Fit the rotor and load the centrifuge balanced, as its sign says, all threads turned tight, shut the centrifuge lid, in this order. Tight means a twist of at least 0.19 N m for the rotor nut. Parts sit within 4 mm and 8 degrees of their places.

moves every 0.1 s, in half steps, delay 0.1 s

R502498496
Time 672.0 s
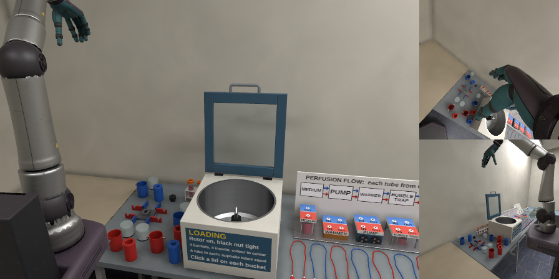C522 R380520533500600500511500599096t515488623i521606624m504606625r487607622l472604602e392524438

B504500498
B514499491
B528498482
R506504510 B541498475
B550497470
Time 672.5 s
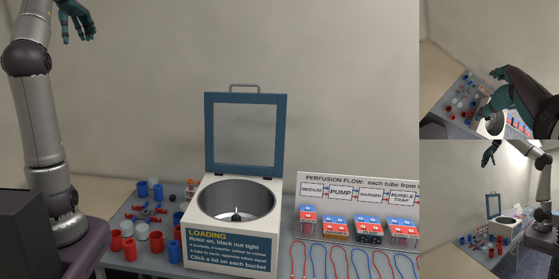C522 R388519543500600500516500599096t515488623i521606624m504606625r487607622l472604602e395524449

B555496467
B556496466
B553496467
B546497471
B536498477
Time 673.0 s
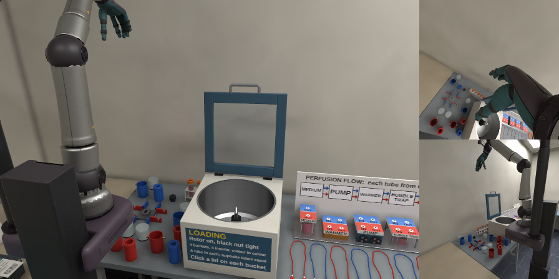C522 R411520573500600499528500596096t515488623i521606624m504606625r487607622l472604602e405524476

B523499485
B509499494
hold
hold
hold
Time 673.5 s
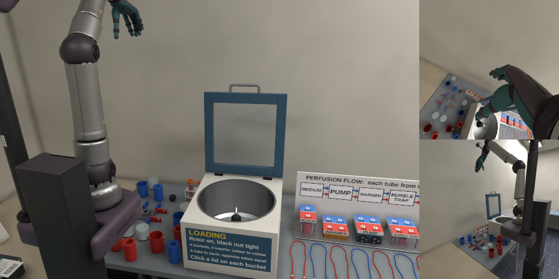C522 R415519576500600500531500595096t515488623i521606624m504606625r487607622l472604602e408524481

hold
hold
hold
hold
hold
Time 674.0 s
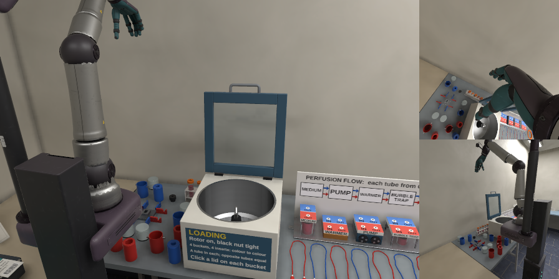C522 R416520578500600500531500595096t515488623i521606624m504606625r487607622l472604602e408524482

R502508496e500510500
R502524496e500526500
R502542496e500542500
R502550496e500552500
R502550496e501552503
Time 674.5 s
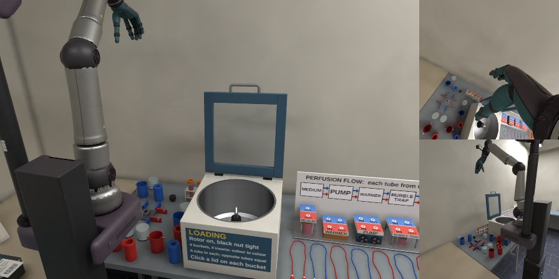C522 R416525578500600500531500595096t515488623i521606624m504606625r487607622l472604602e408529482

R502536496e501540503
hold
hold
hold
hold
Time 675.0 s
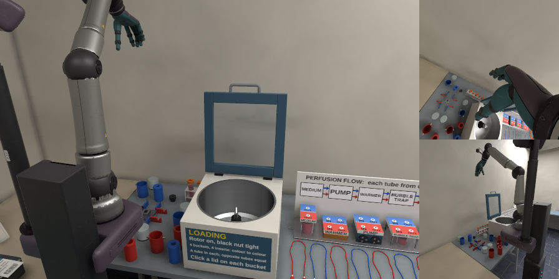C522 R416530578500600500531500595096t515488623i521606624m504606625r487607622l472604602e408534482

hold
Ri501500500r500494501l500499500
Ri502500500m501500500r500467498l502482507
Rm502500500r502439474l505451500
Ri502500500m502500500r502447453l507439474
Rr504472453l505458452
Rr501494474l503486463
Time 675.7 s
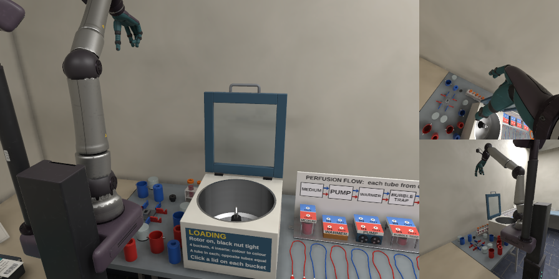C522 R416530578500600500531500595096t515488623i524605624m506606625r490541578l478538578e408534482

Rr500499492l500500482
Rr500500498l500501496
R502512501t500510501i500486501m500489500r500501496l501501497
R502538505t500512501i500485501m500488500
R503572513t500514501i500488500m500488500
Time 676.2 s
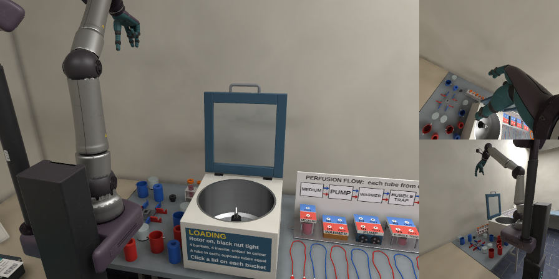C522 R416531578500600500531500595089t515494624i524596626m506600625r490540567l479539560e408534481

R502604519500498500500t500512500i500489500m500488500
R502624523t500512500i500490500m500488500
R501636525t500505500i500495500m500490500
R503642526t500504500i500497500m500495500
R503644526502498501500m500499500
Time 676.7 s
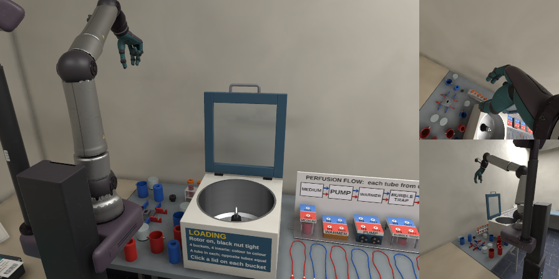C522 R416553583500600499530501595057t515510624i524582626m506582625r490540566l479539560e407534473

R503644526t501515499i499492500m500494499r500500498l500500498
R503642526t500503500i500498500m500498500r500500499l499500500
R502642528500498500500t500499500i500502500m501500500r500500501l500500501
R502644528m500502500r500500501
R502644528i500502500
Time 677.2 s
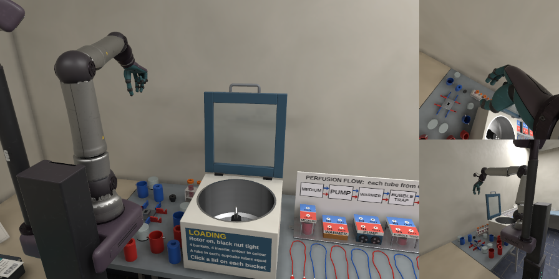C522 R416583589500600500529500596049t515515624i524579626m507579625r490540566l478539560e407534474

R500644527
R500642527502498501500
R500642527
R503642526
R501642525500498500500
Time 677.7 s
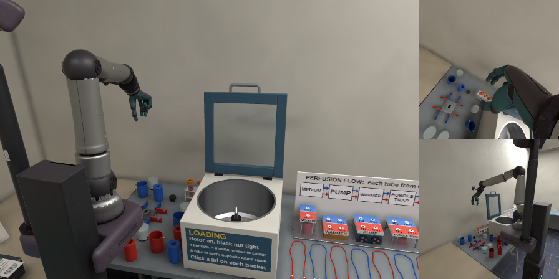C522 R416615596500600500528501596051t515514624i524580626m506580625r490540566l479539560e409535485

R501644521
R496644512
R496644498503498499500
R492644485
R490644475
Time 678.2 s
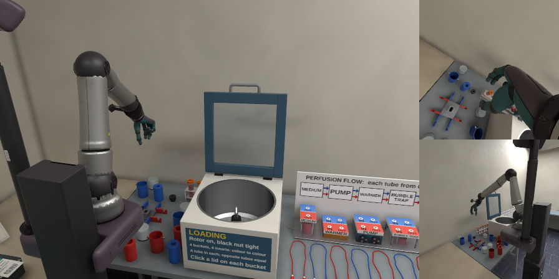C522 R416642599500600499527500596051t515514624i524580626m506580625r490540566l479539560e407539502

R488644471500498500500
R488642470
R488642470500498500500
R489640468
R491640469503498499500
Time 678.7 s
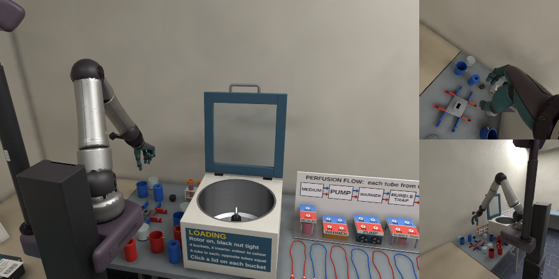C522 R413672594500600499525501597051t515514624i524580626m506580625r490540566l479539560e391550520

R491638469
R492636471501498498500
R495624475500498500500
R497602483
R499574488
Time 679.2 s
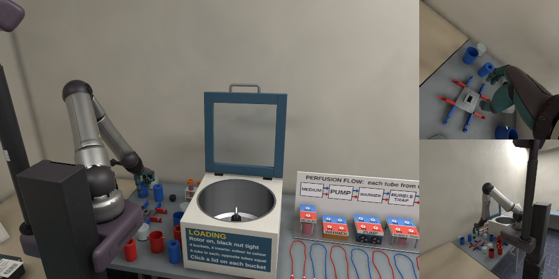C522 R411700589500600500524500597051t515514624i524580626m506580625r490540566l479539560e376571537

R499542493
R500518496
hold
hold
hold
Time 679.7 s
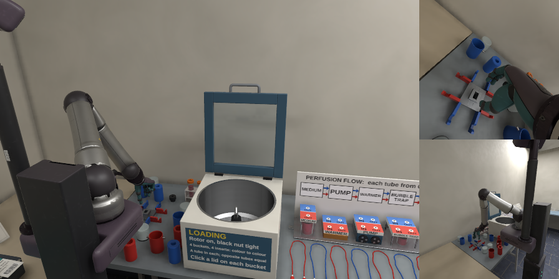C522 R410707588500600500524500597051t515514624i524580626m506580625r490540566l479539560e374576540

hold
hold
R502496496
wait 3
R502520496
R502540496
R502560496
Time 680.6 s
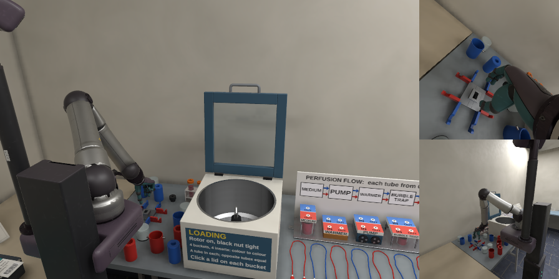C522 R410708587500600500524500597051t515514624i524580626m506580625r490540566l479539560e374579541

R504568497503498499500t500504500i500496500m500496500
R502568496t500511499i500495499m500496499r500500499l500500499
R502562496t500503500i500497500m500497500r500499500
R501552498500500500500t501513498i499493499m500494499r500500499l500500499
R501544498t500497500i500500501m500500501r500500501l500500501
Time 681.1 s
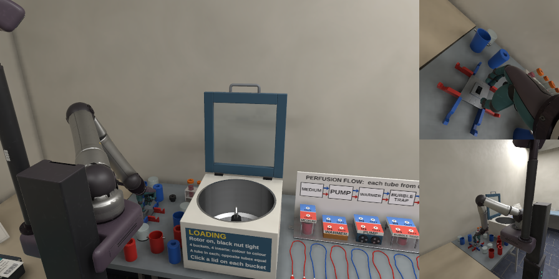C522 R411722587500600501523499597040t515520624i524576625m506576625r490540566l478539559e371592547

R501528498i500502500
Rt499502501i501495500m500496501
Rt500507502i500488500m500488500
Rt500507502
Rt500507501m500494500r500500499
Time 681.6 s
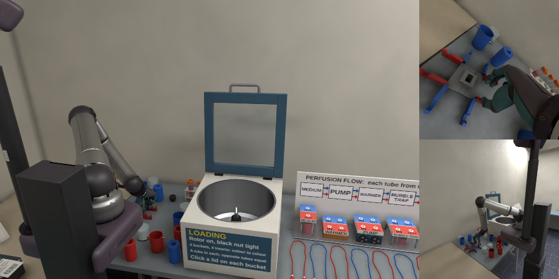C522 R411723587500600499523501597028t515524624i524566626m506567626r490540567l478539560e373592548

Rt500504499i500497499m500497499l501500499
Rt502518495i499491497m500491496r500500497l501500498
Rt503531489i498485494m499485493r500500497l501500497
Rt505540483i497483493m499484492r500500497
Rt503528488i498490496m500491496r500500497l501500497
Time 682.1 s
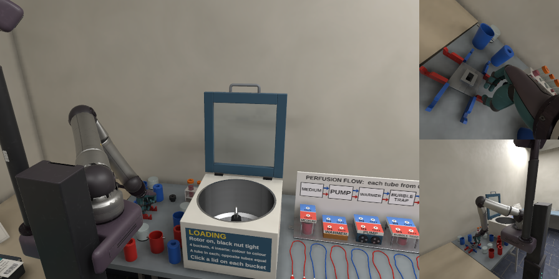C522 R410725587499600498523502597000t516544619i522553622m505552620r490540564l479539558e372595548

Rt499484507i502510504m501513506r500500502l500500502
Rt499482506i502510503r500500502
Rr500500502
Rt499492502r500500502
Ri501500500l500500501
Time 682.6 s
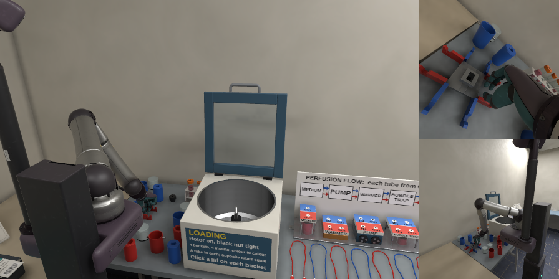C522 R411726588500600500523500597015t516533623i524564625m506563625r490540565l479539559e371596548

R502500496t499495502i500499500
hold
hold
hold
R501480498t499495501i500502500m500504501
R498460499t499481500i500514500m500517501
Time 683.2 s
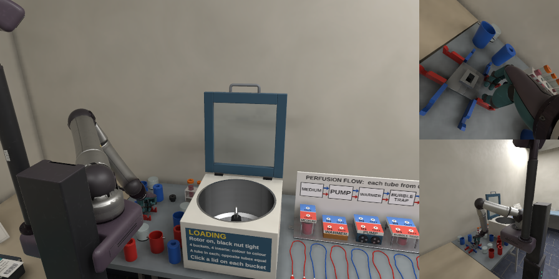C522 R411726587500600500523500597018t515530625i524563625m506563625r490540566l479539560e371595548

R487452504t500475499i500517500m500523500
R471458508t500477498m500513500
R455472513t500491499e469478473
R445486515t500504500m500498500
R442494518t500508501
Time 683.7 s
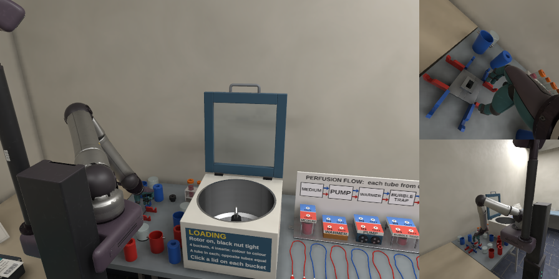C522 R406719589500600500523500597060t514506624i524580625m506582626r490540566l479539560e368588543

R445498515
R463500511
R480500504
hold
hold
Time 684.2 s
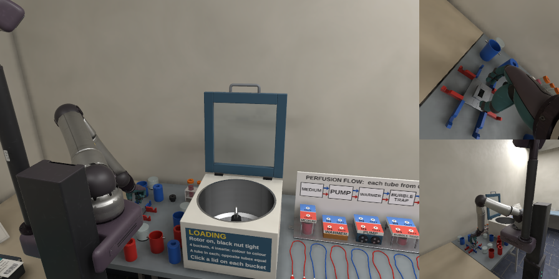C522 R397719592500600500523500597052t515513625i524580625m506580626r490540566l479539560e363588541

R501498498
hold
R501506498502502501500t500504500i500496500m500496500
R502524496501504503500
R502538496t501504499i500498500m500497499
R502542496t501516497i499492499m500492498r500501498l500500498
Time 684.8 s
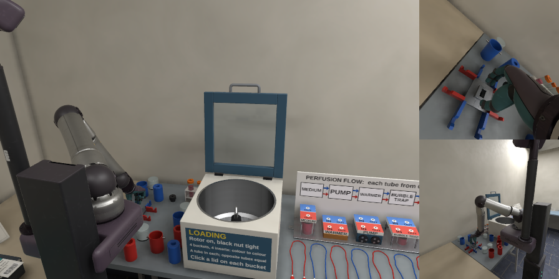C522 R397723592499600500525500597043t515518624i524577625m506576625r490540566l479539560e362591542

R502534496500502500500t500501500i500499500m500499500r500501500l501500500
R500520496t500496501m500502501
R501510498t500496501i501495500m500496501r500500501l500500501
Rt500503500i500498500m500498500
Rt501519496i499492498m500492497r500500498l500500498
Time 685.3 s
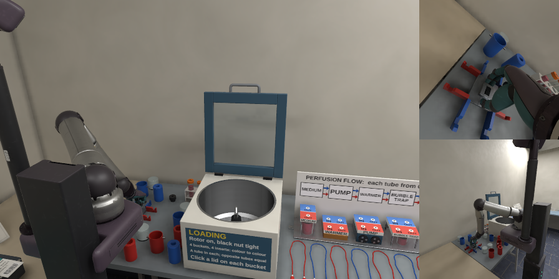C522 R397726592499600500525500597037t515519625i524571625m506572625r490541566l479539560e361596543

Rt503534489i498486496m500486494r500500497
Rt504541482i498480494m499480492l501500497
Rt504539483i498480494m499481493r500500497
Rt504539483i498479494m499480493r500500497l501501497
hold
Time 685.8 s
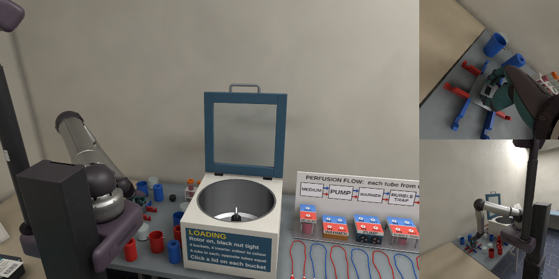C522 R397726592500600500525500597030t515526624i524570625m506570624r490540562l479539556e361596543

Rr500500497l500500498
Rl500500498
Rr499501497l500500498
R502484496
R502456496l500501498
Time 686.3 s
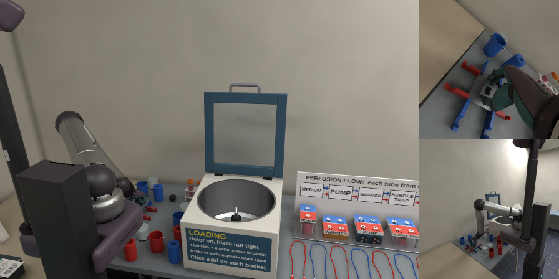C522 R397726591500600500525500597030t515525624i524570625m506570625r490541558l479540553e361596543

R504420496
R510386494r500501499l500501499e523394462
R527372482e540378455
R552376463
R576390446r500501499l500501500
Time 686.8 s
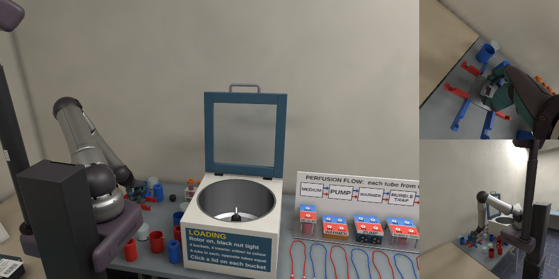C522 R401706589500600500525500597030t515525624i524570625m506570625r490542557l478541551e367576536

R592402437500498500500
R599410433
R601412432
R602414430
R602414430e601418432
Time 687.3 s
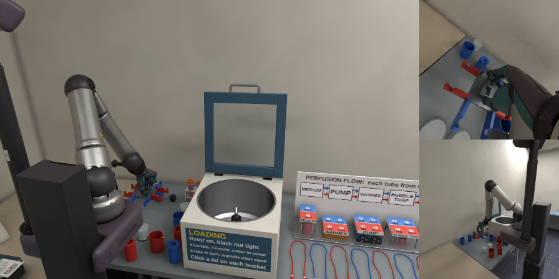C522 R420688576500600500525500597030t515525624i524570625m506570625r490543556l478542551e387556528

R600414430e599422418
R600414430
R602416430
R605418430
R611430426500498500500
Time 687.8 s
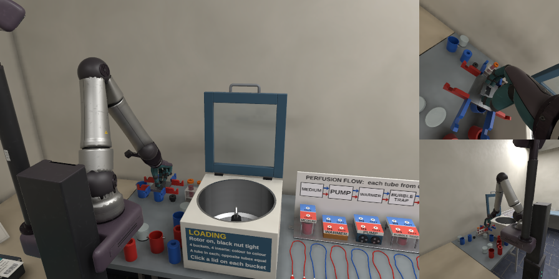C522 R441671563499600501525500597030t515525624i524570625m506570625r490543556l478542551e407541509

R616450422
R620472422e544496475
R624486423e544508506
R629494430498498499500e551518528
R635496440e562526538
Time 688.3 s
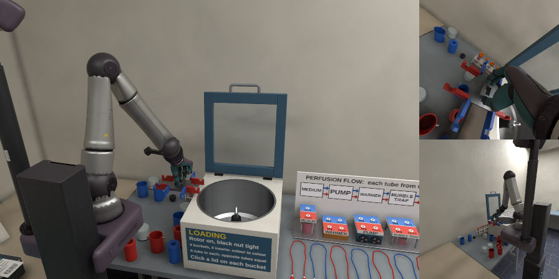C522 R465665548499600501524499597030t515525624i524570625m506570625r490543556l478542551e418540503

R640498449
R641498456
R641498459
R642496462
R640498461
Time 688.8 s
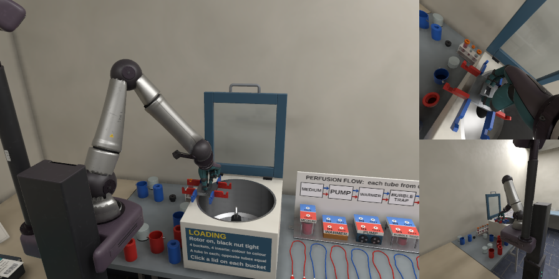C522 R494665539499600500523500597030t515525624i524570625m506570625r490543556l478542551e434547511

R637502464
R617518467
R589544475
R555562483
R527568491
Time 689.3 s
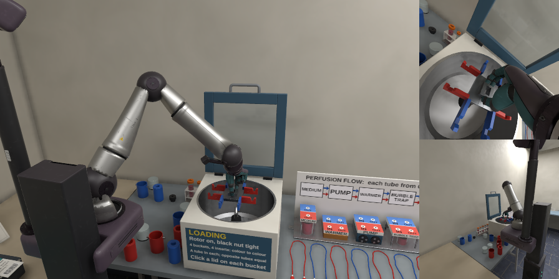C522 R517671533499600500523500597030t515525624i524570625m506570625r490543556l478542551e451559516

R509554496
R501532498
hold
hold
hold
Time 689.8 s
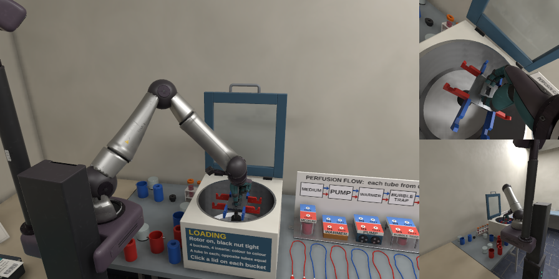C522 R518679533500600500523500597030t515525624i524570625m506570625r490543556l478542551e456564517

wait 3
R495496497500498500500
Rt506539482i497479493
hold
hold
R496508500
R493522501
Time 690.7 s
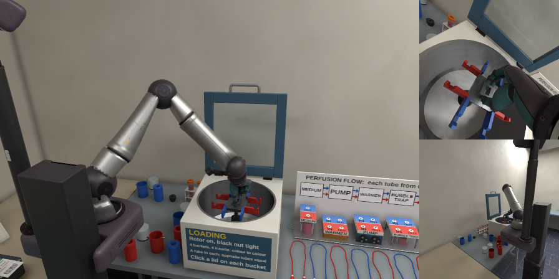C522 R518679533500600500522500597029t517525624i523570625m506570625r490543556l478542551e456564517

R493534501
R495536497t503539483m500481492
R497524496
hold
hold
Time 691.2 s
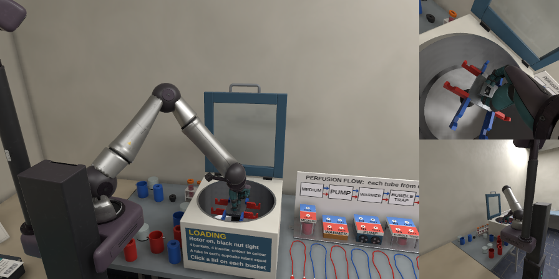C522 R517686533499600500522500597029t516525624i523570625m507570625r490543556l478542551e459568518

hold
R497496501
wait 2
R498496499
R498500499
R499506497
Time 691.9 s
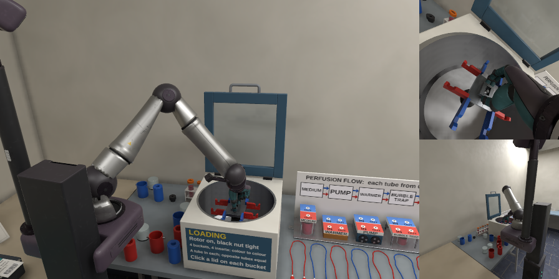C522 R517686533500600500522500597029t516525624i523570625m507570625r490543556l478542551e459568518

R499510497
R497510496
R496510498
R496510498
R498512499
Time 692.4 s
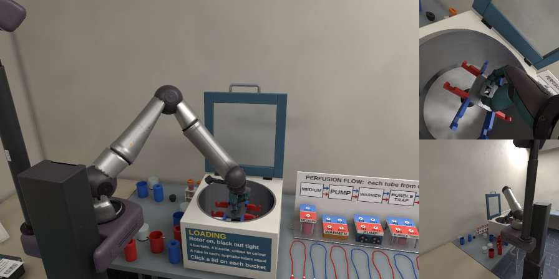C522 R517689533500600500522500597029t516525624i523570625m507570625r490543556l478542551e460569519

R498512499
R498512499
R498510499
R496510498
R496508498
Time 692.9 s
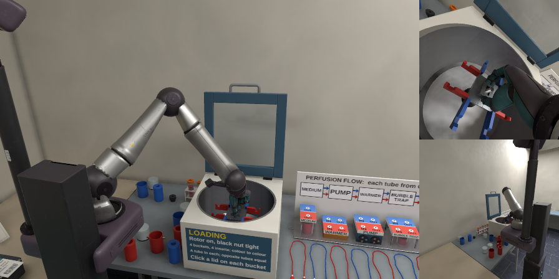C522 R517692533500600500522500597029t516525624i523570625m507570625r490543556l478542551e462572519

hold
R498500499
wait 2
R498502499t501525492i499487497m499488496
Rt500504499i500498499m500498499
Rt500498500i500502500m500502500
Rt500497500i500504500m500504500
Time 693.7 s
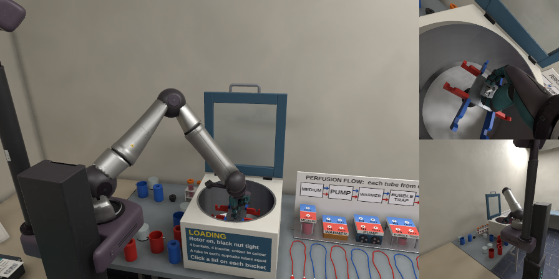C522 R517693533500600500522500597033t515523624i523571625m507571625r490543556l478542551e462572519

Rt500491499i500508500m500508500r500499501l500499501
Rt500491500r500497503l500500503
Rr500498506l500499504
Rt500500501i500503501m500503501r500500505l501497504
R498490499t500498501i500505501m499506501r500500503l501498504
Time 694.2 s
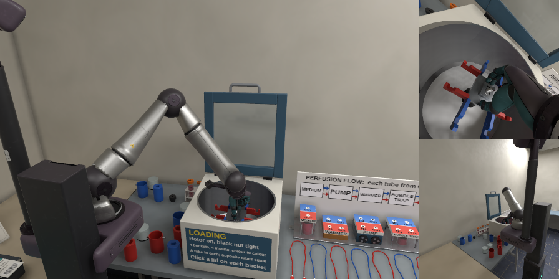C522 R517693533500600500522500597049t515515624i523579625m507578625r490540561l478540555e462572519

R498464499500498500500i500505501m499506501r500500502l501499503
R498430499500496500500t500499500i500502500r500500502
R496394498501492498500i500498500m500497500r500500502l500500502
R487382504500488500500t500501500i500497500r500500502
R470394519498488499500r500500502
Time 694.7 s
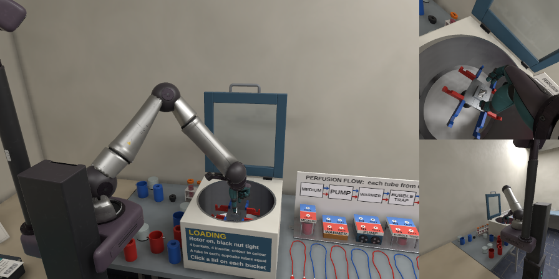C522 R517679534500600500519500598052t515514625i523581626m506581626r490540565l478539559e456564517

R448420537498488499500
R423452560500488500500
R401476576500486500500
R390490586500484500500
R384496589500484500500
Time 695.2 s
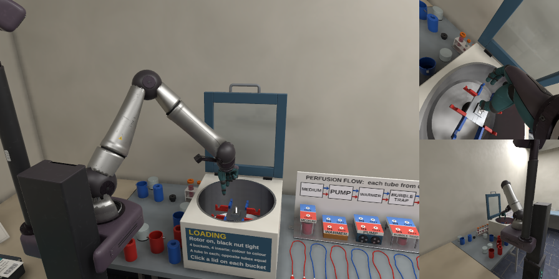C522 R502669546500600500509500600051t515514625i523580626m506580626r490540566l478539559e441554517

R383498591500484500500
R383500591500484500500
R383500591500486500500
R384500592500486500500
R387502595500486500500
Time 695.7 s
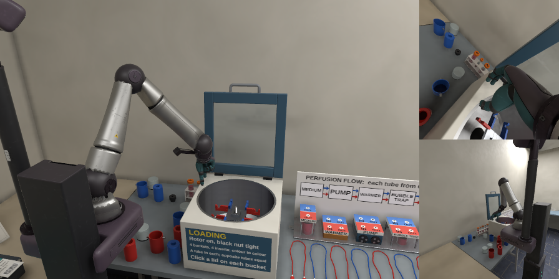C522 R478669565501600499499501600051t515514625i523580626m506580626r490540566l478539559e428550519

R396512600502484501500
R407528605502484501500
R418548606502484501500
R424562607500484500500
R429570605500486500500
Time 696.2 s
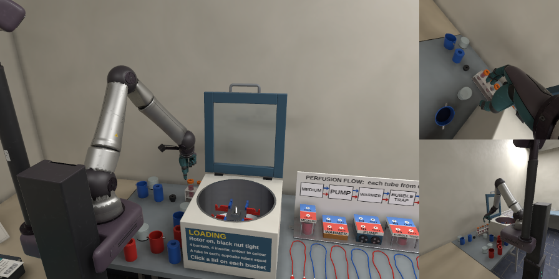C522 R460675587500600499488501599051t515514625i523580626m506580626r490540566l478539559e422555528

R432574605500486500500
R432576605502486501500
R432576605502484501500
R434580601502484501500
R437584594503484499500
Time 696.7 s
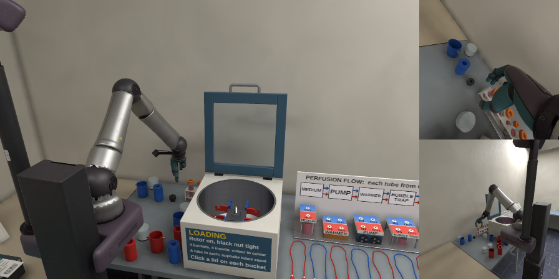C522 R446691609500600499477501597051t515514625i523580626m506580626r490540566l478539559e419570542

R447584579503488499500
R463578555501490498500
R479562532
R491538513
hold
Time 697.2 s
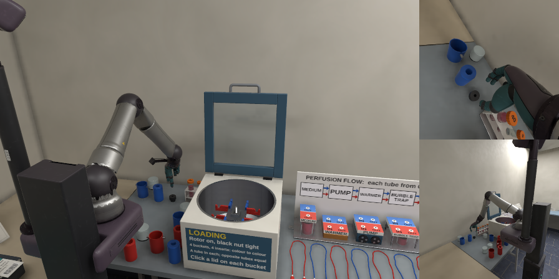C522 R438706620501600499470501596051t515514625i523580626m506580626r490540566l478539559e418584551

R501504498502500501500
hold
hold
R504520497
R504540496
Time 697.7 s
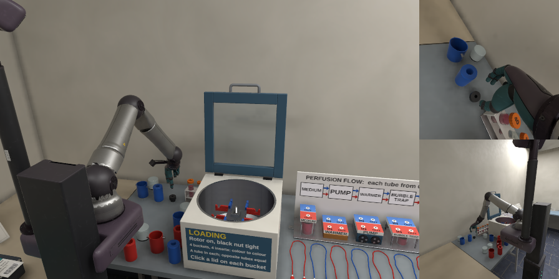C522 R438708620501600500470500595051t515514625i523580626m506580626r490540566l478539559e419585551

R504560496
R504568496502500501500m500499500
R504568496t500510499i500494499m500495499r500500499l501500499
R504562496t500503500i500496500m500497500r500499500l501500500
R504552497t501514498i500492499m500492498r500500499l500500499
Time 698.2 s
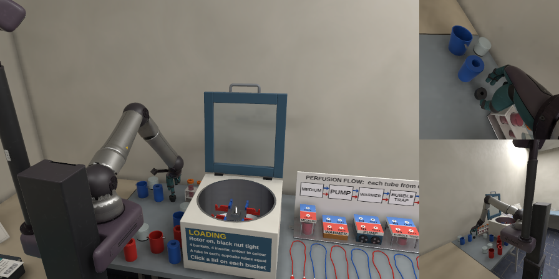C522 R439721620500600500470500596041t515520624i523575626m506576625r490540566l479539559e423595554

R501544498t500497500i500501500m501500500r500500501l500500501
R499528497i500502500m500501500
Rm500503501
R501504498
Rt500506500i500494500m500495500
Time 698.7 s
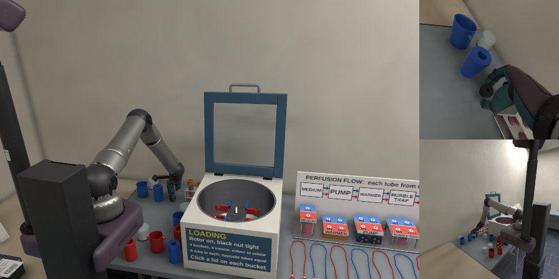C522 R439726620500600500470500596044t515517624i523576625m506576625r490540566l479539560e424600556

Rt500504500i500498500m500498500r500500499
Rt501518497i499492499m500492498r500500498l500500498
Rt500504500i500495500m500495500r500500499l500500499
Rt500498500r500500501
Rt501511498i500494499m500495499r500500499
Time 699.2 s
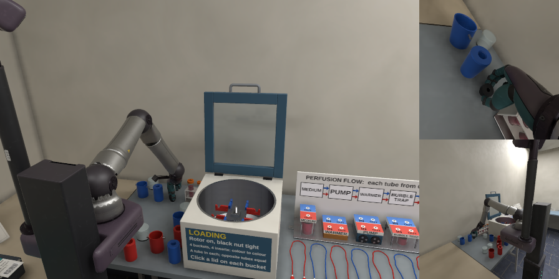C522 R439726620500600500470500596030t515524624i524570626m506569625r490540565l479539559e424600556

Rt503530490i499488496m500489495r500500497l500501498
Rt505541481i498482493m499484492l501500497
R501494498t504538482i497481493r500500497l501501497
R501470498500502500500t504538482i497477493m499481492r500500497l501501498
R501440498500504500500t504537483r500500497l500500498
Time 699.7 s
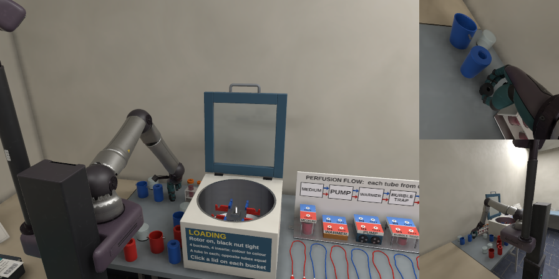C522 R439724620500600500471500596025t515529623i524570625m505568624r490540561l479540555e424599555

R500404496500512500500r500500497l500500498
R504382488499520502500
R515376470499524502500t504535485i497479493m500483494r500501498l500501498
R533382447500526500500t504533486m501484494r500501498l500501498
R547396425500528500500t504532487i497480494m501485494
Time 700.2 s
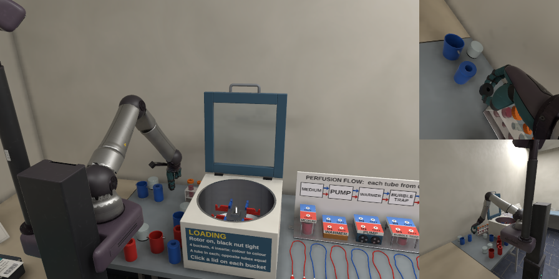C522 R441704616500600500483500598025t515529624i524570625m505568625r490541558l479541552e420580549

R557408408500528500500t504530487i497481494r499501499l500501499
R562416399499528502500t504530488m499486494
R564420395500528500500t503529489i497482495m499487495r500501499
R564422395500528500500t503528489m500487495r500502499
R565422394500528500500
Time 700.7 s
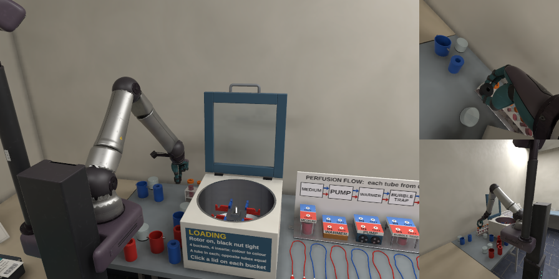C522 R453686597500600501503499600025t516528624i523570625m505568625r490542556l478542551e421562535

R565422394499528502500
R564422395499528502500
R567424397497528501500
R573428400498528499500
R583440401498528499500
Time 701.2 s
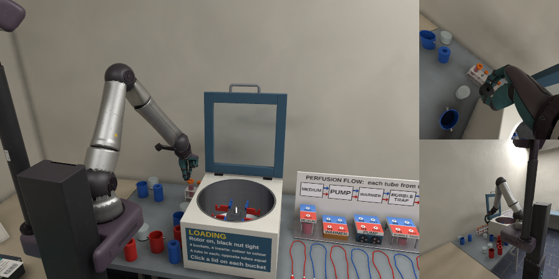C522 R467670576500600500523500597025t516528624i523570626m506568625r490543556l478542551e421548519

R595456404500528500500
R604474404500528500500
R609486407500528500500
R611494408500528500500
R611498408500528500500
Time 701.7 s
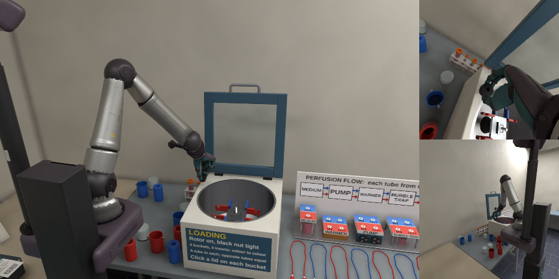C522 R488665558500600501541500591025t516528624i523570626m506568625r490543556l478542551e426546512

R612500406498528499500
R609500407498528499500
R608504409500528500500
R600510416500528500500
R579534432500524500500
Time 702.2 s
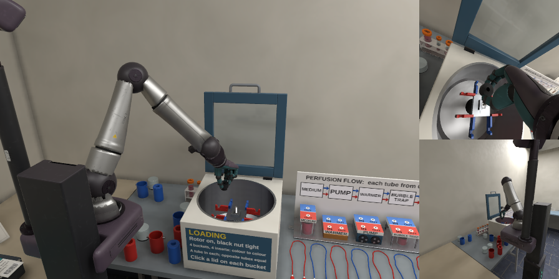C522 R510665539500600500559500581025t516528624i523570626m506568625r490543556l478542551e437550513

R556558452500522500500
R530568472500518500500
R513566487
R503544495499508497500
hold
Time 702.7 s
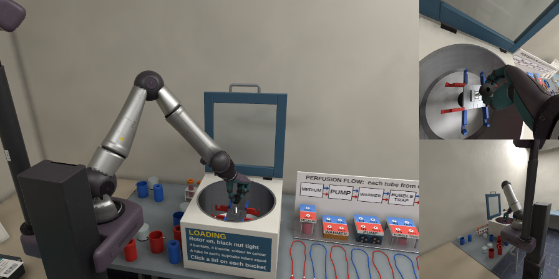C522 R517677533499600500567500574025t516528624i523570626m506568625r490543556l478542551e447557517

hold
R496500498500500500500
hold
R499500497
hold
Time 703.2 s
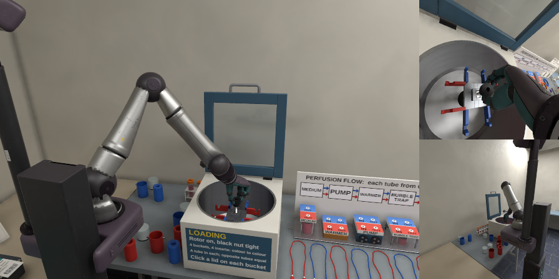C522 R517678533500600500568500573025t516528624i523570626m506568625r490543556l478542551e447558518

R499502497
R497504496
R496508496
R496512496
R497514496
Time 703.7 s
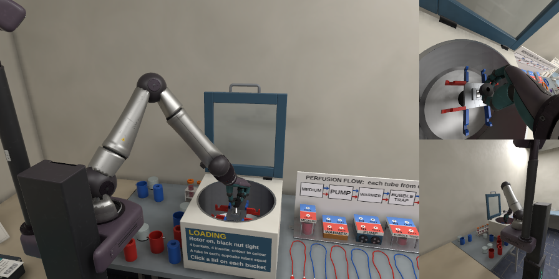C522 R517680533500600500568500573025t516528624i523570626m506568625r490543556l478542551e448559518

R497514496
R499514497
R499514497
R498514499
R498514499
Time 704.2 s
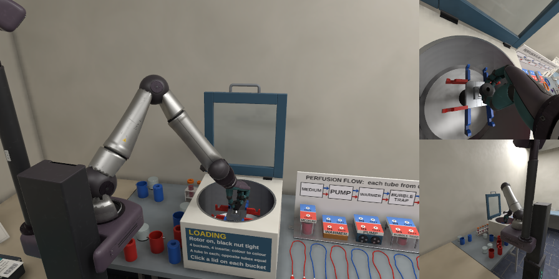C522 R517683533500600500568500573025t516528624i523570626m506568625r490543556l478542551e449561519

R498514499
R499512497
hold
R498498499
hold
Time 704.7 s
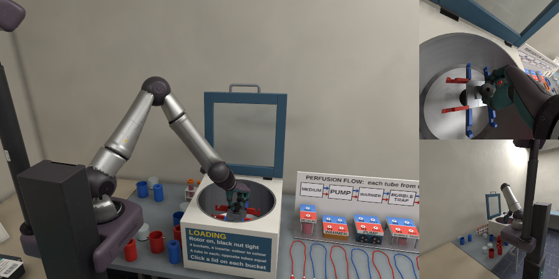C522 R517684533500600500568500573026t515528624i523569625m506568625r490543556l478542551e450562520

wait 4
R498500499500516500500
R496500498500530500500
R496500498500542500500
R496500498500548500500
R496500498500550500500
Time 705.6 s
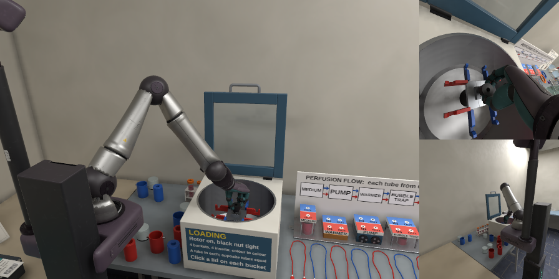C522 R517684533500600500579500561026t515528624i523569625m506568625r490543556l478542551e447561522

R496500498500550500500
R496500498500550500500
R496500498500550500500
R496500500500550500500
R496500500500548500500
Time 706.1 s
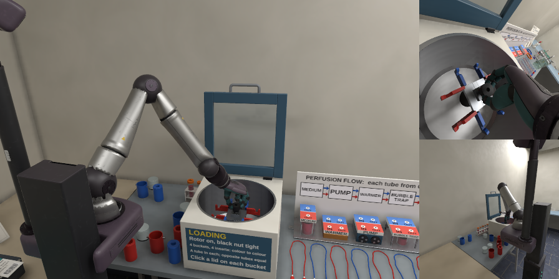C522 R517685533500600500596500527026t515528624i524569625m506568625r490543556l478542551e440561527

R496500500499548502500
R496500500499548502500
R496500500499550502500
R496500500500546500500t503522493i498486496m500490497
R496500500500534500500t501508498i499495499m500497499
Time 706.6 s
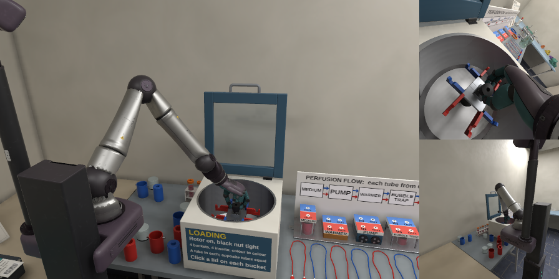C522 R517685533500600500600500496026t515528624i524569626m506568625r490543556l478542551e435563532

Rt500499500i500501500m500501500
Rt500497500i500503500m500503500
Rt500495500i500504500m500504500
Rt501489500i500507500m500508500r500498503l501498503
Rt501492501i500506500m500508500r500497504l500499503
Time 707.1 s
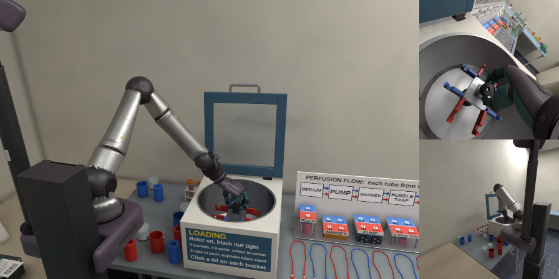C522 R516685533500600500599500485038t515522624i524576626m506575625r490542557l478541552e433564533

Ri500501499m500503500r500499505l500498505
Rm500498500r500499503l500499503
Ri500498500l500500503
Rr500500502l501500502
Rr500500502
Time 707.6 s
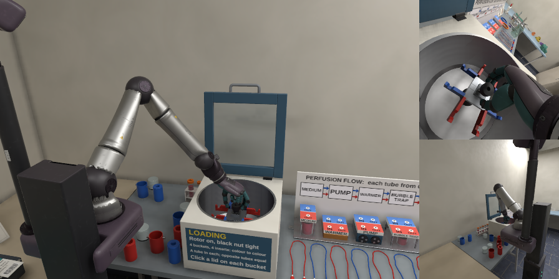C522 R516685533500600500599500485044t515517625i524577625m506576625r490540563l478540558e434564533

Rr500500502l500500501
Rr500500502l500500501
Rr500500502
Rr500500502
Rl501499501
R502500496
R504500497
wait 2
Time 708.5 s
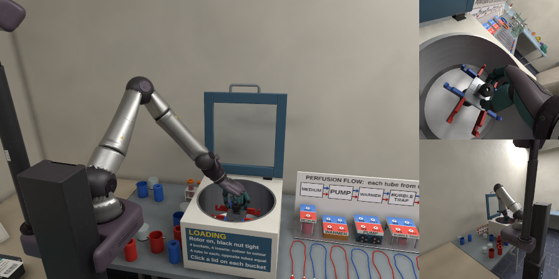C522 R517685533500600500599500485044t515517625i524576625m506576625r490540566l479539560e434564533

hold
hold
R526500511500496500500t500498500i500502500m500503500
R550500521500492500500t500495500i500505500m500505500
R561502522500490500500
R556500513500488500500t500495500i500505500m500505500
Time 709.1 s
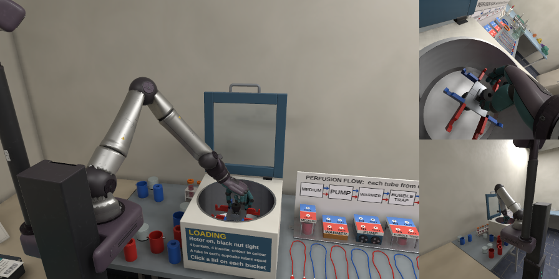C522 R522685536500600500599500488056t515510625i524580625m506581625r490540566l479539560e439565531

R548500497500488500500
R544498484500488500500t499502500i500504500m500504500
R533498470500488500500t496505500
R520498456500488500500t493507500
R499500453498486499500t489508499
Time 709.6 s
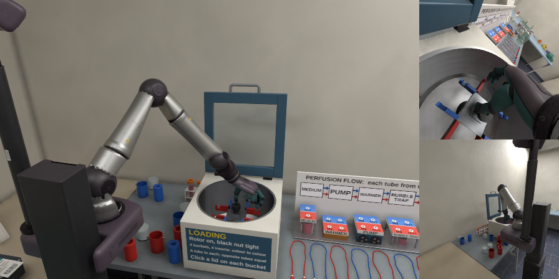C522 R530685535500600501600500497063t529508624i524585625m506585625r490540566l479539560e447564525

R481500453498486499500t488506500
R466502465498484499500t483499500
R458506486500484500500t482489500
R459506515500484500500t486484500
R469502536500486500500t494486499
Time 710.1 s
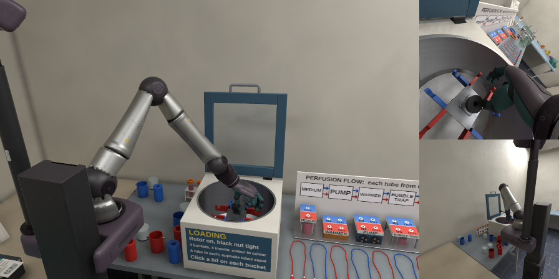C522 R525685531500600500600500506060t505510623i524585625m506585625r490540566l479539560e446563525

R485500544500488500500t500490500
R495500545500488500500t505494500
R509498540500488500500t509498501
R522498531501488498500t513503502
R535498520503488499500t516507502
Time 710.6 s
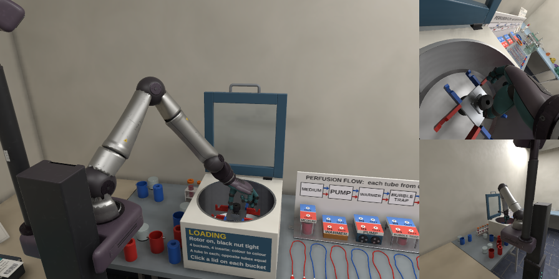C522 R524686537499600499599501514075t504496622i524585625m506585625r490540566l479539560e446563525

R543498504503488499500t515513502
R538498479501488498500t507515501
R523498462501488498500t499514500
R505498455500486500500t495511500e516492477
R488500453500486500500t490504500e505492485
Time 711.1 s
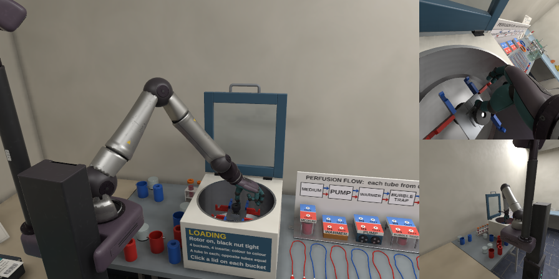C522 R530685536500600500597500522053t527517624i524585625m506586625r490540566l479539560e452562519

R473502464500486500500t488497500
R462504478500486500500t488489501
R458506504500486500500t490483501
R461504525500486500500t496480501
R470502541500486500500t501482500
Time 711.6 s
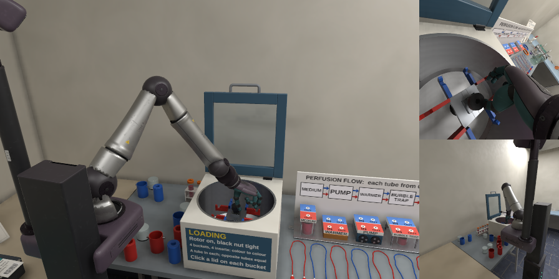C522 R525686533500600500595500532061t504510623i524585625m506585625r490540566l479539560e451561519

R480500548500488500500t508487500
R497500546500488500500t512494501
R512498538500488500500t515501502
R529498523501488498500t512506501
R538498505501488498500t506510501
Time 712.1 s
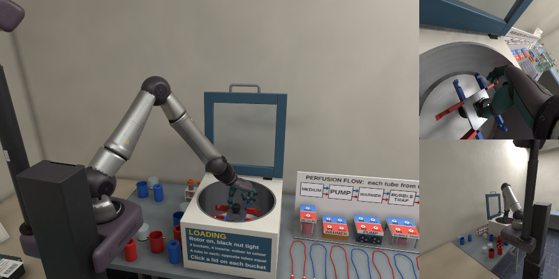C522 R524686541500600499592501540073t519497624i524585625m506586625r490540566l479539560e452561518

R536498487503488499500t501511500
R529498470500488500500t497511500
R514498458500488500500t495510500
R500500451500488500500t492505501
R481502457500486500500t489497501
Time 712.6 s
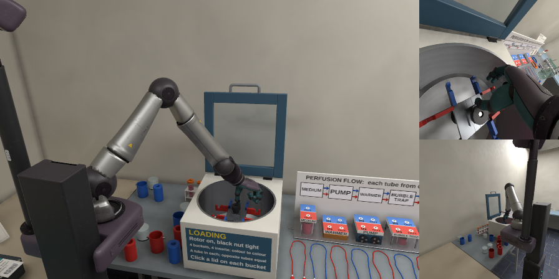C522 R530685538500600500588500547050t529520623i524585625m506586625r490540566l479539560e459561509

R468504470500486500500t487489501
R459506488500486500500t484482501
R453508508500486500500t488476501e478498527
R456504529500486500500t496474500e479500528
R468502542500486500500t503482500e487502522
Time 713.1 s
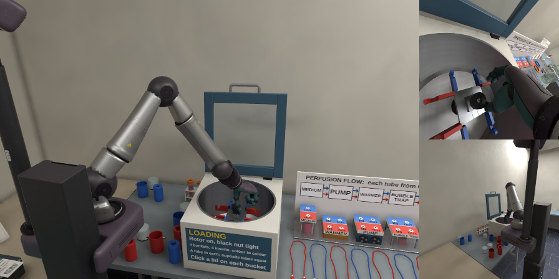C522 R524686536500600500583500555065t502506623i524585625m506586625r490540566l479539560e456560510

R487500543500488500500t509491500
R504498538500488500500t512499501
R521498529500488500500t512505501
R532498516500488500500t509510501
R538498496501488498500t503513501
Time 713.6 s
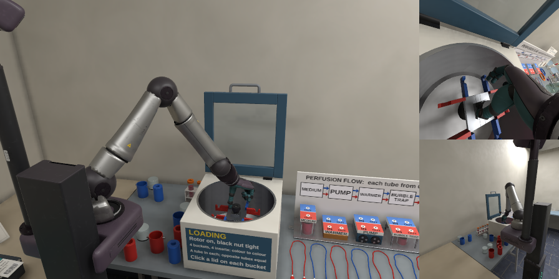C522 R523686543499600499578501563074t521496623i524585625m506585625r490540566l479539560e459561508

R536498478501488498500t497513501
R523498462501488498500t494511500
R513500453500486500500t487508500
R495502453500486500500t485500500
R477504461500486500500t483491501
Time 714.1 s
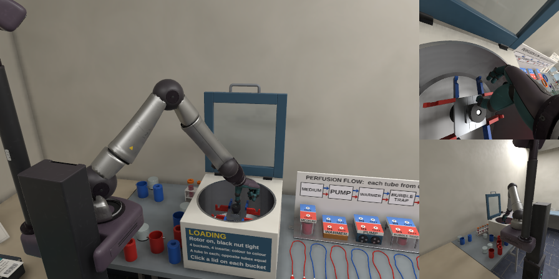C522 R528685540500600500573500569046t522525622i524585625m506586625r490540566l479539560e463561502

R461506480500486500500t487483501
R453504501500486500500t494480501
R455502522500486500500t500483500
R463502533500486500500t506488500
R478500540500488500500t510495501
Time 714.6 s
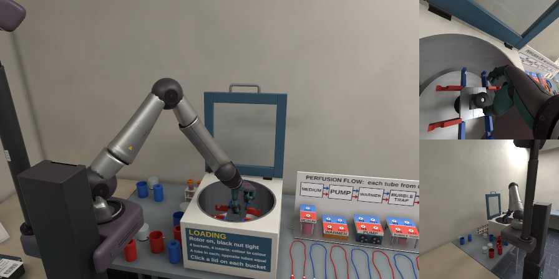C522 R521686539500600499566500575070t503501622i524585625m506586625r490540566l479539560e462560502

R491498540502488501500t513501502
R511498537502488501500t514506502
R526500529502488501500t508503501
R538500510500488500500t499516502i499494500m500494500r500500499l500501499
R543498490501488498500t495529501i499488499m500488498r500500497l500500497
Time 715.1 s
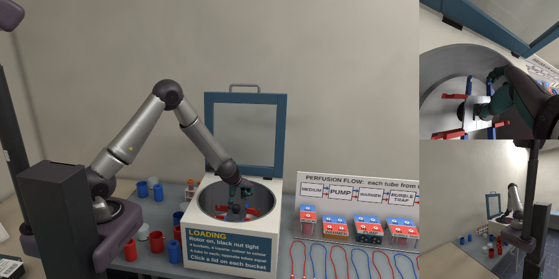C522 R522687545499600500559501581076t525493623i524584625m506584625r490540566l479539560e463562504

R542496470501486498500t494545498i499482498m500483496
R538498452501486498500t490549496i499484497m500485496r500500497l501500497
R522498442501486498500t486547493i499487497m500488497r500500497l501501497
R505500437499486497500t482539492i499491498m500491499r500500497
R463504450500484500500t486483503i502514503m500513505r500500502l500500502
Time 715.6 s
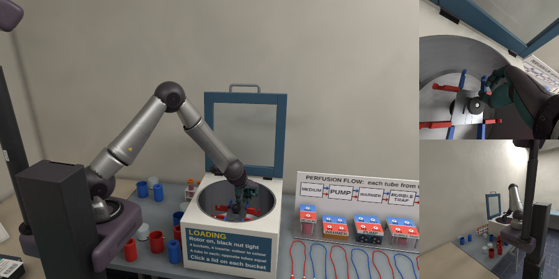C522 R526687537500600499553501585002t522544618i522561622m506562620r490540561l479540555e466563501

R433498473500486500500
R439498487500490500500t496472506m500513503r500499503
Rt503479502r500500502l500500502
R480498499t504488500i500501500
Rt501498500r500501501l500500502
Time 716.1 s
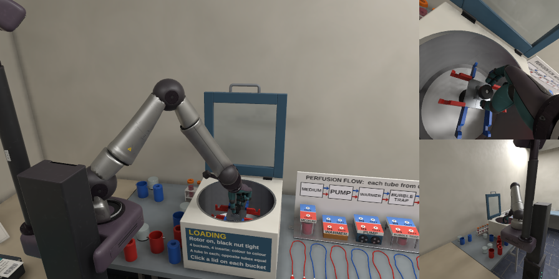C522 R518686534500600500547500588052t515511624i524577625m506578625r490540565l479539559e464559498

Rt500504500r500500501
hold
hold
Rt500502500
R496498498
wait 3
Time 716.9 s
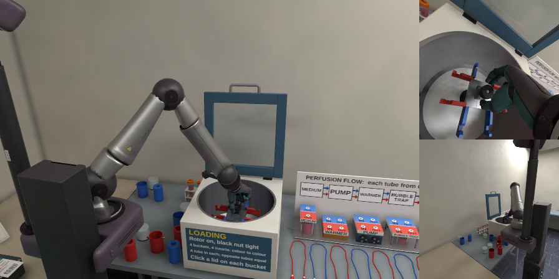C522 R517686534500600500547500588046t515516624i524577625m506578625r491540566l479539560e463559498

R496496498
R497496496t500506500i500494500m500494500
R497496496t500512500i500488500m500488500
Rt500511500i500488500m500488500
Rt500502499i499499499m500499499
Rt501515496i499496498m500496497r499501498l500500498
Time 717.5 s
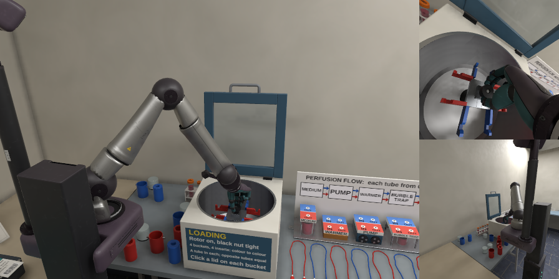C522 R517686534500600500547500588030t515523625i524568626m506568626r491540566l479539560e463559497

Rt503531489i498488496m499488494r500500497
Rt504539483i498482494m499483492r500500497l501500497
Rr500500497
Rt504539482i497480493m500480492r500500497l501501498
Rr500500497l500500498
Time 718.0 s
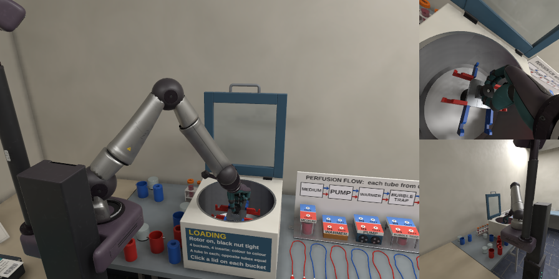C522 R517686533500600500547501588026t515527624i524567624m506568624r490540561l479540556e463559497

Rr500500497l500500498
Rl500500498
Rr500501497l500501498
R500496500503506499500
R502496501503518499500t504538483i498481494l500501498e496494489
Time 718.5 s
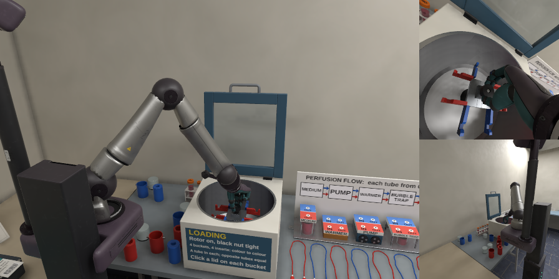C522 R517686533500600500548500588026t515526624i524566624m507568624r491541557l479541553e463559497

R502496501503530499500
R502496501501536498500i497482494m498481492r499501499
R502496501501540498500t505537484i496484494l500501499
R503496499501542498500t507535486i497485495m498482493r499502499
R504496497500542500500t510535486i497486495
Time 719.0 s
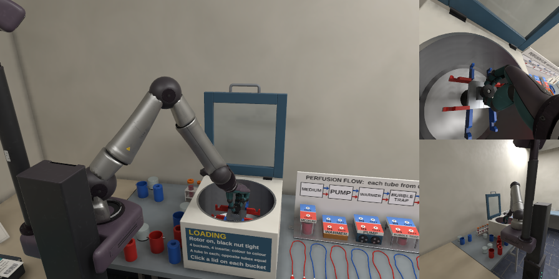C522 R517686534500600501566499575025t509526623i525565624m505568625r490542556l478542551e461557498

R505496498500542500500
R505494498500538500500t513533487m500483493
R504494497500530500500m500484494
R500494500501522498500t514533487m501486494
R500496500501518498500t515532488m501487495
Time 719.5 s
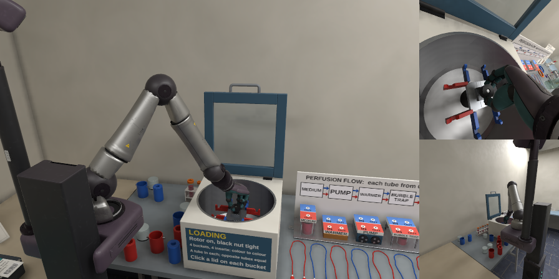C522 R517686533500600501581500558024t509526623i524565625m506566624r490543556l478542551e456557505

R500496500500518500500i497486496
R499496502500516500500
R499496502500516500500t516531489
R499496502500516500500t517530489i497487496m498487495
R498498499500500500500t518529489m498488495
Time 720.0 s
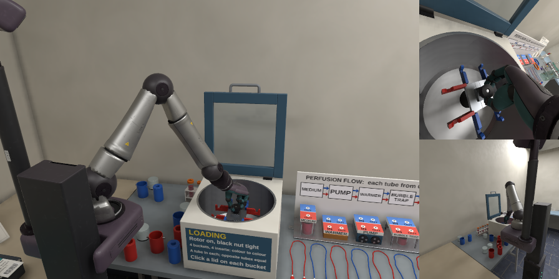C522 R517686533500600501587499550024t508526623i524565625m506566625r490543556l478542551e454557510

hold
Rt519529489
hold
hold
Rt516529490m500490496
Rt510514497i498494498m500495498
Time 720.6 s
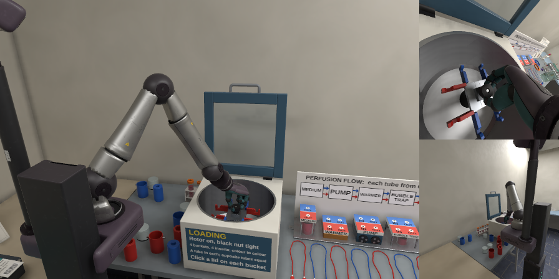C522 R517686533500600501585499553025t509526624i524566625m505566625r490543556l478542551e455557508

Rt500499500i500501500m500501500
Rt500498500i500502500m500502500
Rt501496500i500504500m500504500
Rt503490500i500510500m500510500r500499502l500499502
Rt506491500i500508500r500499504
Rt505495500m501505500r501497505l501498505
Ri499501500r500499506l501499503
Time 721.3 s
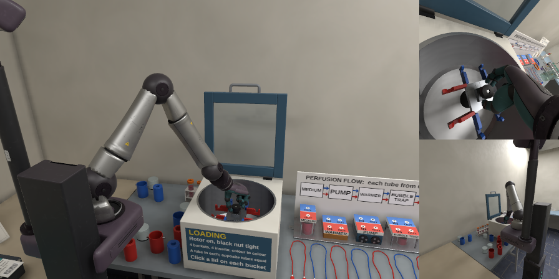C522 R517686534500600501586499552046t513515624i524576625m505576625r490541559l478541553e454557509

R499482497500502500500t501489501i499513501m501512501r500500504l501498503
R499452497500504500500t500488501i500514501m500514501r500501503l501498503
R492424498500508500500t500491500m500511500r500500502
R482402495500514500500i500503499r500500502l500500502
R454412497500518500500
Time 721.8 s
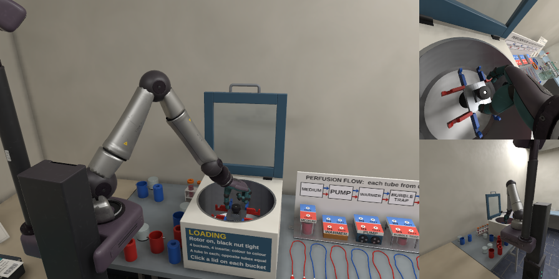C522 R517678533500600501587500549071t514504624i524590626m506590625r490540565l479538558e449550502

R421436496500520500500r500500501
R396466497500522500500l500501501
R387486497500522500500
R388494495500520500500
R386498494500520500500
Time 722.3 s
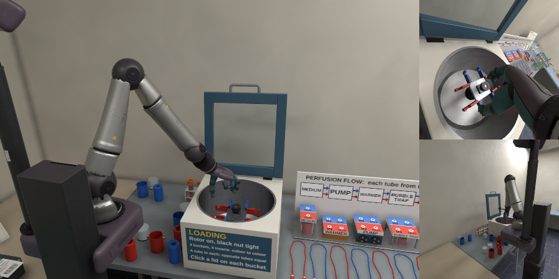C522 R500668533500600501593499536071t514504624i524590625m506590625r490540566l478539560e425544509

R384498495500520500500
R381498496500522500500
R377498496500522500500
R375498495500522500500
R372500496500522500500
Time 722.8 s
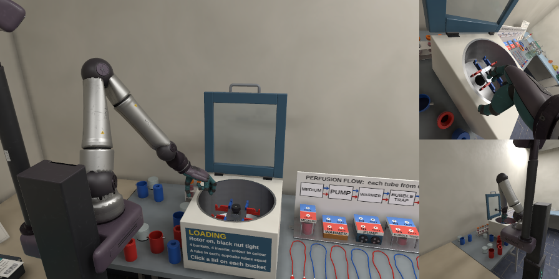C522 R476668532500600501598499521071t514504624i524590625m506590625r490540566l478539560e396546515

R369504494500522500500
R366518495500524500500
R363532496500526500500
R363548496499526502500e355566459
R364556494499526502500e372568451
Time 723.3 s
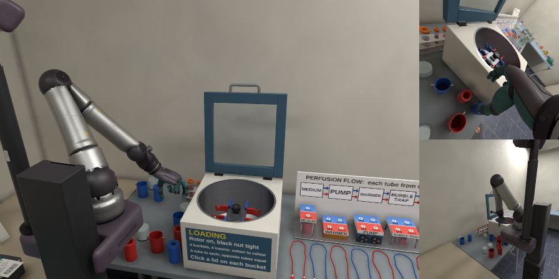C522 R449672532501600501600499504071t514504624i524590625m506590625r490540566l478539560e362556510

R367562493499526502500
R367564493499526502500
R366566495499526502500
R364566494499526502500
R364568494499526502500
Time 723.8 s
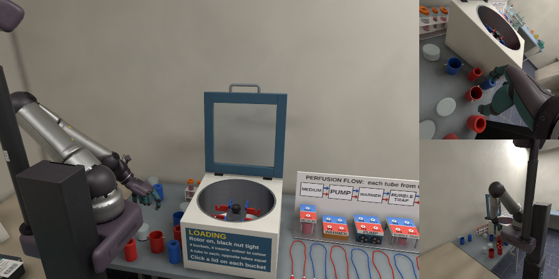C522 R419685531501600501598499483071t514504624i524590625m506590625r490540566l478539560e340571498

R364568494498526504500
R369570494498526504500
R375572495498524504500
R402570495498520504500
R432566497498514504500
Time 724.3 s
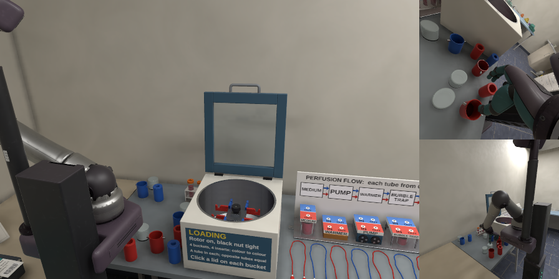C522 R394699531501600501594499465071t514504624i524590625m506590625r490540566l478539560e330583490

R462550499499510502500
hold
R494512499499502502500
hold
hold
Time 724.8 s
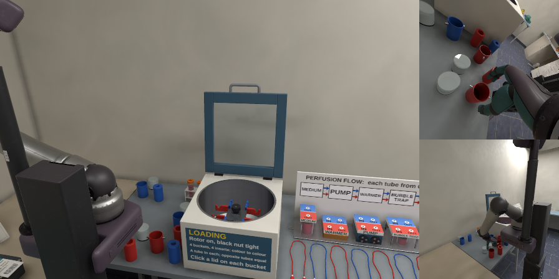C522 R389706531501600500592500461071t514504624i524590625m506590625r490540566l478539560e328587491

R503500499
R504506500t501503500i500499500m500499500
R509522500t501509501i500495501m500496500r500500499l501500499
R512538499500502500500t500503500i500498500m500499500r500499500l501500500
R512546499t500499500i500499500m500498500r500500501
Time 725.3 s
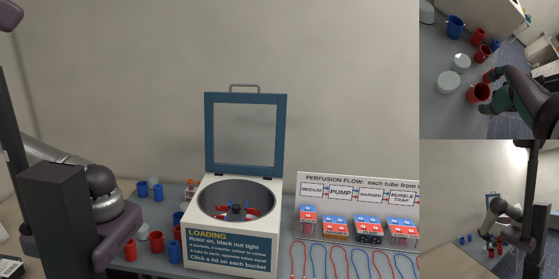C522 R389708531500600500592500461064t515509625i524587626m506588625r490540565l479539559e328590494

R507542499r500500501
R504530500m500499500
hold
hold
R501500498t500509500i500492500m500492500
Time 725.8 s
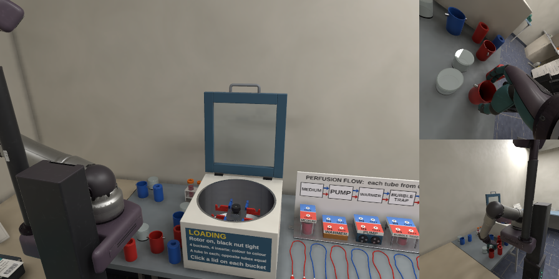C522 R390714531500600500592500461066t515506624i524587625m506587625r490540566l479539560e327594497

Rt500512500i500488500m500488500
Rt500503500i500499500m500499500
Rt501513499i499497500m500496499r500500498l500500498
Rt502530494i499488498m500488497r500500497
Rt504542487i498479496m500479494r500500497l500500497
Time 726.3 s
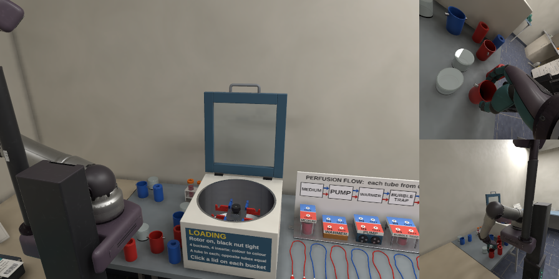C522 R390715531500600500592500461051t515515624i524581626m506582625r490540565l479539558e327594497

R503490499t503539488r500500497
R503464499t504542486i498475495m499475493r500500497l501500498
R507432499i498476495r500500497l501501498
R519400498500498500500t503539487i498478495m499477493r500500497l500501498
R534378499500496500500t502535490i498482497m500482495r500500497l500500498
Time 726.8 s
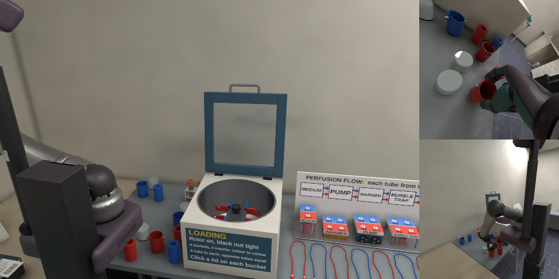C522 R391708531500600500592500461049t515515625i524579625m506580625r490540561l479540555e329587494

R555372501500494500500t502529493i498486498m500485497l500500498
R577380503t502525495i498488498m500487497r500501498l500501498
R598396505500496500500t502521496i499489499m500489498l500501498
R615410506500496500500t501519497i499490499
R624420506500494500500t501520496r499501499l500501499
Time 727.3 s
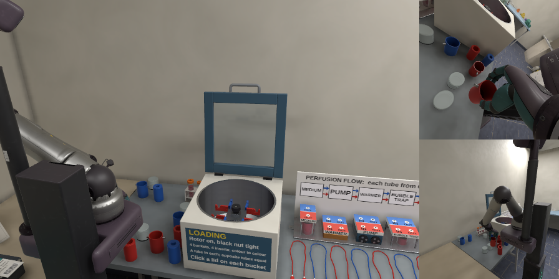C522 R404684532500600500593500464051t515515625i524580625m506580625r490541557l479541552e339569491

R629426506t502527494i499486498m500486496
R630428505501494498500t503534491i498483497m500482495r500501499
R631428506501494498500t503539488i498480496m499479494r500502499
R631426507501494498500
R633426507501494498500
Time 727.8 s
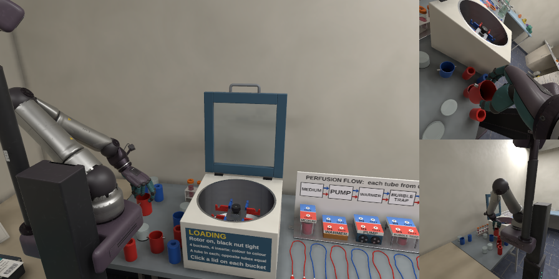C522 R430669533499600500595501468050t515515624i524579625m506580625r490543556l478542551e351559499

R633426507t503536490i498481497m500481495
R635430507501496498500t502533491i498483497m500482495
R637440508501494498500t502529493i498485498m500485496
R641452508t502525495i499487498m500487497
R646470508501494498500t501523495i499488498
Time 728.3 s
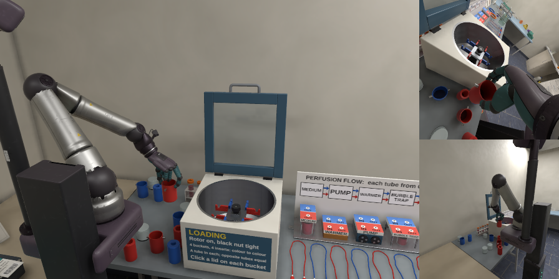C522 R460655535499600500596501472050t515515625i524580625m506580625r490543556l478542551e368551508

R648484507t501522496i499489499m500488497
R650494508501494498500
R646502508t502528494i499487498m500486496
R629518506501494498500t502533492i498484497m500483496
R601540504t503536490i498482497m500482495
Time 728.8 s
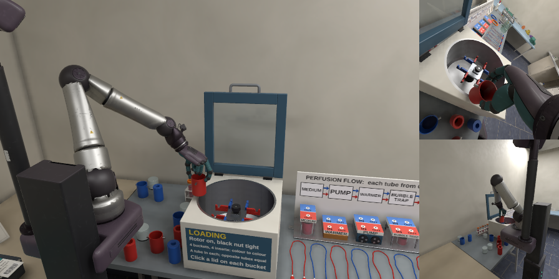C522 R489654537499600500597501475050t515514624i524579625m506580625r490543556l478542551e393550522

R564574501501496498500t503537490
R533596501501496498500t503536490m500482495
R513596500t503535490i498483497
R503578499t502533491i498484497m500483495
R501548498t502531493i499485498m500484496
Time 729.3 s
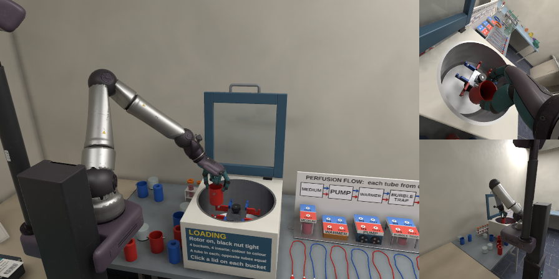C522 R498669538500600499597500477050t515515624i524579625m506580625r490543556l478542551e405559534

Rt502530493m500485496
Rt502528494i499486498
R499500497t502526494i498487498m500486497
Rt502525495i498488498m500487497
hold
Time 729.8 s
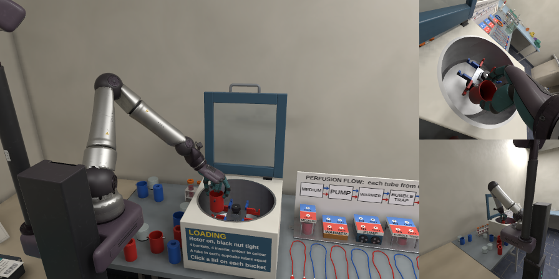C522 R498673538500600500597500477050t515514624i524579625m506580625r490543556l478542551e406560535

Rt502527494i499487498m500486496
Rt502529493i499486498m500485496
R501498498t502531493
Ri498485498m499484496
hold
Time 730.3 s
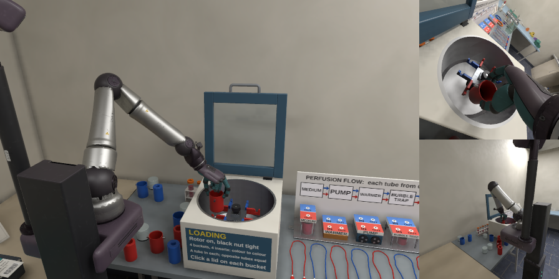C522 R498673538500600500597500477050t515515624i524579625m506580625r490543556l478542551e406560535

hold
R501500498500492500500
R501502498500486500500
R501506498500482500500
R501510498500480500500
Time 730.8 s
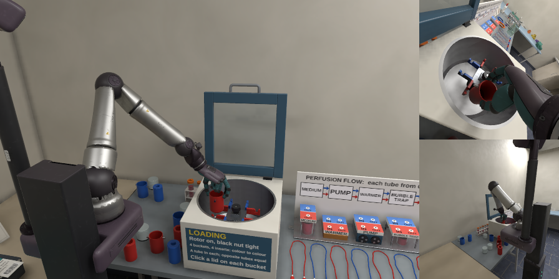C522 R498674538500600500599500483050t515515624i524579626m506580625r490543556l478542551e408559534

R501520498502484501500
R501532498
R501548498500494500500
R501560498
R501564498
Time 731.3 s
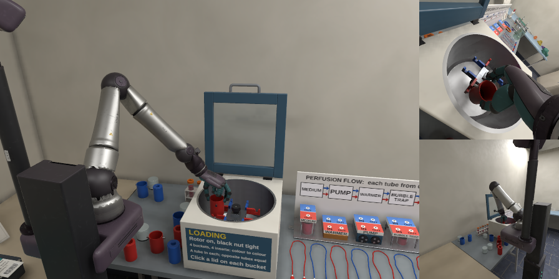C522 R498681538500600500600500491050t515515624i524579626m506580625r490543556l478542551e413562536

R498562499
R499554497
R499544497
R499528497
R498518499
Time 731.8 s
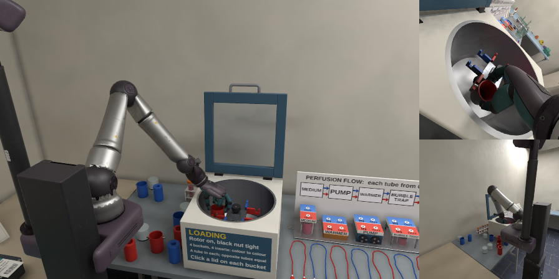C522 R498691538500600500600500491050t517514624i524579626m505579625r490543556l478542551e417569542

hold
Rt500533492i499484497m501485497
R501504498
hold
R500504500t498533492
R498504504
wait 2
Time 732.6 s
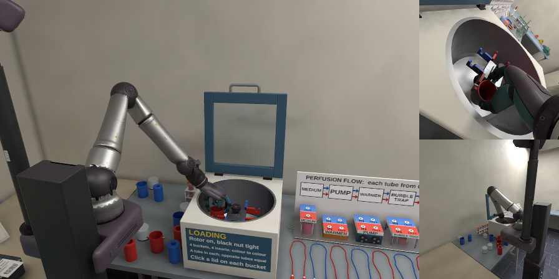C522 R498692538500600499599500490050t517514624i523579625m506579625r490543556l478542551e417570543

R499504502502498501500
R498504499
R497504496t498517497i500492499m500492499
Rt501500500i500499500m500499500
Rt500498500i500502500m500502500
Rt499496500i500504500m500504500
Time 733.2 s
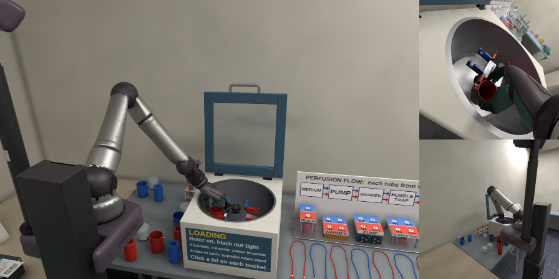C522 R498693538500600500600500490054t518512624i523581626m505581625r490543556l478542551e417571543

Rt498493500i500506500m501506500r500499502l500499501
Rt498495500i500506500m501507500r500500504l500500503
Rt499498500i500502500m501506500r500499505l500499504
Rt499501500i500499500m501506500r500499503l501497504
R503484499500498500500t499497500i500503500m501511500r500497504l501497504
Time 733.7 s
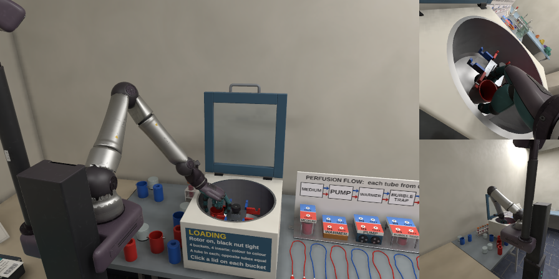C522 R497693538500600500600500491065t516507624i524587626m506586625r490542560l478541555e417570543

R505458498500496500500m501511500l501499504
R505424498500490500500m500510499r500499503
R504394497500484500500m499507499r500500502
R490386502500478500500
R469400513500476500500m499495501r500500501
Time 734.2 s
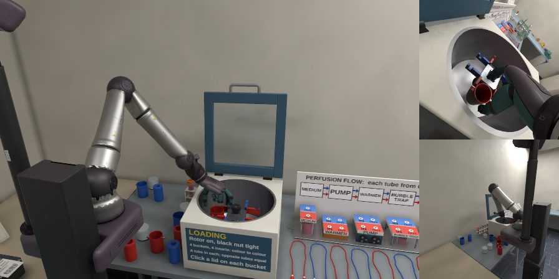C522 R498680538500600500600500497075t515504624i524590626m507598625r490540565l479539559e414558532

R439430528500474500500m500492501
R411460543499472502500
R390482554499470502500
R378492560502470501500
R373498561502470501500
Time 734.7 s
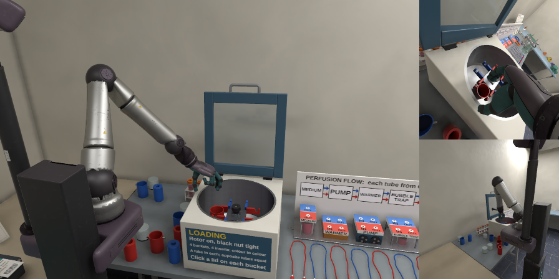C522 R483669546500600500599500516072t515504624i524590626m506591626r490540565l479539559e399550523

R373504561502468501500
R387526555500468500500
R407556547500470500500
R432588533500472500500
R453614521502470501500
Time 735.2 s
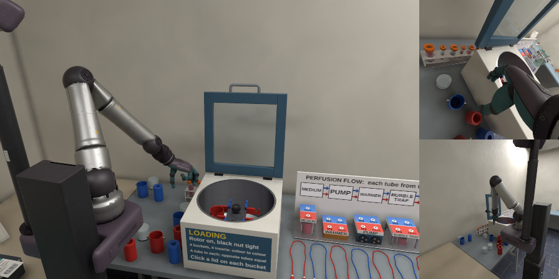C522 R460674558501600500593499537072t515504624i524590626m506591626r490540565l479539559e385554525

R470630512501470503500e526586600
R481634506501470503500
R487622504501474503500
R491600500501480503500
R496568498502488501500
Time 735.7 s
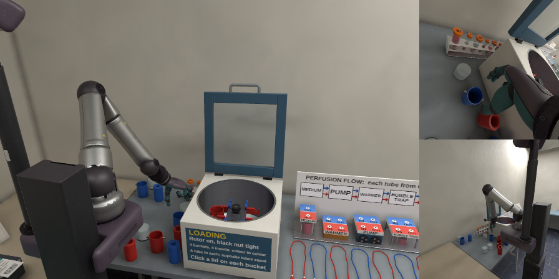C522 R454699561500600500583500555072t515504624i524590626m506591626r490540565l479539559e390573543

R499538497
hold
R501504498
hold
hold
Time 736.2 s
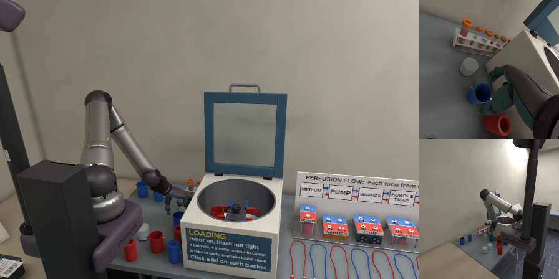C522 R454706561500600500581500558072t515504624i524590626m506591626r490540565l479539559e391578547

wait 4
R503498499
hold
hold
R506518496t500504500i500499500m500498499
R507534495500502500500t501517500i500492500m500492499r500501498l500500499
R506546496t500507500i500497500m500496500r500501500l501500500
R504544497t500497500m500500501r500500501l500500501
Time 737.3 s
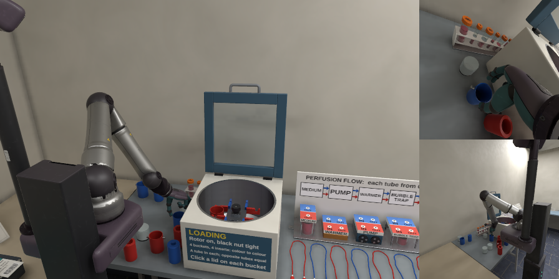C522 R454710561500600500582500558055t516514625i524585626m506585625r490540564l479539559e391582549

R504532497i500503500l500500501
Rt500494500m500501500
Rt500498500
Rt500505500i500495500m500494500
Rt500511500i500489500m500488500
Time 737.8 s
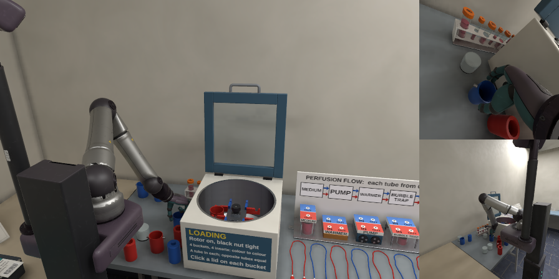C522 R455714561500600500582500557064t515507625i524586626m506586626r490540566l479539560e392587551

Rt500511500i500489500
Rt500498500i500495500m500498500
Rt500508499m500496498l500500499
Rt502526495i499490498m499488496r500500498l500500498
Rt503542488i498482496m499481494r500500497l501500497
Rt504544486i498479495m499479493r500500497
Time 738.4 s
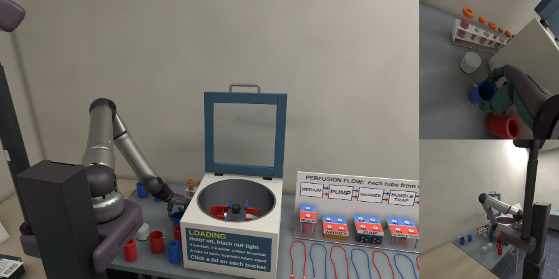C522 R455715561500600500582500557051t515513624i524579625m506579625r490540565l479539558e392587551

R501494498t504544486i498476495m500476493r500500497l501501497
R501470498t503543486r500500497
R501442498500496500500t503539488i498478496m500479494r500500497l500500498
R504406497500490500500t502534491i498482497m500482495r500500497l500500498
R507380495500482500500t501526495i499486498m500486497l500500498
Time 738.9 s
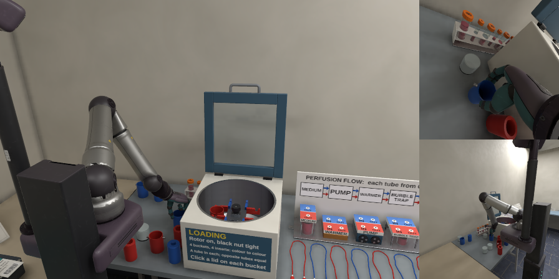C522 R455709561500600500581500558050t516514625i524579626m506578625r490540560l479540554e392579548

R512364495500478500500t500521496i499489498m500488497r500501497l500501498
R516358495500476500500t500518498i499491499m500490498l500501498e544358381
R521358493500476500500t500516498i499492499m500491498
R526362493500476500500t501520497i499490499m500489498r499501499l500501499
R529378492500478500500t502529494i498486498m499485496
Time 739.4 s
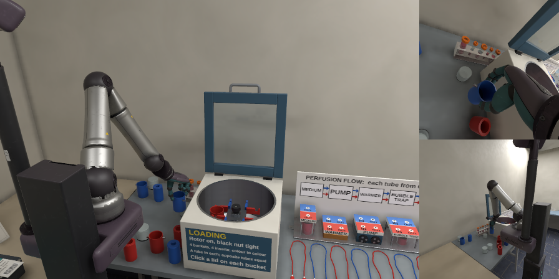C522 R458679561500600500570500571051t515512624i524578625m507578626r490541557l478541551e402550524

R528396494500480500500t503537491i498482497m499482495r499502500
R528410494500484500500t503538490i498482496m499481494r500502500
R525424495500486500500
R525440495500490500500t503536491m500482495r500501499
R525454495501492498500t503534492i498484497m500483495
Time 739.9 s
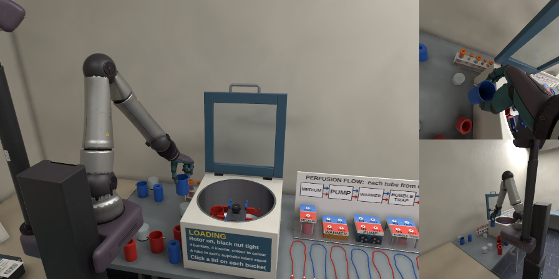C522 R462663560499600500562501579050t515513624i524578625m505578625r490543556l478542551e416538498

R525464495501492498500t502531493i499485498m500485496
R523468494t502528494i499487498m500486496
R525468495500494500500t501526495i499488498m501487497
R525470495502492501500t501523496i499489498m501488497
R541476494502490501500m500489497
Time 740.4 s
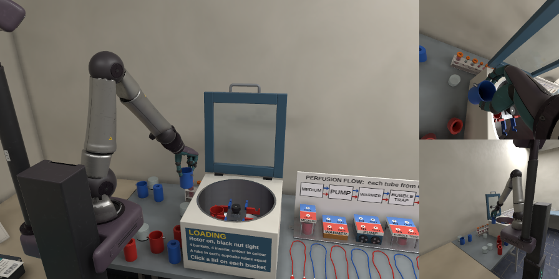C522 R467656559500600499558500582050t515513625i524578625m506578626r490543556l478542551e426537485

R561482490502488501500
R581488489500486500500t502526495i498488498m499487496e591526443
R603492487502482501500t502530494i498485498m500485496e612540433
R620494484502478501500t502533492i498484497m500483495e630560420
R635496481502476501500t502534492i498483497e639580406
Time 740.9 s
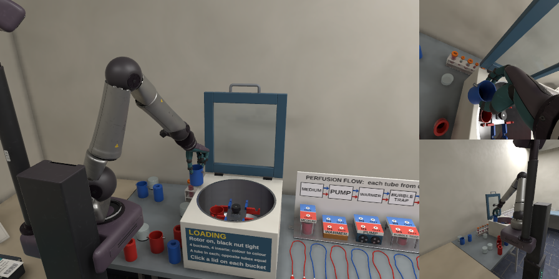C522 R482653558500600499550501587050t515513624i524578625m506578625r490543556l478542551e445543473

R642496480503476499500e635596405
R643496478503476499500t502533492e625608411
R640498479501476498500t502532493i498484498m500484496e613614427
R623514481501476498500t502531494i499485498m500485496e596612447
R602534484501478498500t502529494e581604467
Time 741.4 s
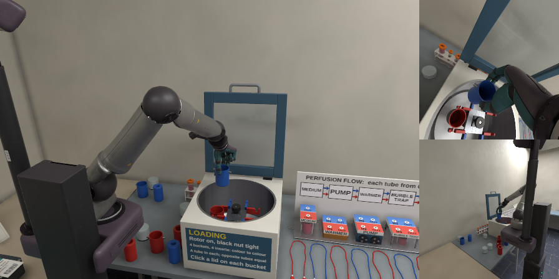C522 R510653554500600500534500594050t515513624i524578626m506578626r490543556l478542551e470564456

R568566489500480500500t502528494i499486497m500486496e569598483
R537590494500480500500t502526495i498487498m500487497
R514596498500482500500t502525496i498488498
R503582499501486498500
R498554499
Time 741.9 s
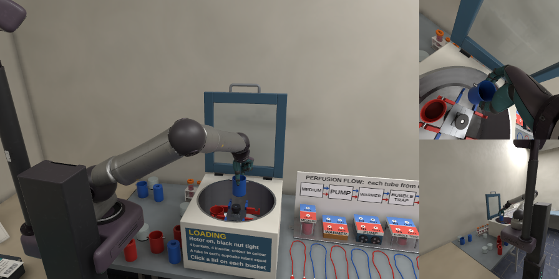C522 R522668552499600500520500598050t515513625i524578626m507578626r490543556l478542551e482582454

R496528498t502527495
Rt502529494i498486498m499486496
Rt502531493i498485497m499485496
Rt502532493
Ri499484497m500484495
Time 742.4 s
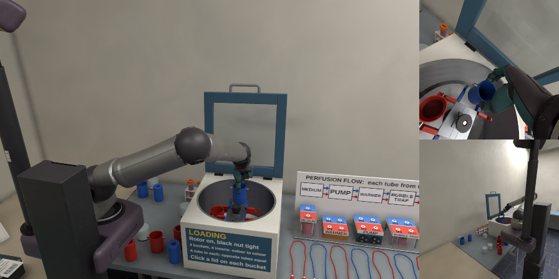C522 R522674552500600500518500598050t515513624i523578625m506578626r490543556l478542551e484584454

hold
hold
R494496499
Rt502531493i498485497m500485496
hold
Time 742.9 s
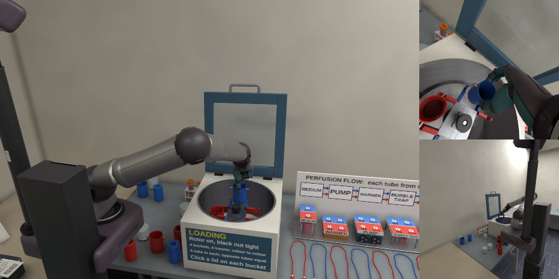C522 R522674552500600500518500598050t515513625i524578625m506578625r490543556l478542551e483584454

hold
Rt501530493
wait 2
R495504502500496500500
R493514505500492500500
R495526506
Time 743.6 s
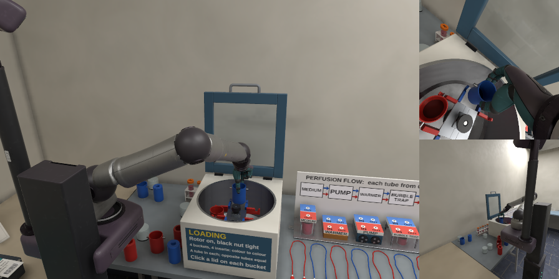C522 R521674553500600500516500599050t515513624i523578625m506578625r490543556l478542551e484585454

R496536504t502529494i499486498m500486496
R497548501
R496556500
R496558500
R496556498
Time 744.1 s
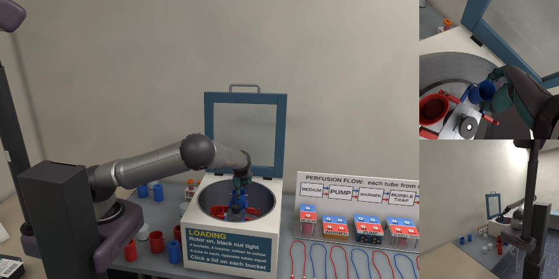C522 R521684553500600500514500599050t515513624i524578625m506578625r490543556l478542551e487590456

R498548499t502528495
R496540498
R496526498
hold
R498502499
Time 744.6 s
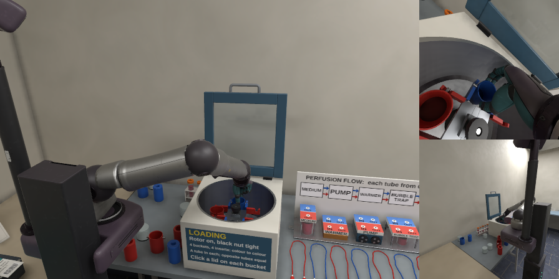C522 R521692553500600500514500599050t515512624i524578625m506577625r490543556l478542551e489595457

Rt502530494
hold
hold
R504498497
R509498496
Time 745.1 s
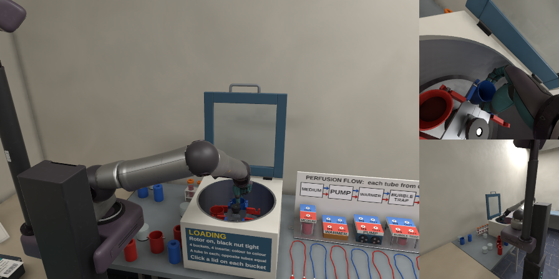C522 R521693553500600500514500599050t515512624i524578625m506577625r490543556l478542551e489595457

hold
hold
R498496499
R493498501t500523496i498489498m500490497
Rt500508499i499496499m500496499
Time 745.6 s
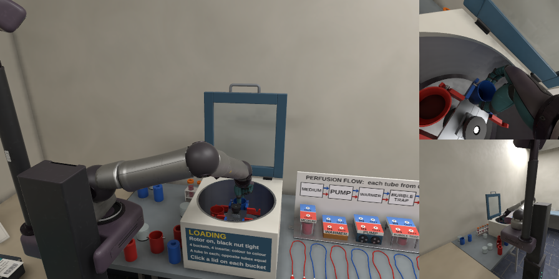C522 R523692553500600500515500599050t516512624i524578625m506577625r490543556l478542551e489596457

Rt500499500i500501500m500501500
Rt500497500i501503500m500503500
Rt500496500i500505500m500505500
Rt500496500i500506500m500507500r500498503l500498504
Rt499498500i500504500m500505500r500499503l500499503
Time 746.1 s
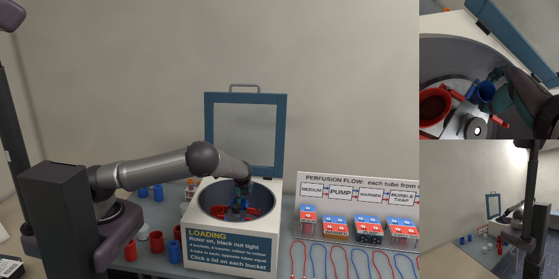C522 R522692553500600500514500599061t516507624i524584625m506583625r490543557l478541552e489595457

Rt499500500r500498506l501498506
R496494498t499499500i500503500m500503500r500499504l501499504
R494470499l500500503
R491442500t500497500i500504500m500504500r500500502l500500502e487468489
R491406500500502500500t500497500r500500502e478446487
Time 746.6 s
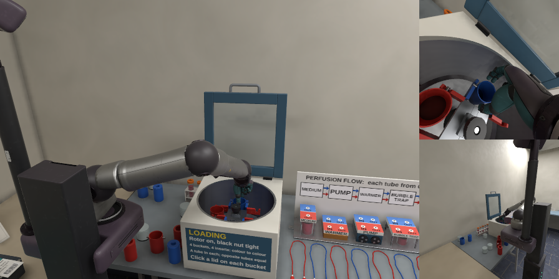C522 R522689553500600500514500599068t515505624i524588625m506588625r490541563l478539558e488593456

R490386502500504500500r500500502e470432485
R475390505r500500502l501500501e466426492
R453410512500504500500e463424502
R421440523500504500500e462422519
R394468532500504500500e457418537
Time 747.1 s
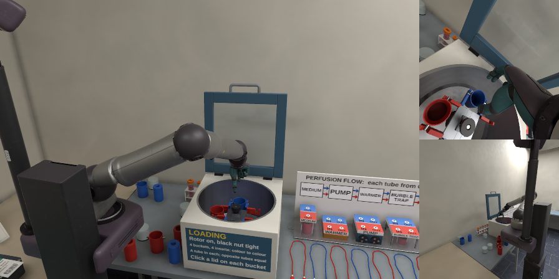C522 R515670555500600500517500599072t515503624i524590625m506590625r490541565l479539560e481578455

R376486538500504500500e452416554
R366494540500506500500e444412571
R363496541e435410586
R362498543500506500500e424412598
R363498545e411416610
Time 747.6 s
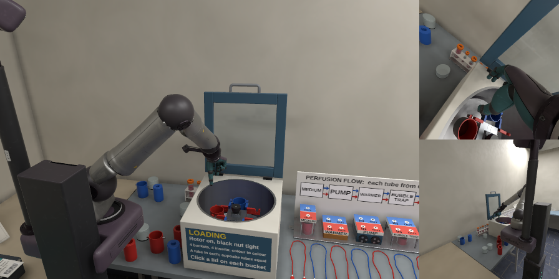C522 R489668564500600500520500598072t515503624i524590625m506590625r490541565l479539560e470560470

R366500549500504500500r500499501
R372502559500504500500
R381504568500506500500
R393512574
R400520575500504500500
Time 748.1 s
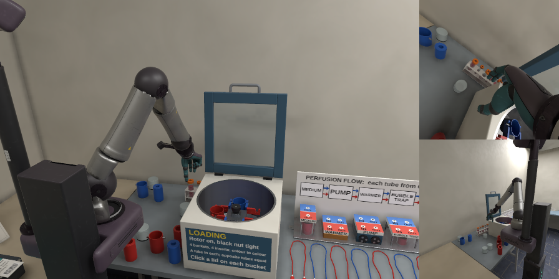C522 R464670576500600499524501597072t515503624i524590625m506590625r490540566l479539560e449548496

R402530579500504500500
R399536581501504498500
R397542585501504498500
R394544586501504498500
R395544584501504498500
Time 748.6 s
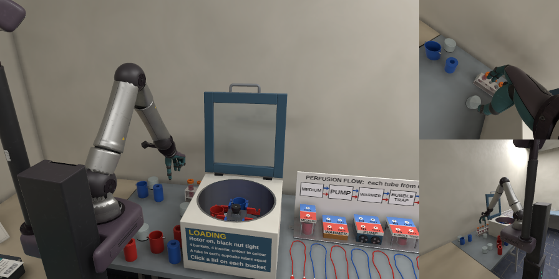C522 R444677593500600499527501596072t515503624i524590625m506590625r490540566l479539560e426551521

R395544584501504498500
R394546586503504499500
R394546586503506499500
R395546584
R395546584500504500500
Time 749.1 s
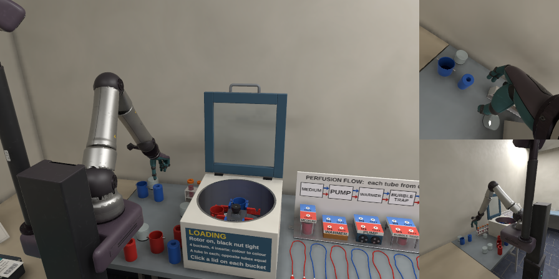C522 R423687611500600500531500595072t515503624i524590625m506590625r490540566l479539560e401562537

R395546584500504500500
R397546585500506500500
R400548579
R407552574501504498500
R426554559
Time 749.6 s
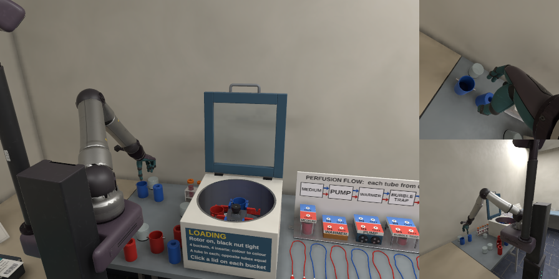C522 R401698630500600499534501594072t515503624i524590625m506590625r490540566l479539560e381579545

R449554539502502501500
R474542521502502501500
hold
hold
hold
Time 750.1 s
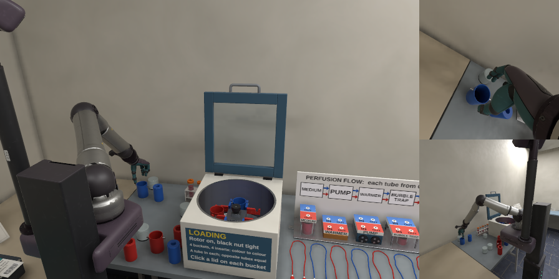C522 R396705634500600500535500594072t515503624i524590625m506590625r490540566l479539560e375589547

hold
hold
hold
R504500497
hold
hold
R504498497
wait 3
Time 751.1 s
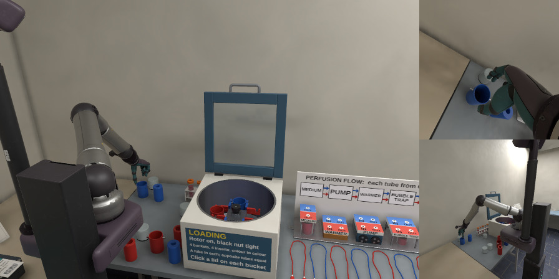C522 R396705634500600500535500594072t515503624i524590625m506590625r490540566l479539560e375590548

R504518497
R506536496t500510500i499495500m500495500r500500499l500500499
R506550496t500503500i500497500m500497500l500500501
R506548496t500513500i500493500m500493499r500501498l500500499
R504534497t500498500i500501500m500501500r500501500l500500501
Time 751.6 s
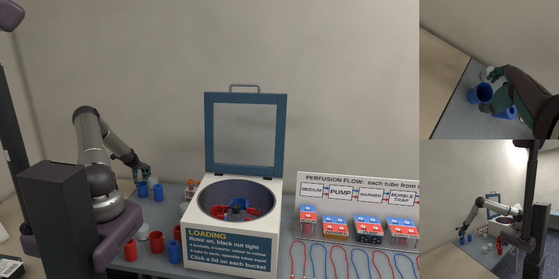C522 R397712634500600500535500594060t515510625i524585625m506586625r490540565l479539559e375595550

Rt500496500m500502500r500500501
hold
Rt500505500i500494500m500494500
Rt500504500i500498500m500498500l500500499
Rt501518498i500492500m500492499r500500498l500500498
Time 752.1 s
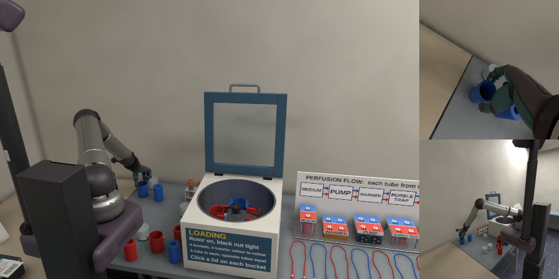C522 R397714634500600500535500594057t515511625i523583625m506584625r490540566l479539560e375597550

Rt500504500i500495500m500495500r499500500l500500499
Rt499500500i500499500m500499500r500500501
Rt501517497i499492499m500492498r500500499l501500499
Rt503535491i499484497m500485496r500500497l501500497
Rt504544485i498479496m500480494
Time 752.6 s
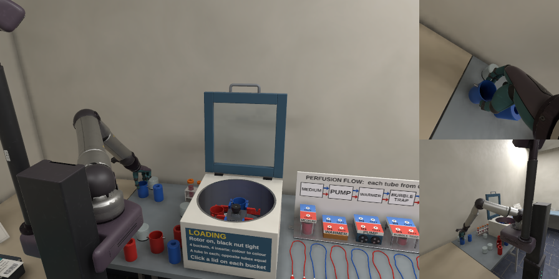C522 R397714634500600500535500594051t515515624i524581625m506581625r490540564l479539558e375597550

R502494496t504542486r500500497l501500497
R502472496t504543485i498476496m499477494r500500497
R503444495502506501500t504542485l500501498
R509416491502520501500t503539487i498479496m499479495r500500497l500500498
R515398483500534500500t503535490i498482497m500482496l500501498
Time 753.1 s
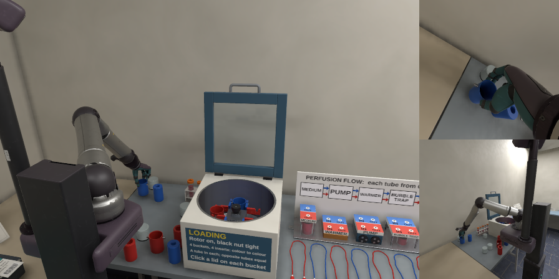C522 R398708634500600500538500592049t515516624i524580625m506581625r490540560l479540554e374592548

R522392475500542500500t502530493i498484498m500485497r500501497l500501498
R530392466500548500500t502526494i499486498m500486497
R544404453500550500500t502523495i499488498m500487497l500501499
R556418441500550500500t501522496m500488498r500501499l500501499
R566436430500550500500t501524495i499487498m500487497
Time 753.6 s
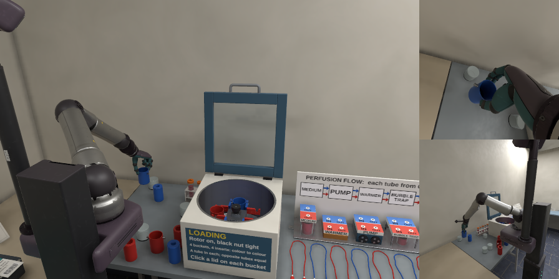C522 R404688627500600500565500576050t515515624i524580625m506581625r490541557l478541551e363582538

R574446423500550500500t502530493i498485498m500485497r500501499
R576452420500550500500t503533491i498484498m500484496r499501499e471486468
R577454418498550499500t503537489i498482497m500482495r499501499
R576456420498550499500i498481497r500501499
R576456420498548499500
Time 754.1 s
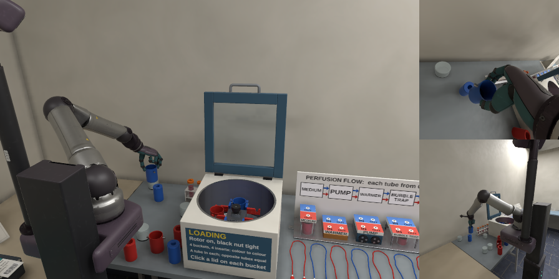C522 R419678611500600500588500548050t515516624i524580625m506581625r490542556l478542551e358578531

R576458420500548500500t503536490i498482497
R579456419500550500500t503534491m500483496
R577456418500550500500t503532492i499484498m500484496
R577456418498550499500t502530493i499485498m500485497
R577458418498550499500t502528493i499486498
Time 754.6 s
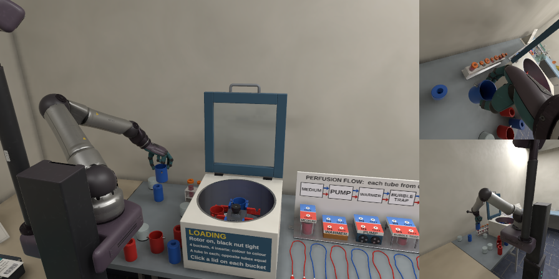C522 R435670595500600501599500515050t515516624i524580625m506581625r490543556l478542551e358575528

R576456420500548500500t502527494m499486497
R577456418500548500500t502526494i498487498
R577456418500550500500t502527494i498486498
R579458419500550500500
R579458419500550500500t502530493i499484498m500484496
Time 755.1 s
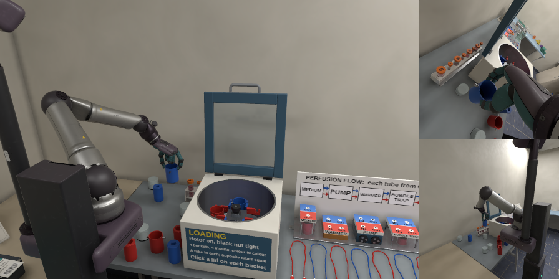C522 R450661579500600501598500480050t515516624i523581625m506581625r490543556l478542551e361573529

R577458418498550499500
R577460418498550499500
R578466416500548500500
R581472415500548500500
R582482413500550500500
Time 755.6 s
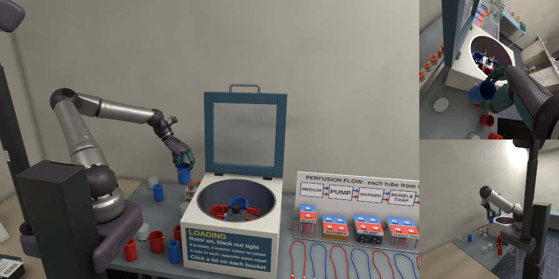C522 R466654562500600501585500448050t515515624i524580625m506581625r490543556l478542551e368571533

R583490414500550500500
R583496414499550502500
R583498414500550500500
R582498413500550500500
R582498413500550500500e583524544
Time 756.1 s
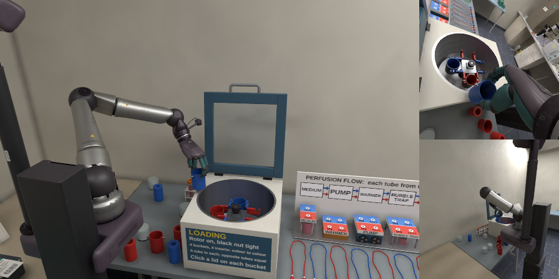C522 R483653545500600500562500421050t515515624i524580625m506581625r490543556l478542551e382574542

R582498412500548500500
R584498412500548500500
R582500412500548500500
R582500413500550500500
R582502413500550500500
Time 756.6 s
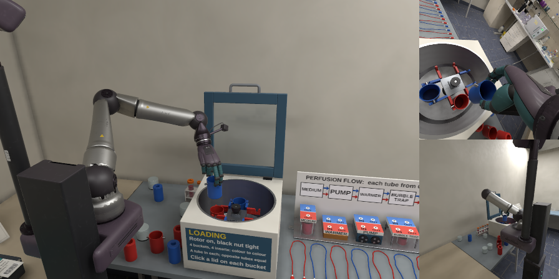C522 R499653528500600500531500405050t515515624i524580625m506581625r490543556l478542551e403578549

R578508416500548500500
R567526429500546500500
R551550443500546500500
R531574464500546500500
R516590481500544500500
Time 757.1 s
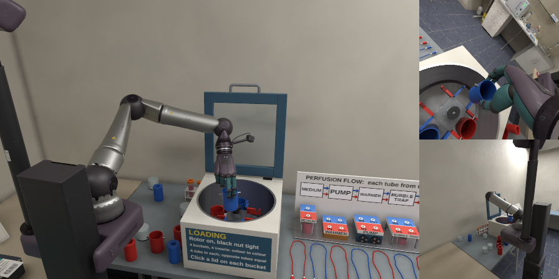C522 R512662514500600500495500400050t515515624i524580625m506581625r490543556l478542551e424586551

R506586492500534500500
R500570496500524500500
R499542497
R499520497
R499506497
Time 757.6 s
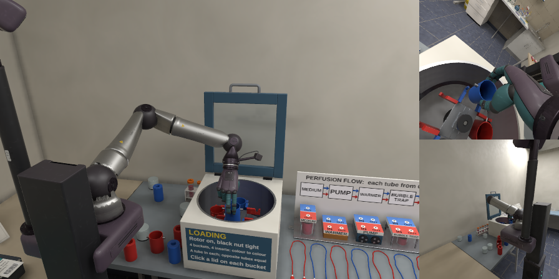C522 R513673514500600500481500402050t515515624i524580625m506581625r490543556l478542551e432595552

Re501510503
hold
hold
hold
R498502499500506500500
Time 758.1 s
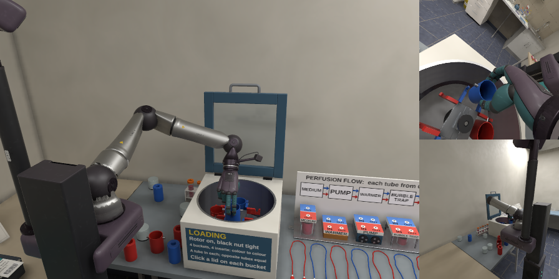C522 R513673514500600500481500402050t515515624i524580625m506581625r490543556l478542551e432596552

R500508500500510500500
R500522500
R501534498500506500500
R499550497
R498560499
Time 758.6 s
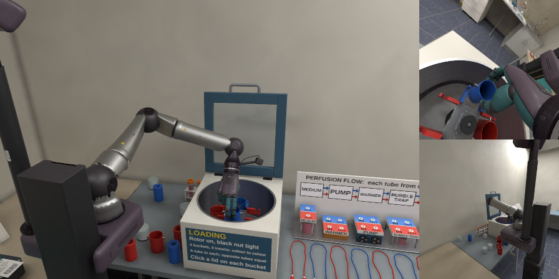C522 R513679514500600500477500403050t515515624i524580625m506581625r490543556l478542551e434599553

R498564499
R499560497
R499552497
R499542497
R498526499
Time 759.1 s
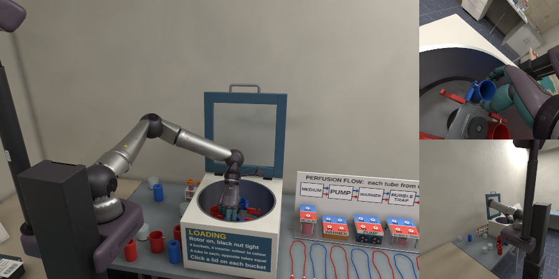C522 R513691514500600500476500403050t515515624i524580625m506581625r490543556l478542551e436605553

R498512499
hold
hold
hold
hold
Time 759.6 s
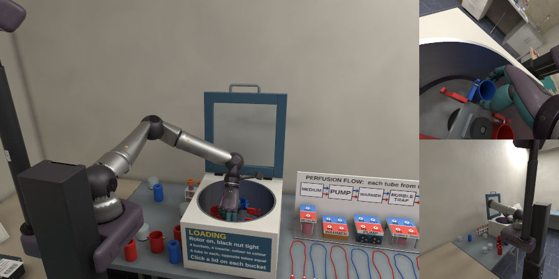C522 R513692514500600500476500403050t515515624i524580625m506581625r490543556l478542551e436606553

hold
R496500498
hold
hold
hold
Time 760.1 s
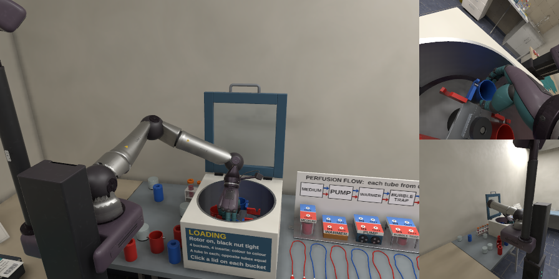C522 R513692514500600500476500403050t515515624i524580625m506581625r490543556l478542551e436606553

hold
hold
Rt502524495i498488498m501488497
Rt501509499i499495500m500495499
Rt500499500i500501500m500501500
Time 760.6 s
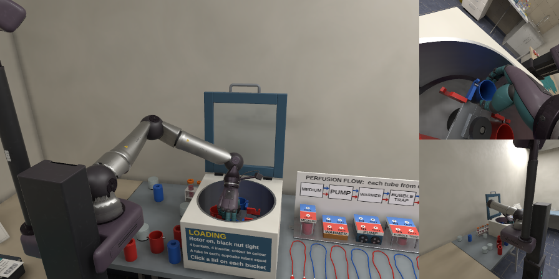C522 R513692514500600500476500403051t515515624i524581625m506581625r490543556l478542551e436606553

Rt500497500i500503500m499503500
Rt500496500i500505500m500505500
Rt500492500i500507500m500507500r500498503l500499501
Rt500495500i500502500m500503500r500498506l501498505
Rt500498500m500499500r500499505l500499504
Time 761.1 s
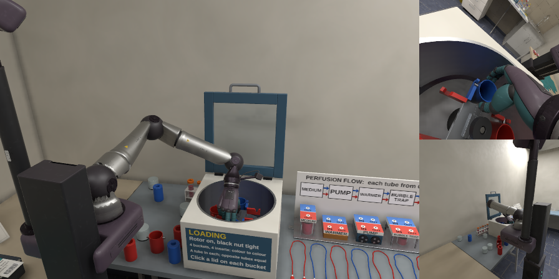C522 R513692514500600500476500403066t515507625i524587626m506588625r490541559l478540553e436606553

R499496497t500498500i500501500m501500500r500500503l500499502
R499476497t500499500i500501500r500500502l500500502
R499446497t500497500i500504500m500504500r500500502
R498412499500498500500m500503500r500500502e481458497
R494388499r500500502l500500502
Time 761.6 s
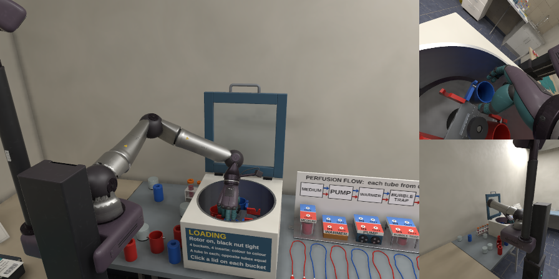C522 R513686514500600500477500403070t515505625i524590626m506590625r490541563l478540557e435602553

R479390503500496500500r500500502
R455408504r500500502
R424440509500496500500l501500501
R395466512
R375486518500496500500
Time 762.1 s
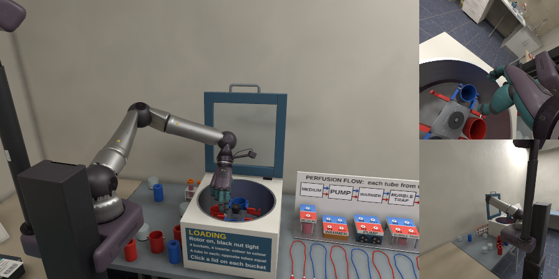C522 R503669516500600500479500402071t515504625i524590626m507590625r490541566l479540559e422591553

R363494519500496500500l500499501e366474500
R360498519500496500500
R359500519500496500500
R360502519500496500500
R360502519499496502500
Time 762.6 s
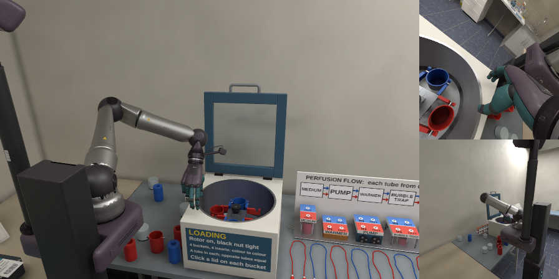C522 R474668520501600500482501402071t515504625i524590626m507590625r490541566l479539560e394585551

R363514519499496502500
R368528517499496502500e385498458
R384558513499496502500e403518469
R402584513499496502500e428534484
R416604511502496501500e443548494
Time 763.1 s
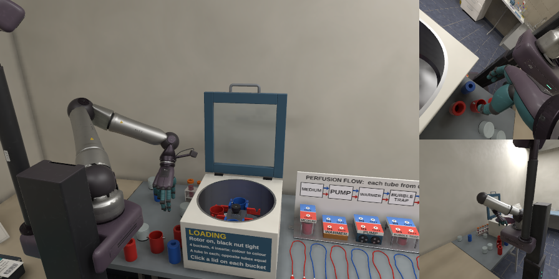C522 R449676525501600500485500401071t515504625i524590626m507590625r490541566l479539560e371586544

R424614509502496501500
R429616507502496501500
R436614506
R453600503499496502500
R472580502
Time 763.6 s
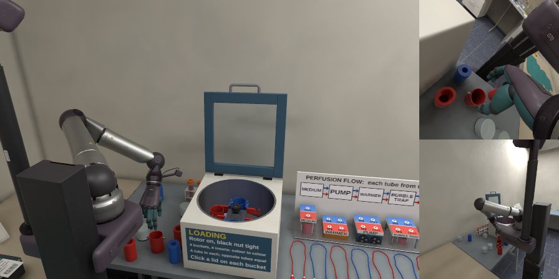C522 R435699527501600500488500401072t515504625i524590626m507590625r490541566l479539560e364597545

R487550500
R495526497502500501500
hold
hold
hold
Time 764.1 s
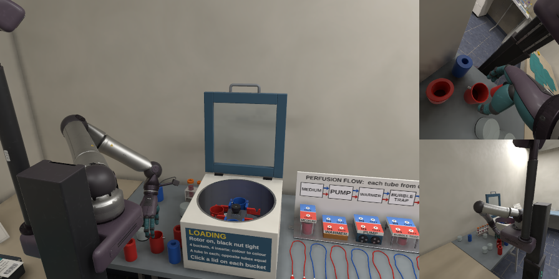C522 R433706527500600500489500401072t515504625i524590626m507590625r490541566l479539560e364601546

hold
hold
R503498499
hold
R504498500
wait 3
R504518496500498500500t500502500i500497500m500497500
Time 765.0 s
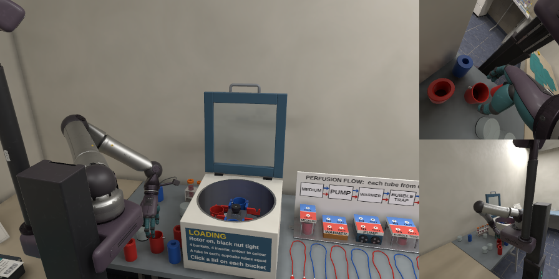C522 R433706527500600500489500401072t515504625i524590626m507590625r490541566l479539560e364601546

R507536495500496500500t500509500i500496500m500495500l500500499
R507548495500496500500t500502500i500498500m500498500l501500500e509540513
R504546496t500513499i500494500m500493499r500500499l500501499e504540511
R504532496500498500500t500497500i500500499m500501500r500499500l500500501e501528507
R502516496i500501500
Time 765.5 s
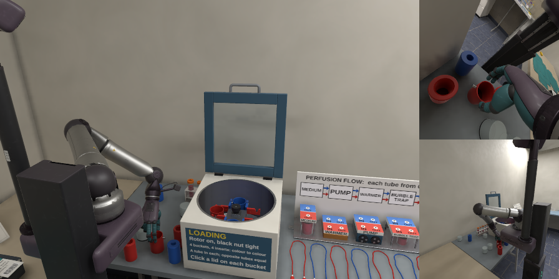C522 R434714527500600500491500400056t515513624i524584625m506584625r490540565l479539559e365607548

R502506496r500500501
Rt500506500i500493500m500493500
Rt500504500i500497500m500498500l500500499
Rt501518499i499492500m500492499r500500498l501501498
Rt500504500i500495500m500495500r499500500l501500500
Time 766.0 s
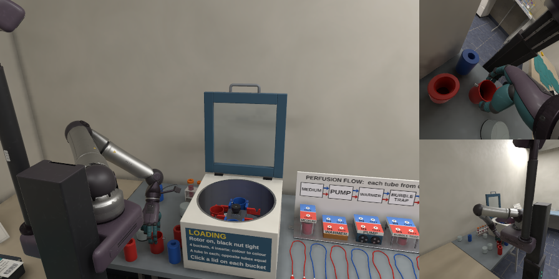C522 R434715527500600500491500400054t516514625i524582625m506583625r490540566l479539559e365608548

Rt499500500i500499500m500499500
Rt500517497i499491499m500492498r500500499l500500499
Rt502535491i499484497m499485496r500500497l500500497
Rt504544485i498478496m499480494
R501494498m499479494r500500497l501500497
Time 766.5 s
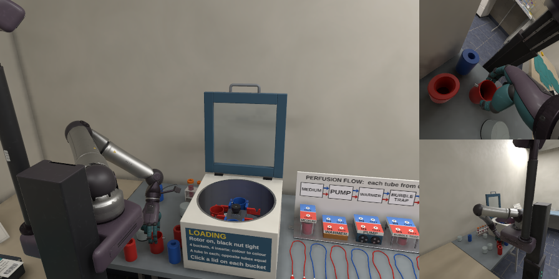C522 R434715527500600500491500400050t515516624i524580625m506581625r490540563l479539557e365608548

R501470498500498500500t505543485i498476495m500477494r500500497
R504440497500494500500t504542486l501501498
R508406497500484500500t504538488i498478496m500479495r500500497l500501498
R517380497500474500500t503533491i498482497m499483496l500500498e466422456
R529366496500466500500t503527494i498485498m499486497r500501497l500500498e467418450
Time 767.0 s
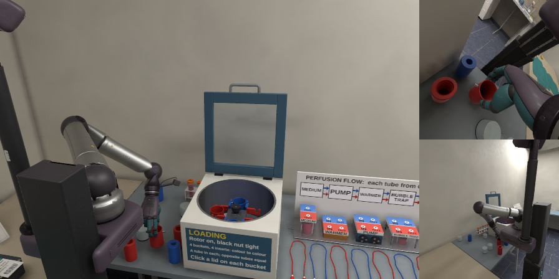C522 R435702527500600500498500400050t515516625i524580625m506581625r490540559l479540554e362598544

R539362497500462500500t502522495i499488498m500488497l500501498e474420449
R550366498500462500500t502520496i499489499m500489498r500501498
R559368498500462500500t501519497m500490498r500501499l500501499
R564368498500462500500t502526494i499486498m500487497l500501499
R568370498500460500500t503534491i498482497m500483496r500502499
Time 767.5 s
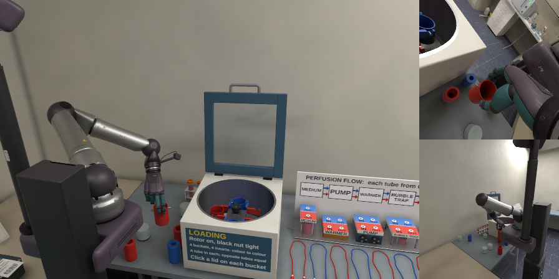C522 R446672527500600500528500404050t515515624i524580625m506581625r490541557l478542551e359582535

R572376498498460499500t503538489i498481497m500481495
R581388498498462499500t504540487i498479496m499480494
R601416499499462497500t504540488i498480496
R622448498501462498500t503537489m500481495
R637474499501462498500t503535491i498482497m500483496
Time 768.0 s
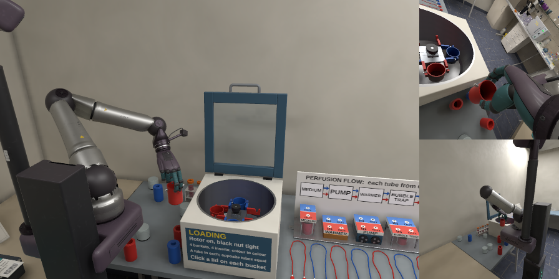C522 R463654527500600500551500414050t515515624i524580625m506580625r490543556l478542551e367570531

R645488501500462500500t503531492i498484497m500485496
R647496502500460500500t502528494i499486498m500486497
R647500502501460498500t502526494i499487498m500487497
R648500500501460498500t502525495m500488497
R648500500501460498500t502524495i498488498
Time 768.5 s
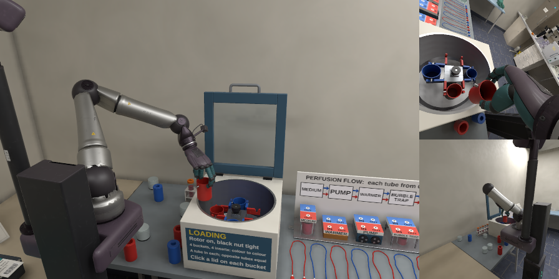C522 R495653528499600499574500433050t516515624i524580625m506580625r490543556l478542551e390565537

R648498503501462498500t502527494i498487498m500487497
R647500502501462498500t502529493i498485498m500486497
R647500502501460498500t502533492i499483498m500484496
R642504502503460499500t502534491i499482497m500483496
R627518501503464499500
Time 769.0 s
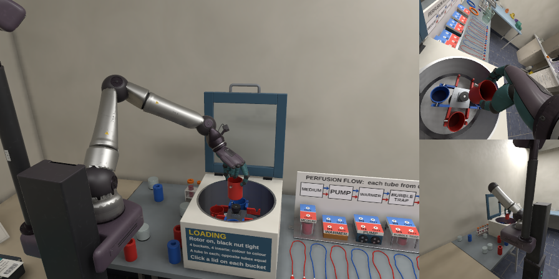C522 R522653528499600499589500453050t516515624i524580626m506580625r490543556l478542551e417562536

R603538500503468499500i498483497
R568570503503468499500t503532492m499484496
R537594503503468499500
R514596503503474499500t503531492i498484497m500485496
R502582501501482498500t503530493i498485498
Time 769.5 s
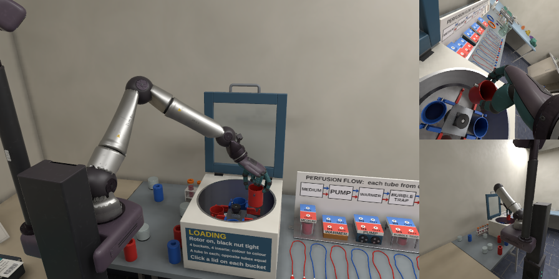C522 R537666529499600499597500474050t515515624i524580625m506580625r490543556l478542551e436564532

R497554501501490498500
R496528500t502530493
hold
hold
hold
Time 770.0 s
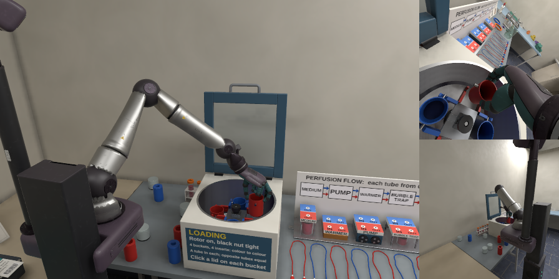C522 R536673529500600500598500479050t516515624i524580626m507580625r490543556l478542551e439566532

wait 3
R496498498
hold
R496498498
hold
hold
R500508500
R502520501500502500500
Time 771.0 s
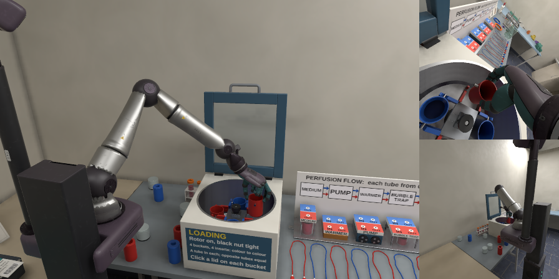C522 R536673529500600500598500479050t516515624i524580626m507580625r490543556l478542551e439566532

R502536501
R502546501
R501554498
R499558497
R498556499
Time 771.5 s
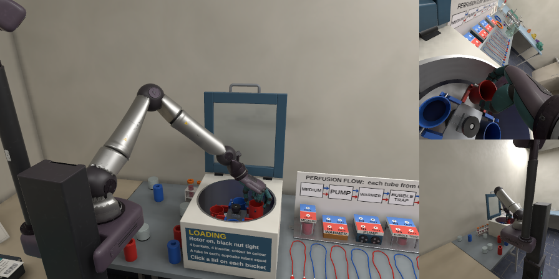C522 R537683529500600499598500478050t516515624i524580626m507580625r490543556l478542551e443572535

R499550497
R498544499
R498536499
R498524499
hold
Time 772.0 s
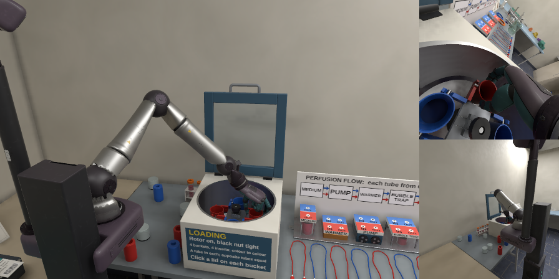C522 R537692529500600499598500478050t516515624i524580626m507580625r490543556l478542551e446578538

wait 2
Rt501523495i499488498m500489497
Rt500508499i500496499m500496499
Rt500499500i500501500m500501500
Rt500497500i500503500m500503500
Rt500496500i500505500m500505500
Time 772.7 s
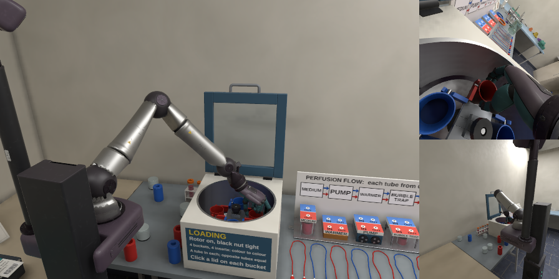C522 R537693529500600500598500478055t516512624i524582625m507582625r490543556l478542551e447578538

Rt500493500i500507500m500507500r500500503l500498504
Rt500496500i500503500m500503500r500499504l500499503
Ri499500500m500499500r500498507l501498505
R499494497i500499500m500499500l500500503
R499470497500502500500r499500503l500500503
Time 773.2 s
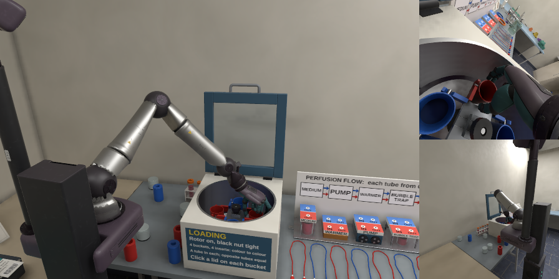C522 R537692529500600500598500478064t515507624i524586625m507586625r490541563l478540556e447578538

R499440497500506500500r500500502l500500502
R496406498500516500500r500500502
R490384497502524501500l501500501
R471390495500528500500r500499501l501500501
R448410492500528500500
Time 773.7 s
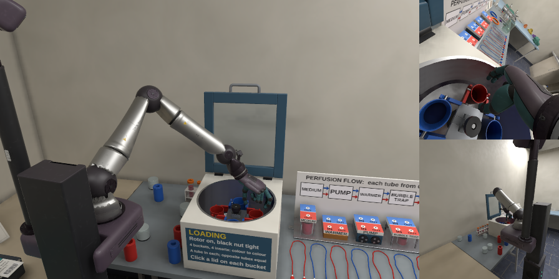C522 R535675529500600500594500467064t515507624i524586625m507587625r490541566l479540559e437571538

R413444490500530500500l500499501
R386470485500532500500
R366488482500534500500
R358496480500534500500
R353498480500534500500
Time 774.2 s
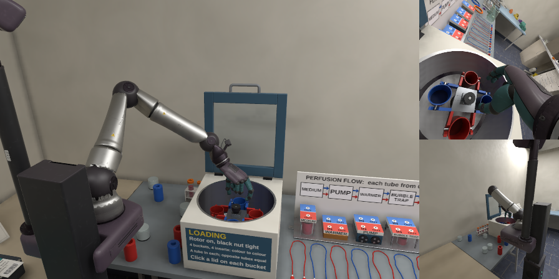C522 R513668527500600500585500447064t515507624i524586625m507587625r490540566l479539559e413569543

R353500480500534500500
R353500480499536502500e362520498
R354502478499536502500e362522489
R354502478499536502500
R354502478499536502500
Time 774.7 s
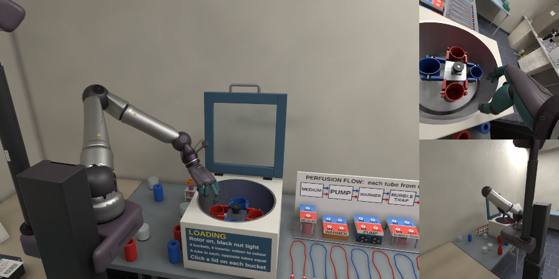C522 R483668523500600500569500428064t515507624i524586625m507587625r490540566l479539559e385572542

R353500480499536502500
R355504481499534502500
R358514480500534500500
R361528479499536502500
R367548480499536502500
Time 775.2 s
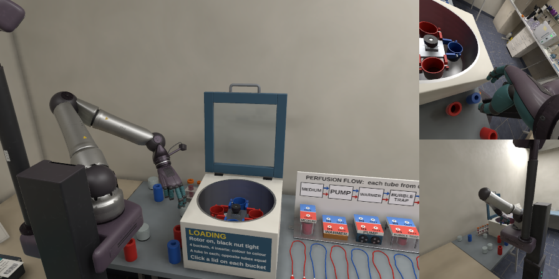C522 R454670520501600501549500413064t515507624i524586625m507587625r490540566l479539559e361576531

R373564481499536502500
R377576481499534502500
R379580482501536503500
R379582482501536503500
R381584483501536503500e454538475
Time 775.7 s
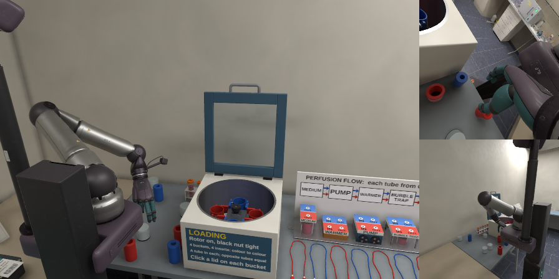C522 R428684517501600501526500403064t515507624i524586625m507587625r490540566l479539559e348583524

R386586483499534502500
R395588485499532502500
R421582487501526503500
R451570491501518503500
R474546494
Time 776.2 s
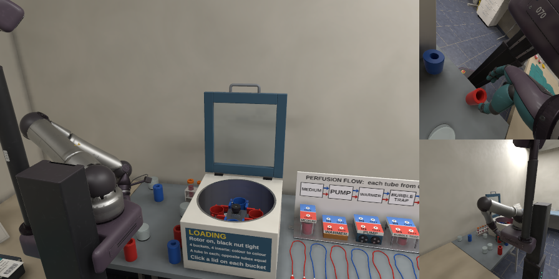C522 R409701515501600500506500400064t515507624i524586625m507587625r490540566l479539559e341591522

R490524497
R496510498499502502500
hold
hold
hold
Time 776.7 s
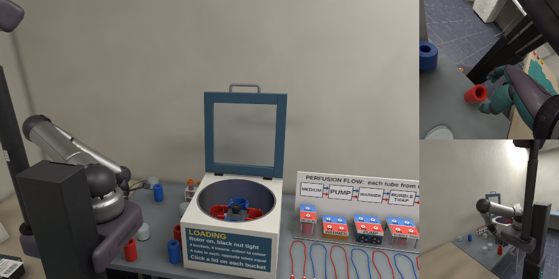C522 R408704515500600500504500400064t515507624i524586625m507587625r490540566l479539559e342593523

hold
hold
R504500497
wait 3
R504516500t500501500
R508534502t500508500i499496500m500496500r500500499l500500499
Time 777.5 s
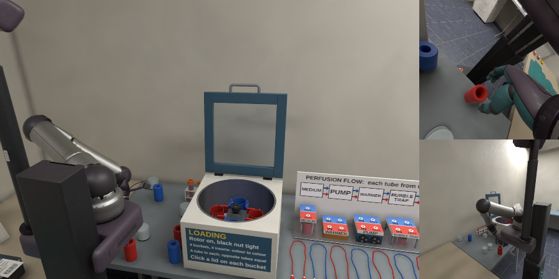C522 R408705514500600500504500400064t515507624i524586625m507587625r490540566l479539559e342593524

R508548502t500502500i500498500m500497500r500501500l501500500e506540528
R508546502t500511500i500494500m500494500r500500499l500501499e504540524
R505534498t499498500i501500500m499500500r500500501l500500501e502532514
Ri500501500m500501500
R501506498
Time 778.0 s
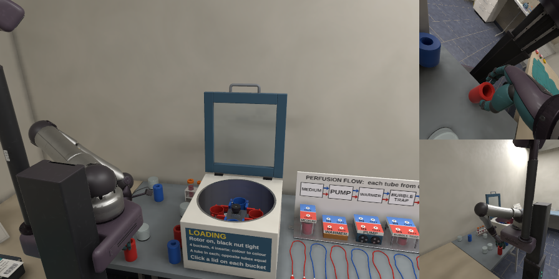C522 R409712515500600500504500400056t515512625i524583625m506583625r490540566l478539560e343601528

Rt500506500i500493500m500494500
Rt500504500i500498500m500498500
Rt501518497i499492499m500492498r500500498l501501498
Rt500504500i500495500m500495500r499500500l501500500
Rt500498500i500499500m500501500
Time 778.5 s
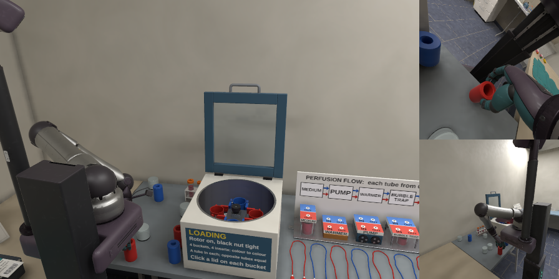C522 R409713515500600500504500400044t515519624i524578625m506578625r490540565l479539559e343601528

Rt501514498i499493499m500493499r500500499l500500499
Rt503533491i498486497m500486496r500500497l500500497
Rt504543484i498480495m499480494
R502496496t504541485r500500497l501500497
R504474497t504541484i498477495m499478493r500500497
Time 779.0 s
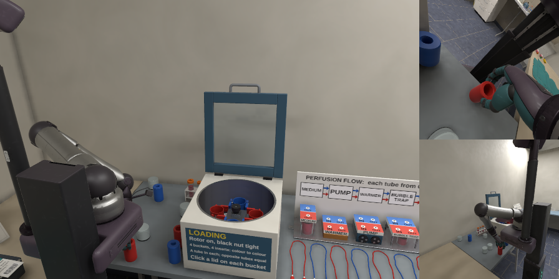C522 R409713515500600500504500400041t515521624i524576625m506577625r490540563l479539556e343601528

R509446500502496501500l501501498
R529420505502484501500i498478495r500500497l500501498
R551406510500474500500t503538486i498480495m500480494l500500498e499444470
R572398516500466500500t503535488i498482496m501482495r500501497l500500498e505448478
R587396519500462500500t502532490i499483497m501483496l500501498
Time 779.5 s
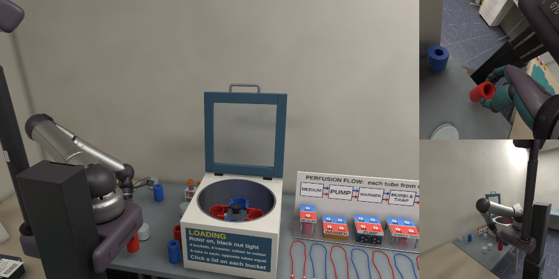C522 R416698517500600500516500401041t515520624i523576625m506577625r490540559l479540553e343591524

R594396523500458500500t502530491i499484497m500484496
R598398523501458498500t502528492i498485497m499485496r500501499
R600398523499458497500t502526493i498486497l500501499
R601398522499458497500t502525493i498487497m500486496r500501499
R600398523499458497500r500501499
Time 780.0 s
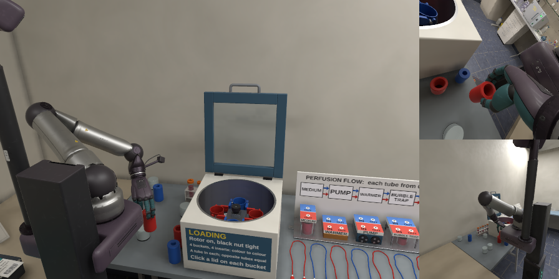C522 R435677522499600500544501410042t515520624i524576625m506577625r490541557l478542551e349579523

R601396522501458498500t503528492i499486497m500485496r499501499
R600396523501458498500t503533490i498483497m500483495r499502499
R603400523501458498500t503535488i498482496m500482494
R610414526501458498500
R621432527501458498500
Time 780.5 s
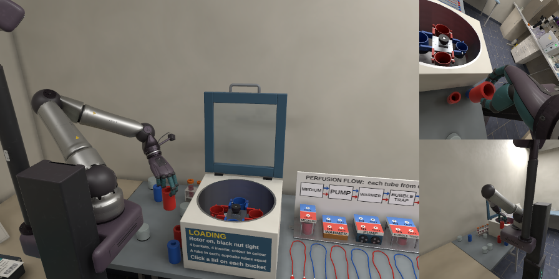C522 R458655528499600501571501429041t515520624i524576625m507577625r489543556l478542551e359568522

R630456532499458497500
R636476532499458497500t503534489
R639490534501458498500
R638500533501458498500t503532490i498484497m499483495
R626514530501460498500
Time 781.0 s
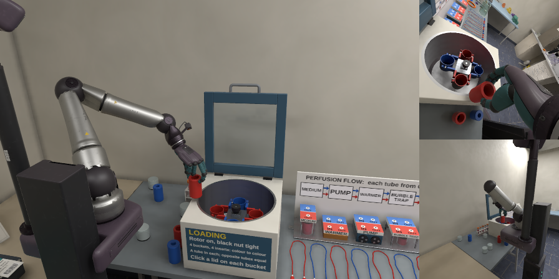C522 R486651535499600500588500453042t515520624i524576625m506577625r489543556l478542551e380560529

R606532524501464498500t503530491m499484496
R572562516503466499500
R540588509503466499500i499485497m500485495
R516592504503472499500t502529491
R504580502503480499500t502529492m500485496
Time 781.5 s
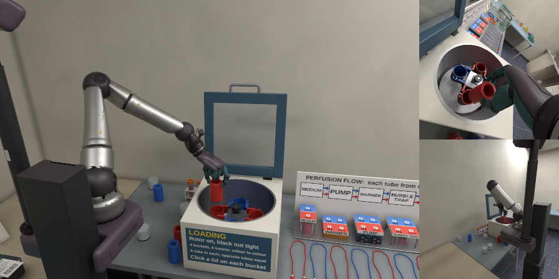C522 R498663538500600500596500473042t515520624i524576625m506577625r489543556l478542551e400559534

R498552499
hold
hold
hold
hold
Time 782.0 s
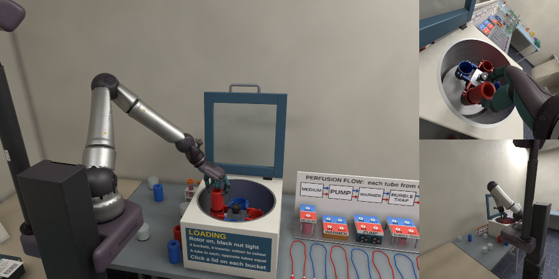C522 R498670538500600501597500477042t515520624i524576625m506577625r489543556l478542551e403560535

R498512499t503531491m499484495
R497522501
R497536501
R500546500t503531490i498484496m500484495
R501554498500500500500
R499560497
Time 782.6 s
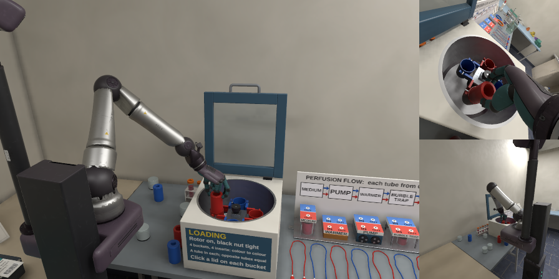C522 R497676538500600501597500477042t515520624i524576625m506577625r489543556l478542551e406564539

R499558497t503534489i498484497m500483495
R499552497i498483497
R501544498
R501536498
R499524497
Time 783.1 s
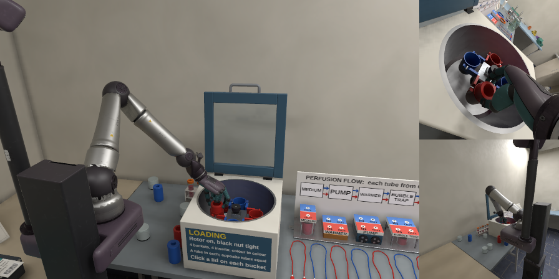C522 R497687538500600500597500478041t515520624i524576625m507577625r489543556l478542551e410571544

R499512497t503532490i498484496m499484495
hold
Rt502530491i498485497m500485496
hold
Rt503532490i498484497m500484496
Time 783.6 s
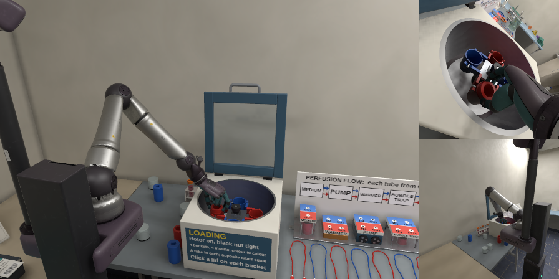C522 R497689538500600500597500477042t515520624i524576625m507577625r489543556l478542551e411572545

Rt501517497i499492499m500492498
Rt500499500i500499500m499500500
Rt500498500i500502500m500502500
Rt500497500i500504500m500504500
Rt500493500i500506500m500506500r500499502l500499501
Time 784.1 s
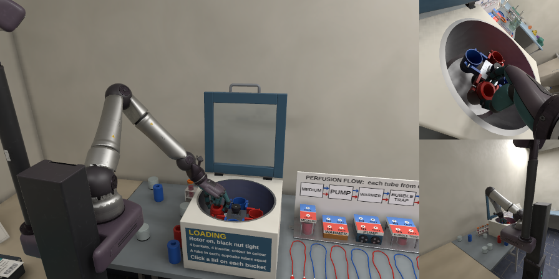C522 R497689538500600500597500477046t515517624i524578626m506578625r489543556l478542551e411572545

Rm500506500r501496504l501497503
R501500498t500497500i500502500m500501500r500499505l500499504
Ri500499500m500498500r500499503l501499503
R501486498500498500500t500499500i499501500m500499500r500501504l500501504
R501460498500496500500m500501500l501499504
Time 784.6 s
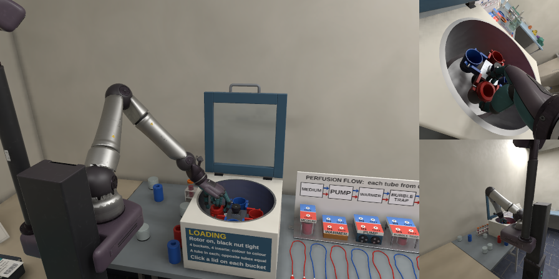C522 R497689538500600500597500477056t515511624i524582626m506582625r490541561l478540555e411572545

R498428499500488500500t500496500i500504500m500504500r500501503l501499504
R496402500500476500500r500500502l500500502
R487398513500466500500l500500501
R470416529500464500500r500499501
R449444553500462500500
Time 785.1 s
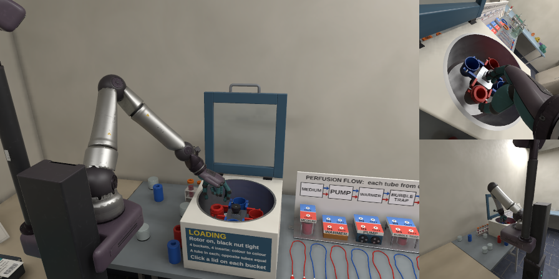C522 R496674540500600500600500491063t515508624i524586626m506586625r490541565l478539559e407557532

R428470576500460500500r500499501
R414486591500458500500
R409494597500456500500
R405498600500454500500
R405498600500454500500
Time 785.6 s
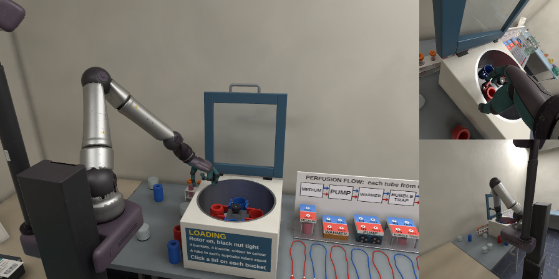C522 R481668556500600500598500520064t515507624i524586626m506586625r490540566l478539560e396553526

R405502600502454501500
R405508600502454501500
R408520599502454501500
R409534596500452500500
R412546595500454500500
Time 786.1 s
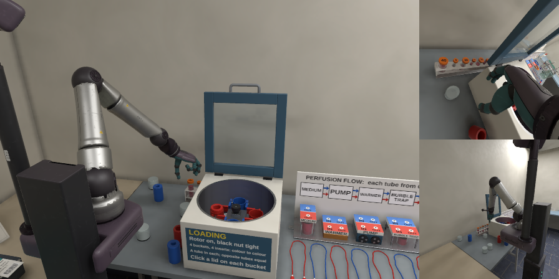C522 R460671579500600500585500553064t515507624i524586626m506586625r490540566l478539560e392554526

R413552593500454500500
R414556591502454501500
R414556591501454503500
R415556589501454503500
R417556590502454501500
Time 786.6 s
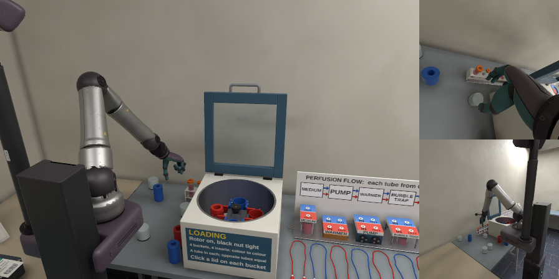C522 R442683599500600499563500578064t515507624i524586626m506586625r490540566l478539560e394560534

R414558591502454501500
R414558591502454501500
R418560588502454501500
R423562582502456501500
R437562567502462501500
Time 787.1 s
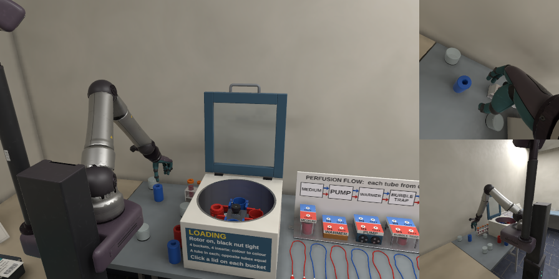C522 R427694616500600499537500593064t515507624i524586626m506586625r490540566l478539560e400571544

R458558544502472501500
R478544522
R491526509502492501500
hold
hold
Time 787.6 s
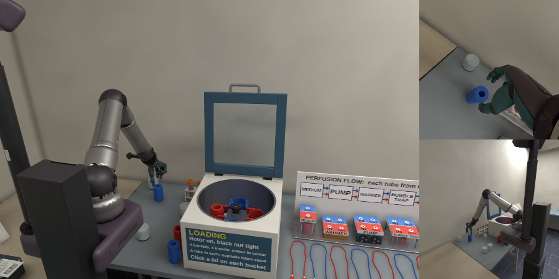C522 R419703624500600500523500597064t515507624i524586626m506586625r490540566l478539560e404578549

R501500498
hold
hold
R504516496t500501500
R507534495t500509500i499496500m500496500r500500499l500500499
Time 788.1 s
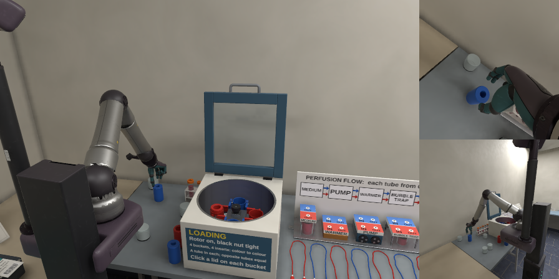C522 R419704624500600500522500598064t515507624i524586626m506586625r490540566l478539560e404579549

R507548495t500502500i500498500m500498500r500500501l501500500
R504548496t500511499i500494499m500494499r500500499l501500499
R503534495t500497500i501500500m500500501r500500501l500500501
Ri500501500m500501501
R501504498
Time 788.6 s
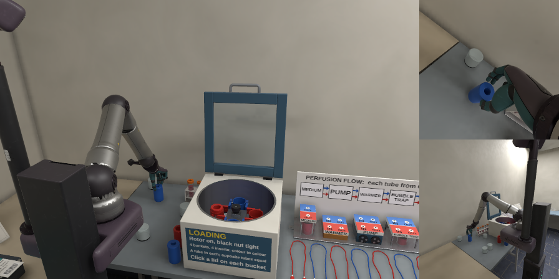C522 R420712623500600500522500597054t515513624i524582625m506582625r490540566l479539559e404585552

Rt500506500i500494500m500493500
Rt500504500i500498500m500498499r500500499l501500499
Rt501518498i499492499m500492498r500500498l501500498
Rt500504500i500495500m500495500r500500499l501500500
Rt500497500i500499500m500501500r500500501l500500501
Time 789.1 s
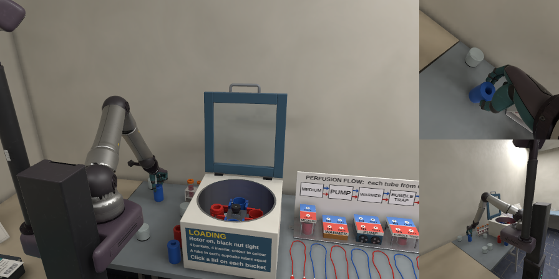C522 R420713623500600500522500597045t515518624i524578625m506578625r490540565l479539559e404585552

Rt501515497i499492499m500493498r500500499l500500499
Rt503534491i498485498m500486496r500500497l500500497
Rt504543484i498480495m499480494
R501494498i498479495r500500497l501501497
R502474496500502500500t504542484i498476494m500478493r500500497
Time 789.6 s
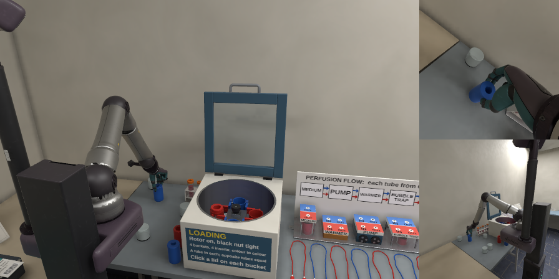C522 R420713623500600500522500597042t516520624i523577625m505577625r490540562l479539556e404585552

R506448492500504500500l501501498
R521426477500510500500t503541484i498477494m500479493r500500497l500500498
R539416459500518500500t503538486i498480495m499481494l500500498
R556412441500526500500t503534489i498482496m499483495r500501497l500500498
R570412428500532500500t503531490i498483497m500485496l500501498
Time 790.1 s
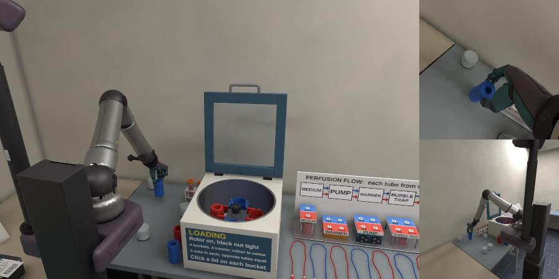C522 R424701619500600500529500596042t515520624i524577625m506576625r490540559l479540553e403574546

R576414420500534500500t502530491i498484497m500486496
R580414417500534500500t502528492i498485497r499501499l500501499
R581416415500534500500m500486496l500501499
R581414415500532500500r499501499
R581416415499532502500
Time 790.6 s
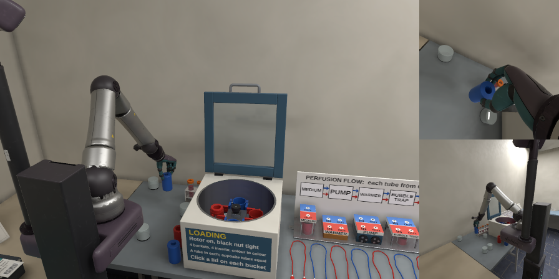C522 R439684604500600500550500587042t515520624i524577625m506577625r490542557l478542551e402559533

R581416415499532502500t502530491i499483497m500485496r500502499
R581416415500534500500t503532490m499484495
R581416415498534499500
R581414415498534499500
R581416415498534499500
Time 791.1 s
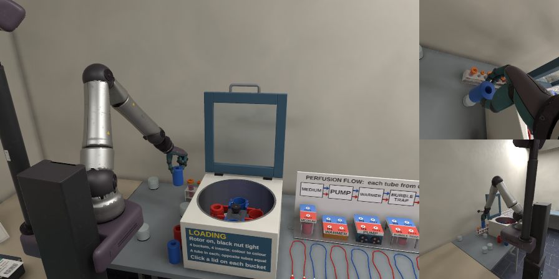C522 R455667587500600500569500573042t515520624i524577625m506576625r490543556l478542551e402547519

R583420414500534500500
R589426417500534500500
R601444423500534500500
R613464431500532500500t502531491m500485496
R624482439500532500500
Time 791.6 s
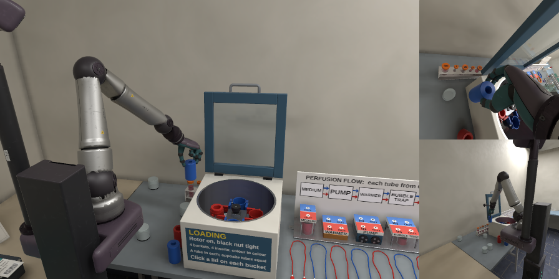C522 R473653570500600500584500554042t515520624i524577625m506576625r490543556l478542551e403542510

R632492446500534500500
R635496449498534499500
R634498451498534499500
R634498451500532500500
R632502452501532498500t503530491
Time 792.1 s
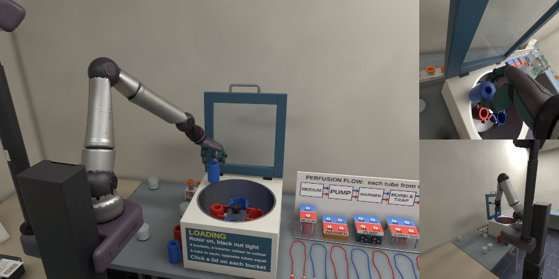C522 R503651559500600500595501531042t515520624i524577625m506577625r490543556l478542551e415546516

R615516457501530498500
R596534465500528500500
R564562476500528500500
R537584485500526500500
R515588492501522498500
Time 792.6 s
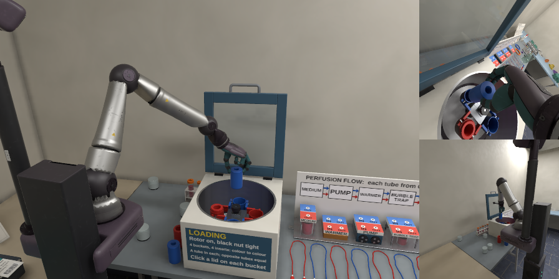C522 R521658553499600500599501513042t515520624i524577625m506576625r490543556l478542551e427555526

R504574496501516498500
R499546497
hold
hold
hold
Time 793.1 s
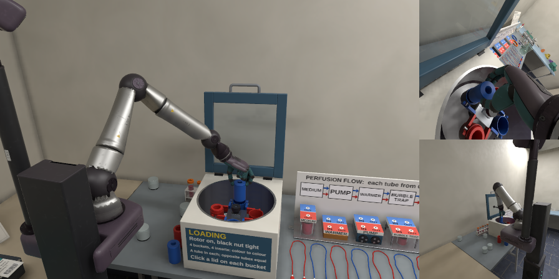C522 R522670553500600500600500504042t515520624i524577625m506576625r490543556l478542551e428561533

hold
hold
hold
hold
hold
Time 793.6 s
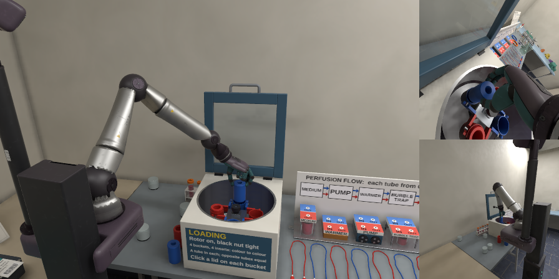C522 R522670553500600500600500504042t515520624i524577625m506576625r490543556l478542551e428561533

hold
hold
hold
hold
hold
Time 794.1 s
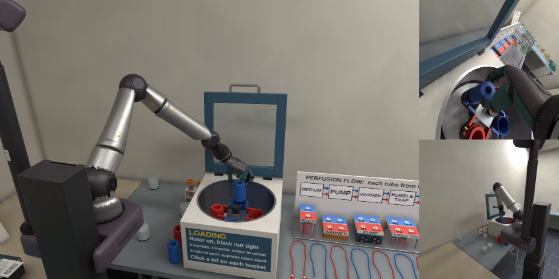C522 R522670553500600500600500504042t515520624i524577625m506576625r490543556l478542551e428561533

hold
R498510499
R496522498
R496536498i497483496m500485496
R499544497
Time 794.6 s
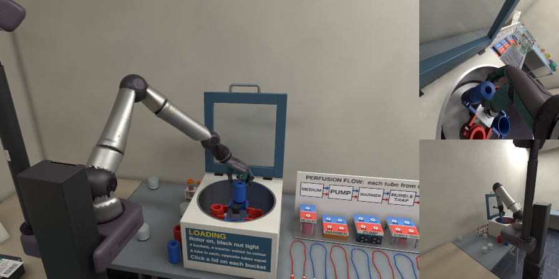C522 R521672553500600500600500504042t515520624i524577625m506576625r490543556l478542551e429563534

R499552497
R499556497t503532490i498482496
R499556497
R499550497
R501542498
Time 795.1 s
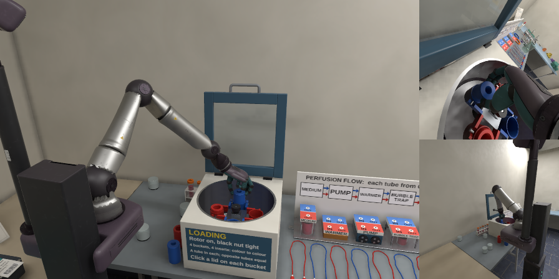C522 R521684553500600500600500504042t515519624i523577625m506576625r490543556l478542551e433569538

R499536497
R499522497
R499512497
hold
hold
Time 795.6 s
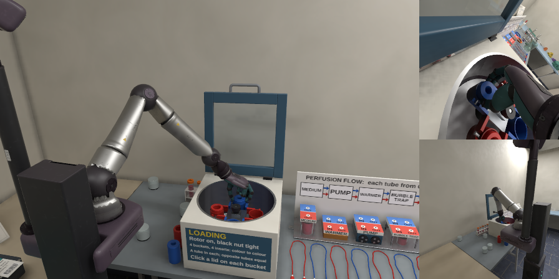C522 R522689553500600500600500504042t516519624i523577625m506576625r490543556l478542551e435572539

hold
Rt501522495i499488498m500490498
Rt500505500i500497500m500497500
Rt500499500i500502500m500501500
Rt500497500i500504500m500504500
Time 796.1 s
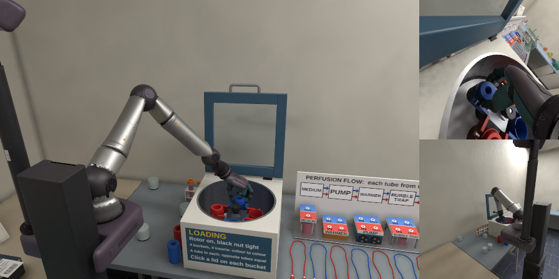C522 R522689553500600500600500504045t515517625i523577625m506576625r490543556l478542551e435572540

Rt500494499i500506500m500507500r500499501l500500501
Rt500494499m501508501r500498504l500499504
Rt500497500i501500500r500499503l501497504
Rm500499500r500498506l500499504
R499490497500502500500t500496500i500504500m500502500r500500504l500500503
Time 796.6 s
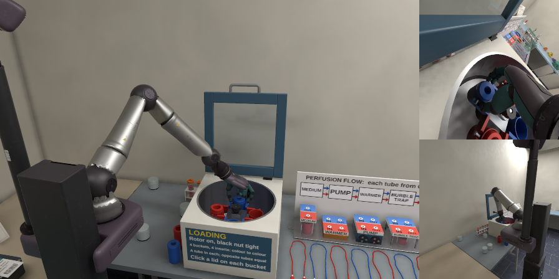C522 R522689553500600500600500504057t515511624i524582625m506584625r490542559l478540554e435572539

R499466497500504500500i500505500r500500504l500500503
R497436496502512501500r500500502
R494406495503524499500r500500502l501500502
R483394489504534500500r500500502
R461410476505540498500e407474503
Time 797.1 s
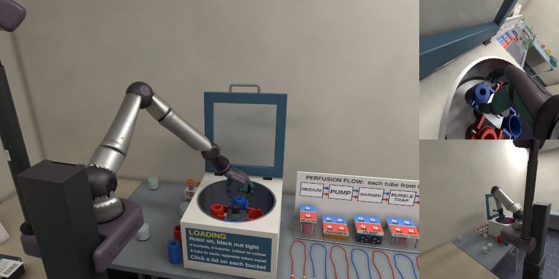C522 R521679552500600501600500495064t515507624i524586625m506586625r490541565l478540558e426568539

R436436459505542498500r500499501l500499501
R410466443505546498500
R395484434505548498500
R387494427505550498500
R384498424505550498500
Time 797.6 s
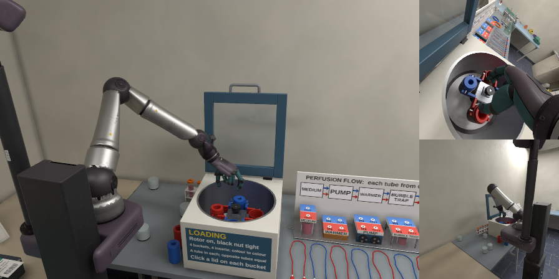C522 R506668543502600505594500465064t515507624i524586625m506586625r490540566l478539560e404565540

R382500423505550498500
R382500423506550496500
R381502425504552496500
R381500425504552496500
R383500426504552496500
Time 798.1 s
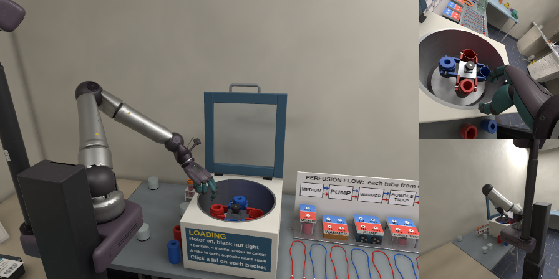C522 R482668528507599508575500434064t515507624i524586625m506586625r490540566l478539560e379569537

R384502424504550497500
R386506425502550496500
R394518431502548496500
R416542444502546496500
R443572462502544496500
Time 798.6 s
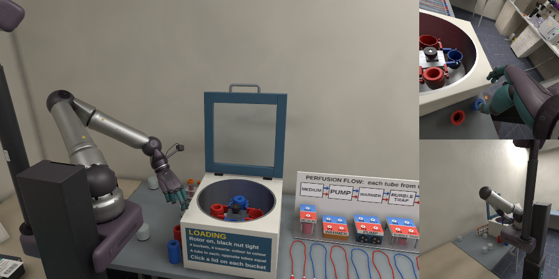C522 R459670514513599507548500412064t515507624i524586625m506586625r490540566l478539560e359576530

R471600478502546496500
R487620491501548494500
R496628496501548494500
R497624496502544496500
R497606496501534498500
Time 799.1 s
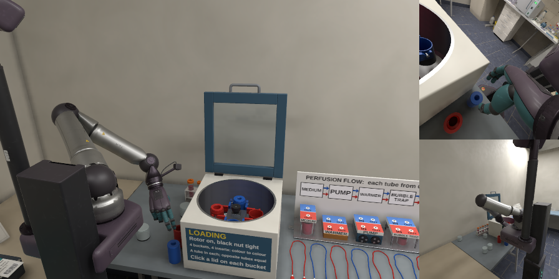C522 R453691511520598503517499401064t515507624i524586625m506586625r490540566l478539560e364593544

R500580496501524498500
R499546497
R499522497502506501500
hold
hold
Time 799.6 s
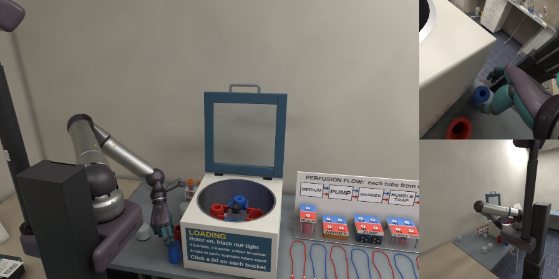C522 R453704511521598500503500400064t515507624i524586625m506586625r490540566l478539560e369601549

hold
hold
hold
R504498497
hold
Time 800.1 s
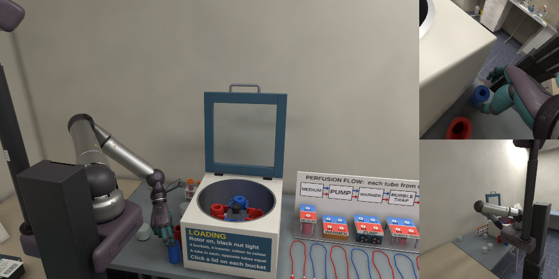C522 R453704511521598501503500400064t515507624i524586625m506586625r490540566l478539560e369601549

R505500498
R504500497
hold
hold
R502518496t500503500m500499500
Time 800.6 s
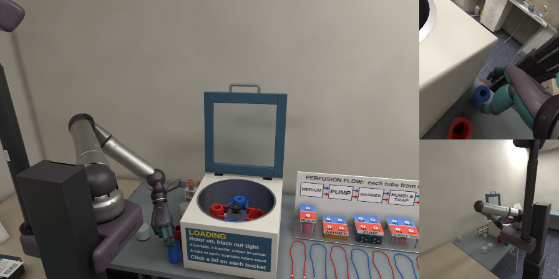C522 R453704511521598501503500400064t515507624i524586625m506586625r490540566l478539560e370601549

R504536496t500509500i500497500m500496500r500500499l501500499
R506548496t500502500m500498500r500500501l501500500
R504546497t500508500i500496500m500496499r500500499l500500499
R502532496t500497500i500499500m500501500r500500501l500500501
Ri500501500m500501500
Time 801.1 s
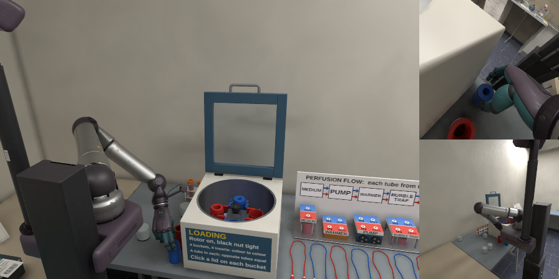C522 R454711511521598500503500400053t515514624i524583625m506582625r490540566l479539559e373606552

R502506496i500501500
Rt500506500i500494500m500494500
Rt500512500i500488500m500488500r500500499
Rt500502500i500499500m500499500
Rt500510499i500497499m500497499r500500498l500501498
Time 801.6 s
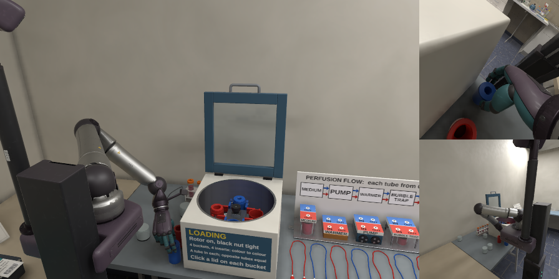C522 R454713510521598501503500400045t515516624i524576626m506577625r490540566l479539560e373607552

Rt502527494i499490498m500490497r500500497l501500497
Rt504540487i498481496m499481494r500500497l501500497
R501494498t504539486i498480496m499480494r500500497l501500497
R501472498t504541484i498476494m499476492r500500497e487488491
R501444498500502500500r500500497l500500498
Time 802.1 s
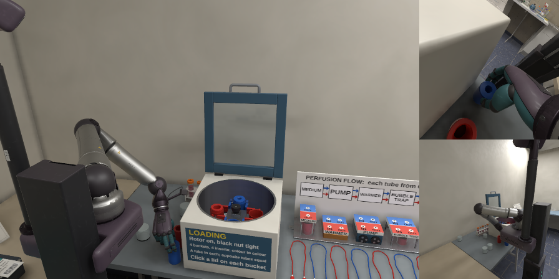C522 R454712511521598501503500400041t515520624i524577625m506577625r490540562l479539556e373606552

R501410498500506500500r500500497l500500498
R501384498500512500500t504539485i497479495m500479493l500501498
R502368496500514500500t503536488i497481496m500481494r500501497l500501498
R502362496500516500500t503532490i498482497m500482495l500501498
R502360496500518500500t502530491i498484497m500484496
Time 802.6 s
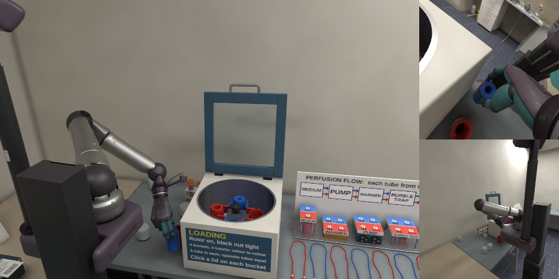C522 R454692511521598499498500400042t515520624i524576625m506577625r490541558l479540553e368592545

R502358496500518500500t502528492m500485496r499501499l500501499
R506358496500518500500t502526493i498486497l500501499e480442456
R513362497498518499500t502525493i499486497m500486496r500502499e487450464
R525372499498516499500
R544390502498516499500t502528492i499485497m500485496
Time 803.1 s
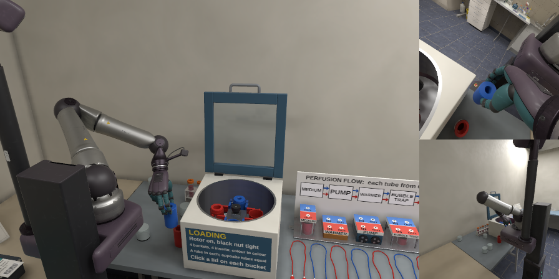C522 R455664511520598497485500401042t515519624i524576625m506577625r490542556l478541551e365579537

R575422502500516500500t502532490i498483496m500483495
R604454503501516498500t503534489i498482496m500482494
R625478505501516498500
R636492506500516500500
R640498506500516500500
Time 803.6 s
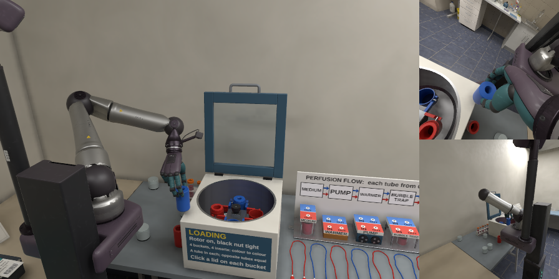C522 R472651512520598495474500403042t515519624i524576625m506577625r490543556l478541551e385578545

R643500505500516500500
R643500505501516498500t503533490i498483496m499483495
R639504505501516498500
R623516504501516498500t504532490i498484496
R600534501501514498500
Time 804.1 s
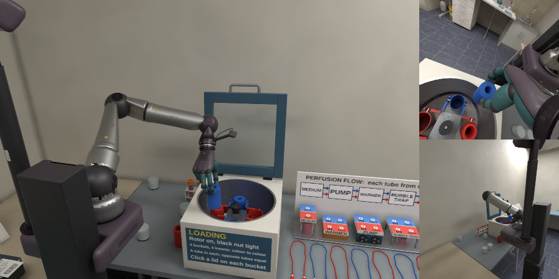C522 R501652513519598492463499407042t515519624i524576625m506577625r490543556l478541551e416584551

R567564500501514498500t503531491i498485497m500484496
R536586500501512498500
R513588500500510500500
R503574499502508501500
R501546498
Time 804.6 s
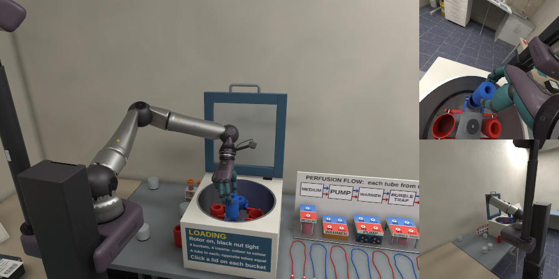C522 R512666514519598490455499411042t515519624i524576625m506577625r490543556l478541551e428594553

hold
R499508497
hold
hold
hold
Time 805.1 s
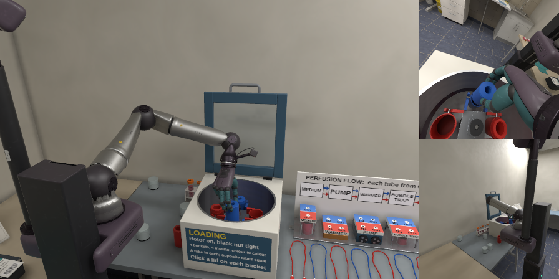C522 R512670514518598490453500412042t515519624i524576625m506577625r490543556l478541551e429596553

hold
hold
R496498498
hold
hold
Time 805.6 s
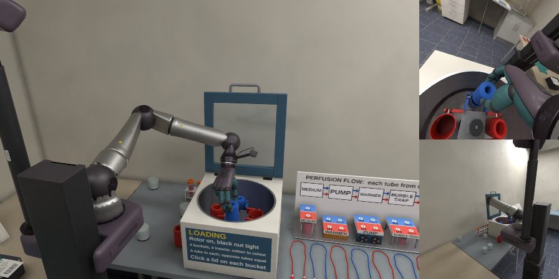C522 R512670514518598490453500412042t515519624i524576625m506577625r490543556l478541551e429595553

Rt503530491
hold
hold
hold
R503506499502500501500
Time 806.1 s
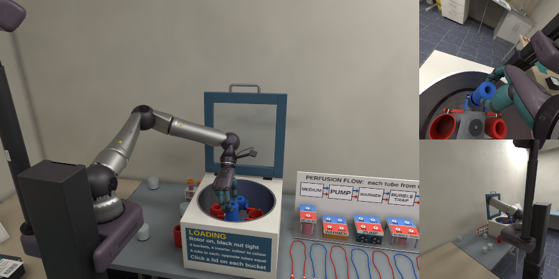C522 R512670514518598490453500412042t515519624i524576625m506576625r490543556l478541551e429595553

R504516500503500504500e513516502
R504530500e514524503
R503542499
R501552498
R499558497
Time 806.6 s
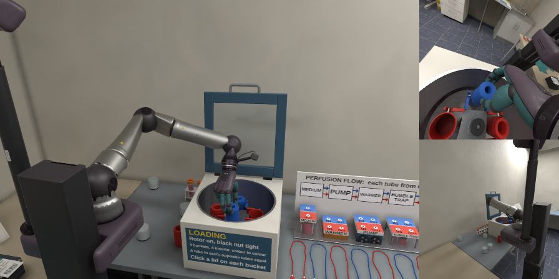C522 R513676514516598491453500412042t515519624i524576625m506576625r490543556l478541551e431600554

R499556497
R499552497
R499544497
R498538499
R498524499
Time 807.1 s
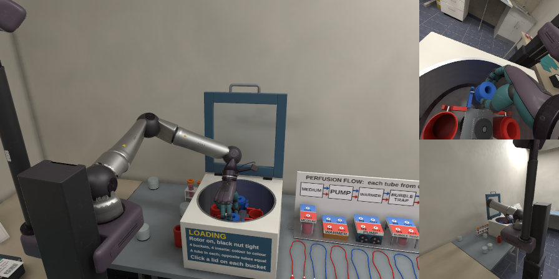C522 R513687514516598491453500412042t515519624i524576625m506576625r490543556l478541551e433605554

R498512499
hold
hold
hold
R501498498t502531491i498484497m500484495
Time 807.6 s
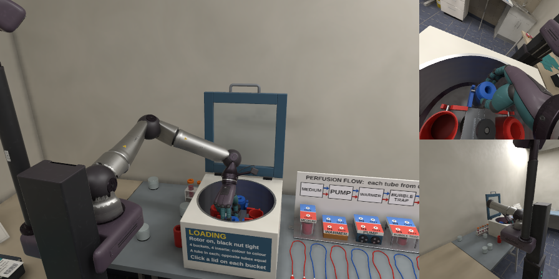C522 R513688514517598491453500412042t515519624i524576625m506577625r490543556l478541551e433606554

hold
hold
hold
R498500499
R499498497
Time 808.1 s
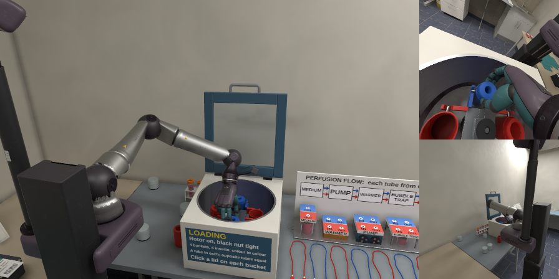C522 R513688514516598491453500412042t515519624i524576625m506577625r490543556l478541551e434606554

hold
hold
hold
Rt501519496i499490499m500490498
Rt500503500i500498500m500498500
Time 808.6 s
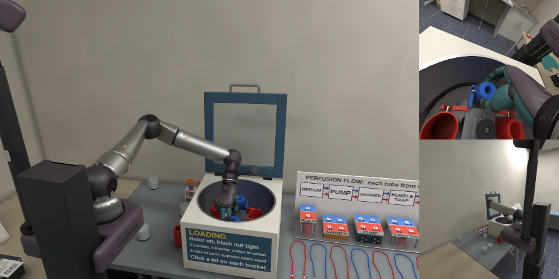C522 R513688514516598491453500412042t515519624i524576625m506577625r490543556l478541551e434605554

Rt500498500i500502500m500502500
Rt500497500i500504500m500504500
Rt500493500i500506500m500506500r500499501l500499501
Rt500494500i500504500r500497503l501498503
Rt500497500i500501500m500500499r500498506l501498505
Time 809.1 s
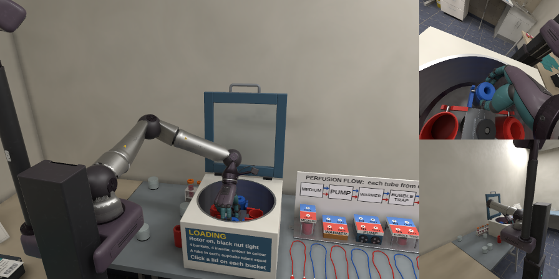C522 R513688514517598491453500412054t515513625i524581626m506582626r490542557l478541552e434605554

Rt500501500m500498500l500499503
R498492499t500496500i500504500m500504500r500500503l500500502
R498468499500498500500r500500502l500500502
R498440499501492503500r500500502
R493410501501484503500r500500502l500500502
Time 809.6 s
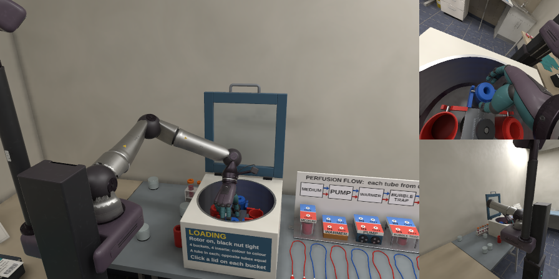C522 R513686514516598491454500411062t515508625i524585626m506586625r490540563l478539557e432603554

R480402504502478505500r500500502
R453416514502476505500r500500502l501500502
R425442525502476505500
R397470536502474505500e383456502
R378486542501470507500e368462496
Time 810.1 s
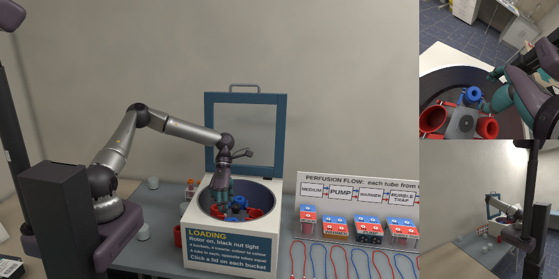C522 R505670517514599495468500405064t515507625i524586626m506586625r490540566l479539559e418590553

R368496544501470507500e360466488
R365498546501468507500e361466477
R366498544500468509500e364466468
R366500544500468509500e369468459
R368504544500470509500e378472452
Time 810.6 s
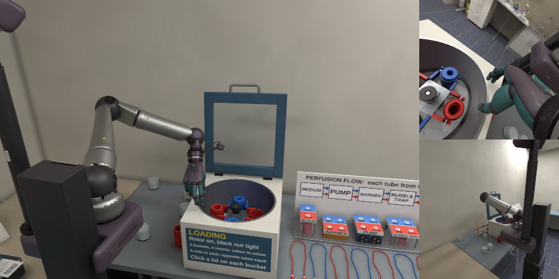C522 R478669527510599499490500401064t515507625i524586626m506586625r490540566l479539559e389583549

R381516541500472509500e395482454
R408540532500474509500e425500471
R438568520501474507500
R468600511501474507500
R487622504500472509500
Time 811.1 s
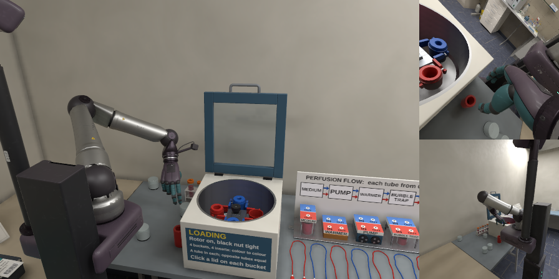C522 R458676534505600500510499400064t515507625i524586626m506586625r490540566l479539559e374584544

R498632499498470508500
R501626498499472506500
R500604496500480504500
R500574496500486504500
R500542496
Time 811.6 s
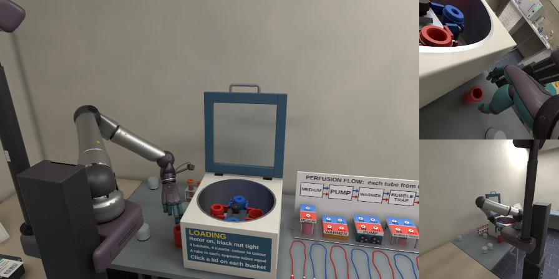C522 R456700535501600500527499404064t515507625i524586626m506586625r490540566l479539559e377596551

hold
R501506498
hold
hold
hold
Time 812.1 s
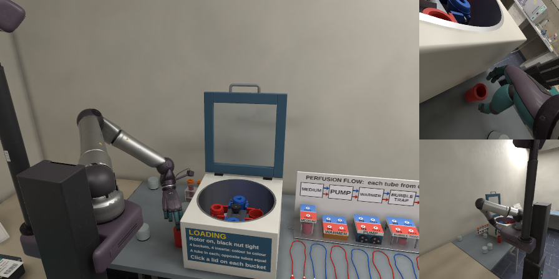C522 R456704535500600499530500404064t515507625i524586626m506586625r490540566l479539559e378597551

hold
hold
R504500497
hold
hold
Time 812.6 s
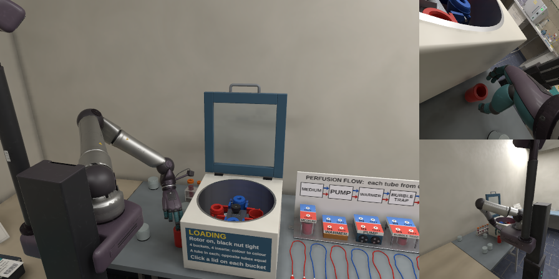C522 R456704535500600500530500404064t515507625i524586626m506586625r490540566l479539559e378597551

hold
R501498498
hold
hold
R504518497501500498500i500501500m500499500
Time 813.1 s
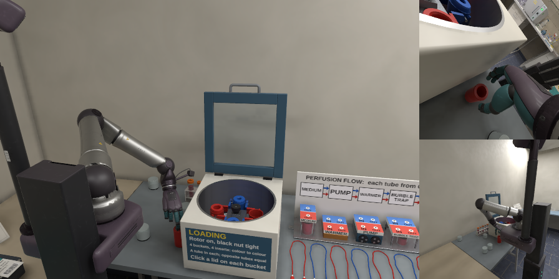C522 R457704535500600500530500404064t515507625i524586626m506586625r490540566l479539559e378597551

R507534495t500510500i499496500m500495500r500500499l500500499
R507546495t500503500i500498500m500498500r499500500l500500501
R506544496t501513499i499493500m500493499r500500499l500500499
R504532497t500497500i500500499m500501500r500500501l500500501
hold
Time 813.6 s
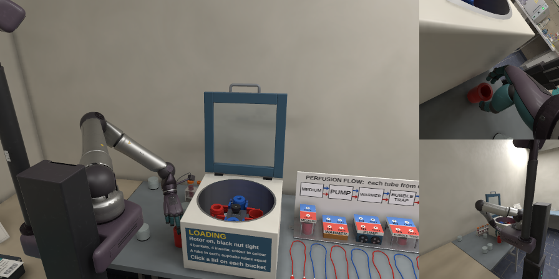C522 R458712535500600500530499405050t516516624i523581626m506581625r490540565l479539559e380602553

Ri500503500
Rt500506500i500493501m500493500
Rt500504499i500497500m500498499
Rt501518497i500491499m500492498r500500498l500500498
Rt500504500i500494500m500495500r500500499l500500499
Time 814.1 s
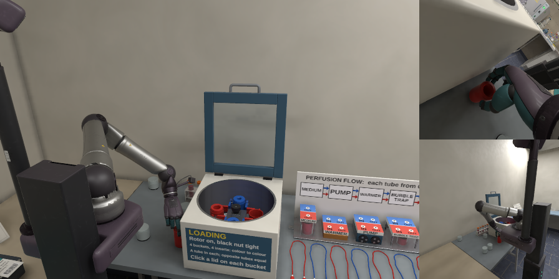C522 R458713535500600500530500404048t515516624i523579625m506580625r490540566l479539560e380603554

Rt500497501i501500500m500500501
Rt501515498i499493499m500494499r500500499
Rt503534491i498486497m500488496r500500497l501501498
Rt504543484i498479495m499481493
R502494496r500500497l501500497
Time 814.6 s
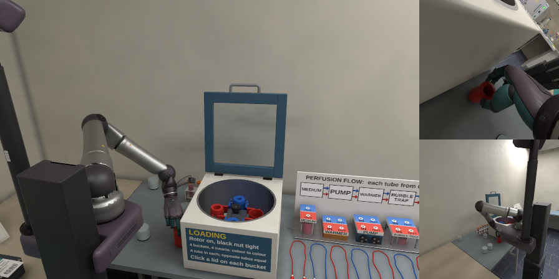C522 R458713535500600500530500404042t515520624i524577625m506577625r490540563l479540558e380603554

R502470496t504542484i498476494m500478493r500500497l500500498
R502440496500496500500l500500498
R501404498502488501500t504539486i497478495m500480494r500500497l500500498e464436469
R502378496500478500500t503531490i497482496m499485496l500501498e455418455
R501362498500472500500t503529492i498484497m499486497r500501497l500501498e451406442
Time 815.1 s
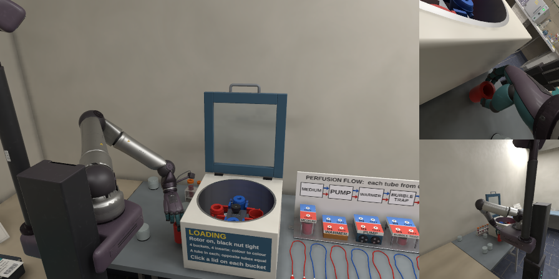C522 R458702535500600500533500406042t515520624i524577625m506577625r490540559l479540554e376594550

R502356496500470500500t503530491m500486496l500501498e454402432
R502354496500470500500l500501498
R506352496500470500500t502528492m500486496r499501499
R513354496500470500500
R525358495500470500500
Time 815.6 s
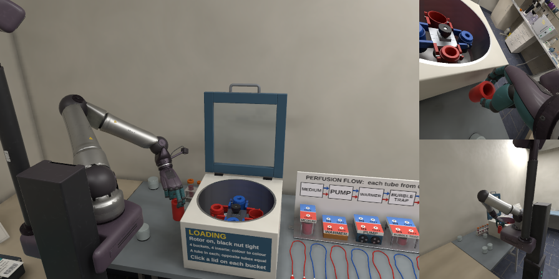C522 R458670535500600500554500416042t515520624i524577625m506577625r490542556l478542551e368574534

R548378493500470500500t503529492r500502499
R572402491498472499500t503530491i498483497m500485496
R601438490498472499500
R626466489498470499500
R640486488501470498500t503532490i498482496
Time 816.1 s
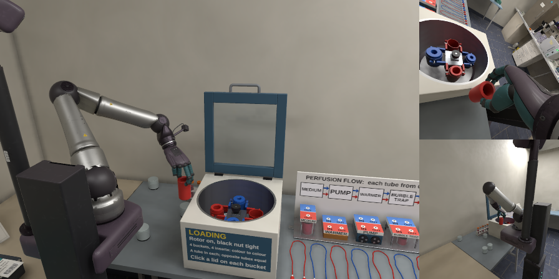C522 R471652534500600500569500427042t516520624i524577626m506577625r490543556l478542551e375563529

R647496489501470498500
R649498488501470498500t502531490
R649500488501468498500
R649500488501468498500
R649500488501468498500
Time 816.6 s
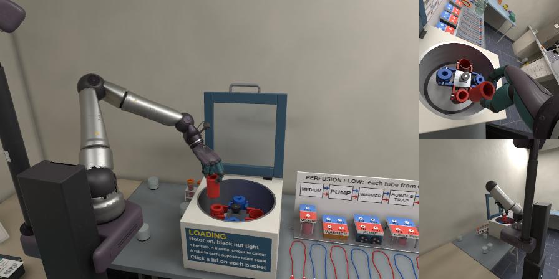C522 R500651532500600500583500444042t515520624i524577625m506577625r490543556l478542551e400559534

R649500488501468498500
R647502489501470498500
R632512490501472498500t503532490
R612530491503474499500
R577562494503474499500
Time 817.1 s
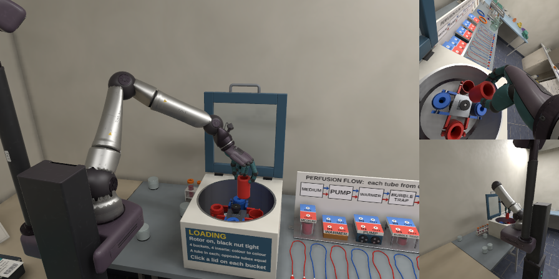C522 R529652530500600499593500463042t515520624i524577625m506577625r490543556l478542551e427560531

R545586496503476499500
R519592498501480498500
R504582500501486498500
R500552500
R498526499
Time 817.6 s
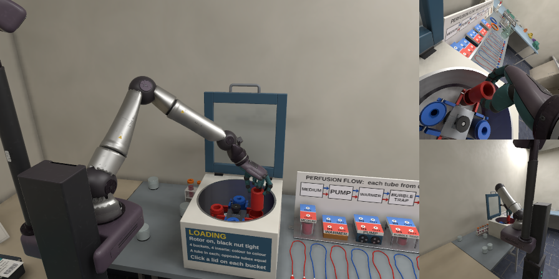C522 R537668529500600500597500476042t515520624i524577625m506577625r490543556l478542551e439565531

hold
hold
R498500499500498500500
hold
hold
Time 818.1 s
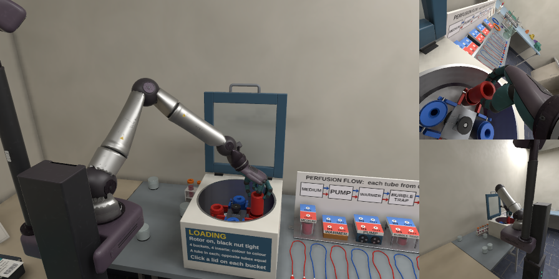C522 R537670529500600500597500477042t515520624i524577625m506577625r490543556l478542551e439565531

hold
hold
hold
hold
hold
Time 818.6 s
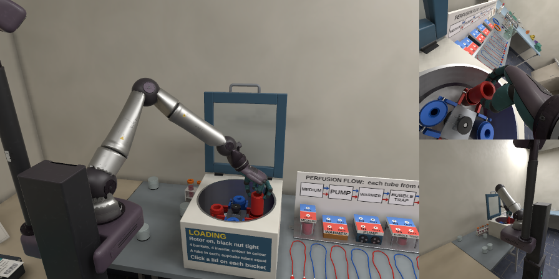C522 R537670529500600500598500478042t515520624i524577625m506577625r490543556l478542551e439565531

hold
hold
hold
hold
hold
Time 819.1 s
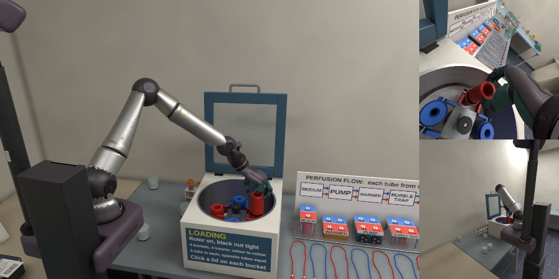C522 R537670529500600500598500478042t515520624i524577625m506577625r490543556l478542551e439565531

hold
hold
hold
hold
hold
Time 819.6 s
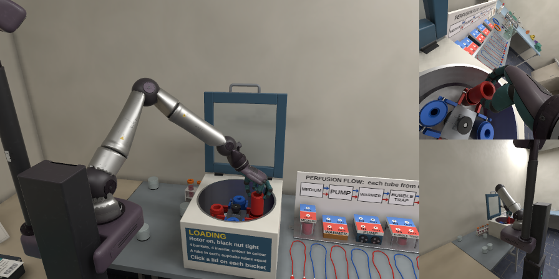C522 R537670529500600500598500478042t515520624i524577625m506577625r490543556l478542551e439565531

hold
hold
hold
Rt504532490
hold
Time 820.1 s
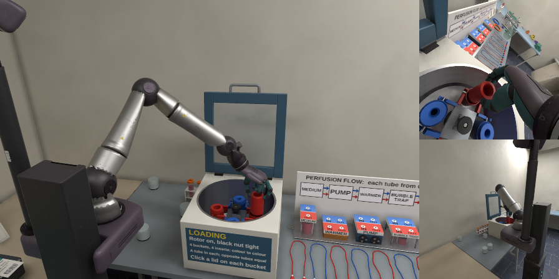C522 R537670529500600500598500478042t515520624i524577625m506577625r490543556l478542551e439565531

hold
hold
R494506499
R493516501
R493528501
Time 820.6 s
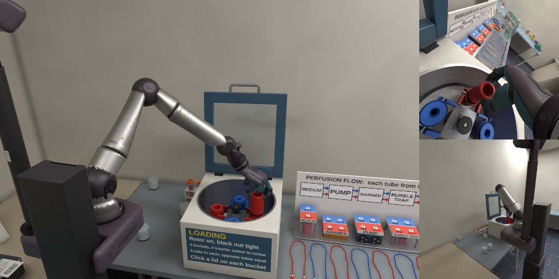C522 R537671529500600500597500478042t516519624i524577625m506576625r490543556l478542551e439565531

R496538500
R496548498
R496558498
R498558499
R499556497
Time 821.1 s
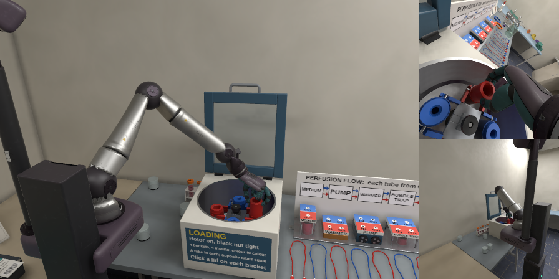C522 R536680530500600500598500478042t516519624i524577625m506576625r490543556l478542551e443571534

R499548497
R499540497
R498524499
hold
hold
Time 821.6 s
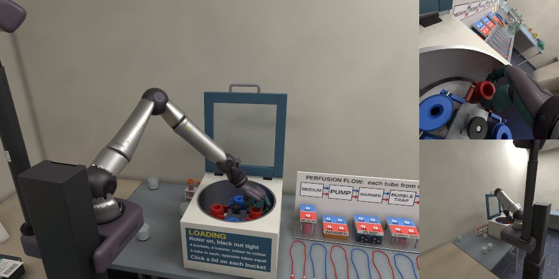C522 R536689530500600500598500478042t516519624i524577625m506576625r490543556l478542551e445575536

hold
hold
hold
R499500497
hold
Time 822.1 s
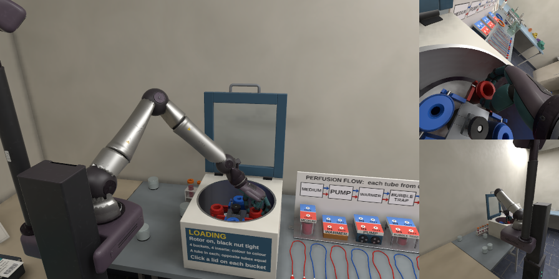C522 R536689530500600500598500478042t516519624i524577625m506576625r490543556l478542551e445576536

Rt501523494i498487498m500490498
Rt500507499i499496500m500497500
Rt500499500i500501500m500501500
Rt500497500i500503500m500503500
Rt500494500i500505500m500505500
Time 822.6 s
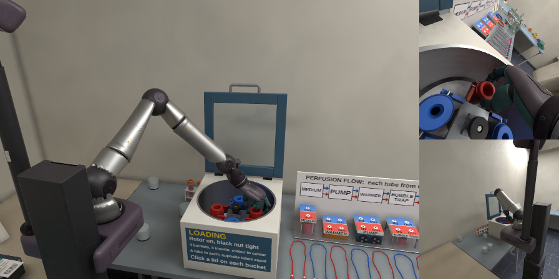C522 R536689530500600500598500478046t516517624i524578626m506578625r490543556l478542551e445576536

Rt499493500i500505500m500506500r500499502l500500503
Rt499496500r500498506l500499503
Rt499499500i500498500m500499500r500498504l501498506
R498492499t500499500i500500499m500499500r500498506l500499503
R498468499500498500500t500499500m500501500r500499505l500500503
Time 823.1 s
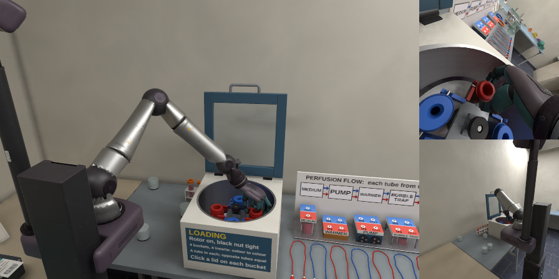C522 R536689530500600500598500478056t515511624i524582626m506583625r490541561l478540556e446575536

R498438499497492501500i500501500m500501500l500500502
R496406503491482504500r500500502
R487394509486474506500
R463408524484470505500l501500501
R437434540482468504500
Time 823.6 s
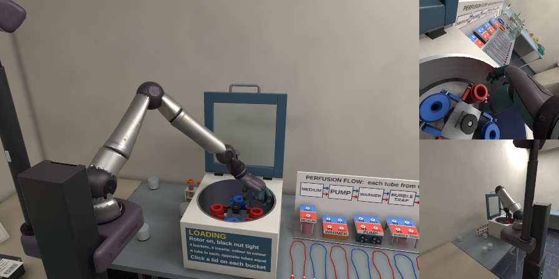C522 R535675530498600495599501488058t515511624i524583625m506583625r490540566l478540558e439564530

R409464557480466504500l500499501
R391484570479464503500l500499501
R379494576479462503500
R376498578477460502500
R374500578478460500500
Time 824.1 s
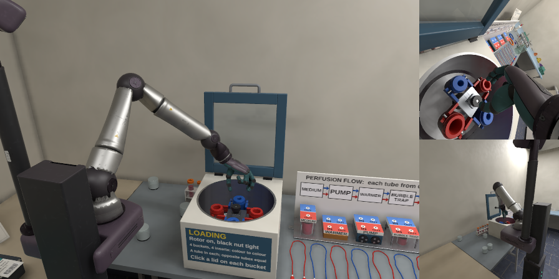C522 R516668543499598480599503512058t515511624i524583625m506583625r490540566l478539560e420560533

R374500578476460499500
R374500578477460497500
R373500579477458497500
R373500579478458495500
R374500578479458494500
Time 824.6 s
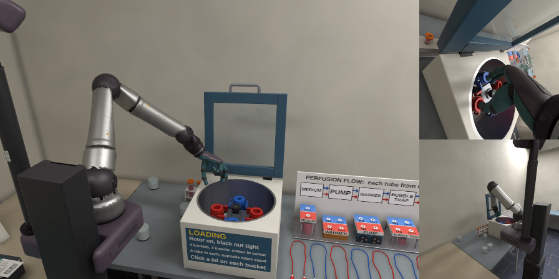C522 R491668559509593465592506540058t515511624i524583625m506583625r490540566l478539560e397561535

R376500581479458494500
R384502587479460492500
R405508604480458490500
R430518617480458490500
R453538624481458488500
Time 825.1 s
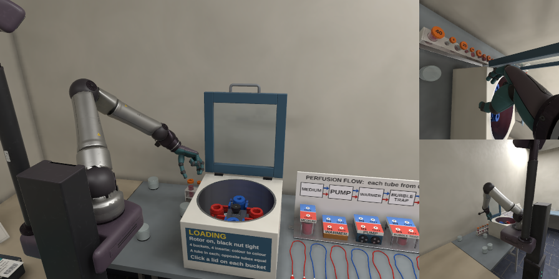C522 R467669580528586456575509566058t515511624i524583625m506583625r490540566l478539560e381567536

R468558622481458488500
R474574619482458487500
R476582615485458486500
R477586614486458484500
R477590607486458484500
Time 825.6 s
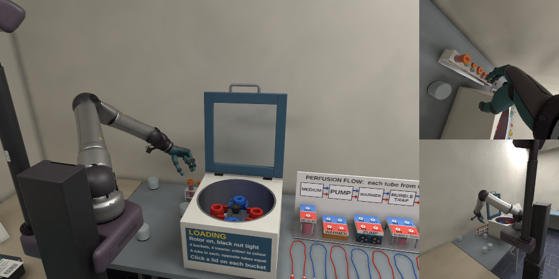C522 R462681603547577456556513582058t515511624i524583625m506583625r490540566l478539560e379586547

R479598595488458483500
R483602574490460484500
R490594546493468487500
R495576522496478491500
R499548506
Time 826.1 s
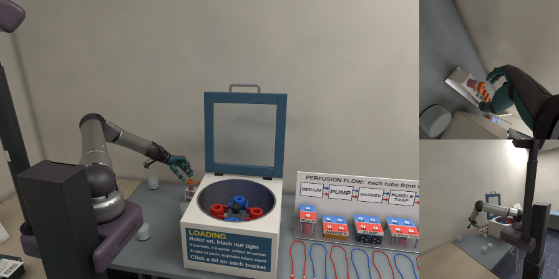C522 R459700620565567465534515593058t515511624i524583625m506583625r490540566l478539560e378607554

hold
hold
R501500498500498500500
hold
hold
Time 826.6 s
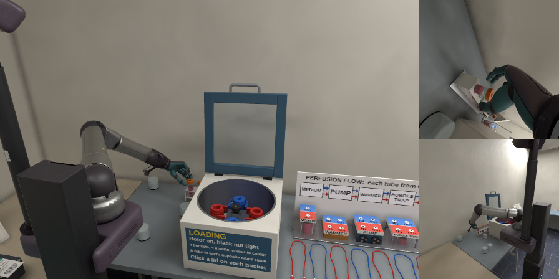C522 R459705621567566467531516594058t515511624i524583625m506583625r490540566l478539560e378610554

hold
hold
hold
hold
hold
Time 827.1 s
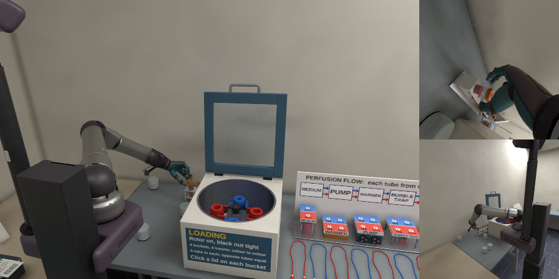C522 R459705621567566467531516594058t515511624i524583625m506583625r490540566l478539560e378610554

hold
hold
R502522496
R504544496t500501500i500499500m500499500
R504560496
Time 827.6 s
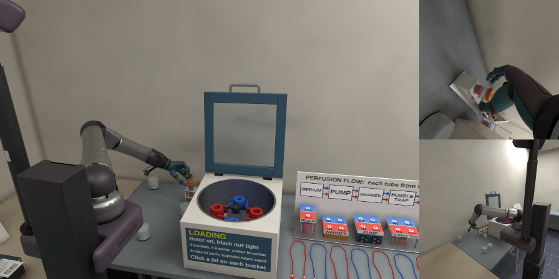C522 R459706621567566467531516594057t515511624i524583625m506583625r490540566l478539560e378612554

R504562496
R502558496
R502550496
R502534496
hold
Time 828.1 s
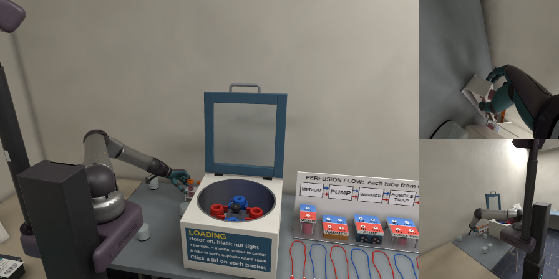C522 R460718620567566467531516594056t515511624i524582625m506583625r490540566l478539560e379622555

hold
Rt500506500i500494500m500494500
Rt500512500i500488500m500488500
Rt500511500i500488500m500488500
Rt500511500i499500500m500488500
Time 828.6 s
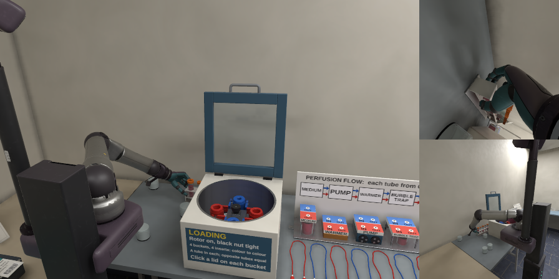C522 R460720620567566467531516594041t515519625i524576626m506574625r490540566l478539560e379623555

Rt500510500m500495500
Rt500497500m500495500
Rt500506498i500491499m500496498l500500499
Rt502523492i499482497m500488495r500501498l501500498
Rt504539484i498477494m499483492r500500497l501500497
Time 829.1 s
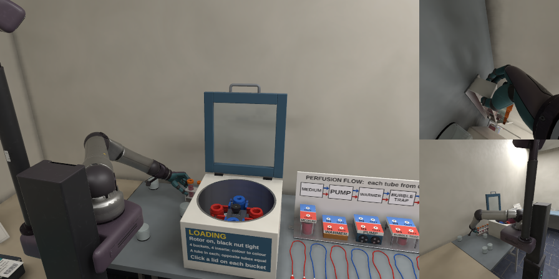C522 R460720620567566467531516594031t515524624i523575626m506566625r490540566l478539559e379623555

Rt505540482i498477493m499482491r500500497
Rm499480491r500500497l501500497
Rt505535485r500500497
Rm498479491r500500497l500500498
Ri499482495r500500497l500500498
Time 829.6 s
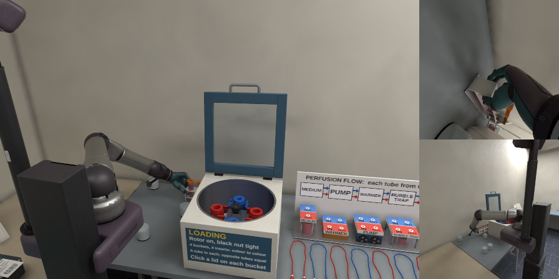C522 R461720620568566468530515594023t516529623i523569624m508566624r490540561l480539555e378623555

hold
Rm497478490r500501498l500501498
hold
hold
R492498503t503533485r499501498l500501499
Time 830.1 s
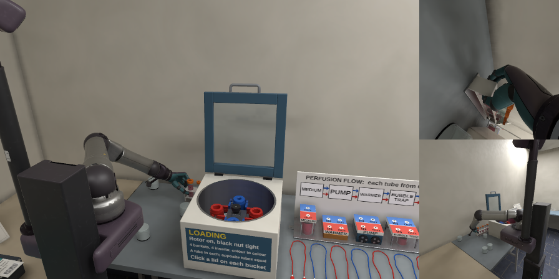C522 R461720620568566468530515594022t516530622i522569624m505566624r491541558l479540552e378623555

R487498504498502504500
R474498507498498504500
R457496510498494504500r500502499l500501499
R443496512499492502500
R430496514499492502500t502532486
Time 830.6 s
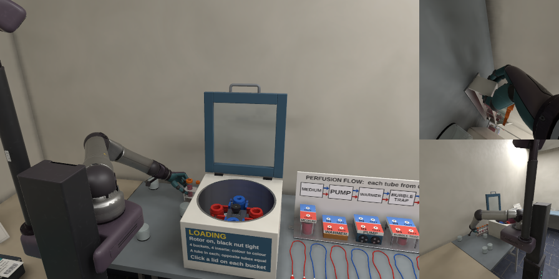C522 R458720621568566469529515595021t517531622i522569624m504566624r490543556l478542551e376623554

R419498518
R405498520499496502500
R392498524499496502500t500531487i500481495
R383496524
R379496527499496502500
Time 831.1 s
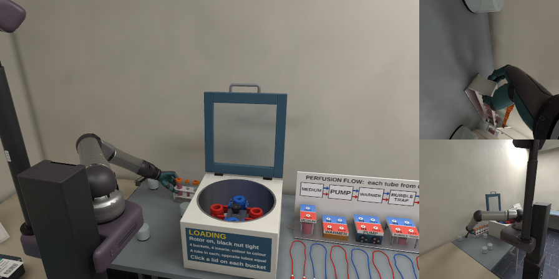C522 R442720625569566471526515595021t517531622i522570625m504565624r490543556l478542551e369623551

R377496526
R377496526498494504500
R377496526
R377496526t499531487i500480494
R377496526499496502500
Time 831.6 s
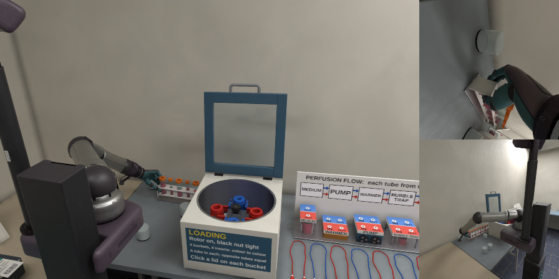C522 R419720630569566472524515596021t517531622i522570625m504565624r490543556l478542551e363626548

R378496524
R379496522t498531487m501478489
R391496521
R411496518496496503500
R436498511
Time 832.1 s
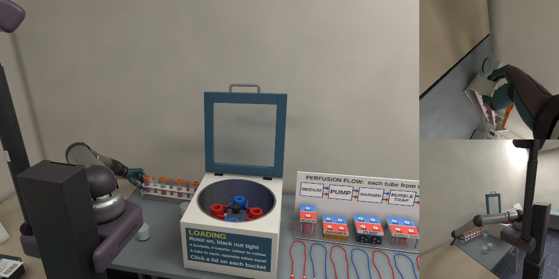C522 R396720635570566473523515596022t517531622i523569625m509565624r490543556l478542551e362632547

hold
hold
R487498500
hold
Rt496532486i499482494
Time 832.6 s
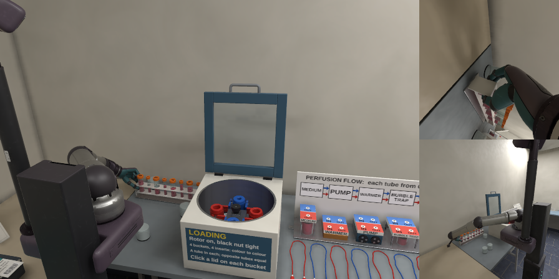C522 R393720636571566473523515596022t517531622i523569625m509565624r490543556l478542551e363634547

hold
hold
hold
hold
hold
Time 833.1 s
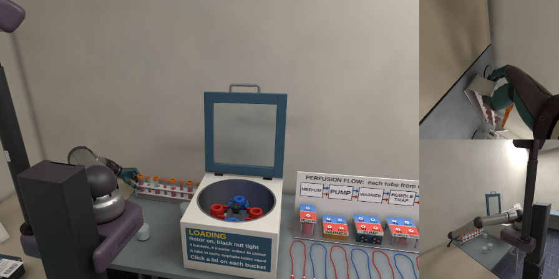C522 R393720636570565473523515596022t517531622i523569625m509565624r490543556l478542551e363634547

hold
hold
hold
Rt496531487
hold
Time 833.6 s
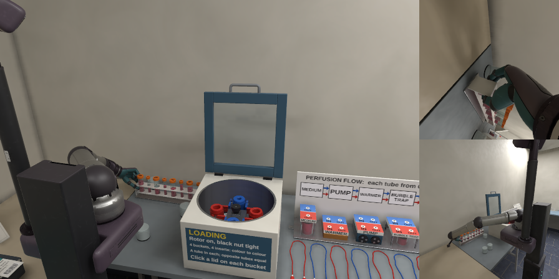C522 R393720636571565473523515596022t517530622i523569625m509565624r490543556l478542551e363634547

hold
hold
hold
hold
hold
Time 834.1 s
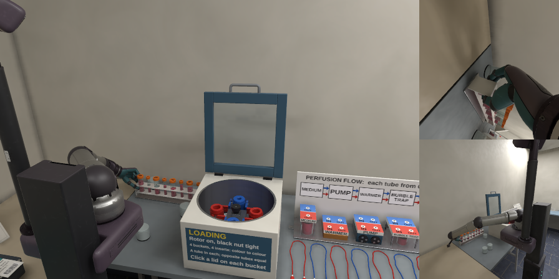C522 R393720636571565473523515596022t517530622i523569625m509565624r490543556l478542551e363634547

hold
hold
hold
hold
hold
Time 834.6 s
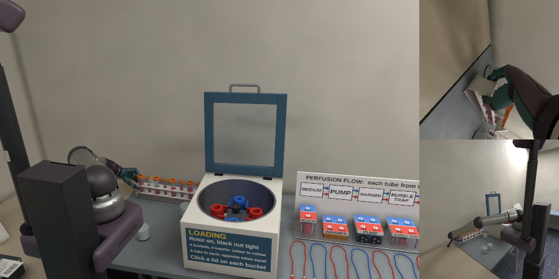C522 R393720636571565473523515596022t517530622i523569625m509565624r490543556l478542551e363634547

hold
Rt495531487m496477488
hold
hold
hold
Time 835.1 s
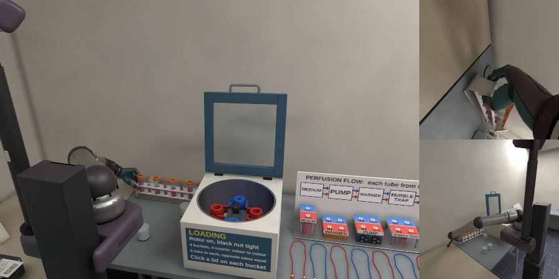C522 R393720636571565473523515596022t517530622i523569625m509565624r490543556l478542551e363634547

hold
hold
hold
hold
hold
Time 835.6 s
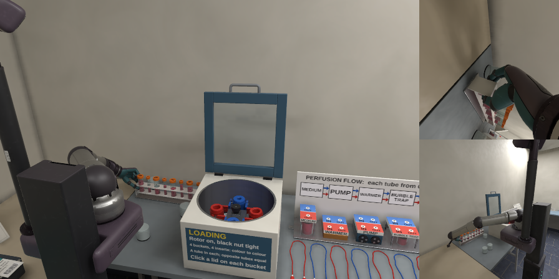C522 R393720636571565473523515596022t517530622i523569625m509565624r490543556l478542551e363634547

hold
hold
hold
hold
hold
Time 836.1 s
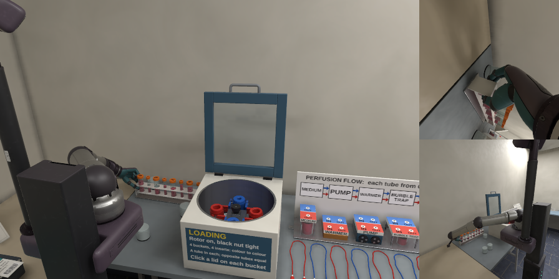C522 R393720636571565473523515596022t517530622i523569625m509565624r490543556l478542551e363634547

hold
hold
hold
hold
hold
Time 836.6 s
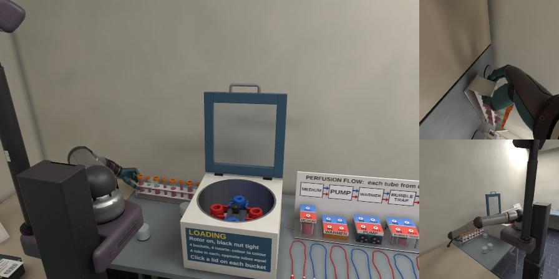C522 R393720636571565473523515596022t517530622i523569625m509565624r490543556l478542551e363634547

hold
hold
hold
R501498498500500500500
hold
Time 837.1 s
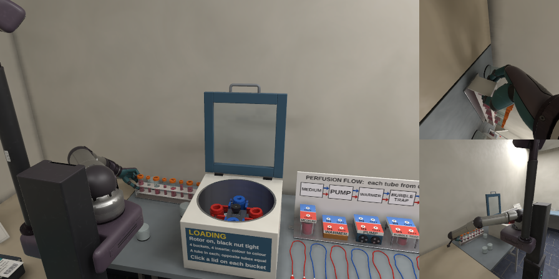C522 R393720636571565473524514596022t517530622i523569625m509565624r490543556l478542551e363634547

Ri500484495m496476487
hold
Rt495531488m498477488
Rm501479490
Rt497526491i499486496m504483492
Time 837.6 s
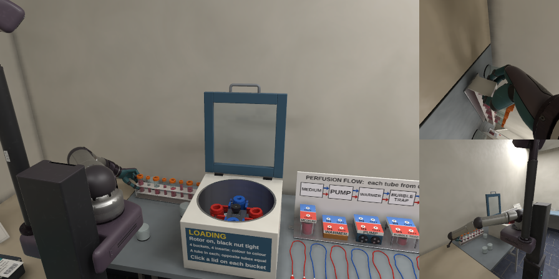C522 R393720636571565473524514596021t516530622i523569625m499564623r490543556l478542551e363635547

Rt498511497i500494499m504492497
Rt500499500i500501500m499500500
Rt499498500i500503500m499503500
Rt499496500i500504500m499504500
Rt498486501i500512500m500515501r500498504l500498503
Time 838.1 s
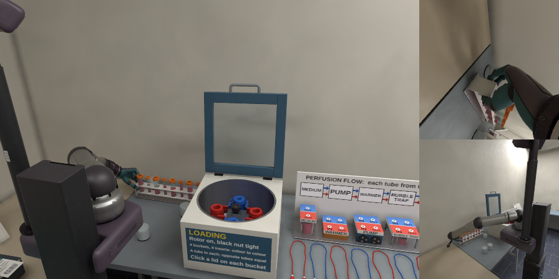C522 R393720636571565473524514596027t517527623i523572625m501567624r490543556l478542551e363635547

Rt498483501i501514500m503514501
Rt499488501i500507500r500498507l501498506
Ri500500501m504503500l500500504
Rt500500501i500497500m502501500r500500504l500500502
R502496496t500498500i500501500m501503500r500500502l500500502
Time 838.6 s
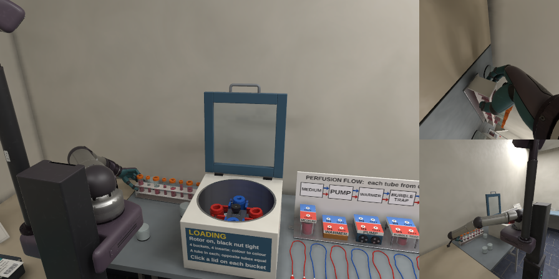C522 R393720636571565473523515596056t515511624i524583626m505581625r490540563l478540557e363634547

R497480496499498506500t500498500m501503500r500500502
R490458497501498512500t500504500i500496500m501497500r500500502l501499503
R492444498507500521500t500506500i500495500
R497440496512504530500i500495500m500495500
R504442496516506539500t501507500i500497500m500497500l500500499
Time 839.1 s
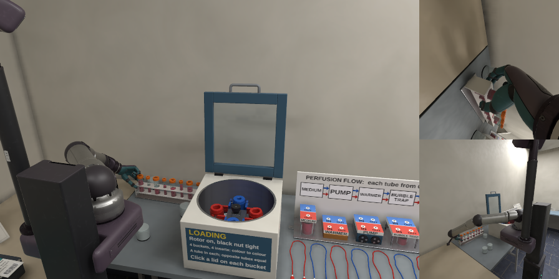C522 R392714636566571474522515596050t515514624i524579625m507580625r490541566l479539560e360623546

R505444494517506542500t501519497i499491499m500491498r500500497l500500498
R507444495518504545500t502529492i499485497m499486496l501500497
R507446495520504546500t500494501i500502501m500502501r500500501l500500501
R510446494520504546500t499483503i501508501r500500502
R510446494520504546500t498479503i501508501m500509502
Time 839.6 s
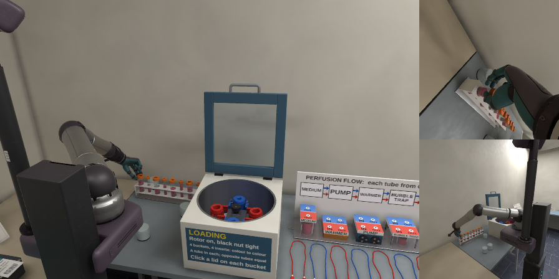C522 R392704636540590482521510597029t516528623i523572625m506573624r490540565l479539559e363600545

R512446495518504545500t499492501m500503501
R512446495518502545500t500498500
R513452496516502544500m500499500
R513458496516502539500t500501500
R513476497513500531500
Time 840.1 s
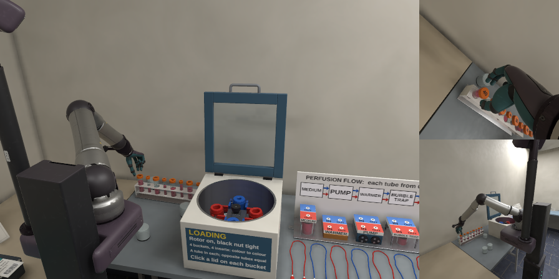C522 R393694636510599494521504598047t515516624i524577625m506578626r490540566l479539560e379582545

R508494497510500521500
R505506498
R501506498502500505500
hold
hold
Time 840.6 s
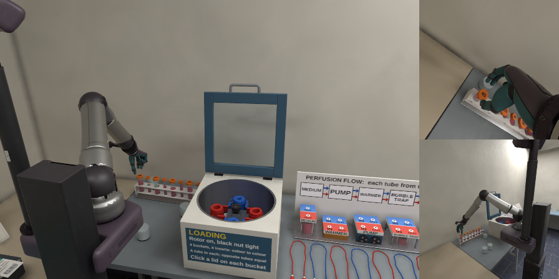C522 R393693636499600499521501598046t515516624i524577625m506577626r490540566l479539560e386579546

R502498496
hold
hold
hold
R509516496501502498500
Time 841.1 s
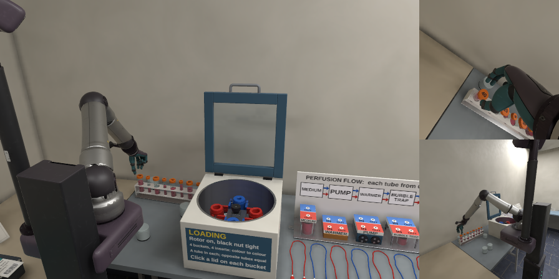C522 R393694636498600499521501598046t515516624i524577625m506577626r490540566l479539560e386579546

R514534494502504496500t501507499i500497500m500496499l500500499
R514550494t500501500i499500500m500499500l501500500
R511550496t501509499i499495500m500495499r500500499l501500499
R505534498t500499500i500500501m500501500r500499500l500500501
R504518497i501500500m500501500
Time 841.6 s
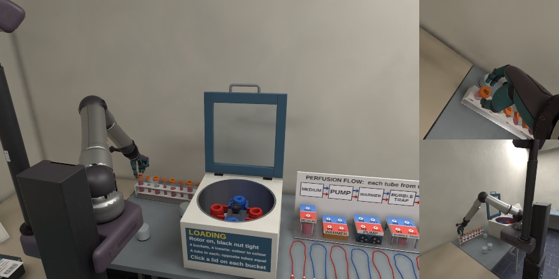C522 R395701636500600499522501597037t516522624i523574625m506574625r490540565l479539559e384585548

Rr500500501
Rt500505500i500494499m500494500
Rt500510500i500490500m500489500
Rt500509499i499495499m500496499r500500499l500500499
Rt502522493i499490497m500491496r500500497l501500497
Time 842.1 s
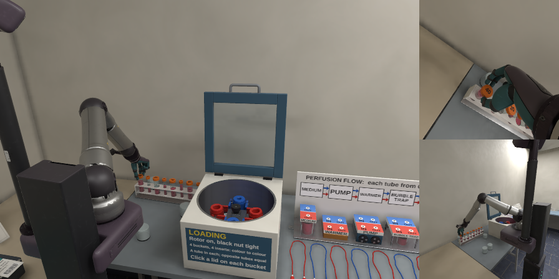C522 R395703636500600500523500597029t515525624i524568625m506569625r490540566l478539560e384586549

Rt504536485i498484494m499485493
Rt504537483i498481493m499482492r500500497l501501497
R501492498t504537483i497479493m499480492r500500497l501500497
R501470498i497478493r500500497l500500498
R501438498r500500497l500500498
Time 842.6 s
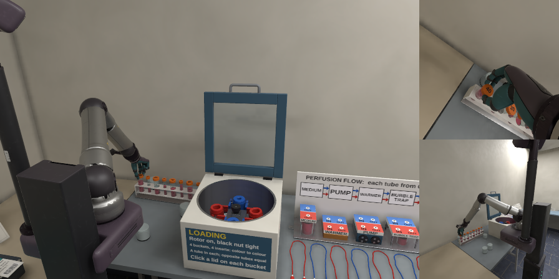C522 R395702636500600499523501597025t515528623i524568625m505569624r490540562l479539556e384585548

R504402497i497479493r500500497l500500498
R504374496t504536484i497480493m500482492l500501498
R509360491502506501500t504534486i497481494m500483493r500501498l500501498
R518360482500514500500t504532487i498482495m500484494
R539378462500522500500t503531487m500485494r499501499l500501499
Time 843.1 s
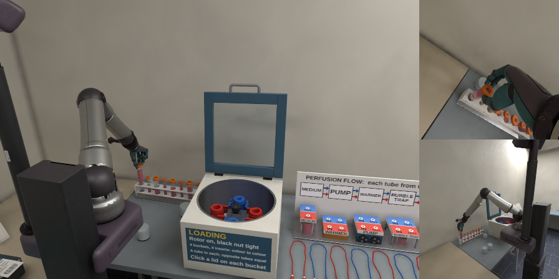C522 R396681635500600500524500597025t515528624i524568625m505568624r491540558l479540552e385570539

R562404439500528500500t503530488i498483494r499501499l500501499
R583430419500532500500t503528490i497484495m500486495
R596448407500534500500t503527490i497485495m500487495r500501499l500501499
R603458402500534500500t503526490r500501499
R604462400500534500500t503526491i498486496r500502499
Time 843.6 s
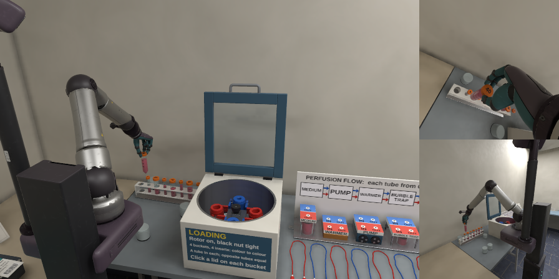C522 R410664622500600501543500590025t515527624i524568625m506568625r490542556l478542551e384557526

R607464399498534499500t503528490i498485495
R607464399498534499500t503530489i498484495m500485495
R607466399498534499500
R605466398500534500500
R605466398500534500500
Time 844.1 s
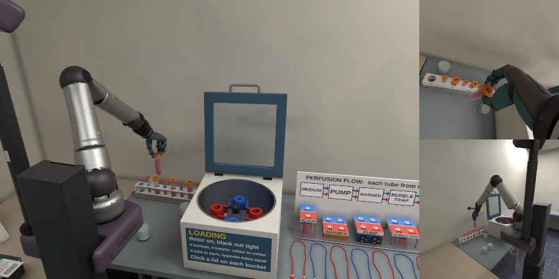C522 R434656600500600500565500576025t515527624i524567625m506568625r490543556l478542551e386549516

R605464398500534500500
R605464398500534500500t503528489i497485495m500487494
R605464398498534499500
R605466398498534499500
R605466398500534500500t504530489i498484495m500486495
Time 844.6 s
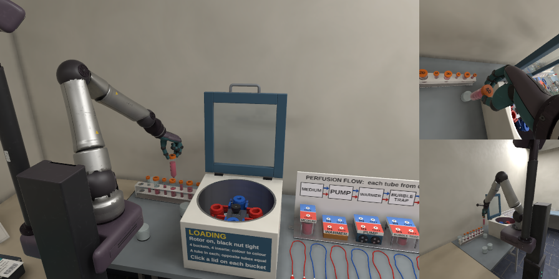C522 R455649579500600500582500558025t515527624i523567625m506568624r490543556l478542551e390543507

R607466399500534500500t504532487m500485494
R608470397500534500500i498483494
R608478397500534500500
R607486395498534499500t504531488
R607494395498536499500
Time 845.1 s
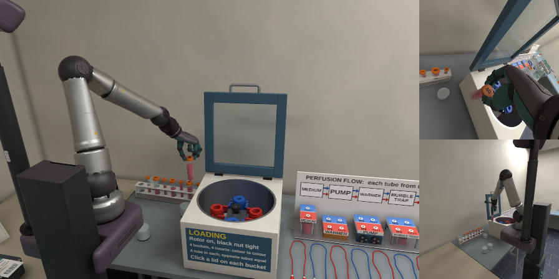C522 R474644561500600501592500539025t515527624i524567625m507568625r490543556l478542551e395540502

R606498396500534500500
R601508401500534500500
R591520412500530500500
R569548434498530499500i498484495m499486495
R544574457500526500500
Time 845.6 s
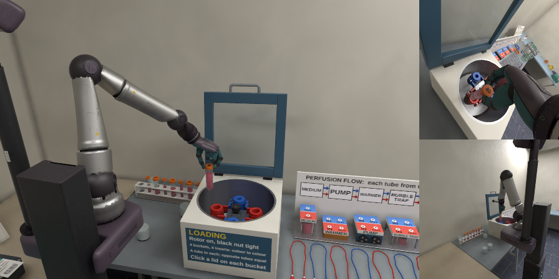C522 R494646542500600500599500516025t515527624i524567625m507568625r490543556l478542551e404541507

R521582477500522500500
R508574488500516500500
R501550494t504530489
hold
hold
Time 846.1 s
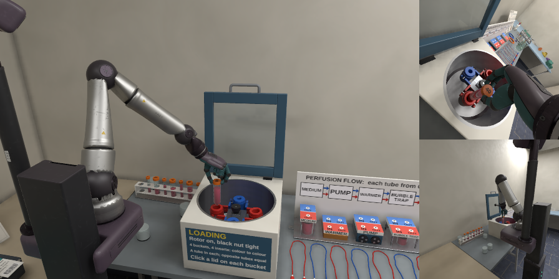C522 R498660538499600500600501504025t515527624i524567625m506568625r490543556l478542551e409548519

hold
hold
hold
hold
hold
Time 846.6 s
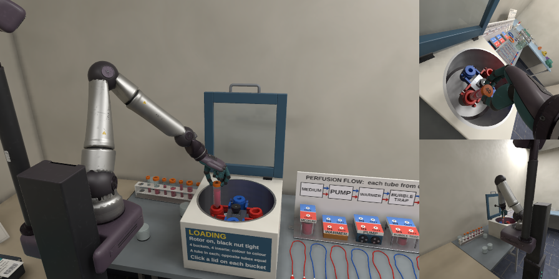C522 R498660538500600500600500504025t515527624i524567625m506568625r490543556l478542551e409548519

hold
hold
hold
hold
hold
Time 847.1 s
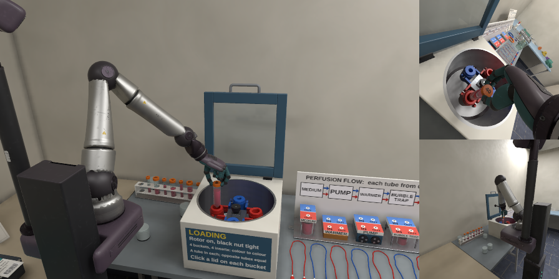C522 R498660538500600500600500504025t515527624i524567625m506568625r490543556l478542551e409548519

Rt504529489i497485495m499487495
hold
hold
Rt504530488i498484495m500486495
Rt504531488i498483495
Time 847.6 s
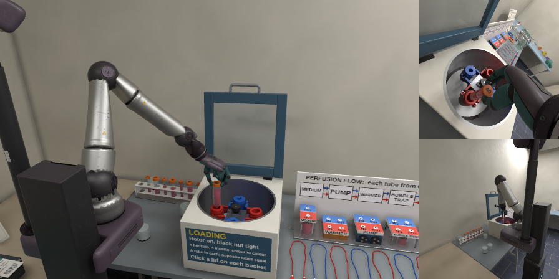C522 R498660538500600500600500504025t515527624i523568625m505568625r490543556l478542551e409548519

hold
hold
hold
hold
Rt503530489i498484495
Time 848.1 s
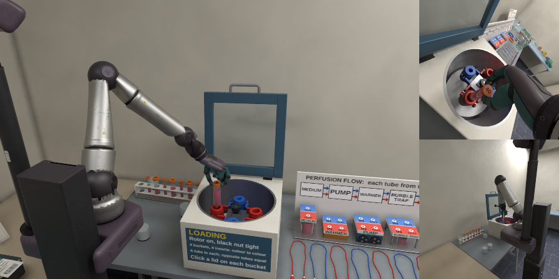C522 R498660538500600500600500504025t516527624i523568625m505568625r490543556l478542551e409548519

hold
hold
hold
hold
Rt503529489m501487495
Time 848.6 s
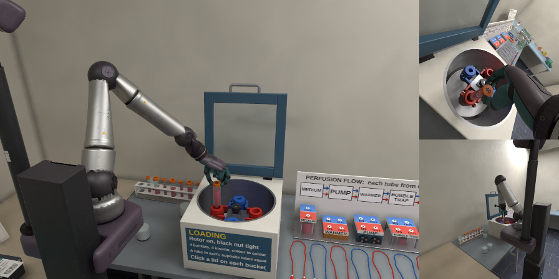C522 R498660538500600500600500504025t516527624i523568625m505568625r490543556l478542551e409548519

hold
hold
R499510497
R498522499
R498536499
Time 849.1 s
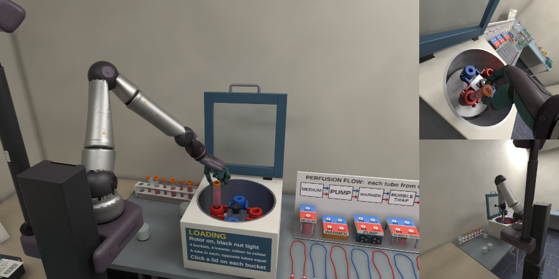C522 R498661538500600500600500504026t516527624i523568625m507568625r490543556l478542551e409548520

R499546497t502528489
R499556497
R500560496
R500558496m499487495
R499552497
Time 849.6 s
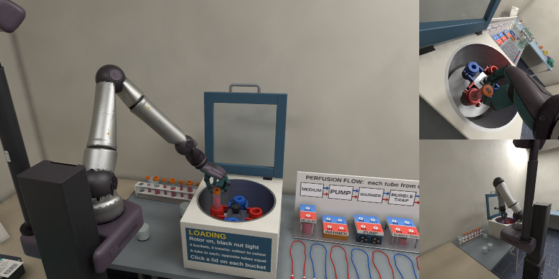C522 R498672538500600500600500504026t515527624i523568625m507568625r490543556l478542551e414553527

R499544497
R499536497
R499524497
hold
hold
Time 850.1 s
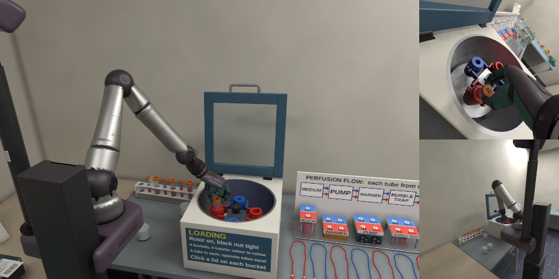C522 R498680538500600500600500504025t515527624i523568625m506568625r490543556l478542551e418557531

hold
hold
hold
hold
hold
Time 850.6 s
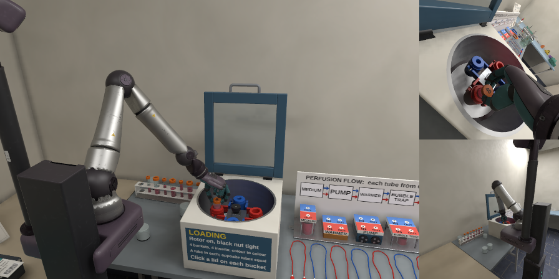C522 R498680538500600500600500504025t515527624i523568625m506568625r490543556l478542551e418557531

Rt501520494i499489497m500491497
Rt500505499i500497499m500498499
Rt500498500i500502500m500501500
Rt500497500i500504500m500503500
Rt500493500i499506500m500506500r500499501l500500501
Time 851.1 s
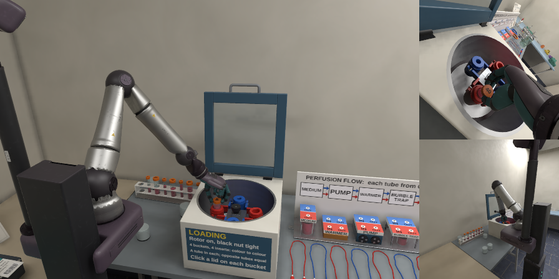C522 R498680538500600500600500504031t515524624i523570625m506570625r490543556l478542551e418557531

Ri500505500m500506500r500498504l500498504
Rt500496500i500502500m500502500r500499503l501497504
Rt500499500r500499506l500499503
R501492498t501502500m501500500r500499507l501499506
R498466499500498500500t501513498i500495499m500495499r500499504l501500504
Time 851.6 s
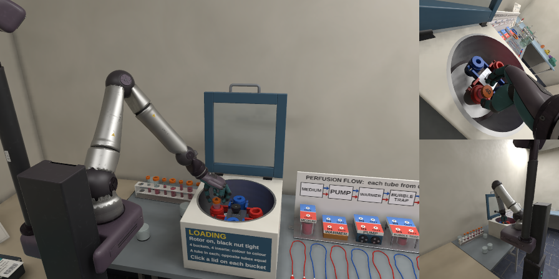C522 R498680538500600500600500504040t515519624i523574625m506574625r490541562l478540555e418557531

R492442507500494500500t500503500i500499500m500499500r500499503l501499503
R476434526500488500500t501515497i500492499m500492498r500500499l500500499
R458442548500480500500t500499500i500500501m500499500r500500501l500500501
R435462575500476500500t500494502m500501501
R420480596500472500500t499491502
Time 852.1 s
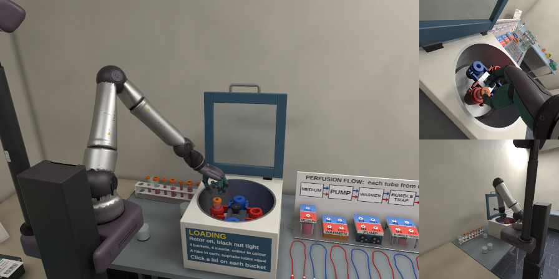C522 R494670543500600500599500511025t515530623i523570625m506569624r490540565l479539559e409551524

R410492607500470500500
R406498612501468498500
R404498611500468500500
R408498613500468500500
R420498619500468500500
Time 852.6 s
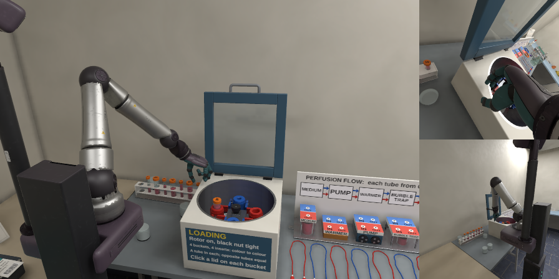C522 R474668568500600500594500534034t515523624i523571626m506572625r490540566l479539560e395553526

R439502626500468500500
R471510633502468501500
R499520636502470501500
R519538632502470501500
R527552628502468501500
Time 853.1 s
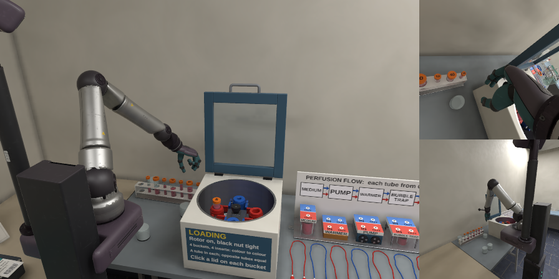C522 R467670592500600499585500552034t515523624i523571626m506572625r490540566l479539560e398559533

R530564618502470501500
R530570600502470501500
R527576563503474499500
R523578525503478499500
R518572496503484499500
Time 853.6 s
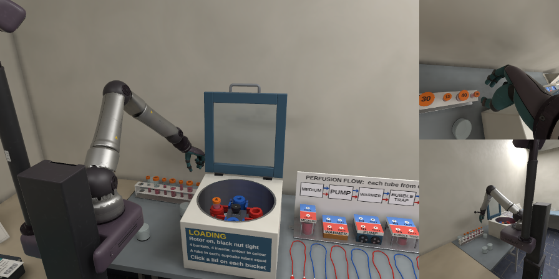C522 R472684613500600499573500569034t515523624i523571626m506572625r490540566l479539560e414571544

R510560485502488501500
R504538487
hold
hold
hold
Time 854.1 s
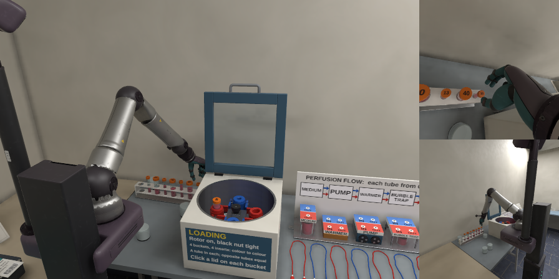C522 R474693612500600500568500573034t515523624i523571626m506572625r490540566l479539560e420575545

hold
hold
hold
hold
R502518496t500504500i500497500m500498500
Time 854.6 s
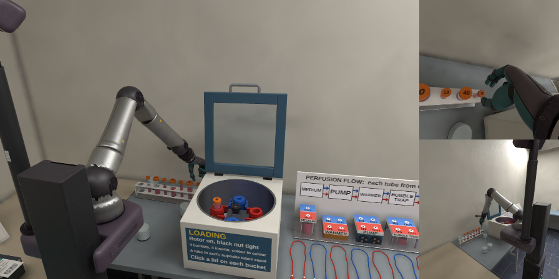C522 R474694612500600500568500573034t515523624i523571626m506572625r490540566l479539560e421575545

R504538496t501509499i500495499m500496499r500500498l500500498
R504550496t500504499i500497499m500498499r499500500l500500499
R504548497t500498500i501501500m500499500r500500501l501500500
R502532496m500501501r500500501l500500501
R502518496
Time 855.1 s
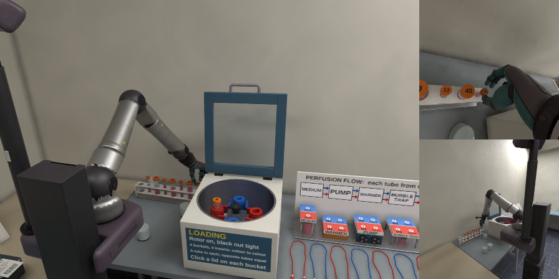C522 R475701611500600500568500573027t515526624i524568625m506569625r490540566l479539559e422580548

hold
Rt500504500i500495500m500495500
hold
Rt500504500i500494500m500494500
Rt500504500i500495500m500495500
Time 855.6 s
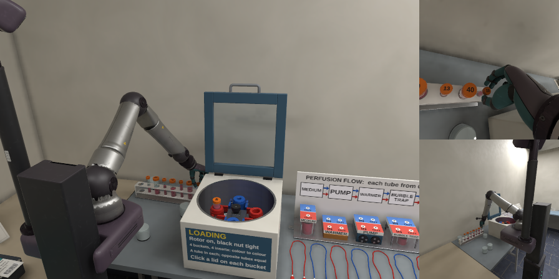C522 R475703611500600500568500573020t515529624i524564625m506564626r490540566l478539560e422581548

Rm500496500
Rt500501500
Rt501510497i499494498m500495497r500500499l501500499
Rt502521493i498490496m500491495r500500497l501500497
R499494497t502523492i498488496m500490495
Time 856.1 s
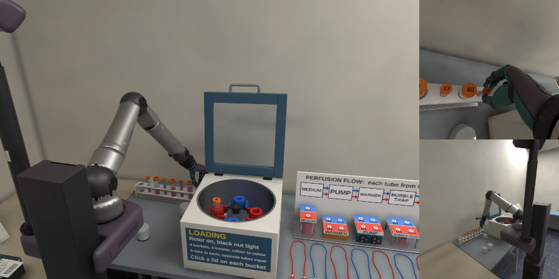C522 R475703611500600500568500573014t515531624i524561625m506560625r490540565l479539559e422581548

R501470498m499490496r500500497l501500497
R501440498r500500497
R501406498t502520492l501500498
R500380500t502518493i497490496m500491496r500500497l500500498
R499368506t502516495i497491497m500492497l500500498
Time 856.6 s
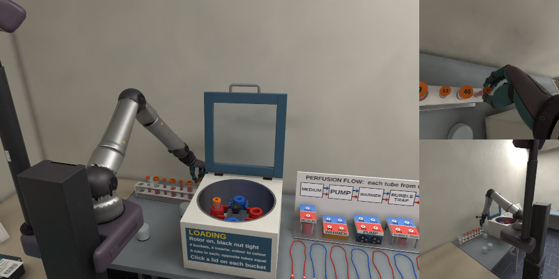C522 R475693611500600500568500573013t515532624i525560625m505560625r490540561l479539555e421572543

R496366513500502500500i498491497r500501497l500500498
R490376515500504500500l500501498
R486392506500506500500t502516495m500493497r500501498
R480412472498506499500t502515495i498492497r500501499l500501499
R476428436500506500500m500494497l500501499
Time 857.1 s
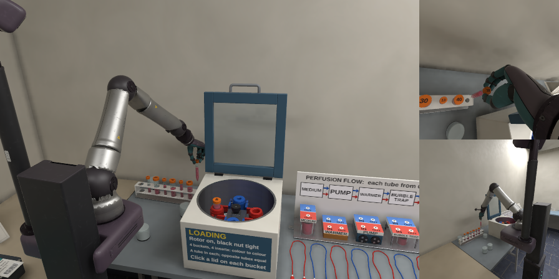C522 R473668613500600500570500572013t515532624i524560625m506560625r490541557l479540552e414560534

R474436404500508500500t501514495r499501499
R473438384500508500500t501515495i499491497m500493497r499501499l500501499
R473438375500508500500t501518494i498489497m500492497r500501499
R477440372499508502500t502521492i498488496m500490496r500501499
R498440378499508502500
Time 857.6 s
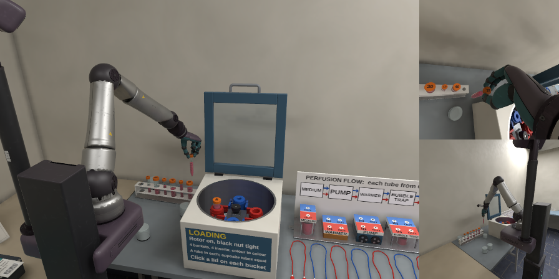C522 R468655594501600501573499568013t515532624i524560625m506560625r490542556l478542551e406546516

R527440388499508502500t502520493i498489496m500491496
R565446405498508499500t502519494
R596454421498508499500t502518494i498490496m500492496
R616470433498508499500t502516495i498491497m500493497
R628482437499510502500t502515495i498492497
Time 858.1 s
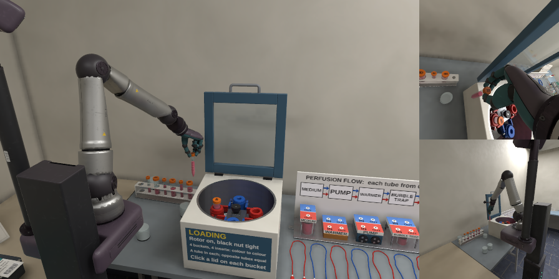C522 R477644574501600500577499564013t515532624i524560625m506560625r490543556l478542551e410539502

R632492439500510500500t502514496m500494498
R632496437500508500500i499492498
R632498439500508500500t501515495i499492497m500493497
R630500438500508500500
R624508441501508498500
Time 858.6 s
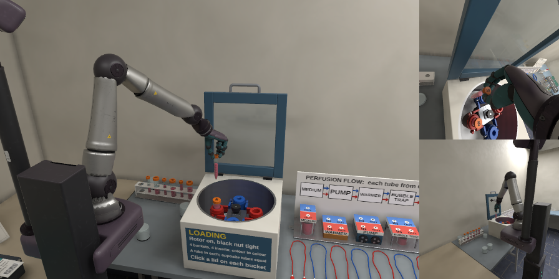C522 R504643562500600499581500559014t515532624i524560625m507560625r490543556l478542551e426541500

R610520446501508498500
R581548460501508498500t502517494i498491497
R549572473t502518494m499492496
R522582487500506500500
R508572493i498490497
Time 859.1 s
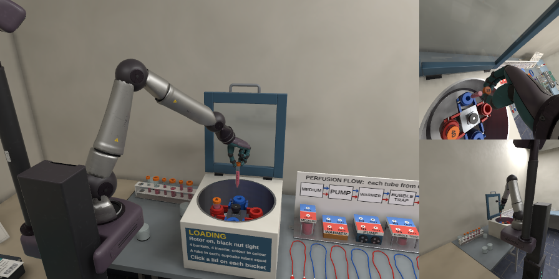C522 R522651553500600500584500555013t515532624i524560625m506560625r490543556l478542551e440546502

R500548496t502518494
R497524496t502519494
hold
Rt502518494m500492497
Rt502516495
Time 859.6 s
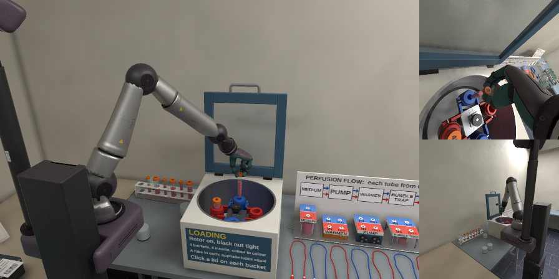C522 R522659553500600499585500553013t515532624i525560625m506560625r490543556l478542551e443548503

Rt502515495i498491497m500493497
Rt501514495i498492497
Rt501513496m500494497
R496498498
Rt502516495m500493497
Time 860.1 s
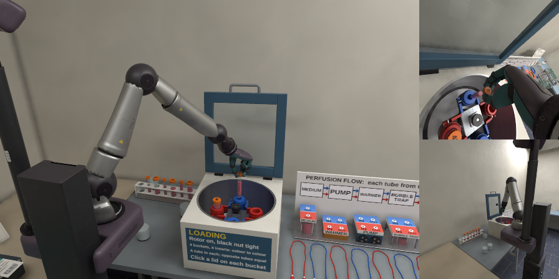C522 R522659553500600499585500553014t515532624i524560625m506560625r490543556l478542551e443548503

Rt502517494i498491497m499492497
Rt502518494i498490497
hold
hold
hold
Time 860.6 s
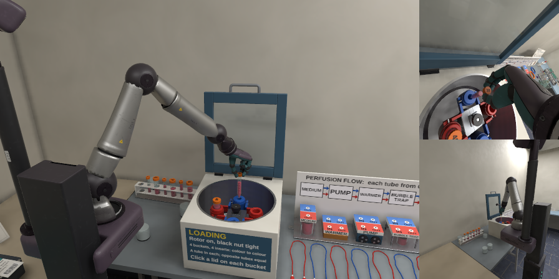C522 R522659553500600499585500553013t515532624i524560625m505560625r490543556l478542551e443548503

hold
hold
Rt502516495i498491497m500493497
hold
hold
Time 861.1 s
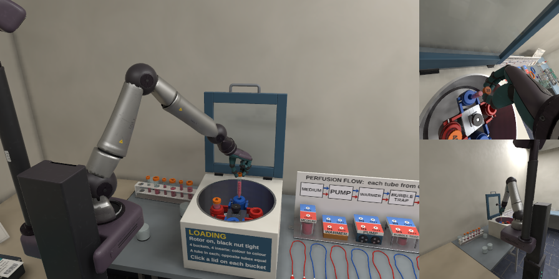C522 R522659553500600499585500553013t515532624i524560625m505560625r490543556l478542551e443548503

hold
hold
Rt501515496
Rm500494498
hold
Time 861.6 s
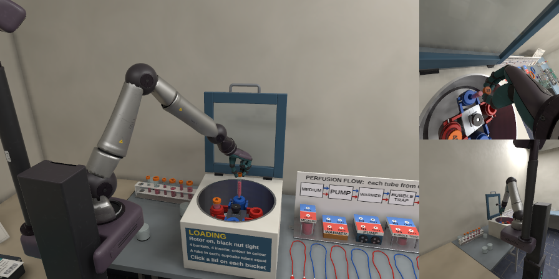C522 R522659553500600499585500553013t515532624i524560625m506560625r490543556l478542551e443548503

Rt502514496i498492497
Rt502512496i498493497m500495498
Rt501510497i499493498
Ri499493498m501496498
Rt501512496i499492498m500495498
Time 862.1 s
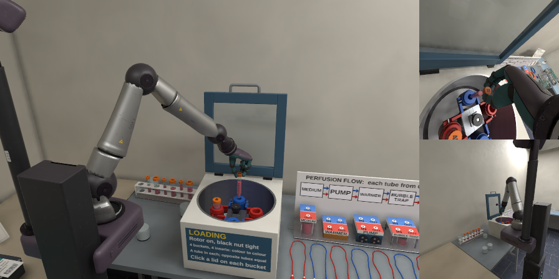C522 R522659553500600499585500553014t515532624i524561625m506560625r490543556l478542551e443548503

Rm500495498
hold
hold
hold
Rt502513496i498492497m500494498
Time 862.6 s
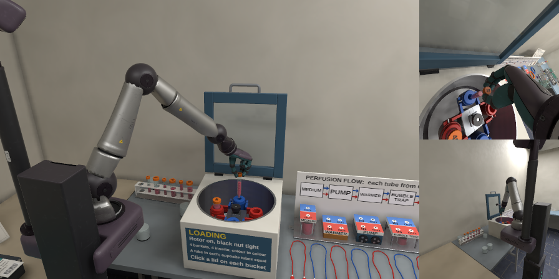C522 R522659553500600499585500553014t515532624i525560626m506561625r490543556l478542551e443548503

R498502499
R496512500
R495524502
R496540500
R498552499
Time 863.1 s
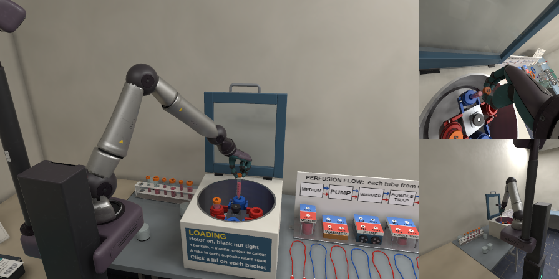C522 R522662553500600499585500553014t515532624i524560625m506560625r490543556l478542551e445549504

R499560497
R499564497
R496560498
R497556496
R496548498
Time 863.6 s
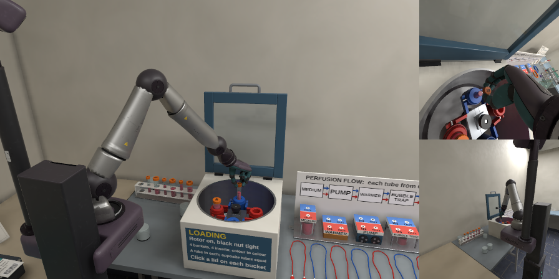C522 R522674553500600499585500553014t515532624i524560625m506560625r490543556l478542551e452555506

R499538497
hold
R498510499
hold
hold
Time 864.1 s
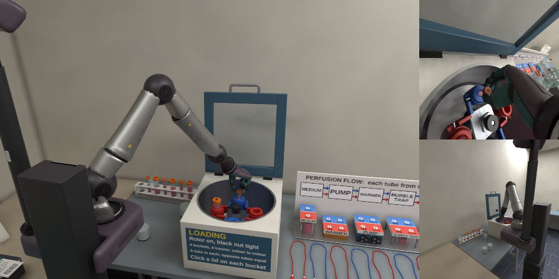C522 R522680553500600499585500553014t515532624i524560625m506560625r490543556l478542551e455558507

hold
hold
hold
hold
Rt502510497i498494498m500495498
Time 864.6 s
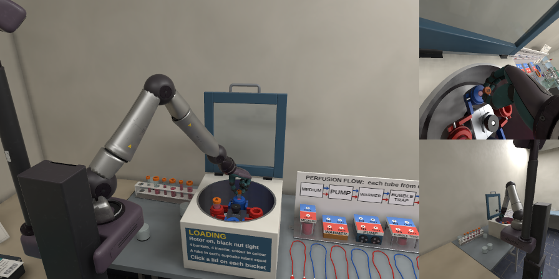C522 R522680553500600499585500553014t515532624i524560625m506560625r490543556l478542551e455558507

Rt501504499i499498499m500498499
Rt500499500i500501500m500501500
Rt499497500i501503500m500504500
Rt500495500i500505500m500505500
Rt500495500i500506500m500507500r500500503l500499504
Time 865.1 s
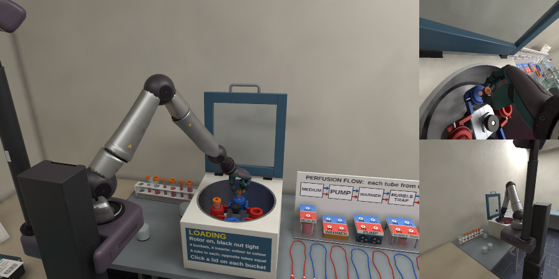C522 R522680553500600499585500553019t515529624i524563625m506563625r490543556l478542551e455558507

Rt500498500m500504500r500499503l500499503
Rr500498507l501498505
R498494499t500497500i500504500m500504500r500499503l500500503
R496472498r500500502l500501503
R491446500502496501500r500500502l500500502
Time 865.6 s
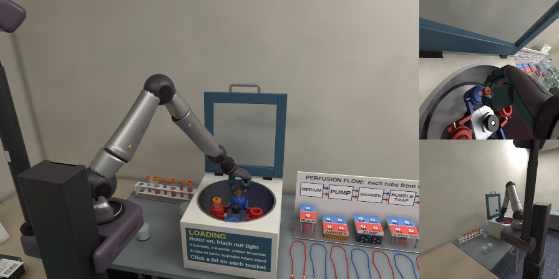C522 R522680553500600499585500553031t515524624i524570626m506570625r490541562l478540556e455557507

R470434507502490501500
R445436515500486500500r500500502
R412456528500482500500r500500502l501500501
R387474537500478500500r500500502
R371490543500476500500
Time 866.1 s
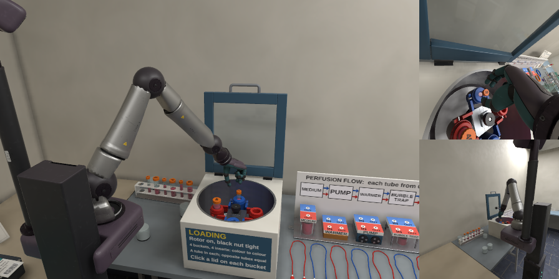C522 R512669556500600500580500560034t515523624i524572626m506572625r490541565l478540558e445549503

R366496544500476500500r500499501l500499501
R361498544500476500500
R361498544500476500500
R364498548500474500500
R368500554500474500500
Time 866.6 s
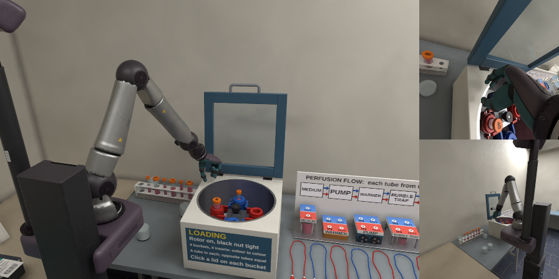C522 R485668566501600500569500573034t515523624i524572626m506572625r490540566l478539559e432545506

R379502571502474501500
R392510587502476501500
R403520599502476501500
R409532604500476500500
R412538608500474500500
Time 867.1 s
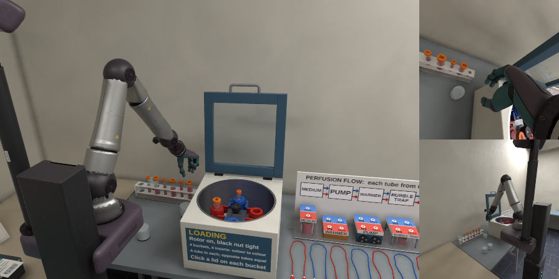C522 R462670583501600500555499584034t515523624i524572626m506572625r490540566l478539559e422547516

R413542606500474500500
R416544605502476501500
R416546605502476501500
R416546605502476501500
R416546605500476500500
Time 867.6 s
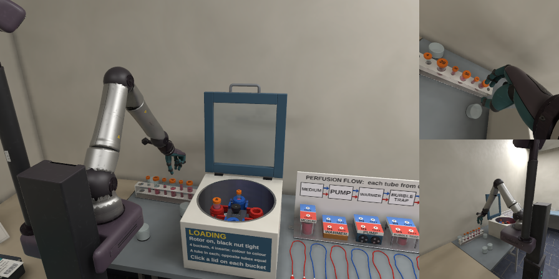C522 R445679605500600500539500592034t515523624i524572626m506572625r490540566l478539559e417557531

R421550599500476500500
R428554589502478501500
R447554565502482501500
R466550541502488501500
R484534519
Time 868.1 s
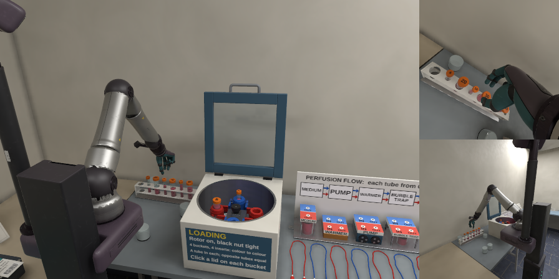C522 R430690624500600500525500597034t515523624i524572626m506572625r490540566l478539559e413570543

R495518506
hold
hold
hold
hold
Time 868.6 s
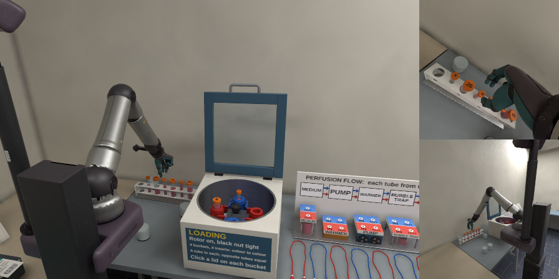C522 R429694625500600500523500597034t515523624i524572626m506572625r490540566l478539559e414572544

hold
R502498496
R504498497
hold
R504498497
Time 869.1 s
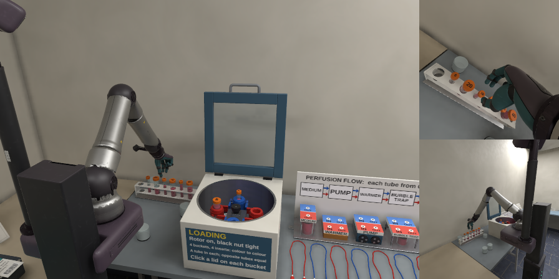C522 R429694625500600500523500597034t515523624i524572626m506572625r490540566l478539559e414572544

hold
hold
hold
hold
R502516496500498500500t500502501i499498500m500498500
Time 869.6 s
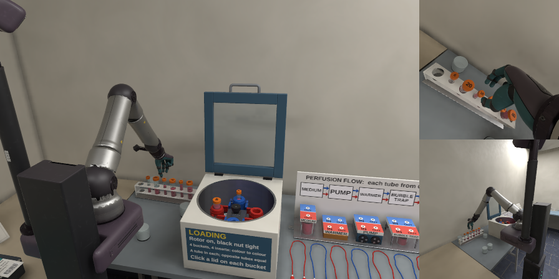C522 R429694625500600500523500597034t515523624i524572626m506572625r490540566l478539559e414572544

R504536496t501506499i499496499m500496499r500500499
R504550496t500501500i500499500m500499500r500501500
R504548496i500499500m500499500
R502534496r500500501
hold
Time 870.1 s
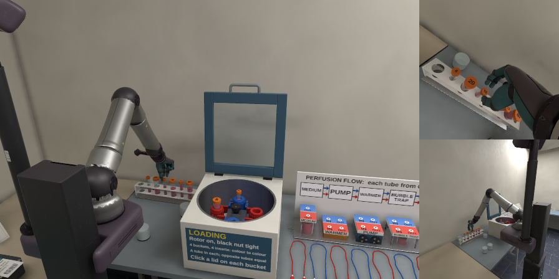C522 R429701625500600500522500598030t515525624i524569625m506569625r490541566l478539559e417577547

hold
Rt500505500i500495500m500495500
hold
Rt500505500i500495500m500495500
Rt500504500i500495500m500495500
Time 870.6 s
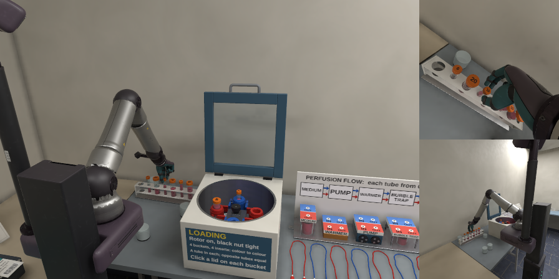C522 R429703625500600500522500598021t515528624i524564625m506564625r490540566l478539559e417578548

R501498498t500504500
Rt500500499i500499500m500499500
Rt501515495i499494498m500494497r500500498l501500499
Rt503528489i498487495m499488494r500500497l501500497
R501494498t504531487i497485494m499486493r500500497
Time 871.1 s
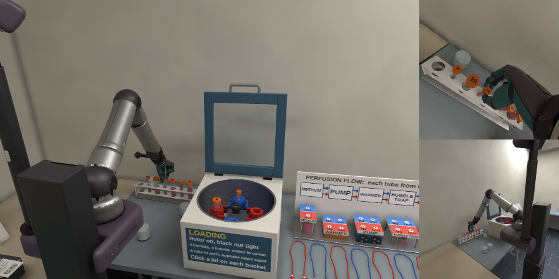C522 R429703625500600500522500598014t515532623i524561625m506561625r490540565l479539559e417578548

R501470498i497484494m499485493r500500497l501500497
R501440498t503528488r500500497
R503402499t503526489m501487494r500500497l500500498
R502376496t502524491i498486495m501489495r500500497l500500498
R506360492500506500500t502521492i499487495m501490495r500500497l500500498
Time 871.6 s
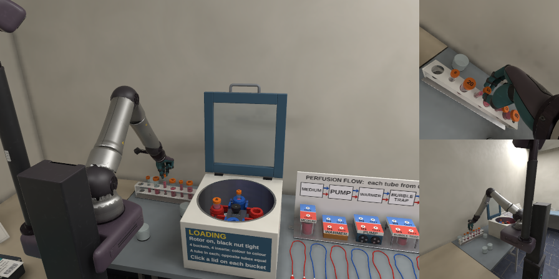C522 R429692625500600501522499598012t515533623i523561625m506560625r490540561l479539555e414570542

R514358480500514500500t501518493i499490496m500491496r500501497l500501498
R530374457500524500500t501516495i498491497m500493497l500501498
R549394433500530500500t501514495
R567418411499532502500t501515495r499501499l500501499
R579434396499534502500t501516495
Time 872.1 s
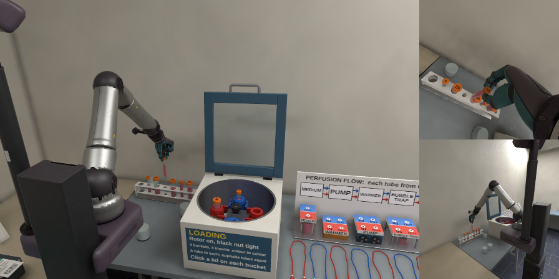C522 R435667618500600501534499594013t515532624i523561625m507560625r491541557l479540552e405554528

R582444389500534500500t501519494i499489496m499491496r500501499l500501499
R583448387498534499500t502521493m499490496r500502499
R583448387498534499500i498489496
R583448387498534499500t502520493m500491496
R584448386500534500500t502518494
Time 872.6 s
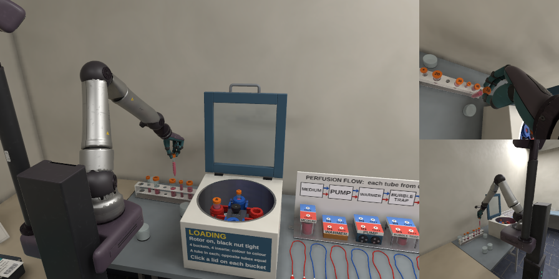C522 R451656596500600500556499583013t515533624i524561625m506560625r490543556l478541551e402545514

R584450386500534500500
R584450386500534500500t502517494i498490497m500492496e488476445
R583452387499534502500e488480449
R586458387500534500500
R587468385498534499500m499492497
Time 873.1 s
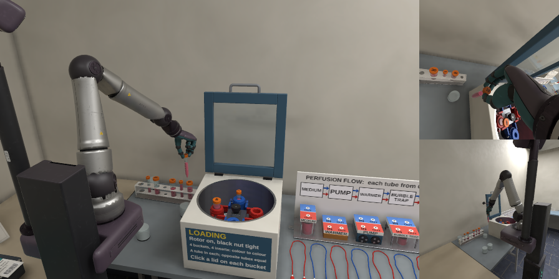C522 R468645574500600501574500567013t515532624i524561625m506560625r490543556l478541551e400540502

R589480381498534499500t501516495i499491497
R589490381500534500500m500493497
R588496379500534500500
R588498379500534500500
R588500379498534499500t501515495
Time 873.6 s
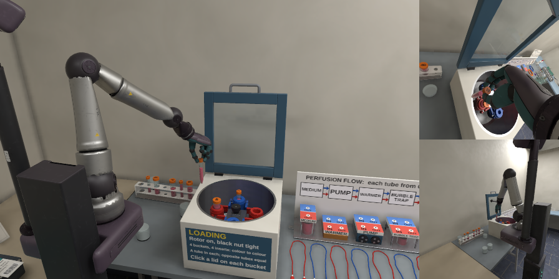C522 R486642550500600501588500548013t515532624i524561625m507560625r490543556l478541551e403538497

R589500381498534499500
R589500381500534500500t501514495i498492497
R589500381500534500500
R583506387500532500500
R574518398500530500500t502519494i498490497m499492497
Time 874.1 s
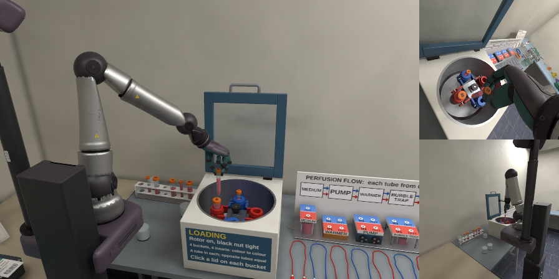C522 R506642524500600501597500523014t515532624i524561625m507560625r490543556l478541551e411538497

R554548424498528499500t502522493i498489496m499491496
R534574450498526499500t502522492i498488496m499490496
R517584475498522499500t502520493
R506576487500516500500t502518494i498489496m500491496
R501550494t502517494i498490496m500492496
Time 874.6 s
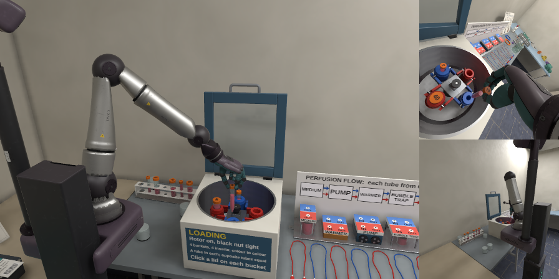C522 R513654514500600500600500507013t515533624i524561625m506560625r490543556l478541551e423542504

Rt501515495i498491497m500493497
Rt501514495m500494497
Ri498492497
hold
Rt502517495i498490497m500493497
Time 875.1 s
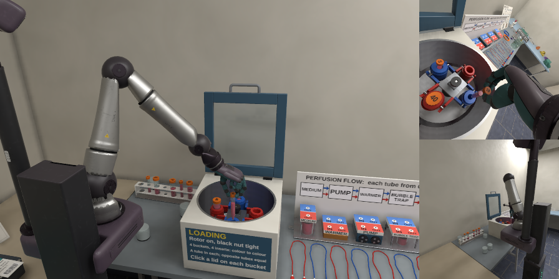C522 R513658513500600500600500504013t515532624i524561625m506560625r490543556l478541551e425543505

Rt502520493i498489496m500491496
Rt502522492i498488496m500490496
R498500499t502521493
Rt502520493m499491496
hold
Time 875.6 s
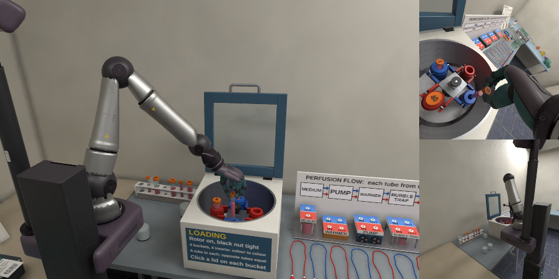C522 R513658513500600500600500505013t515532624i524560625m507560625r490543556l478541551e425543505

Rt502517494i498490496m499492496
Rt502516495i498491497m500493497
Rt502515495
hold
hold
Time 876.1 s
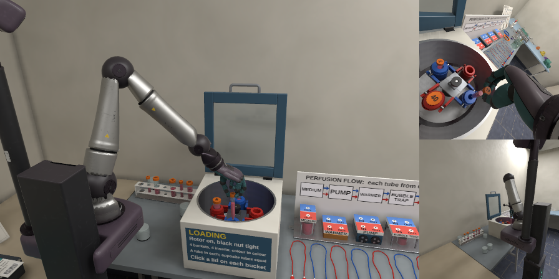C522 R513659513500600500600500505013t515532624i524561625m506560625r490543556l478541551e425543505

hold
hold
hold
hold
hold
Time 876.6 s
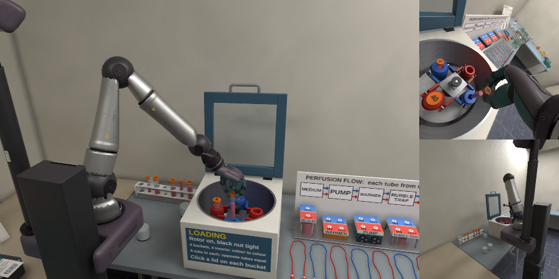C522 R513659513500600500600500505013t516532624i524561625m506560625r490543556l478541551e425543505

hold
hold
hold
hold
hold
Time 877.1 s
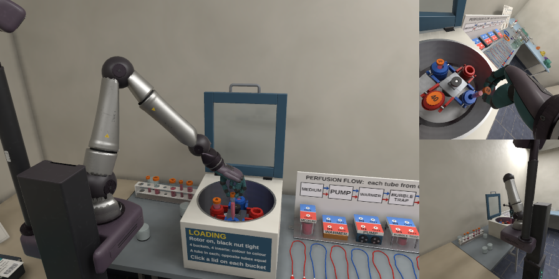C522 R513659513500600500600500505013t516532624i524561625m506560625r490543556l478541551e425543505

hold
hold
hold
hold
hold
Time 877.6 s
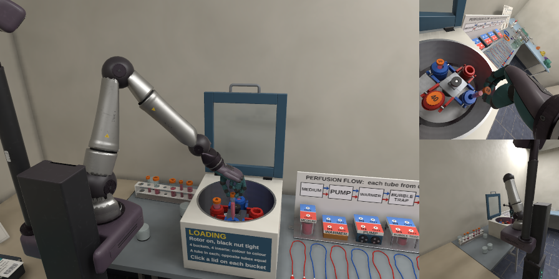C522 R513659513500600500600500505013t516532624i524561625m506560625r490543556l478541551e425543505

hold
hold
hold
hold
hold
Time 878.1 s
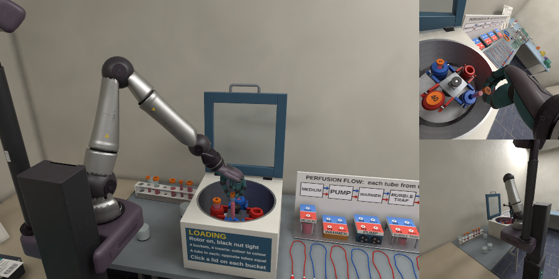C522 R513659513500600500600500505013t516532624i524561625m506560625r490543556l478541551e425543505

R498510499
R497524501
R498540499
R498552499
R499560497t501516495i497490496m500494498
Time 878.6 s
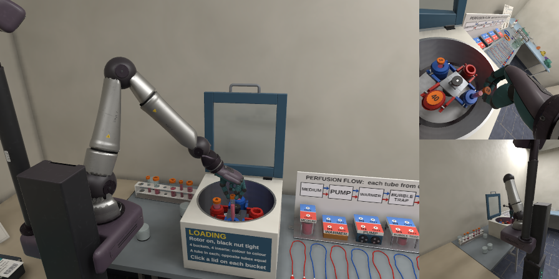C522 R513663514500600500600500505013t516532624i524561625m506560625r490543556l478541551e430544506

R499564497
R499564497
R498558499
R498550499t502517494i499489496m500493497
R498540499t502518494
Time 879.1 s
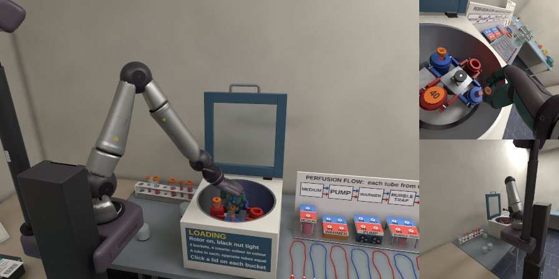C522 R513676514500600500600500505013t515532624i523561625m506560625r490543556l478541551e442548506

R498526499
hold
hold
hold
hold
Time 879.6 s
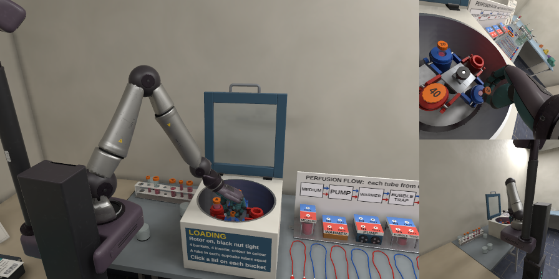C522 R513680514500600500600500505013t515532624i524561625m506560625r490543556l478541551e445550506

hold
Rt502515495i498491497
Rt501507498i499496499m500497499
Rt500499500i500501500m500501500
Rt500498500i500502500m500503500
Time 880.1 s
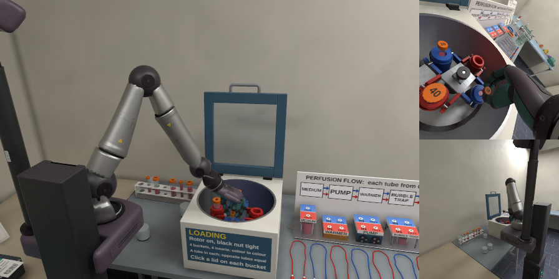C522 R513680514500600500600500505014t515531624i524561625m506561625r490543556l478541551e445550506

Rt500496500i500504500m500505500
Rt500496500i500504500
Rm500504500r500500501l500500501
Ri500502500r500498504l500499503
Rt500498500i500503500m500503500r500499503l501497504
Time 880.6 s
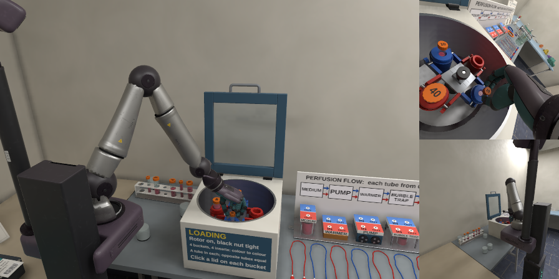C522 R513680514500600500600500505025t515527624i524566625m506567625r490543557l478541551e445550506

R498480499t500497500i500504500m500503500r500498506l501498505
R497454501500498500500r500500504
R487438513500492500500t500491500i500508500m500508500r500500504l500499503
R473434531500484500500r500500502l500500502
R452450559500476500500r500500502
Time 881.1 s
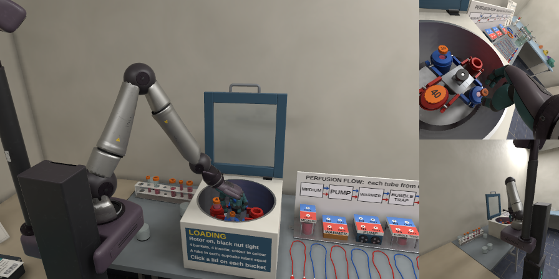C522 R512673515500600500600500507039t515520624i524574625m506574625r490541564l479538558e437546505

R436470582500472500500m500502500l501501501
R421486599500470500500r500499501l500500501
R417494608500468500500r500499501l500500501
R413498611500468500500
R414498609500468500500
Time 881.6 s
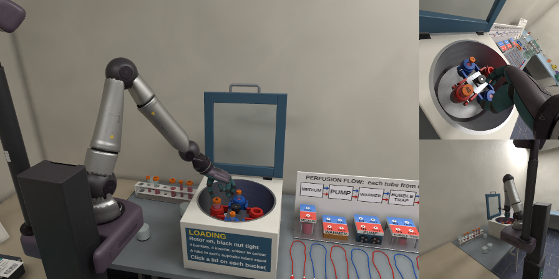C522 R498668533500600500596500527046t515516624i524577625m506577625r490540566l478539559e424544509

R413500611500466500500
R413498611500466500500
R413500611502466501500
R413498611502468501500
R416500610502468501500
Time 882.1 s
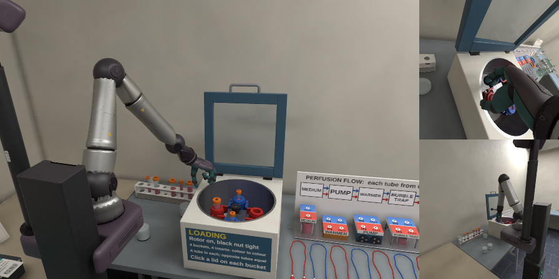C522 R479668559500600500586500550046t515516624i524577625m506577625r490540566l478539559e413545515

R415500612500468500500
R425510614500466500500
R438520619500466500500
R458538620502466501500
R475552622502468501500
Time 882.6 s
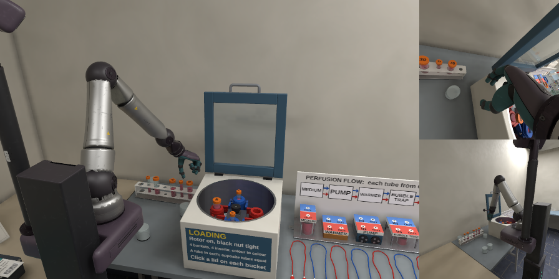C522 R465671583501600499572500569046t515516624i524577625m506577625r490540566l478539559e408550523

R486560621502468501500
R493564622502468501500
R495568616502468501500
R497572608502468501500
R498570584502474501500
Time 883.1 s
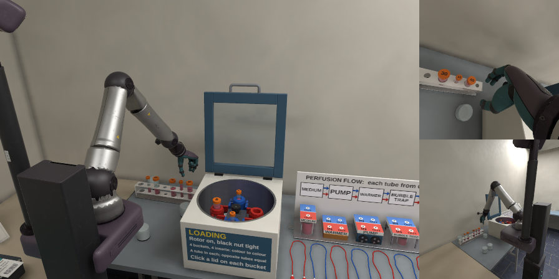C522 R463683605500600499556501583046t515516624i524577625m506577625r490540566l478539559e420564537

R499564555502482501500
R500544527503490499500
R500524509
hold
hold
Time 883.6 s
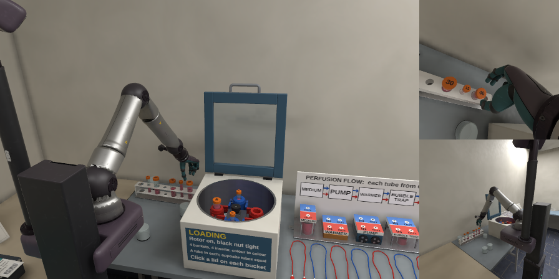C522 R462693615500600500547500588046t515516624i524577625m506577625r490540566l478539559e427572541

R501500498
R501500498
hold
hold
R504518497499498502500t500502500i500499500m500498500
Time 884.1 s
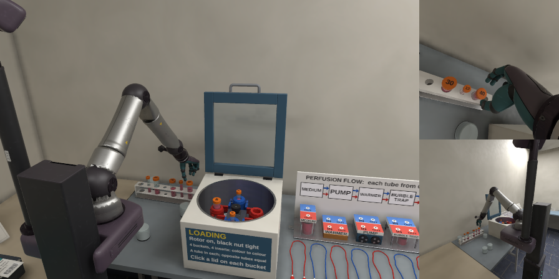C522 R463694615500600500547500588046t515516624i524577625m506577625r490540566l478539559e427572541

R504536497t500506500i499497500m500497500
R504548497t500501500i499500500m500499500
R504546497t501508499i499496499m500496499r500500499l501500499
R501532498t500499500i500501500m500501500r500500501l501500500
Ri501501500m500501500
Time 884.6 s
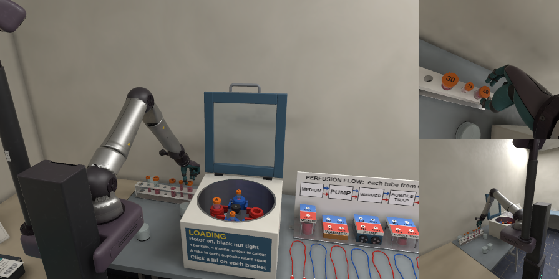C522 R463701615500600499547501588036t515522624i523574625m506574625r490540565l479539559e431577544

R501506498r500500501
Rt500505500i500495500m500494500
Rt500503500i500499500m500499500r500500499
Rt501516497i499493499m500493498r500500498l500501498
Rt500503500i500496500m500495500r499500500l499500500
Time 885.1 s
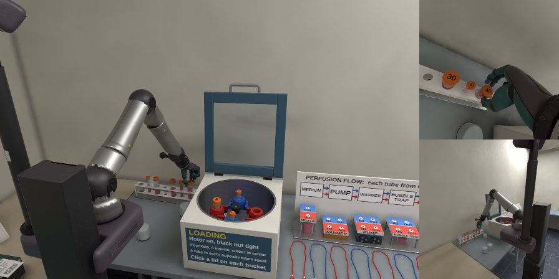C522 R463703615500600500547501588031t515526623i524572625m506571624r490540566l479539559e432578544

Rt500496501m500500501r500500501l500500501
Rt500507499i500497500m500497500r500501500l500500501
Rt502526492i499491498m499490496r500500497l501501498
Rt504539483i498482494m499482492
R501494498i497481493m499481491r500500497l501500497
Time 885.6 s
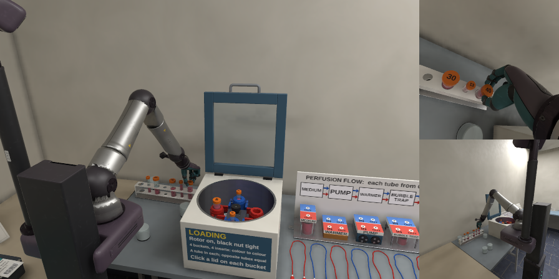C522 R463703615500600500547501588026t515528624i524569625m506570625r490540564l479540558e432578544

R501470498t505538483i497478493m499479492r500500497l500500498
R501438498m500479492r500500497l500500498
R501402498r500500497l500500498
R500380496t504537483i498480493m500482492r500500497l500501498
R501378489t503534485i498483494m499483493l500501498
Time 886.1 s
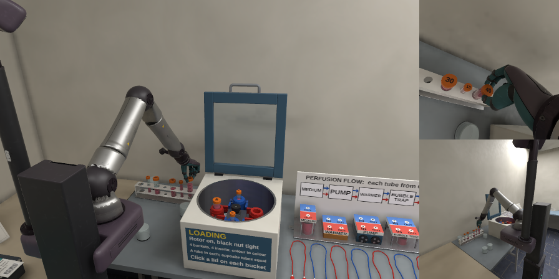C522 R463690615500600500547500588025t515528624i524568625m506568625r490540559l479540554e428569540

R501386476500502500500t503531488i497484495m499484494r500501498l500501498
R505398449500504500500t503529488i497485495m500485494r500501498l500501498
R508404421500504500500t503528490i498486496m500486495l500501498
R514410397500506500500r500501499
R514412384500506500500t503527490e481424401
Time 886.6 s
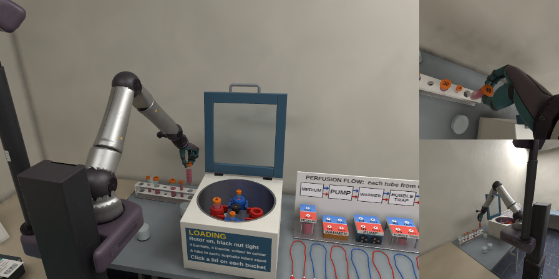C522 R464671607500600500548500587025t515528624i524568625m506568625r490541557l478542551e423554525

R513416381500508500500m500487495r499501499e476428396
R514416379499508502500t502526491i498487496r499501499e472434390
R518416379499508502500t503527490i498486496
R526416381499508502500
R548422392500508500500
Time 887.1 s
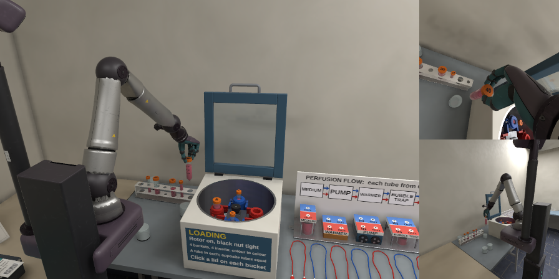C522 R467653583500600500553500585025t515528624i524568625m507569625r490542556l478542551e417540502

R574434403500508500500t503529489m499486494r500501500
R598454413498506499500
R614474416497506501500
R622488418500508500500i497485495
R624496419500508500500
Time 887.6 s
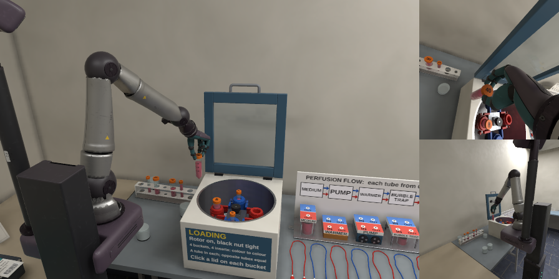C522 R484643564500600500557500582025t515528624i524568625m506568625r490543556l478542551e421537491

R625498420500508500500
R625498420500508500500t503531488i498484495m500485494
R624498419500508500500
R624498419500508500500t503532487
R624498419501508498500
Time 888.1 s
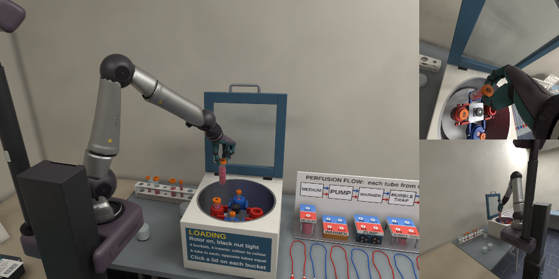C522 R509643548499600500562501579025t515528624i524568625m506568625r490543556l478542551e433540489

R621500420501508498500e567526500
R615506423t503531488
R602518430500506500500
R576548446500506500500
R548574466500506500500
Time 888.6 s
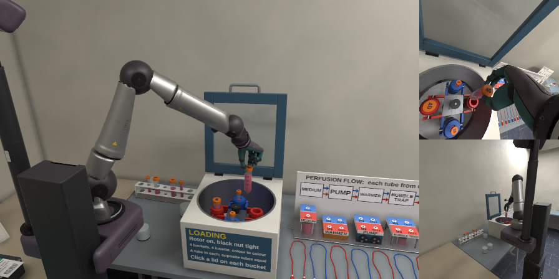C522 R534646532499600500566500575025t515528624i524568625m506568625r490543556l478542551e448546489

R522582482501506498500
R508572493t503530488
R500548496
hold
hold
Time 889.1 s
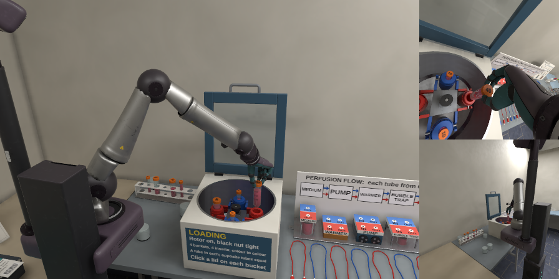C522 R537658530500600500568500574025t515528624i524568625m506568625r490543556l478542551e456551488

hold
hold
hold
hold
R496498500
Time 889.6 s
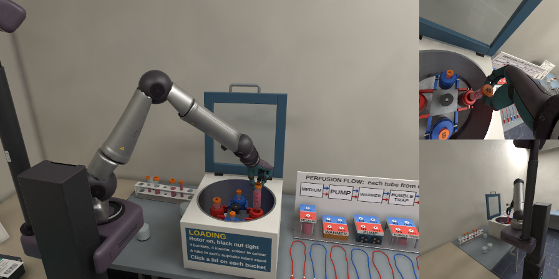C522 R537659530500600500568500574025t515528624i524568625m506568625r490543556l478542551e456551487

hold
hold
R496496498
hold
hold
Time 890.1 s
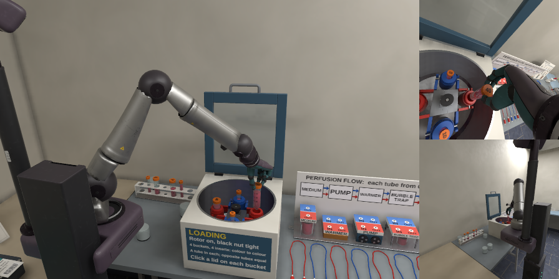C522 R537659530500600500568500574025t515528624i524568625m506568625r490543556l478542551e456551487

hold
hold
hold
hold
hold
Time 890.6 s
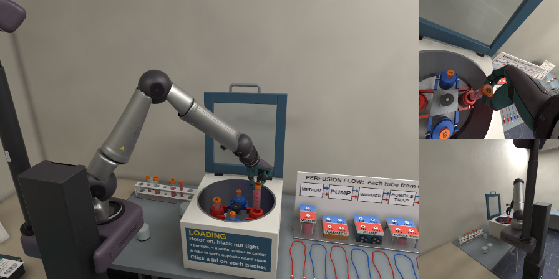C522 R537659530500600500568500574025t515528624i524568625m506568625r490543556l478542551e456551487

hold
hold
R498510499
R498524499
R498540499
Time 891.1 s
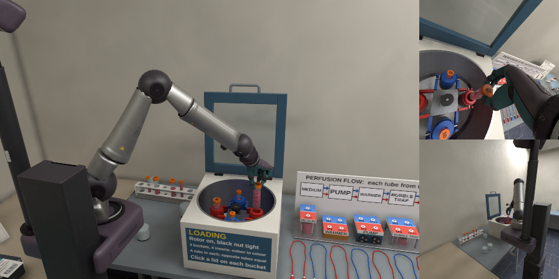C522 R537660530500600500568500574025t515528624i524568625m506568625r490543556l478542551e457551487

R498552499
R496560498
R496562498
R496560498500500500500
R498556499
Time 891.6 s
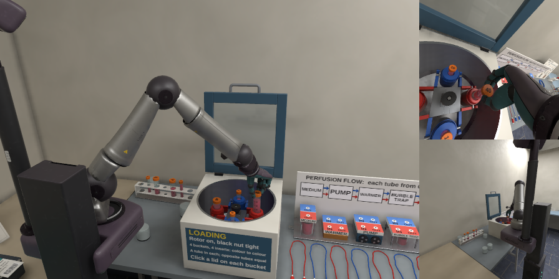C522 R537671530500600500568500574025t515528624i524568625m506568625r490543556l478542551e464557485

R498548499
R498540499
R496526498
hold
hold
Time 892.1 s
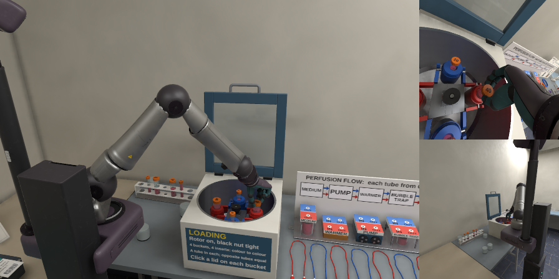C522 R537680530500600500568500574025t515528624i524568625m506568625r490543556l478542551e469561482

hold
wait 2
Rt503523492i498488496m500489496
Rt501508498i499496499m500496499
Rt500499500i500501500m500501500
Rt500497500i500503500m500503500
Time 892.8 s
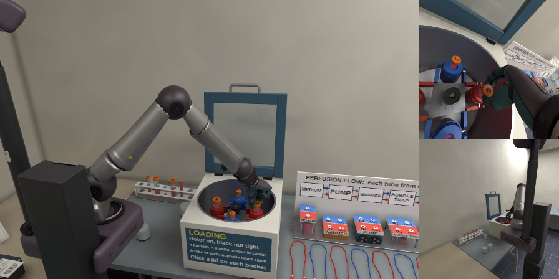C522 R537680530500600500568500574027t515526624i524568625m506569625r490543556l478542551e470561481

Rt500496500i500505500m500505500
Rt500493500i500507500m500506500r500498503l501498504
Rt500495500i500503500m500503500r500497504l500499503
Rm500500501r500500505l501498505
R498492499t500507500i500495500m500494500r500499507l501499506
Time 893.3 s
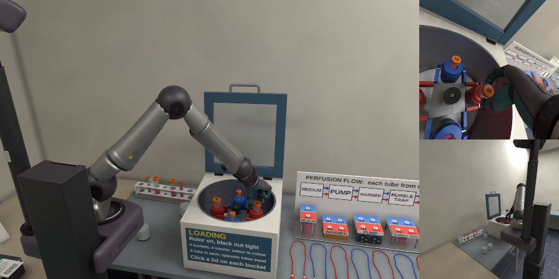C522 R537680530500600500568500574040t515519624i524575625m506575625r490541559l478540554e470561481

R497470501498500499500t500511500i500489500m500489500l501499505
R491446504496498498500t500501500i500498500m500499499
R473434518496496496500t501510498i499497499m500495498r500501500l500500499
R450436533495492493500t503527491i498490497m499488495r500500497l500500498
R420454552492490489500t505540482i498481494m499480492r500500497l501500497
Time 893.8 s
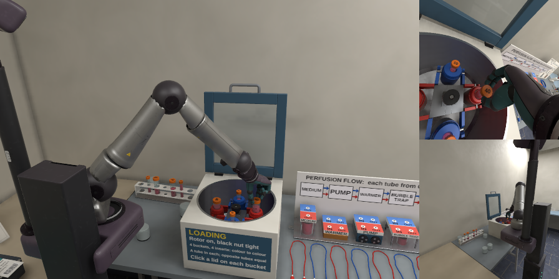C522 R535673531501600498567500575028t515526624i524569625m506569625r490541565l479539559e462555486

R399474568490488488500t504537483i498481494r500500497
R382488579490488488500t504538482i497479493m500479491r500500497l501501498
R375494585490488488500i497480493m500479492l501500498
R374498582488488487500t504537483i498483495m500475490r500500497l500500498
R376500583489488486500
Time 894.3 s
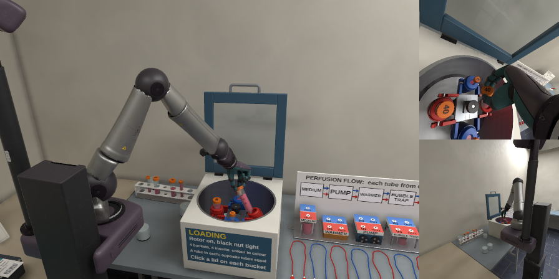C522 R515668546510599492561500580022t515530623i524564624m506570625r490540561l479539555e450548492

R374500582491488487500i497485495r500501497l500500498e435484557
R376500581491488487500t505534485i496488495m497478491l500501498e431488557
R375500580491486487500t505530488i496490496m497480492r500501498e427492562
R376500581489486486500t504527490i497491497m497481493r500501499l500501499e424496562
R376498581490486484500t503525491m499480492l500501499e428498558
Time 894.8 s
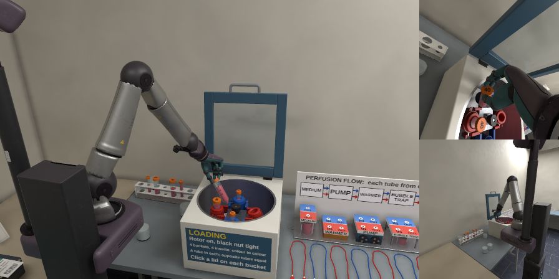C522 R488668565522597486552500585021t516530623i523563624m506570626r490541557l478541552e436545504

R374502582491488487500t502523491r499501499
R374504582492488485500t500520493r499501499l500501499
R376508581492488485500t498519493i500501500m499480492r500501499
R377518579494486486500
R379526580494486486500t497518493
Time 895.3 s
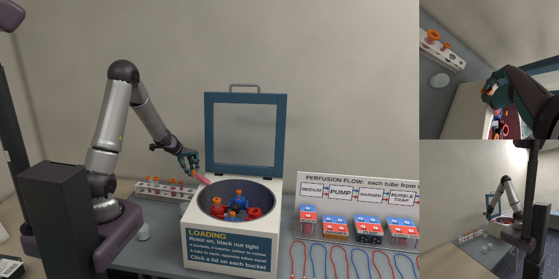C522 R466669580533593483545500589016t518532623i522555622m505571626r490543556l478542551e425547515

R380534578494488486500t498519493
R382536579494488486500t498522492i500498499m501478491
R383538578495488484500t498523492i500496500m501477491
R381538577495486484500i500497499m500476490
R381538577495486484500t497524491
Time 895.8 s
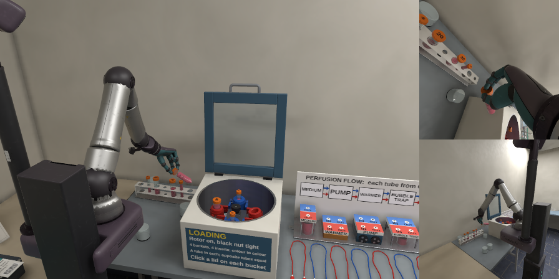C522 R442676597544588482537500593016t518531624i523554622m507571626r490543556l478542551e416557531

R381538577495486484500t497521493i499500500m499481493
R383538578495488484500t496519493i500502501m500482493
R383538578495488484500t496517494i500503501
R381538577496488485500t496515495m501482493
R384538576497486483500t497514496i500502501m501483494
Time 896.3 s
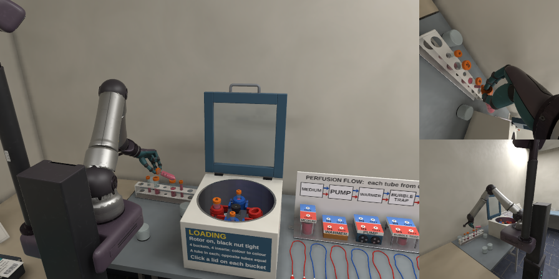C522 R418684614555582483529501596017t516531624i522556622m506571627r490543556l478542551e404572545

R382538575497486483500m500482494
R384540576497486483500m499481493
R384542574497488483500t499515495m499484494
R390550572497488483500t499514495i500501500m499485494
R398564565499488484500t499513496
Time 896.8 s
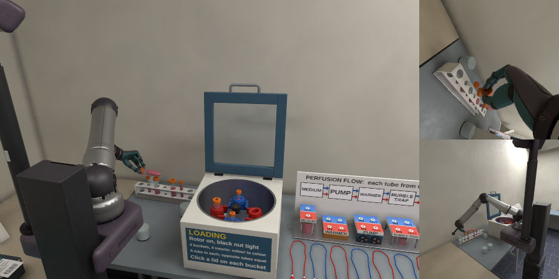C522 R395692630566574486520500598019t514529624i522557623m507570627r490543556l478542551e389594553

R415578554499488484500t499515496m499483494
R441580537499490488500t500520494i500498500m499481493
R467570521500492491500t500522493i500497499m499481492
R487544509m499480492
R495522502t500520494m499482493
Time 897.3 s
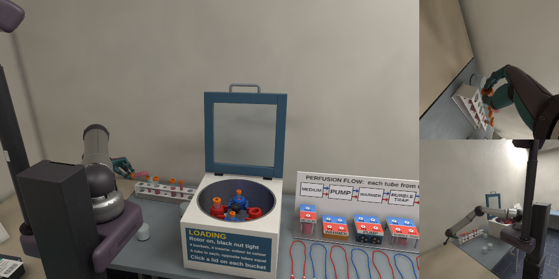C522 R381706640573567489514501599018t514529624i522555622m507570626r490543556l478542551e378618555

Ri500501500
Rt500519494
R502500496t500518495i500501501m499483494
Rt500517495i500501501
hold
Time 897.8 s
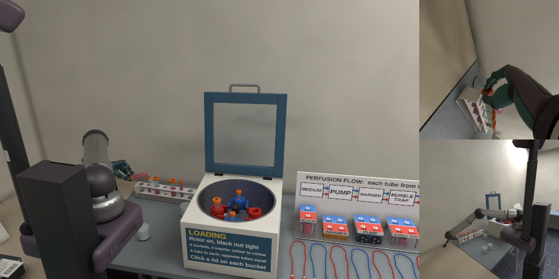C522 R380708640574567490513500599019t514529624i522556623m506570627r490543556l478542551e378620555

Rt500516495i500501500
Rt500515496m500484494
R504504497t500514496i500501500
R507524495m499485494
R513546493
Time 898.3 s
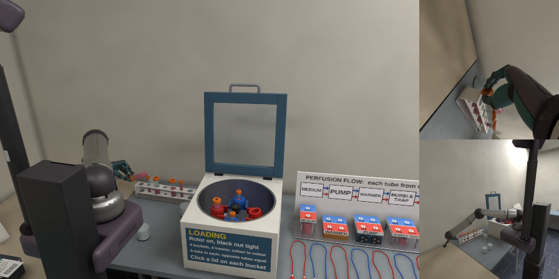C522 R380709640574567490513500599020t515529624i522557623m507570627r490543556l478542551e378620555

R516556490m499484494
R518550491
R521538488t500516495m500484494
R531528487t500518495i500499500m500482494
R542514483500498500500i500498500
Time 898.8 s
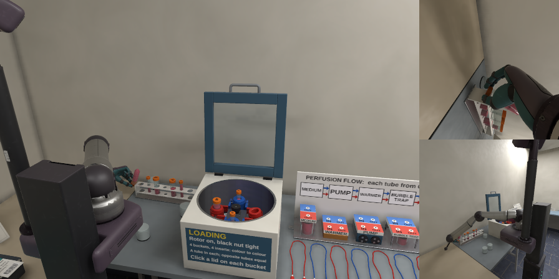C522 R382718639574567491512500599020t516529624i522558623m507570626r490543556l478542551e378626555

R554506478t498520494i500496499m499481493e519466507
R564502476m498482493e522458509
R567500473t498519494i499498499m498483494
R582500470t498517494
R598500466t498517495m500484494
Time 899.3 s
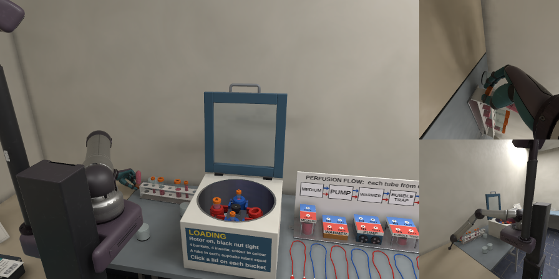C522 R391719636574567492511500599019t516529624i523558623m506569626r490543556l478542551e383619557

R613498463500500500500i500498499
R620498462t498520494i500497499m500481493
R622498463t498521493i500496499
R623500465e546464503
R623500465500502500500i499497499e544470502
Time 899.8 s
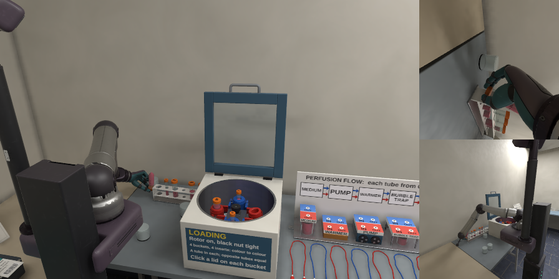C522 R412720629574567492510500599019t516529624i523557623m506569626r490543556l478542551e392609558

R622500467500504500500m500482494e547474501
R623498468t497520494i499498499m500483494e548478502
R625498469e550484503
R625498469500504500500t497519494
R620498471i500498499
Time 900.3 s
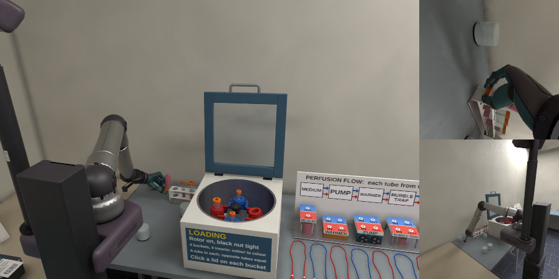C522 R434720624574567492512500599019t516529624i523557623m507569626r490543556l478542551e401604558

R605498474500504500500
R585498478t497518494
R556498486
hold
Rt498520494m498482493
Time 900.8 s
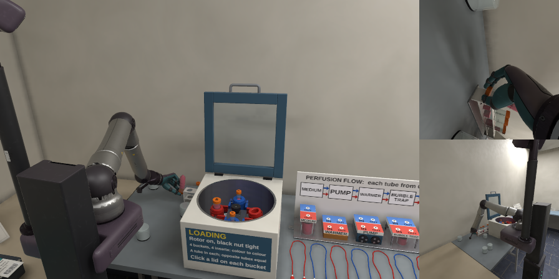C522 R450720620574567490513500599020t516529624i523557623m507569626r490543556l478542551e407603558

hold
hold
hold
R507498495
hold
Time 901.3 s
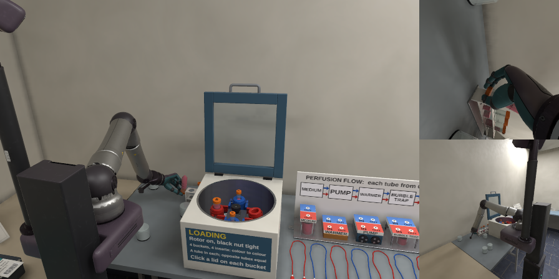C522 R451720620574567490513500599019t516529624i523557623m506569626r490543556l478542551e407603558

hold
hold
hold
hold
hold
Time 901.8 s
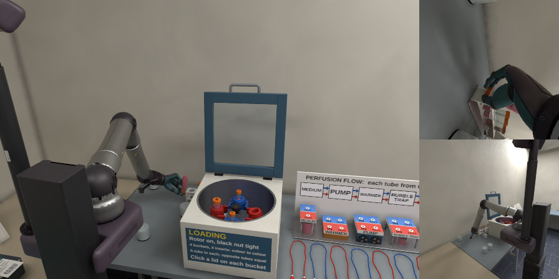C522 R452720620574567490513500599019t515529624i523557623m505569626r490543556l478542551e408603558

hold
hold
hold
hold
Rt498517494i499500500
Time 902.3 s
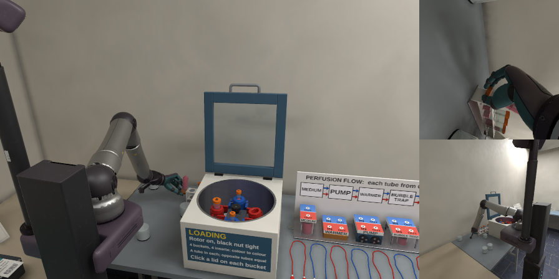C522 R452719620574567490514500599019t515529624i523557623m505569626r490543556l478542551e408603558

Rt497513497i500502501m501485495
hold
Rt497514496
Rt498514496m499487496
Rt499513496i500501500m499488496
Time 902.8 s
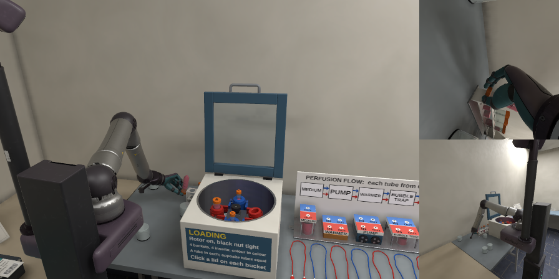C522 R452720620574567490514500599021t513527625i523558624m507569626r490543556l478542551e408603558

Rt500510497i500503500m499489496
Rt501507498i500504501m499490497
Rt501509498i500502501m499489497
Rt501513497i500499500m499488496
Rt501515496
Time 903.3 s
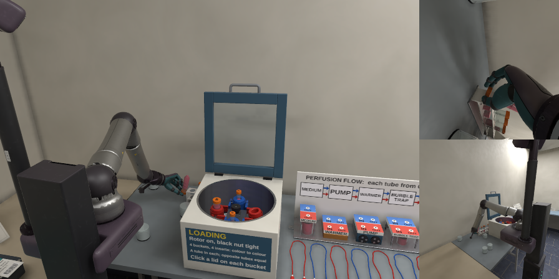C522 R452720620574567490514500599023t514527625i523562624m506568626r490543556l478542551e408603558

Rt500514497
Rt500513497
R494498499501500507500
R484496501502502514500
R474496503503502521500
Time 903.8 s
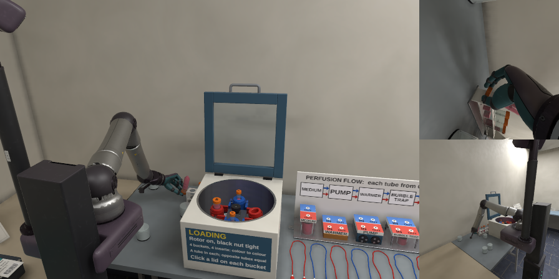C522 R451720620572568490514500599022t515527625i523560624m506568626r490543556l478542551e408602558

R469494504503502526500t499512497
R466494505504502529500
R464494504505502530500
R458494504505502534500
R453494501505502538500t498511497
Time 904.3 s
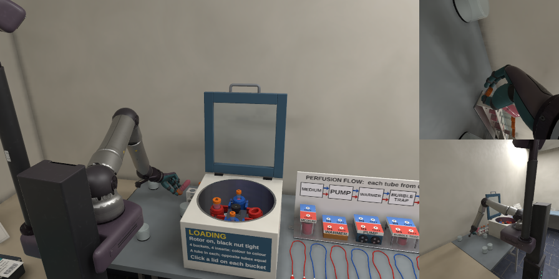C522 R444719621559581491515500599022t515527625i523560624m506568626r490543556l478542551e412597556

R448492501508502542500
R445494497507502544500
R445496497509502545500
R443496498508502547500
R445496497508502547500
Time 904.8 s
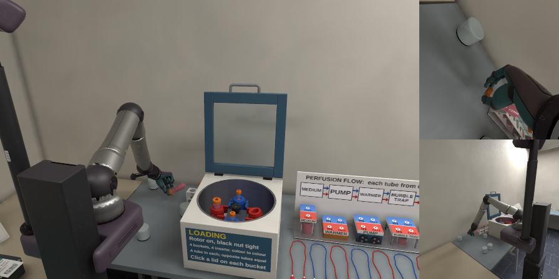C522 R432719622532594495516500599022t515527625i523560624m506568626r490543556l478542551e420592554

R445496497506502546500t499512497
R445496497507502544500
R445498497507504544500
R454498497507502539500
R462496499506502532500
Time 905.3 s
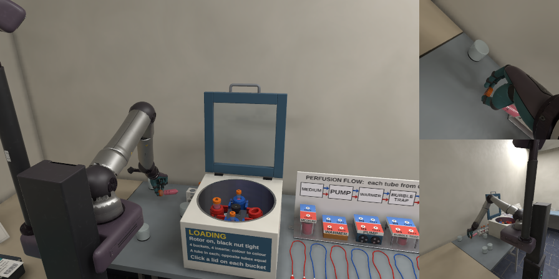C522 R419720622502600499518500598022t515527625i523560624m506568626r490543556l478542551e434593550

R476496499504502522500t499514497i500499500m500488496
hold
hold
Rt499512497i500501500
Rt499511497m500488496
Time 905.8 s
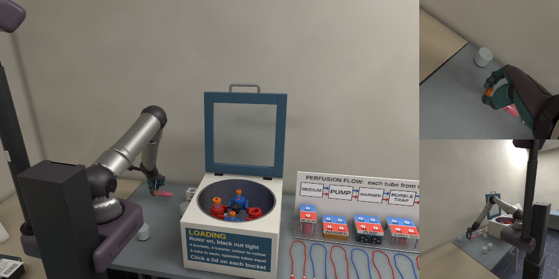C522 R415719622489599502519500598021t515528625i523559624m506569626r490543556l478542551e440595549

Rt499510497i500502500m500489496
hold
hold
R502498496t499513497i500499500m499488496
R504498497t500515496i500498500m499487495
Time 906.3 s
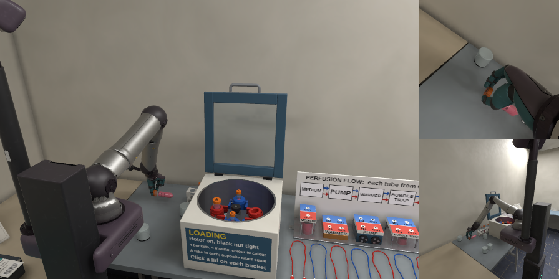C522 R415719622489599502519500598023t515527625i523561624m507569626r490543556l478542551e440595549

hold
hold
Rt499513497
hold
hold
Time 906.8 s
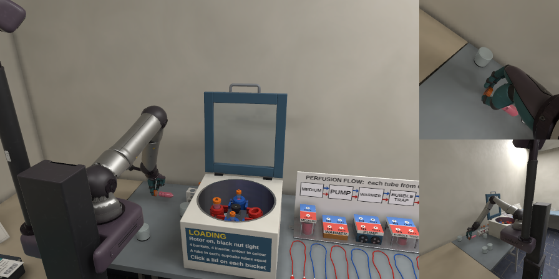C522 R415719622489599502519500598021t515528625i523559624m507569626r490543556l478542551e441595549

Rt499512497i500501500m499488496
hold
Rt499511497
hold
hold
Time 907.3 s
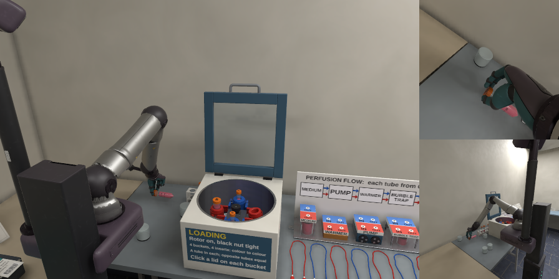C522 R415719622489599502519500598022t515527625i523560624m506569626r490543556l478542551e441595549

Rt499512497
hold
Rt499513497
hold
hold
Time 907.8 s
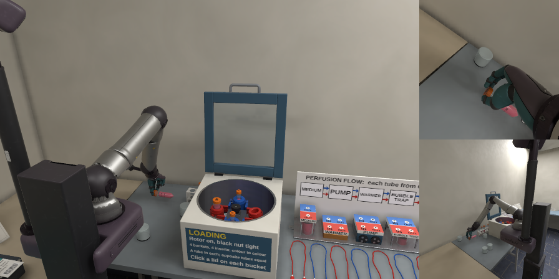C522 R415719622489599502519500598022t515527625i523560624m506569626r490543556l478542551e441595549

Rt499512497
hold
hold
hold
hold
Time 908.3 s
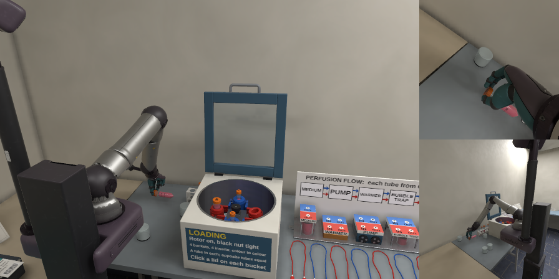C522 R415719622489599502519500598022t515528625i523560624m506569626r490543556l478542551e441595549

hold
hold
hold
hold
hold
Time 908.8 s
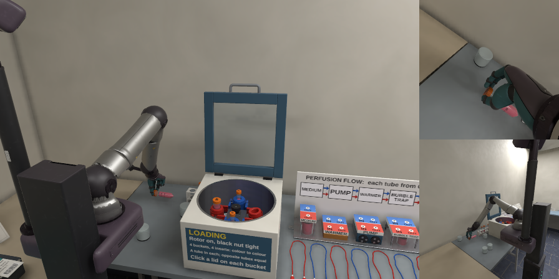C522 R415719622489599502519500598022t515528625i523560624m506569626r490543556l478542551e441595549

hold
hold
hold
hold
hold
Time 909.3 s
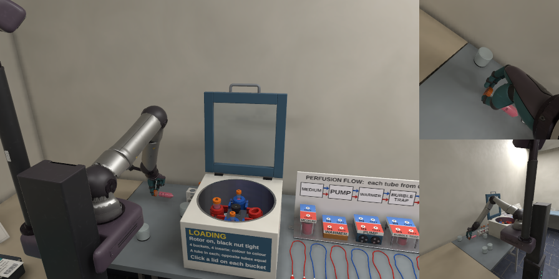C522 R415719622489599502519500598022t515528625i523560624m506569626r490543556l478542551e441595549

hold
hold
hold
Rt499511497
hold
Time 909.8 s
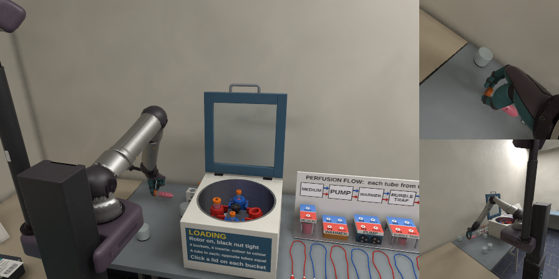C522 R415719622489599502519500598022t515527625i523560624m506569626r490543556l478542551e441595549

hold
hold
hold
hold
hold
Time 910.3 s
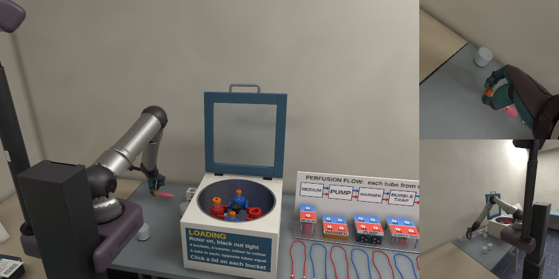C522 R415719622489599502519500598022t515527625i523560624m506569626r490543556l478542551e441595549

hold
hold
hold
hold
R502514496501500503500
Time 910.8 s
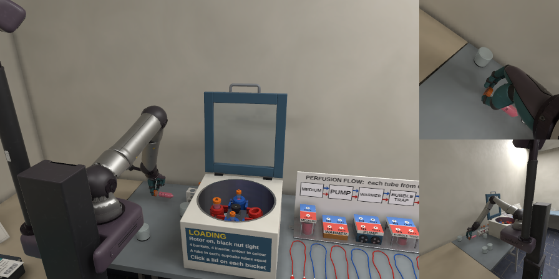C522 R415719622489599502519500598022t515527625i523560624m506569626r490543556l478542551e441595549

R502526496503500504500
R502532496502500505500
R504528497503500504500
R501522498
R501516498
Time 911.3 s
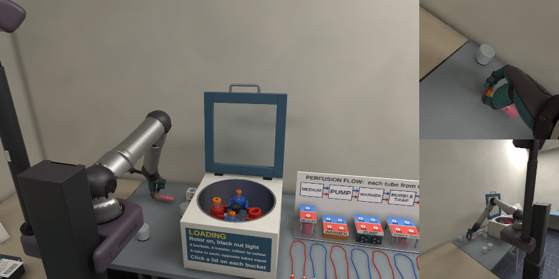C522 R415724622487599503519500598022t515527625i523560624m506569626r490543556l478542551e445602549

hold
R501504498
Rt498514497i500499500m500487495
Rt499516495i500498499m500485494
Rt499519495i500497499
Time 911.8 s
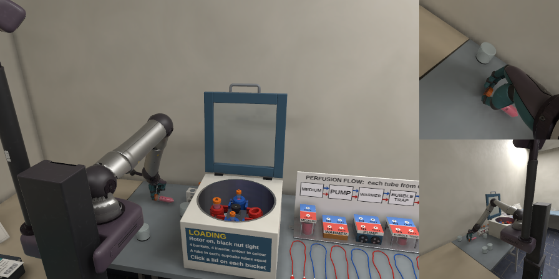C522 R415726622487599503519499598022t515527625i523560624m506568626r490543556l478542551e446603549

Rt499521494i500497499m500484494
Rt500523493i499496499m499482493
R501498498
hold
hold
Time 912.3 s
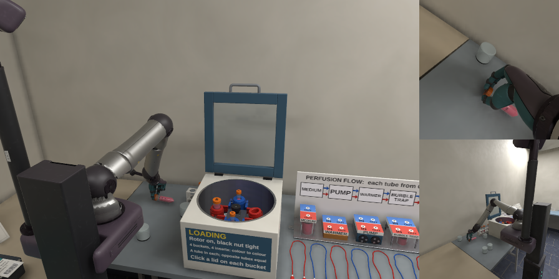C522 R415726622487599503519499598018t515528625i522555622m506569626r490543556l478542551e446603549

hold
R501498498
hold
hold
hold
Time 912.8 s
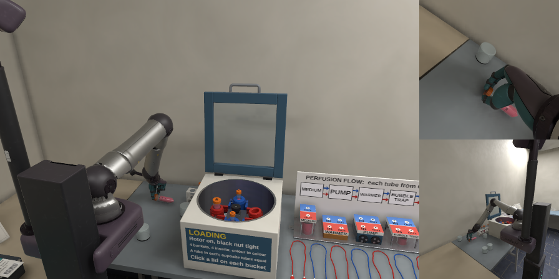C522 R415726622487599503519499598018t515529625i522555622m506569626r490543556l478542551e446603549

Rt499515496m500487495
Rt500504499m500496499
Rt500499500i500501500m500501500
Rt500497500i500504500m500503500
Rt500495500i500507501m500505500r500500501
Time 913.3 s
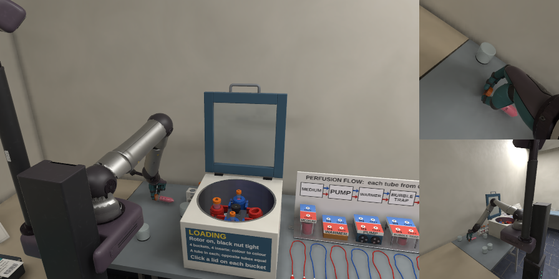C522 R415726622487599503519499598021t515527625i522555622m506571627r490543556l478542551e446603549

Rt500488500i501516503m500510499r500497503l500499501
Rt500491500i501515503m500505499r500498506l501498505
Rt500495500i501511502m500501499r500499504l500498504
Ri501506500r500500503l501499506
Rt500501500r500500502
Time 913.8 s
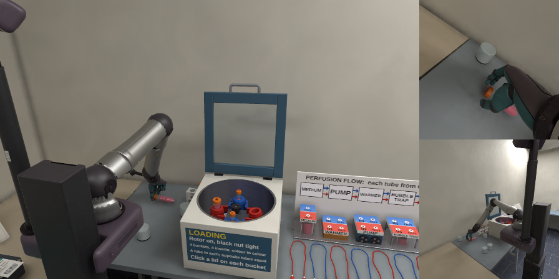C522 R415726622487599503519499598044t515517625i523574625m506578626r490541561l478540555e445603549

R501494498t500500499i500503500r500500502l501500504
R499480497r500500502l500500502
R500466496t500499500i500501500r500500502
R500456496r500500502
R502458496r500500502
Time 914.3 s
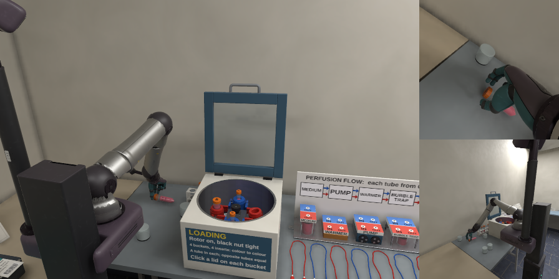C522 R415722622487599503519499598046t515516624i523577625m506577626r490540564l479539560e445599548

R501468498
hold
hold
hold
hold
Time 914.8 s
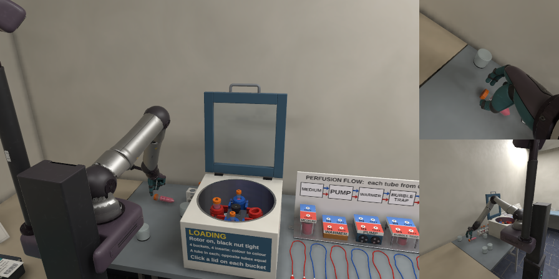C522 R415718622487599503519499598046t515516624i523577625m506577626r490540566l479539560e443595547

hold
hold
hold
hold
hold
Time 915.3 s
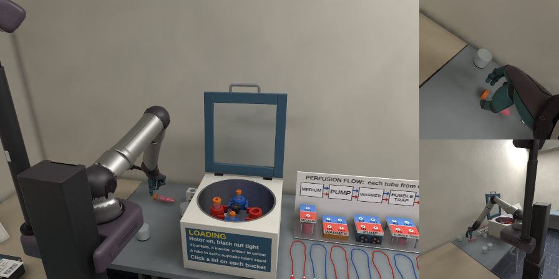C522 R415718622487599503519499598046t515516624i523577625m506577626r490540566l479539560e443595547

hold
hold
hold
Rt500498500i500504501m500497498
Rt500490501i498513502m499483489
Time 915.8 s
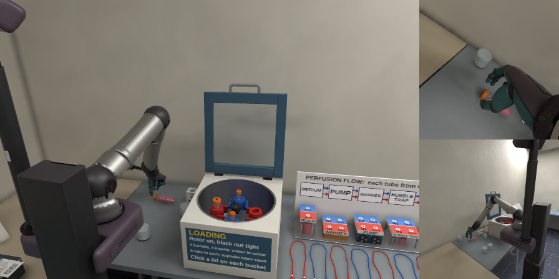C522 R415718622487599503519499598046t515516624i523577625m506577625r490540566l479539560e443595547

Rt500480501i495520501m499472473
Rt500476499i494521498m500473459
Rt500483497i494514496m501485466
Rm501496479
hold
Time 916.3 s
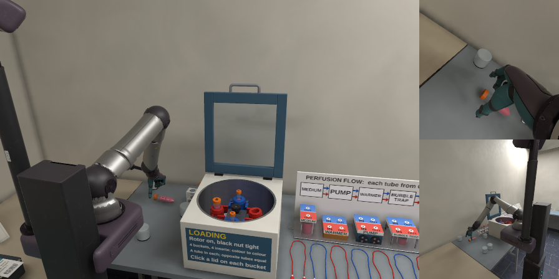C522 R415718622487599503519499598068t515490624i516602625m506544580r490540566l479539560e443595547

Rm500500496
Rt500499500
Rt500506501i500498500
R501498498499506497500t500517501i500489500
R502496501497512492500
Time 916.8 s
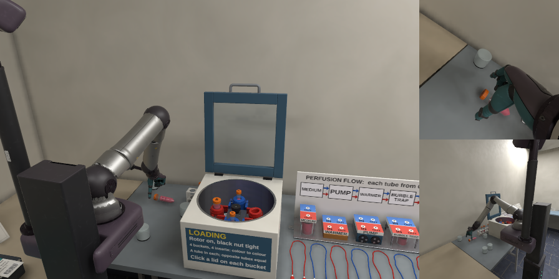C522 R415718622487599503519499598063t515492624i515598626m506544574r490540566l479539560e443595548

R501494503496520487500t500512500i500493499
R500492504496526482500t500512500i500491499e410476524
R501494503496526482500t500507500i500490500
R502494501495522484500t500505500i500495500
R503496499496514489500i500498500
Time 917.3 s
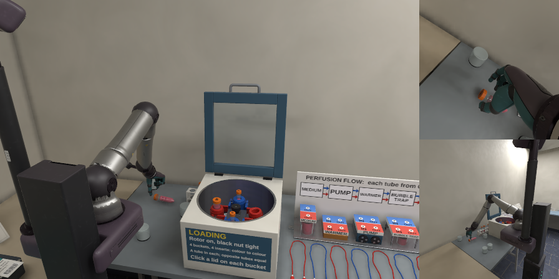C522 R416717623497600502533500594035t515512624i515581625m506544574r490540566l479539560e428591552

R501496498498508495500t501514499i501487499m500500498r500500498l500500498
Rt500502500i500496500m501500500r499500500l501500500
Rt500498500i499502500m500500501r500500501
Rm500500501r500500501l500500501
hold
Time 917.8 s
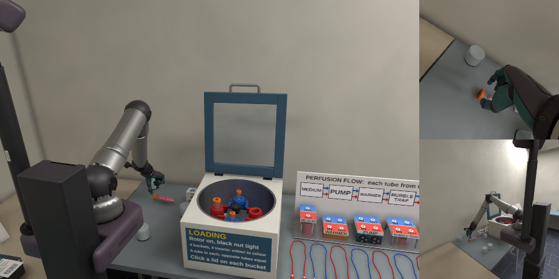C522 R416717623500600500538500592030t515516624i515578625m506544574r490540566l479539559e425590552

hold
hold
hold
hold
hold
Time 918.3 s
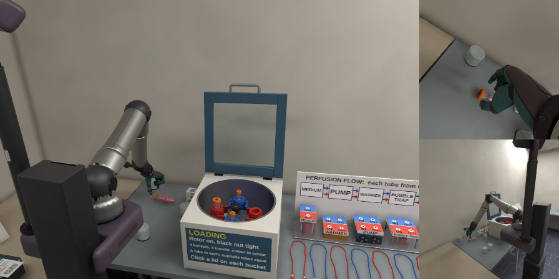C522 R416717623500600500538500592032t515514624i515579625m506544574r490540566l478539560e425590552

hold
R504516497
R504532496t500504500i500496500
R507542495t500502500i500498500m500500499r500500499l500500499
R504540496500498500500t500503500i500497500m500500501r499500500l501500500
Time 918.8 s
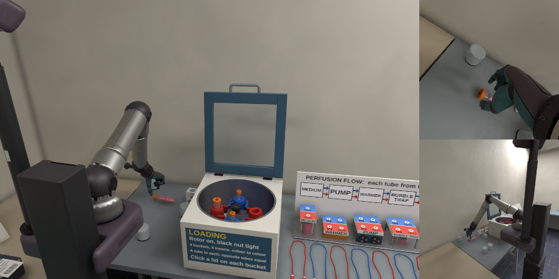C522 R416720623500600500538500592029t515516624i515577625m506544574r490540566l478539560e425593553

R503536495m500500499r500500499l501500500
R502532496t499500500i500499500m500500501r500500501
R502522496t500501500i501499500m500500499r500500499
Ri500499500m500500501r500500501
hold
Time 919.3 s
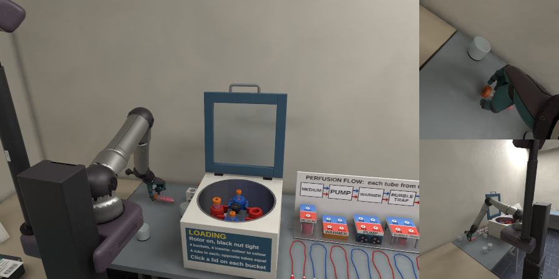C522 R417727623500600500537500593027t515518624i515576625m506543574r490540566l479539559e426599555

Rt500505500i500494500
Rt500501500i500499500r500500499
Rt500501500i500499500m500500499l500500499
Rt500504500i500495500m500500499r500500499l500499500
Rt500509500i500495500r500500501
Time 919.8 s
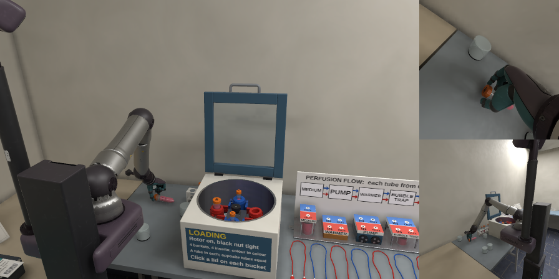C522 R417727623500600500537500593023t515520624i515573625m506543574r490540566l479539559e426599555

Rt500504500i500495500r500500501l500500501
Rt500500499i500498500
Rr500500499l500501499
Ri500498499m500500499
Rt500501500r500500498
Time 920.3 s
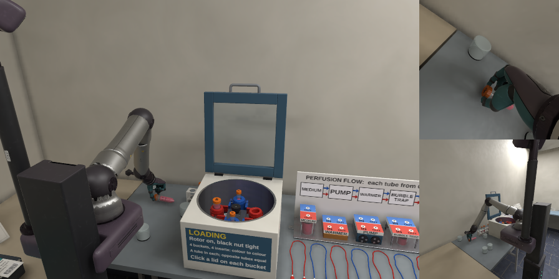C522 R417727623500600500537500593018t515523624i515569626m506543574r490540566l479539559e426599555

hold
hold
hold
R503484499t500502500
R505470498
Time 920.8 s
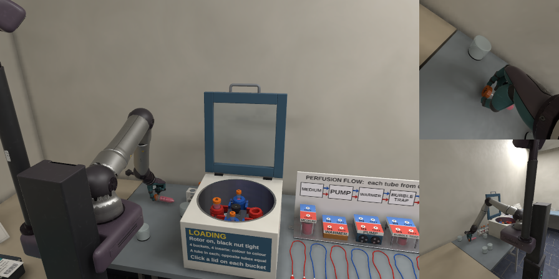C522 R417727623500600500537500593019t515523624i515569625m506543573r490540564l479540559e426598555

R506458496
R509456496
R512454495
R515456492
R516456490
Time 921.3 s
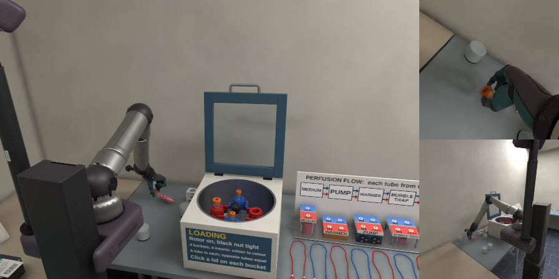C522 R418719622500600500537500593018t515523624i515569625m506543573r490540564l479540559e426591552

R521456490
R521458488
R524460488
R526464488
R529466488e513472482
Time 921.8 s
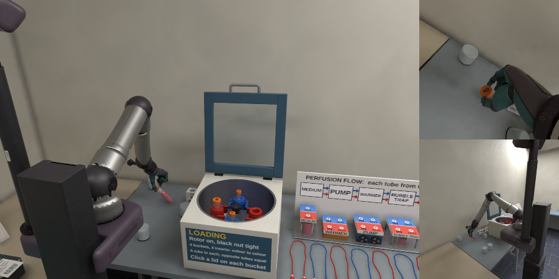C522 R422711621500600500537500593018t515523624i515569625m506543573r490540564l479540559e427583548

R531468487e516474481
R533470483e516474481
R535470484e516476481
R536474482e516478481
R538476483e518482482
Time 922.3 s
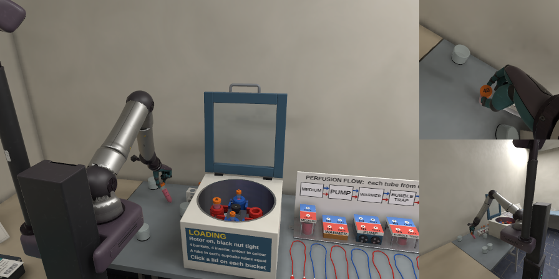C522 R428705618500600500537500593018t515523624i515569625m506543573r490540564l479540559e431578544

R535480484e514484485
R524486488e512490490
Re504496496
hold
hold
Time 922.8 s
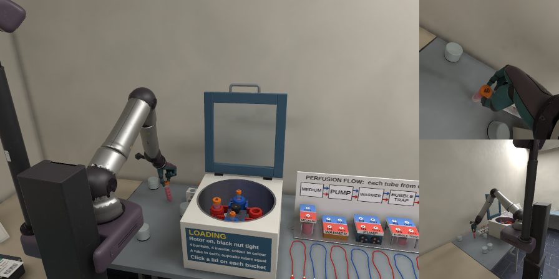C522 R434702616500600500537500593018t515523624i515569625m506543573r490540564l479540559e433576542

hold
hold
Rt501505499i501495499
R501496498t502518496i502483496m500500498r500501499l500500498
R501488498t503532489i504469489m500500497r500500497
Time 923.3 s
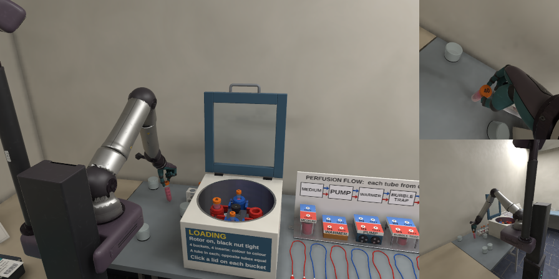C522 R434702616500600500537500593017t515524624i516568625m506543573r490540564l478540559e433576542

R501480498t505541482i507461481m500500497r500500497l501500498
R501474498i500461480m500500497r500500497l501501498
R501474498t512539482m500500497r500500497l501501498
R499480497t515539482i503462480m500500497l500500498
Rt513538483i505464482m500500497r500501497l500500498
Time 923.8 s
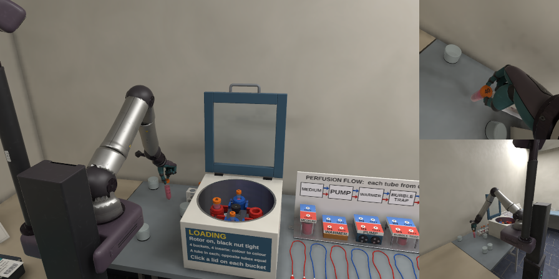C522 R434698616500600500537500593014t512526624i517566625m506543567r490540560l479540555e430572541

Rt508534486i504468486m500500497l500500498
R502498496t502531488i505472488r500501498l500501498
Rt498528490i504475490m500501498l500501498
Rt497525492i504477492r499501499
Rt497523492i504477492m500501499
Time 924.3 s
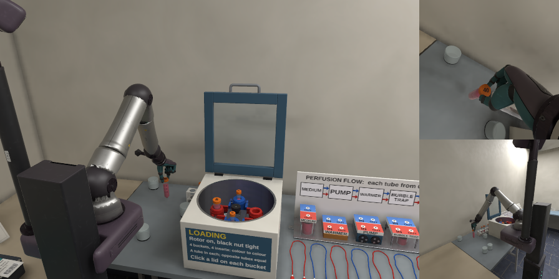C522 R434697616500600500537500593015t520526624i515567625m506544563r490541557l478541552e430572541

Rt498524492r500501499
Rt500527491i505474491r500501499
Rt501533487i506468486
Rt502537485i506465484
Rt504540482i506461480
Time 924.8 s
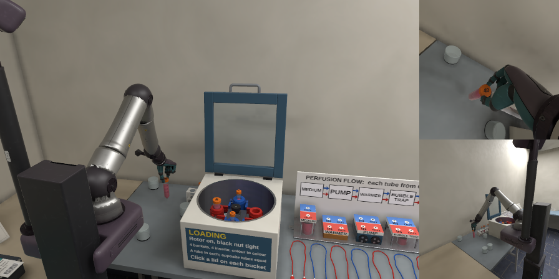C522 R434697616500600500537500593015t516526624i515567625m506545563r490543556l478541551e430572541

Ri507461481
Rt504539483i508463482
Rt503537485i507464484
Rt503535486i507466485
Rt503533488i506468487
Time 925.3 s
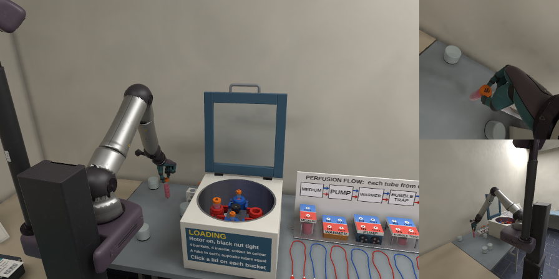C522 R434698616500600500537500593015t516526624i515567625m506545563r490543556l478541551e430572541

Rt502530490i505470489
R501478498t502529490i505472489
R501450498t502527491i503472490e472466484
R501414498t504528490i501472489e476444463
R499386497e497434443
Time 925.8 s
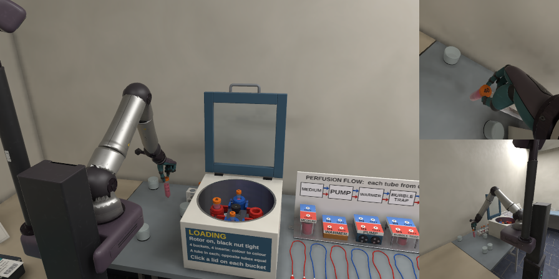C522 R434693616500600500537500593015t514526624i520567626m506545563r490543556l478541551e427567538

R506380492500504500500t506532488i498468486e514436433
R510390485499508502500t510539483i497461480e522444433
R524408465499516502500t512540482i500460479
R542418443499524502500t512539483i505462481
R562426421500534500500t508536485i506466485
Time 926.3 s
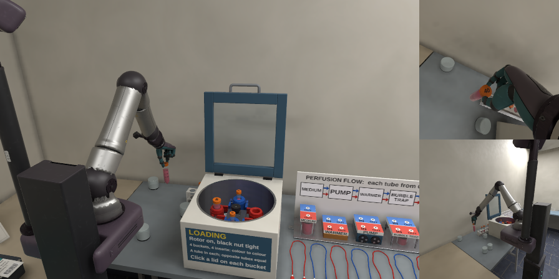C522 R436672614500600500543500591015t517525624i515567625m506545563r490543556l478541551e429555524

R574432407500538500500t502532488i505470488
R580436399498542499500t498528490i505474490
R583438396498542499500t497525492i503476491
R583438396498542499500t499527491i500473490
R584436395500542500500t502528490i503472489
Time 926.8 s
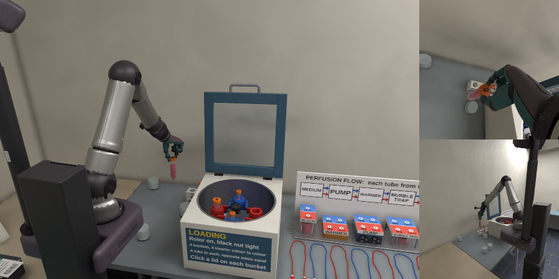C522 R453657593500600500568500574016t518525624i515567625m506545563r490543556l478541551e428544507

R583436396500542500500t502527491i505474491
R583438396500542500500i503473490
R591444400498542499500t503534487i500466485
R598452404497542501500t504536485i503464483
R607466411497542501500t504535486i504466484
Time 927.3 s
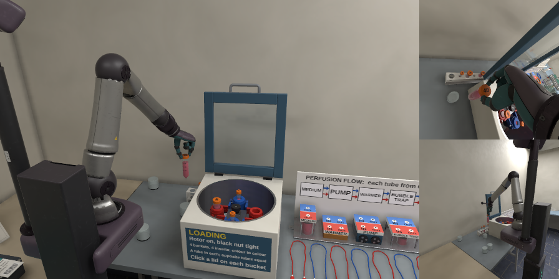C522 R469646574500600500585500553015t517526624i517567626m506545563r490543556l478541551e424538491

R614480416500542500500t504533487i505467486
R621490420500542500500t502531489i505470488
R623496421500542500500t501530489i505471489
R624498422500542500500i503470488
R624498422500542500500t505534486i498466484e531510513
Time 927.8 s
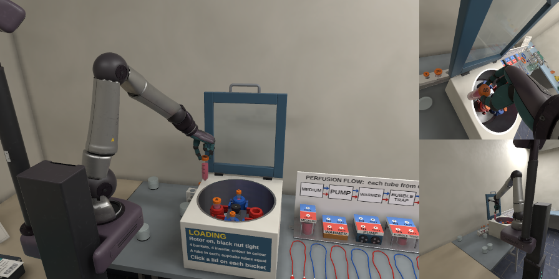C522 R492643558499600500597501526014t514526624i525567626m506545563r490543556l478541551e427538489

R624498422500542500500t509539483i500461480
R624498423499542497500t507537485i507464484
R622498422499544497500t503534487i506468487
R623498421499544497500t501531488i505470488
R619504423500542500500t500528490i505473490
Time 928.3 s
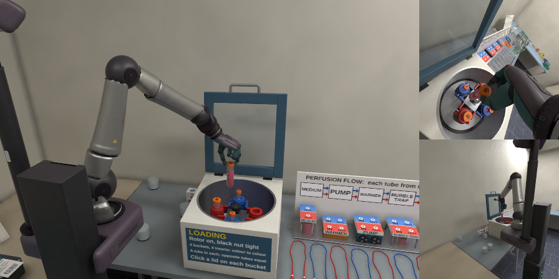C522 R518642542500600500600500496015t519526624i515567625m506545563r490543556l478541551e436542492

R612512429500538500500t500526491i504475491
R587536443500536500500t500525492
R558562460499534497500
R529576479499528497500
R512574490499520497500i504476492e530534547
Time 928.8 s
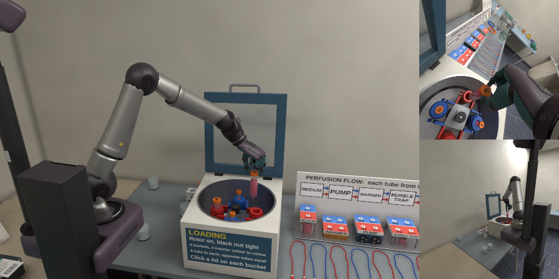C522 R537649530499600500595501470016t518525624i515567625m506545563r490543556l478541551e448549497

R503554495501512498500t500526491i504475491
Rt501528490i505473490
Rt501530489i505471488
R498502499500502500500t501531488i505469487
R498500499t503534487i500466485
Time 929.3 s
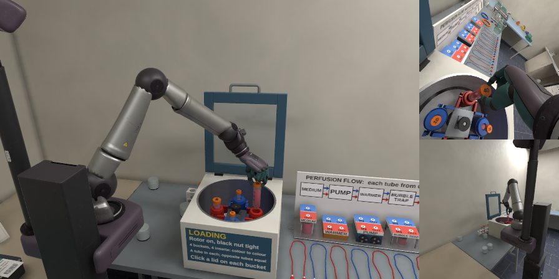C522 R538658530500600500593500463014t512527624i526566626m506545563r490543556l478541551e451552501

Rt510540482i497461479
Rt513540482
Rt512539483i505462481
Rt507537484i506464484
Rt503533487i506469487
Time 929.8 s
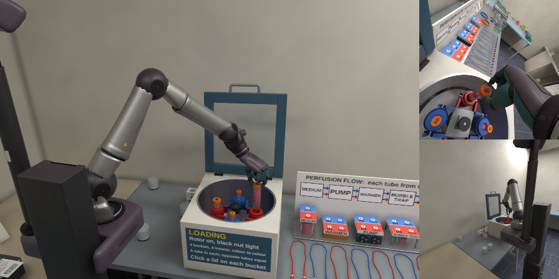C522 R538658530500600500593500462015t520526624i515567625m506545563r490543556l478541551e451552502

Rt500529490i505473490
Rt499527491i505474491
Rt498525492i503476492
Rt500524492i501475491
Rt502525492
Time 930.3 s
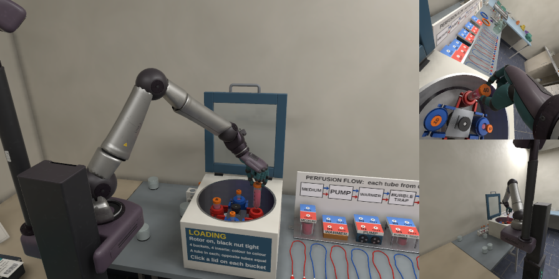C522 R538658530500600500593500462016t517525624i515567626m506545563r490543556l478541551e451552502

hold
Rt502526491i504474490
Rt502527491i504473490
Rt502529490i504471489
Rt502532488i504468487
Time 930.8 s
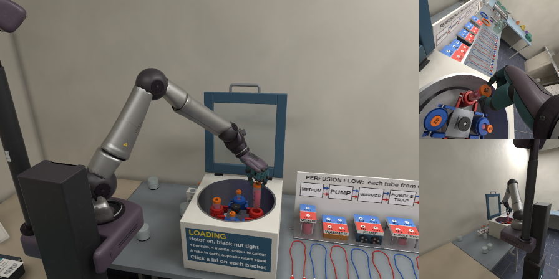C522 R538658530500600500593500462015t517526624i517567626m506545563r490543556l478541551e451552502

Rt502533487i504467486
Rt502532488
Ri505468487
hold
Rt502531489i504470488
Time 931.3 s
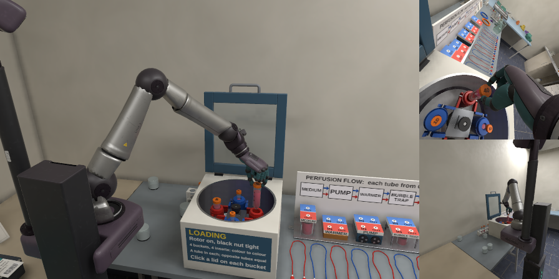C522 R538658530500600500593500462015t516525624i515567625m506545563r490543556l478541551e451552502

Rt502529490i505471489
R497500496t502527491i503473490
R495506488t505531489i499469487
R491518482t508535486i501464483
R492532485t507533487i506467486
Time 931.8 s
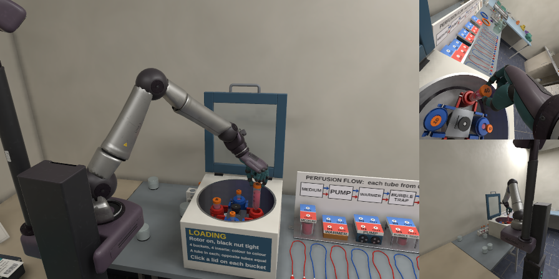C522 R537659529500600500593500462015t515525624i515567625m506545563r490543556l478541551e451552502

R496546491t504531489i506471488
R497558496t502529490i505472489
R498566499t500527491i505473490
R496568498t500526491i505474491
R496562498t499526492i504475491
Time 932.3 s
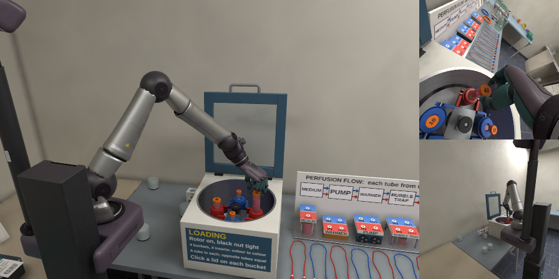C522 R537669528500600500593500462016t518525624i515567625m506545563r490543556l478541551e455557506

R497554496t500525492e515530532
R497542496t501526492e511524528
Rt500526492e506516519
R499510497t501527491i505474490
hold
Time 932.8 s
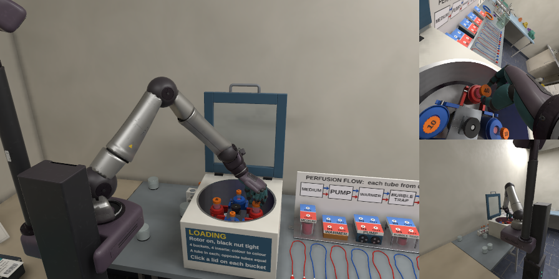C522 R537679528500600500593500462016t517525624i515567625m506545563r490543556l478541551e457561511

Rt501528490i505473489
Rt502533488i504468487
Rt503536485i504465484
Rt504537485
R496498498t503534487i506467486
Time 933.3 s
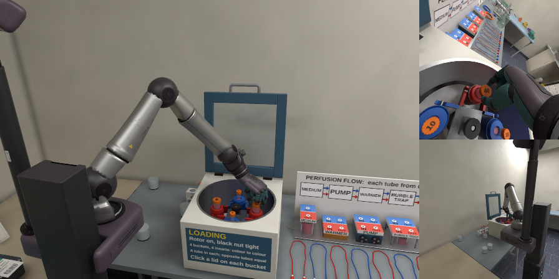C522 R537679528500600500593500462015t515525624i515567625m506545563r490543556l478541551e457561511

R496498500t503532488i506469487
Rt502529490i505472489
Rt502527491i505474491
R496498498t502526491i504475491
Rt502525492i503476491
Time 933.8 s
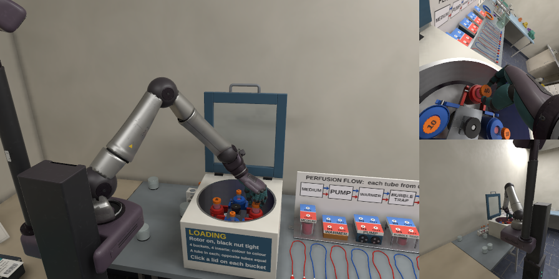C522 R537679528500600500593500462016t515525624i517567626m506545563r490543556l478541551e457561511

Rt503526492i503475491
Rt502522494i504478493
Rt500509498i500491498
Rt500499500i499501500
Rt500498500i499503500
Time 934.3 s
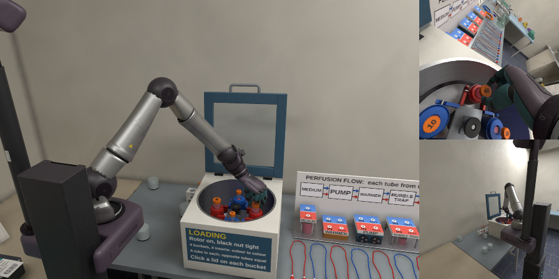C522 R536679528500600500593500462017t515524625i515568626m506545563r490543556l478541551e457561511

Rt500496500i500504500
Rt500492499i500508499m500499504r500500503l500499501
Rt500494500i500506500m500498507r500499504l501498505
Rt500498500i500503500m500498507r500498507l500499504
R498498499t500498500i500503500m500500506
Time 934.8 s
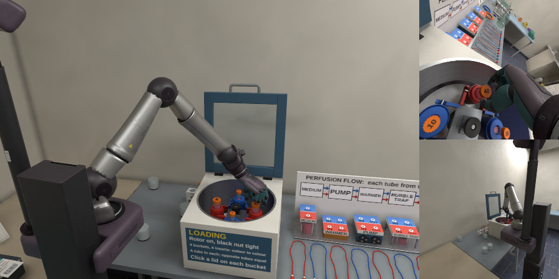C522 R536679528500600500593500462028t515516624i515576625m506543568r490542559l478540554e457561511

R498478499i500502500m500501504r500501503l500500502
R498450499m500501503r500500502
R499418497r500500502
R497396496l500500502
R496398498r500499501
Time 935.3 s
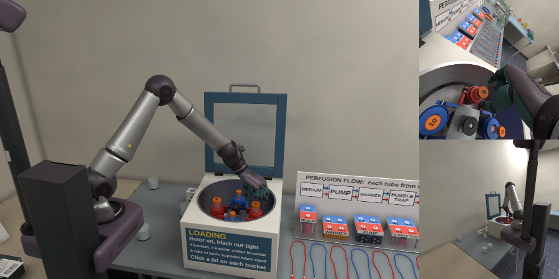C522 R537671528500600500593500462031t515515624i515578625m506543574r490541565l478540557e454555505

R498414499r500499501
R498442499l501500501
hold
hold
Rl500499501
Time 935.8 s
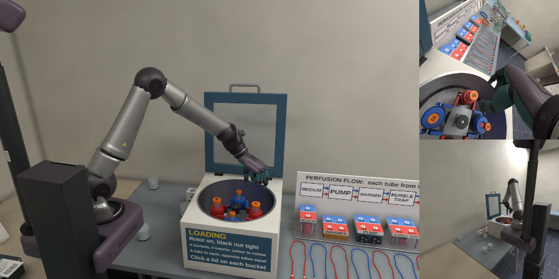C522 R536657528500600500593500462031t515515624i515578625m506544574r490540566l479540559e450551500

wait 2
Ri500501500
Rt500495501i501507501m499500508
Rt500486501i504516501m498508528
Rt500478500i506519500m499535546
Rt500479498i506516499m500557539
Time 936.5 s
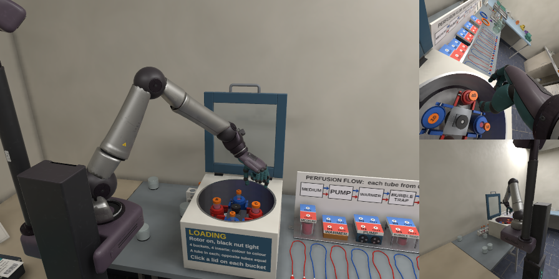C522 R536657528500600500593500462048t515505625i517591627m505547595r490540566l478539560e450550500

Ri505512498m501551520
Rm502527502
Rm501511499
hold
R489500499500498500500t500509501i500490500m500489500
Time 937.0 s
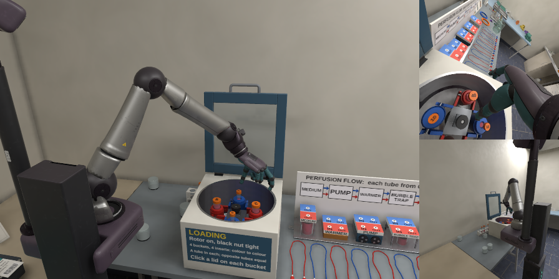C522 R536657528500600500593500462096t515488623i523605625m506605625r490540566l478539560e450550500

R465504503500494500500t500511501i500488500e477490506
R433508509500490500500t500513501i500489500m500488500
R399512514500486500500t500511501i500497501m500497501l501500499
R377514517500484500500t500502500i500498500m500497500l501500500
R364516517500480500500t500508500i500494500m500495500r500500499l500500499
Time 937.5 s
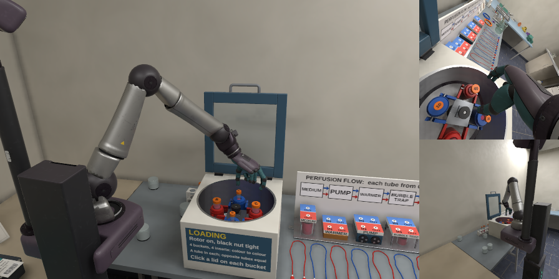C522 R525659530500600500595500468073t515504625i523592626m506592625r490540566l479539559e442546500

R361518518500480500500t500499500i501500500m500499500r500501500l500501500
R359518519500480500500t500498500i500501500r500500501
R358518520502480501500i500502500r500500501l500500501
R358518520502480501500
R359520519499480502500
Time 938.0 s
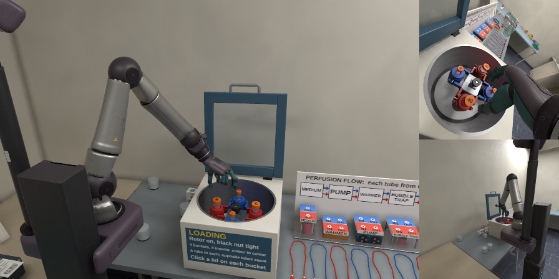C522 R497662534501600500598500481072t515503625i524590626m506590625r490540566l479539560e428541499

R360520517499480502500
R361520518499480502500
R360520519500478500500
R361524518500478500500
R366536518500480500500
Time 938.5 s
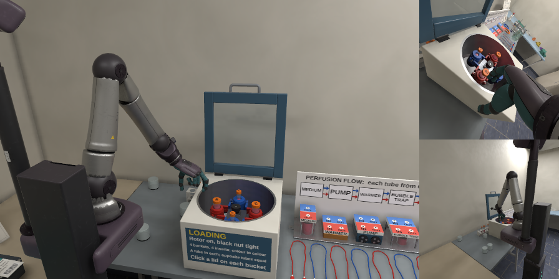C522 R466667539501600500600499497072t515503625i524590626m506591625r490540566l478539560e419539498

R371550516499480502500e473514549
R378566515499480502500
R383576515501480503500
R385584514502480501500
R387586515502480501500
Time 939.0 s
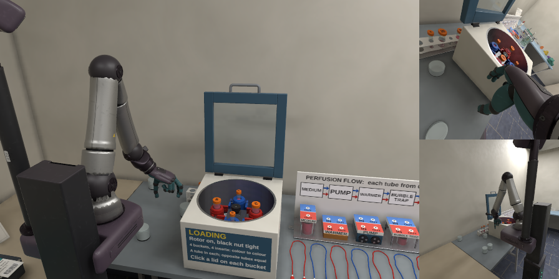C522 R443678543500600500599500510072t515503625i524590626m506591625r490540566l478539560e414544512

R388586513500478500500
R390586514501480503500
R397588513501480503500
R412586510502482501500
R436576506500486500500
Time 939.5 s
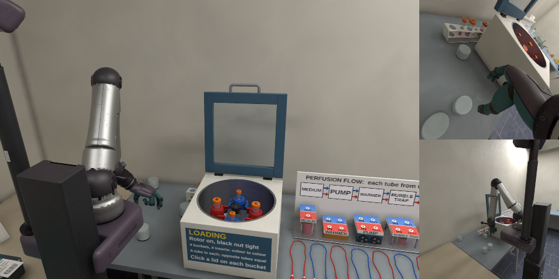C522 R421696546500600500597500524072t515503625i524590626m506591625r490540566l478539560e404560534

R463560502
R485536499
hold
hold
R501500498
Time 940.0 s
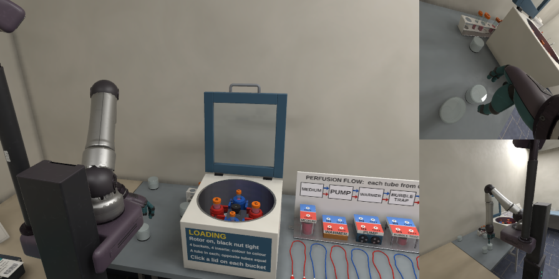C522 R414706547500600500596500529072t515503625i524590626m506591625r490540566l478539560e400568541

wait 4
R504500497
hold
hold
hold
R504518497502498501500
R505538498t500503500i500497500m500497500
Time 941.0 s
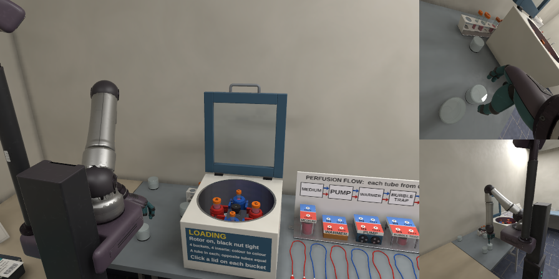C522 R414706547500600500596500529072t515503625i524590626m506591625r490540566l478539560e400568542

R505554498
R505556498t500500499i500501500m501500500
R504552497t500509500i500496500m500495500r500500499l500500499
R504546497t500501500i500499500m500499500
R502532496t500510500i500495500m500494499r500500499
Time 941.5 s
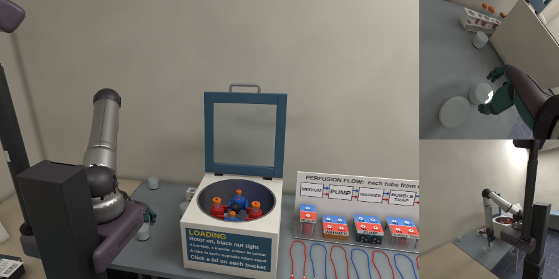C522 R415716547500600500595500530063t515509625i523587626m506586625r490540566l478539560e399580549

R501516498t500497500i500501500m500502500r500500501l501500500
Rm500502500r500500501
Rt500504500i500495500m500494501
Rt500510500i500489500m500488500
Rt500511500i500489500m500488500
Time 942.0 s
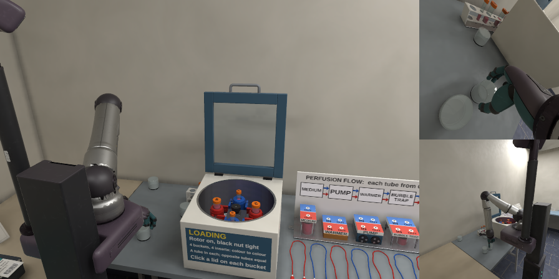C522 R415720547500600500595500530056t515512625i523583626m506582626r490540566l479539559e398582550

Rt500506499i500499499m500497499r500500499
Rt502524496i499492499m500491497r500500497l500500498
Rt503540489i498484497m499483494
R503494499t504543486i498479496m499479493r500500497l501500497
R504472497t504544485i498476495m500476492r500500497
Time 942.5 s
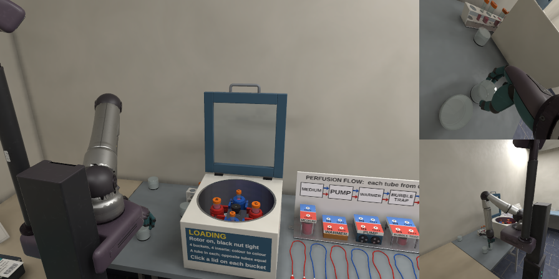C522 R415720547500600500595500530050t515515624i524581625m506580625r490540564l479539557e398582550

R508442497500502500500r500500497l501500498
R528414494500508500500t503543485r500500497l500500498
R553396493500514500500r500500497l500500498
R575390489500518500500
R591390488500518500500r500501498l500501498
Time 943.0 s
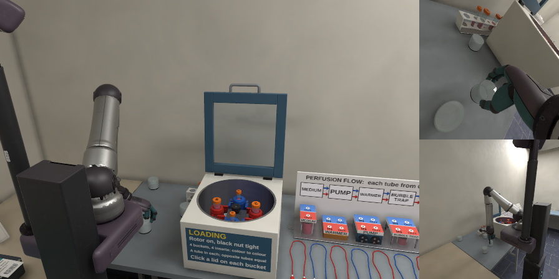C522 R420706547500600500597500525049t515515625i524580625m507580625r491540559l479539554e404565539

R597392486499520502500
R599392485500520500500
R601392486500520500500r499501499l500501499
R601392486500520500500
R601392486500520500500
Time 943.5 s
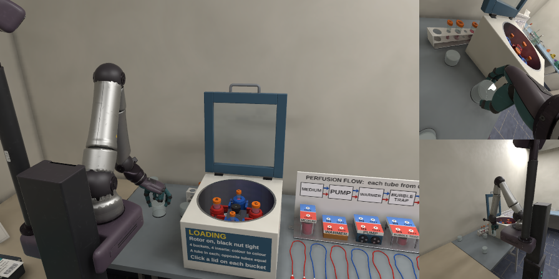C522 R442681544500600500600500510049t515515625i524580625m507580625r490541557l479541552e414545514

R601392486500520500500m499476493r500501499l500501499
R604396485500518500500
R608402485500518500500
R618424483500518500500
R630448482500520500500
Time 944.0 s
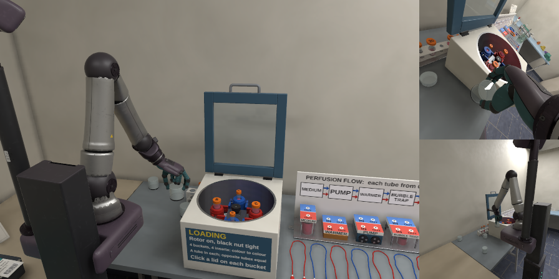C522 R461663542499600501600501497049t515516625i524580625m506580625r490542556l478542551e416537493

R639474482500520500500
R643490482498520499500
R639506482499518497500
R625518482501518498500
R589532487501514498500t504542485r500501499
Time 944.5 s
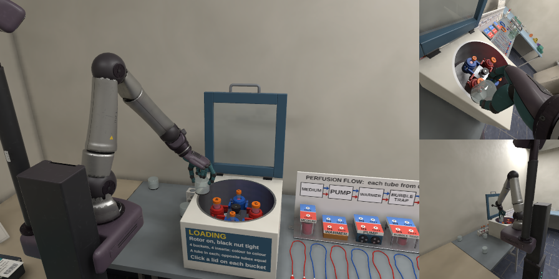C522 R489659539499600500599501484049t515516625i524580625m506580625r490542556l478542551e426540498

R555540489
R525532495
R509518496
hold
hold
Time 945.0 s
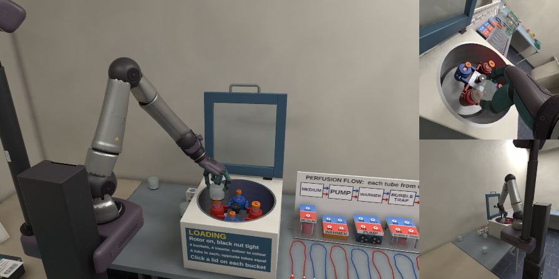C522 R498665538500600500598500479049t516516624i524580625m506579625r490543556l478542551e431543503

R498500499
R498500499500502500500
hold
hold
hold
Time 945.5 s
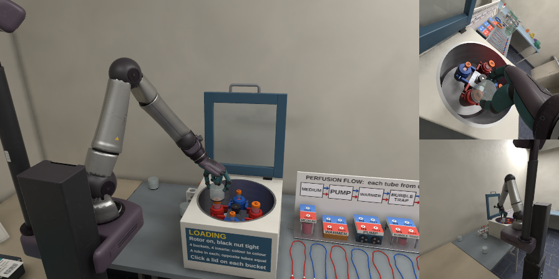C522 R498665538500600500598500478049t516516624i524580625m506579625r490543556l478542551e431544504

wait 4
R495506497
R492516498
R492530498
R496540498
R499546497
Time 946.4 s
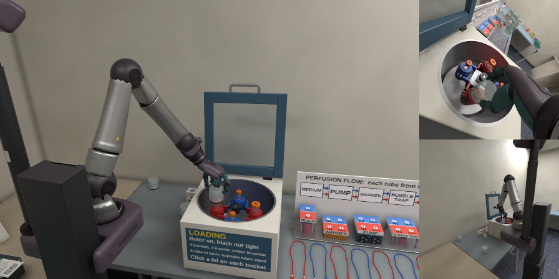C522 R497669538500600500598500478049t516516624i524580625m506579625r490543556l478542551e432545507

R499548497
R499544497e508524542
R499538497
R499530497
R499524497t502542486
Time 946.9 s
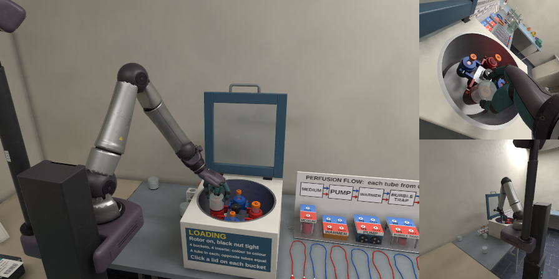C522 R497678538500600500598500478049t516516624i524580625m506579625r490543556l478542551e434550514

R499518497
R499518497
R499522497
R499524497
R499524497t504543486i498478496m500477493
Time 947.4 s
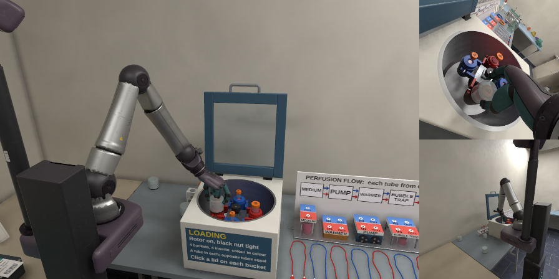C522 R498680538500600501598500478049t515515624i524579625m506579625r490543556l478542551e435551516

R499522497
R496512498t504544485i497478496
R496502498
R499494497
R499488497
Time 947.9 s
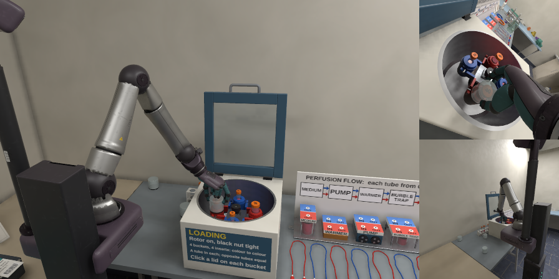C522 R497679538500600501598500478049t515515624i524580625m506579625r490543556l478542551e435551516

hold
hold
hold
R499494497
hold
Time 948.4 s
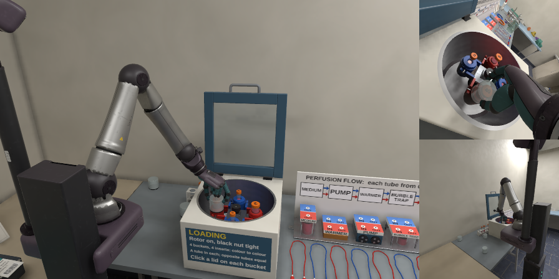C522 R497678538500600500598500478049t515515624i524580625m506579625r490543556l478542551e434550515

hold
R499496502
R500496504
hold
R499498502
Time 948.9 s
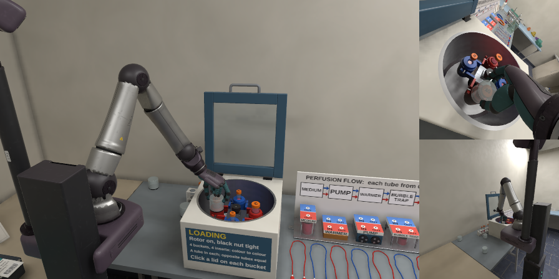C522 R498678538500600500598500478049t515515624i524580625m506579625r490543556l478542551e434550515

R499500497
R498504495t503534491i498482497m500482495
Rt501512499i499494500m500494499
Rt500499500i500501500m500501500
Rt500497500i500503500m500503500
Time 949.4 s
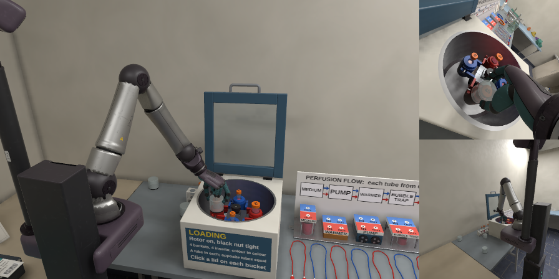C522 R497679538500600500598500478052t515513625i524581626m506580626r490543556l478542551e435550515

Rt500496500i500505500m500505500
Rt500491500i500508500m500508500r500498504l500498504
Rt500495500i500505500m500505500r500499503l500499503
Rt500499500i500499500m501500500r500498506l501498505
Rr500499504l500500503
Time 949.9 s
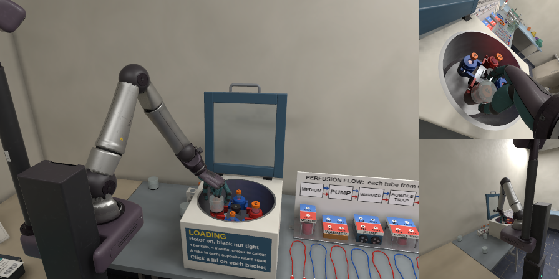C522 R497679538500600500598500478065t515507625i524587626m506587626r490540561l478540555e435550515

Rt500502500l500500503
R499494497t500499500i500502500m500502500r500500502l500500502
R497472496500498500500r500500502
R492448498500496500500t500496500i500504500m500504500r500500502l500500501
R470438501500490500500r500500502l500500501
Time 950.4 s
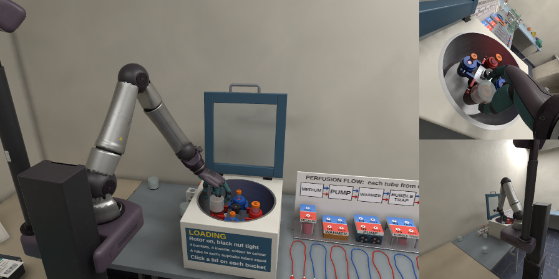C522 R497675538500600500598500479068t515506625i524588626m507588626r490540564l478540558e433548512

R442444504500486500500
R410462511500480500500l501499501
R385480516500476500500
R370492518500474500500
R363498519500474500500
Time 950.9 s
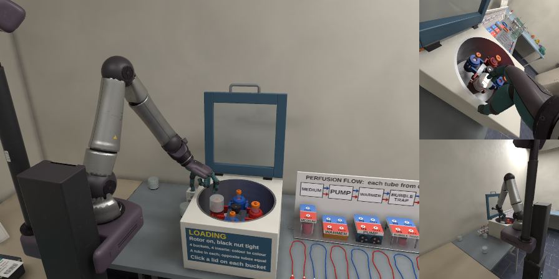C522 R480668541500600500600500492071t515503625i524590626m507590626r490540566l479539559e423541503

R360504519500472500500
R361512518499472502500
R364526517499472502500
R369542515499472502500
R371554516500472500500e465520556
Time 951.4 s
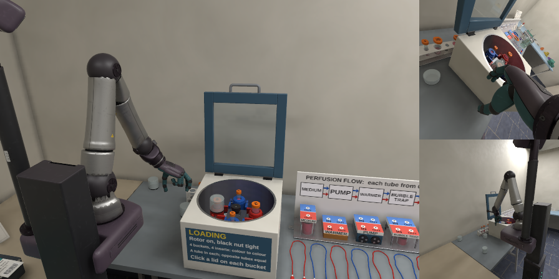C522 R451671545500600500599500512071t515503625i524590626m507590626r490540566l479539559e415540503

R376560516502472501500
R376562516502472501500
R376564516501474503500
R376564516499474502500
R376564516500472500500
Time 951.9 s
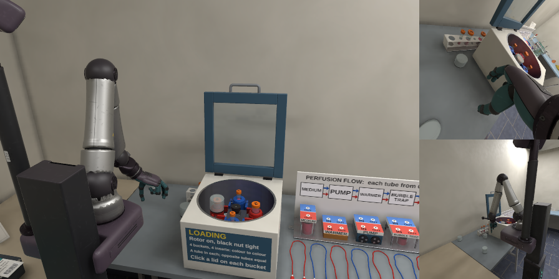C522 R426684549500600500595500530071t515503625i524590626m507590626r490540566l479539559e407547518

R376564516500472500500
R377564514500472500500
R384568513501474503500
R394570511501474503500
R422566508502480501500
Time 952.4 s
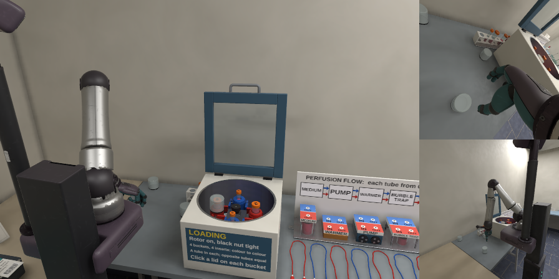C522 R401698553500600500588500548071t515503625i524590626m507590626r490540566l479539559e394560533

R451558504500486500500
R478538500
R492520498
hold
hold
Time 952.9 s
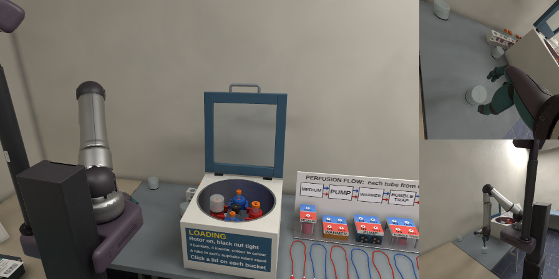C522 R395706553500600500585500553071t515503625i524590626m507590626r490540566l479539559e388568539

hold
R504520497
R507540499502500501500t500503500i500498500m500498500
R508556497t500510500i499496500m500495499
R508558497t500502500i500498500m500498500
R504554496t500512500i500494500m500493500r500500499l500500499
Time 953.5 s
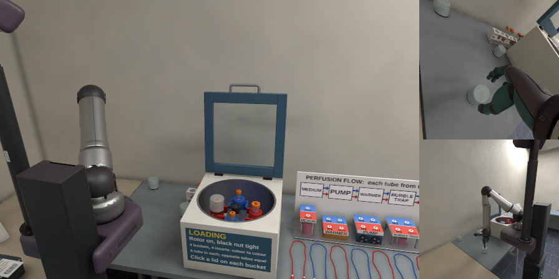C522 R396712553500600500585500553063t515509625i523587626m507587625r490540566l479539559e386575544

R504548497t500497500i500501500m500501500r500500501l500500501
R502532496l500500501
Ri500503500
hold
Rt500505500i500496500m500494500
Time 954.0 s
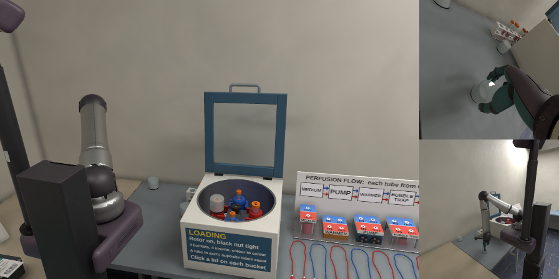C522 R396720553500600500584500554065t515507625i524587626m507587625r490540566l479539560e384582547

Rt500511500i500490500m500488500
Rt500511500i500489500m500488500
Rt500500499i500490500m499500500
Rt501515498i499496499m500494498r500500498l500500498
Rt503533493i499490498m500487496r500500497
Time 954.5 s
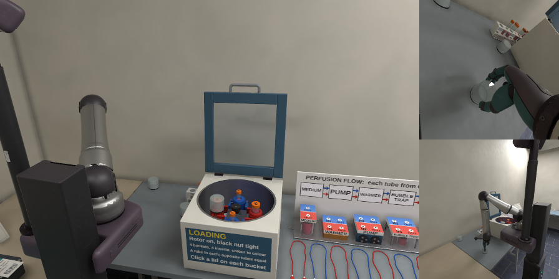C522 R396720553500600500584500553053t515511624i524579626m506579625r490540566l479539560e384582547

R501494498t504546486i498483496m500480494l501500497
R503472499t503542487i498480496r500500497
R510446498t504544485i498477495m499476493r500500497l501501497
R534424499500498500500r500500497
R561412499500496500500r500500497l500500498
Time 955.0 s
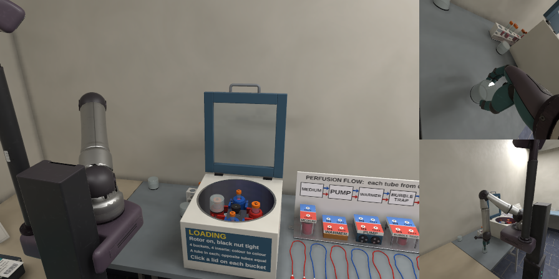C522 R397715553500600500584500554049t516515624i524580625m506579625r491540562l479540556e387575544

R589408497500494500500r500500497l500500498
R605408497500492500500
R614408497500492500500t503544485r499501498l500501498
R616408496500492500500
R619406495500494500500
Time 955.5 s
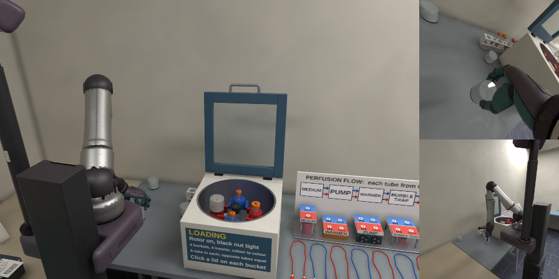C522 R415696554500600500582500557049t515515624i524580625m506579625r490540558l479540552e402555529

R619406495500494500500r500501499l500501499
R619408495500492500500
R620408498501492498500
R620408498501492498500t503543485r500501499
R618408497501494498500
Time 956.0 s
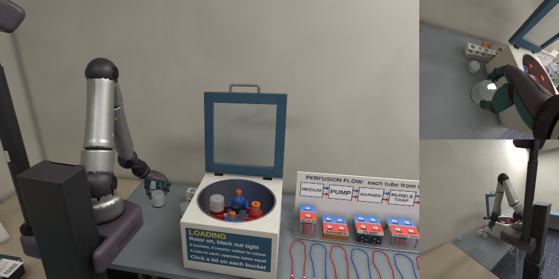C522 R442676553500600500578500562049t515515624i524580625m506579625r490542557l478541551e411541506

R616410496500494500500
R614414497500494500500
R620428498502492501500
R630444500503492499500
R640464498501492498500
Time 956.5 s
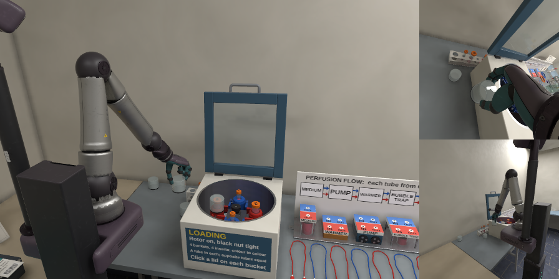C522 R463661553499600500576500565049t515515624i524580625m506579625r490542556l478541551e411537496

R642482498501492498500e567514527
R645492497501492498500e576520536
R647496498501492498500e582526537
R649496497501492498500e583532540
R649496497500492500500e585538540
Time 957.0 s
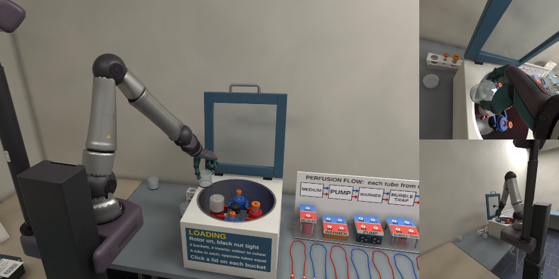C522 R492658553500600500572500569049t515515624i524580625m506579625r490542556l478541551e426542503

R643504496500494500500e585544540
R631514497500494500500e586548539
R600528497e578546528
R564538497501496498500e565538517
R532536498
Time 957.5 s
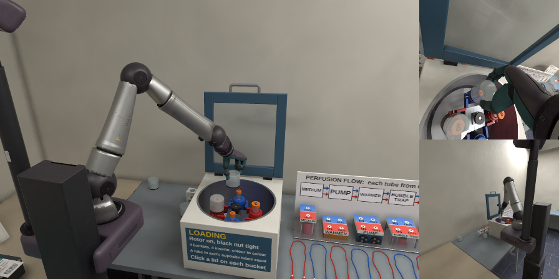C522 R519661553499600500569501573049t515515624i524580625m506579625r490542556l478541551e442551510

R513522497
hold
hold
hold
hold
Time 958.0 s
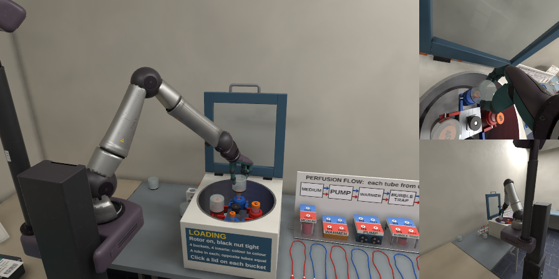C522 R522665553500600500568500573049t515515624i524580625m506579625r490542556l478541551e445552510

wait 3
R498498499
hold
hold
R496510498
R497522496
R497536496
R500544496
R499546497
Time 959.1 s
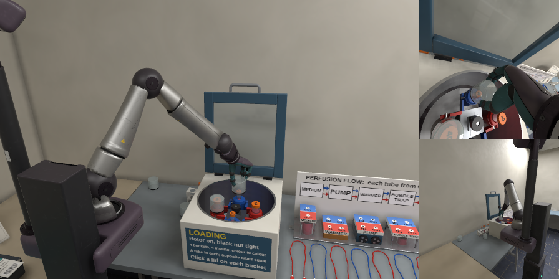C522 R522669553500600500568500573049t515515624i524580625m506579625r490542556l478541551e448554510

R499546497
R498540499
R497536496
R498528499
R498522499
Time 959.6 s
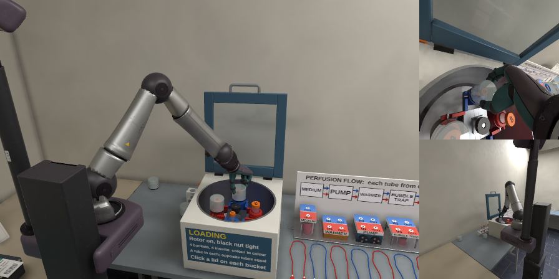C522 R522678553500600500568500573049t515515624i524580625m506579625r490542556l478541551e455558508

R498518499
R499518497
R499522497
R499526497
hold
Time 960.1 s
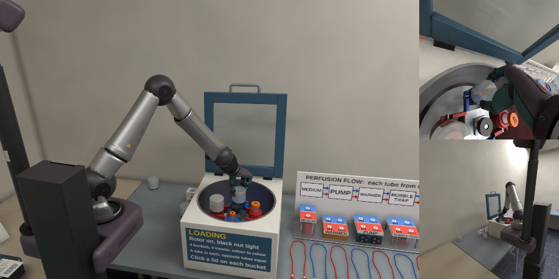C522 R522680553501600501568499573049t515514624i524579625m506578625r490542556l478541551e456559508

Rt504545485r500501499
R498512499
R498502499
R498494499
R498490499
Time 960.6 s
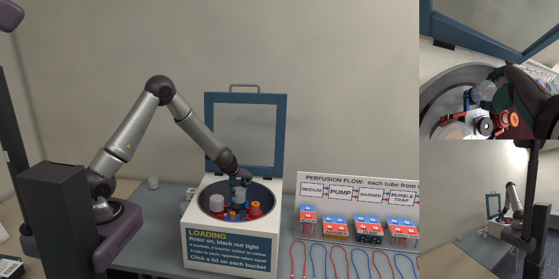C522 R522679553501600500568499573049t515514624i524579625m506578625r490543556l478541551e456558508

R496490498
R497490496
hold
R499492497
hold
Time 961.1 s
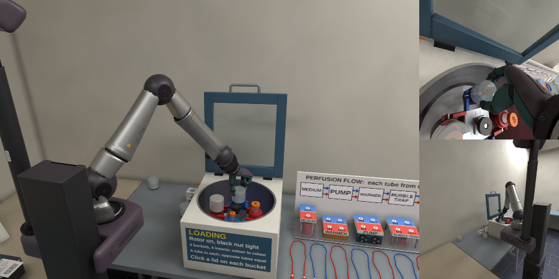C522 R521678553500600500568500573049t515514624i524579625m506578625r490543556l478541551e455558508

hold
hold
hold
hold
hold
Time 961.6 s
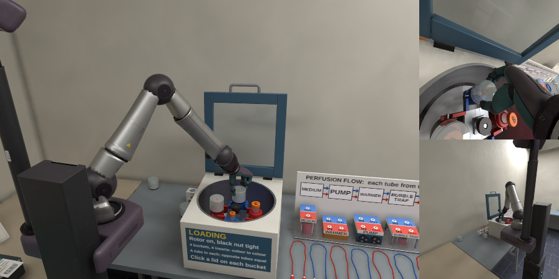C522 R522678553500600500568500573049t515514624i524579625m506578625r490543556l478541551e455558508

R504498497
R506498496
R506498496
hold
R498496499
R496496500
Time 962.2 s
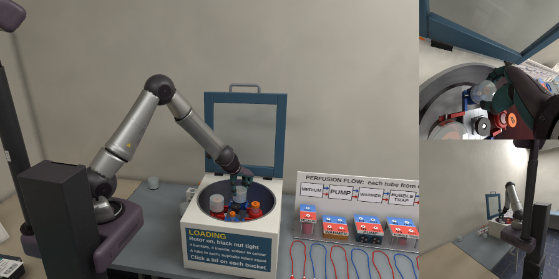C522 R522678552500600500568500573049t515514624i524579625m506578625r490543556l478541551e455558508

R494500499
R496502500t503534491i499483497m500483495
R496502498t501512499i500494500m500494499
Rt500499500i500501500m500501500
Rt500497500i499503500m500503500
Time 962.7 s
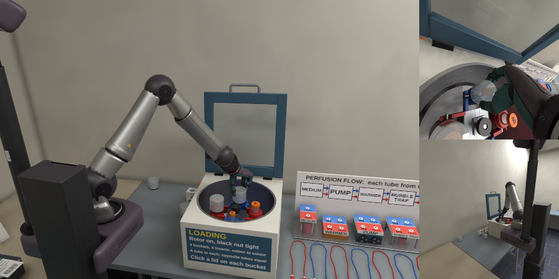C522 R522679553500600500568500573054t515511624i524580625m506580625r490543556l478541551e456558508

Rt500496500i499505500m500505500
Rt500492500i500509500m500509500r500498504l500499502
Rt500496500i500505500m500504500r500499503l500498505
Rt500499500i500500499r500498506l500499504
R498494499t500499500i500500499m500501500
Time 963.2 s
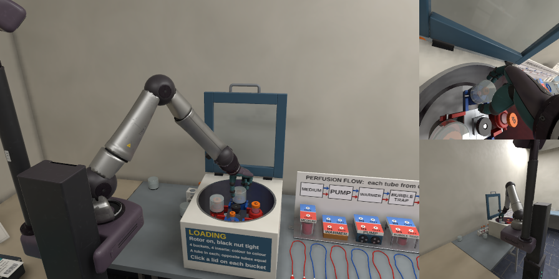C522 R522679553500600500568500573066t515506624i524587625m506586625r490541560l478540555e456558508

R494472499t500499500i500501500l501500502
R488446501t500497500i500504501m500504500r500500502
R467436508500502500500t500498500r500500502l500500502
R443444516502506501500r500500502l500500502
R413462526500508500500r500500502
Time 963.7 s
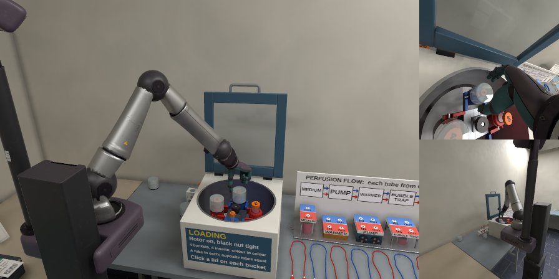C522 R516670554500600501570500572072t515503624i524590626m506590625r490540565l478540558e448553508

R392480533499508502500
R389492534499508502500l500499501e443470494
R397498531500508500500e462476483
R404500526500508500500e493480461
R396500528500508500500e502484456
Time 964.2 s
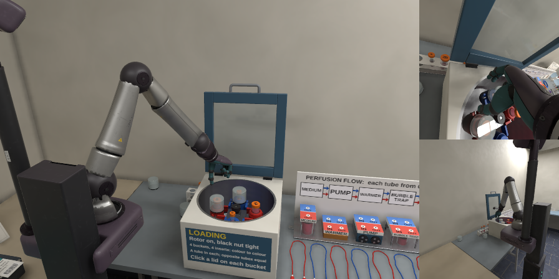C522 R497668561500600500573500568072t515503624i524590626m506590625r490540566l478539560e438547505

R385498536500508500500e492486471
R377498548500508500500
R375500558500510500500
R384508570500510500500
R401520578500510500500
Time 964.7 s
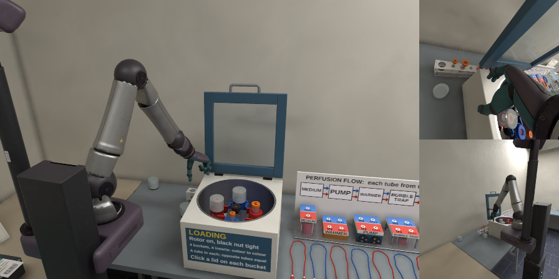C522 R474668571500600500578500563072t515503624i524590626m506590625r490540566l478539560e434545504

R423548573500510500500
R444578562500510500500
R461606547500510500500
R470622538502510501500e535586600
R473626531502510501500e536594597
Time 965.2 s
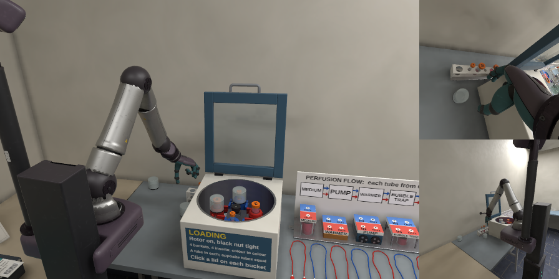C522 R462684584500600500582500557072t515503624i524590626m506590625r490540566l478539560e437556522

R478624525502508501500
R482606518502506501500
R490584511
R494552504
R498526499500502500500
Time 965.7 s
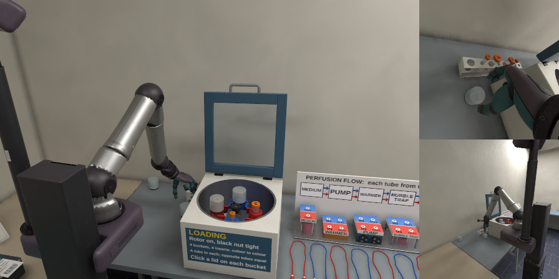C522 R459705588499600500584500554072t515503624i524590626m506590625r490540566l478539560e442572535

hold
hold
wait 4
R502500496
hold
hold
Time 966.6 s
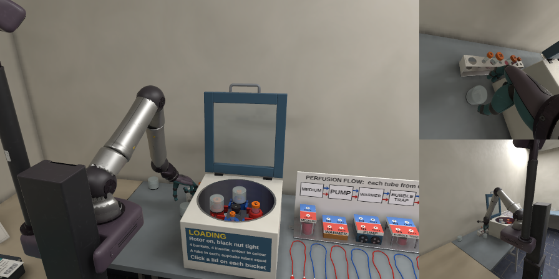C522 R459706588499600500585500553072t515503624i524590626m506590625r490540566l478539560e442573536

hold
R502518496501500498500
R504540497t500503500i500497500m500497500
R504554496t500510500i500496500m500495500l501500499
R504556497t500503500i500498500m500498500l501500500
R502552496t500512500i500495500m500494500r500500499l500500499
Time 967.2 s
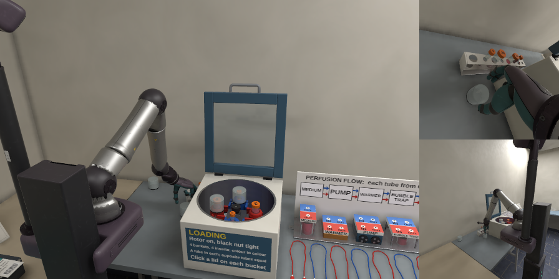C522 R460713588500600500585500553062t515509624i524587626m506587625r490540565l479539559e444579540

R499546497t500497500i500500499m500501500r500500501l500500501
R499532497i500501500
Rt500493500
Rt500497500m500501500
Rt500506500i500494500m500494500
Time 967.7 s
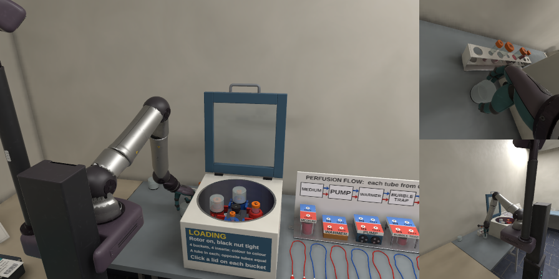C522 R460720588500600500585500553066t515506625i524587626m506587625r490540566l479539560e445585542

Rt500511500i500489500m500488500
Rt500511500i500489500m500488500
Rt500500499i500498500m500499500
Rt501516498i499494499m500495498r500500498l500500498
Rt502533493i499487498m500487496r500500497
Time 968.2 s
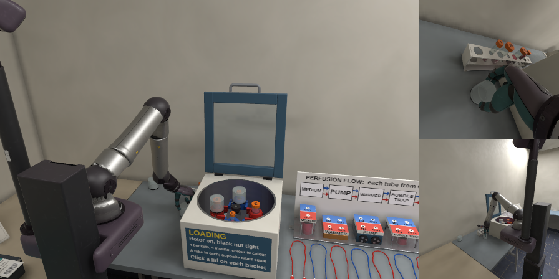C522 R460720588500600501585500553053t515511624i524580626m506579626r490540566l479539560e445585542

R501494498t504544487i498479496m499480494l501500497
R501472498500502500500r500500497
R501442498500506500500t504544485i498475494m500477492r500500497l501501497
R499406493500514500500m500477493r500500497e476424463
R498382481500522500500r500500497l500500498e470406449
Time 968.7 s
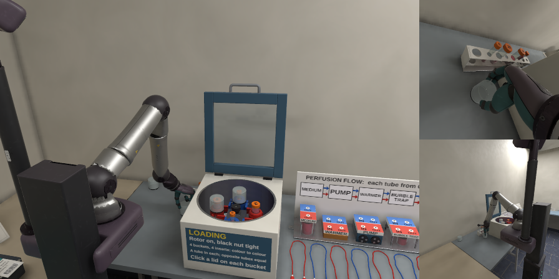C522 R460714588500600500586500552049t515515624i524579625m506579625r491540561l479539556e443578539

R495372462500528500500r500500497l500500498
R494374441500532500500
R492378427500532500500t505544485r499501498l500501498
R494382419498532499500
R499382417497532501500t505542486i497477495m500478493
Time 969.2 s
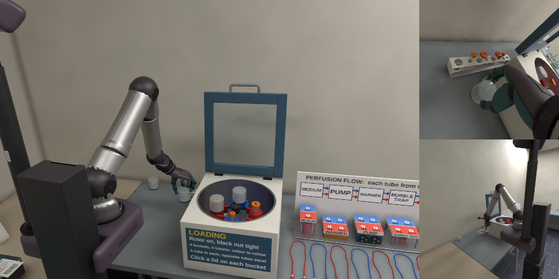C522 R459689579501600501594499534049t515515624i525579625m506579625r490540558l479540553e436557524

R512382419497534501500m500479494r500501499l500501499
R528382422499534502500
R546386427500534500500t504541487r500501499l500501499
R565402423500532500500
R580424417499532502500
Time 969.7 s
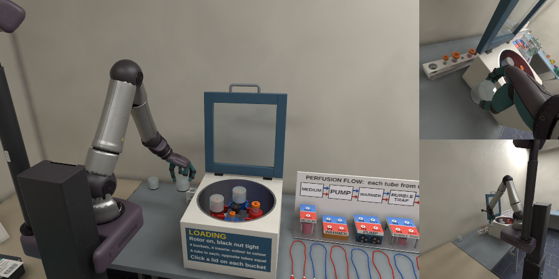C522 R463666563501600501599499511049t515514624i524579625m507579625r490542557l478542551e429542503

R591452407499532502500i497478495r500502499
R599474402500532500500
R602490399500534500500
R603496397500534500500
R603498397498534499500
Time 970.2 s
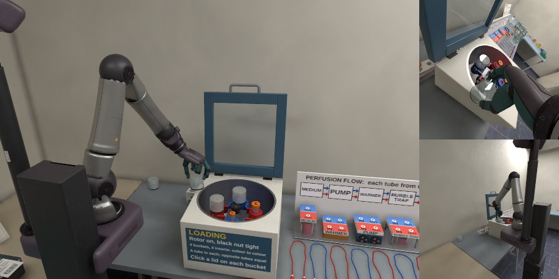C522 R482658544500600501599500488049t516514625i523579625m506579625r490543556l478542551e429539493

R603498397498532499500
R603498397500532500500
R601500396501532498500
R596508403501532498500
R583520414501528498500
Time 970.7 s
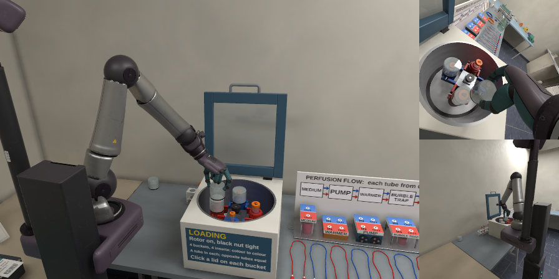C522 R505658522500600500593500463049t516514625i523579625m506579625r490543556l478542551e434540490

R560532438500522500500
R537540463498516499500t503542486i498477495
R516532481
hold
R500506496
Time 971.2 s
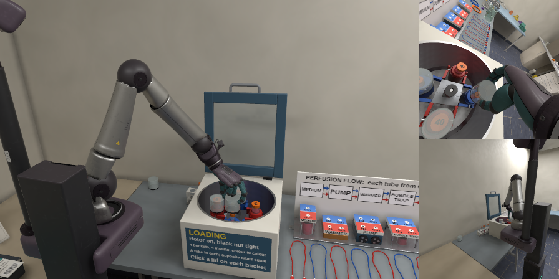C522 R513664514500600500589500454049t515514624i524579625m506579625r490543556l478542551e442544492

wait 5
R498500499
hold
hold
R498498499
hold
hold
R496508498
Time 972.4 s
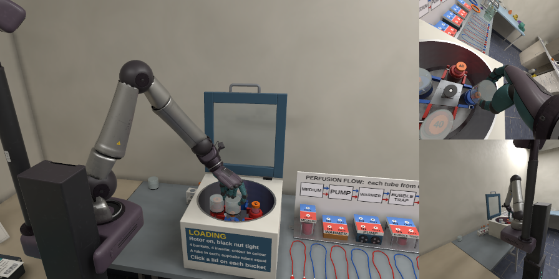C522 R513665514500600500588499453049t515514624i524579625m506579625r490543556l478542551e442544493

R495520497
R495536497
R497544496
R498546499
R499546497
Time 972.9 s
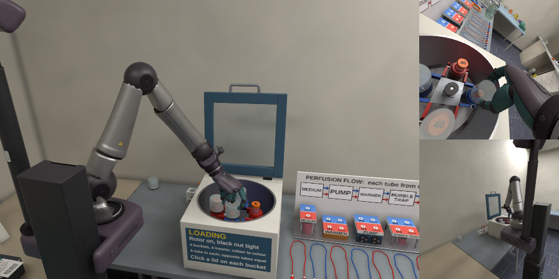C522 R513672514500600500588500453049t515514624i524579625m506579625r490543556l478542551e446547496

R497542496
R497536496
R496528498
R498522499
R498518499
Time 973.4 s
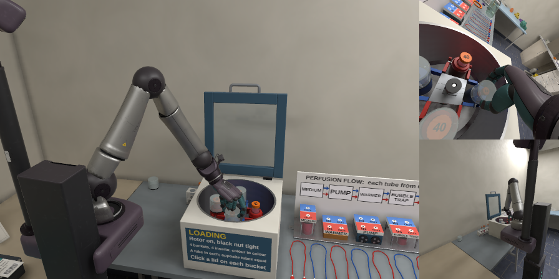C522 R512679514500600500588499453049t515514624i524579625m506579625r490543556l478542551e450551500

R498518499
R499522497
R499526497
hold
R496522498t504544485i498477495m499478493
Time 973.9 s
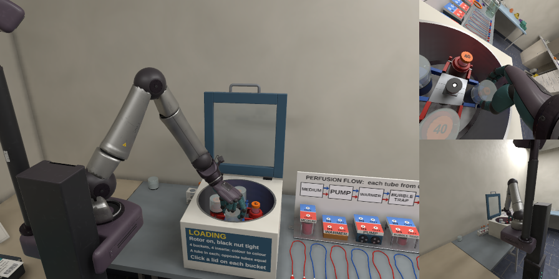C522 R513680514501600500588499453049t515514624i524578625m506578625r490543556l478542551e450551501

R496512498
R496502498
R496494498
R496490498
R496490498
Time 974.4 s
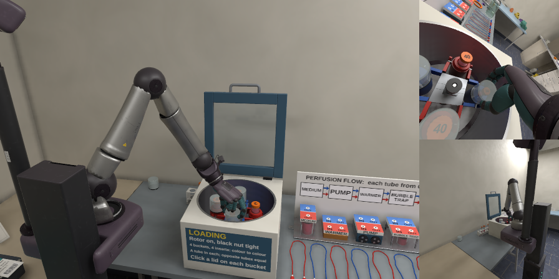C522 R513679514500600500588500453049t515514624i524579625m506578625r490543556l478542551e450551500

hold
hold
hold
hold
R499498497
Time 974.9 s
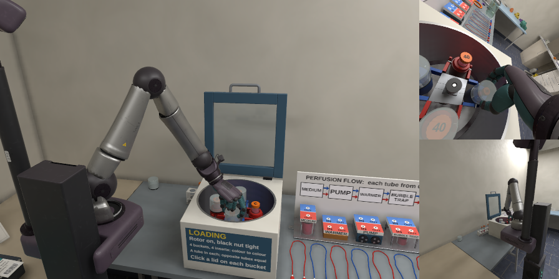C522 R512678514500600500588499453049t515514624i524579625m506578625r490543556l478542551e449550500

R499500497t503534492i498483497m500484496
Rt501512499i499494500m500494499
Rt500499500i500501500m500501500
R499498497t500497500i500503500m500503500
Rt500496500i500505500m500505500
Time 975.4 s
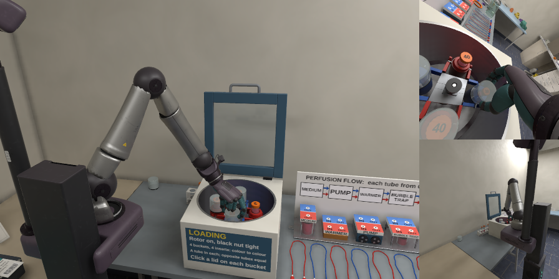C522 R513679514500600500588499453054t515511624i524581625m506580625r490543556l478542551e450551500

Rt500492500i500508500m500509500r500498504l500498504
Rt500496500i500504500m500504500r500499503l500499503
Rt500499500i500501500r500498506l501498505
R498494499t500499500i500501500m500501500r500499504l500500503
R497472501502498501500t500499500r500500504l500500503
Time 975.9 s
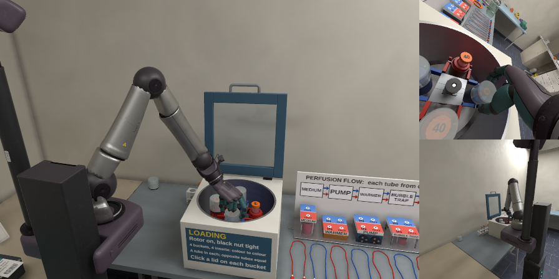C522 R513678514500600500588500453067t515505624i524587626m506587625r490541562l478540557e449550500

R493448505t500497500i500504500m500504500r500500502l500500502
R480438521503492499500t500498500i500503500r500500502
R462442544503488499500r500500502l501500501
R442462571503484499500r500500502l501500501
R428480594504480497500r500499501
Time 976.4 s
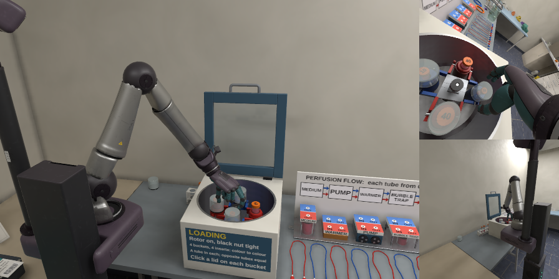C522 R508669520501600501591500459072t515503624i524590626m506590625r490541565l479540559e442545496

R418492604504478497500r500499501l500499501
R414498609505478498500
R413498611504478500500
R413500611504476500500
R412500613504476500500
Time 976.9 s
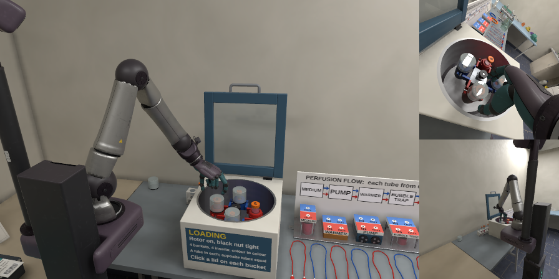C522 R491668542502600504596500473072t515503624i524590626m506590625r490540566l479539560e436544501

R412500613505476498500
R413500611505476498500
R415498612507478499500
R413500611506478501500
R415502612506478501500
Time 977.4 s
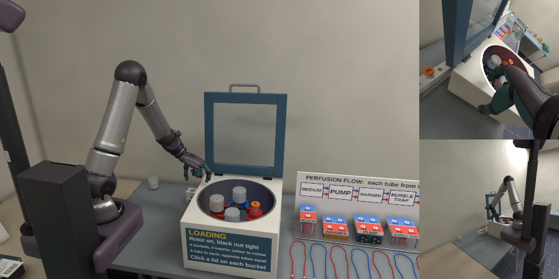C522 R474668566501600508599499489072t515503624i524590626m506590625r490540566l479539560e434547509

R414512609504476500500
R416520610504476500500
R417532608504476500500
R418538606506476501500
R418542604506476501500
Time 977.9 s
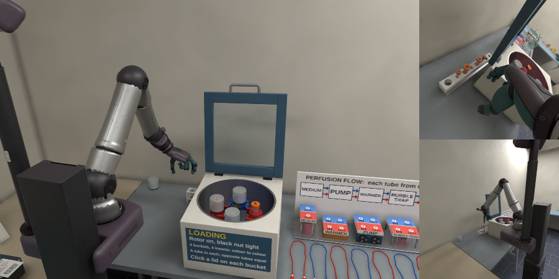C522 R457672589500599511600500506072t515503624i524590626m506590625r490540566l479539560e432554522

R418544604506478501500
R418544604506478501500
R418544604506478501500
R420544605506476501500
R420544605506476501500
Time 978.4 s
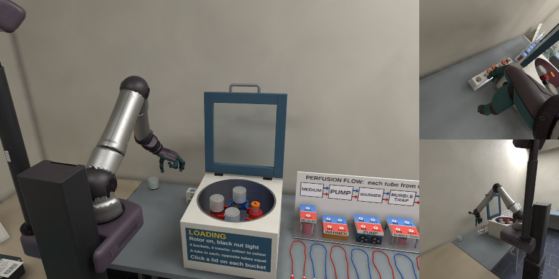C522 R440682611497599514598500522072t515503624i524590626m506590625r490540566l479539560e428566536

R421544604505476503500
R420544605505476503500
R420544605505478503500
R420544605506478501500
R421544604506478501500
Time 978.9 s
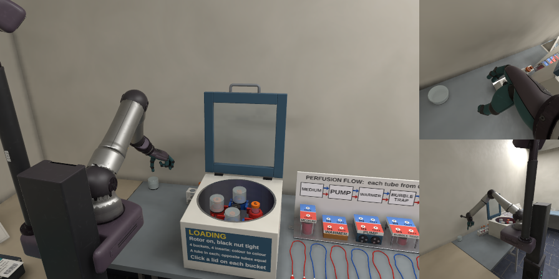C522 R423691634493598516593500537072t515503624i524590626m506590625r490540566l479539560e423582549

R422544602505476503500
R426548597505478503500
R435552588505480503500
R452554565504484502500
R469548540504488502500
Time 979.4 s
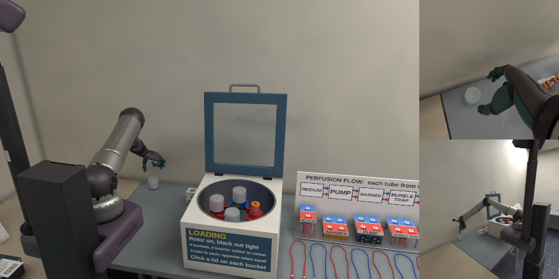C522 R409701653490598517586500551072t515503624i524590626m506590625r490540566l479539560e416602557

R487534518
hold
hold
hold
hold
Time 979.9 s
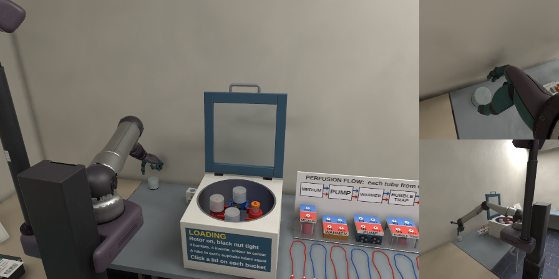C522 R407706656489598518585500553072t515503624i524590626m506590625r490540566l479539560e414608558

hold
hold
R504496497
hold
R504496497e494498499
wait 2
R502498496
hold
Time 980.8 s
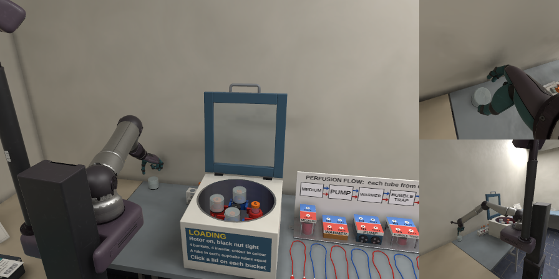C522 R407706656489598518585500553072t515503624i524590626m506590625r490540566l479539560e413607558

R502502496
R504520496
R507540495t500503500i500497500m500497500
R508554493t500510500i499496500m500495500r500500499l500500499
R505556494501500498500t500503500i500498500m500498500r499500500l500501500
R503552495t501513500i500494500m500493500r500500499l500501499
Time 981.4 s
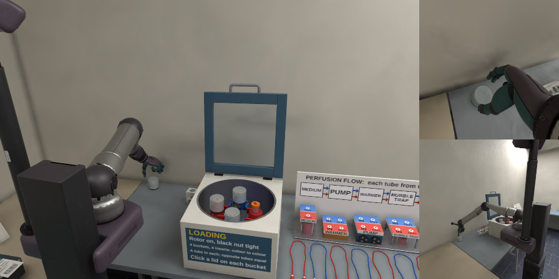C522 R408712655489598518585500553063t515509625i523587626m506587625r490540566l478539559e413612559

R502546496t500497500i501500500m500501500r500500501l501500501
R502530496500500500500i500501500
Rt499492500i500503500
Rt500497500
Rt500506500i500495500m500494500
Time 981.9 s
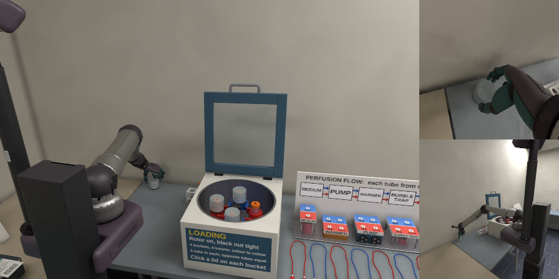C522 R408720655489598518585500553066t515506625i524587626m506587625r490540567l479539560e412617560

Rt500511500i500489500m500488500
Rt500511500i500489500m500488500
Rt500500499i500495500m500499500
Rt501515498i499495499m500494498r500500498l500500499
Rt503533493i498487498m500487496r500500497l500500497
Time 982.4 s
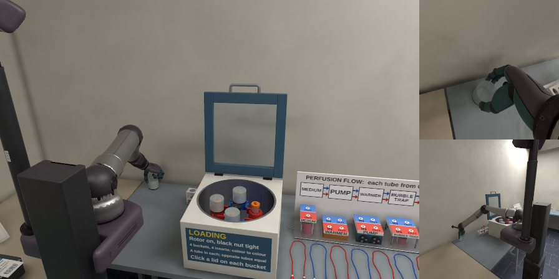C522 R408720655489598518585500553053t515511624i524579626m506579626r490540567l479539560e412617560

R501494498t504545486i498480495m500480493r500500497
R502474496t504543487r500500497l501500497
R506450492t504544486i498476495m500477493r500500497
R520432474500498500500t504544485i497476495r500500497l501501498
R536424451500496500500r500500497l500500498
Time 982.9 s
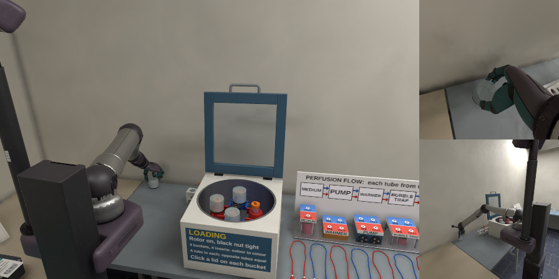C522 R409715655489598518585500553049t515514624i525578625m506579625r490540562l479539556e414611559

R555426427500496500500
R566428408500496500500r500501497l500500498
R574430396500496500500e545374451
R576432393500494500500e542380443
R579432392t504543486i497477495r499501498l500501499e539388437
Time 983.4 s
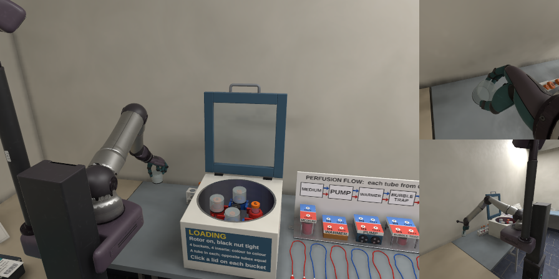C522 R420701639489598518583499556049t515514624i525579625m506579625r490541558l479540553e423586551

R579434392497494501500e537396431
R579432392497494501500e535402426
R579432392t504542487i497478495m500479494r500502499l500501499
R576432393500494500500
R576434393
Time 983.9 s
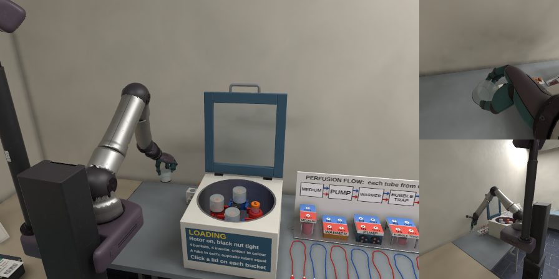C522 R436687618488598517581499559049t515514624i524579625m506579625r490542556l478541551e430565535

R576434393500494500500
R577434391
R576434393497494501500
R576434393497494501500
R576434393498494499500
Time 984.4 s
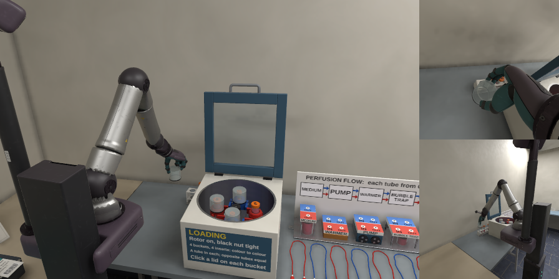C522 R453672594487598516578500562049t515514624i524579625m506579625r490543556l478541551e432550516

R578434394500494500500
R578436394
R584440395500494500500
R592454401
R603468406500494500500
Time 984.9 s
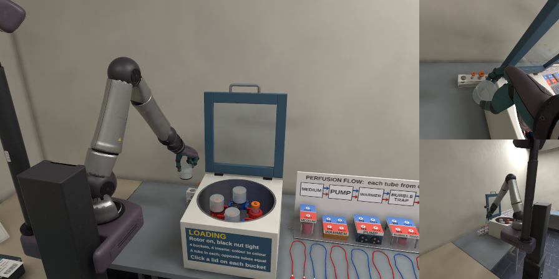C522 R469660573487598516576499565049t515514624i524579625m506579625r490543556l478541551e431541496

R613482413
R620490417500494500500e553506448
R622496418500494500500e552512459
R621498420500494500500e550514467
R622498418
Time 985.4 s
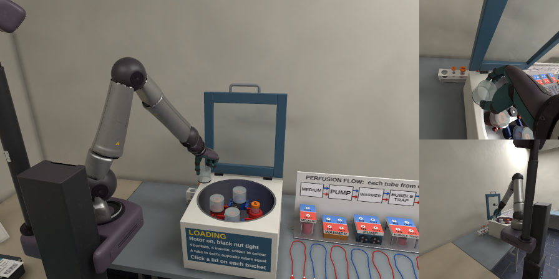C522 R491658558486598515573500568049t515514624i524579625m506579625r490543556l478541551e441542486

R622498418500496500500
R623498421500496500500
R621498420500494500500
R621498420500494500500t505541487
R619500419501494498500
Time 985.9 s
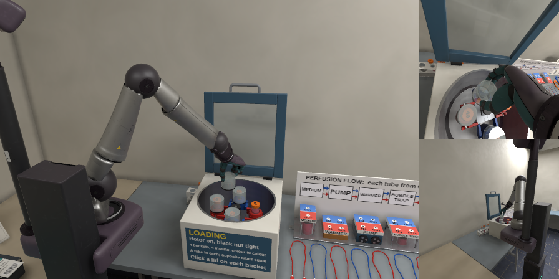C522 R516658542485598515571500571049t515514624i524579625m506579625r490543556l478541551e452547481

R614508425
R600520434501496498500
R572534451
R542540470
R519532485
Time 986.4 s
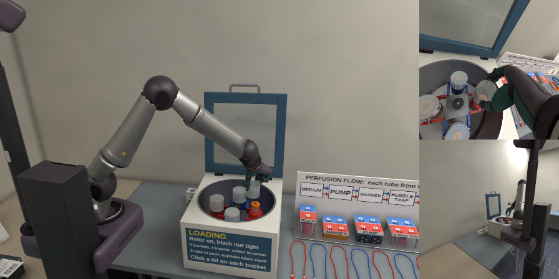C522 R536661529485598515568499573049t516514624i524579625m506579625r490543556l478541551e464556477

hold
hold
R498500499498500499500
hold
hold
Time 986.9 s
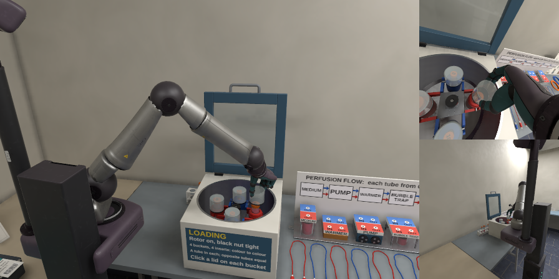C522 R538665528485598514568499573049t516514624i524579625m506579625r490543556l478541551e466557477

hold
R493506501499500497500
R490516502497500496500
R490530502t503541487
R493540501
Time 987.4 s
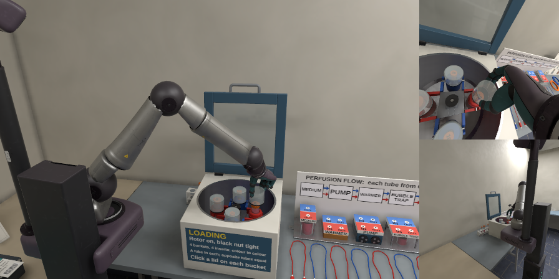C522 R537666528487598513568499573049t516514624i524579625m506579625r490543556l478541551e466558477

R496546498
R498548499
R498546499
R496540498
R496532498
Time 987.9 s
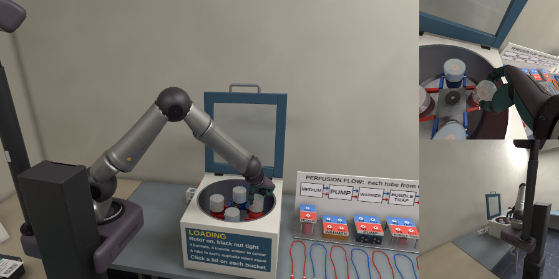C522 R537677528487598513568500573049t516514624i524579625m506579625r490543556l478541551e472563475

R496524498
R498518499
R498518499
R496522500
R496526500
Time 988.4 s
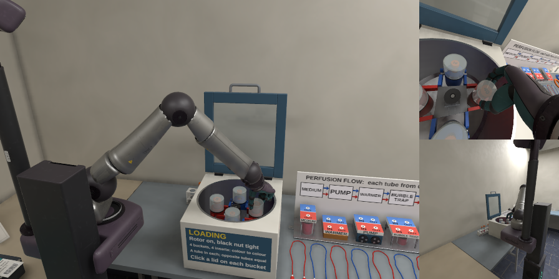C522 R537679528487598513568499573049t516514624i524579625m506578625r490543556l478541551e474565474

Rt502542487
Rt503544486i497477495m499478493
R496512500
R496502500
R496494498
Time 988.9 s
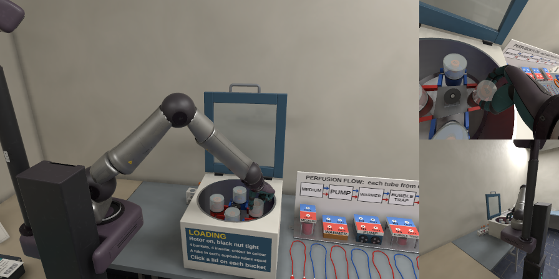C522 R537679528487598513568499573049t516514624i524578625m505578625r490543556l478541551e473565474

R496490498e492492507
R496490498e492492507
hold
hold
R498492499
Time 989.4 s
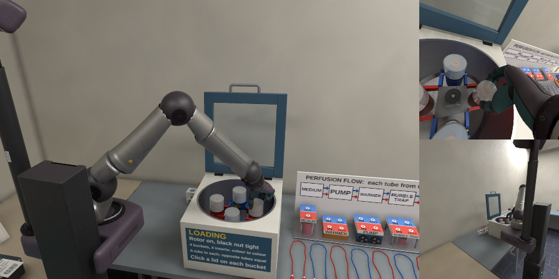C522 R537679528487598513568500573049t515514624i524578625m505578625r490543556l478541551e472564475

hold
hold
hold
R497498501
R497500501t503534492i499483497m501483496
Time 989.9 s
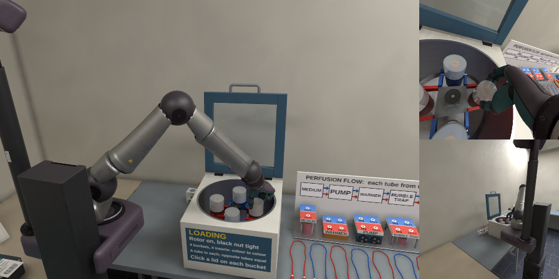C522 R537678528487598513568500573049t515514624i524578625m505578625r490543556l478541551e472564476

Rt501512499i500494500m500494499
Rt500499500i500501500m500501500
Rt500497500i499503500m499503500
Rt500496500i499505500m500505500
R496498498t500493500i499509500m501509500r500498504l500500503
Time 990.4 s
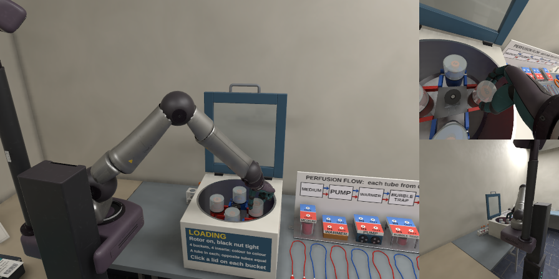C522 R537679529487598513568500573057t515510625i524582626m505582625r490543556l478541551e472564476

Rt500496500i500505500m501505500r500499503l500499503
Rt500499500i500501500m501501500r500498506l501498506
Rt500502500i500498500r500500504
Rr500500504l500500503
R498494499t500499500i500501500m500501500r500500502l500500502
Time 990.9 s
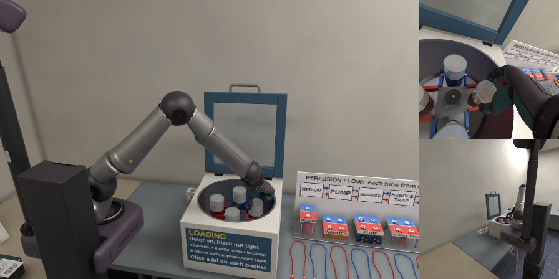C522 R537679529487598513568500573063t515507625i523586626m506586625r490541563l478539558e472564476

R496468498500498500500t500499500r500500502
R496434498501494498500
R496398500499488497500r500500502l501500501
R491376504497482496500r500499501
R479366519496478496500r500499501
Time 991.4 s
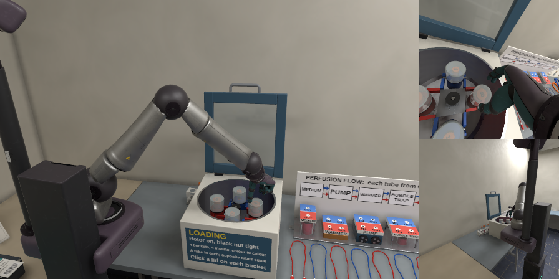C522 R537665529487598512564499577065t515507625i523587626m506587625r490541566l479539559e466557477

R465366534496478496500
R451370549496476496500
R443374556497476496500
R438378561497476496500
R436380564497476496500
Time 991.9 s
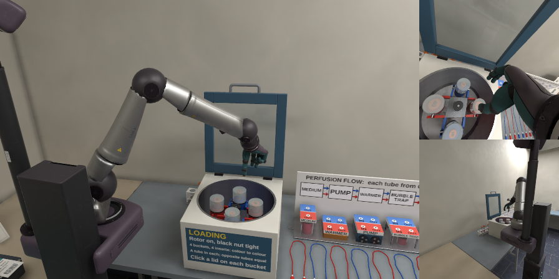C522 R528639538489599507551499586065t515506625i523587626m506587625r490540566l479539560e450546481

R435380563497476496500
R435380563498476495500
R435380563498476495500
R436380564498476495500
R436380564498476495500
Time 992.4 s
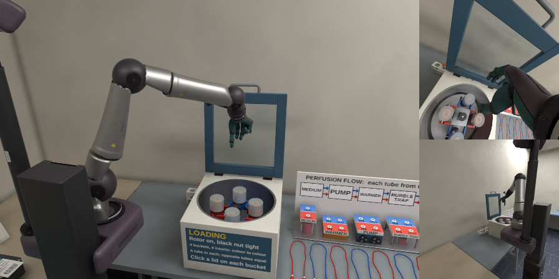C522 R516615552492600504535499594065t515506625i523587626m506587625r490540566l479539560e438541483

R436382564498476495500
R438382565498476495500
R439384568498476495500
R444384572498476495500
R445388578500476496500
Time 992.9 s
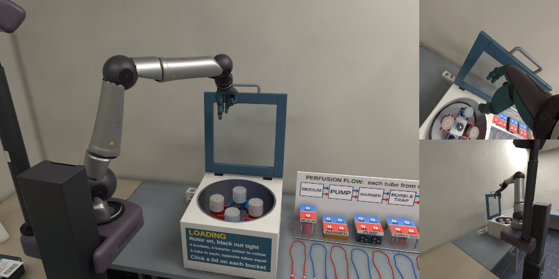C522 R504591566496600501519500598065t515506625i523587626m506587625r490540566l479539560e433539485

R451394585500476496500
R458406593500476496500
R477436605500476496500
R495468612500478496500
R508492600500482496500
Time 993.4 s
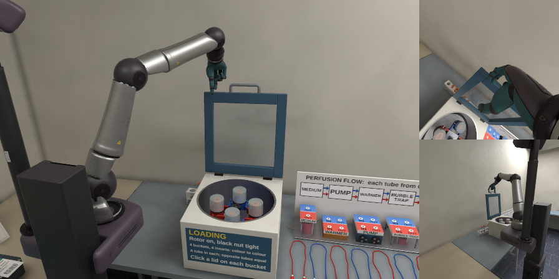C522 R497575586499600500502500600065t515506625i523587626m506587625r490540566l479539560e441545497

R511504581500486496500
R507504548501492498500
hold
hold
hold
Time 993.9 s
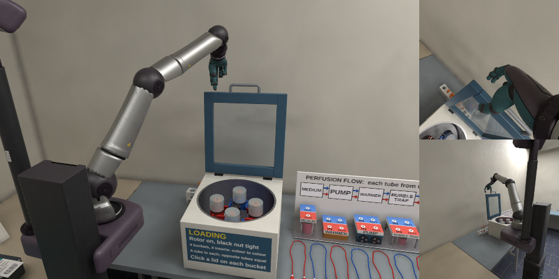C522 R499575596500600500496500600065t515506625i523587626m506587625r490540566l479539560e448552507

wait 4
R496498498
hold
hold
R496520485t500503500i500499500m500498500
R495544475t501517499i500493500m500492499r500500498l500500498
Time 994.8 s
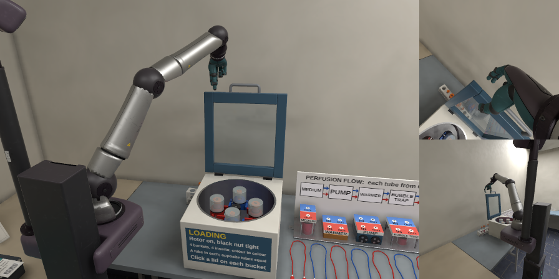C522 R499576597500600500496500600065t515507625i523587626m506587625r490540566l479539560e447552506

R493562465t500506500i500498500m500497500r500500499l500499500
R491564460t501518497i500489499m500491498r500500498l500500498
R489544445t499492500i500501500m500503500r500500501l500500501
R484520425498500499500i500501500
R478504393496500500500
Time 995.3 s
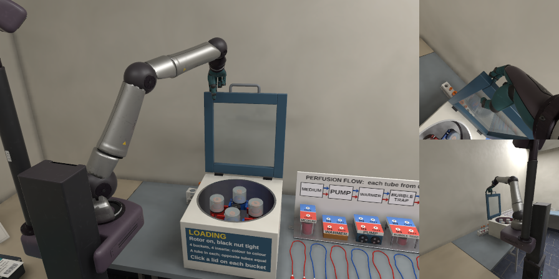C522 R497586589500600501496499600061t515514624i523592625m506587625r490540565l479539559e441545496

R471498367494500499500t500496500i501492500
R466504353491500500500i501488500
R465512351491498500500i501486500m501494500
R465524351488498501500i500485500m501493500
R467534351i500485500
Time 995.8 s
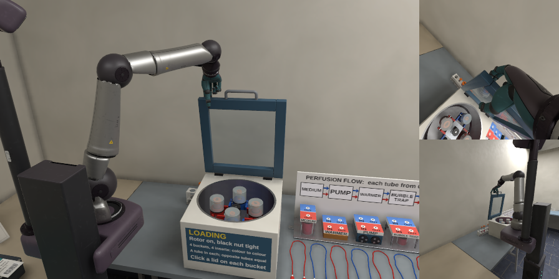C522 R491587562501600497496503600063t515509624i524589625m506586625r490540566l479539560e426537481

R468544354490500502500i500486500m500495500
R469552357491500500500i500487500
R469562361491500500500
R470570364489498499500i499489500
R472578369491498500500m500502500
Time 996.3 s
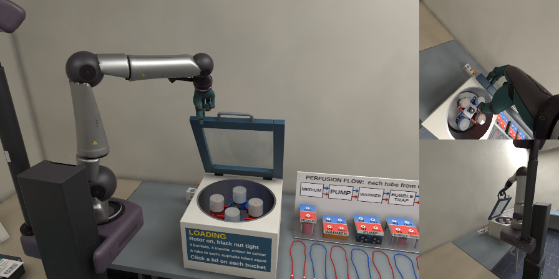C522 R484599532501600492496508600057t515510624i524583625m507581625r490540566l479539560e410534473

R475586376491500500500i499491500m500503500
R476594383490500502500i499492500
R477602390490500502500i499494500
R477610399491500500500
R479618409491498500500i499496500
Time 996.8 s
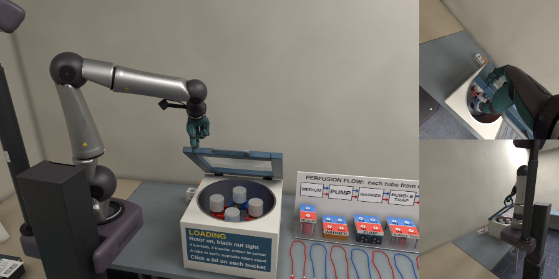C522 R479619510501599487497514599057t515510624i523580626m507584625r490540566l479539560e403534472

R480624419491498500500i499497500
R483628427491500500500i500499500
R485632436
R487634446494500499500i501501500
R489624459494500499500i500502500
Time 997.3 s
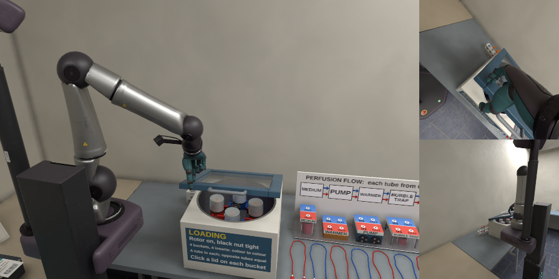C522 R476643497501598482496518598057t515510624i523580626m507584625r490540566l479539560e411534473

R491608469494500499500i500502500
R495584479i500503500
R496564487
R497546492i501502500
R498534495i501502500
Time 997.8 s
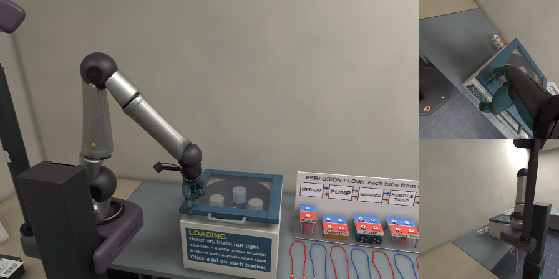C522 R475660493501598480497520598059t515510624i523583626m507584625r490540566l479539560e424536474

R499526497
R499522497i500502500
R499518497
R499518497
R499518497
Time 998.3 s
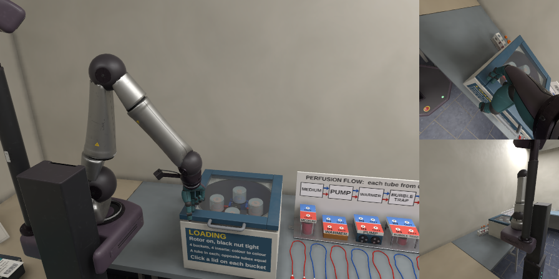C522 R475665492501598480497520598059t515510624i524584626m507584625r490540566l479539560e428537475

R498516499
R498512499
Ri500501500
R499512497i500502500
hold
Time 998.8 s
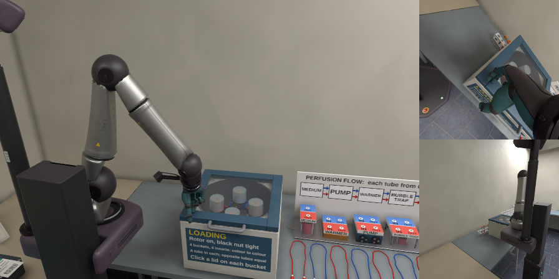C522 R475666492501598481497519598059t515510624i524583625m506584625r490540566l479539560e430537475

hold
R499488497t500495500i500508500m500507500
R499464497t500483500i500522499m500521500
R500430500t500483500m499523500
R500404500i500507500m500511499
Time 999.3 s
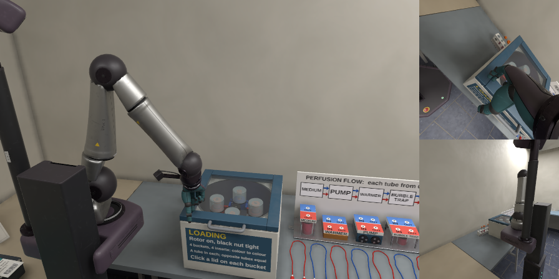C522 R475659492501598480496520598096t515493624i524604624m506605625r490540566l479539560e425536474

R498394499i500500501m500501500
R499396497m500497500
R499412497
R501432498
R498460499
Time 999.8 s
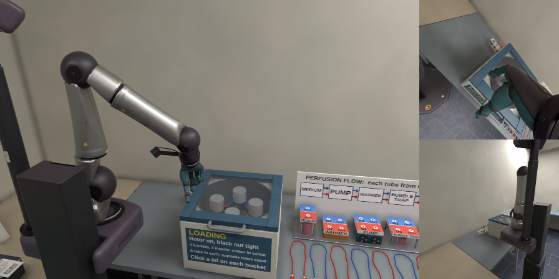C522 R475642492501598480497520598096t515492624i524603625m506603625r490540566l479539560e408534473

R500480500
hold
hold
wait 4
R502502501
hold
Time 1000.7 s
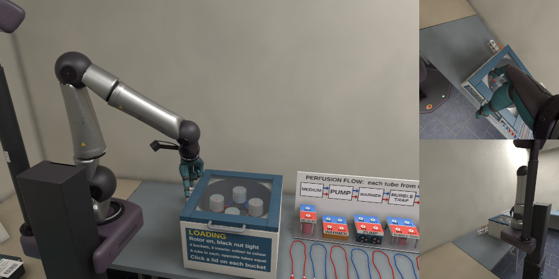C522 R475639492501598480497520598096t515492624i524602625m506603625r490540566l479539560e406534472

hold
hold
hold
hold
hold
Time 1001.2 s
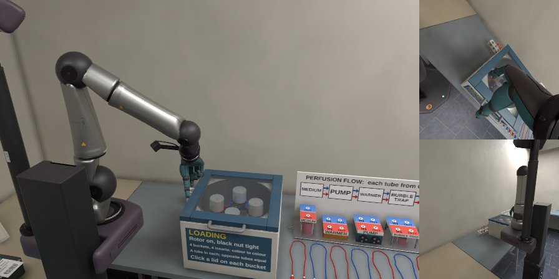C522 R475640492501598480497520598096t515492624i524602625m506603625r490540566l479539560e407534472

hold
hold
hold
hold
hold
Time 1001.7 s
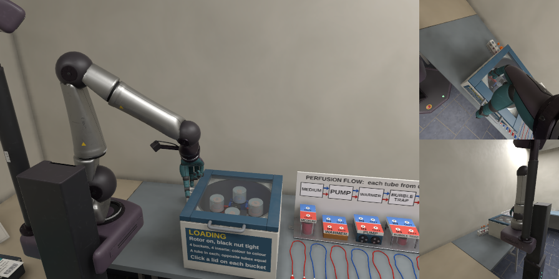C522 R475640492501598480497520598096t515492624i524602625m506603625r490540566l479539560e407534472

done
